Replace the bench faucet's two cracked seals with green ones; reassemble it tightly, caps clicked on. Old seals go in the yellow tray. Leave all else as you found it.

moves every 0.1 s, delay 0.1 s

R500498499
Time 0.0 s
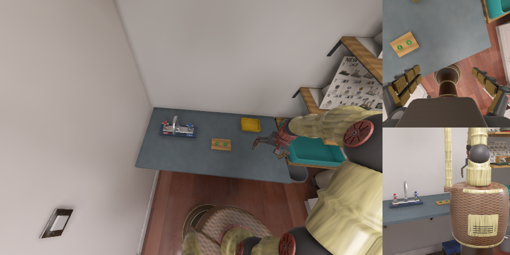C557 R611694331500600500588500452132e577546270

B501501504
B503504514
R500499499 B506508527
B509512540
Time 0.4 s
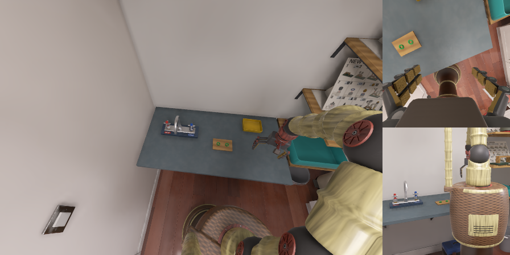C557 R611694332500600500588500452132e576547271

B512516552
B514519562
B515521569
B516523574
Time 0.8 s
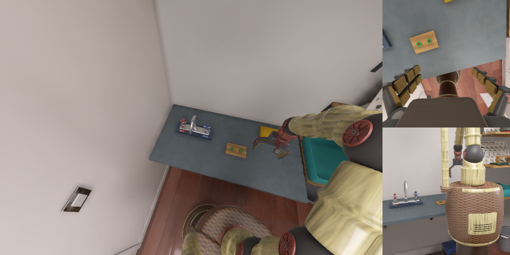C557 R611694331500600499588500452132e577547270

B516524576
B516523575
B515522572
B514521566
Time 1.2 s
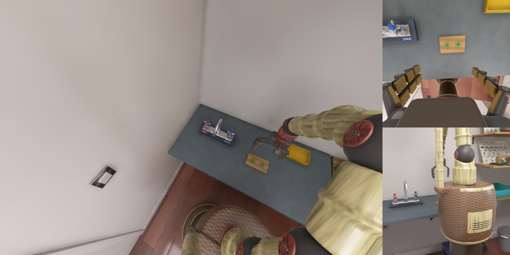C557 R611694331500600499588499452132e577546269

B513518557
B511514547
B508510535
B505507522
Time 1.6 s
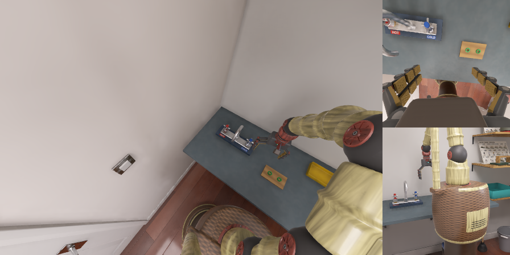C557 R612694330500600499588499452132e578546268

hold
hold
hold
hold
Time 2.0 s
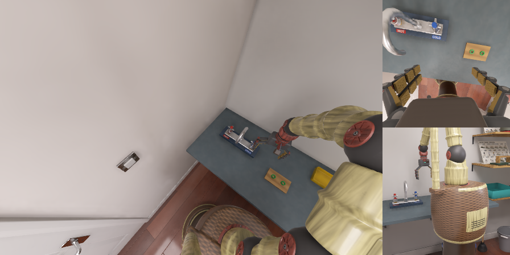C557 R611694331500600499588500452132e577546269

hold
R500500501500500500490
R502504506500501500500
R504510514500503500466
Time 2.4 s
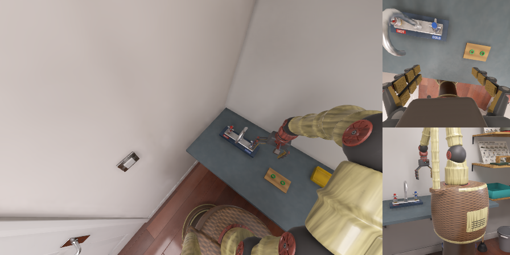C557 R612695333500600499587500451132e578547271

R506519527500505500500
R508527537501506500460
R510531541501507500460
R510530541501507500460
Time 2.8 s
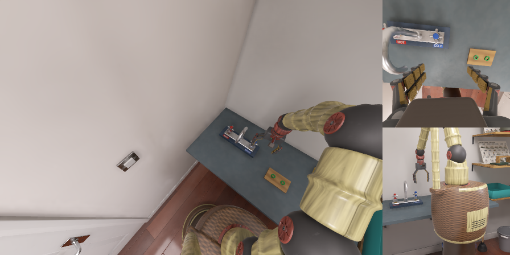C557 R615706347500600499583500444105e583559285

R509528539501507500460
R508525536502506499460
R506519528502505499460
R504514520502504500461
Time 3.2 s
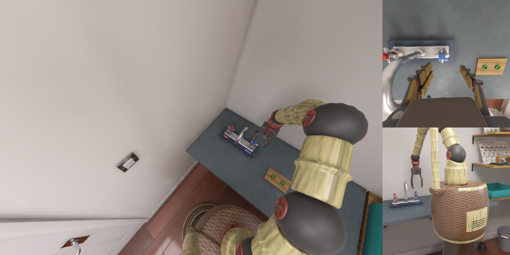C557 R618718362500600499577499437068e586572296

R503508512
R503503506501501500500
R502500503
hold
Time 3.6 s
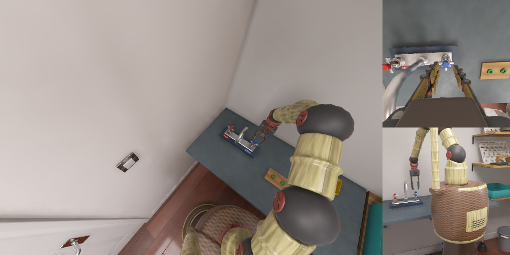C557 R619721366500600500576500435038e587576299

R500499499
hold
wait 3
R500497497
hold
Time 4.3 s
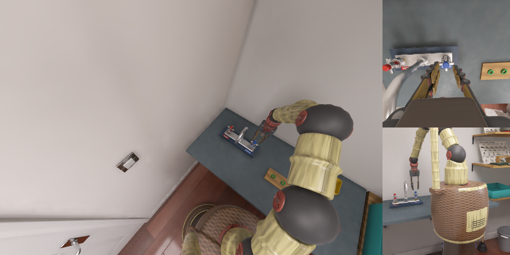C557 R619721366500600500576500435038e587576299

hold
hold
R501498499
R501499499
R500506499
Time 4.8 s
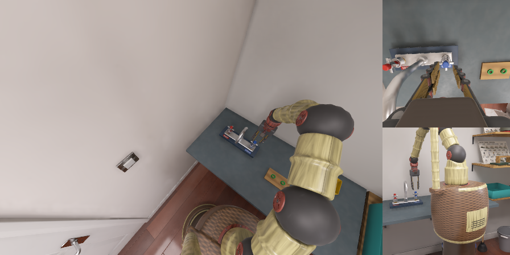C557 R619721366500600500576500435038e587576299

R500514499500500500474
R500518499
R500516500
R500510499
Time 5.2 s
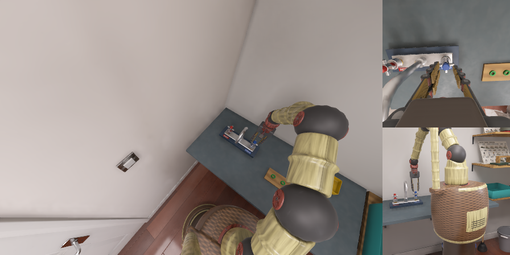C557 R619727367500600499576500435038e588581302

hold
hold
hold
R500491498500499500500
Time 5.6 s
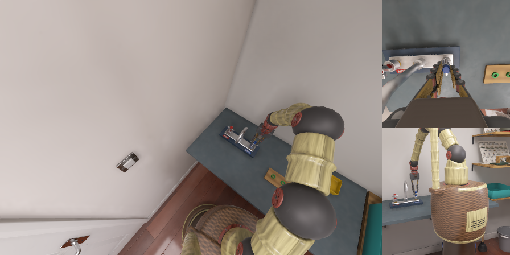C557 R619729367500600500576500435021e588581302

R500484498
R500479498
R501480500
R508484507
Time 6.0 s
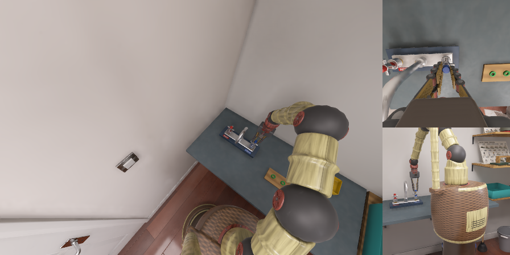C557 R619723367500600500576500435020e587577300

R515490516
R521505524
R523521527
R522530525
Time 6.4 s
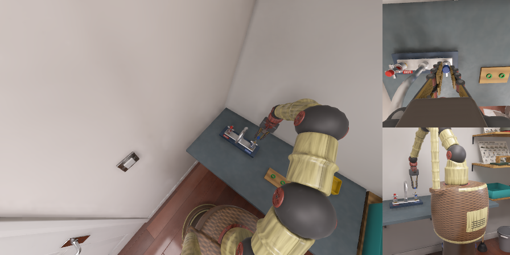C557 R625723375499600499576500436021e592586306

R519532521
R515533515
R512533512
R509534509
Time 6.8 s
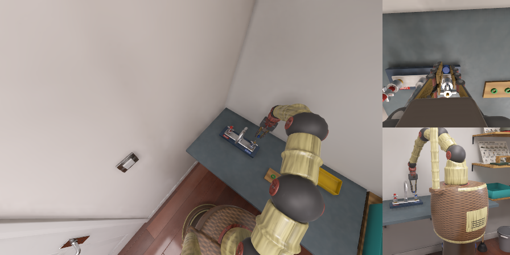C557 R632738383499600499576500435021e596603311

R507535506
R504534503
R502530501
R500521499
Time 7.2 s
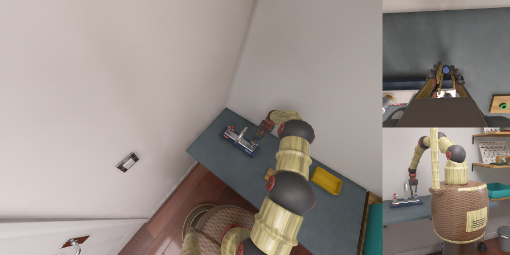C557 R635753386499600499576500435020e598617314

R500512498501500499518
R500504498
R500501498
R500499499
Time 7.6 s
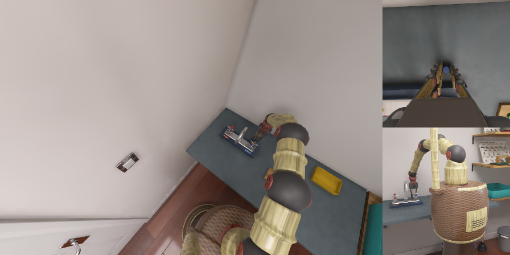C557 R635758386500600500576500435020e598619315

hold
hold
hold
hold
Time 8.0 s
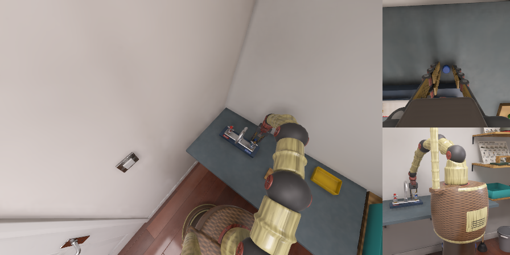C557 R635759387500600500576500435038e598620315

hold
R500489498
R499479499
R495466501
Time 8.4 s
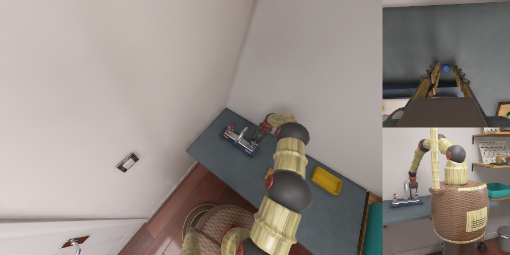C557 R635755386501600500576500435038e598616314

R487459502
R477457505
R468461507
R462466509
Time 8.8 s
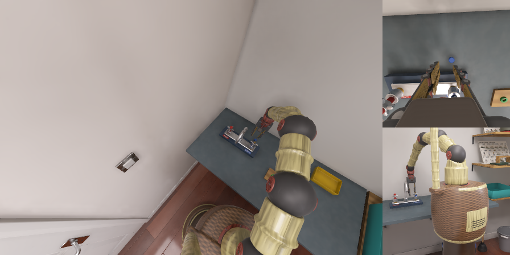C557 R626738389501600501576500435038e591602313

R460468510
R457472510
R455475510500500501500
R453480509
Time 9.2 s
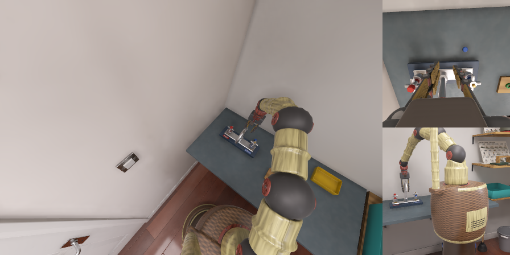C557 R608726394501600500576500435038e581592313

R452485508
R454490507
R459494506
R468496505
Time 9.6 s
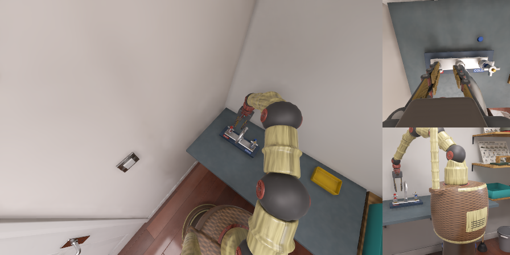C557 R588722398501600500576499435038e570589314

R477497503
R486497501
R492497499
R497498499
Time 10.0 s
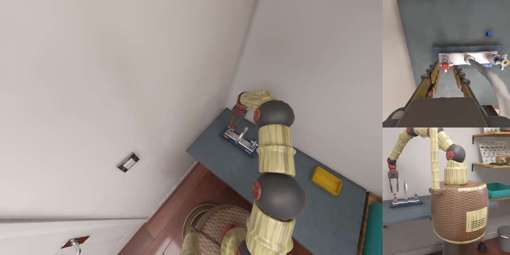C557 R581722399501600500576500435038e566588315

hold
hold
R500498498
hold
hold
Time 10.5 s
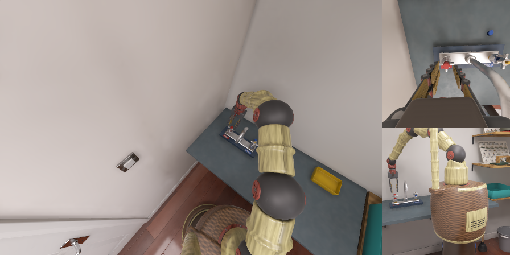C557 R580722399500600500576500435038e566588315

R500505499
R501512499500500500474
R501516499
R501513499
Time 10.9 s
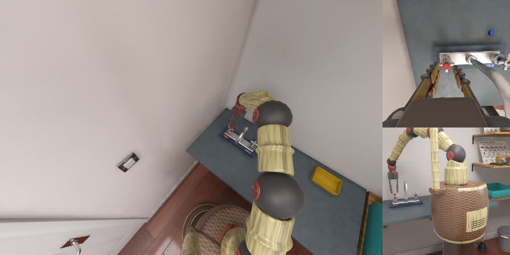C557 R581726399500600500576500435038e567592317

R500507498
hold
hold
hold
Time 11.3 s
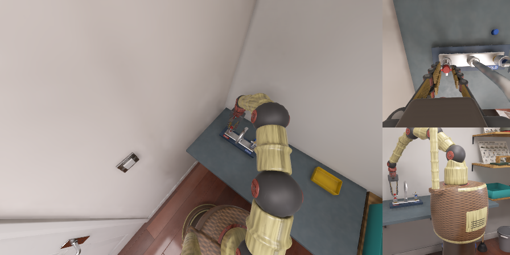C557 R581729399500600500576500435023e567593317

hold
hold
hold
R501491499
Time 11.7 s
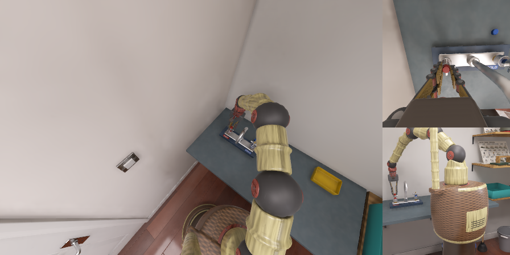C557 R581729399500600500576500436020e567593317

R501484499
R500479498
R499480496
R493480488
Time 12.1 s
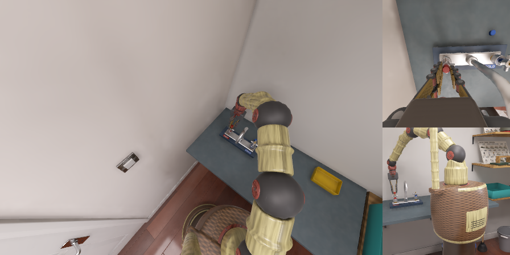C557 R581723399500600500576500435020e566588315

R486482479
R479499468
R474517461
R472527458
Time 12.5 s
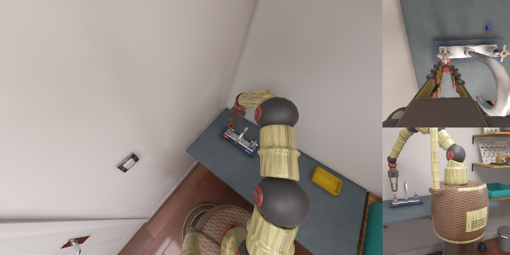C557 R574721389500600500576500435020e562580310

R472526460
R472526459
R472526459
R472525459
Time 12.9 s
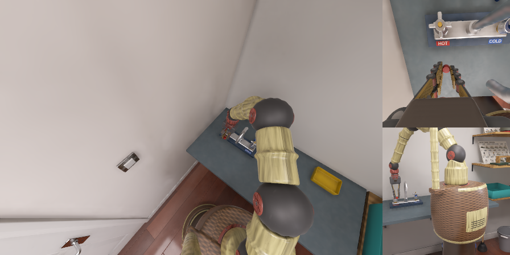C557 R561733372501600500576500435020e556579307

R472525458
R472527459
R474529462
R482531473
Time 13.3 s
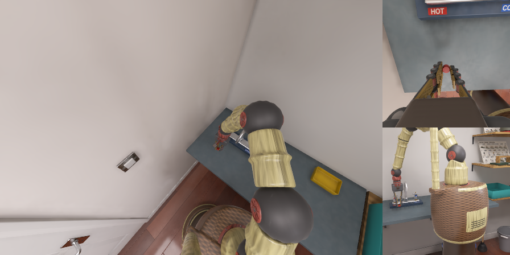C557 R549745355501600500576500435020e549583307

R490532484
R496524493
R500513498500500501518
R501504498
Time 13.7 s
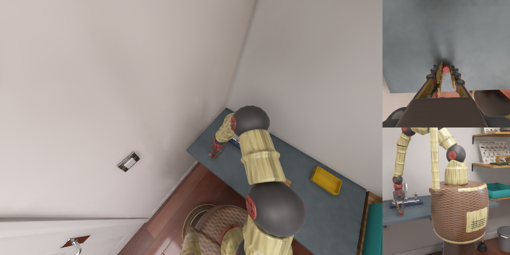C557 R546757349500600500576500435020e547590310

R500501498
hold
hold
hold
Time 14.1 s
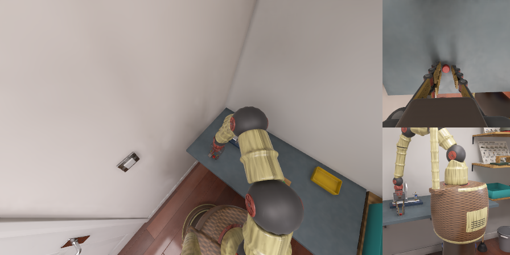C557 R545759349500600500576500435038e547591311

R501498499
hold
hold
hold
R500489499
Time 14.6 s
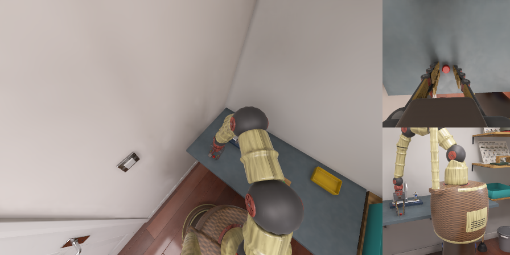C557 R546759349500600500576500435038e547591311

R500479499501501500506
R501466500501504500500
R503459500500508500512
R506454507499512500500
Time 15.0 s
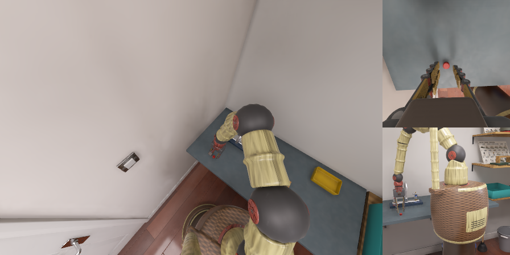C557 R546746350500600501572501431039e548581305

R511456514499514500515
R517462523499515500500
R522470530500516500500
R526479536500516500500
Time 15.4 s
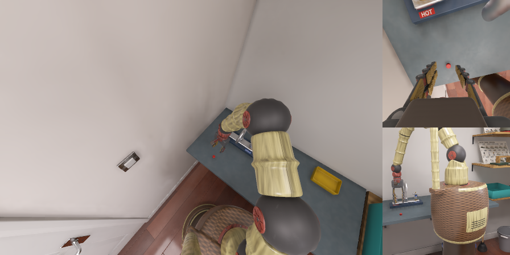C557 R553730360500600500555500417054e552572302

R528486539500516500500
R529492540500516500500
R530494540500515499500
R530494540500515499500
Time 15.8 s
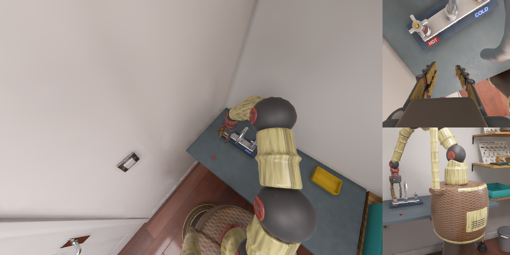C557 R565727377500600499534499406054e558578308

R529493540501515500500
R527494538501513500500
R525495533501512500500
R520496526501510499500
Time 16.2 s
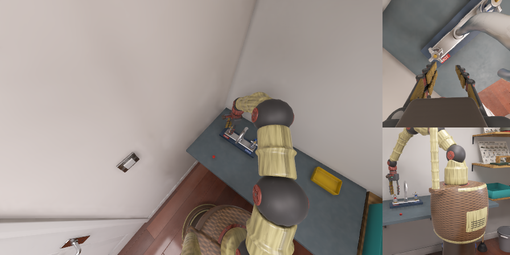C557 R576725394499600499514499401054e564587314

R515496518501507499500
R508496511501504500500
R504497505501502500500
R502498502
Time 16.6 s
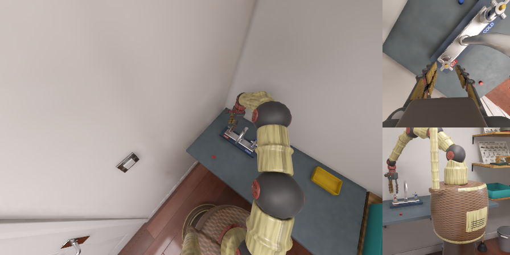C557 R580724400500600499507499400054e566591316

hold
R501498499
hold
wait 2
R500508498
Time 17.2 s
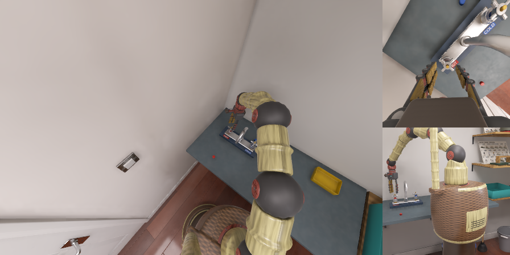C557 R581725400500600500507500400054e566591316

R500518498500500500477
R500523498500499500500
R500518500
R500510498501499500500
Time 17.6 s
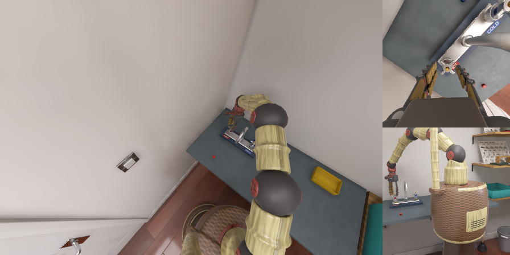C557 R581732400500600499507499400054e567598319

hold
hold
hold
hold
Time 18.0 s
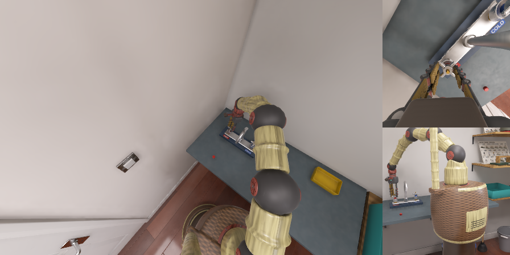C557 R581734400500600500508500400040e567598319

hold
hold
hold
R500491498
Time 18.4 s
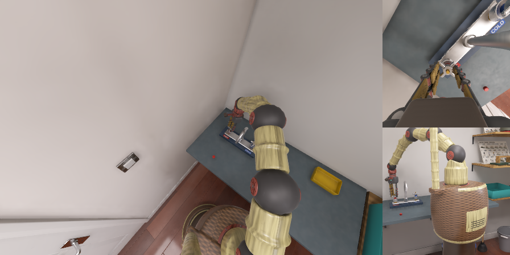C557 R581734400500600500508500400039e567598319

R500482498
R500476499
R499475497
R491477490
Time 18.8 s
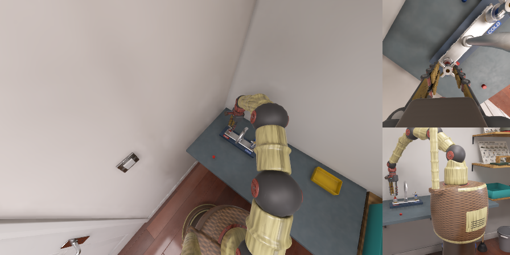C557 R580728400500600500508500400039e566592316

R481482482
R471500474
R465517469
R463527467
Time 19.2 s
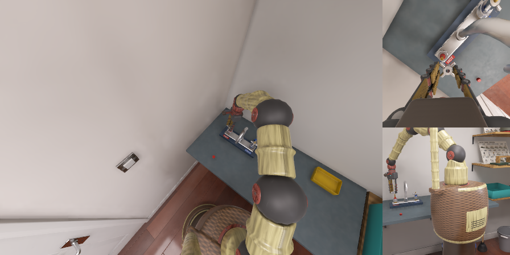C557 R571725392500600500508500400039e560585313

R464526468
R465525467
R465526467
R469529471
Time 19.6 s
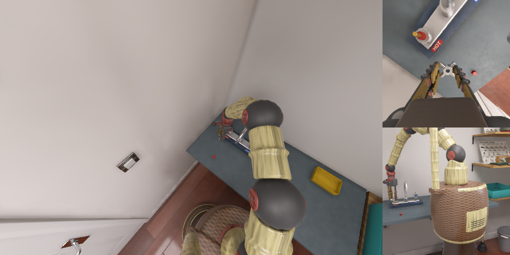C557 R556737378501600500508500400039e552585311

R474534476
R483536484
R492534491
R497524496
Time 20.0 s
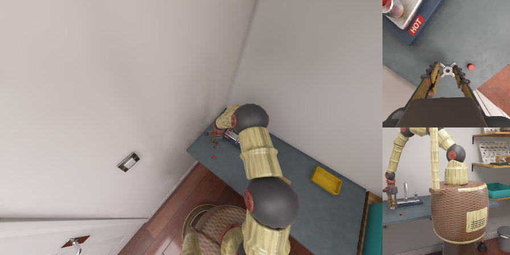C557 R546752370501600500508500400039e548595315

R499513498500500500515
R500504498
hold
hold
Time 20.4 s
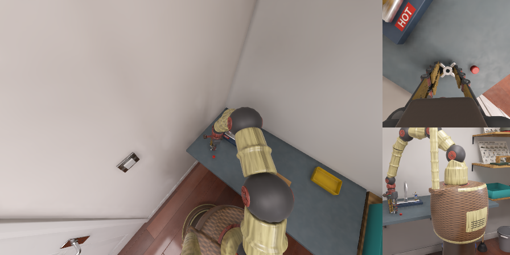C557 R545758370500600500508500400041e547598316

hold
hold
hold
hold
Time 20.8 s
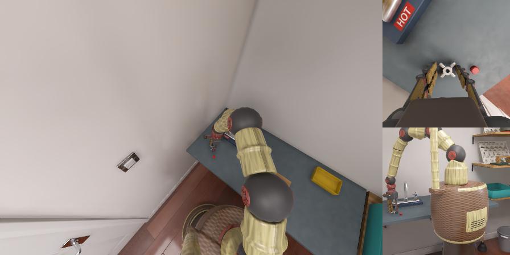C557 R546758370500600500508500400054e547598316

hold
R500486499
R501473499500501500500
R502460500501509500500
R504454500500517501500
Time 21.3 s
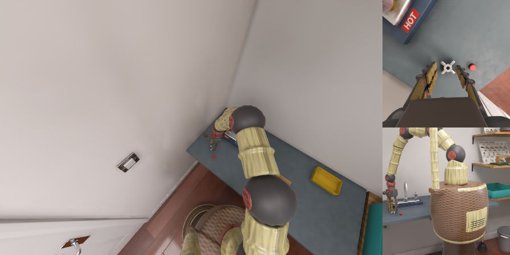C557 R546749369501600500503500400054e547590312

R510451507500523501500
R517454513499528500500
R527462521499532500500
R534471528499533500500
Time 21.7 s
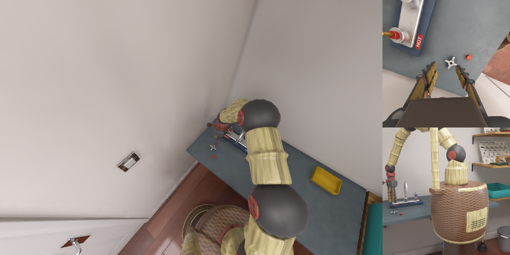C557 R553731376500600500463500407054e552580309

R540482532500532500500
R542490533500531500500
R541494532500529500500
R538494530501526499500
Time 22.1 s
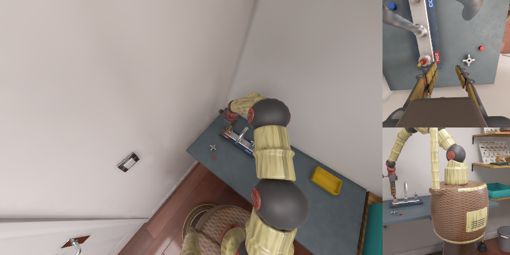C557 R570726390499600499425499433054e561585312

R530496523501521499500
R522496516501516499500
R514497509501510499500
R507497505501505500500
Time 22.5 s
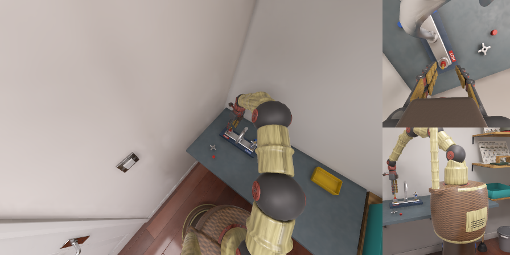C557 R580725398500600500411500454054e566590315

R503498502
hold
hold
hold
R501507498
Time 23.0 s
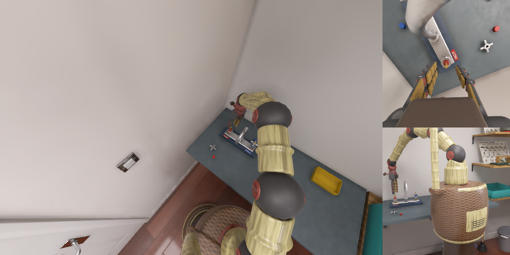C557 R581725399500600500410500456054e567591316

R501517498
R500526498500501500500
R500527500500501500476
R501525499
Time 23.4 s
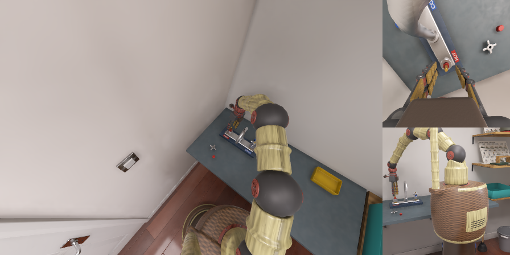C557 R581734399500600500410500456054e567598319

R501520498
R500510498
hold
hold
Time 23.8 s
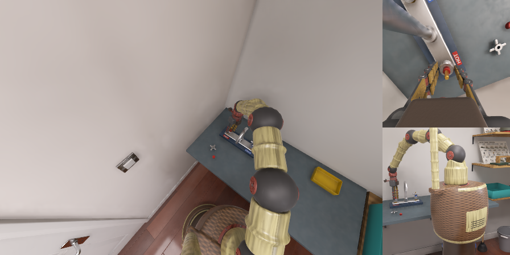C557 R580741399500600499410499456039e567602320

hold
hold
hold
R501497499
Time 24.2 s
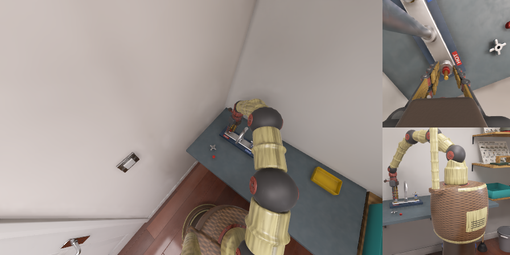C557 R581741399500600499410499456038e567602320

hold
hold
R502497499501477500500
R502497499501453500500
R502496499500444499500
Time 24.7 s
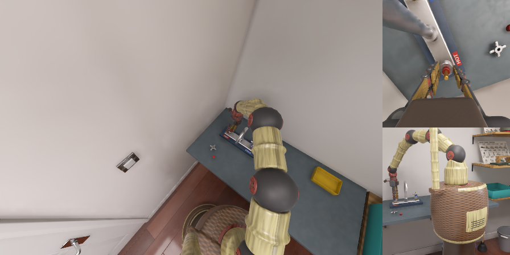C557 R581741399499600500422499437038e568602320

R501496499500444499500
R501496499501444500500
R501496499501443500500
R501497499501443500500
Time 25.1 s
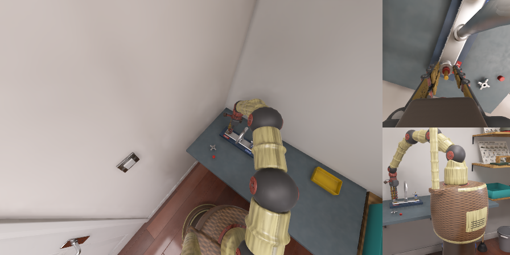C557 R581741399500600499494499400038e568602320

R501497499501444499500
R501496500501444500500
R501496500501443500500
R501496499501443500500
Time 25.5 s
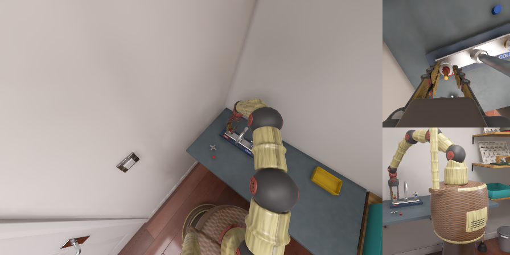C557 R581741399500600499570500428038e567602320

R501497499501444500500
R501497499501444500500
R501497499500444500500
R501497499500444500500
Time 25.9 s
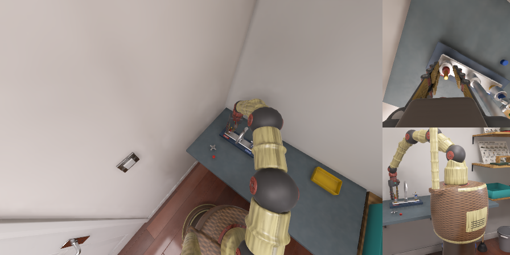C557 R581741399500600500600500504038e567602320

R501496499500444500500
R501497499501443500500
R501497499500443500500
R501497499500444500500
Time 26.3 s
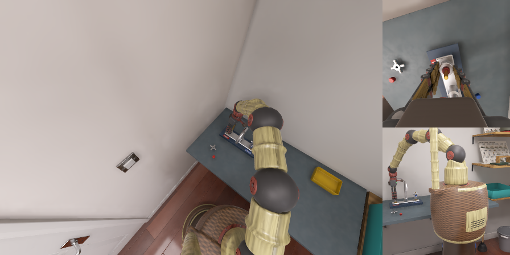C557 R581741399500600500564500577038e568602320

R501497499500444500500
R501497499500444500500
R501496499500444500510
R501497499501443500500
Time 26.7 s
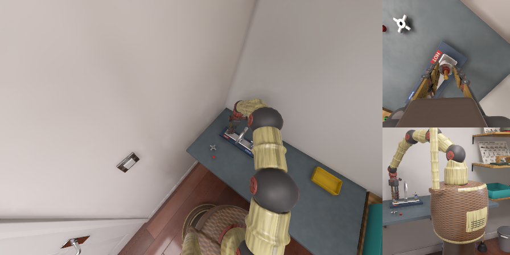C557 R581741399500600500487500599038e568602320

R501497499501447500500
R501497499500467500500
R501497499500488500500
hold
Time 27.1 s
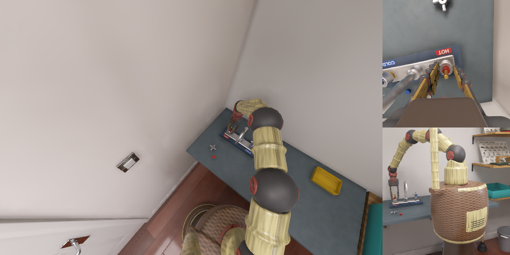C557 R581741400500600499433500574047e567602320

hold
hold
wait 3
R500499498
hold
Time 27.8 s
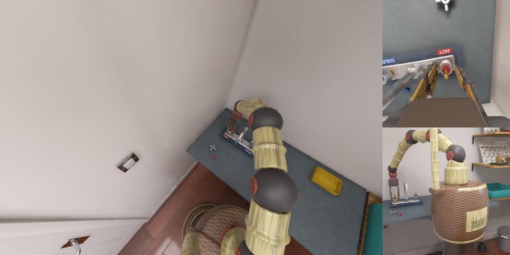C557 R581741399500600499432500574048e567602320

hold
hold
R500497498501523500500
R500498498501546500500
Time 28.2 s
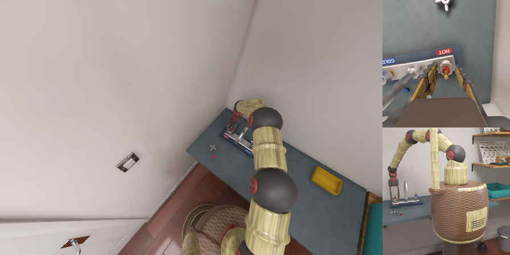C557 R581741399500600500443500582048e567602319

R500498498500555500500
R501498498499556500500
R501498499500556500500
R500498499500556500500
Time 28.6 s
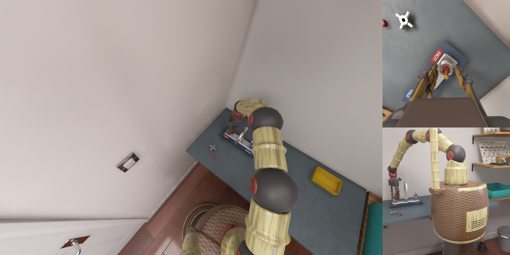C557 R581741399500600500521500598048e567602320

R500498498500556500500
R500498498500556500500
R500498498500555500500
R500498499500555500500
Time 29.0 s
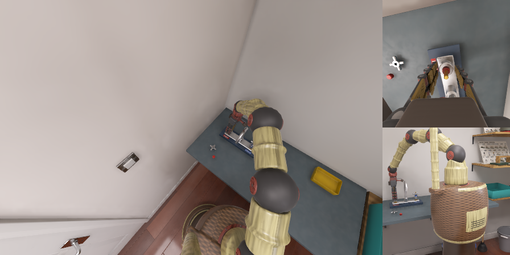C557 R581741399500600500587500550048e567602320

R501498499500556500500
R501498498501556500500
R500497498501556500500
R500497498500556501500
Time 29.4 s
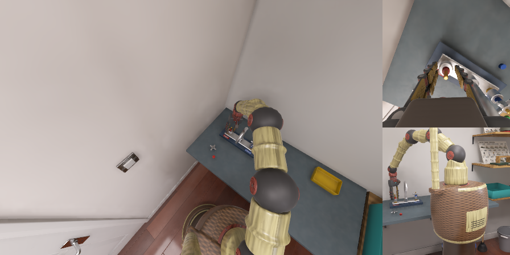C557 R581741399500600500595500469048e567602319

R500498499500556501500
R501499499500556500500
R500498498500555500500
R500497498500555500500
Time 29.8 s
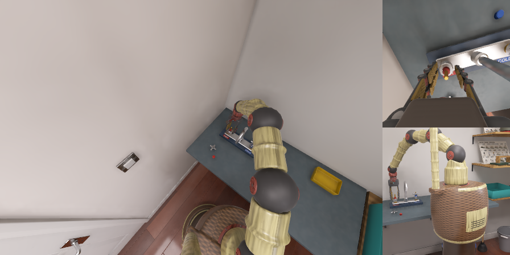C557 R581741399500600500542500409048e567602319

R500498498500556500500
R500498499500556500500
R500498499501556500500
R500498499501556500481
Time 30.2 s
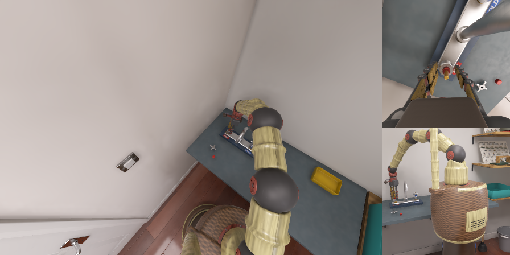C557 R581741399500600500460500408048e567602320

R500498498500556500500
R501498498500552500500
R501498498500532500500
R500498498500512500500
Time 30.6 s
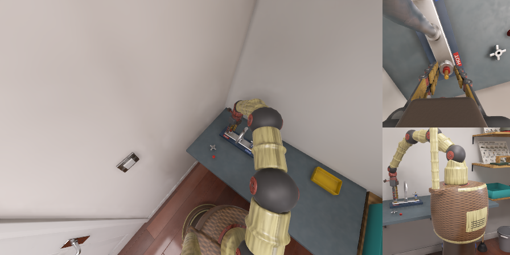C557 R581741399500600499411500455039e567602320

R500498499501502500500
R500498499501496500500
R500498499500476500500
R500498499500456500500
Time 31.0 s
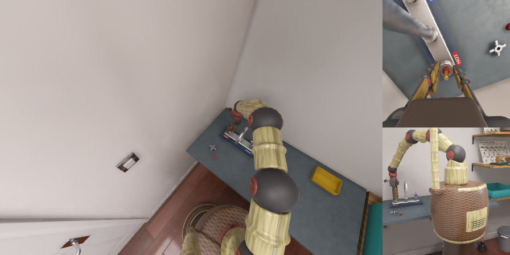C557 R581741399500600500417500444039e567602320

R500498499500446500500
R500498499500444500500
R500498499500444500500
R500498499500444500500
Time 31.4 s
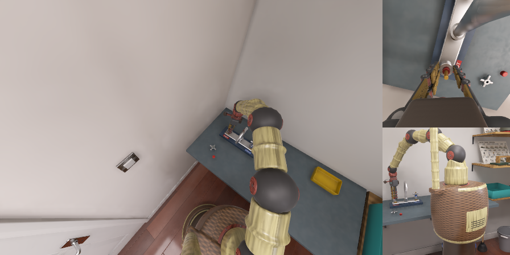C557 R581741399500600500484500401038e567602320

R500498499500444500500
R500498499500444500500
R500498499500444500500
R500498498500444500500
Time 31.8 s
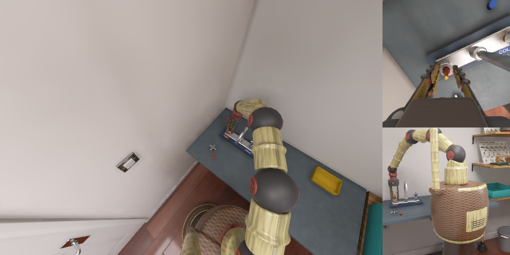C557 R581741399500600500563500422038e567602320

R500498498500444500500
R500498498500444500500
R500498498500444500500
R500498498500444500500
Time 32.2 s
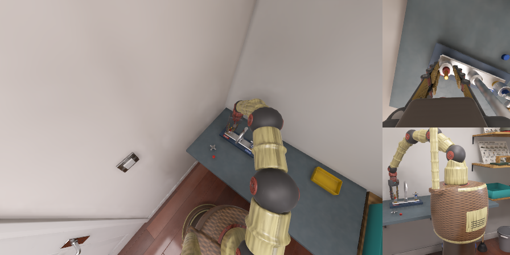C557 R581741399500600500600500494038e567602319

R500498498500444500500
R501498498500444500500
R501498498500444500500
R501498498500444500500
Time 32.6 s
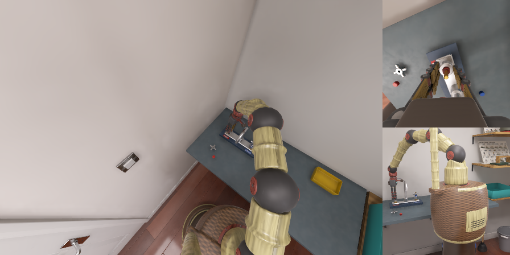C557 R581741399500600500572500570038e567602319

R501498498500444500500
R501498498500445499500
R501498498501445500500
R501498498501444500510
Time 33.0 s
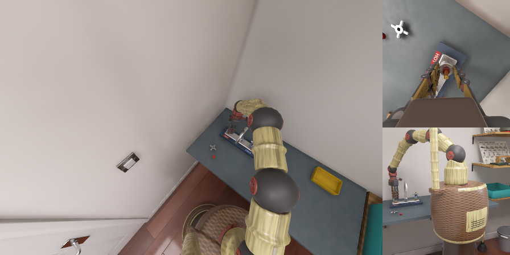C557 R581741399499600500497500600038e568602319

R501498499501444499500
R501498499501448499500
R501498499501467500500
R501498499500487500500
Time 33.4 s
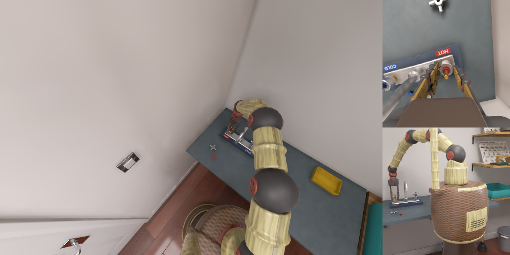C557 R581741399500600500434500575045e567602320

Re500504505
hold
hold
hold
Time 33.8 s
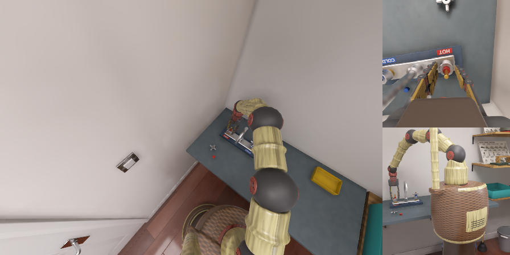C557 R581741399500600499432500573049e567602320

R500497498501524500500
R500498498500547500500
R500498499500555500500
R501498499500555500500
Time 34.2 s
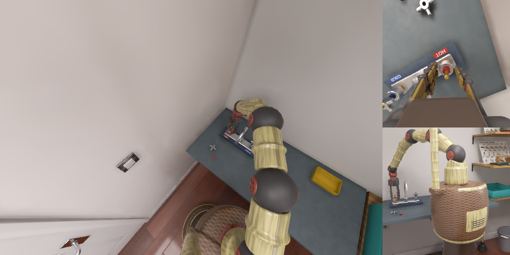C557 R581740399500600500480500598049e567602320

R501498499500556500500
R500498498500556500500
R500498498501556500500
R500498498501556500500
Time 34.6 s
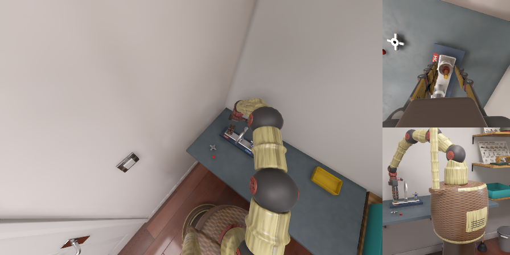C557 R581741399500600500559500581049e567601320

R500497499500556500500
R500497499500556501500
R501498499500556501500
R501498498500556500500
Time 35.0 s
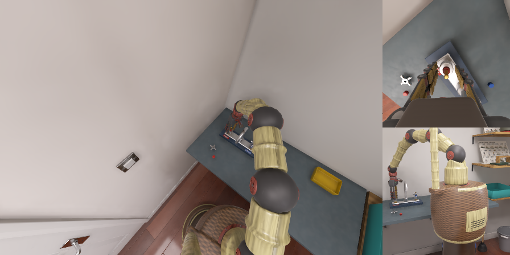C557 R581740399500600500599500510049e567602320

R501498498500555500500
R500498498500555500500
R500498498500556500500
R500498499500556500500
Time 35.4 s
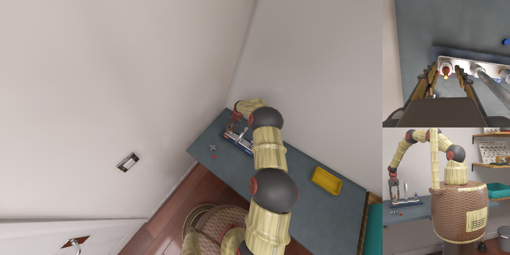C557 R581740399500600500575500434049e567602320

R500498499500556500500
R500498499501556500500
R500498498501556500500
R500498498500556501500
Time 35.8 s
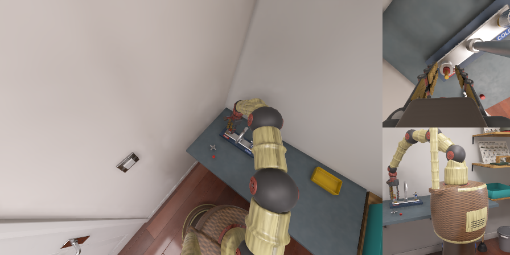C557 R581741399501600500501500400049e567602320

R501498498500555501500
R501498499500555500481
R500498498500556500500
R500498499500552500500
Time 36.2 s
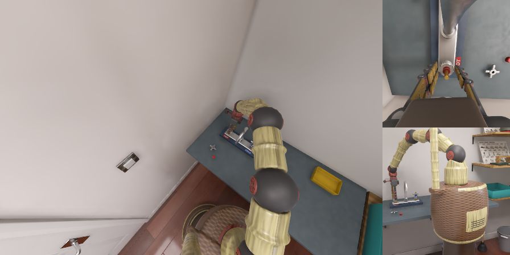C557 R581740399500600500427500432049e567602320

R500498498500533500500
hold
hold
R501498499501496500500
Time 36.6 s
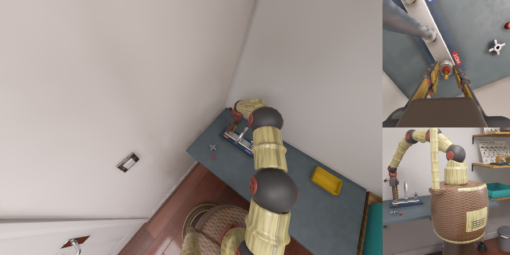C557 R581740399500600499410500456039e567602320

R501498499501477500500
R501498499500456500500
R501498499500446499500
R501498499501444499500
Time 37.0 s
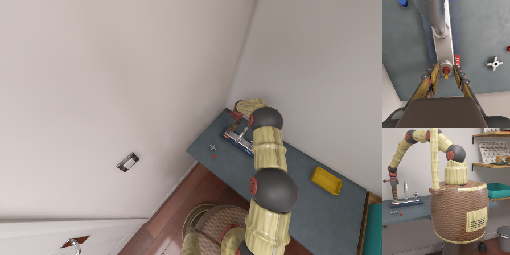C557 R581740399500600499445499416038e567602320

R501498499501444500500
R500498499501444500500
R500498499501444500500
R500498499501444500500
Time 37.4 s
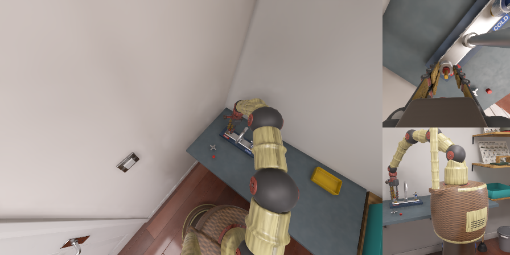C557 R581740399500600499526499403038e567602320

R500498499501444500500
R500498499501444500500
R501498499501444500500
R501498499500444500500
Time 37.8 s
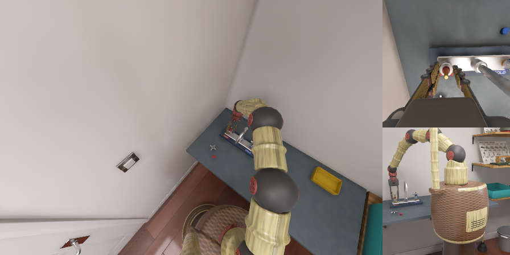C557 R581740399500600500589500454038e567602320

R501498499500444500500
R500498498500444500500
R500498498500444500500
R500498498500444500500
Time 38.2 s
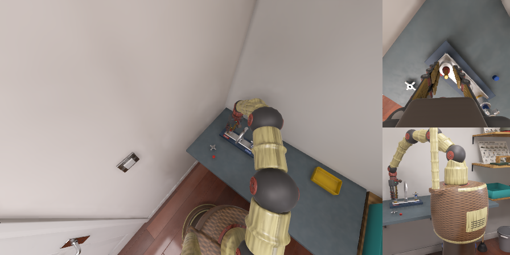C557 R581740399500600500594500535038e567602320

R501498498500444500500
R501498498500444500500
R501498498500445500500
R501498498500445500500
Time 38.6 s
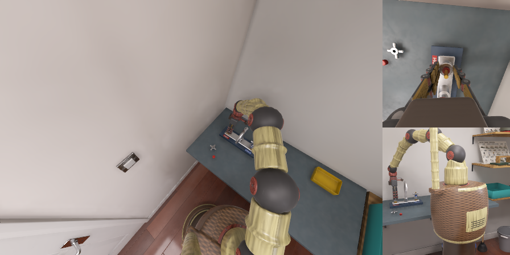C557 R581740399500600500538500593038e567601319

R501498498500444500500
R501498498500444500510
R501498498500444499500
R501498499500448499500
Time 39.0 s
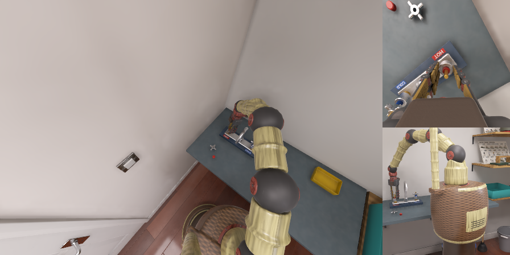C557 R581740399500600500457500590038e567601319

R501498499500467500500
R501498499500488500500
R500498498
hold
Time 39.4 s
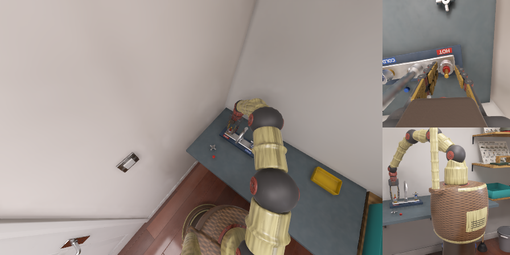C557 R581740399500600500432500574048e567602319

hold
hold
R500498499500523500500
R500498499500546500500
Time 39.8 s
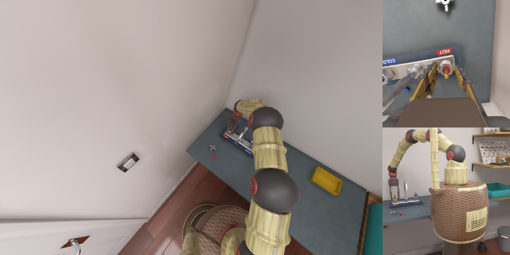C557 R581740399500600500443500582048e567602320

R500498498500555500500
R500498498500556500500
R501498498501556500500
R501498499501556500500
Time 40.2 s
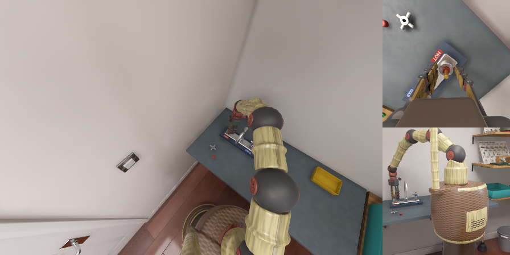C557 R581740399500600500521500598048e567601319

R500498498500556500500
R500498499500555501500
R500498499500555501500
R501497498500556500500
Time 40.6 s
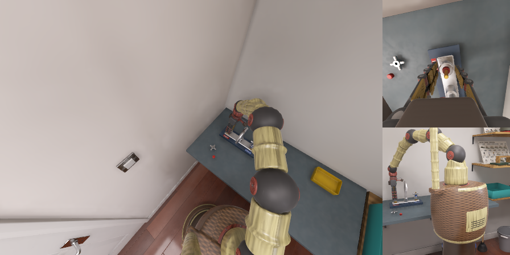C557 R581740399500600500587500550048e567602319

R501497498500556500500
R500498498500556500500
R500498498500556500500
R500498499500556500500
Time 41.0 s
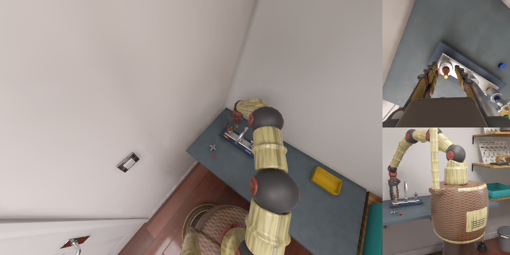C557 R581740399500600500595500469048e567601319

R500498499500556500500
R500498498500556501500
R500498498501555500500
R501498498501555500500
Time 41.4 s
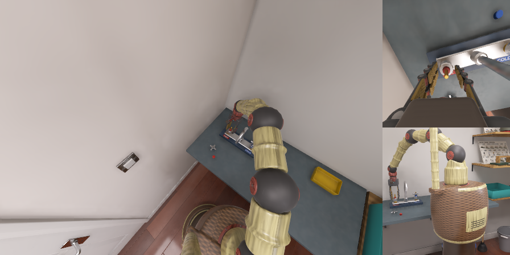C557 R581740399500600500541500409048e567601319

R500498498500556500500
R500498499500556501500
R500498499500556500500
R501498498500556500481
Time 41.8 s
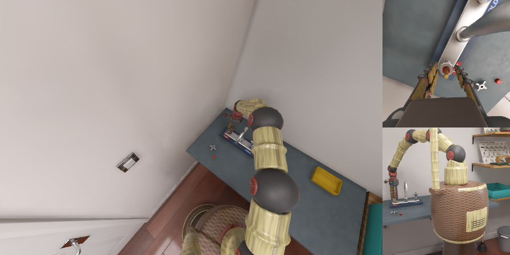C557 R581740399500600500460500408048e567602319

R500498498500556500500
R500498498501552500500
R500498499501532500500
R500498499500512500500
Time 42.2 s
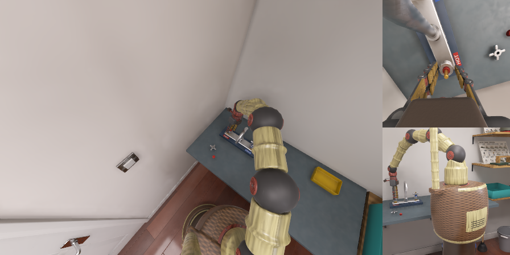C557 R581740399500600500411500454047e567601319

hold
R501498499500496500500
R501498499501476500500
R501497499501456500500
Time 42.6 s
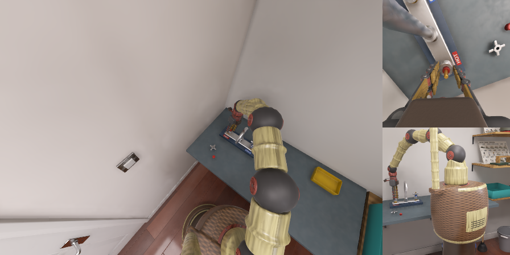C557 R581740399500600500417500444038e567602320

R501497499500446500500
R501497499500444500500
R501497499500444500500
R501497499500444500500
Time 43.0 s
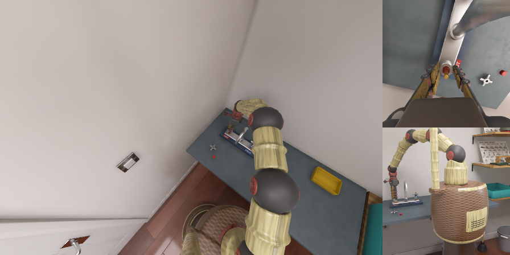C557 R581740399500600500484500401038e567602319

R501497499500444500500
R501496499500444500500
R500496499500444500500
R500496499501444500500
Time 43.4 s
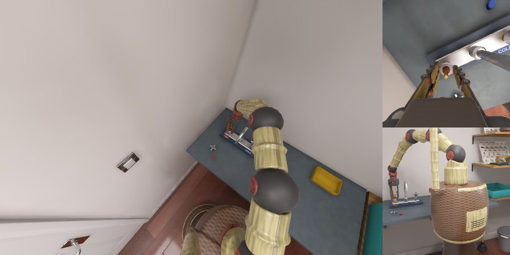C557 R581740399500600500562500422038e567601319

R500496499501444500500
R501496499500444500500
R501495499500444500500
R500495499501444500500
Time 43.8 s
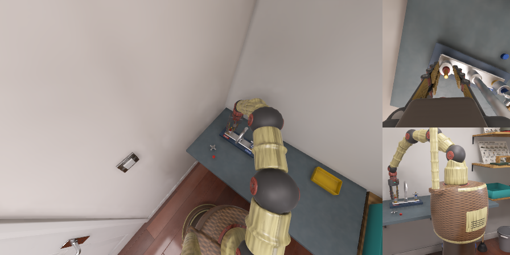C557 R581740399500600499600500494038e567601319

R500495499501444500500
R500495498500444500500
R501495498500444500500
R501495498500444500500
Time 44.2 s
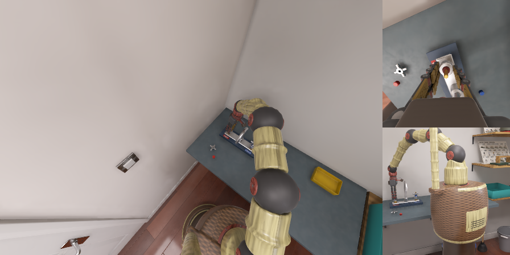C557 R581740399500600500572500570038e567601319

R501494498500444500500
R501494498500444500500
R501494498500444500500
R501494498500444500500
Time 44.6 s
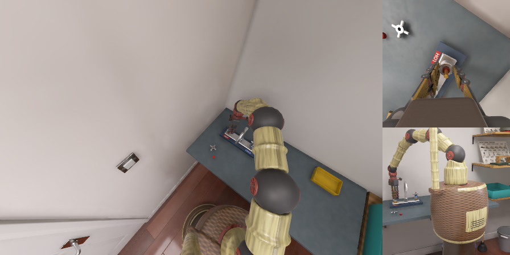C557 R581740398500600500497500600038e567601318

R501494498500444500500
R500498498500448500500
R500500499500467500500
hold
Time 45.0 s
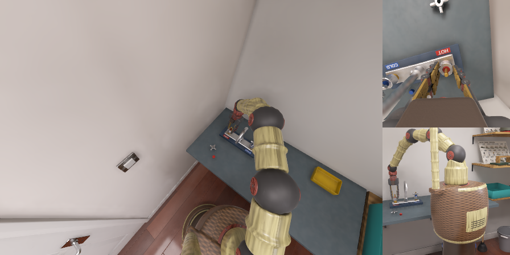C557 R581739399500600500433500575038e567601319

Re500503505
hold
hold
R500483498501515500500
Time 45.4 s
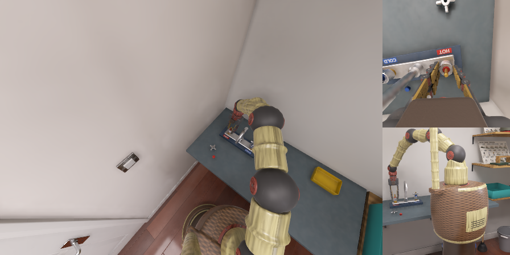C557 R581739399500600500433500574038e567600319

R500468498500532500500
R500456498500541500500
R500457497500545500500
R497465497500546500500
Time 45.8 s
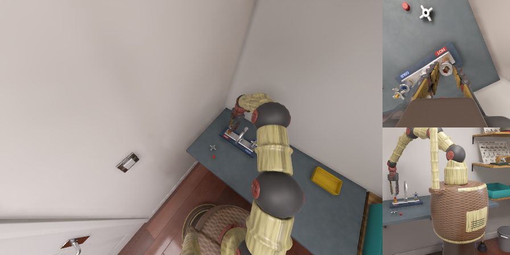C557 R581723399500600501482499598038e566589315

R493477495499546501500
R486493491499546501500
R481505488500546500500
R477514485500545500500
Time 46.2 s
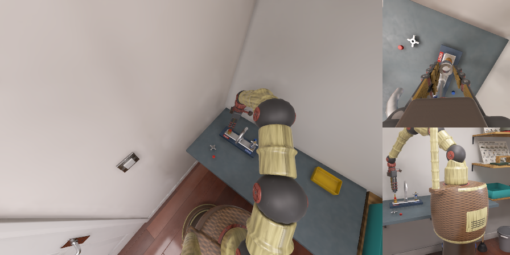C557 R575720396500600500549500587038e563585313

R475516484500545500500
R475518484500546501500
R476522484500546501500
R478526486500545501500
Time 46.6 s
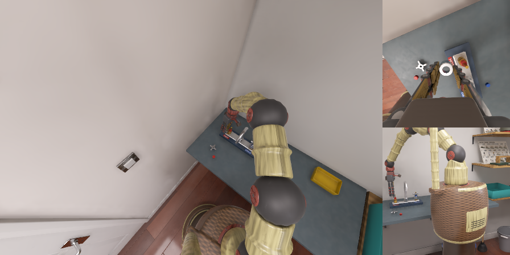C557 R565729390500600500593500537038e558586313

R480531487500544500500
R484533490500540500500
R488534492500534500500
R494533495501527501500
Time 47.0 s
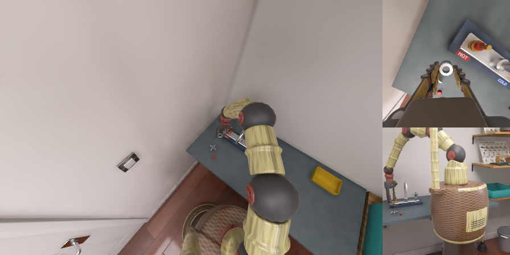C557 R557744386501600499598499479038e554594317

R497531496501520501500
R499521497501511500500
R500512498501504500515
R500504499
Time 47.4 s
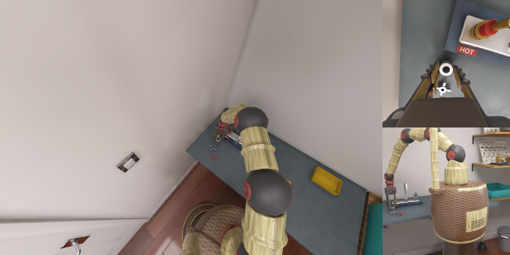C557 R556754385500600500592500461038e554602319

R500501497500500500500
R500499498
hold
hold
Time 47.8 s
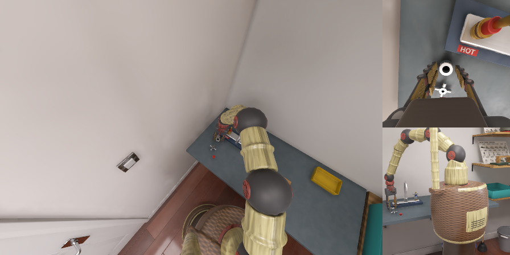C557 R556755385500600500592500461053e554602319

hold
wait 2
R500490498
R502480499500500500497
R508467503500503500500
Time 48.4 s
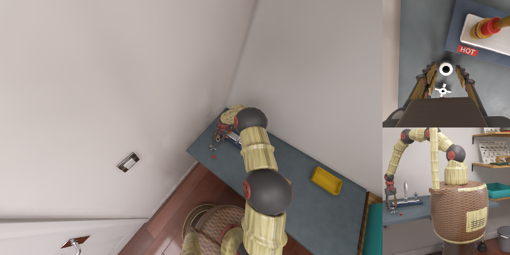C557 R556753385500600500592500461053e554599318

R517460508500506500494
R528460515500509500500
R536465518500512500500
R537469520500513500495
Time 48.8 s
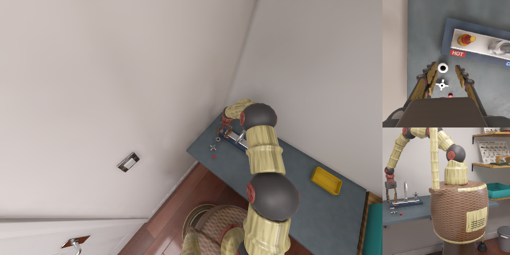C557 R565737391500600500587500451047e560592316

R534472518500512500495
R527477514500509500500
R519482509500507500500
R512488504500505499500
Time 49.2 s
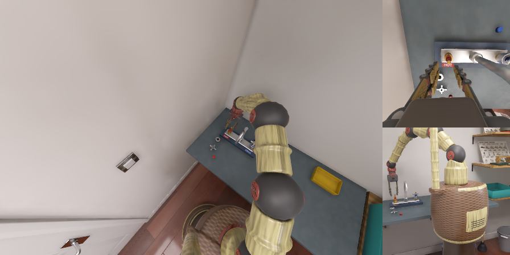C557 R578727398499600500578500438042e566591316

R507492503
hold
R501497499500500500500
R501498498
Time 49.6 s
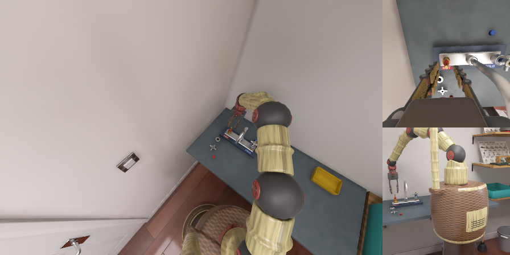C557 R581725399500600500576500435042e566591316

hold
hold
hold
R500508498
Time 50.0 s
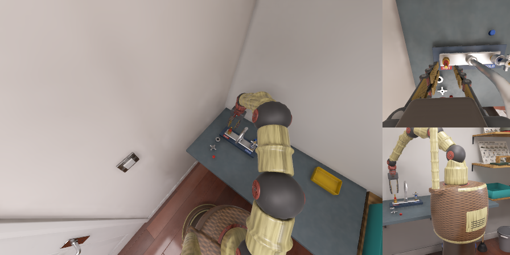C557 R581725399500600500576500435042e566591316

R500519498
R500528498
R501530500501500500476
R501528499
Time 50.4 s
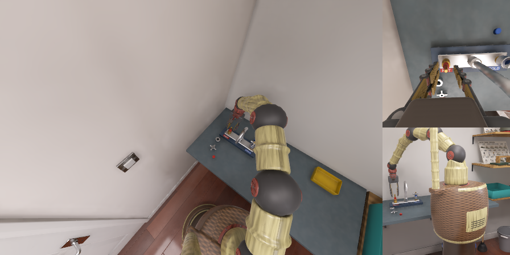C557 R581736399500600500576500435042e567599319

R500522498
R500511499
hold
hold
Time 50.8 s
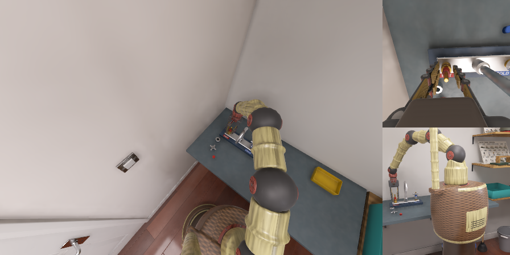C557 R581743399500600500576500435031e567603320

hold
hold
hold
hold
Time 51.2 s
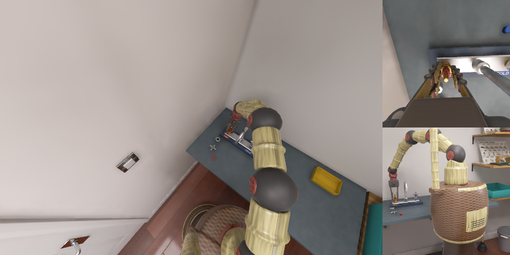C557 R581743399500600500576500435027e567603320

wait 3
R501497499
hold
hold
R500490499
R500484499
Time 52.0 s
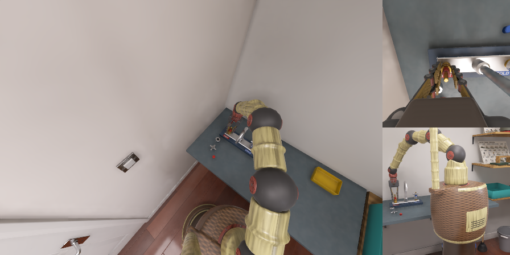C557 R581743399500600500576500435027e567603320

R500477499
R501472499
R505460500500499500500
R512459499499498500500
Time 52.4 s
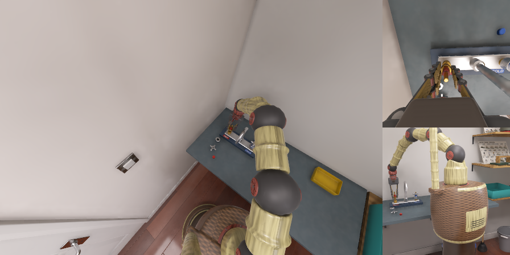C557 R581732399500600501577500436027e567595317

R526470502499495500500
R539479503499492501500
R546481499500490501500
R548480492500489500500
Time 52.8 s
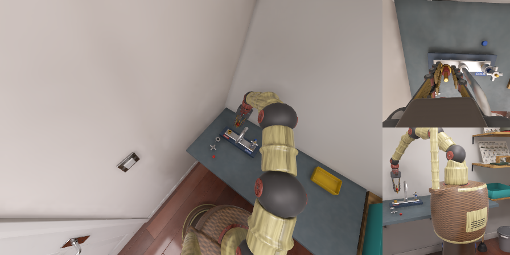C557 R596721401499600500583501444027e575592315

R545486479500489499500
R541491471500489499500
R534496462500489499500
R526500457500490499500
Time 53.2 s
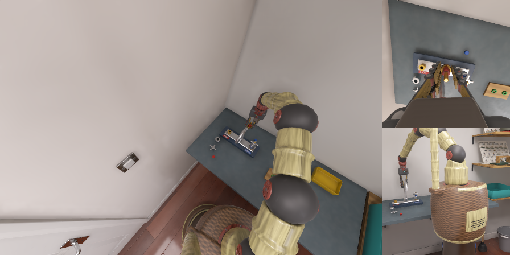C557 R613718390500600500591500459027e583586309

R517502454500490500500
R510502456499491500500
R505502463499493500500
R501502471499494500500
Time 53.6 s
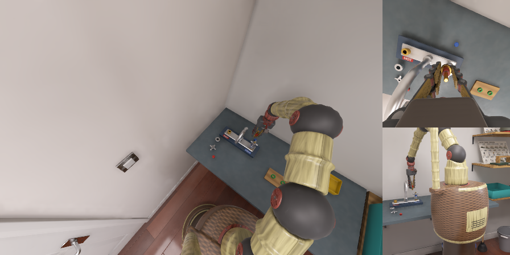C557 R618719373500600501596500472027e586578301

R501500480
R501499488500498500500
R500499494
R500498496
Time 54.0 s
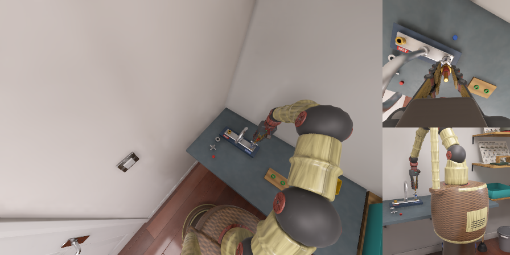C557 R619720367500600500597500475027e587576299

hold
hold
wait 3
R500499499
hold
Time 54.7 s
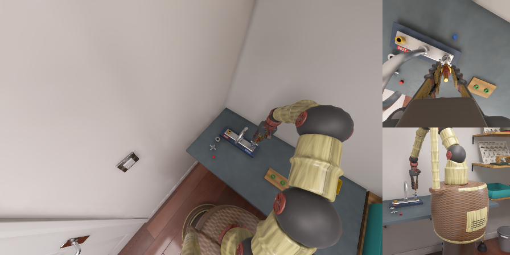C557 R619720367500600500597500475027e587576298

hold
hold
R500504498
R500510498
R500512498500501500500
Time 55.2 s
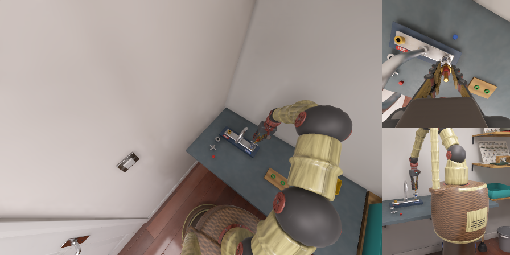C557 R619723367500600500597500475027e587578300

R500509498500502500500
R500510497500507500500
R500514497500512500500
R500516497500514500500
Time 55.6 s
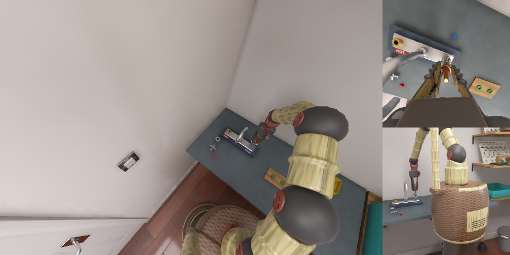C557 R619724368500600501594500466027e588579302

R500519497499514500500
R500519497499513500500
R500514497500510500500
R499510496501506500500
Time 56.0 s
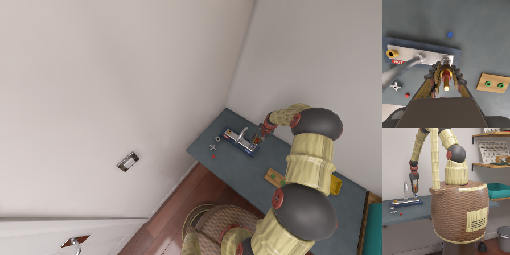C557 R619730367500600500586500450027e588583302

R499508495
hold
R499508496499500501500
hold
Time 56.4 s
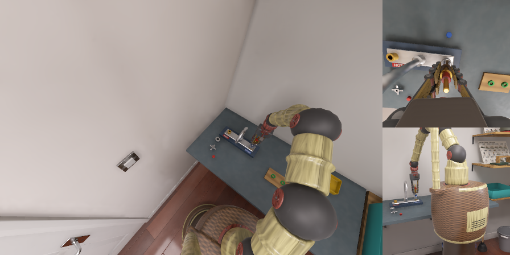C557 R619731368500600501585500448027e589583303

hold
R499503497
R500500498499500500510
R500499498499500500509
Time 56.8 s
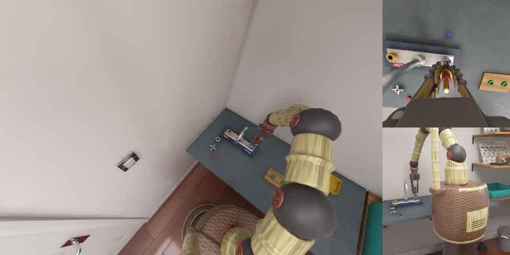C557 R619731368500600500585500448027e589583303

hold
hold
hold
hold
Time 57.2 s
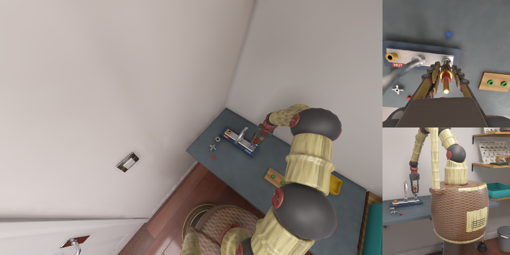C557 R619731367500600500585500448036e588583302

R500497498
R500488498
R500478499
R500473499
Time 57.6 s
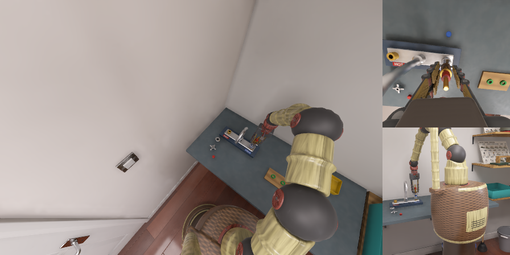C557 R619726367500600500585500448036e587580300

R500476497500500500476
R501483498
R501492499
R500497499
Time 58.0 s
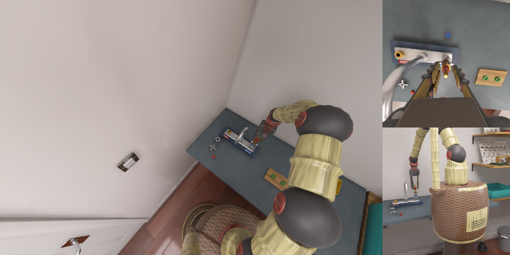C557 R619720367500600500585500448036e587576299

hold
hold
hold
hold
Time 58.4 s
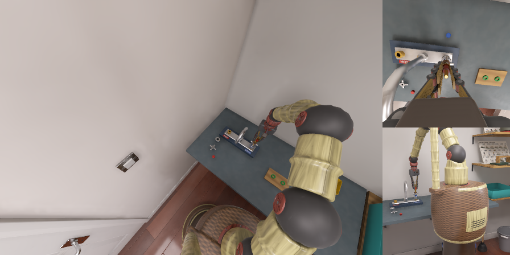C557 R619720367500600500585500448018e586576298

hold
hold
hold
R501496499
R501492497
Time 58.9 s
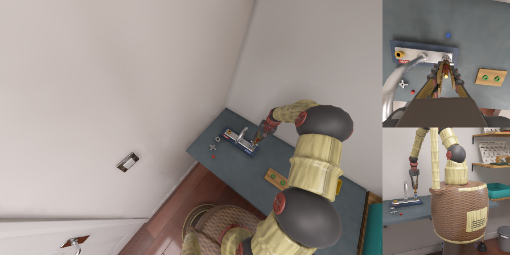C557 R619719367500600500585500448018e586576298

R506484489500502500500
R511481478500503500500
R517493467500505501500
R522510458500506501500
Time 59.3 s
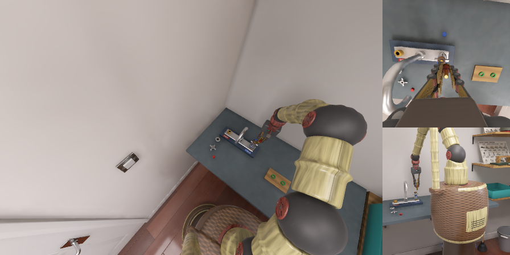C557 R623714359500600500583500444018e588570292

R524520455500507500500
R524520457500507499500
R522520456499507500500
R522520456499507500500
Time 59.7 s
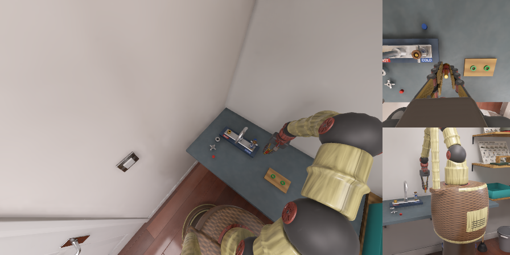C557 R633724341499600500577500436018e596571287

R523519456500507499500
R523519456500506499500
R521517459500506500500
R519516463500506500500
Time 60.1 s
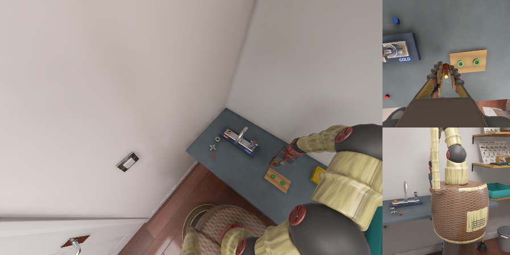C557 R643733323499600500570501429018e605574281

R515513470499505499500
R510509478499503499500
R506504487500502499500
R503501493
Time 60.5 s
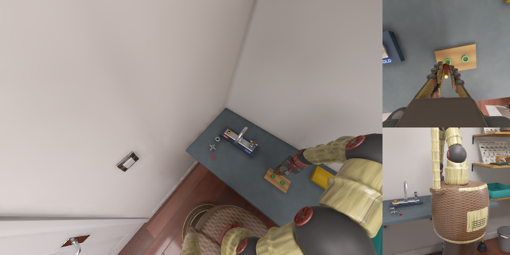C557 R648738313500600500566500425018e610577277

R500499497
R499499498
hold
hold
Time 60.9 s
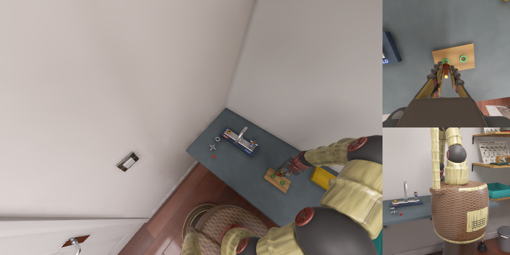C557 R648738312500600500566500425018e610577277

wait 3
R498498500
hold
hold
R499498500
hold
R499500500
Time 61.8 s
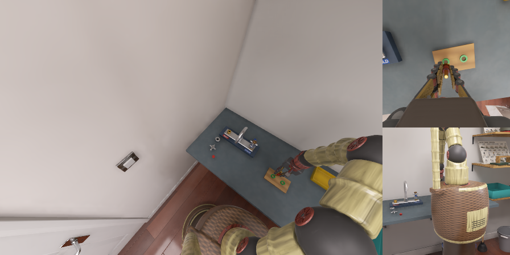C557 R648738313500600500566500425018e610577277

R499509500
R498519500
R498520500
R499515500
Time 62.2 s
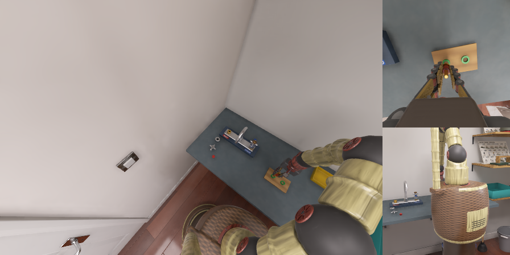C557 R648745313500600500566500425018e612582279

R499509499
R498507498
R498508498
R498511498
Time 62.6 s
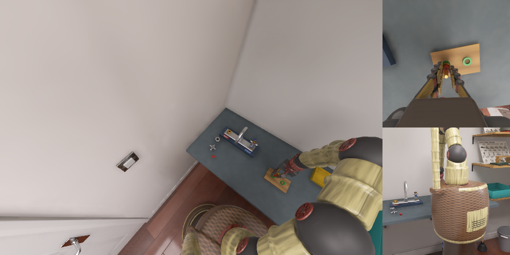C557 R648748313501600501566500425018e614585281

R498509498
hold
hold
R498498498
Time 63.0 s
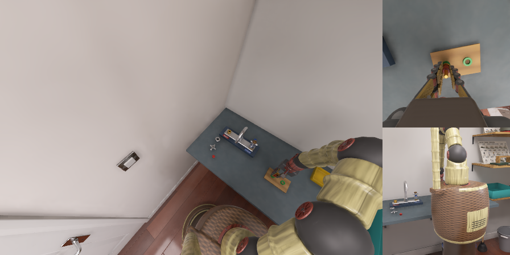C557 R649748314500600500566500425018e614585281

R497487499
R496467505500501500500
R493452515
R485454532500501500500
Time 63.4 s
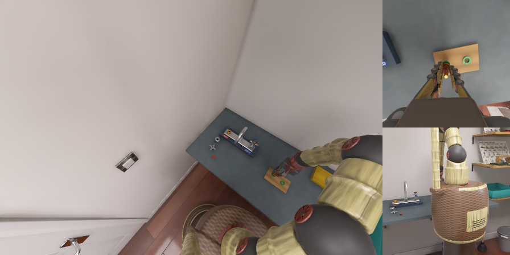C557 R646737316501600501565500424018e608576278

R479464548499502501500
R477472559499502501500
R478475562500502500500
R477476561501502500500
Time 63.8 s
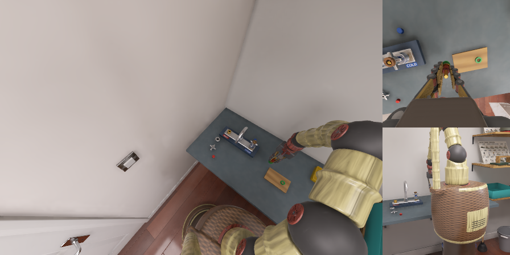C557 R638725339501600499563499422018e598572286

R476475559501502501500
R476475559501502501500
R476476560501502500500
R476477560501502500500
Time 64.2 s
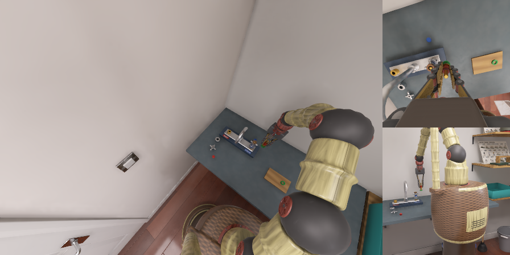C557 R627715365500600499561499420018e590574296

R474478559501502500500
R470481557501502500500
R464485554501502500500
R456493546501503501500
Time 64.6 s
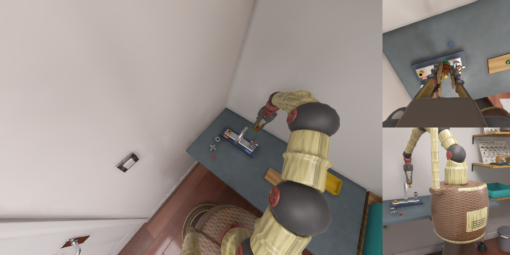C557 R614708390501600499558499419018e582581306

R449503537
R445518522502502500500
R445529509502502500500
R452536498501502501500
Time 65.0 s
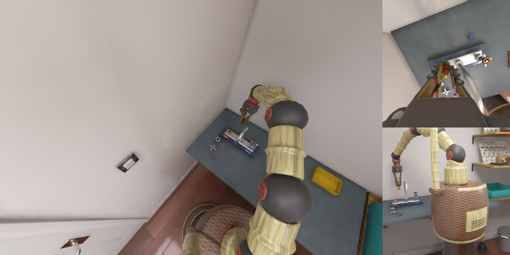C557 R592715401501600500555499417018e571588313

R463537493500502501500
R479535493
R491529495
R498519497
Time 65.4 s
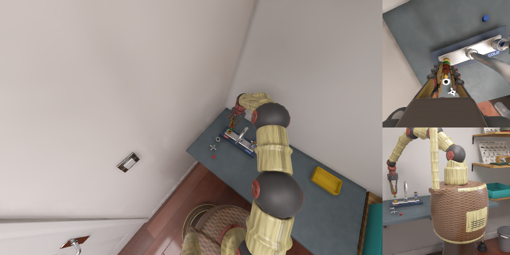C557 R581730400500600499554499416018e567595317

R500509498
R500503498501500500500
R500502498
hold
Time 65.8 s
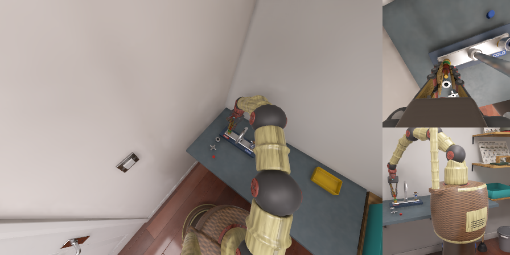C557 R580733400500600500554500416018e567597318

hold
hold
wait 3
R501498497
hold
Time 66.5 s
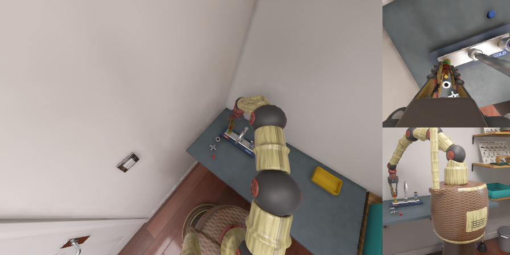C557 R580734400500600500554500416018e567597318

R501497497
R501497498
hold
hold
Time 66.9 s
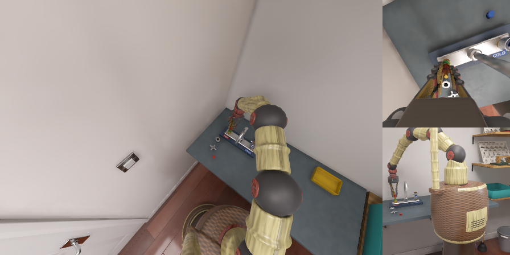C557 R581733399500600500554500416018e567597318

R500503498500495500500
R500507497500490500500
R500508497500488500500
R501507498500489500500
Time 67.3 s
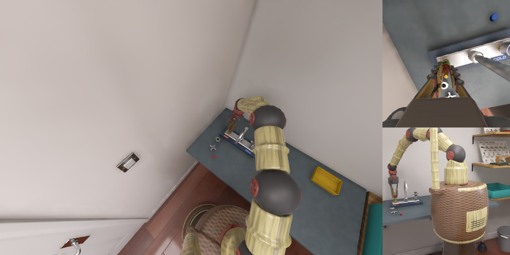C557 R581736399500600500563500423018e567599318

R501508497500489500500
R501512497500490500500
R500514496500491500500
R500515496500493500500
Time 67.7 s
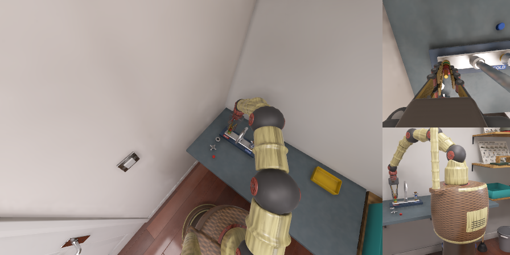C557 R581738400500600500574500433018e568601320

hold
R500510496499499500500
hold
hold
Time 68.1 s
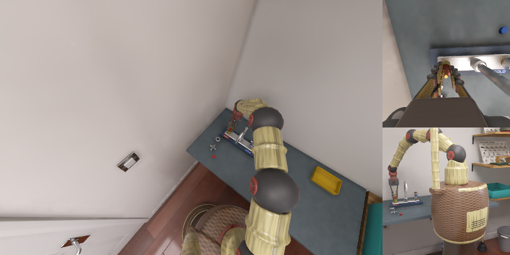C557 R581739400500600500576500435018e568602321

R500502496
R500498497500500500518
R500497497
hold
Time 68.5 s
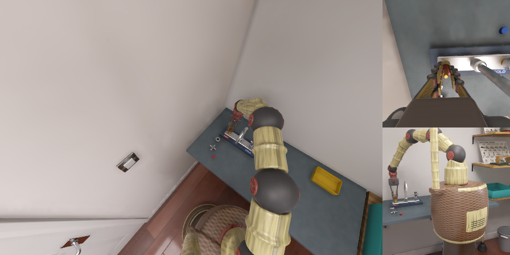C557 R581739399500600500576500435018e567601319

hold
R501496498
hold
hold
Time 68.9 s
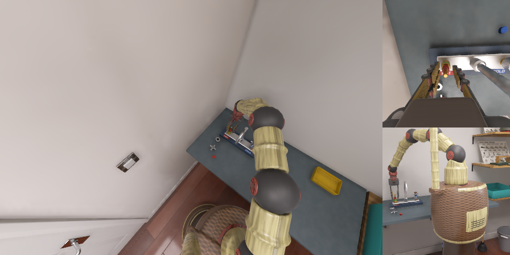C557 R581739399500600500576500435036e567600319

hold
R500498499
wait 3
R500487498
R500475498
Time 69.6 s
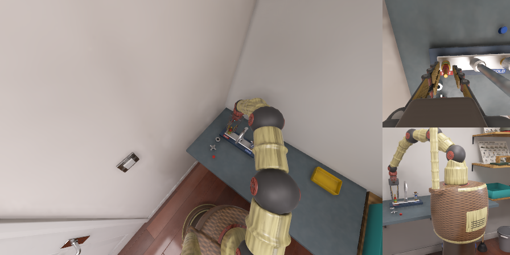C557 R581738399500600500576500435036e567599318

R500466499
R498467497500499500517
R489480492500496500500
R478497486500492500500
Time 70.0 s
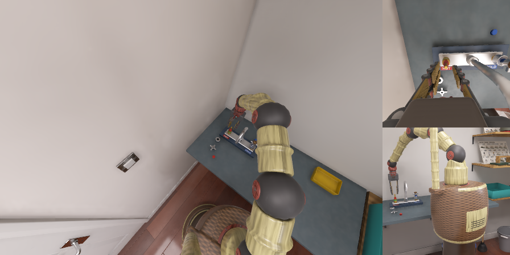C557 R579726398500600501578500437036e565590315

R469518481499490500500
R466531481500489500500
R467537480500488500500
R470534482500489500500
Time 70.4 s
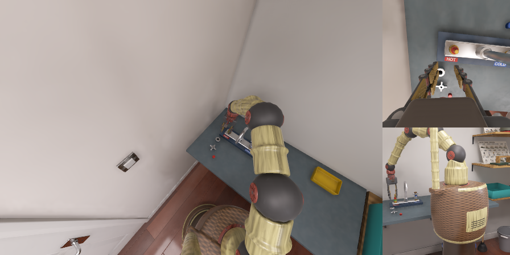C557 R565738390500600500587500451053e559593316

R476526485500492500500
R483518488500494501500
R490510492500496501500
R494505495
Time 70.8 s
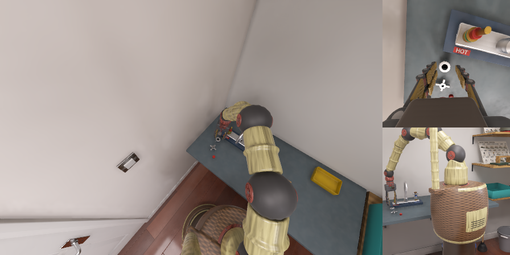C557 R558747386500600500592500460053e555597317

R497502497500499500500
Re500503506
hold
hold
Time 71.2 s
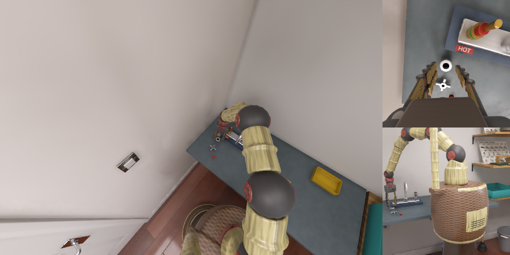C557 R557748385500600500592500461053e554597318

hold
R500504499
R500512499501500500476
R500515499
R500512499
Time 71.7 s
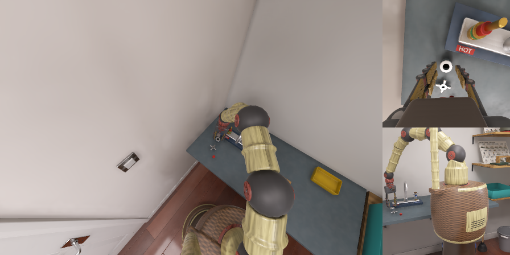C557 R556752385500600500592500460053e554601319

R501506499
hold
hold
hold
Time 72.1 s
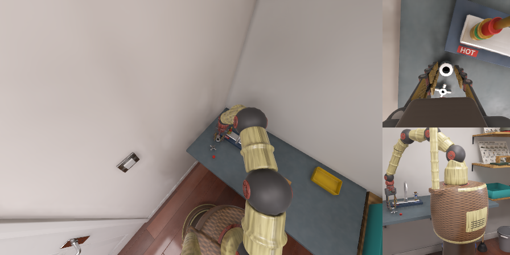C557 R557755385500600500592500461039e554602319

hold
hold
hold
R500495499
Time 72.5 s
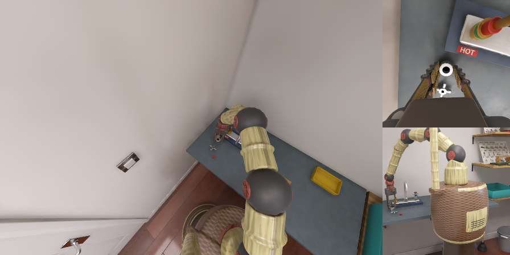C557 R557755385500600500592500461038e554602319

R500491499500497500500
R500477498500484500500
R500463498500469500500
R501454500500459500500
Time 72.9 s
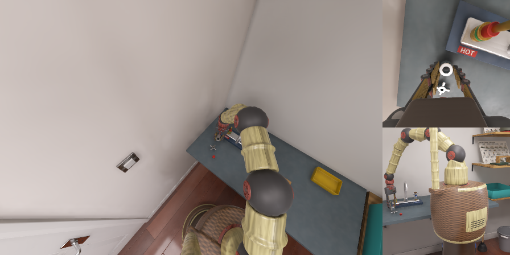C557 R556749385500600501597500476038e554595316

R503454500499455500500
R507459503499454500500
R511464506500453500500
R516470508500453500500
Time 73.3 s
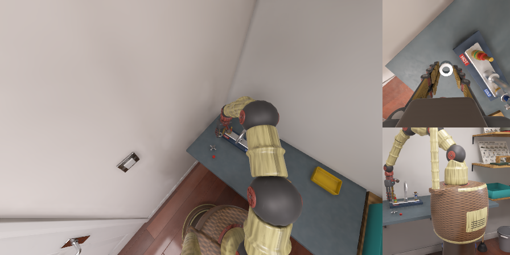C557 R558731387500600500591500541038e555585313

R520475509500453500500
R523481511500453499500
R526485513500453499500
R528490514500454500500
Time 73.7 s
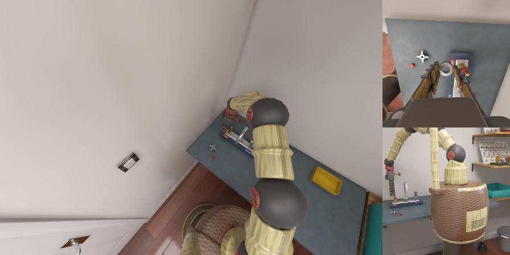C557 R567722392500600500543500590038e560583312

R529494514501456500500
R526496512501464500500
R520498509501473499500
R513498505501482499500
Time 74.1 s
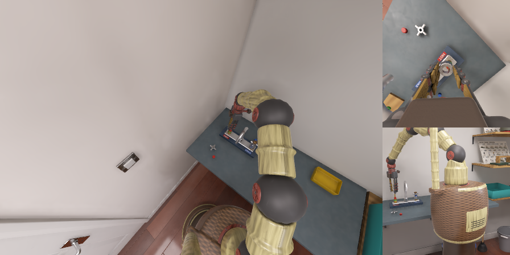C557 R578721398499600500485500599038e565587314

R507498502500489500500
R503497500500495500500
hold
hold
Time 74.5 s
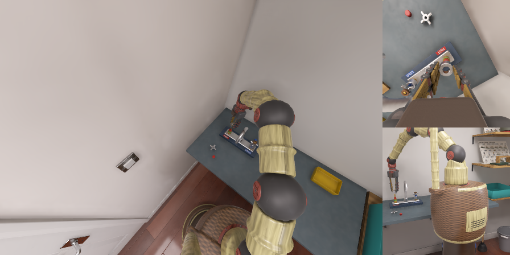C557 R581720399500600500471500596038e566588314

R501512499
R501526499
R501534498500499500500
R501529499501496500500
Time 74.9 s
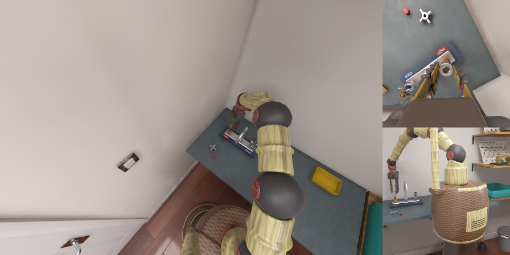C557 R581728399500600499471501596038e567595318

R500518498501491500500
R500507498501486500500
R500500498501483500500
R500501498500482500500
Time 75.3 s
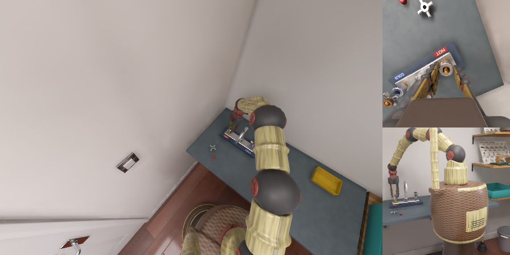C557 R581736399500600500456500590038e567598318

R501502498500482500500
R501503499500483500500
R501506499500489499500
R501510498500494499500
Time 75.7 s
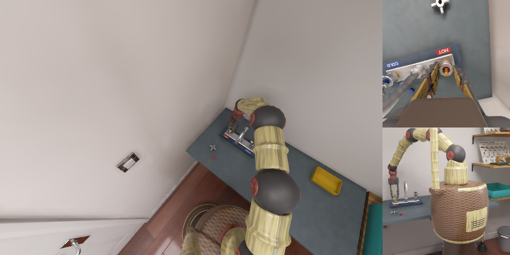C557 R581737400499600500435500576038e567600319

R501508499
hold
hold
R502499499501523500500
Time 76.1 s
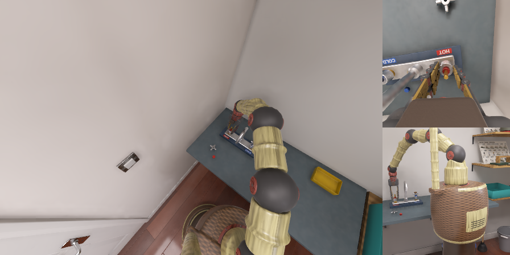C557 R581740399500600500432500574038e568602320

R502499499501546500500
R502499499500556500500
R502499499500557500500
R502499498501557500500
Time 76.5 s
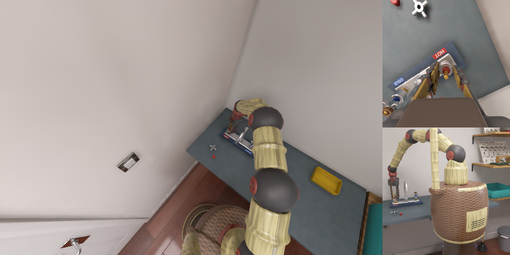C557 R581740400500600499489500599038e568602320

R502499498501557500500
R502499498500557500500
R502499498500557500500
R502499498500557500500
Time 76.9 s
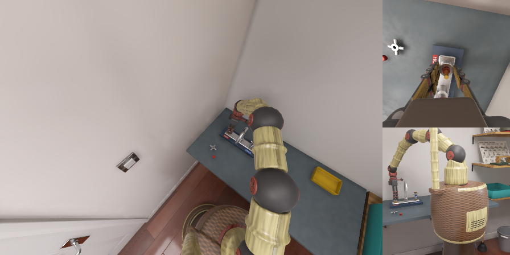C557 R581740399500600500566500575038e568602320

R502499498500557500500
R502499498500557500500
R502499498500557500500
R502499498500557500500
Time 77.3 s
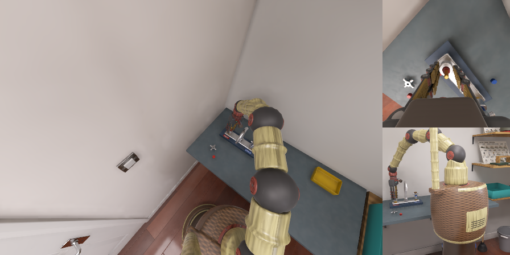C557 R581740399500600500600500501038e568602320

R502499499500557500500
R501499499500557500500
R501499499500558500500
R502499499500558500500
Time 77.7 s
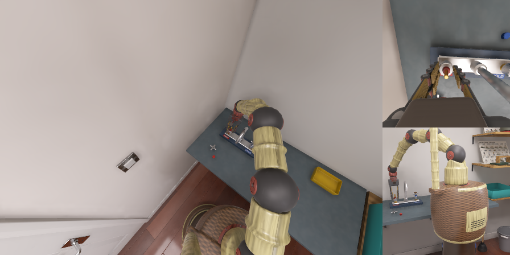C557 R581740400500600500568500427038e568602320

R502499499500557500500
R502499499500557499500
R502499499500557499500
R502499499500557499500
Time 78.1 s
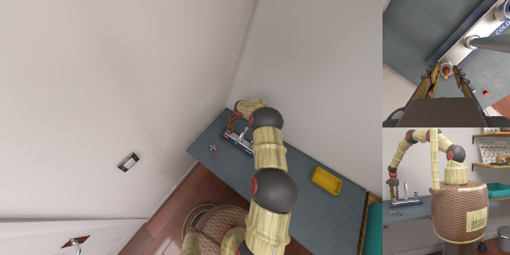C557 R581740400500600500491500400038e568602320

R502499499500557500510
R502499499500557500500
R502499499500553500500
R502499499500534499500
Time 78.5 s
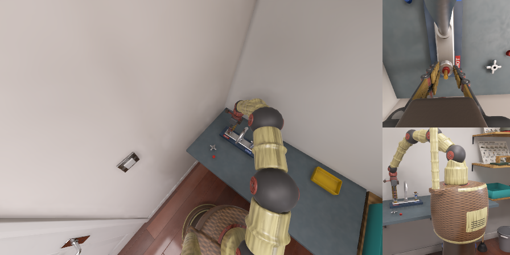C557 R581740400499600500421499439038e568602320

hold
R500498499500503500500
hold
hold
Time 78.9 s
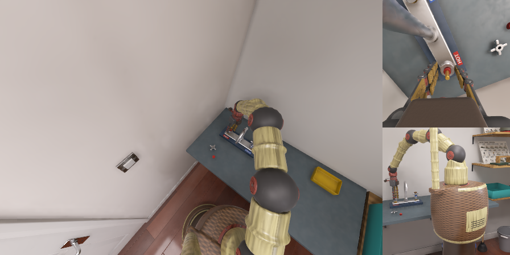C557 R581741399500600500410500456048e567602319

hold
hold
hold
R500498499500477500500
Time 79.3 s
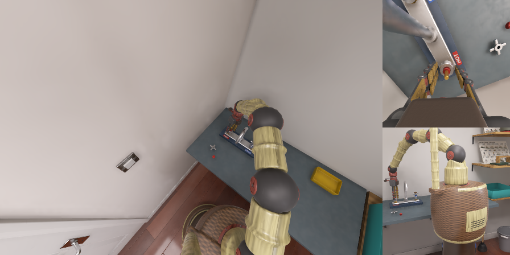C557 R581741399500600500410500456048e567602320

R500498498500453500500
R500498498500444500500
R501498498500444500500
R501497499500445500500
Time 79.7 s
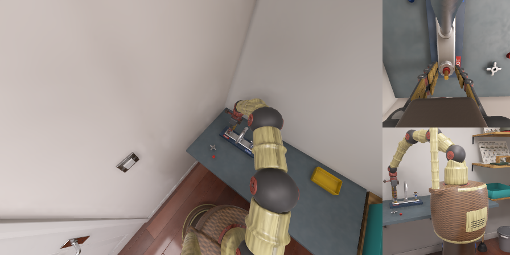C557 R581741399500600500455500411048e567602320

R500498499500445500500
R500498498500444500500
R500498498500444500500
R501497498501444500500
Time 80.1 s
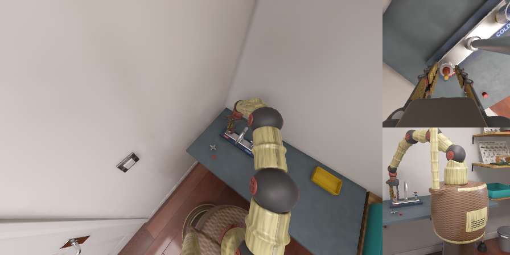C557 R581741399500600500535499406048e567602320

R500498498500444500500
R500498498500444500500
R500498499500444500500
R501497499500445500500
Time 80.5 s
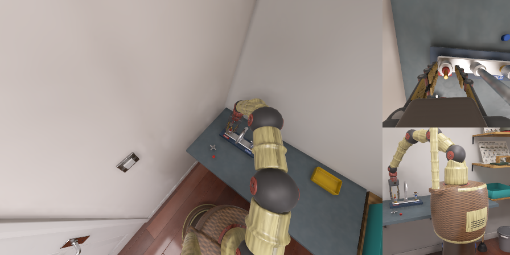C557 R581740399500600500593500464048e567602319

R501497499500445500500
R500498499500444500500
R500498498500444500500
R500498498500444500500
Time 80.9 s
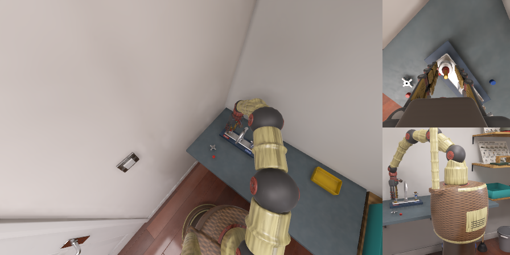C557 R581740399500600500590500544048e567602320

R500498498501444500500
R500498498501444500500
R501497498500444500500
R501497499500444500500
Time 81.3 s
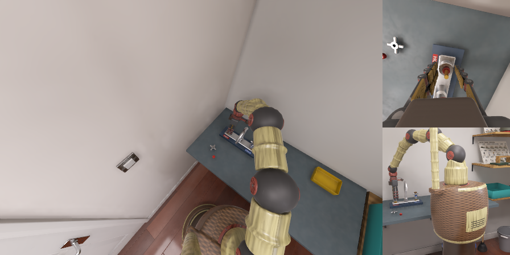C557 R581740399500600500527500596048e567602319

R500498499500445500481
R500498498500445500500
R500498498501448500500
R500498499501467500500
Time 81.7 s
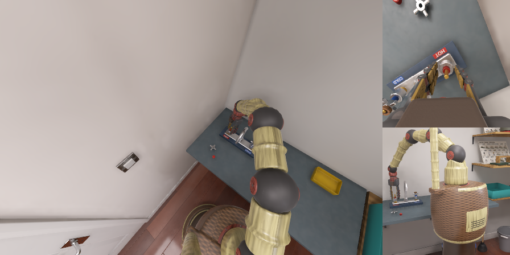C557 R581740399500600499448500586048e567602319

R500498499500488500500
hold
R501498498500504500500
R501498498500523500500
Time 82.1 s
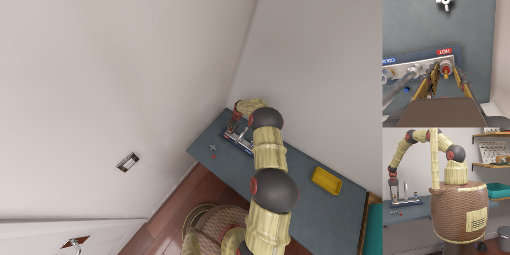C557 R581740399500600500433500574039e567602319

R501498498500544500500
R501498498500555500500
R501498498500556500500
R501498498500556500500
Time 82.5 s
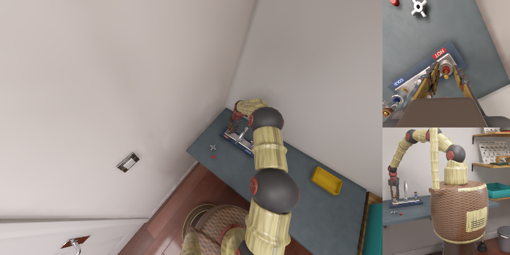C557 R581740399500600500491500600038e568602319

R501498498500556500500
R501498499500556500500
R501498499500556500500
R501498499500556500500
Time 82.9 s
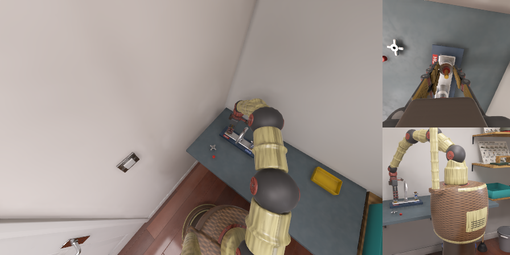C557 R581740399500600500567500574038e568602319

R501498499500556500500
R501498499500556500500
R501498499500556500500
R501498499500556500500
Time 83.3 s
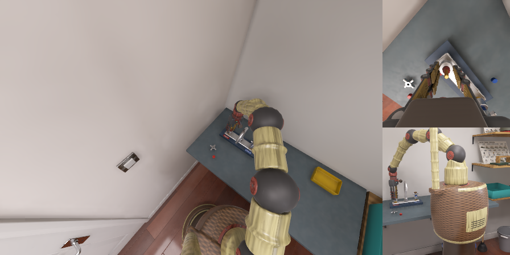C557 R581740399500600500600500500038e568602320

R502498499500556500500
R502498499501555500500
R502498499501556500500
R502498499500556500500
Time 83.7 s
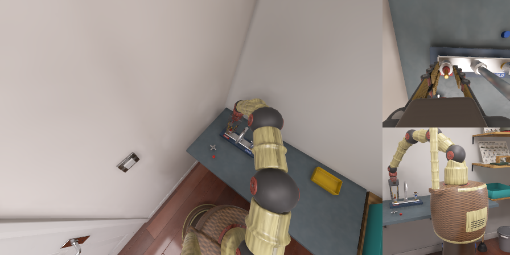C557 R581740399500600500568500426038e568602319

R502498499500556500500
R502498499501556500500
R502498499500556499500
R502498499500556499500
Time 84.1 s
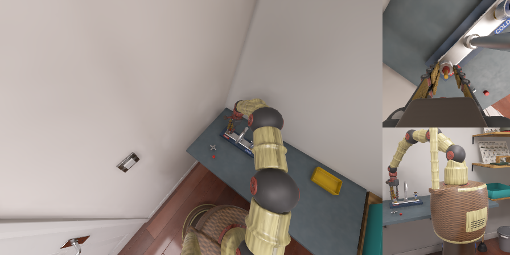C557 R581740399499600500490500400038e568602319

R502498498500556499510
R502499498500556500500
R502499498500552500500
R502498498500533499500
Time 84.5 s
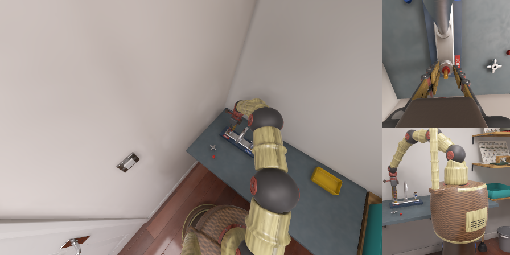C557 R581741399499600500420499440040e568602319

R501498499
hold
hold
hold
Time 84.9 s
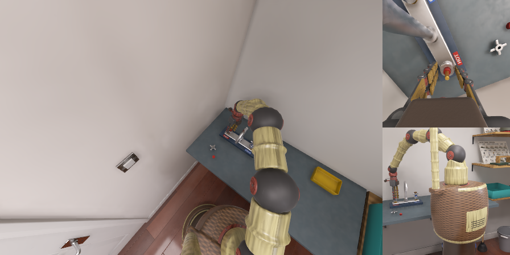C557 R581741399500600500410500456048e567602319

hold
R500498498500477500500
R500498498500454500500
R500498499500445500500
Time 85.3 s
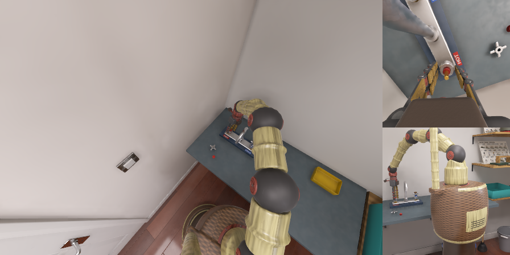C557 R581741399500600500423500437048e567602319

R500497499500444500500
R500497498500444500500
R501498498500444500500
R501498498500444500500
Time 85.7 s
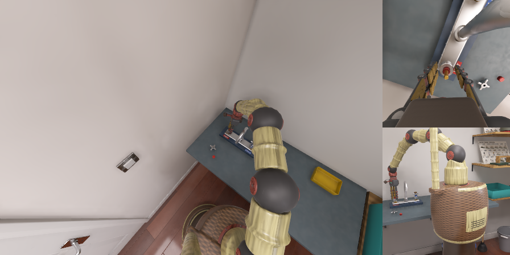C557 R581741399500600500495500400048e567602319

R500498499500445500500
R500498499500445500500
R500498498500444500500
R501498498500444500500
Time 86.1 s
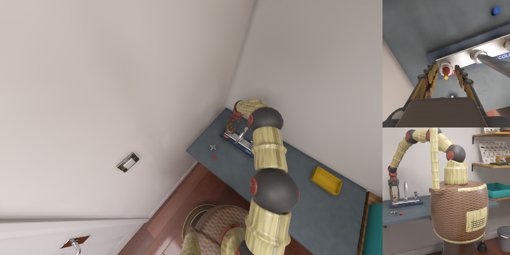C557 R581741399500600500570500429048e567602319

R501498498500444500500
R500498499500444500500
R500498499500444500500
R500498499500444500500
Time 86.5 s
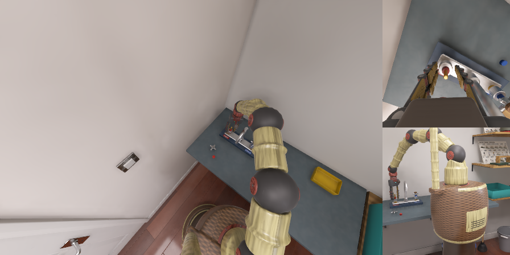C557 R581741399500600500600500504048e567602319

R501498498500444500500
R501498498501445500500
R500498498501445500500
R500497499500444500500
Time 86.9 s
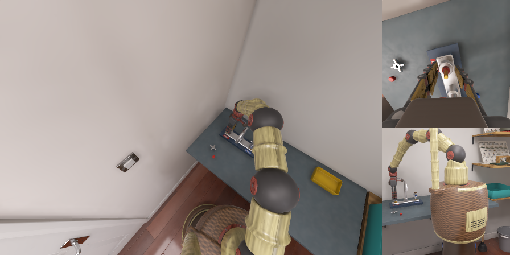C557 R581741399500600500564500576048e567602319

R500497499500444499500
R500498499500444500500
R500498498500444500481
R501498499501444500500
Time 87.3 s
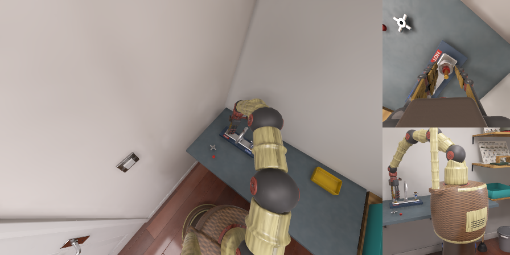C557 R581741399500600499486501599048e567602319

R500498498501448500500
R500498498500468500500
R500498499500488500500
R500498499
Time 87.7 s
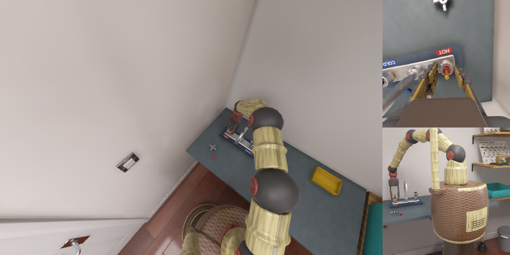C557 R581740399500600500433500574040e567602319

R501498498500504500500
R501498498500524500500
R501498498500544500500
R501498498500554500500
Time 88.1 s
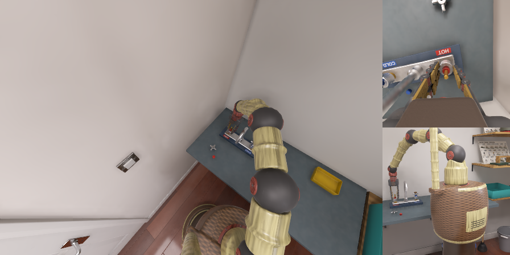C557 R581740399500600500451500587038e567602319

R501498498500556500500
R501498498500556500500
R501498498500556500500
R501498499500556500500
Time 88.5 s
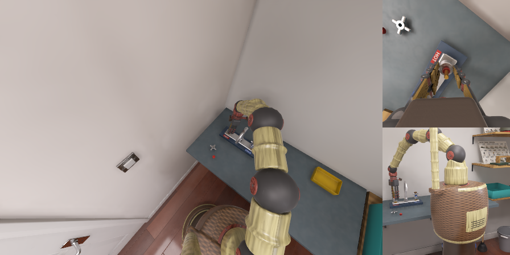C557 R581741399500600500531500595038e568602319

R501498499500556500500
R501499499500556500500
R501499499500556500500
R501499499500556500500
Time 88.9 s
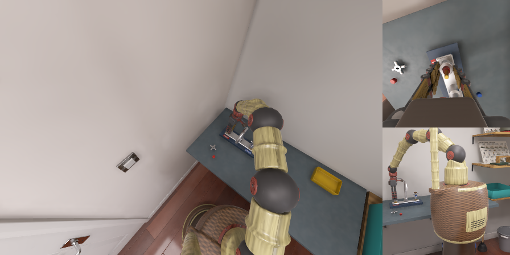C557 R581741399500600500591500541038e568602320

R501499499501556500500
R501499500501556500500
R502499500500556500500
R502499500500556500500
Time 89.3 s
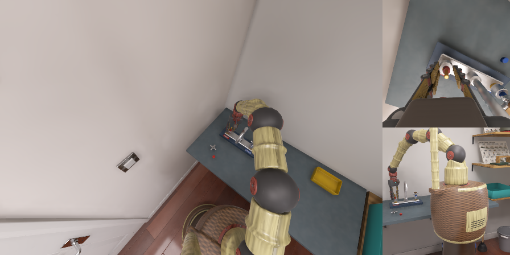C557 R581741399500600500591500460038e568603320

R502499499501556500500
R502499499501556499500
R502499499501556500500
R502499499500556500500
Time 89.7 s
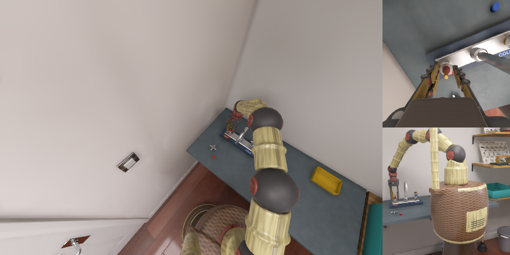C557 R581741399500600500532500405038e568602320

R503499499500556500500
R503499499500556499500
R503499498500556499510
R502499498500556499500
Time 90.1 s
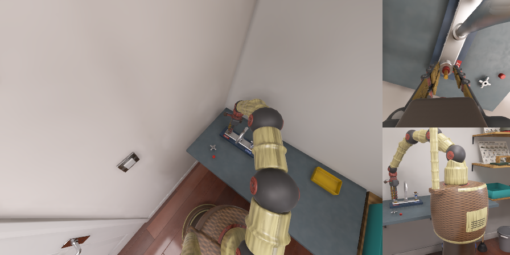C557 R581741399500600500451500413038e568602320

R502499498500552500500
R502499498500532500500
R502498498500512499500
hold
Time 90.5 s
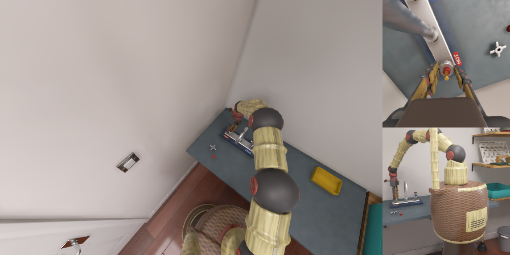C557 R581741399499600500410499456049e567602319

hold
hold
hold
hold
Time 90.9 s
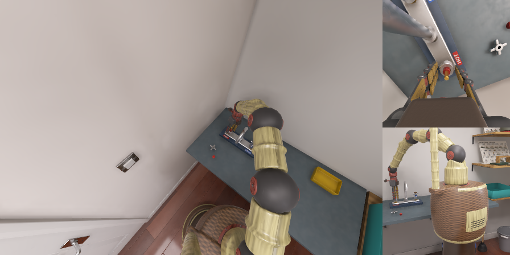C557 R581741399500600500410500456048e567602319

R500498499500477500500
R500498499500453500500
R500498498500444500500
R500498498500444500500
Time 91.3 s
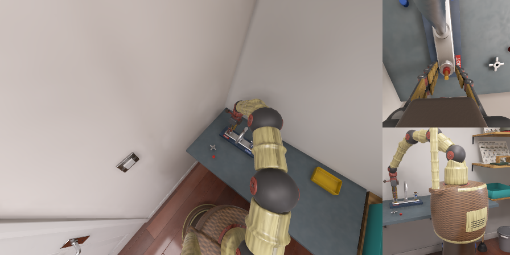C557 R581741399500600500446500416048e567602319

R500498498500445500500
R501498499500445500500
R501498499500444500500
R500498498500444500500
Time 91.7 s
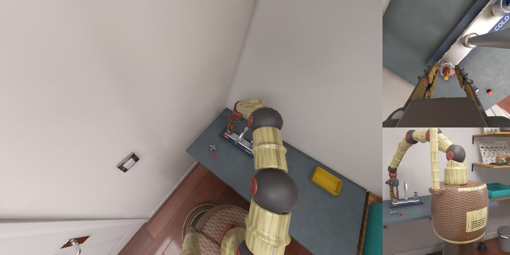C557 R581741399500600500525500403048e567602319

R500498498500444500500
R500498498500444500500
R501497499500444500500
R501498499500444500500
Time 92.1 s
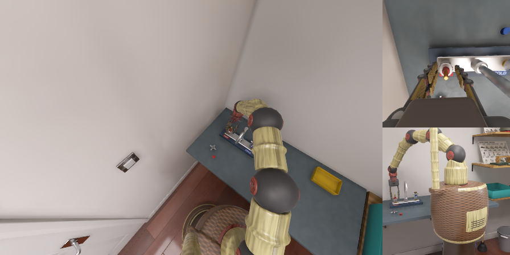C557 R581741399500600500589500454048e567602319

R500498499500445500500
R500498498500445500500
R500498498501444500500
R501498498501444500500
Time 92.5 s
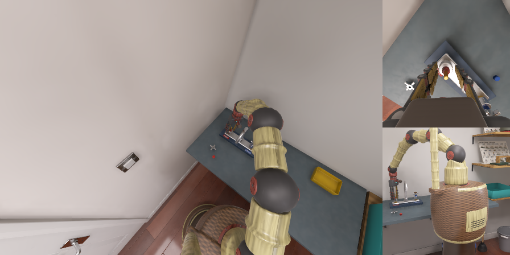C557 R581741399500600500594500535048e567602319

R501498498500444500500
R500497499500444499500
R500498499500444499500
R500498499500444500500
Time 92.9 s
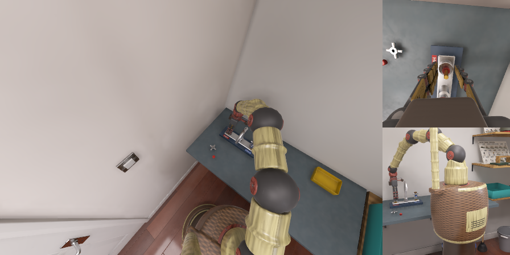C557 R581741399500600500537500593048e567602319

R500498498500444500500
R500498498500445500481
R500498498500445500500
R500498499500448500500
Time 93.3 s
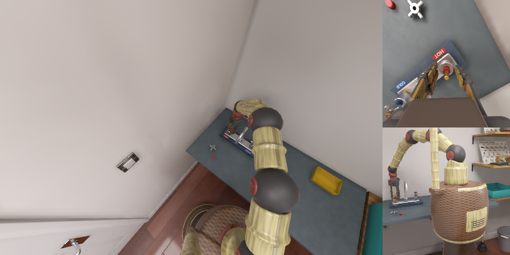C557 R581741399500600499457501590048e567602320

R500498499501467500500
R500498499501488500500
hold
R501497498500504500500
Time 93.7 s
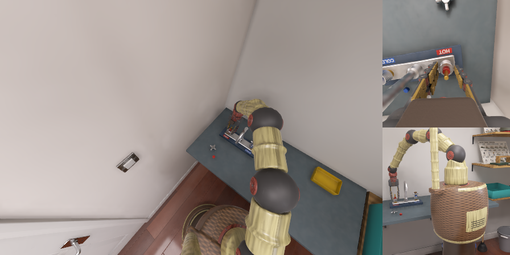C557 R581741399500600500432500574039e567602319

R501498498500523500500
R501498498500544501500
R501498498500554501500
R501498498500556500500
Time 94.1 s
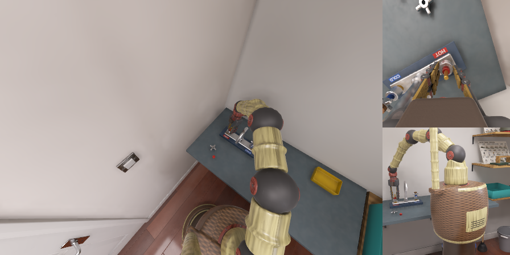C557 R581741399500600500480500598038e567602319

R501498498500556500500
R501498498500556500500
R501498498500556500500
R501498499500556500500
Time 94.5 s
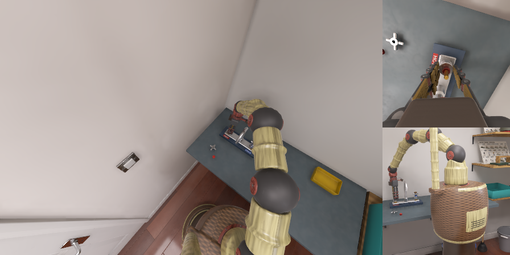C557 R581741399500600500559500581038e568602319

R501498499500556500500
R501498499500556500500
R501498499500556501500
R501498499500556500500
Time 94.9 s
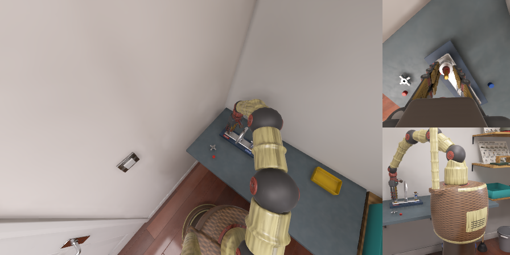C557 R581741399500600500599500511038e568603320

R501498499501557500500
R501498500501557500500
R502498500501556500500
R502498500501556500500
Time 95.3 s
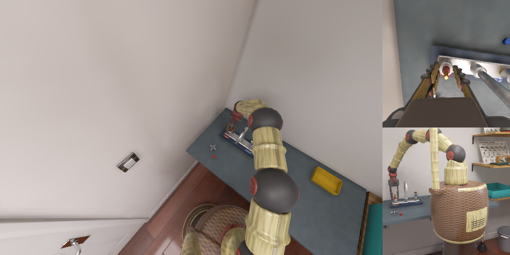C557 R581741399500600500575500434038e568603320

R502498499501556500500
R502498499501556500500
R502498499501556500500
R503498499501556500500
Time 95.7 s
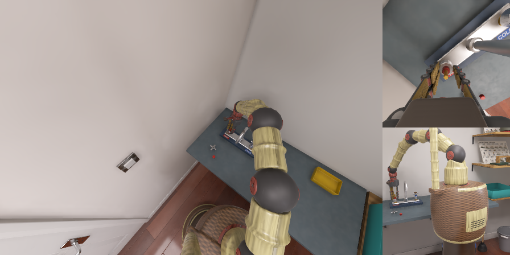C557 R581741399500600500501500400038e568603319

R503498499500556500500
R503498499500556500500
R503498498500556499500
R502498498500553499500
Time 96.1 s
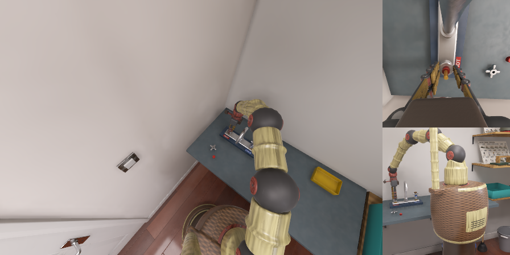C557 R581741399500600500428500431039e568603319

R501498499500534500500
R502498498500514500500
hold
hold
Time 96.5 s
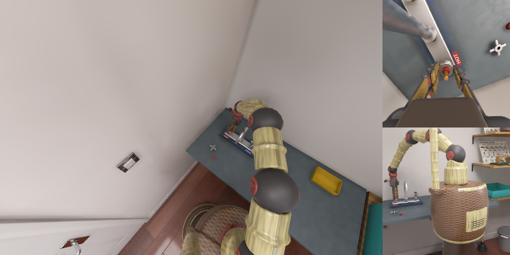C557 R581741399499600500410499455038e568603320

R502497499500499499514
R502497499500498499500
hold
hold
hold
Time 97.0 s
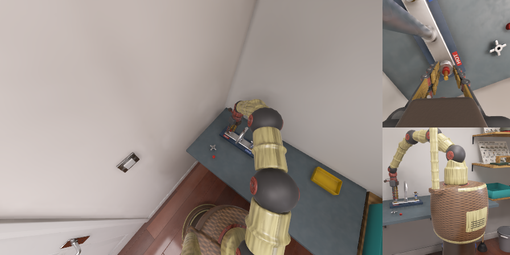C557 R581741399500600500411500455042e568603319

hold
R499498499500499500500
hold
hold
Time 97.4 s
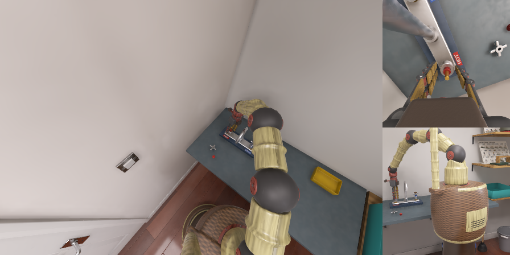C557 R581741399500600500411500454052e567603320

Re500503505
hold
hold
R500485498
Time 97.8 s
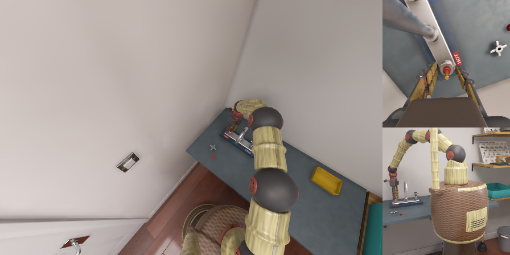C557 R581741399500600500411500454052e567602320

R500471498
R500461499
R499461496500498500500
R490466490500491500500
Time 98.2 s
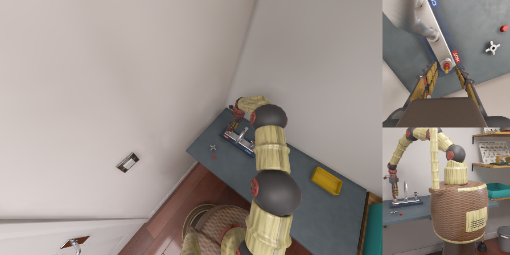C557 R581730399500600500412500453052e567592316

R480477482500482500500
R470496474499474500500
R465511470499468500500
R462520467499466500500
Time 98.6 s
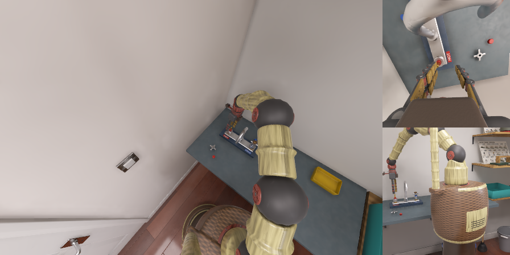C557 R571724391500600500430500429052e560584312

R463520468500466500500
R463520467500466500500
R464520468500467501500
R469524473500471501500
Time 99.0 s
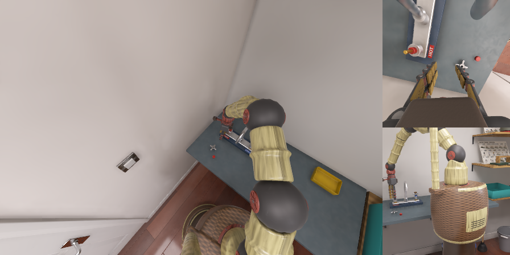C557 R555733378501600500474500404052e552582309

R476529478500476500500
R485529486500483500500
R492524492500491501500
R497515497500496501500
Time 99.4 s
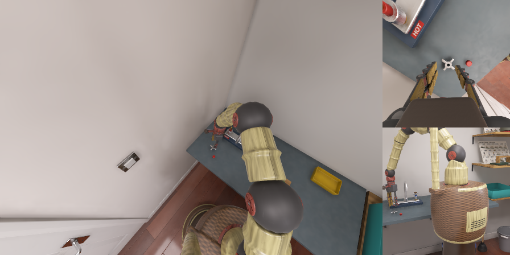C557 R546746370501600500505500400052e548589312

R500508497
R501503498500499500500
hold
R500498499
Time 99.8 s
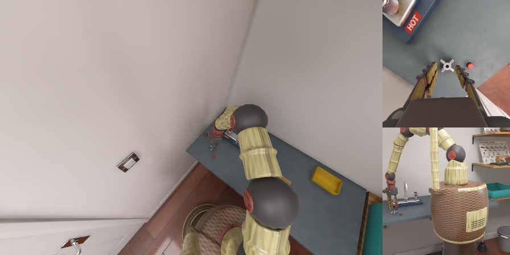C557 R546750370500600500508500400052e547591313

hold
hold
R500507499
R501516499500500500478
R501520498
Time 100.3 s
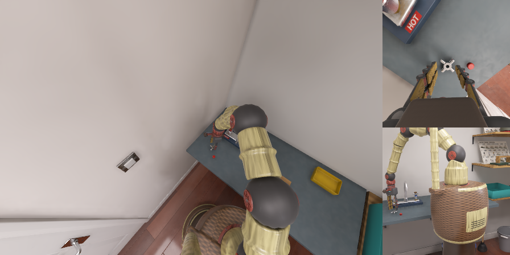C557 R546752370500600500508500400052e547594315

R501517499
R500510498
hold
hold
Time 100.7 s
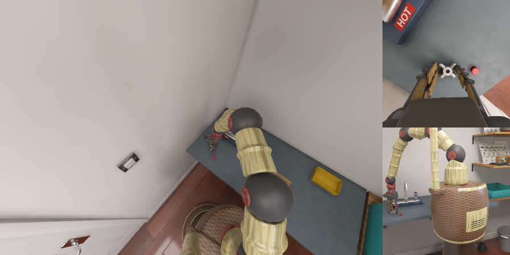C557 R546759370500600500508500400052e547598316

hold
hold
hold
hold
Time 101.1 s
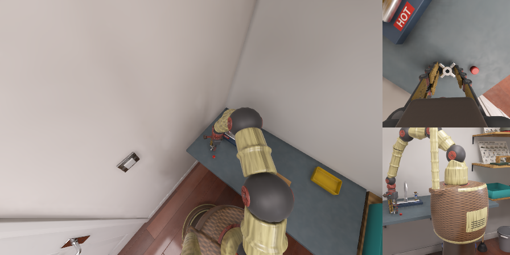C557 R546759370500600500508500400040e547598316

hold
R500496499
R500491499
R501476499500497500500
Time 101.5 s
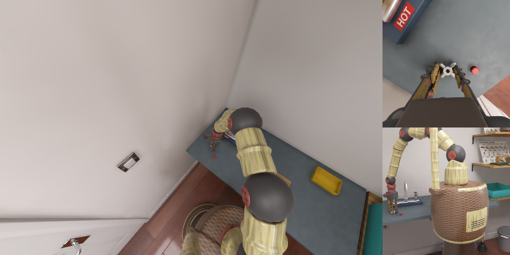C557 R546758370500600500508500400038e547597315

R501462499500495500500
R503452501500494500500
R507452504500493500500
R515455511500492500500
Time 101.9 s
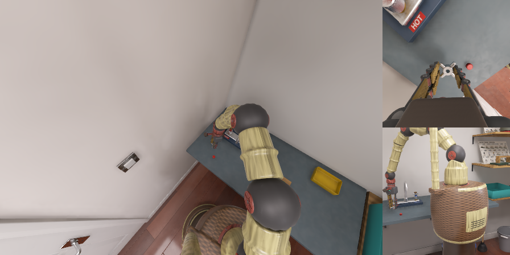C557 R547742370500600500516500401038e548584310

R522460518499491500500
R530469525499491500500
R535478529500491500500
R539487531500491500500
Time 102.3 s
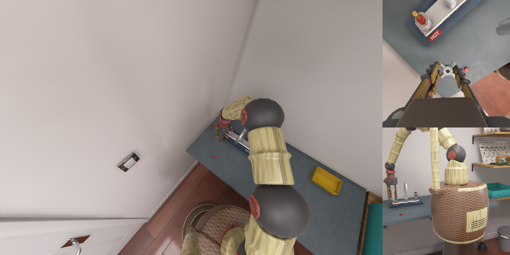C557 R557728380500600500529500404038e555580309

R539492532501491500500
R537495530501492500500
R534495527501493499500
R527494522501494499500
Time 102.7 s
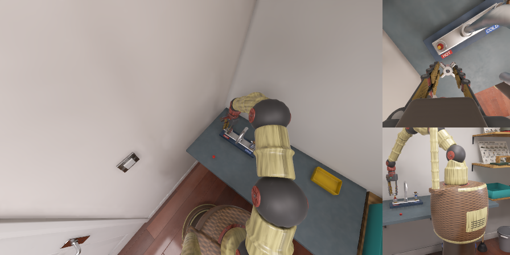C557 R573725393499600499540500409038e563587314

R519495515501496499500
R512497508501497499500
R507497504
R503497501
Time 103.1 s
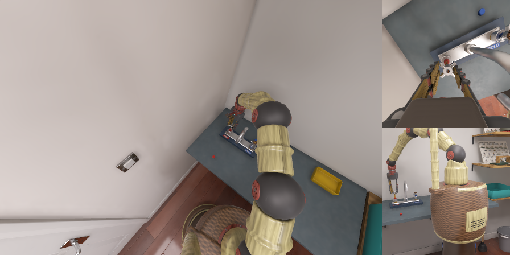C557 R580725399500600500546500411038e566591316

R501497500
hold
hold
hold
R501503498500502500500
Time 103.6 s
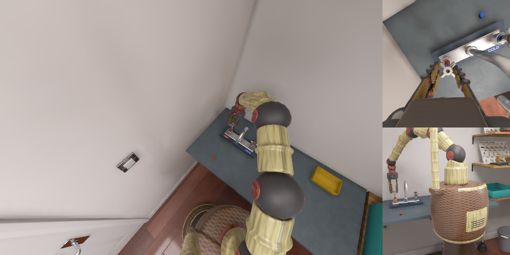C557 R580724400500600500546500411038e566591316

R501507498500505500500
R500506498500510501500
R500502499500514500500
R501499499500516500500
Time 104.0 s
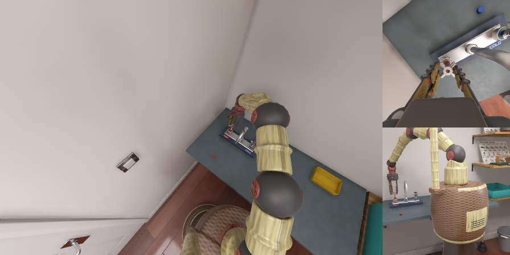C557 R580727400500600500533500406038e566593317

R501499498501516500500
R501499498501516500500
R501500498500514500500
R501499499500509500500
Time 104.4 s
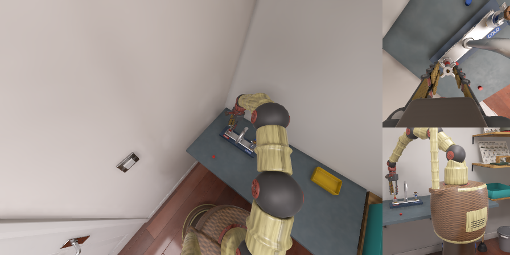C557 R581728400500600500511500401038e567594317

hold
hold
hold
R500504498
R500511498
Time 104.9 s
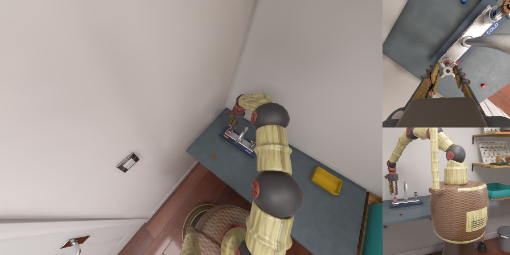C557 R581728400500600500508500400038e567594317

R500514498
R500512499500500500515
R501506499
hold
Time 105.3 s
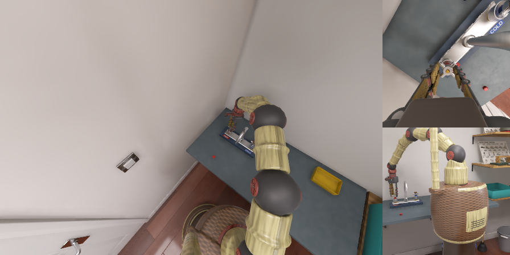C557 R581735400500600500508500400038e567598318

R500498498
hold
hold
hold
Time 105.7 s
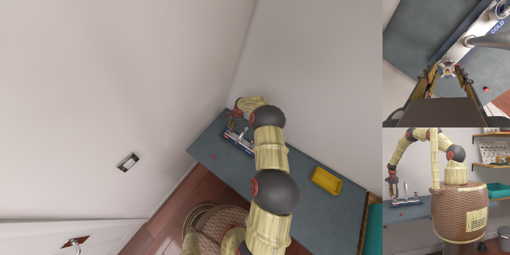C557 R581735400500600500508500400054e567598319

hold
hold
R501481498
R503466498500499500497
R513460501500496500500
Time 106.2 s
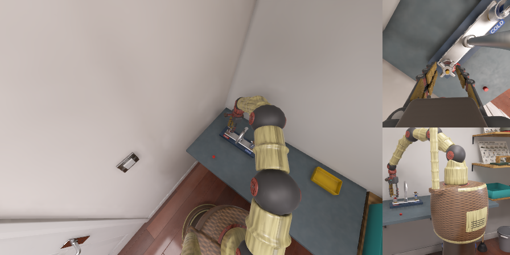C557 R581730400500600500508500400054e567593316

R525470500500491500491
R541485500500486500500
R551500496499482500488
R553506488500480500500
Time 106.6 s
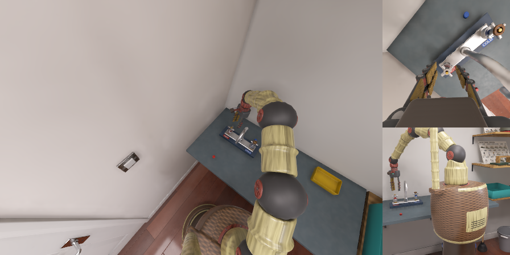C557 R594721401500600500524500403050e575593316

R550503478500480500500
R541500465500480500500
R533498456501479500500
R523500451500480499500
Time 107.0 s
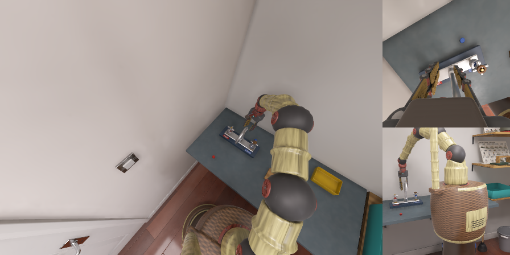C557 R613723390499600500552500415042e584588308

R515502450500481499500
R507503458499484499500
R503501467499489500500
R500501478499493500500
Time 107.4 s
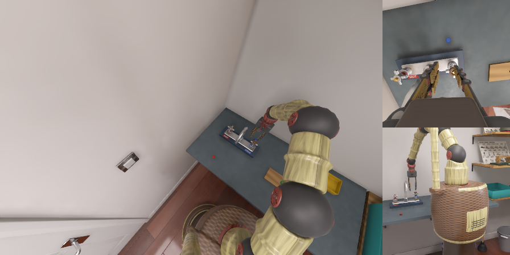C557 R619724372500600501572500431042e587580302

R500500486500495500500
R500499493
R500498496
hold
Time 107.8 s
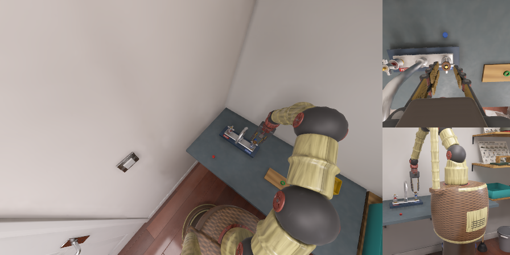C557 R619725367500600501576500435042e587579300

hold
hold
hold
R501507500500500500477
R501515501
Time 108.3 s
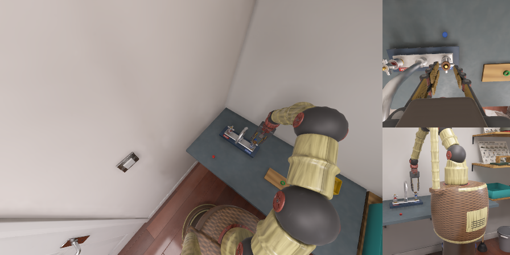C557 R619726367500600500576500435042e588580301

R500512500
hold
R500497498
hold
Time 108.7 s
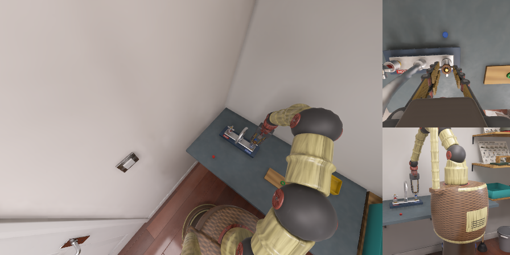C557 R619729367500600500576500435030e588582301

hold
R501499499
hold
hold
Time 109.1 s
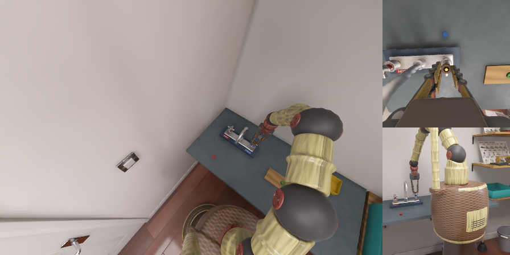C557 R619729367500600500576500435027e588582302

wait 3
R500499499
hold
hold
R500492499
R502484498
R512476492
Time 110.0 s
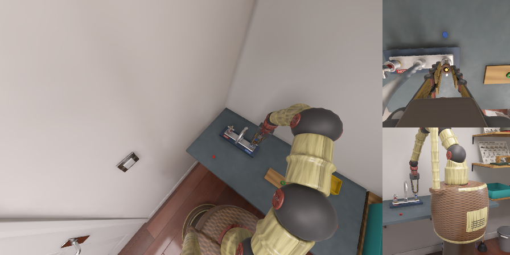C557 R619728367500600500576500435027e588580301

R523475484500500500500
R536486479
R545502475500500499500
R548512473501500499500
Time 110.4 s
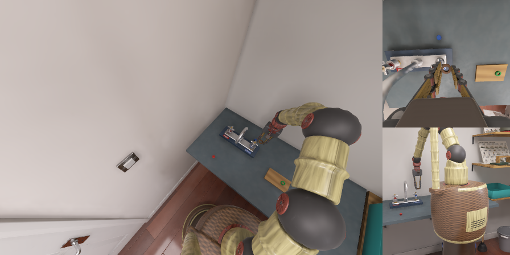C557 R631721361500600501576500435027e595577295

R547511474
R546509473501500498500
R546509472
R546510472
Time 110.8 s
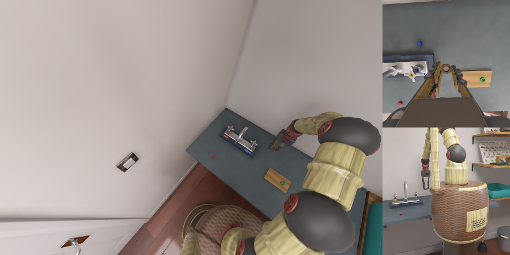C557 R650727350501600502576501435027e606581290

R547510473501500499500
R547510474501500498500
R546510474
R545510474
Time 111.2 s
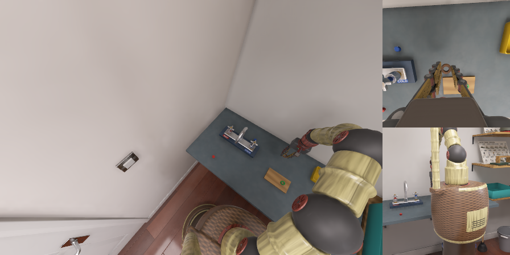C557 R671732339502600503576501435027e617587284

R546510473501500498500
R546509474
R545509474501500498500
R545509474
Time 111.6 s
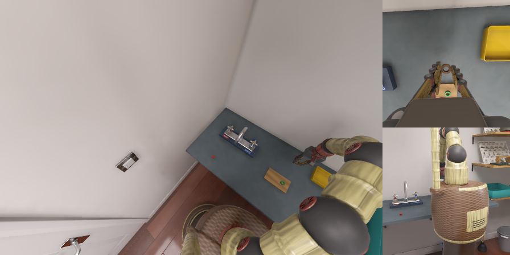C557 R691737328503600504576501435027e628596278

R545509474501500498500
R545509474
R544510474
R543509475501500498500
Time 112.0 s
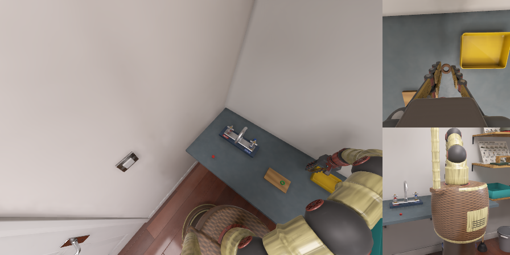C557 R711742317504600506576501435027e638607271

R539508477
R530505482
R522503487
R513501492
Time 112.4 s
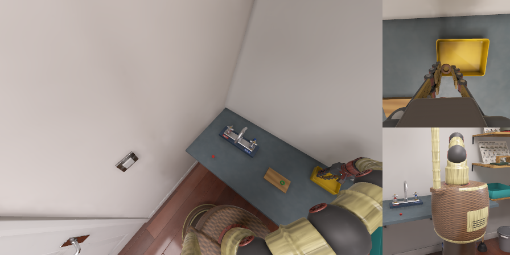C557 R726746309505600506576501436027e644617266

R506500495
R502499498501500499500
R500498499
hold
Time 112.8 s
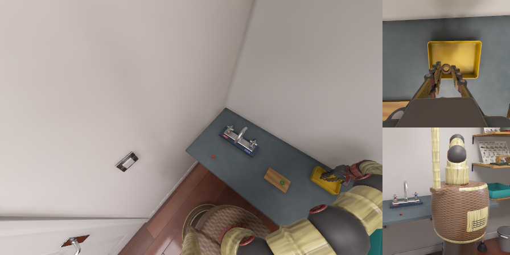C557 R730747307506600507576500436027e646618265

hold
hold
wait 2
R497497500
hold
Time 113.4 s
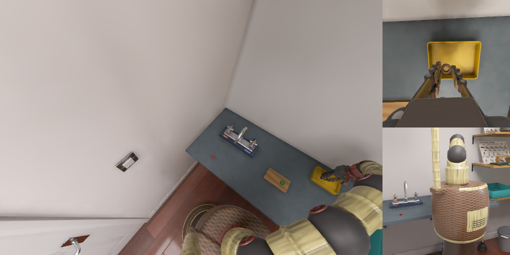C557 R729747307506600507576500435027e645618265

R497497500
hold
hold
R498505500
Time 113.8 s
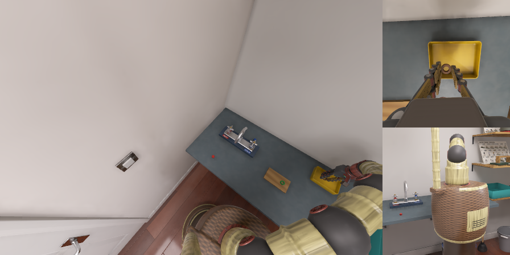C557 R729746307506600507576500435027e645618265

R498513500
R498519499
R500518500
R499515499
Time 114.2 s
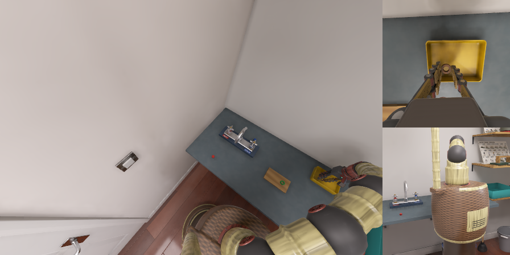C557 R729754307505600507576500435027e646624266

R498510499500500499510
R498503499
R498500500
hold
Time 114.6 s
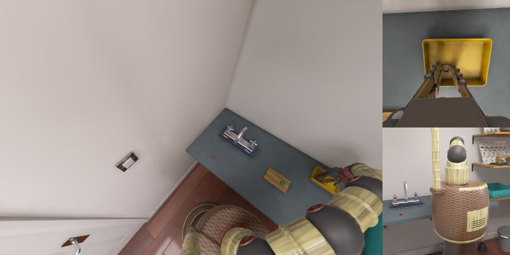C557 R729758307506600507576500435032e646627266

hold
hold
hold
hold
R498490499
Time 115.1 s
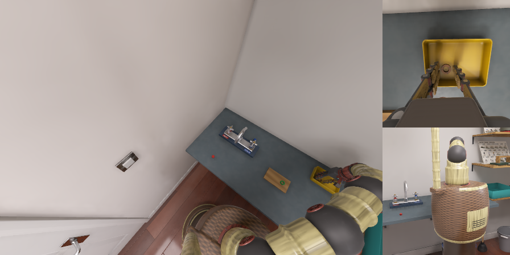C557 R729758307506600507576500435037e646627266

R498483499
R499476500
R497473500500500501511
R494465501500498501500
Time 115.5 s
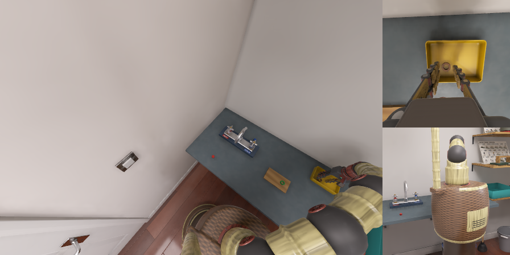C557 R729750308506600507576500435037e646620266

R489458504499496501516
R478460511499493500500
R467469517499492500500
R458481521499491501500
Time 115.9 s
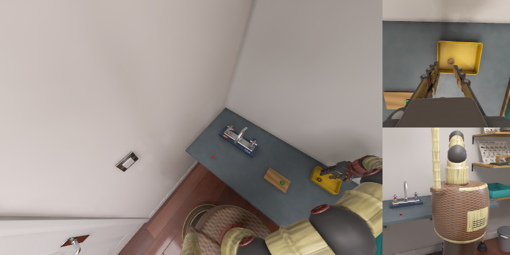C557 R721735312505600507582499442046e640604268

R455489523499491502500
R454494524499491501500
R453495524499492501500
R452495524499492501500
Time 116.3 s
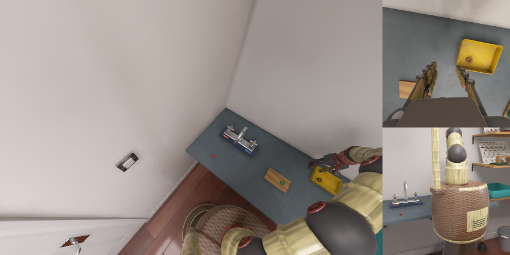C557 R702732322504600506589500454053e631594274

R453494524499491501500
R453494524499491501500
R453494524499491501500
R453495524499491501500
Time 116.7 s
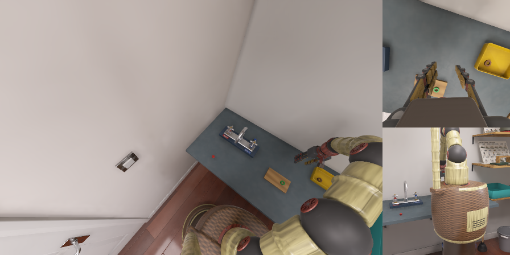C557 R682730332502600504594499466053e621587280

R453495524499492501500
R453495524499492501500
R452495524500491501500
R452495524500491501500
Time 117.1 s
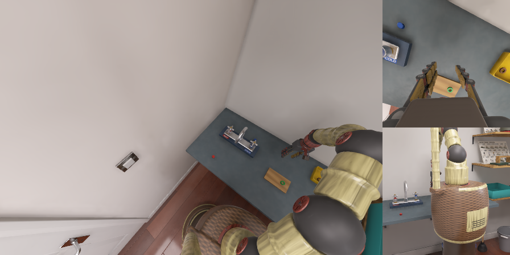C557 R662729343501600503598499478053e611583286

R454494525499491501500
R454495524499492501500
R453495524499492501500
R453495524499491501500
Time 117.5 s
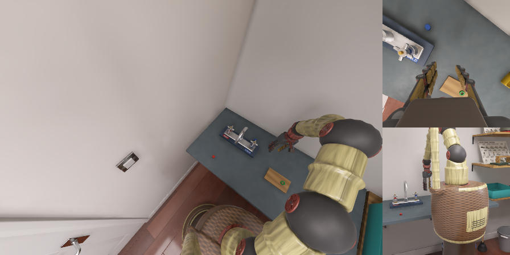C557 R643727354501600502600500491053e600580293

R454495523499491500500
R457495521500492500500
R462495519500493501500
R470496515500494501500
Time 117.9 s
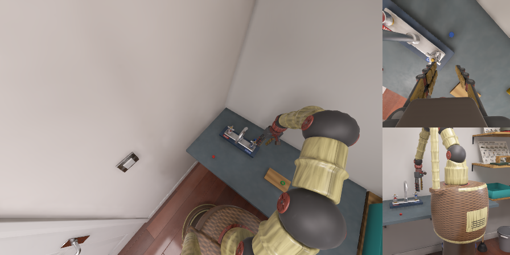C557 R624725363501600500600499503053e590579298

R479497511500496501500
R487497506500498501500
R493497503500499501500
R496498500
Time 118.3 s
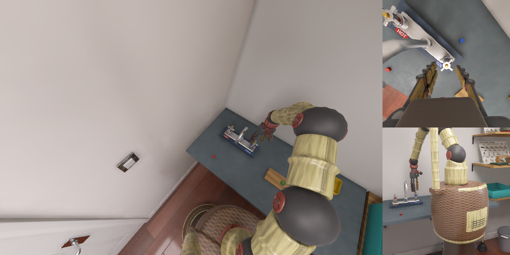C557 R618725367500600500600500507053e587579300

hold
hold
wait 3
R502499498
hold
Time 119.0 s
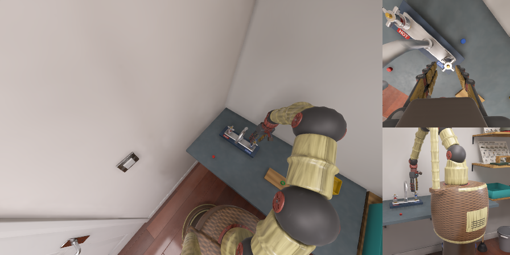C557 R617725367500600500600500507053e587579300

R502498498
R501498498
hold
hold
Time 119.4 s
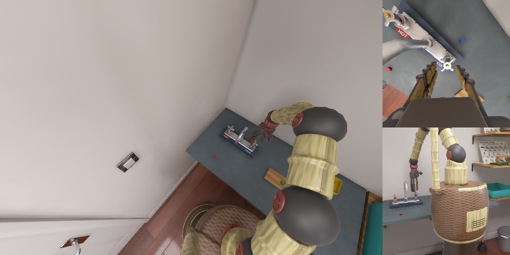C557 R618725367500600500600500507053e587579300

R500504499
R500514499500500500477
R500521498
R500521498
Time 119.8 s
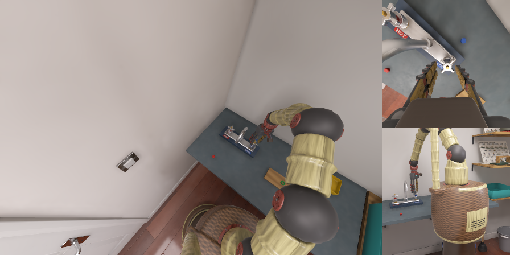C557 R618731367500600499600500507053e588583302

R501514499
hold
R500499498
hold
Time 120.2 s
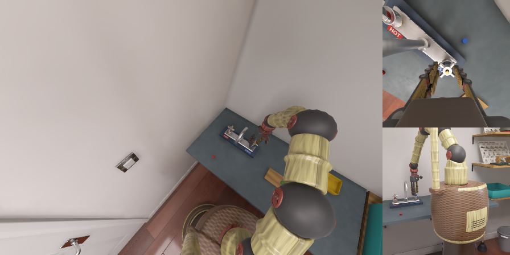C557 R618735367500600500600500507040e588586303

Re502501506
hold
hold
hold
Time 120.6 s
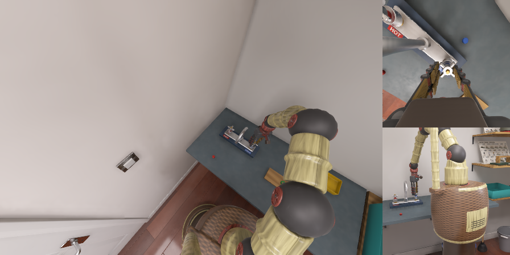C557 R618735367500600500600500507038e589585304

R501490499
R500482499
R500476498
R502476496
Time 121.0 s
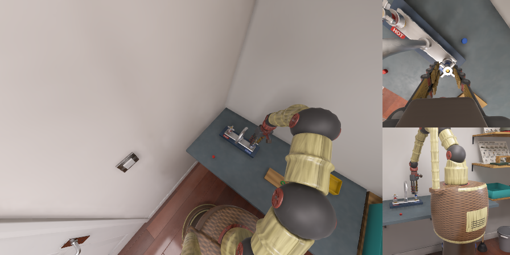C557 R618729366500600500600500507038e588581301

R509477491
R518482484
R527497477
R532514472
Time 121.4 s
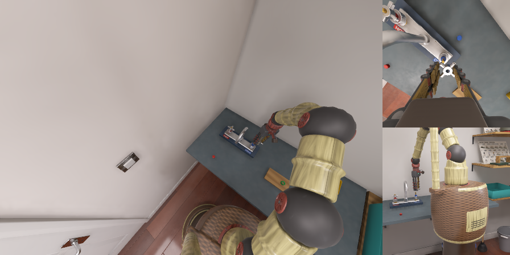C557 R625723361500600500600500507038e591577297

R530525473
R527528477
R521531480
R517533484
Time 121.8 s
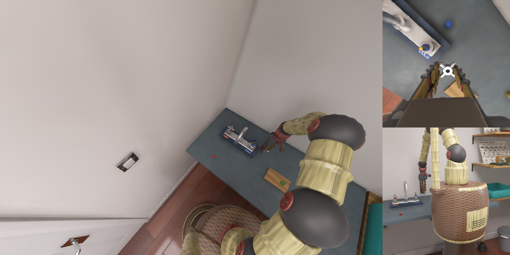C557 R636736351499600500600501507038e600584296

R511534488
R507534492
R504533496
R502530497
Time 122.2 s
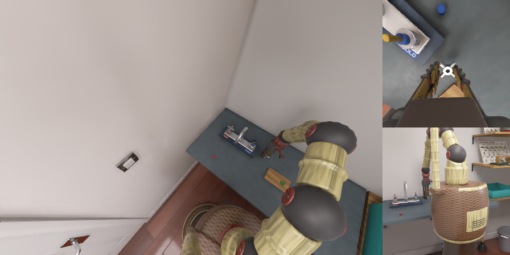C557 R640752348499600499600501507038e605596299

R501521499
R500512498501500499516
R499504499
R499500499
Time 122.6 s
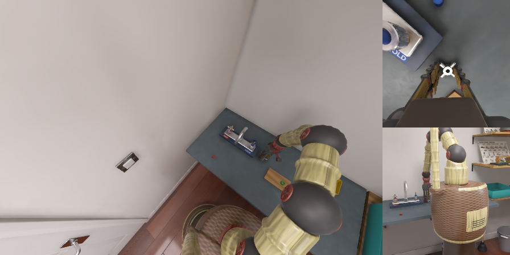C557 R640759347500600500600500507038e606601300

hold
hold
hold
hold
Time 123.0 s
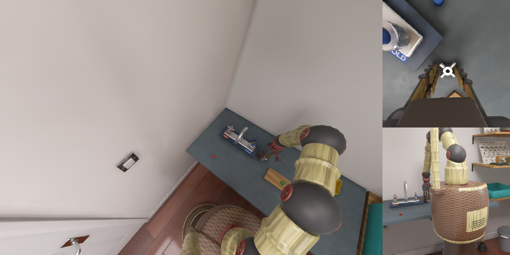C557 R640759348500600500600500507054e606601300

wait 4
R499499499
hold
hold
hold
R499486499
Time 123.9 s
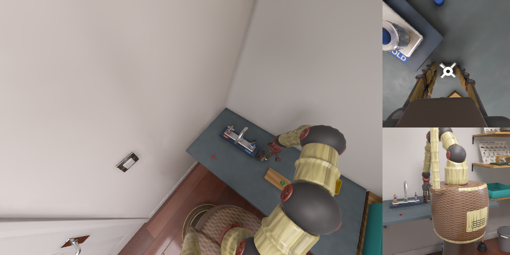C557 R640759348500600500600500507054e606601300

R499474499500504500500
R499466501500520500500
R497467501500537501500
R495470504500545500500
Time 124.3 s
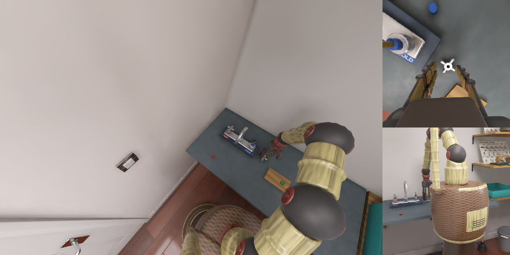C557 R639747348500600501598500479054e604592297

R493475505500546500500
R491479508500547501500
R489480509500547501500
R488483509500547501500
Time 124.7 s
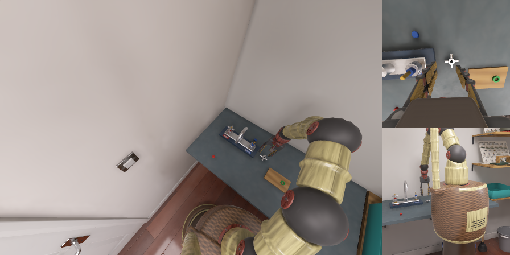C557 R635738352500600500561500421054e599585297

R488485510500547500500
R487487511500547500500
R486488511500547501500
R486489511500547501500
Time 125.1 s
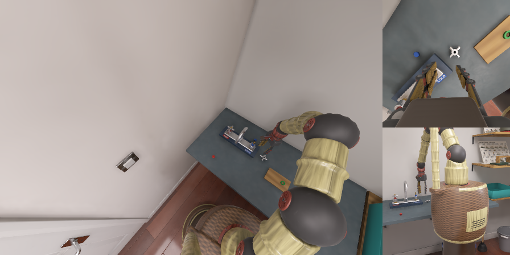C557 R630733357500600500496500400054e595582298

R486490511500546500500
R486490511500546500500
R486489512501547500500
R486489511501546500500
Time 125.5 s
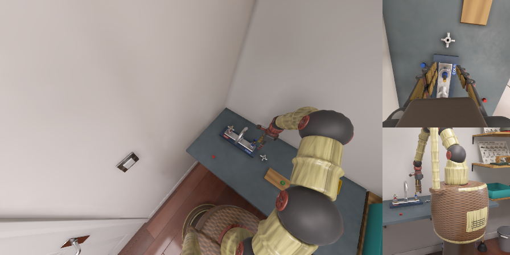C557 R624729362501600500433500426054e591581299

R487489510501543501500
R490491509500536501500
R493493506500527500500
R495496503500518500500
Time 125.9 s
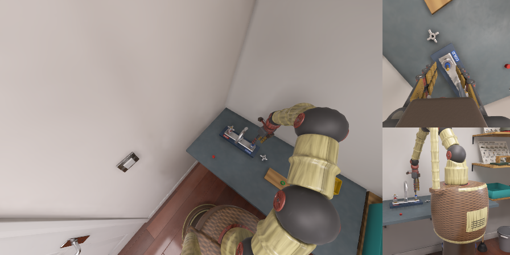C557 R620726366500600499404500471054e588580300

R497496501501510500500
R499497500501504500500
R500498499500501500500
hold
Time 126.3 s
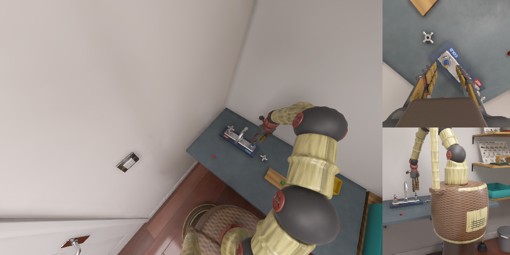C557 R619725367500600500402500481054e587579300

hold
hold
R500498498
hold
hold
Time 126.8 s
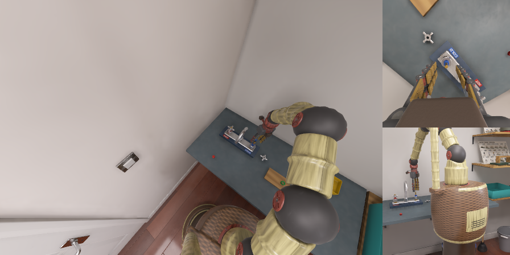C557 R619725367500600500402500480055e587579300

hold
R501498498
hold
hold
hold
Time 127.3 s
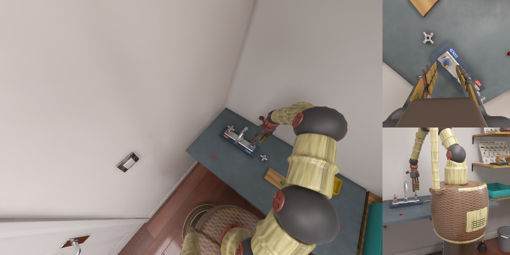C557 R619725367500600500402500480054e587579300

R500507498
R500517498
R500525498
R500527500500500500475
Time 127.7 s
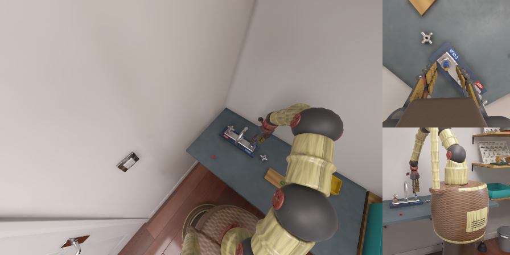C557 R619732367500600499402500480054e589584303

R500525499
R500519498501500500500
R500509498
R500502498
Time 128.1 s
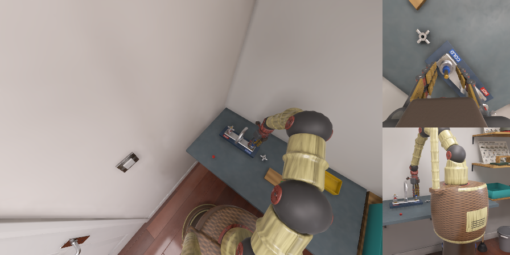C557 R618741366500600500402500480052e590590305

hold
hold
hold
hold
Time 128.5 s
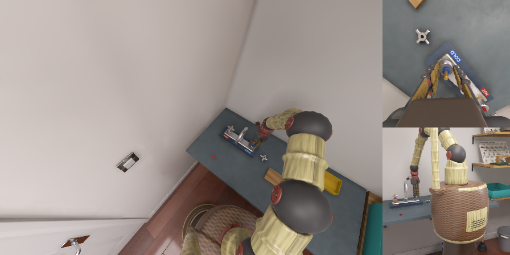C557 R618741367500600500402500480039e590590305

hold
R501498499500477500500
R501498499500454500500
R500498499500445500500
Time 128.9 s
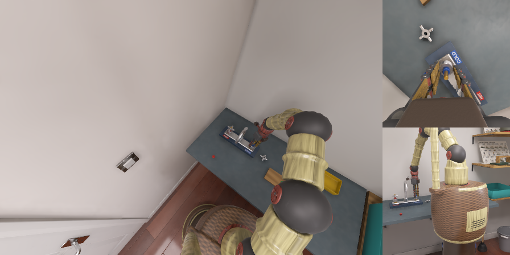C557 R619741367500600500414500449038e590590305

R500498499500445500500
R500498499500444500500
R500498499500444500500
R500498498500444500500
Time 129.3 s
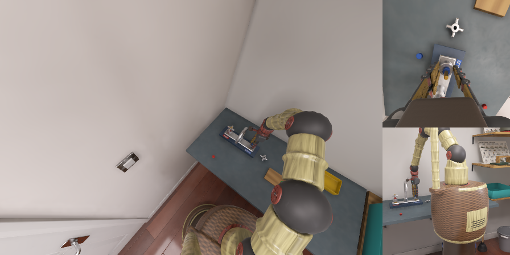C557 R619741367500600500479500402038e589590305

R500498498500444500500
R500498498500444500500
R500498498500444500500
R500498498500444500500
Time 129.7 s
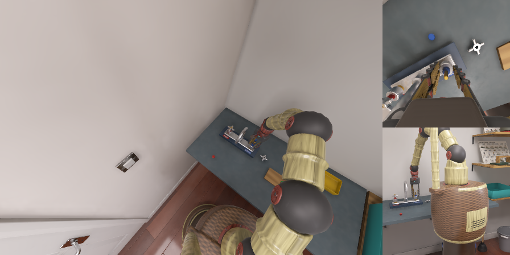C557 R619741367500600500558500419038e590590305

R500498498500444500500
R500498497500444500500
R500498497499444500500
R500498497499444500500
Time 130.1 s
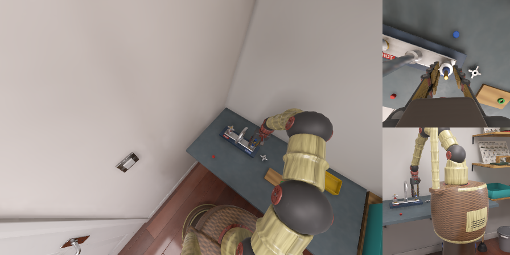C557 R619741367500600500599500489038e590590305

R500498497500444499500
R500498497500444499500
R500498497500444499500
R501498497500444499500
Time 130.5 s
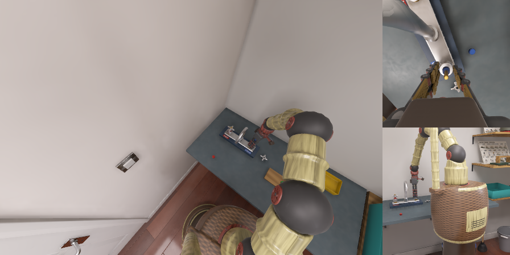C557 R618741367499600500575500566038e590590304

R501498497500444499500
R501498497500444499500
R501498497500444499510
R501498498500444499500
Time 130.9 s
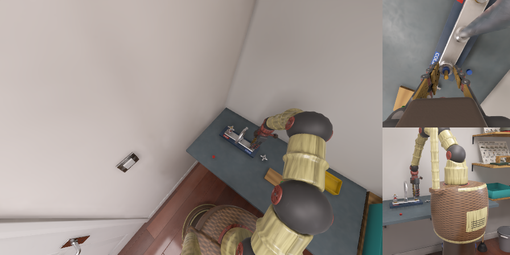C557 R618741366499600500502500600038e590590305

R501498498500448499500
R501498498500467499500
R500498499501488500500
hold
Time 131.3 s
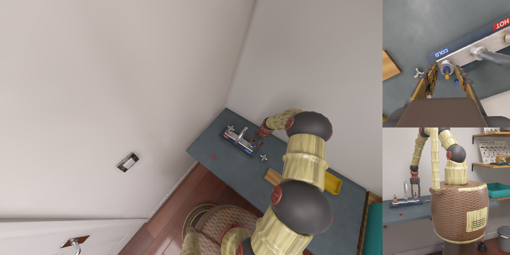C557 R618741367500600500453500588048e590590305

hold
hold
hold
R501498498500523500500
R501498498500546500500
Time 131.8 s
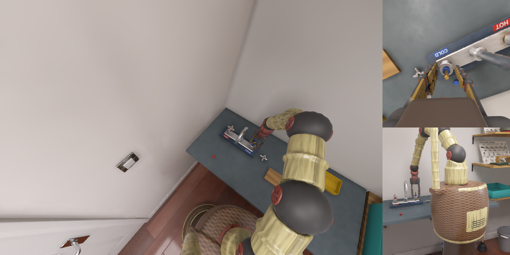C557 R619741367500600500465500594048e590590305

R500498499500555500500
R500498499500556500500
R500498499500556500500
R500498499500556500500
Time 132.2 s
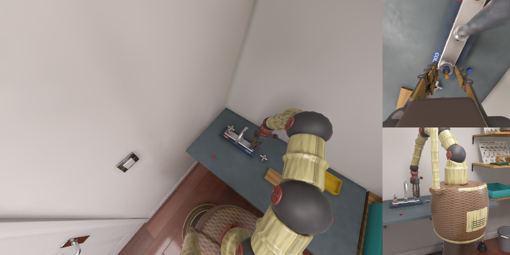C557 R619740367500600500546500589048e590590305

R500498499500556500500
R501499498500556501500
R501499498501556501500
R500498498500556500500
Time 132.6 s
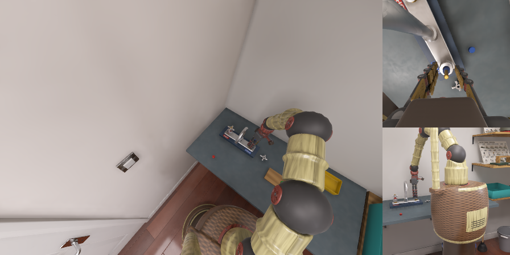C557 R619741367500600500597500526048e590590305

R500497499500556500500
R500498499500555500500
R500499498500555500500
R500499498500556500500
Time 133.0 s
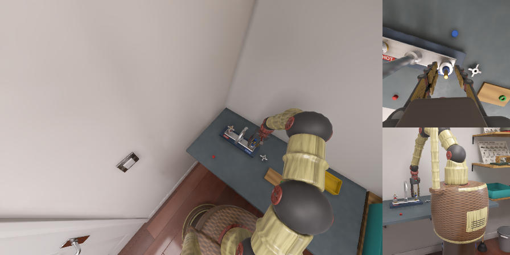C557 R619741367500600500584500446048e590590305

R500498499500556500500
R501498499501556500500
R501498499501556500500
R500498498500556501500
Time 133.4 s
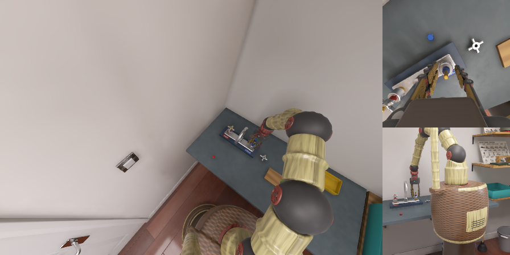C557 R619741367500600500516500401048e590590305

R500498499500556501500
R500498499500556500500
R500498498500555500500
R500498498500555500481
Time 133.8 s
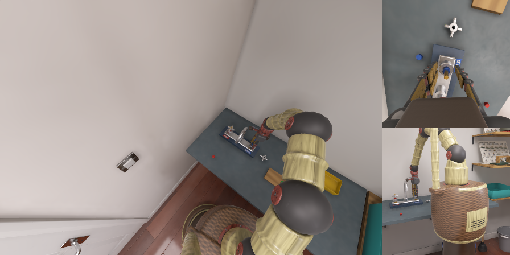C557 R619741367500600500438500421048e590590305

R500498498500556500500
R500498499500552500500
R500498499501533500500
Re502503507
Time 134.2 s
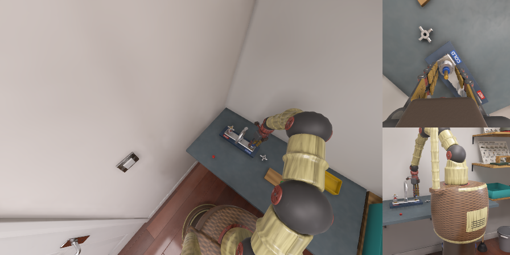C557 R619740367500600500402500479047e590590305

R500498499500502500500
R500499499500496500500
R500499499500477500500
R501499499500456500500
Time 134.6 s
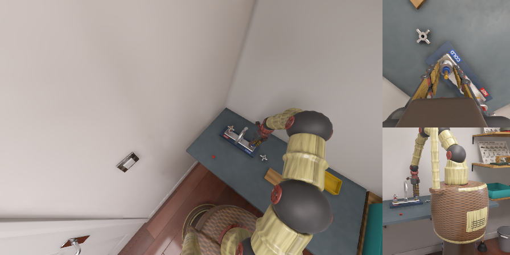C557 R619740367500600500405500468039e590590305

R500499499500446500500
R500499499500444500500
R500499498500444500500
R500499498500444500500
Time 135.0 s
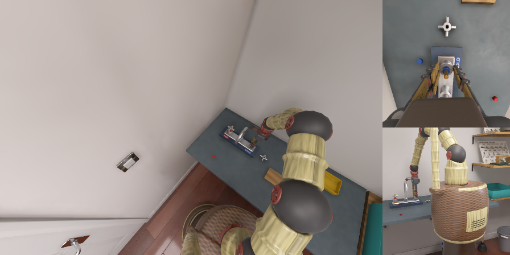C557 R619740367500600500459500409038e590590305

R500499498500444500500
R500499498500444500500
R500499498500444500500
R500499498500444500500
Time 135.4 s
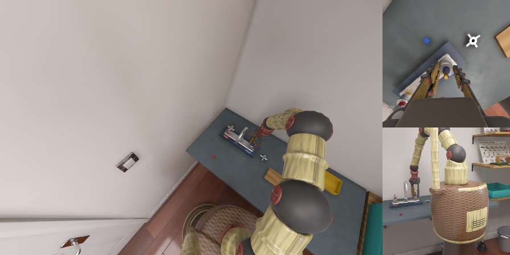C557 R619740367500600500540500408038e590590305

R500499498500444500500
R500499498500444500500
R500499498500444500500
R500499497500444500500
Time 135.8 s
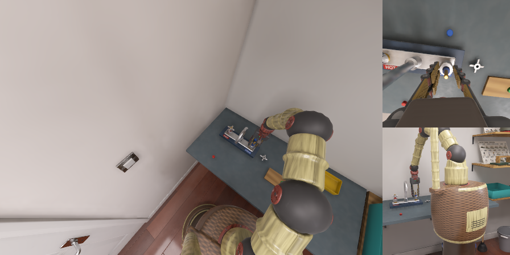C557 R619740367500600500595500468038e590589305

R500499497500444500500
R500499497500444500500
R500499497500444499500
R500499497500444499500
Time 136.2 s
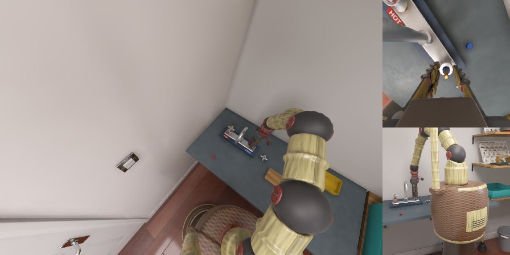C557 R619740367500600500587500549038e590589305

R501499497500444499500
R501499497500444499500
R501499498500444499500
R501499498500444499510
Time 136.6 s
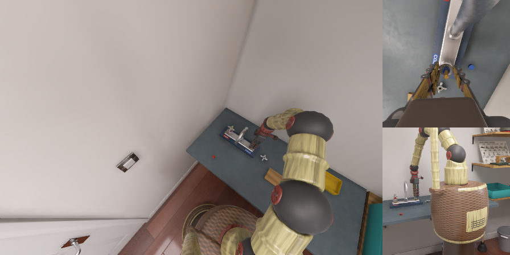C557 R619740367500600500523500597038e590589305

R501499498500444499500
R501499498500448500500
R501499498500467500500
hold
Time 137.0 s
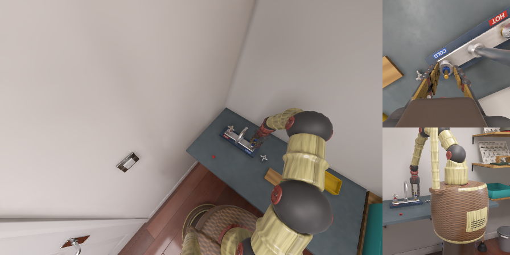C557 R619740366499600499455500589044e590590305

R500497499501498499500
R500497499
hold
hold
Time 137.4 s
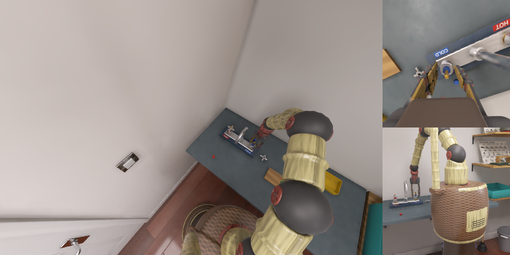C557 R619740367500600500454500589048e590589305

hold
hold
R500498499500523501500
R500498499500546501500
R500498499500555500500
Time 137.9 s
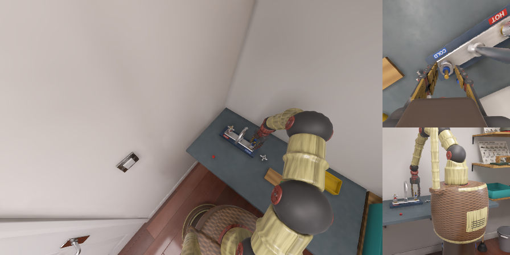C557 R619740367500600500485500599048e590590305

R500498498500556500500
R500498498500556500500
R501498498500556500500
R501499499500556500500
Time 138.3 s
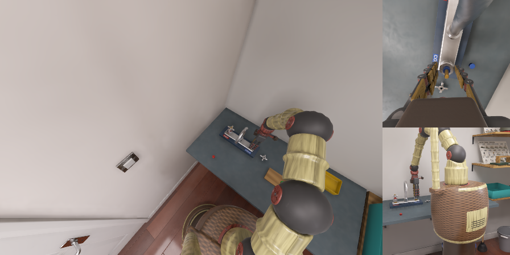C557 R619740367500600500563500578048e590589305

R500499499500556500500
R500498499500556500500
R500498499500556500500
R500498498500556500500
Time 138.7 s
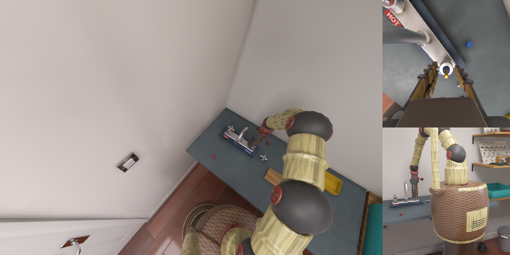C557 R619740367500600500600500505048e590590305

R500498498501555500500
R501498499501555500500
R501498498500556500500
R500499498500556501500
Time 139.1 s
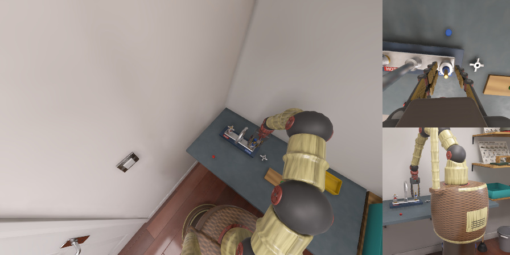C557 R619740367500600500571500430048e590589305

R500498499500556501500
R500498499500556500500
R500498499500556500500
R500498498500556500500
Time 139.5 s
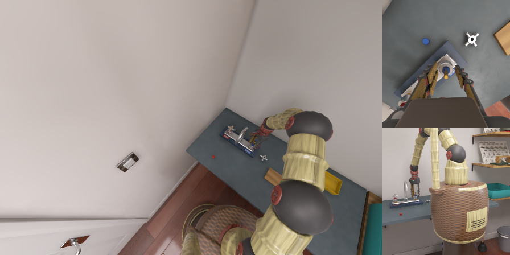C557 R618740367500600500496500400048e590590305

R501498498500556500500
R500498499501555500500
R500499499501555500481
R500498499500556500500
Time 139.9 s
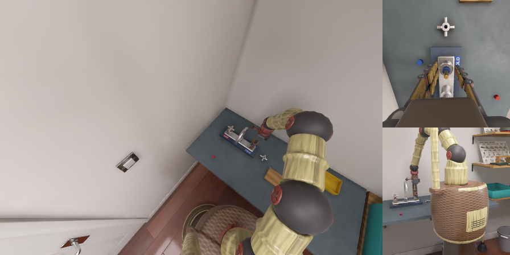C557 R619740367500600500423500436048e590589305

R500498498500552500500
R500498499500533500500
hold
hold
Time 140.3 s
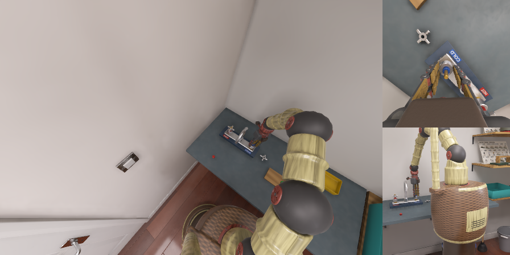C557 R619740367500600499402500481039e590590305

R501498499501496500500
R501498499501477500500
R500498499500456500500
R500498499500446500500
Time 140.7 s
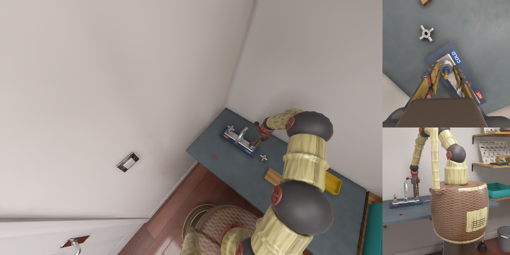C557 R619740367500600500414500450038e590590305

R500498499500444500500
R500498499500444500500
R500498499500444500500
R500498498500444500500
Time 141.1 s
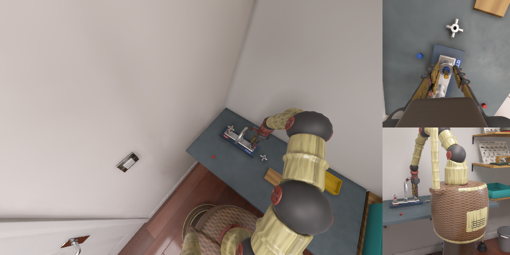C557 R619740367500600500479500402038e589590305

R500498498500444500500
R500498498500444500500
R500498498500444500500
R499498498500444500500
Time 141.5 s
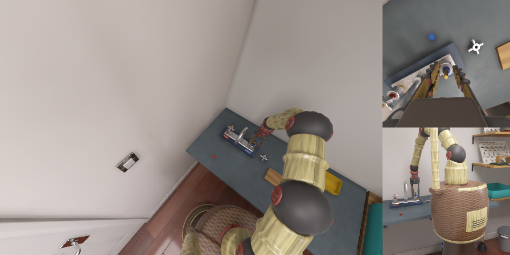C557 R619740367500600500558500419038e589589304

R500498498500444500500
R500498497500444500500
R500498497500444500500
R500498497500444500500
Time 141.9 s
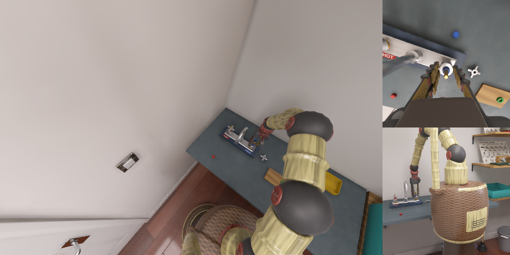C557 R619740367500600500599500489038e590589304

R500498497500444500500
R500498497500444500500
R500498497500444499500
R501498497500444499500
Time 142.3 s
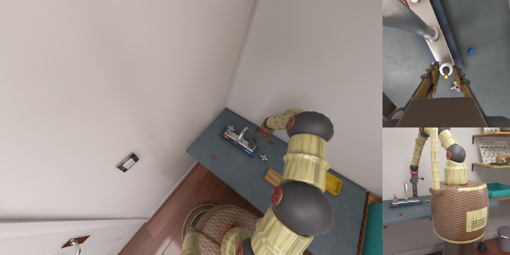C557 R618740367500600501575500566038e590589304

R501498497500444499500
R501498497500444499500
R501498497500444499510
R501498498500444499500
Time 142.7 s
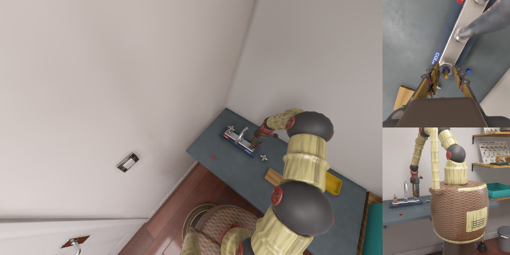C557 R618740366499600500502500600038e590589304

R501498498500448499500
R501498498500467500500
R501498498500488500500
hold
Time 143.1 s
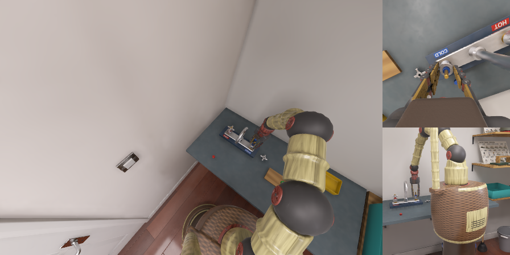C557 R619740366499600500453500589046e590589304

hold
hold
hold
hold
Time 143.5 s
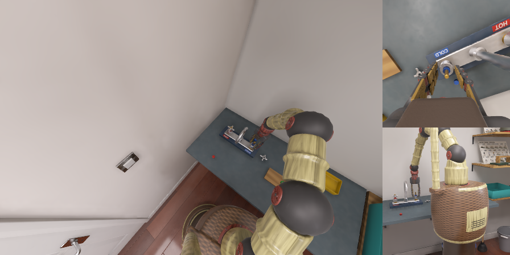C557 R618740367500600500454500589048e590589305

R501499499500523500500
R501498499500546500500
R500498498500555500500
R500498498500556500500
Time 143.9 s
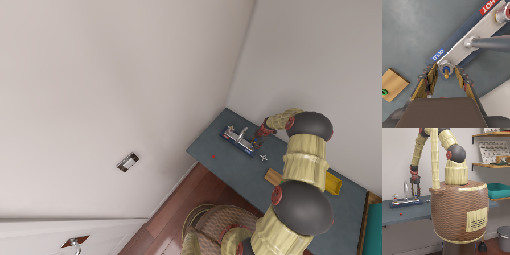C557 R619740367500600500506500600048e590589304

R500499498500556500500
R501498499500556500500
R500498499500556500500
R500498499500556500500
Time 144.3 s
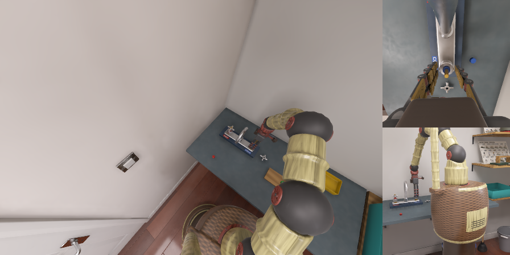C557 R619740367500600500578500563048e590589305

R500498499500556500500
R501498499501556500500
R501498498501556500500
R500498498500556500500
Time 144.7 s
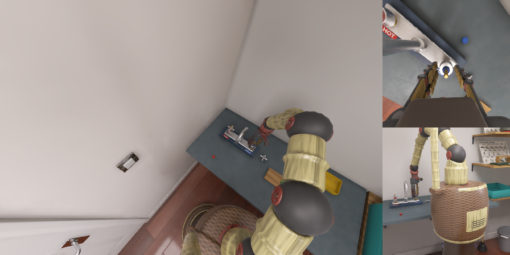C557 R619740367500600500599500484048e590589304

R500498499500555500500
R500499499500555500500
R500499498500556501500
R500498498500556501500
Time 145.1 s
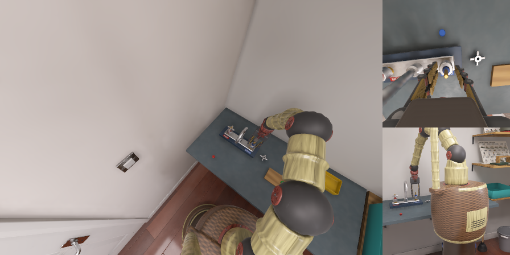C557 R619740367500600500555500417048e589590305

R501498499500556500500
R500498499500556500500
R500498498501556500500
R500498498501556500500
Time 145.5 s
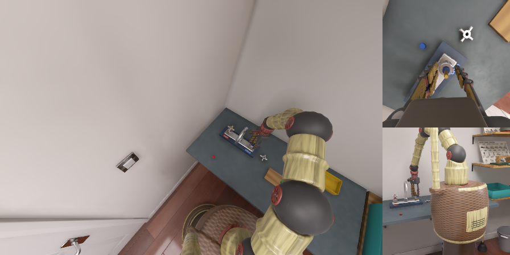C557 R619740367500600500475500403048e589589304

R500498498500556500500
R500498499500555500481
R500498499500555500500
R500499499500552500500
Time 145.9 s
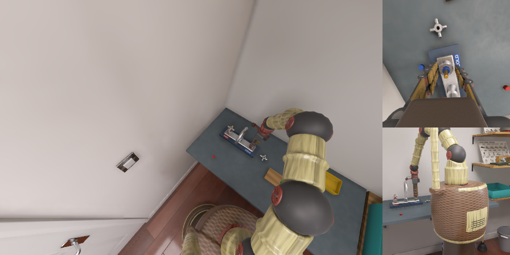C557 R619740367500600500412500453048e589589305

R500499499500533500500
R500498499501512500500
Re503502507
R501498498500496500500
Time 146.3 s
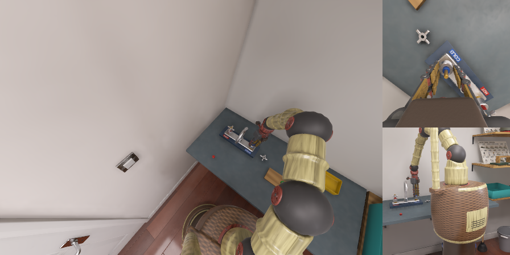C557 R618740367500600500402500481039e589589305

R501497498500477500500
R501497498500456500500
R500497498500446500500
R500497498500444500500
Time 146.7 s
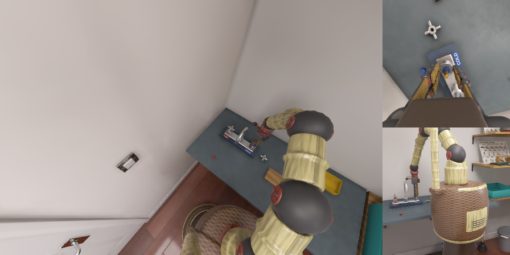C557 R619740366500600500426500433038e590589305

R500497498500444500500
R500496498500444500500
R500496498500444500500
R500496498500444500500
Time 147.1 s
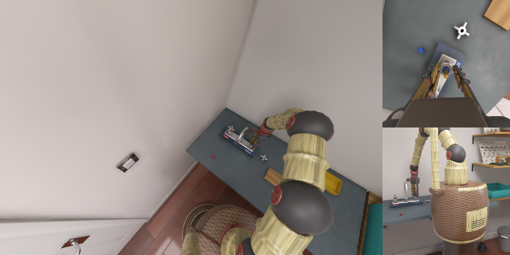C557 R618740366500600500500500400038e589589304

R500496498500444500500
R500496498500444500500
R500496498500444500500
R500495498500444500500
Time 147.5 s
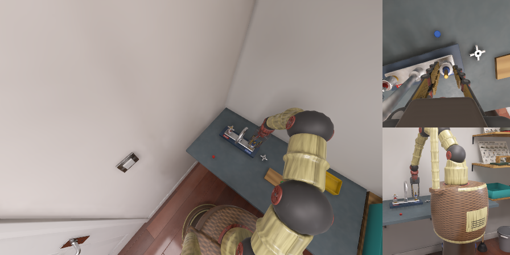C557 R618740366500600500574500432038e589589304

R500495498500444500500
R500495498500444500500
R500495498500444499500
R500495498500444499500
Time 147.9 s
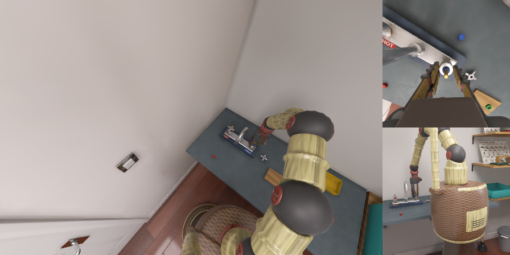C557 R618740366500600500600500509038e589589304

R500495498500444500500
R500494498500444500500
R500494498500444499500
R500494498500444499500
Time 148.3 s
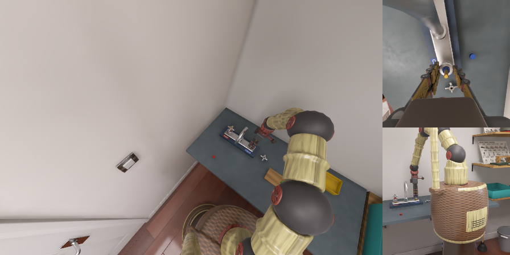C557 R618740366500600500560500580038e589589304

R501494498500444500500
R501494498500444500500
R501494498501444499500
R500495498501448500500
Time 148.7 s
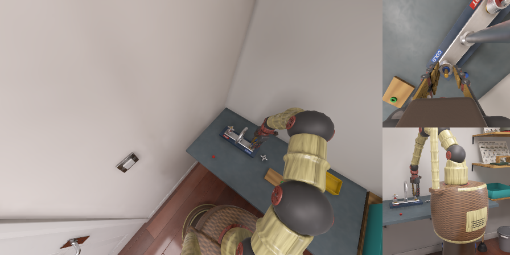C557 R619738366500600500481500598038e589588304

R500499498500467500500
R501500499499488500500
hold
hold
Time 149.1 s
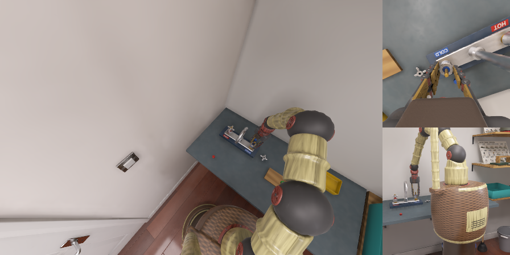C557 R619739367500600499454500589038e590588304

R500483498501510500500
R500467498501520500500
R500457498500525500500
R499457496499528500500
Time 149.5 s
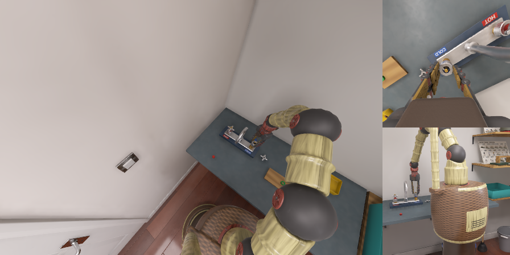C557 R618728366500600501476499597038e588580300

R497466490499534500500
R494478482500540501500
R490499470500541501500
R488514463500539500500
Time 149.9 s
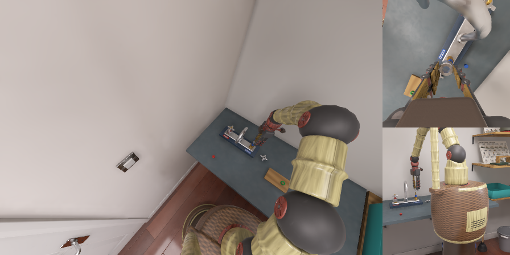C557 R616719360500600500531500595038e585571294

R487526462500537500500
R488528468500534500500
R490531474499530501500
R493533479500526501500
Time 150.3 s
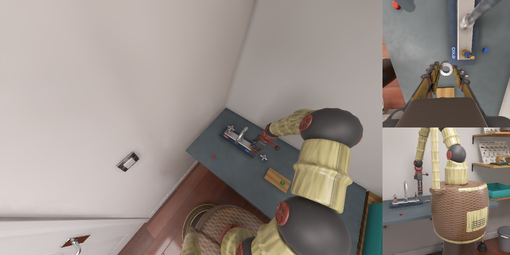C557 R611732346500600500574500568038e586574294

R495535484500522500500
R497535488500519500500
R498532493500515500500
R500529496501511500500
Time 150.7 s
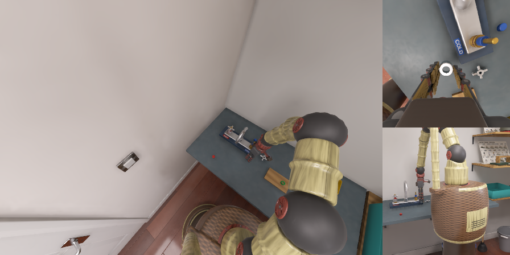C557 R609747341500600499590501544038e588584298

R500521498501506500500
R500512498500502500515
R500504499
R500501498
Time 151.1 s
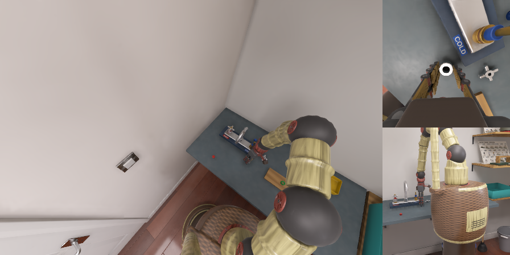C557 R609754341500600500592500539039e589589301

hold
hold
hold
hold
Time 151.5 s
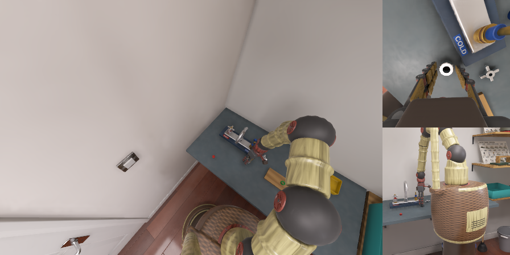C557 R609755341500600500592500539053e590590301

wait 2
R500490499
R501480500501502500497
R504468507501511500500
R507461516500521500494
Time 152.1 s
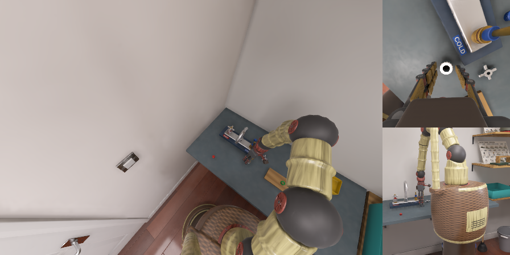C557 R609749341500600500593500536053e588584298

R511460528500534500500
R514465536500544500500
R515470538500546501492
R513473534500543501495
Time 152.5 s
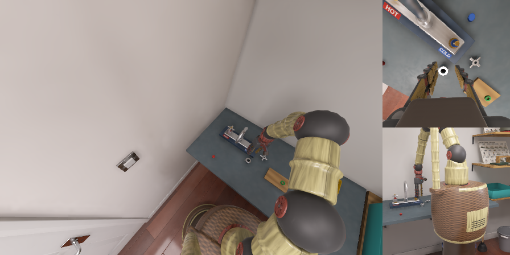C557 R614734355500600500599500483046e587579299

R511477527500535500500
R508482519500526500500
R504488511500516500500
R502492506501509500500
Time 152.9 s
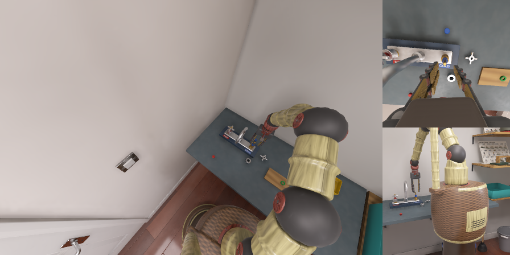C557 R618726365500600500580500440042e587579300

R502496502501504500500
hold
R501498499500500500500
R500498499
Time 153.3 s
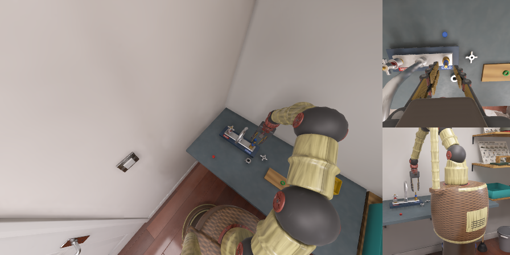C557 R619725367500600500576500435042e587579300

hold
hold
R500508498
R500519498
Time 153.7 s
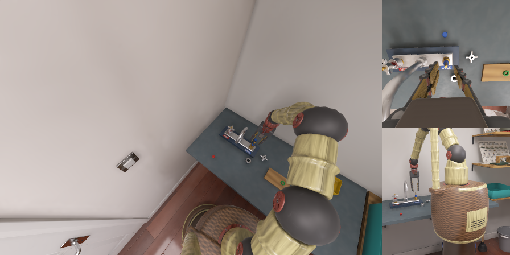C557 R619725367500600500576500435042e588580300

R500529498
R501530500501500500476
R500528499
R500523498
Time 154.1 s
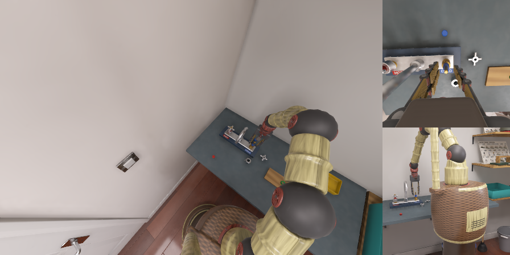C557 R619738367500600500576500435042e589589304

R500512498
R500502498500500500500
hold
hold
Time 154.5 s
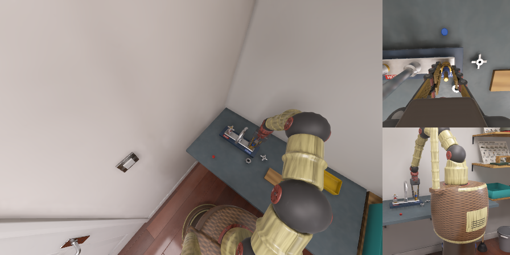C557 R618743367500600500576500435028e590591305

hold
hold
R500497499
hold
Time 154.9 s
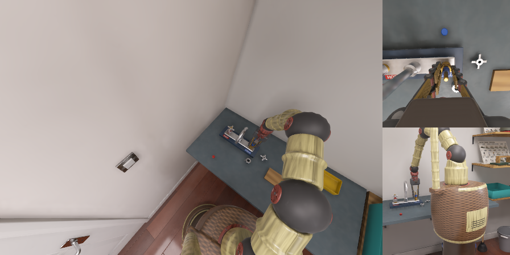C557 R618743367500600500576500435027e590591305

hold
R500490499
R500484499
R500477499
R500471500
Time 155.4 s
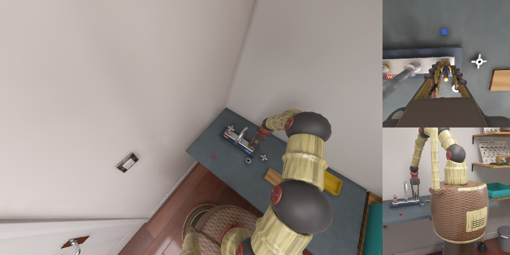C557 R618741365500600499576500435027e589589303

R500463504
R500456510500498500500
R500466524499496500500
R500477538500494500500
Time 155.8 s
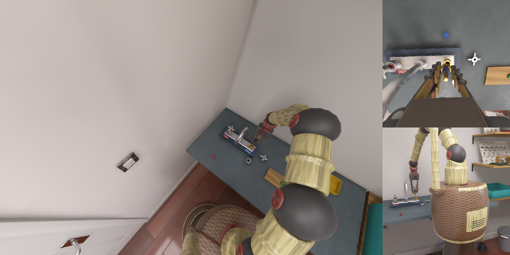C557 R618725371500600501578500437027e587581303

R494485544499493501500
R487484545500493500500
R477486540501493500500
R468490534501492500500
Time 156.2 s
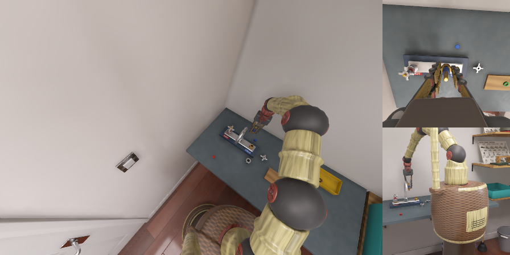C557 R614719389500600499583499445027e582588309

R460495526501492500500
R455499518501493500500
R454502509501493500500
R457502502501493501500
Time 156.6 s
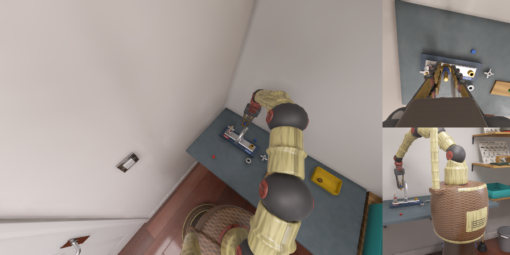C557 R597718400501600500589499455027e573590314

R465501497501495501500
R474500495500497501500
R483501495500498501500
R490500497500498500500
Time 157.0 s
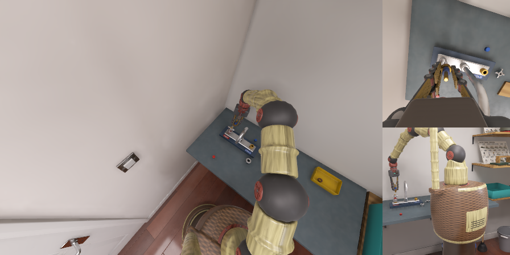C557 R583719400500600500592500461027e567588314

R495498498
hold
hold
hold
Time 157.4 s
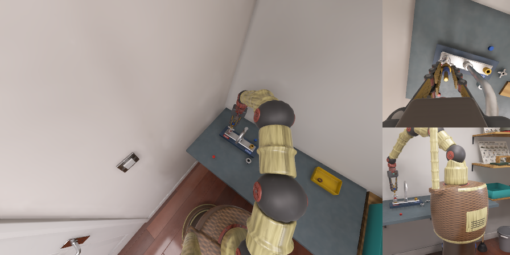C557 R581720399500600500593500462027e566588314

hold
hold
R500499498
hold
R501498498
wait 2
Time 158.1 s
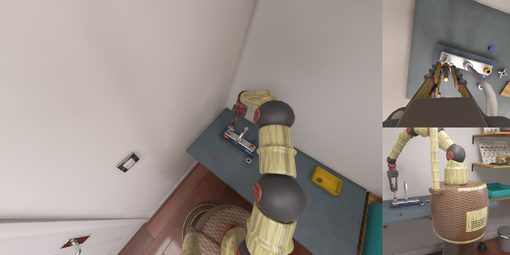C557 R581720399500600500593500462027e566588314

hold
R500504498
R500510498
R500511498500499500500
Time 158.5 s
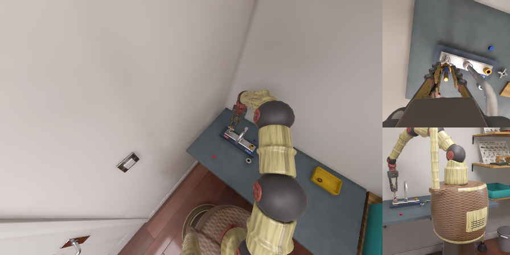C557 R581722399500600500593500462027e566590315

R500508499500497500500
R500510497500493500500
R500513497500489500500
R500517497500486500500
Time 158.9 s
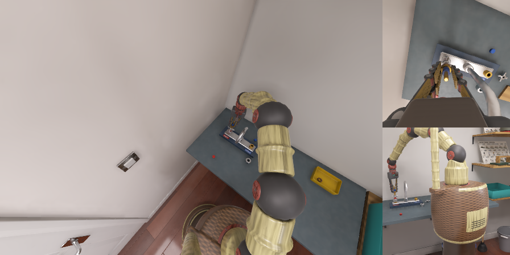C557 R581723401501600501596500471027e567591317

R500520497499485500500
R500522497499487500500
R500524496499490500500
R500520496500494501500
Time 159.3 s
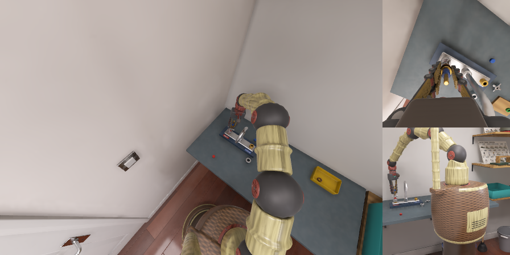C557 R581729401501600500599499489027e567595318

R499512495
R499508494
hold
hold
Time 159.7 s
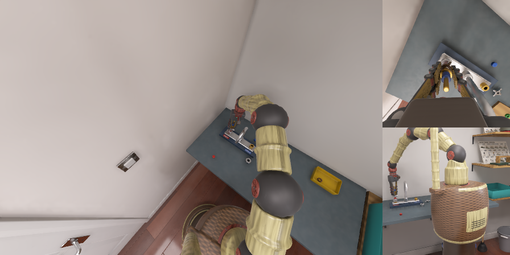C557 R581730401500600501600500491027e567595318

R500504496499500500500
R500500498499500500510
R500499498499500500509
hold
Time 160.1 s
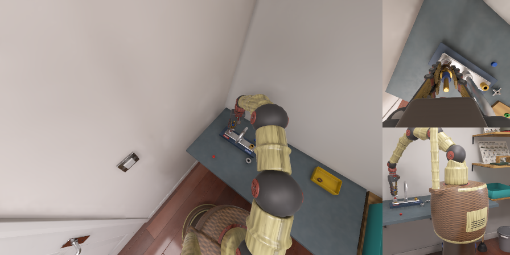C557 R581730400500600500600500491028e567595318

hold
hold
hold
R501496498
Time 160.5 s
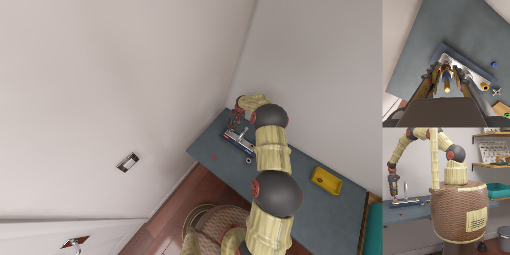C557 R581730400500600500600500491036e567595317

R501488498
R500478498
R500473497
R499475496500500500476
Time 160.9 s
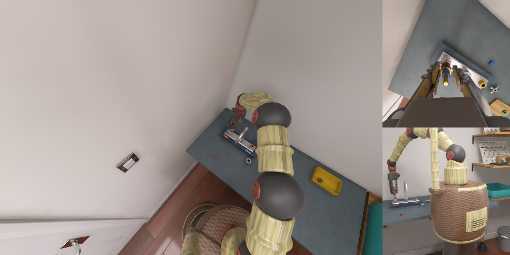C557 R581723399500600500600500491036e566590315

R500483498
R500492499
R501497499
hold
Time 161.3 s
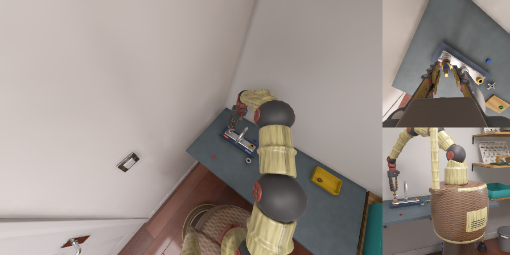C557 R581719400500600500600500491035e566588314

hold
hold
hold
hold
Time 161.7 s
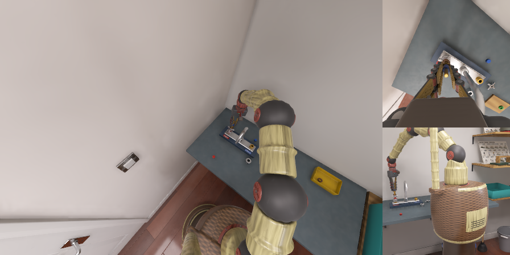C557 R581719399500600500600500491019e566588314

R500498499
hold
hold
R500495498
R502491498
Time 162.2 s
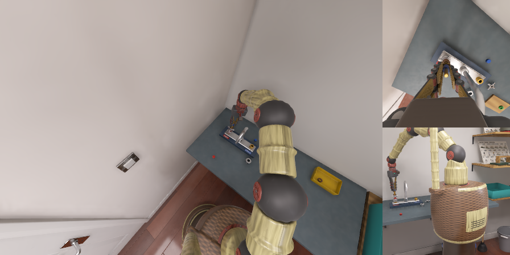C557 R581719399500600500600500491018e566587314

R510479498
R521469496500502500500
R536473494500504501500
R548485491500505501500
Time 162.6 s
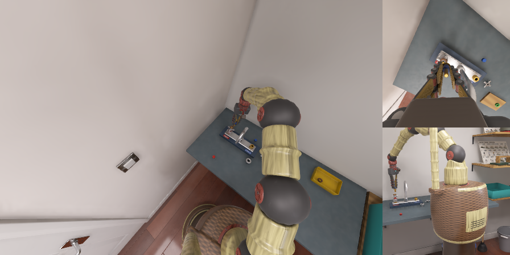C557 R587710399500600500599500489018e571582310

R553495485500505500500
R551498480500505499500
R546501471500506499500
R540505464500506499500
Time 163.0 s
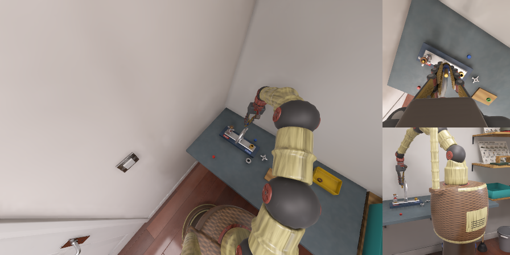C557 R608709392500600500598500481018e581581306

R535508458500506499500
R530510455500505500500
R527512453500505500500
R525513452499505500500
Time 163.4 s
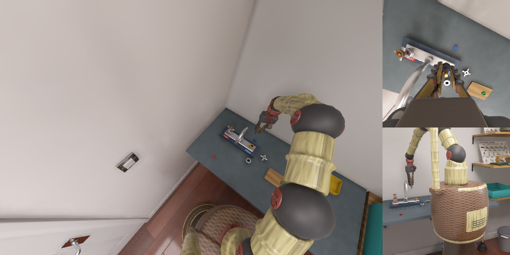C557 R623713375500600501596501473018e589577299

R524514452499505500500
R524514452500505500500
R524513452500505499500
R524512452499505499500
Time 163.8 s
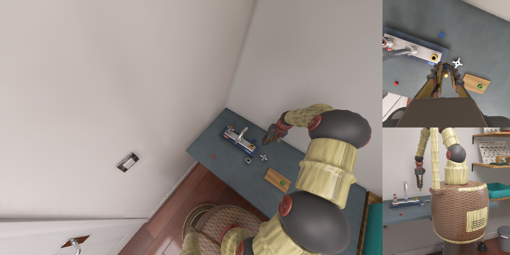C557 R633720355499600501594501466018e595574291

R524513452499505500500
R525513452500505500500
R524514452500505500500
R524513452499505499500
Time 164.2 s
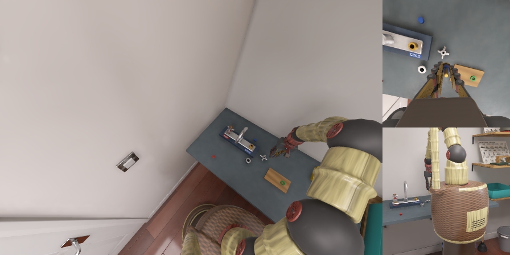C557 R644727335499600501591501459018e604574283

R524513452499505499500
R523513453499505500500
R522512455500505500500
R520512458500505499500
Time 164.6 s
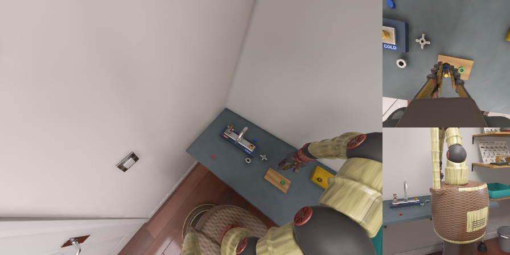C557 R654733315499600500588501452018e612576275

R516509467499504499500
R511506476
R506502486499501499500
R503500492500501499500
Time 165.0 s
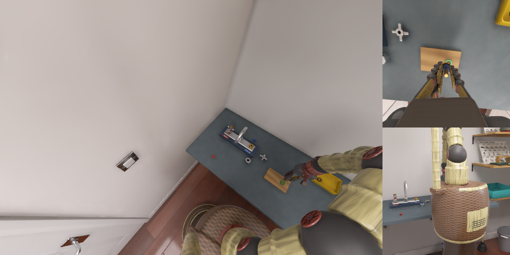C557 R661737303500600500585500448018e617578270

R501499496
hold
hold
hold
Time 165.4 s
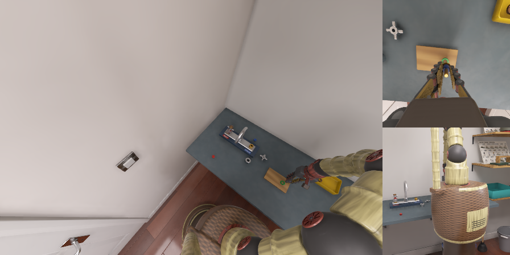C557 R662738301500600500585500447018e617578269

hold
hold
R497498501
hold
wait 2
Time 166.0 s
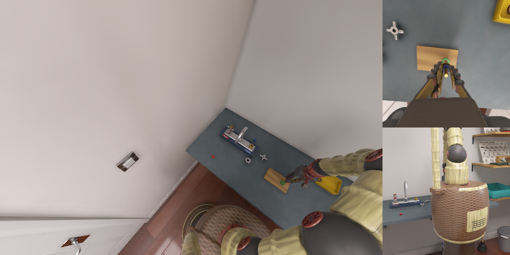C557 R661738301500600500585500447018e617578269

R497509501
R496520501
R496522501
R498514500
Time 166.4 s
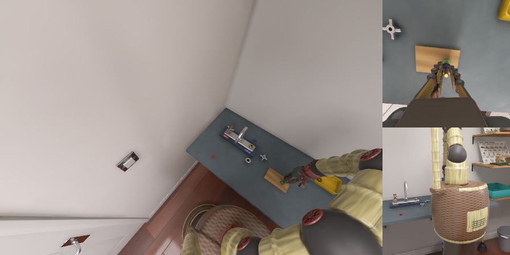C557 R660745302500600500585500447018e619583272

R498509499
R497509498
R496512498
R496515498
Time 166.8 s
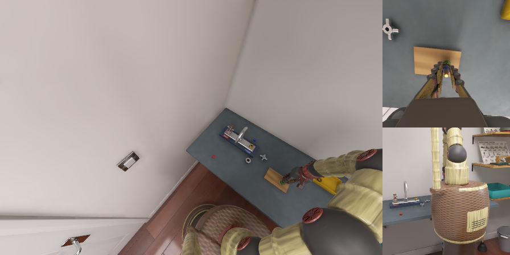C557 R662747303501600501585500447019e621585273

R496513498
hold
R496513497
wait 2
R497502497
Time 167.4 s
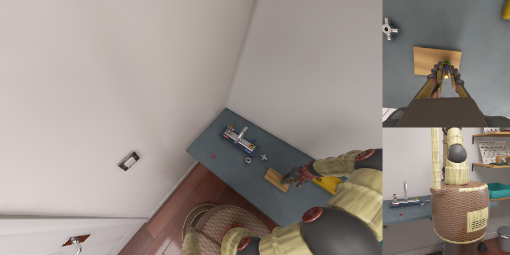C557 R662747304501600501585500447018e622586274

R497494498
R497496498
R498500498
R497504497
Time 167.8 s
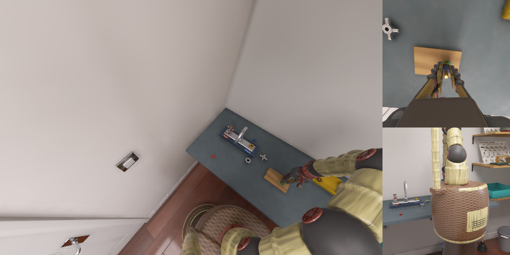C557 R660747302500600500585500448018e619584272

R497506497
R497510497
R497513497
R497516497
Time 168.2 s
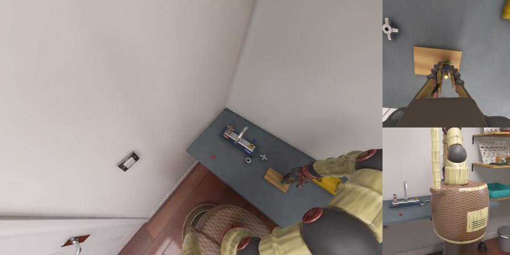C557 R661747303500600501585500447018e621585273

R496519497
R496520497
hold
hold
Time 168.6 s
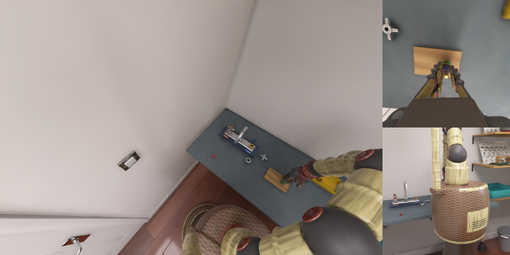C557 R663747304500600501585500447018e623586275

R496513497
R497506498
R498500499
R498495499
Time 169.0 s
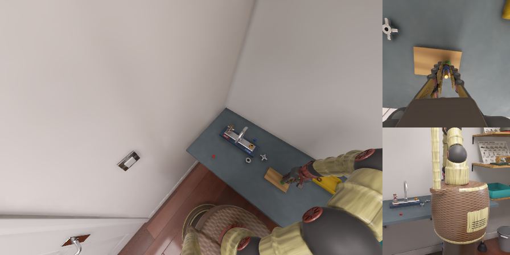C557 R661747303500600500585500447018e621585273

R499494498
R500494496
R500495496
hold
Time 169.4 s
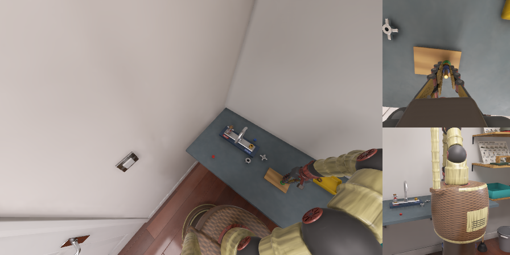C557 R661746302500600500585500447018e620584271

hold
hold
R499502500
R498505499
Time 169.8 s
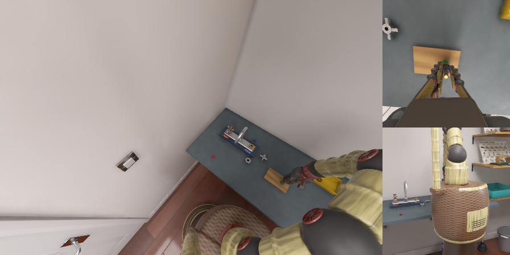C557 R661746302500600500585500447018e620584272

R498506499
R498506499
R498507499
R498506499
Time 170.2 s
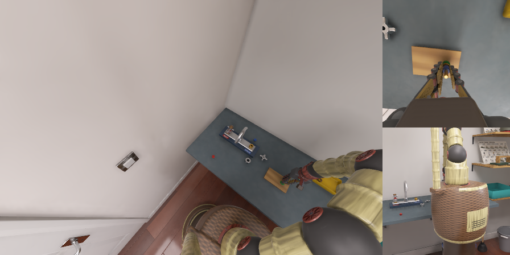C557 R661749302500600500585500447018e621586272

R498506499
hold
hold
R498496499
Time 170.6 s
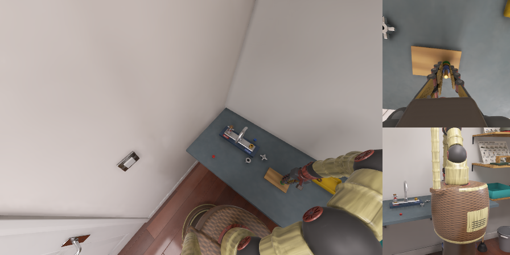C557 R662749302500600500585500447018e622587273

R496485501
R491470511
R483461523500499500500
R473468539500497500500
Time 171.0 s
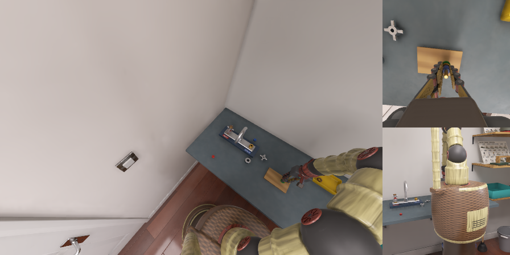C557 R657739306501600500585500448018e614579273

R465480551500496501500
R463487557500496501500
R464488558500496501500
R463487556501497500500
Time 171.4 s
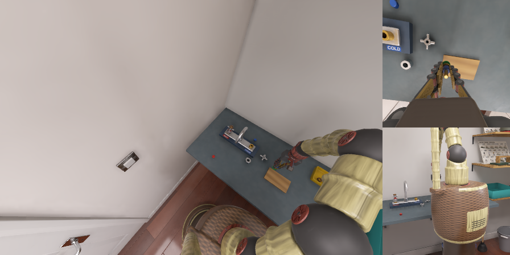C557 R643732329500600499588499453018e604576284

R463486556501497500500
R462486555501496501500
R464487556501496501500
R467491551501497501500
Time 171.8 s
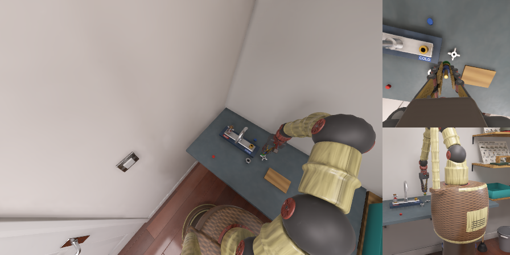C557 R627727353501600499591499458018e593577294

R472496544501497501500
R481508529
R491517515501499500500
R497517503
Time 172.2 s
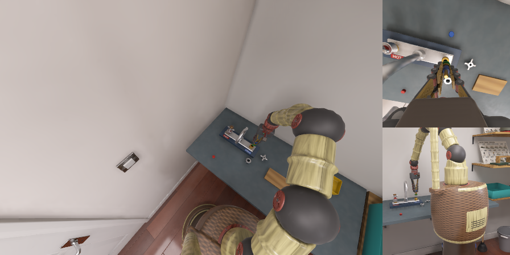C557 R618730367500600499592499460018e588583302

R501510499
R501504498
R500502498
hold
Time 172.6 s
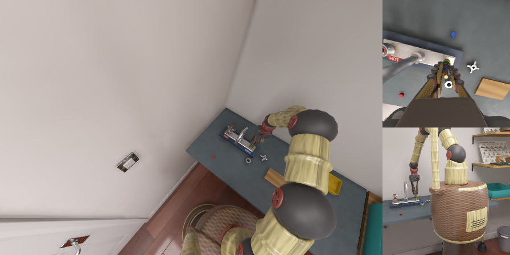C557 R618734367500600500592500460018e588586303

hold
hold
hold
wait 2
R502498497
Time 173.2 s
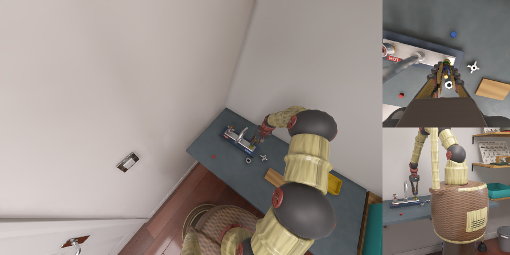C557 R618734367500600500592500460018e588586303

hold
hold
hold
R500503498500505500500
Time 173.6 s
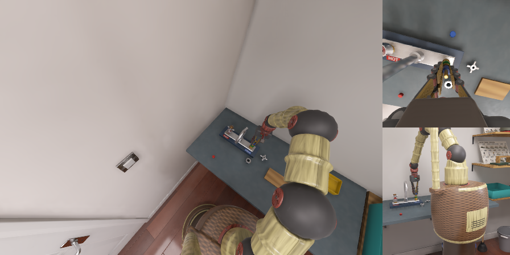C557 R619734367500600500592500460018e589586303

R501507497500509500500
R501509497500511500500
R501508498501512500500
R500509497500512500500
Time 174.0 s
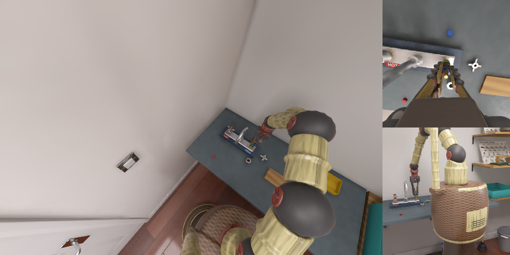C557 R619737367500600500585500447018e590588304

R500512497500511500500
R500515497500509500500
R500515497500506500500
R500514496499503500500
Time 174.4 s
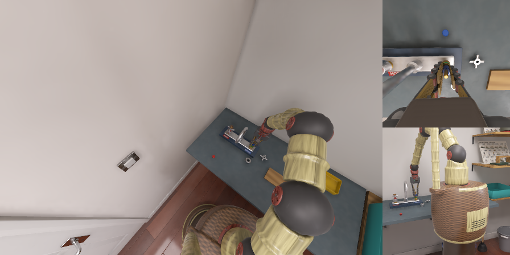C557 R620739368500600501577500436018e591590306

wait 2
R499508496500500500500
hold
R500507496
R500503497
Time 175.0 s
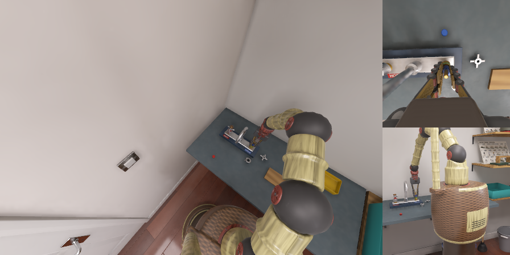C557 R619740368500600500576500435018e591591306

R500500498500500500518
R500498498
hold
hold
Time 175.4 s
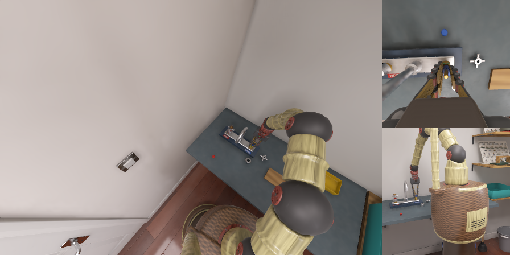C557 R619740367500600500576500435018e590590305

hold
hold
hold
R500498499
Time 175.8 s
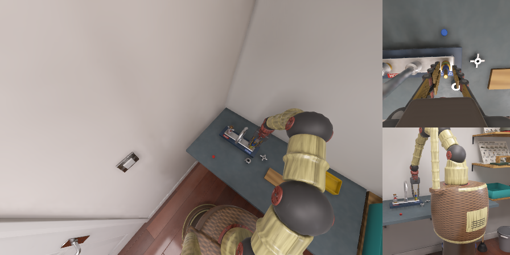C557 R619740367500600500576500435036e590590305

hold
hold
R501486498
R501474498
R501465499
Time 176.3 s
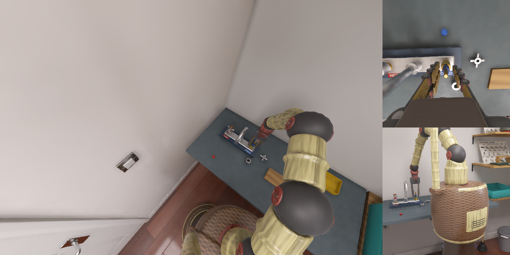C557 R619737366500600500576500435036e589586302

R499466496500498500517
R495478487500486500500
R491497476500471500500
R488519467499461500500
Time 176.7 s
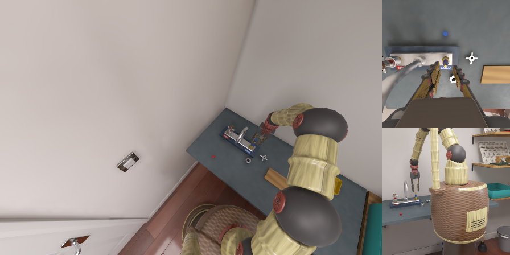C557 R617726363500600501585500447036e587578298

R487532464499458500500
R487537463500458500500
R488534466500461500500
R491526472500468500500
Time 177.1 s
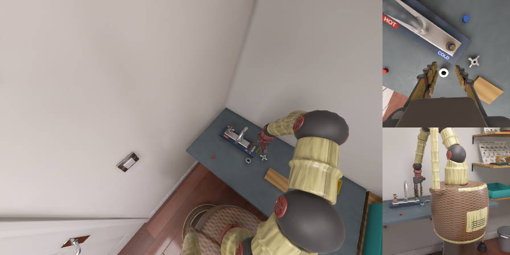C557 R612740349500600500600500506053e587582298

R493519479500476500500
R496511487500485500500
R498506492500492500500
R499501496500496500500
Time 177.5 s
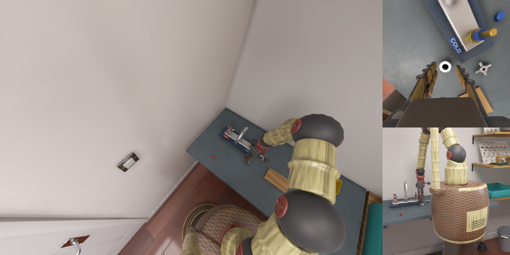C557 R609748341500600500593500536053e588584298

R500500497
hold
hold
R500498499
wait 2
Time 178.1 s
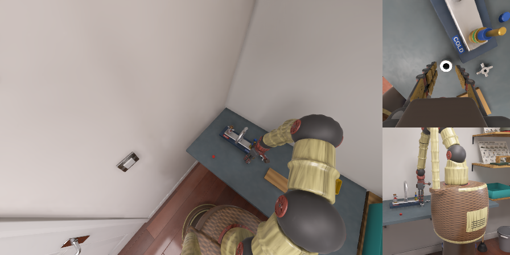C557 R609748341500600500592500538053e588585298

hold
R500505499
R500512499500500500476
R500515499
R501513500
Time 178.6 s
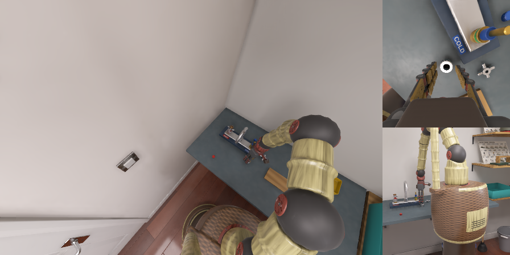C557 R609752341500600500592500538053e589588300

R500507498
hold
hold
hold
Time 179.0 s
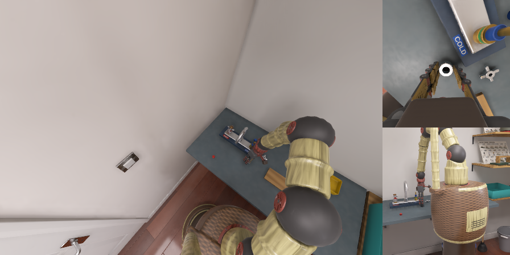C557 R609755341500600500592500538039e589590300

hold
hold
hold
R500496499
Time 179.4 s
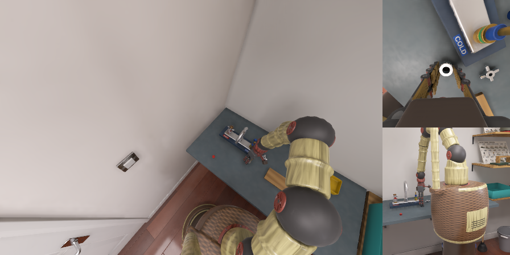C557 R609755341500600500592500538038e589590301

R500491499500499500500
R500478499500491500500
R500464499500483500500
R501456499500479500500
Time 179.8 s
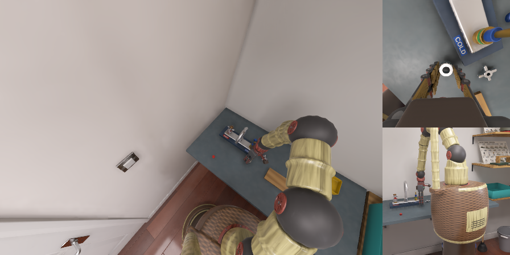C557 R609749341500600500588500547038e587583297

R502454502500476500500
R504455508500471500500
R507458516499468501500
R511465526499465501500
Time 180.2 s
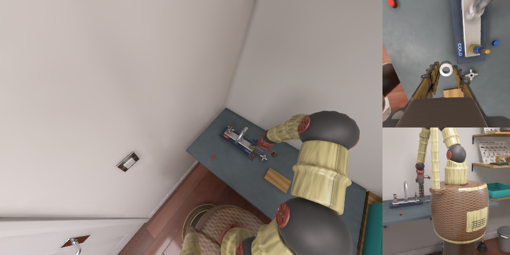C557 R610730344500600500564499577038e585571292

R514473534500463500500
R514484536500466500500
R514491535501472500500
R511496528501479500500
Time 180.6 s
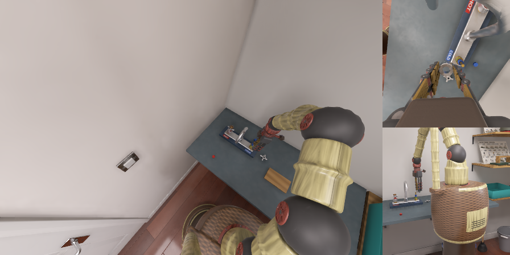C557 R616721358499600499518501598038e586574296

R508497519501485499500
R505498511501491499500
R503498505501495500500
R502498502
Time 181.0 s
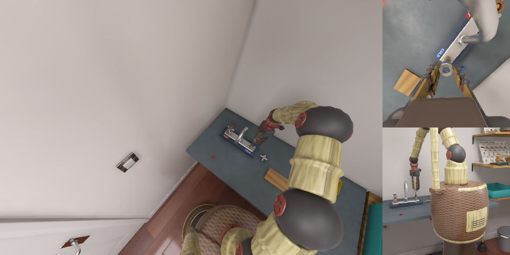C557 R618721366500600499498501600038e587577298

hold
hold
hold
R500513499
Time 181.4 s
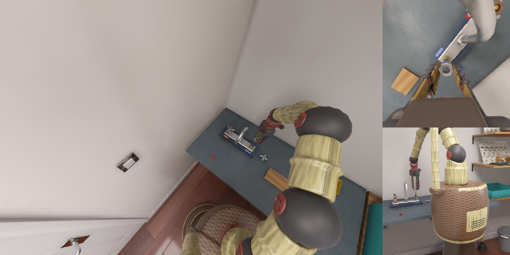C557 R619721367500600500497500600038e587577298

R500527499500499500500
R500534498500498500500
R501528499501497500500
R500518498501491500500
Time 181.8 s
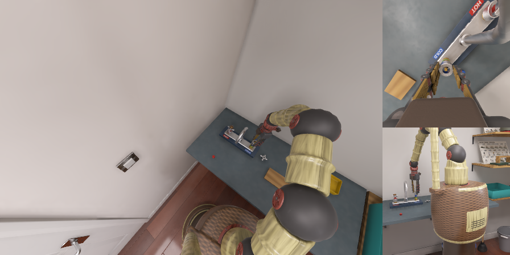C557 R619734367499600499495501600038e589586302

R501506498501485499500
R500501498500483499500
R500501499500483500500
R500502499500483500500
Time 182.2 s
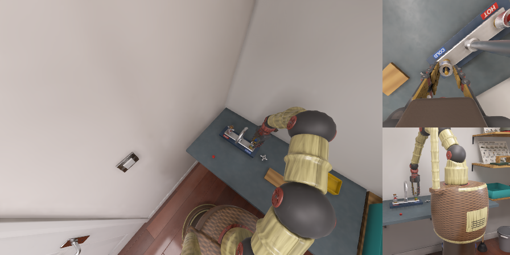C557 R619736367500600500471500596038e589587304

R501503499500483500500
R501506499500488500500
R501509498500494500500
R501509498
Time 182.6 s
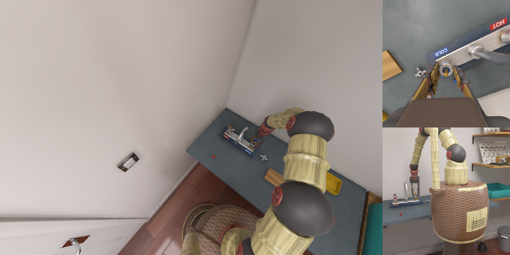C557 R619739367500600499454500589038e590590305

R501503499
hold
hold
R502500499500523500500
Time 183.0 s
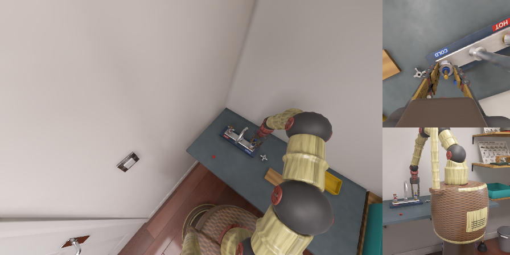C557 R619740367500600500454500589038e590590305

R502500499501546500500
R502500499501556500500
R502500499500557500500
R502500498500557500500
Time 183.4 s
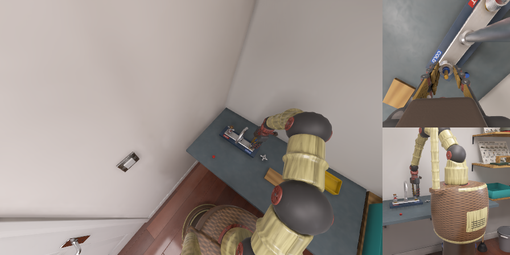C557 R619740367500600500526501597038e590590305

R502500498501557500500
R502500498500557500500
R502500498500557500500
R502500498500557500500
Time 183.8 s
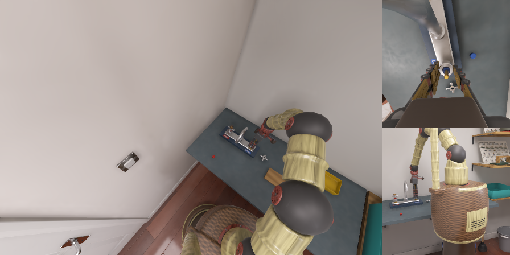C557 R619740367500600500589500546038e590590305

R502500498500557500500
R502499498500557500500
R501499498500557500500
R501499498500557500500
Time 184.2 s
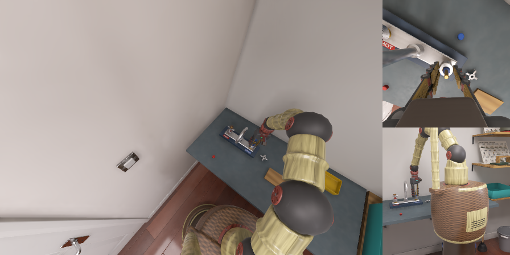C557 R619740367500600500594500465038e590590305

R501499499500557500500
R501499499500557500500
R502499499500557500500
R502499499500557500500
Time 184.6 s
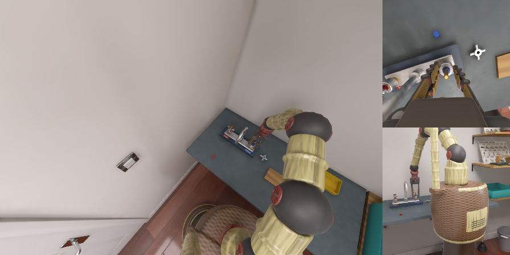C557 R619740367500600500537500407038e590590305

R502499499500557500500
R501499499500557499500
R501499499500557499500
R502499499500557500500
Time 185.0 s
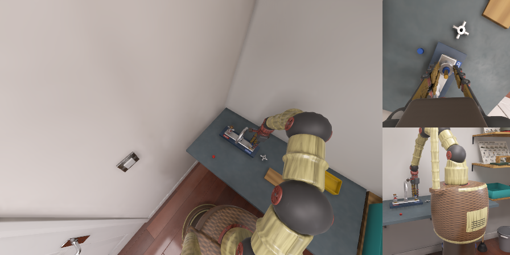C557 R619740367500600500457500410038e590590305

R502499499500557500510
R502499499500557500500
R502499499500553500500
R502499499500534500500
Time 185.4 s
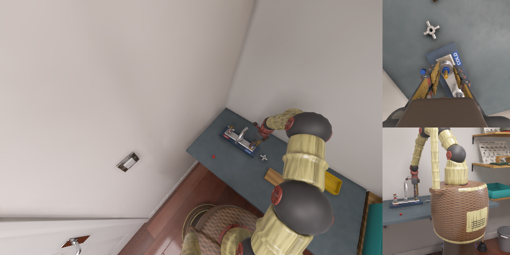C557 R619741367500600500405500469040e590591305

R501499499500513500500
hold
hold
hold
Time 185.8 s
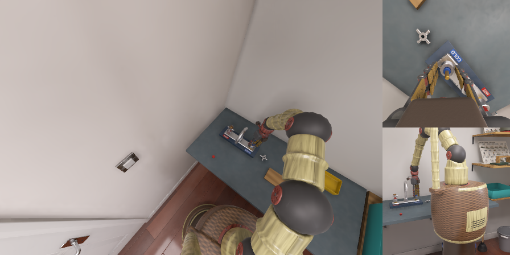C557 R619741367500600500402500480048e590591305

hold
hold
hold
R501498499500477500500
R500498499500454500500
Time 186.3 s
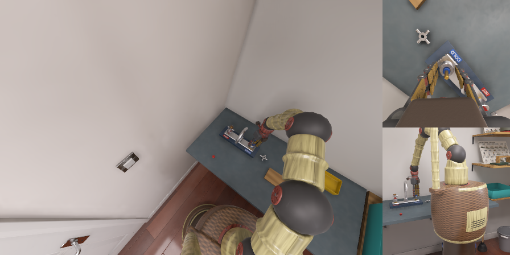C557 R619741367500600500403500477048e590591305

R500498499500445500500
R500498498500445500500
R500498498501444500500
R500498499501444500500
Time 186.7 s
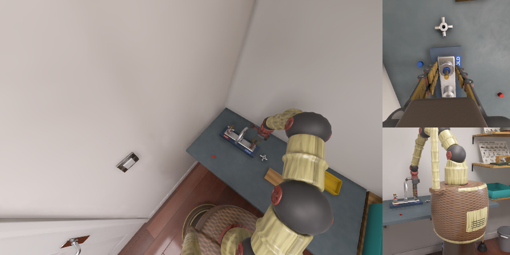C557 R619741367500600500450500414048e590590305

R501498498500444500500
R501498498499444500500
R500498499500444500500
R500498499500444500500
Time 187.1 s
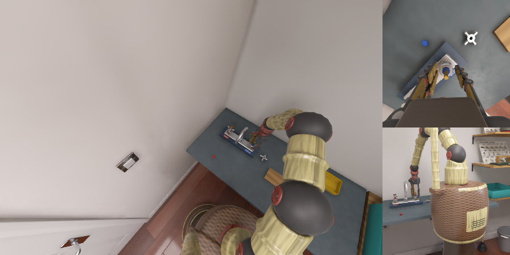C557 R619741367500600500531500405048e590590305

R500498498500445500500
R500498498500445500500
R500498499500444500500
R500498499500444500500
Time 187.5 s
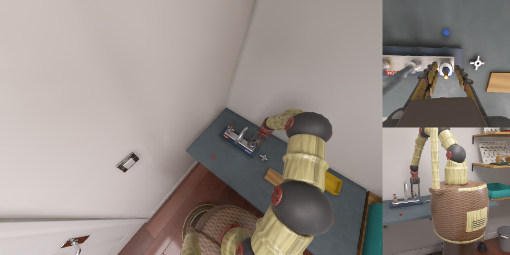C557 R619740367500600500591500458048e590590305

R500498499500444500500
R501498498500444500500
R501498498501444500500
R500498499501444500500
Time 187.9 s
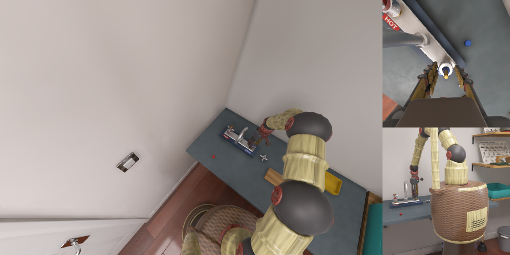C557 R619740367500600500592500540048e590590304

R500498499500444500500
R500498499500445499500
R500499499500445500500
R500498498500444500481
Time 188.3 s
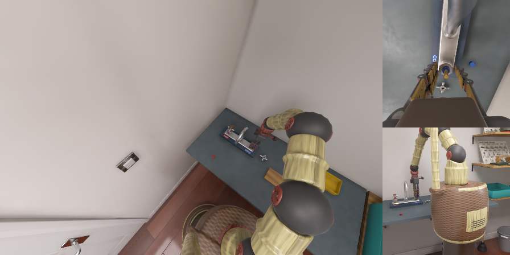C557 R619740367500600500533500594048e590590305

R500498498500444500500
R500498499500448500500
R500498499500467500500
hold
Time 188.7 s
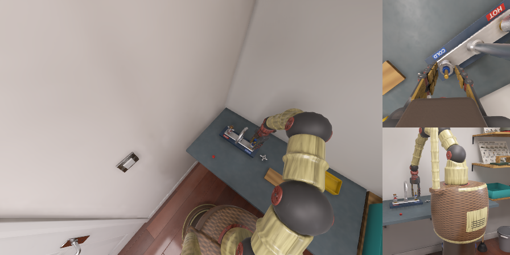C557 R619740367500600499457501590044e590590305

hold
R501498498501504500500
R501498498501523500500
R501498498500544500500
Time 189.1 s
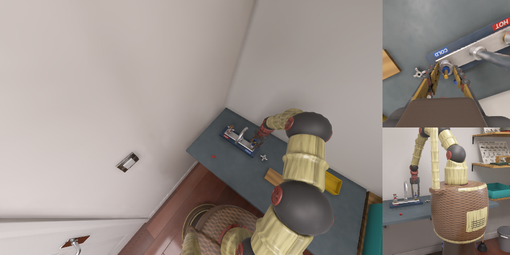C557 R619740367500600500459500591038e590590304

R500498498500554500500
R500498498500556500500
R500498498500556500500
R500498499501556500500
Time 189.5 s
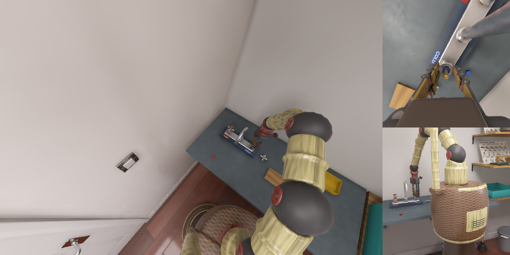C557 R619740367500600500536500593038e589590304

R501498499501556500500
R501498499501556500500
R501499499501556500500
R501499499501556500500
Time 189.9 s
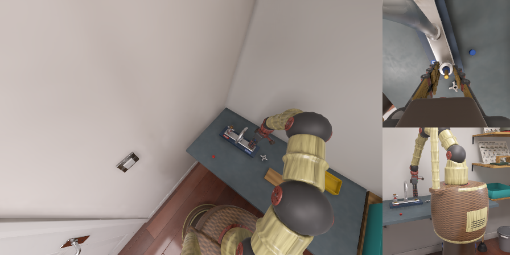C557 R619740367500600500593500536038e590590305

R501499499501556500500
R501499499501556500500
R501499499501556500500
R501499499500556500500
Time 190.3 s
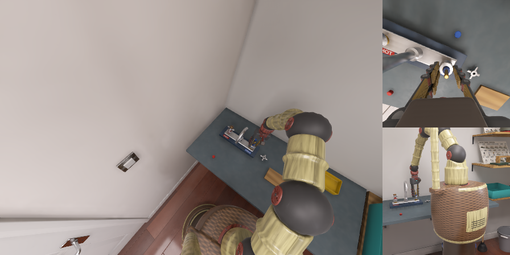C557 R619740367500600500589500455038e590590305

R502499499500556500500
R502499499501556500500
R502499499501556499500
R502499499500556499500
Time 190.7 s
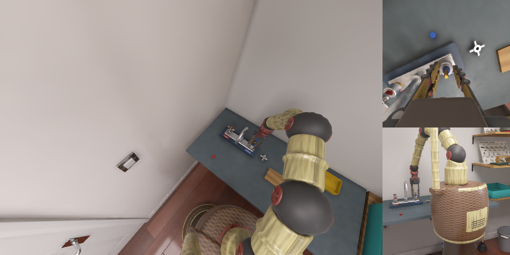C557 R619741367500600500527500404038e590591305

R502499499500556500500
R502499499500556500500
R502499498500556499500
R502499498500556499510
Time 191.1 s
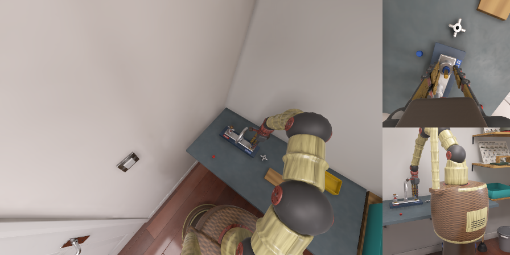C557 R619741367499600500446500416038e590591305

R502499498500556500500
R502499498500552500500
R502499498500532499500
R500498499500512499500
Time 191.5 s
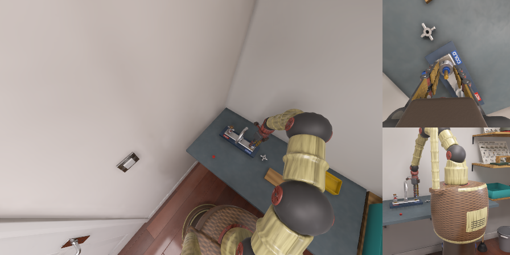C557 R619741367500600500403500477046e590591305

hold
hold
hold
hold
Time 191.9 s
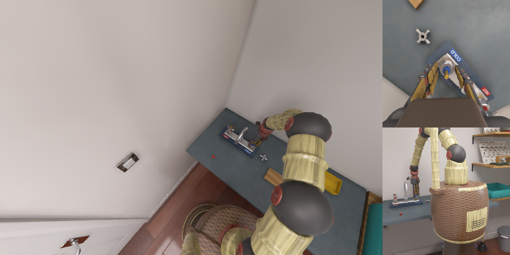C557 R619741367500600500402500481048e590590305

R501499498500477500500
R501499498500453500500
R500498498500444500500
R500498499500444500500
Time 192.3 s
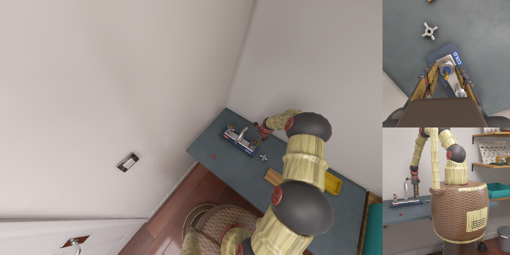C557 R619741367500600500419500441048e589590305

R500498499500445500500
R500498498500445500500
R500498498500444500500
R500498499500444500500
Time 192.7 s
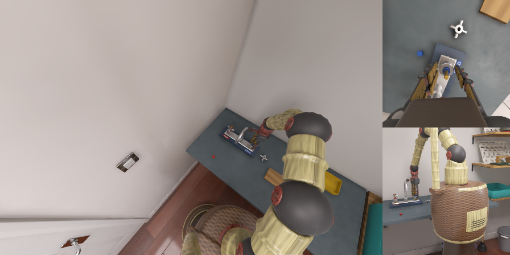C557 R619741367500600500489500401048e590590304

R500498499500444500500
R501498499500444500500
R501498498500444500500
R500498498500444500500
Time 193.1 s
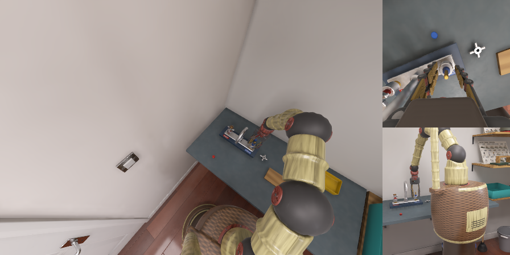C557 R619741367500600500567500425048e590590304

R500499498500444500500
R500499499500444500500
R500498499500445500500
R501498499500445499500
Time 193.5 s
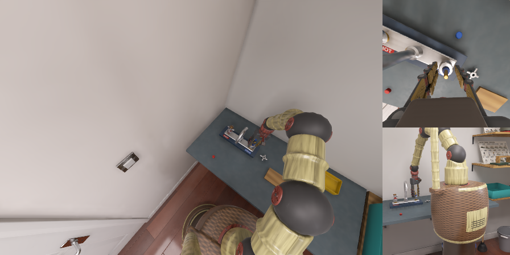C557 R619741367500600500600500499048e590591305

R501498499501444499500
R500498499500444500500
R500498498500444500500
R500498498500444500500
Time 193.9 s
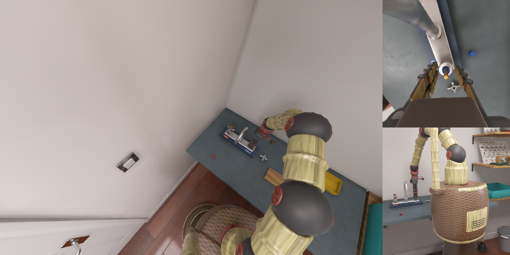C557 R619741367500600500568500573048e590590305

R500498499500444500500
R500498499500444500481
R500499499500445500500
R500498498500449500500
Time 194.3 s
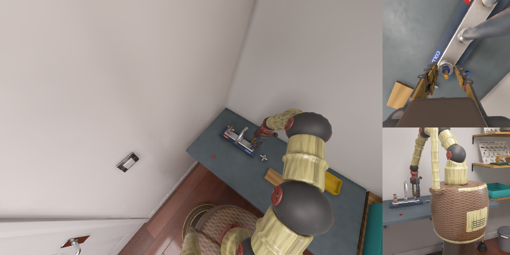C557 R619741367500600500491500600048e590591305

R500498498500467500500
hold
hold
R501498499500504500500
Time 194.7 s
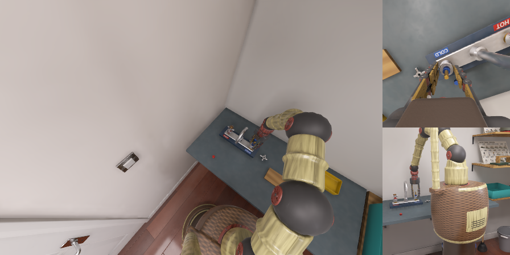C557 R619741367500600500454500589039e589590305

R501498498500523500500
R501499498501544500500
R501499498500554500500
R501499498500556500500
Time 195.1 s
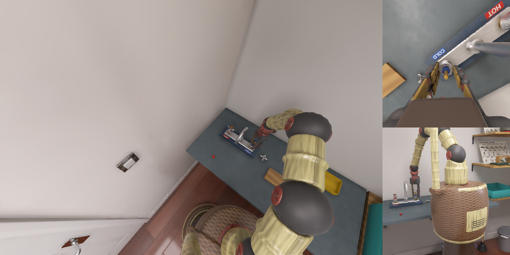C557 R619741367500600500495500600038e590591305

R501499498500557500500
R501499498500557500500
R501499498500556500500
R501499499500556500500
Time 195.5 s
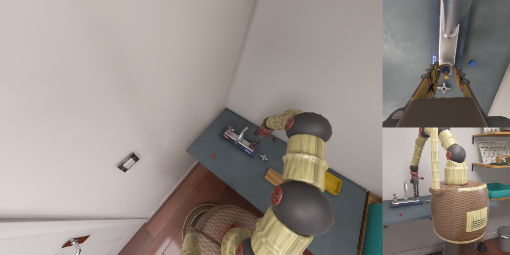C557 R619741367500600500571500570038e590591305

R501499499501556500500
R501499499501556500500
R501499499500556500500
R501499499500556500500
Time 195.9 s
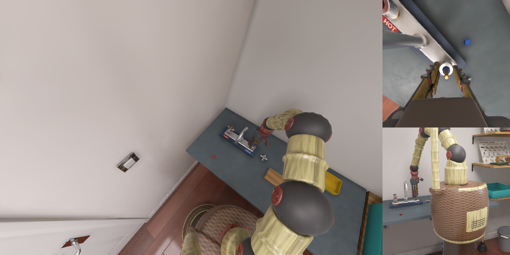C557 R619741367500600500600500495038e590591305

R501499499500556500500
R501499499501556500500
R501499499501556500500
R501499499501556500500
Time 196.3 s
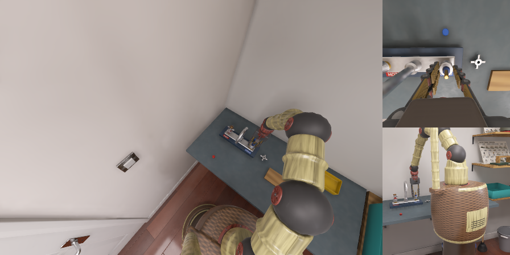C557 R619741367500600500564500423038e590591305

R502499499500556500500
R502499499500556500500
R502499499501556500500
R502499499500556500500
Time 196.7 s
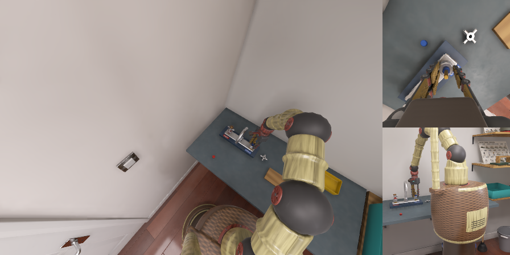C557 R619741367500600500486500401038e590591305

R502499499500556499500
R502499499500557499510
R502499498500556500500
R502499498500552500500
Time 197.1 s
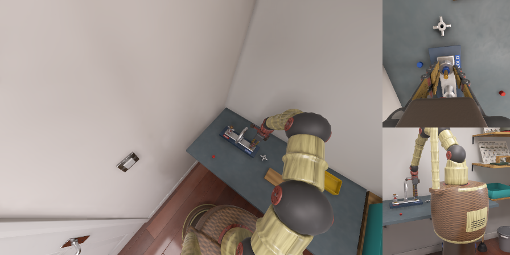C557 R619741367500600500417500444038e590591305

R502499498500533499500
R500498499500512499500
hold
hold
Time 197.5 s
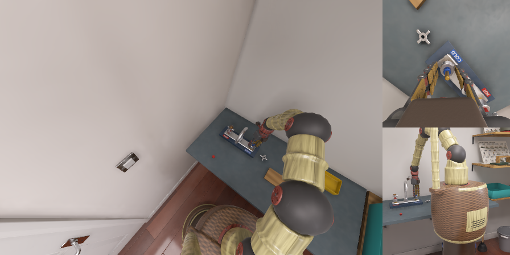C557 R619741367500600500402500481048e589591305

hold
hold
R501498499500477500500
R500498499500454500500
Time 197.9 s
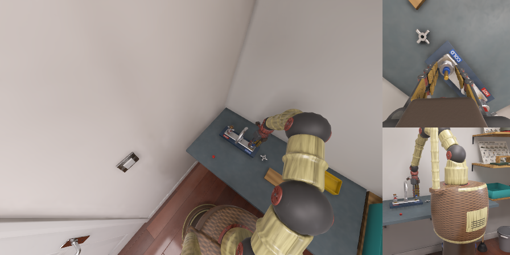C557 R619741367500600500403500477048e590591305

R500498499500445500500
R500499498500444500500
R501498498500444500500
R500498498500444500500
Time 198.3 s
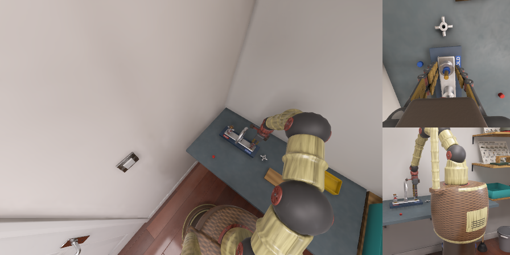C557 R619741367500600500450500413048e590591305

R500498499500444500500
R500499499500444500500
R501498499500444500500
R501498498500445500500
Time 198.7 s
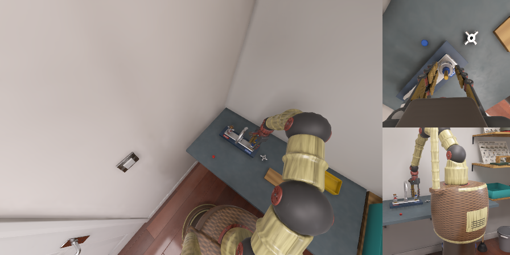C557 R619741367500600500531500405048e590591305

R500498498500445500500
R500498499500444500500
R500498499500444500500
R500499499500444500500
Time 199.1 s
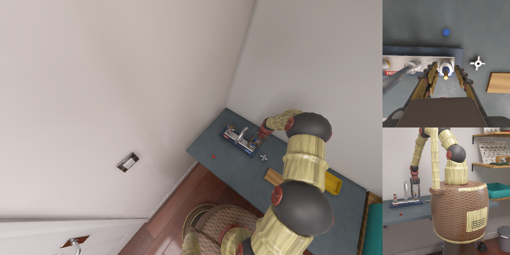C557 R619741367500600500591500459048e590591305

R500499498500444500500
R500498499500444500500
R501498499500444500500
R501498499500444499500
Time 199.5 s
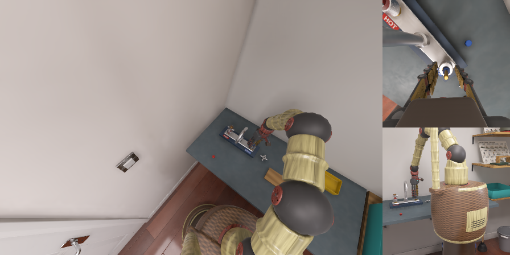C557 R619741367500600500592501540048e590591305

R500498498501445499500
R500498499500445500500
R500498498500444500500
R500498499500444500481
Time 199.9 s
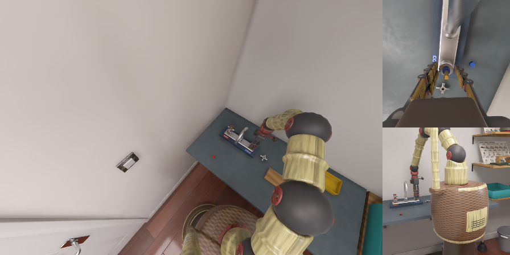C557 R619741367500600500533500594048e590591305

R500498499500444500500
R500498499500448500500
R500498498500467500500
hold
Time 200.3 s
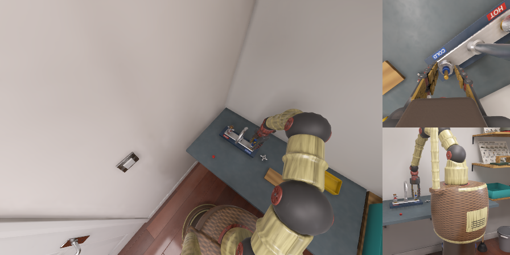C557 R619741367500600500457500590041e590591305

hold
R500499498500504500500
R501499498500523500500
R500499498500544500500
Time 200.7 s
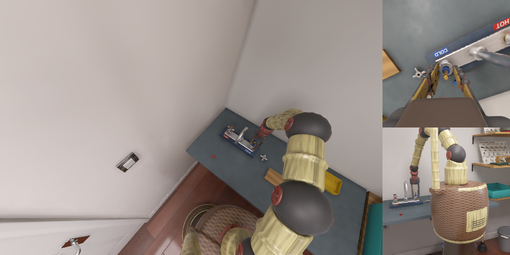C557 R619741367500600500459500591038e590591305

R500499498500554500500
R500499498500556500500
R500499498501556500500
R500499499501556500500
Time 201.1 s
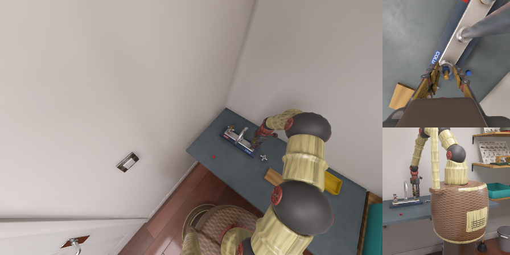C557 R619741367500600500536500593038e589591305

R500499499501556500500
R501499499501556500500
R501499499501556500500
R501499499501556500500
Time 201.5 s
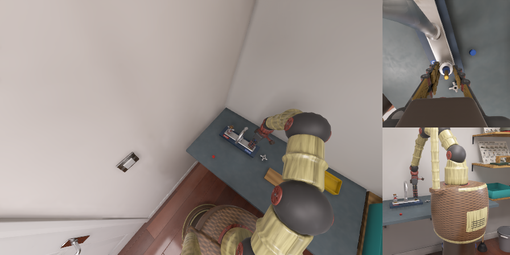C557 R619741367500600499593500536038e590591305

R501499499501556500500
R501499499501556500500
R501499500501556500500
R501499500500556500500
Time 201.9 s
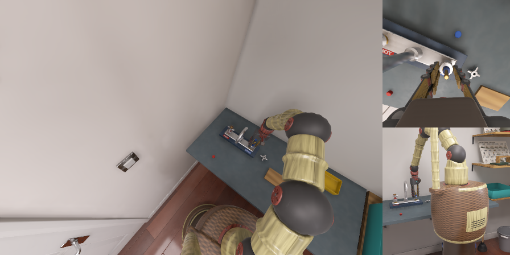C557 R619741367500600500589500455038e590591305

R502499499500556500500
R502499499501556500500
R502499499501556499500
R502499499500556499500
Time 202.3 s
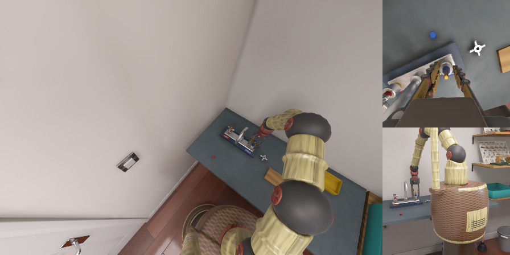C557 R619741367500600500527500404038e590591305

R502499499500556500500
R502499499500556500500
R502499498500556499500
R502499498500556499500
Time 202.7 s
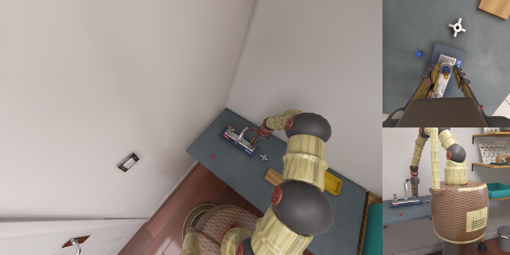C557 R619741367499600500446500416038e590591305

R502499498500556500500
R502499498500552500500
R502499498500533500500
hold
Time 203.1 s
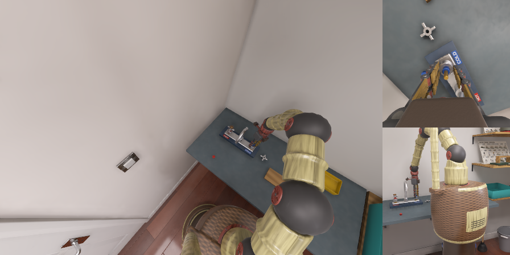C557 R619741367500600500403500475039e590591305

R502498499500503499500
hold
hold
R502498499500499499514
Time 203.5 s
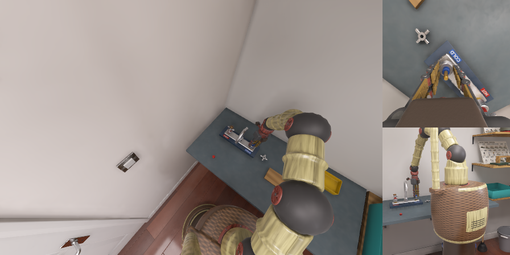C557 R619741367500600500402500480038e590591305

R502497499500498499500
hold
R502497499501498500500
hold
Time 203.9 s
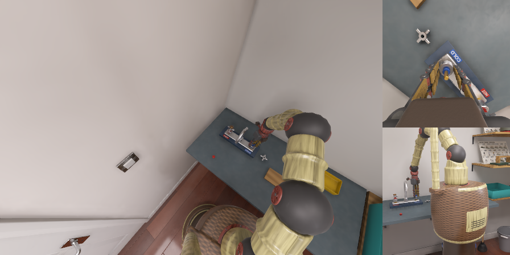C557 R619741367500600500402500478047e590591304

hold
hold
hold
hold
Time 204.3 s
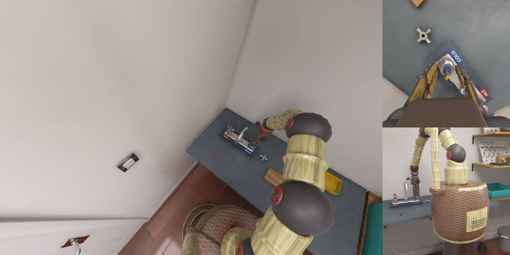C557 R619741367500600500403500478052e590591305

hold
R500486498
R500472498
R500462499
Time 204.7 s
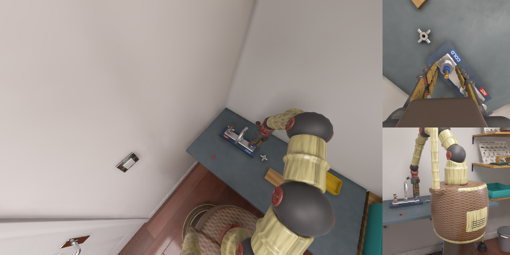C557 R619736366500600500403500478052e589587302

R500461497500498500500
R505466495500485500500
R510476491499470500500
R513489488499459500500
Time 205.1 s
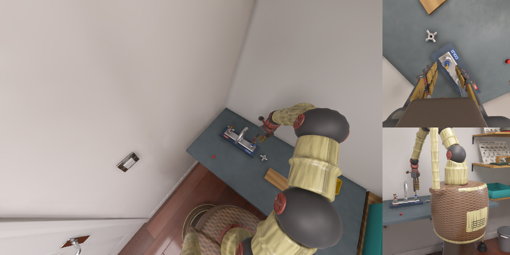C557 R621722365500600500410500457052e588578298

R515500487500455500500
R515505486500453500500
R514505486500453500500
R514506485500453500500
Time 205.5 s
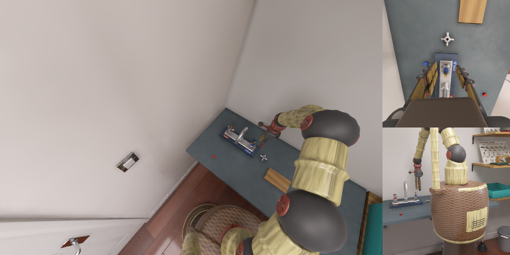C557 R627724360500600500458500409052e591578296

R513507486500453500500
R513508486500453499500
R514509487500453499500
R513511487500453500500
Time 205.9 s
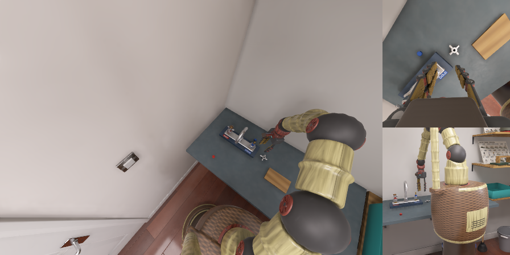C557 R632728355500600500527500404052e595580294

R512513488500453500500
R511516489500452499500
R511518490500452499500
R509523490500453500500
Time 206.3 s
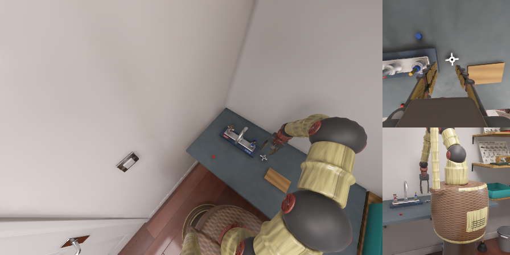C557 R637735350500600500583500444052e600584294

R508526491500456500500
R506526493500463499500
R503522496500471499500
R500516497501481500500
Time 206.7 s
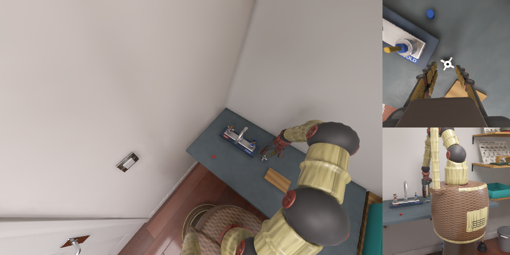C557 R640747348500600499600500497052e603593296

R500508499501490500500
R500503499500496499500
R500500499500498499500
hold
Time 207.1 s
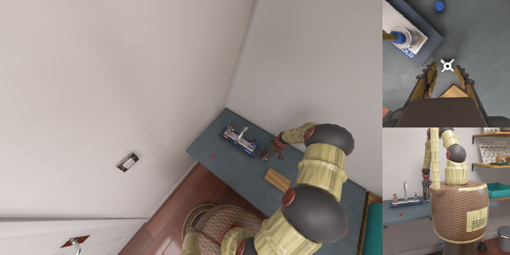C557 R640750348500600500600500507052e604595297

hold
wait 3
R499498500
hold
hold
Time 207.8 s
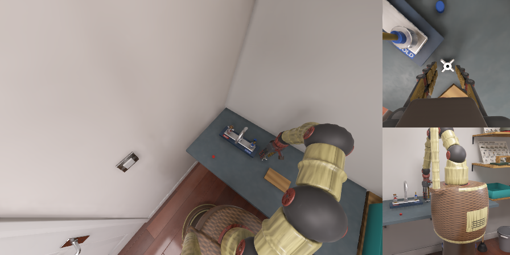C557 R640750348500600500600500507052e604595297

hold
R500507499
R500516500500500500478
R499521499
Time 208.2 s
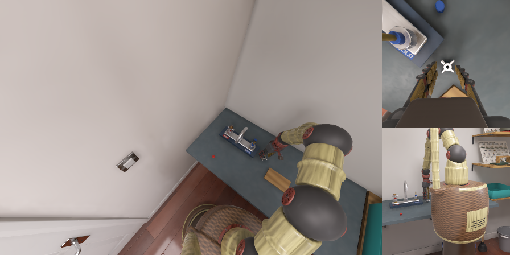C557 R640754348500600500600500507052e605598299

R500517500
R500509499
hold
hold
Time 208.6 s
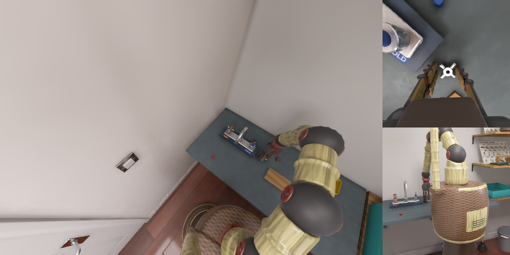C557 R640759348500600500600500507043e605602299

hold
hold
hold
hold
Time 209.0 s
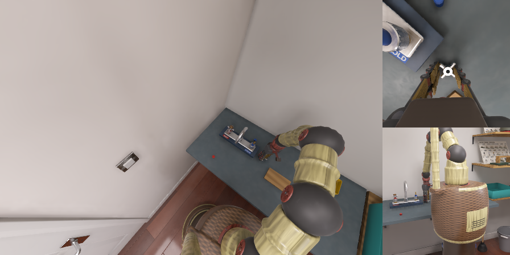C557 R640759348500600500600500507039e605602299

hold
R499496499
R499491499
R500477499500503500500
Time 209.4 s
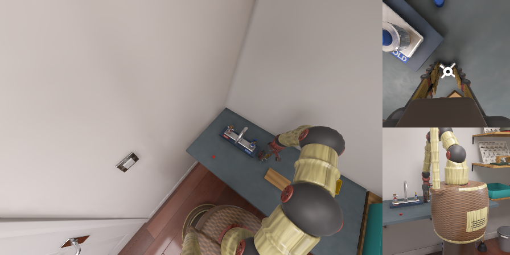C557 R639758348500600500600500507039e605601299

R500463499500506500500
R499455500500507500500
R496453501500508501500
R492454506500509501500
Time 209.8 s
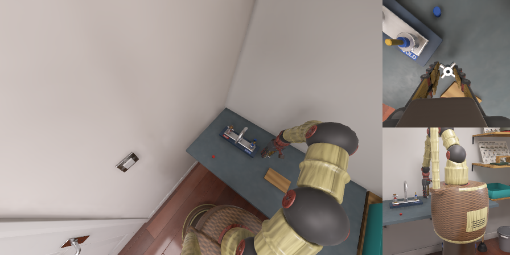C557 R639741348500600500600500497039e602588295

R486457512500511500500
R477465519499512500500
R470474526499512501500
R467485528500511501500
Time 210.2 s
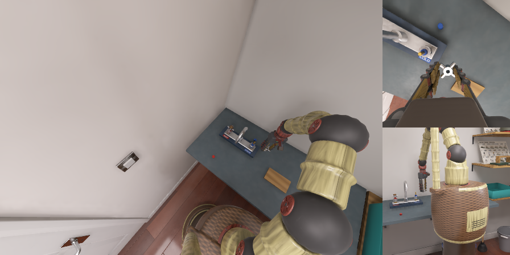C557 R630726357500600500598500480039e594579295

R469493526501509500500
R475497520501507500500
R482498514500505501500
R489498508500503501500
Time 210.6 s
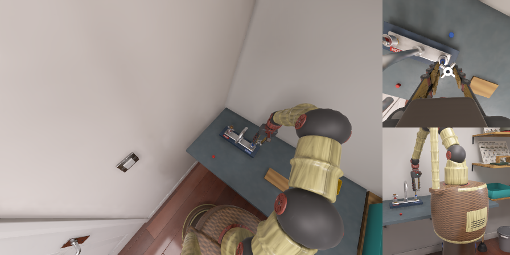C557 R620724366500600499595499469039e588579299

R494499504
R498498501501501500500
hold
R500497499
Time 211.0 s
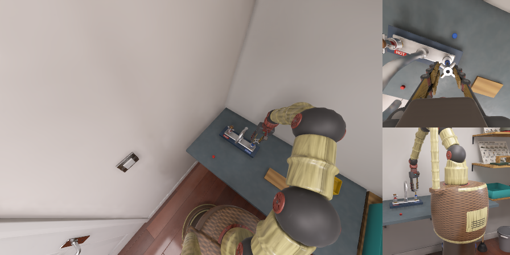C557 R618725367500600500595500468039e587580300

hold
hold
hold
R501503499500497500500
R501507498500494500500
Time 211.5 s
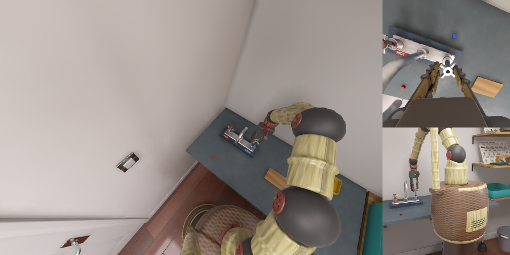C557 R618725367500600500595500468039e587580300

R500506498500490500500
R500502498501487500500
R500500498500485500500
R500500497500484500500
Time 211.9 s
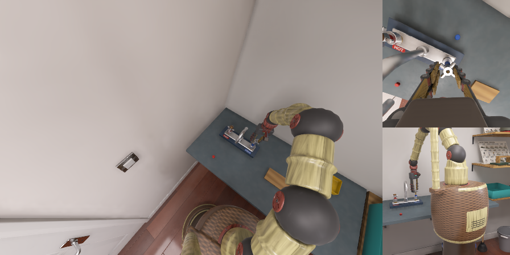C557 R618727367500600500599500484039e587581300

R500500498500484500500
R500500497500485500500
R500499498500491500500
hold
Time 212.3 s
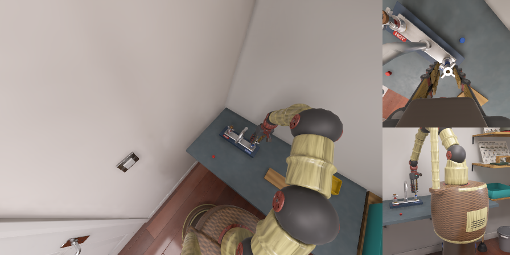C557 R618728367500600500600500506039e587582301

hold
R500505498
R500511499
R500514499
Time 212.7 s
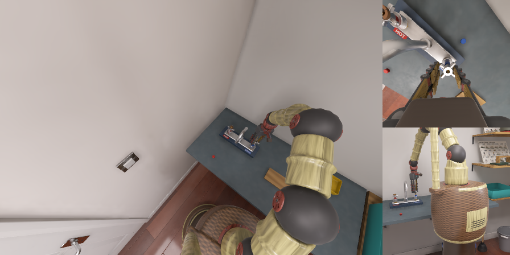C557 R618730367500600500600500507039e588584302

R501512499500500500515
R501507498
hold
hold
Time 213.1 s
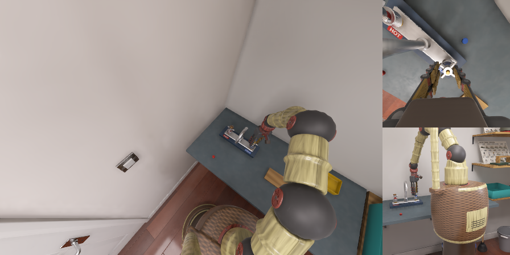C557 R618735367500600500600500507039e588586303

hold
hold
hold
hold
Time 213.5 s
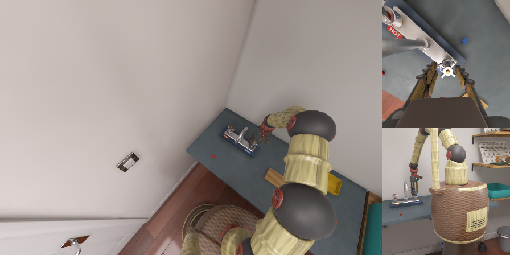C557 R618735367500600500600500507054e588586303

hold
R500482499
R501467500500502500497
R507462507501510500500
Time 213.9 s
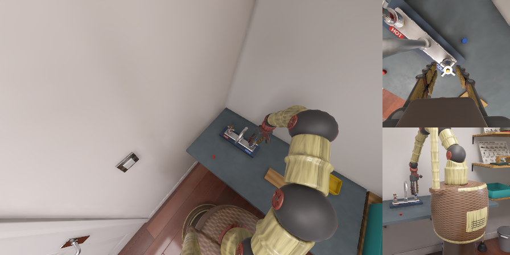C557 R618728367500600500600500506054e587582300

R514472514500520500491
R523494524500526500500
R528517530500528501487
R527533529500527501500
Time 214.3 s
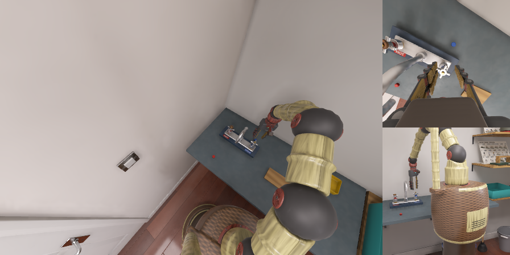C557 R627725378500600500596500471041e592588305

R524537526500525500497
R517539518501522499500
R512538511501518499500
R507533505502512499500
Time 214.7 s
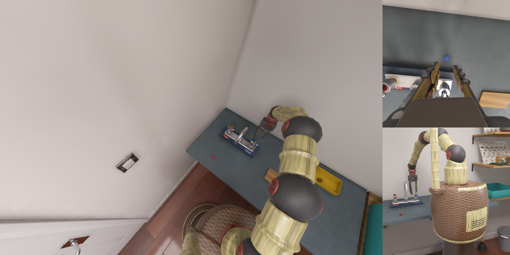C557 R634742386499600499581500442039e596607311

R503526502502507499500
R501517500501504499500
R500510499501502500500
R500504499501501500500
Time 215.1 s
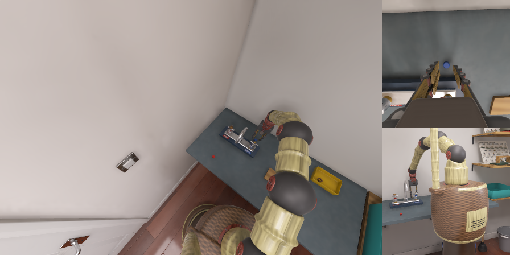C557 R635751387500600500577500436039e597615313

R501500499
hold
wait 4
R500499498
hold
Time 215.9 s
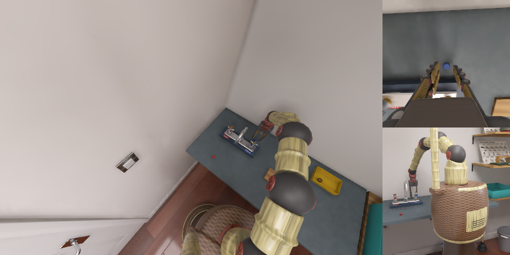C557 R635752387500600500576500435039e597615313

hold
R500498498
hold
R500499498
R500505498
R500512498500500500474
R500515498
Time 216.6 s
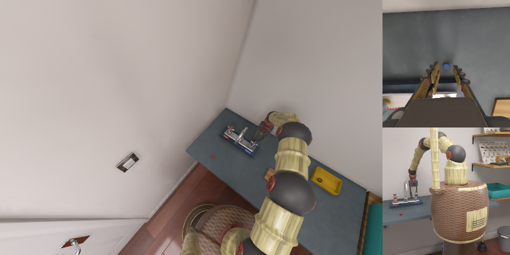C557 R635754387500600500576500435039e598618314

R501512499
R501506499
hold
hold
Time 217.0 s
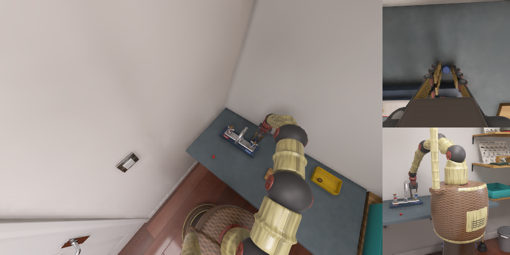C557 R635759386500600500576500435021e598621314

hold
hold
hold
R500496499
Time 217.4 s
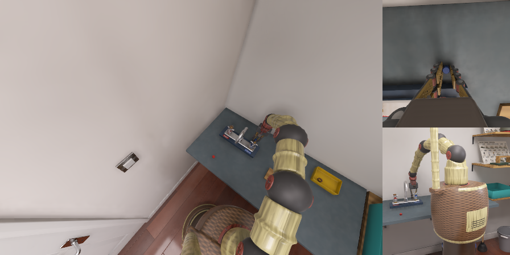C557 R635759387500600500576500435020e598621314

R500491499
R500478498500497500500
R500465498500494500500
R499457498500493500500
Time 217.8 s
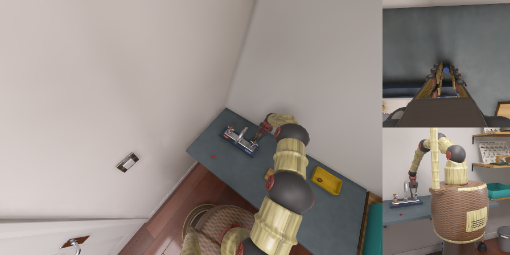C557 R635753386500600500578500438020e597614312

R497456495500492501500
R494457491499491501500
R490459486499490500500
R483465478499488500500
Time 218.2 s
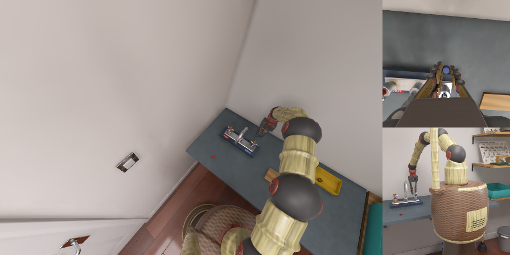C557 R633735384500600500585500448020e594598308

R478471472500487500500
R476481469499489501500
R478489471499491501500
R483497476499493500500
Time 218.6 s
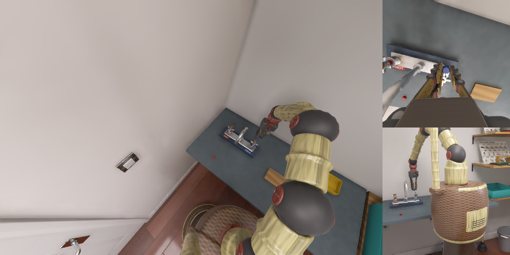C557 R624725374500600501593500464020e589583302

R487499482499495500500
R491499489
R495499493500499501500
hold
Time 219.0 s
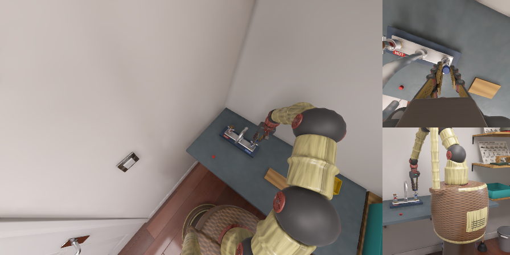C557 R619725367500600500595500469020e587580300

hold
Re503499507
hold
hold
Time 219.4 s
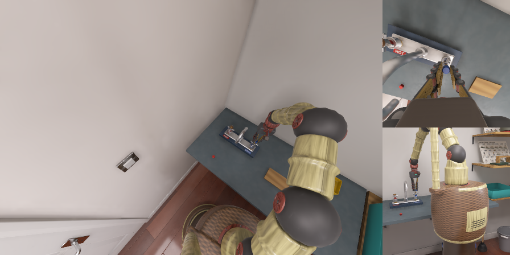C557 R619725367500600500595500470020e587579300

hold
R500503498500502500500
R500507498500505500500
R500506498500510500500
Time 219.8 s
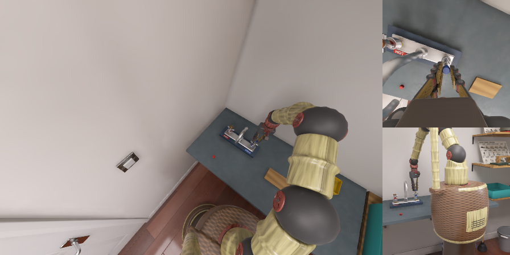C557 R619726367500600500595500467020e588580301

R500501499500514500500
R500500499500515500500
R500500498501516500500
R500500498501516500500
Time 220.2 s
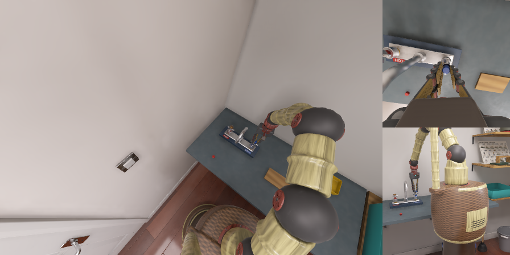C557 R619728367500600500586500449020e588581301

R501500498500514500500
R501500498499509500500
R500500498
hold
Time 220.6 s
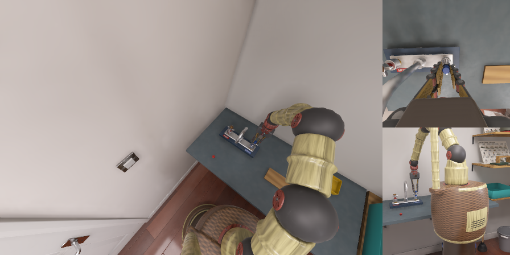C557 R619728367500600500576500435020e588581301

hold
R499504497
R499509497
R499512496
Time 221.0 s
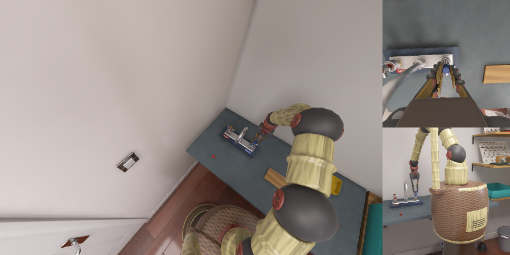C557 R619730367501600500576500435020e588582302

R498512495
R498512494
hold
hold
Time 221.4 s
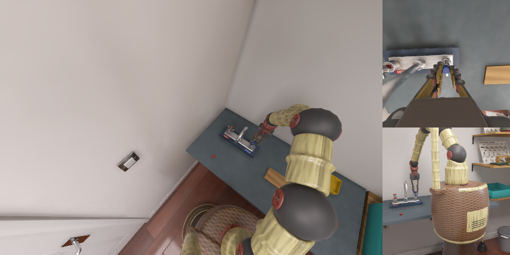C557 R619730368501600501576500435020e589583303

R498508495
R499504496
R499500497
R500496498
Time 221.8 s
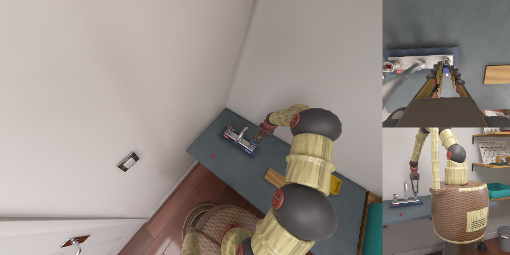C557 R619730367500600500576500435020e588583302

hold
hold
R500496498501500500518
R500497498
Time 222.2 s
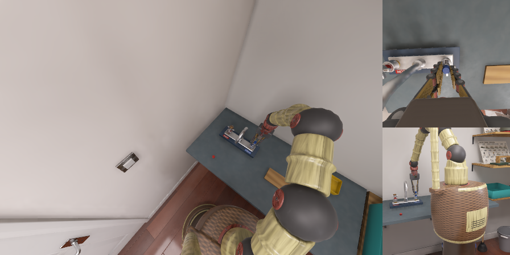C557 R619730367501600500576500435020e588582301

hold
hold
hold
hold
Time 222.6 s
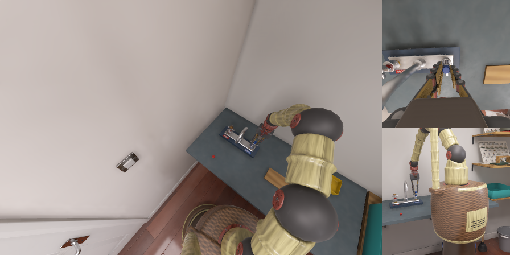C557 R619729367500600500576500435027e588582301

hold
hold
hold
hold
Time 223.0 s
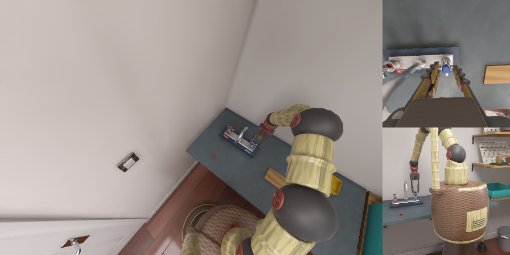C557 R619730367500600500576500435038e588582301

hold
R500489498
R500480501500500500504
R500473512
R500475524
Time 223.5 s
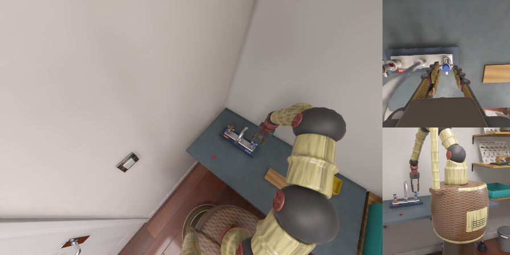C557 R619725368500600500576500435038e587579300

R497488538
R493503548
R483509549
R473506545
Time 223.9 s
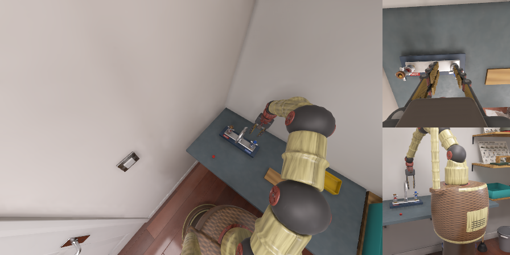C557 R616722386500600499576499435042e584589310

R462501535
R454499524
R450499513
R451501505
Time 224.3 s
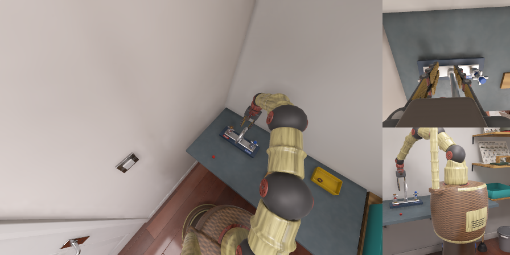C557 R599723399501600500576499435042e574593315

R459502499
R469502497
R480500496
R488499496500500501500
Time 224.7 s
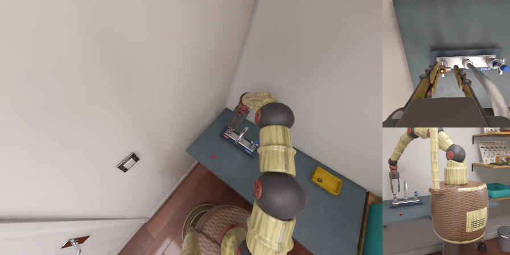C557 R583725400501600500576499435042e567591316

R495498498
hold
hold
R500498498
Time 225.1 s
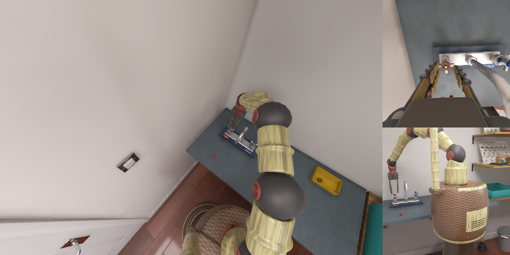C557 R581725399500600500576500435042e567591316

hold
hold
R500506500500500500476
R501514501
R501512500
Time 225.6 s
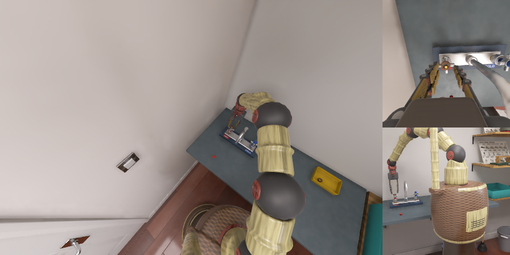C557 R581727400500600500576500435042e567594317

hold
hold
hold
R500498498
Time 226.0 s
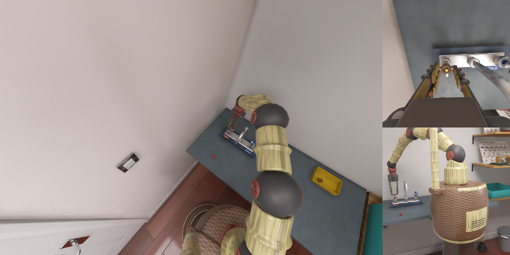C557 R581729400500600500576500435029e567594317

hold
hold
hold
R500491499
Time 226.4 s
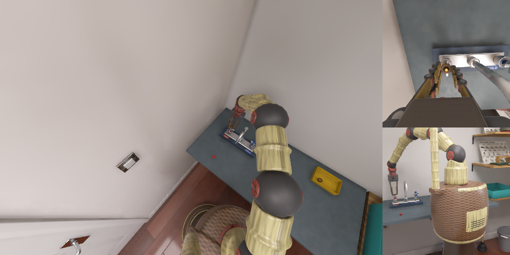C557 R581729400500600500576500435027e567595317

R502483498
R513474496
R527473492
R541484489501500500500
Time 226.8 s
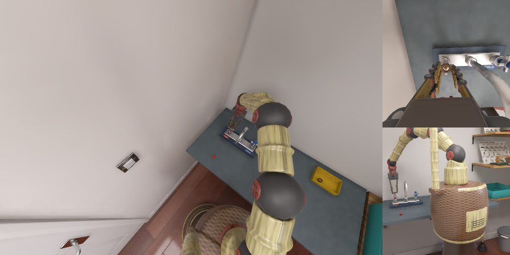C557 R585722399501600500576500435027e570589314

R550499485
R553508482
R551508480501500499500
R549507476
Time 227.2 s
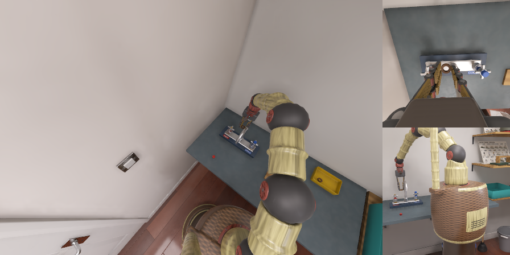C557 R605722393500600501576501435027e581589311

R547505472
R546505470
R546506468500500499500
R545507467501500498500
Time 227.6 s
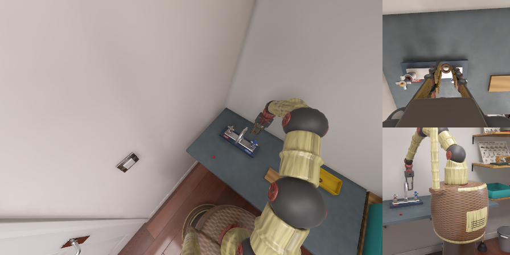C557 R625726382501600502576501435027e592589306

R544506466
R544506466
R544506466
R544506466500500499500
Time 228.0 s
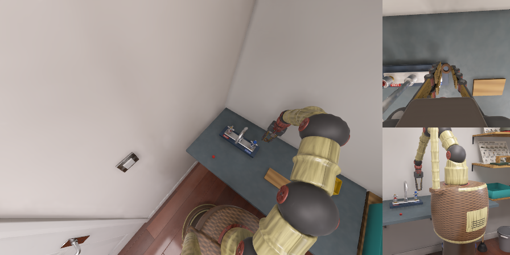C557 R645729368502600503576500435027e602589299

R544506466
R544506466501500499500
R543506466
R543506466
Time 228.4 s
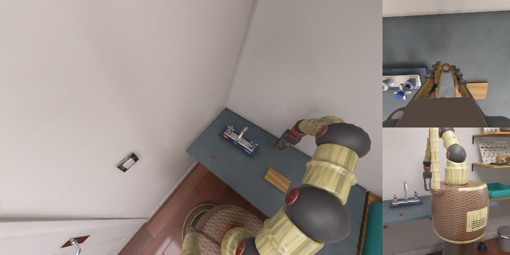C557 R663733354502600504576501435027e613591292

R543506467500500498500
R543507467
R544506467
R543506466501500499500
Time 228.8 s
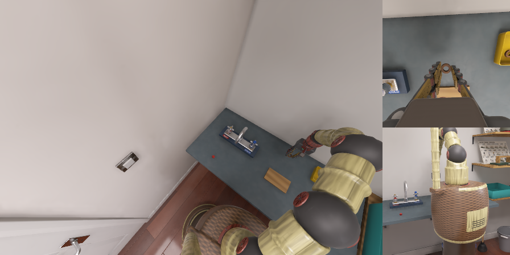C557 R682736340503600504576500435027e623596284

R543505467
R542505467
R542506468
R542506467500500498500
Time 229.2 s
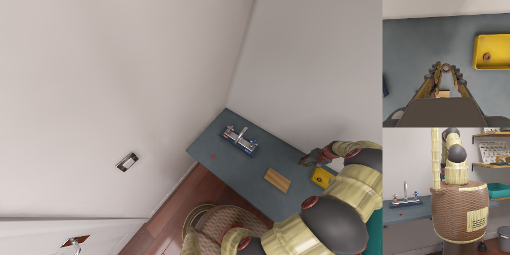C557 R701740327503600505576501435027e634603276

R542506467
R542505467
R542505468501500499500
R540505469
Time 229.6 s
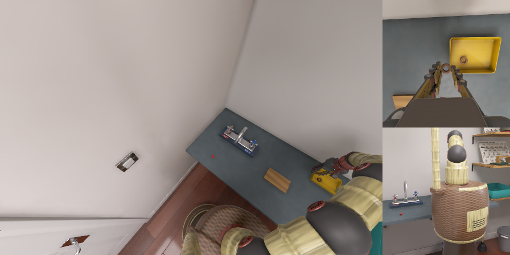C557 R720743313504600506576501435027e643612268

R536505470501500498500
R529503476
R521502483
R513500490
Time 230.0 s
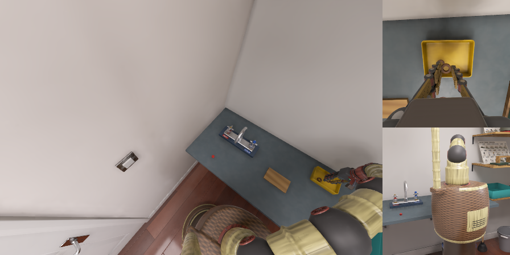C557 R735746302505600507576501435027e648622262

R506499494
R502498497
hold
R498498499
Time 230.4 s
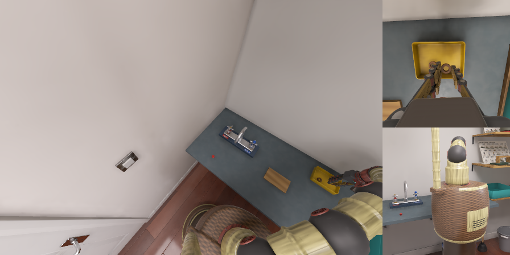C557 R738747299506600507576500435027e649624261

hold
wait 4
R497497500
R497497501
hold
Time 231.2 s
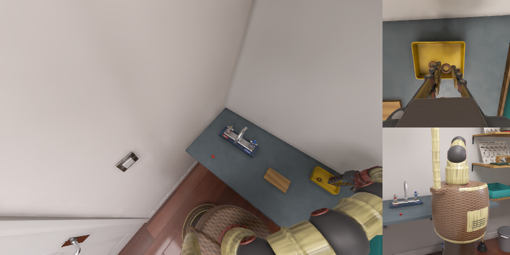C557 R738747300506600507576500435027e649623261

hold
R498498499
hold
R498503499
R498510499
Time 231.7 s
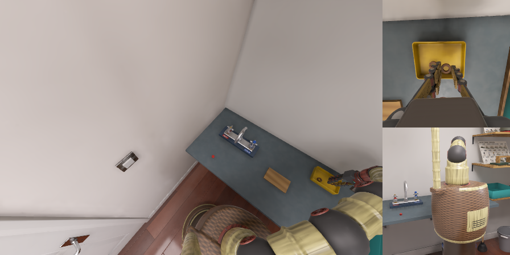C557 R738747300506600507576500435027e649624261

R498517499
R498520500
R499516500
R498511499500500499510
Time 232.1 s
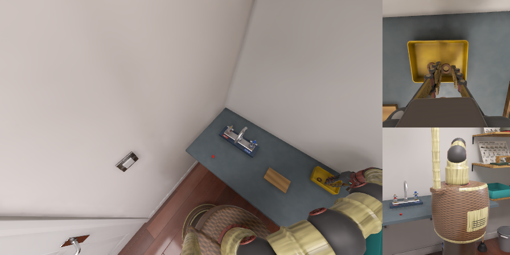C557 R738755300505600507576500435027e650632261

R499504499
hold
R498498500
hold
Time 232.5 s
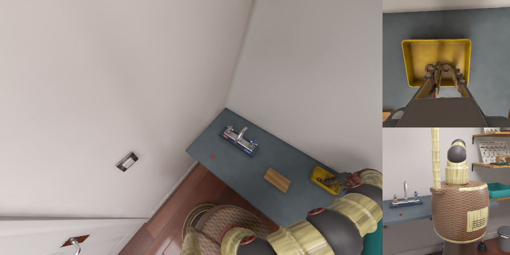C557 R738758300506600507576500435030e650633261

hold
hold
hold
hold
R498490499
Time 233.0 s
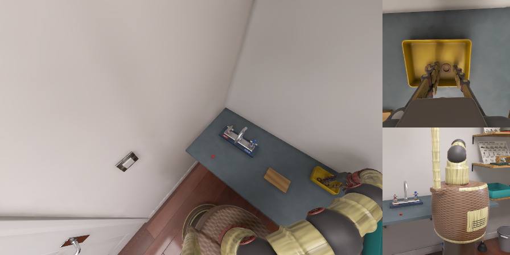C557 R738758300506600507576500435037e650633261

R498483499
R499476499
R495475499
R486470502
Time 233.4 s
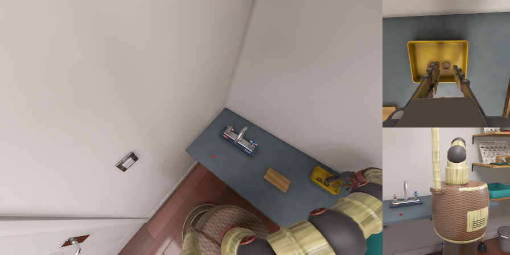C557 R737750300506600507576500435037e649625261

R473468505500500501500
R459479508
R448493509499500501500
R443502511
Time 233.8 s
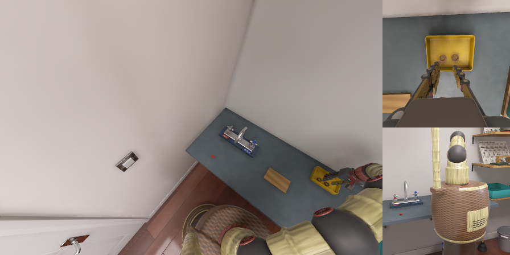C557 R722742303506600507576500435037e642607264

R445501511
R445501510499500501500
R445501510
R445501510
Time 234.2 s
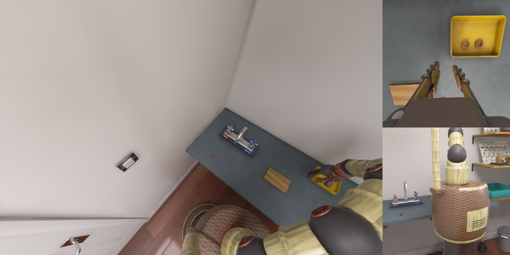C557 R699743307506600506576499435037e633595268

R444501510500500502500
R444501510
R444501510499500502500
R445501510
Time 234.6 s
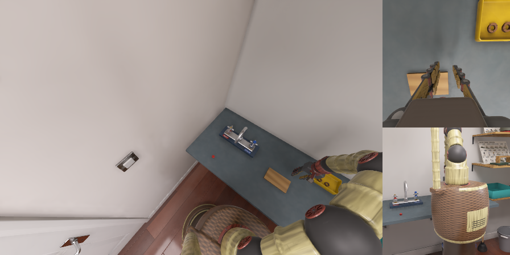C557 R675744312505600505576500435037e623588273

R445501511
R445501510
R445501510500500501500
R445501510499500501500
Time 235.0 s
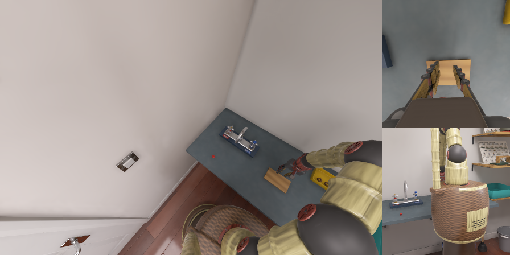C557 R652745316504600504576500435037e613583279

R445502510
R445501511
R444501510500500502500
R445501510
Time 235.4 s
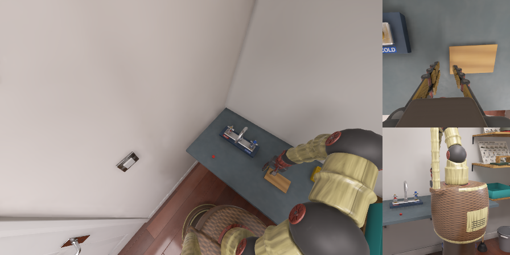C557 R629746321504600503576499435037e601580286

R446502510
R446502510499500501500
R445501510
R445501510
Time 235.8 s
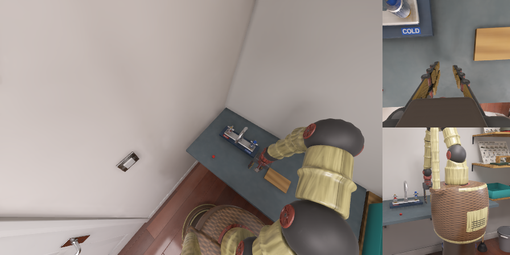C557 R606748325503600502576499435037e587579292

R446501511500500502500
R447501513
R448501516
R449501520
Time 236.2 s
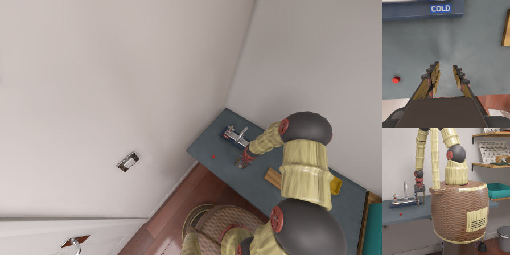C557 R583748331502600501576499435037e572579298

R451500524500500502500
R453499528
R456499532
R457500530500500502500
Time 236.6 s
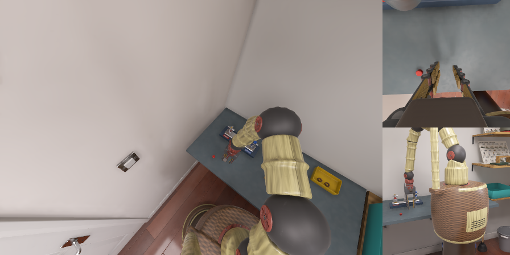C557 R563749343502600501576499435037e558582303

R459501525
R465502516
R473503507500500501500
R483502500
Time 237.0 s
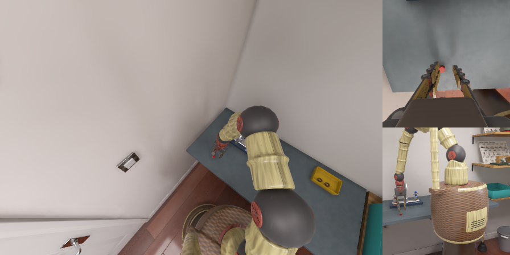C557 R548751350501600500576499435037e549585306

R491500499
R496500498
hold
hold
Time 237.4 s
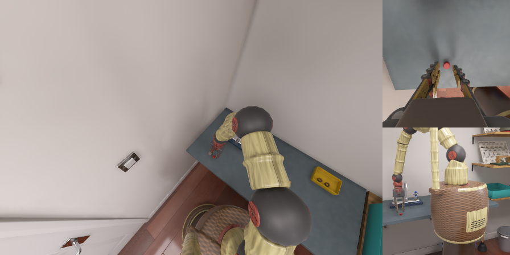C557 R545752350500600500576500435037e547586307

hold
R500498499
hold
R502498498
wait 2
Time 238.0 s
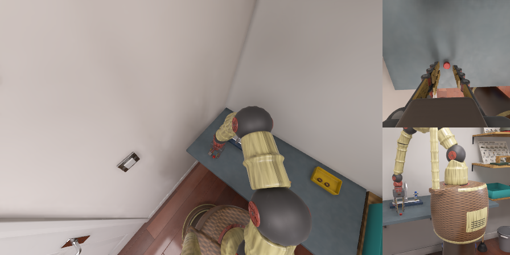C557 R545751350500600500576500435037e547586307

hold
R502506499
R503513499500500500475
R502516498
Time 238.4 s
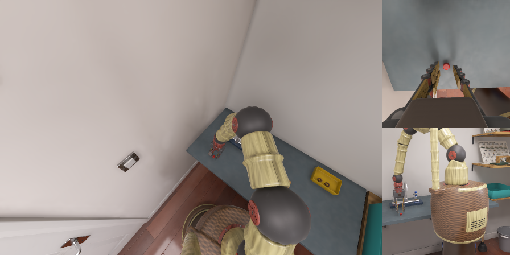C557 R546755350500600500576500435037e547589308

R501513499
R500507498
hold
hold
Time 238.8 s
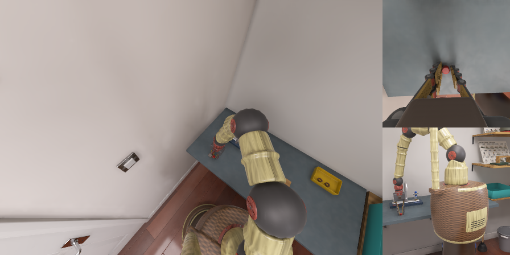C557 R546759349500600500576500435021e547592309

hold
hold
R501496500
R501491500
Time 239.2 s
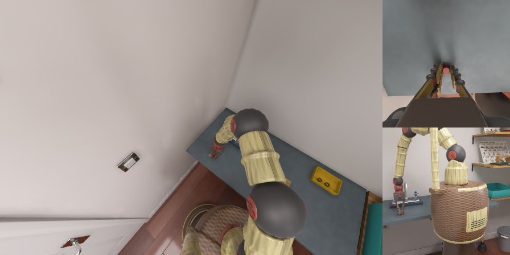C557 R546758350500600500576500435020e547591309

R504478503500501500500
R508466509500502500500
R515463521500504500500
R522467529500507500500
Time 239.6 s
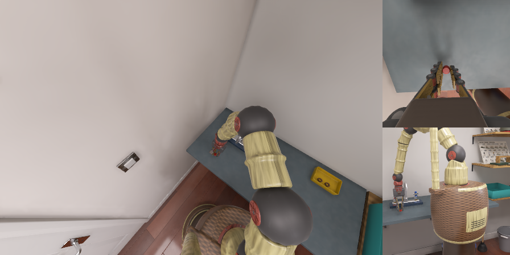C557 R550747355500600500574500433020e550584306

R526470535500508500500
R526471536500508500500
R526472535500508500500
R526472534500508500500
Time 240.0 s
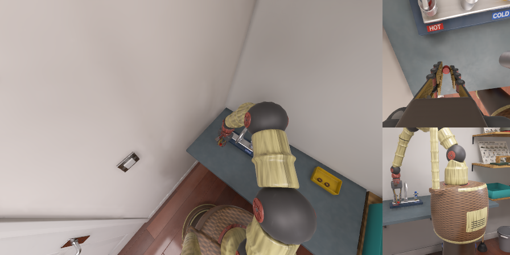C557 R560735370500600500565500424020e556581307

R526471535500508500500
R526471535501508499500
R526471535501508499500
R526473534500508500500
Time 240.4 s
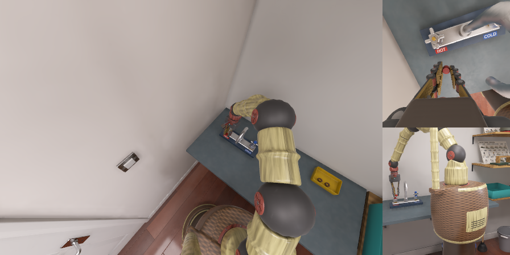C557 R571723386500600500555500417020e562581309

R525480533500508500500
R523489530501508500500
R516503521501506499500
R508513510501503499500
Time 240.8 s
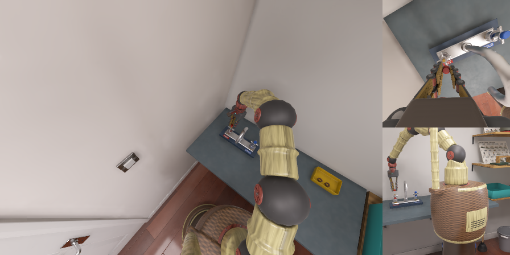C557 R580719398500600499546499411020e566588314

R502514502
R500508499
hold
R501500498
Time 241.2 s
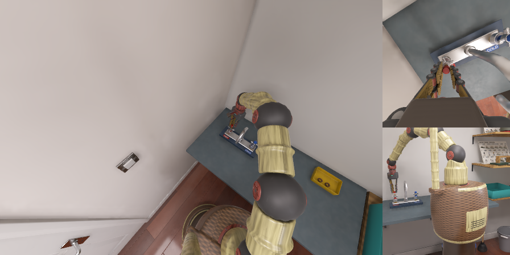C557 R581724399500600500545500411020e566591315

R501499499
hold
hold
hold
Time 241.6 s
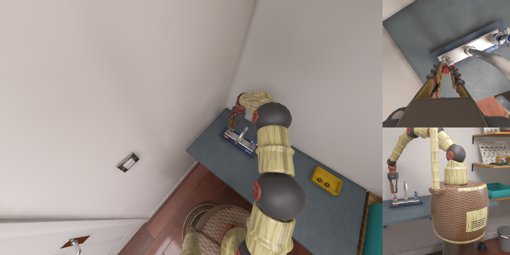C557 R581725399500600500545500411020e566591315

R500502498500498500500
R500506498500495500500
R500506498500490500500
R501502499501486500500
R501499499501485500500
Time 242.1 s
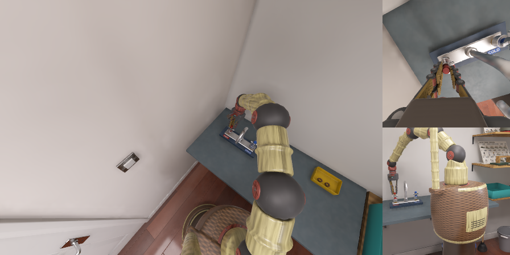C557 R581727399500600500555500416020e567593316

R500499498500484500500
R500499498500484500500
R500500499500486500500
R501499499500491500500
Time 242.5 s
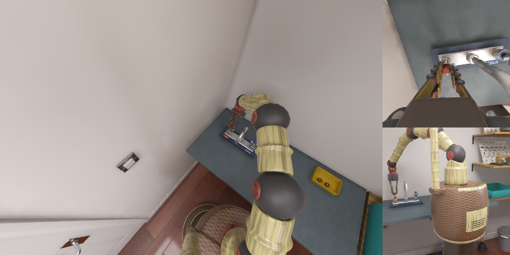C557 R581728399500600500573500431020e567594316

hold
hold
R500498498
hold
hold
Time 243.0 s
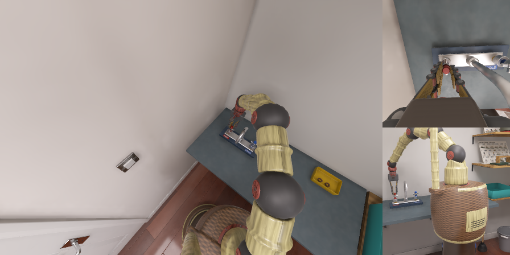C557 R581728399500600500576500435020e567594316

R500503498
R500507497
R500510496
R500510495
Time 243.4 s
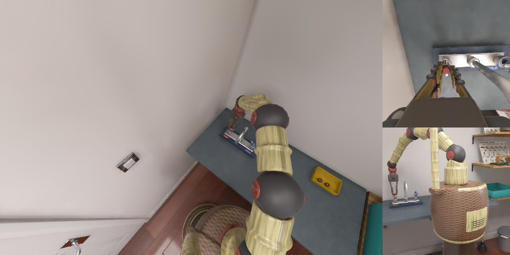C557 R581730400500600500576500435020e567595317

R500511494
hold
hold
R500507495
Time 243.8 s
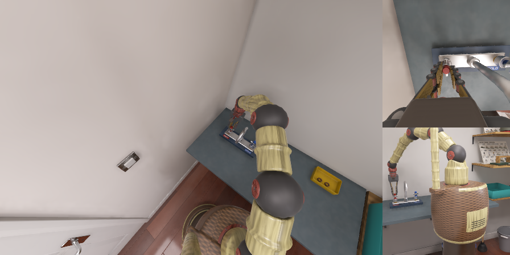C557 R581730401501600501576500435020e567595318

R500503496
R500500497
R500496498
hold
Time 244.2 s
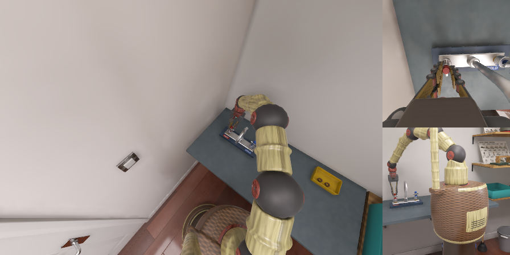C557 R581730400500600500576500435020e567595317

hold
R500496498500500500518
R501497498
hold
hold
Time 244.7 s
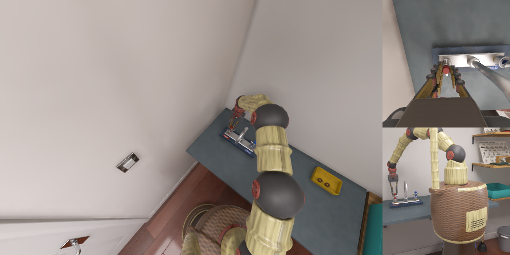C557 R581730399501600500576500435021e567594316

hold
R500499499
hold
hold
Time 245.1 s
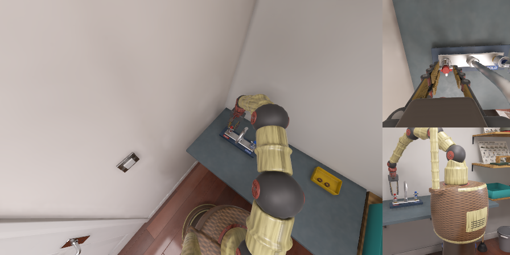C557 R581730400500600500576500435038e567595317

hold
hold
hold
R500486498
R499472498500500501505
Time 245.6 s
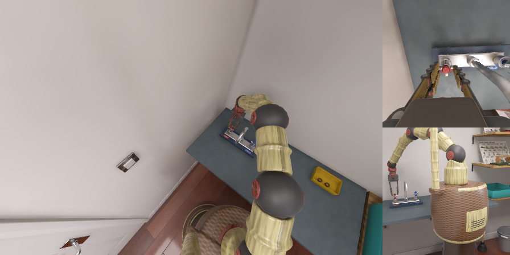C557 R581728399500600500576499435038e566594316

R495462497
R489461493500500500522
R479463490
R469466487500500500539
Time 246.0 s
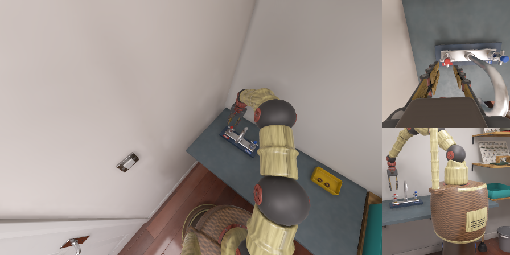C557 R576713398500600501576500435048e563582311

R462469485
R461471484499500500534
R467477485
R476483489
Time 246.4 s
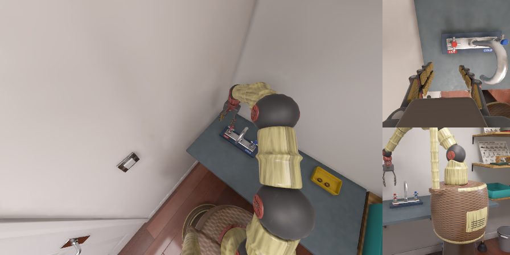C557 R561701392501600500576500435082e555571304

R488491494
hold
hold
hold
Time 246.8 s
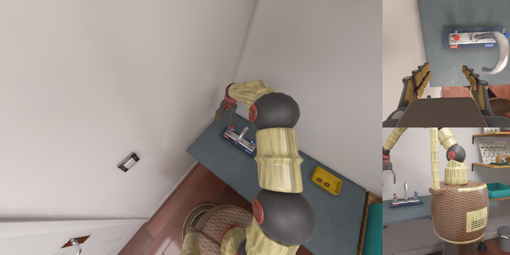C557 R558699391500600500576500435090e554570303

Re501501506
hold
hold
hold
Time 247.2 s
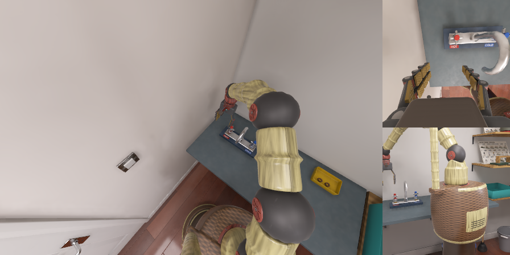C557 R557699391500600500576500435090e554569303

hold
hold
hold
hold
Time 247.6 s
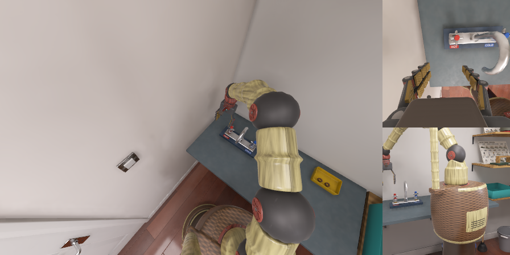C557 R557699391500600500576500435090e554569303

hold
hold
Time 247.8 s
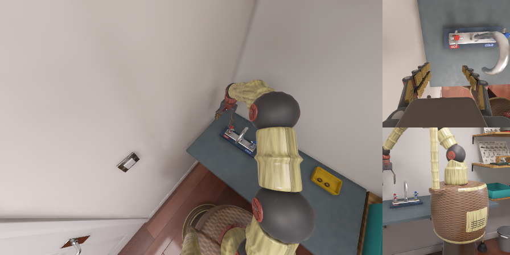C557 R557699391500600500576500435090e554569303

R500498498
done
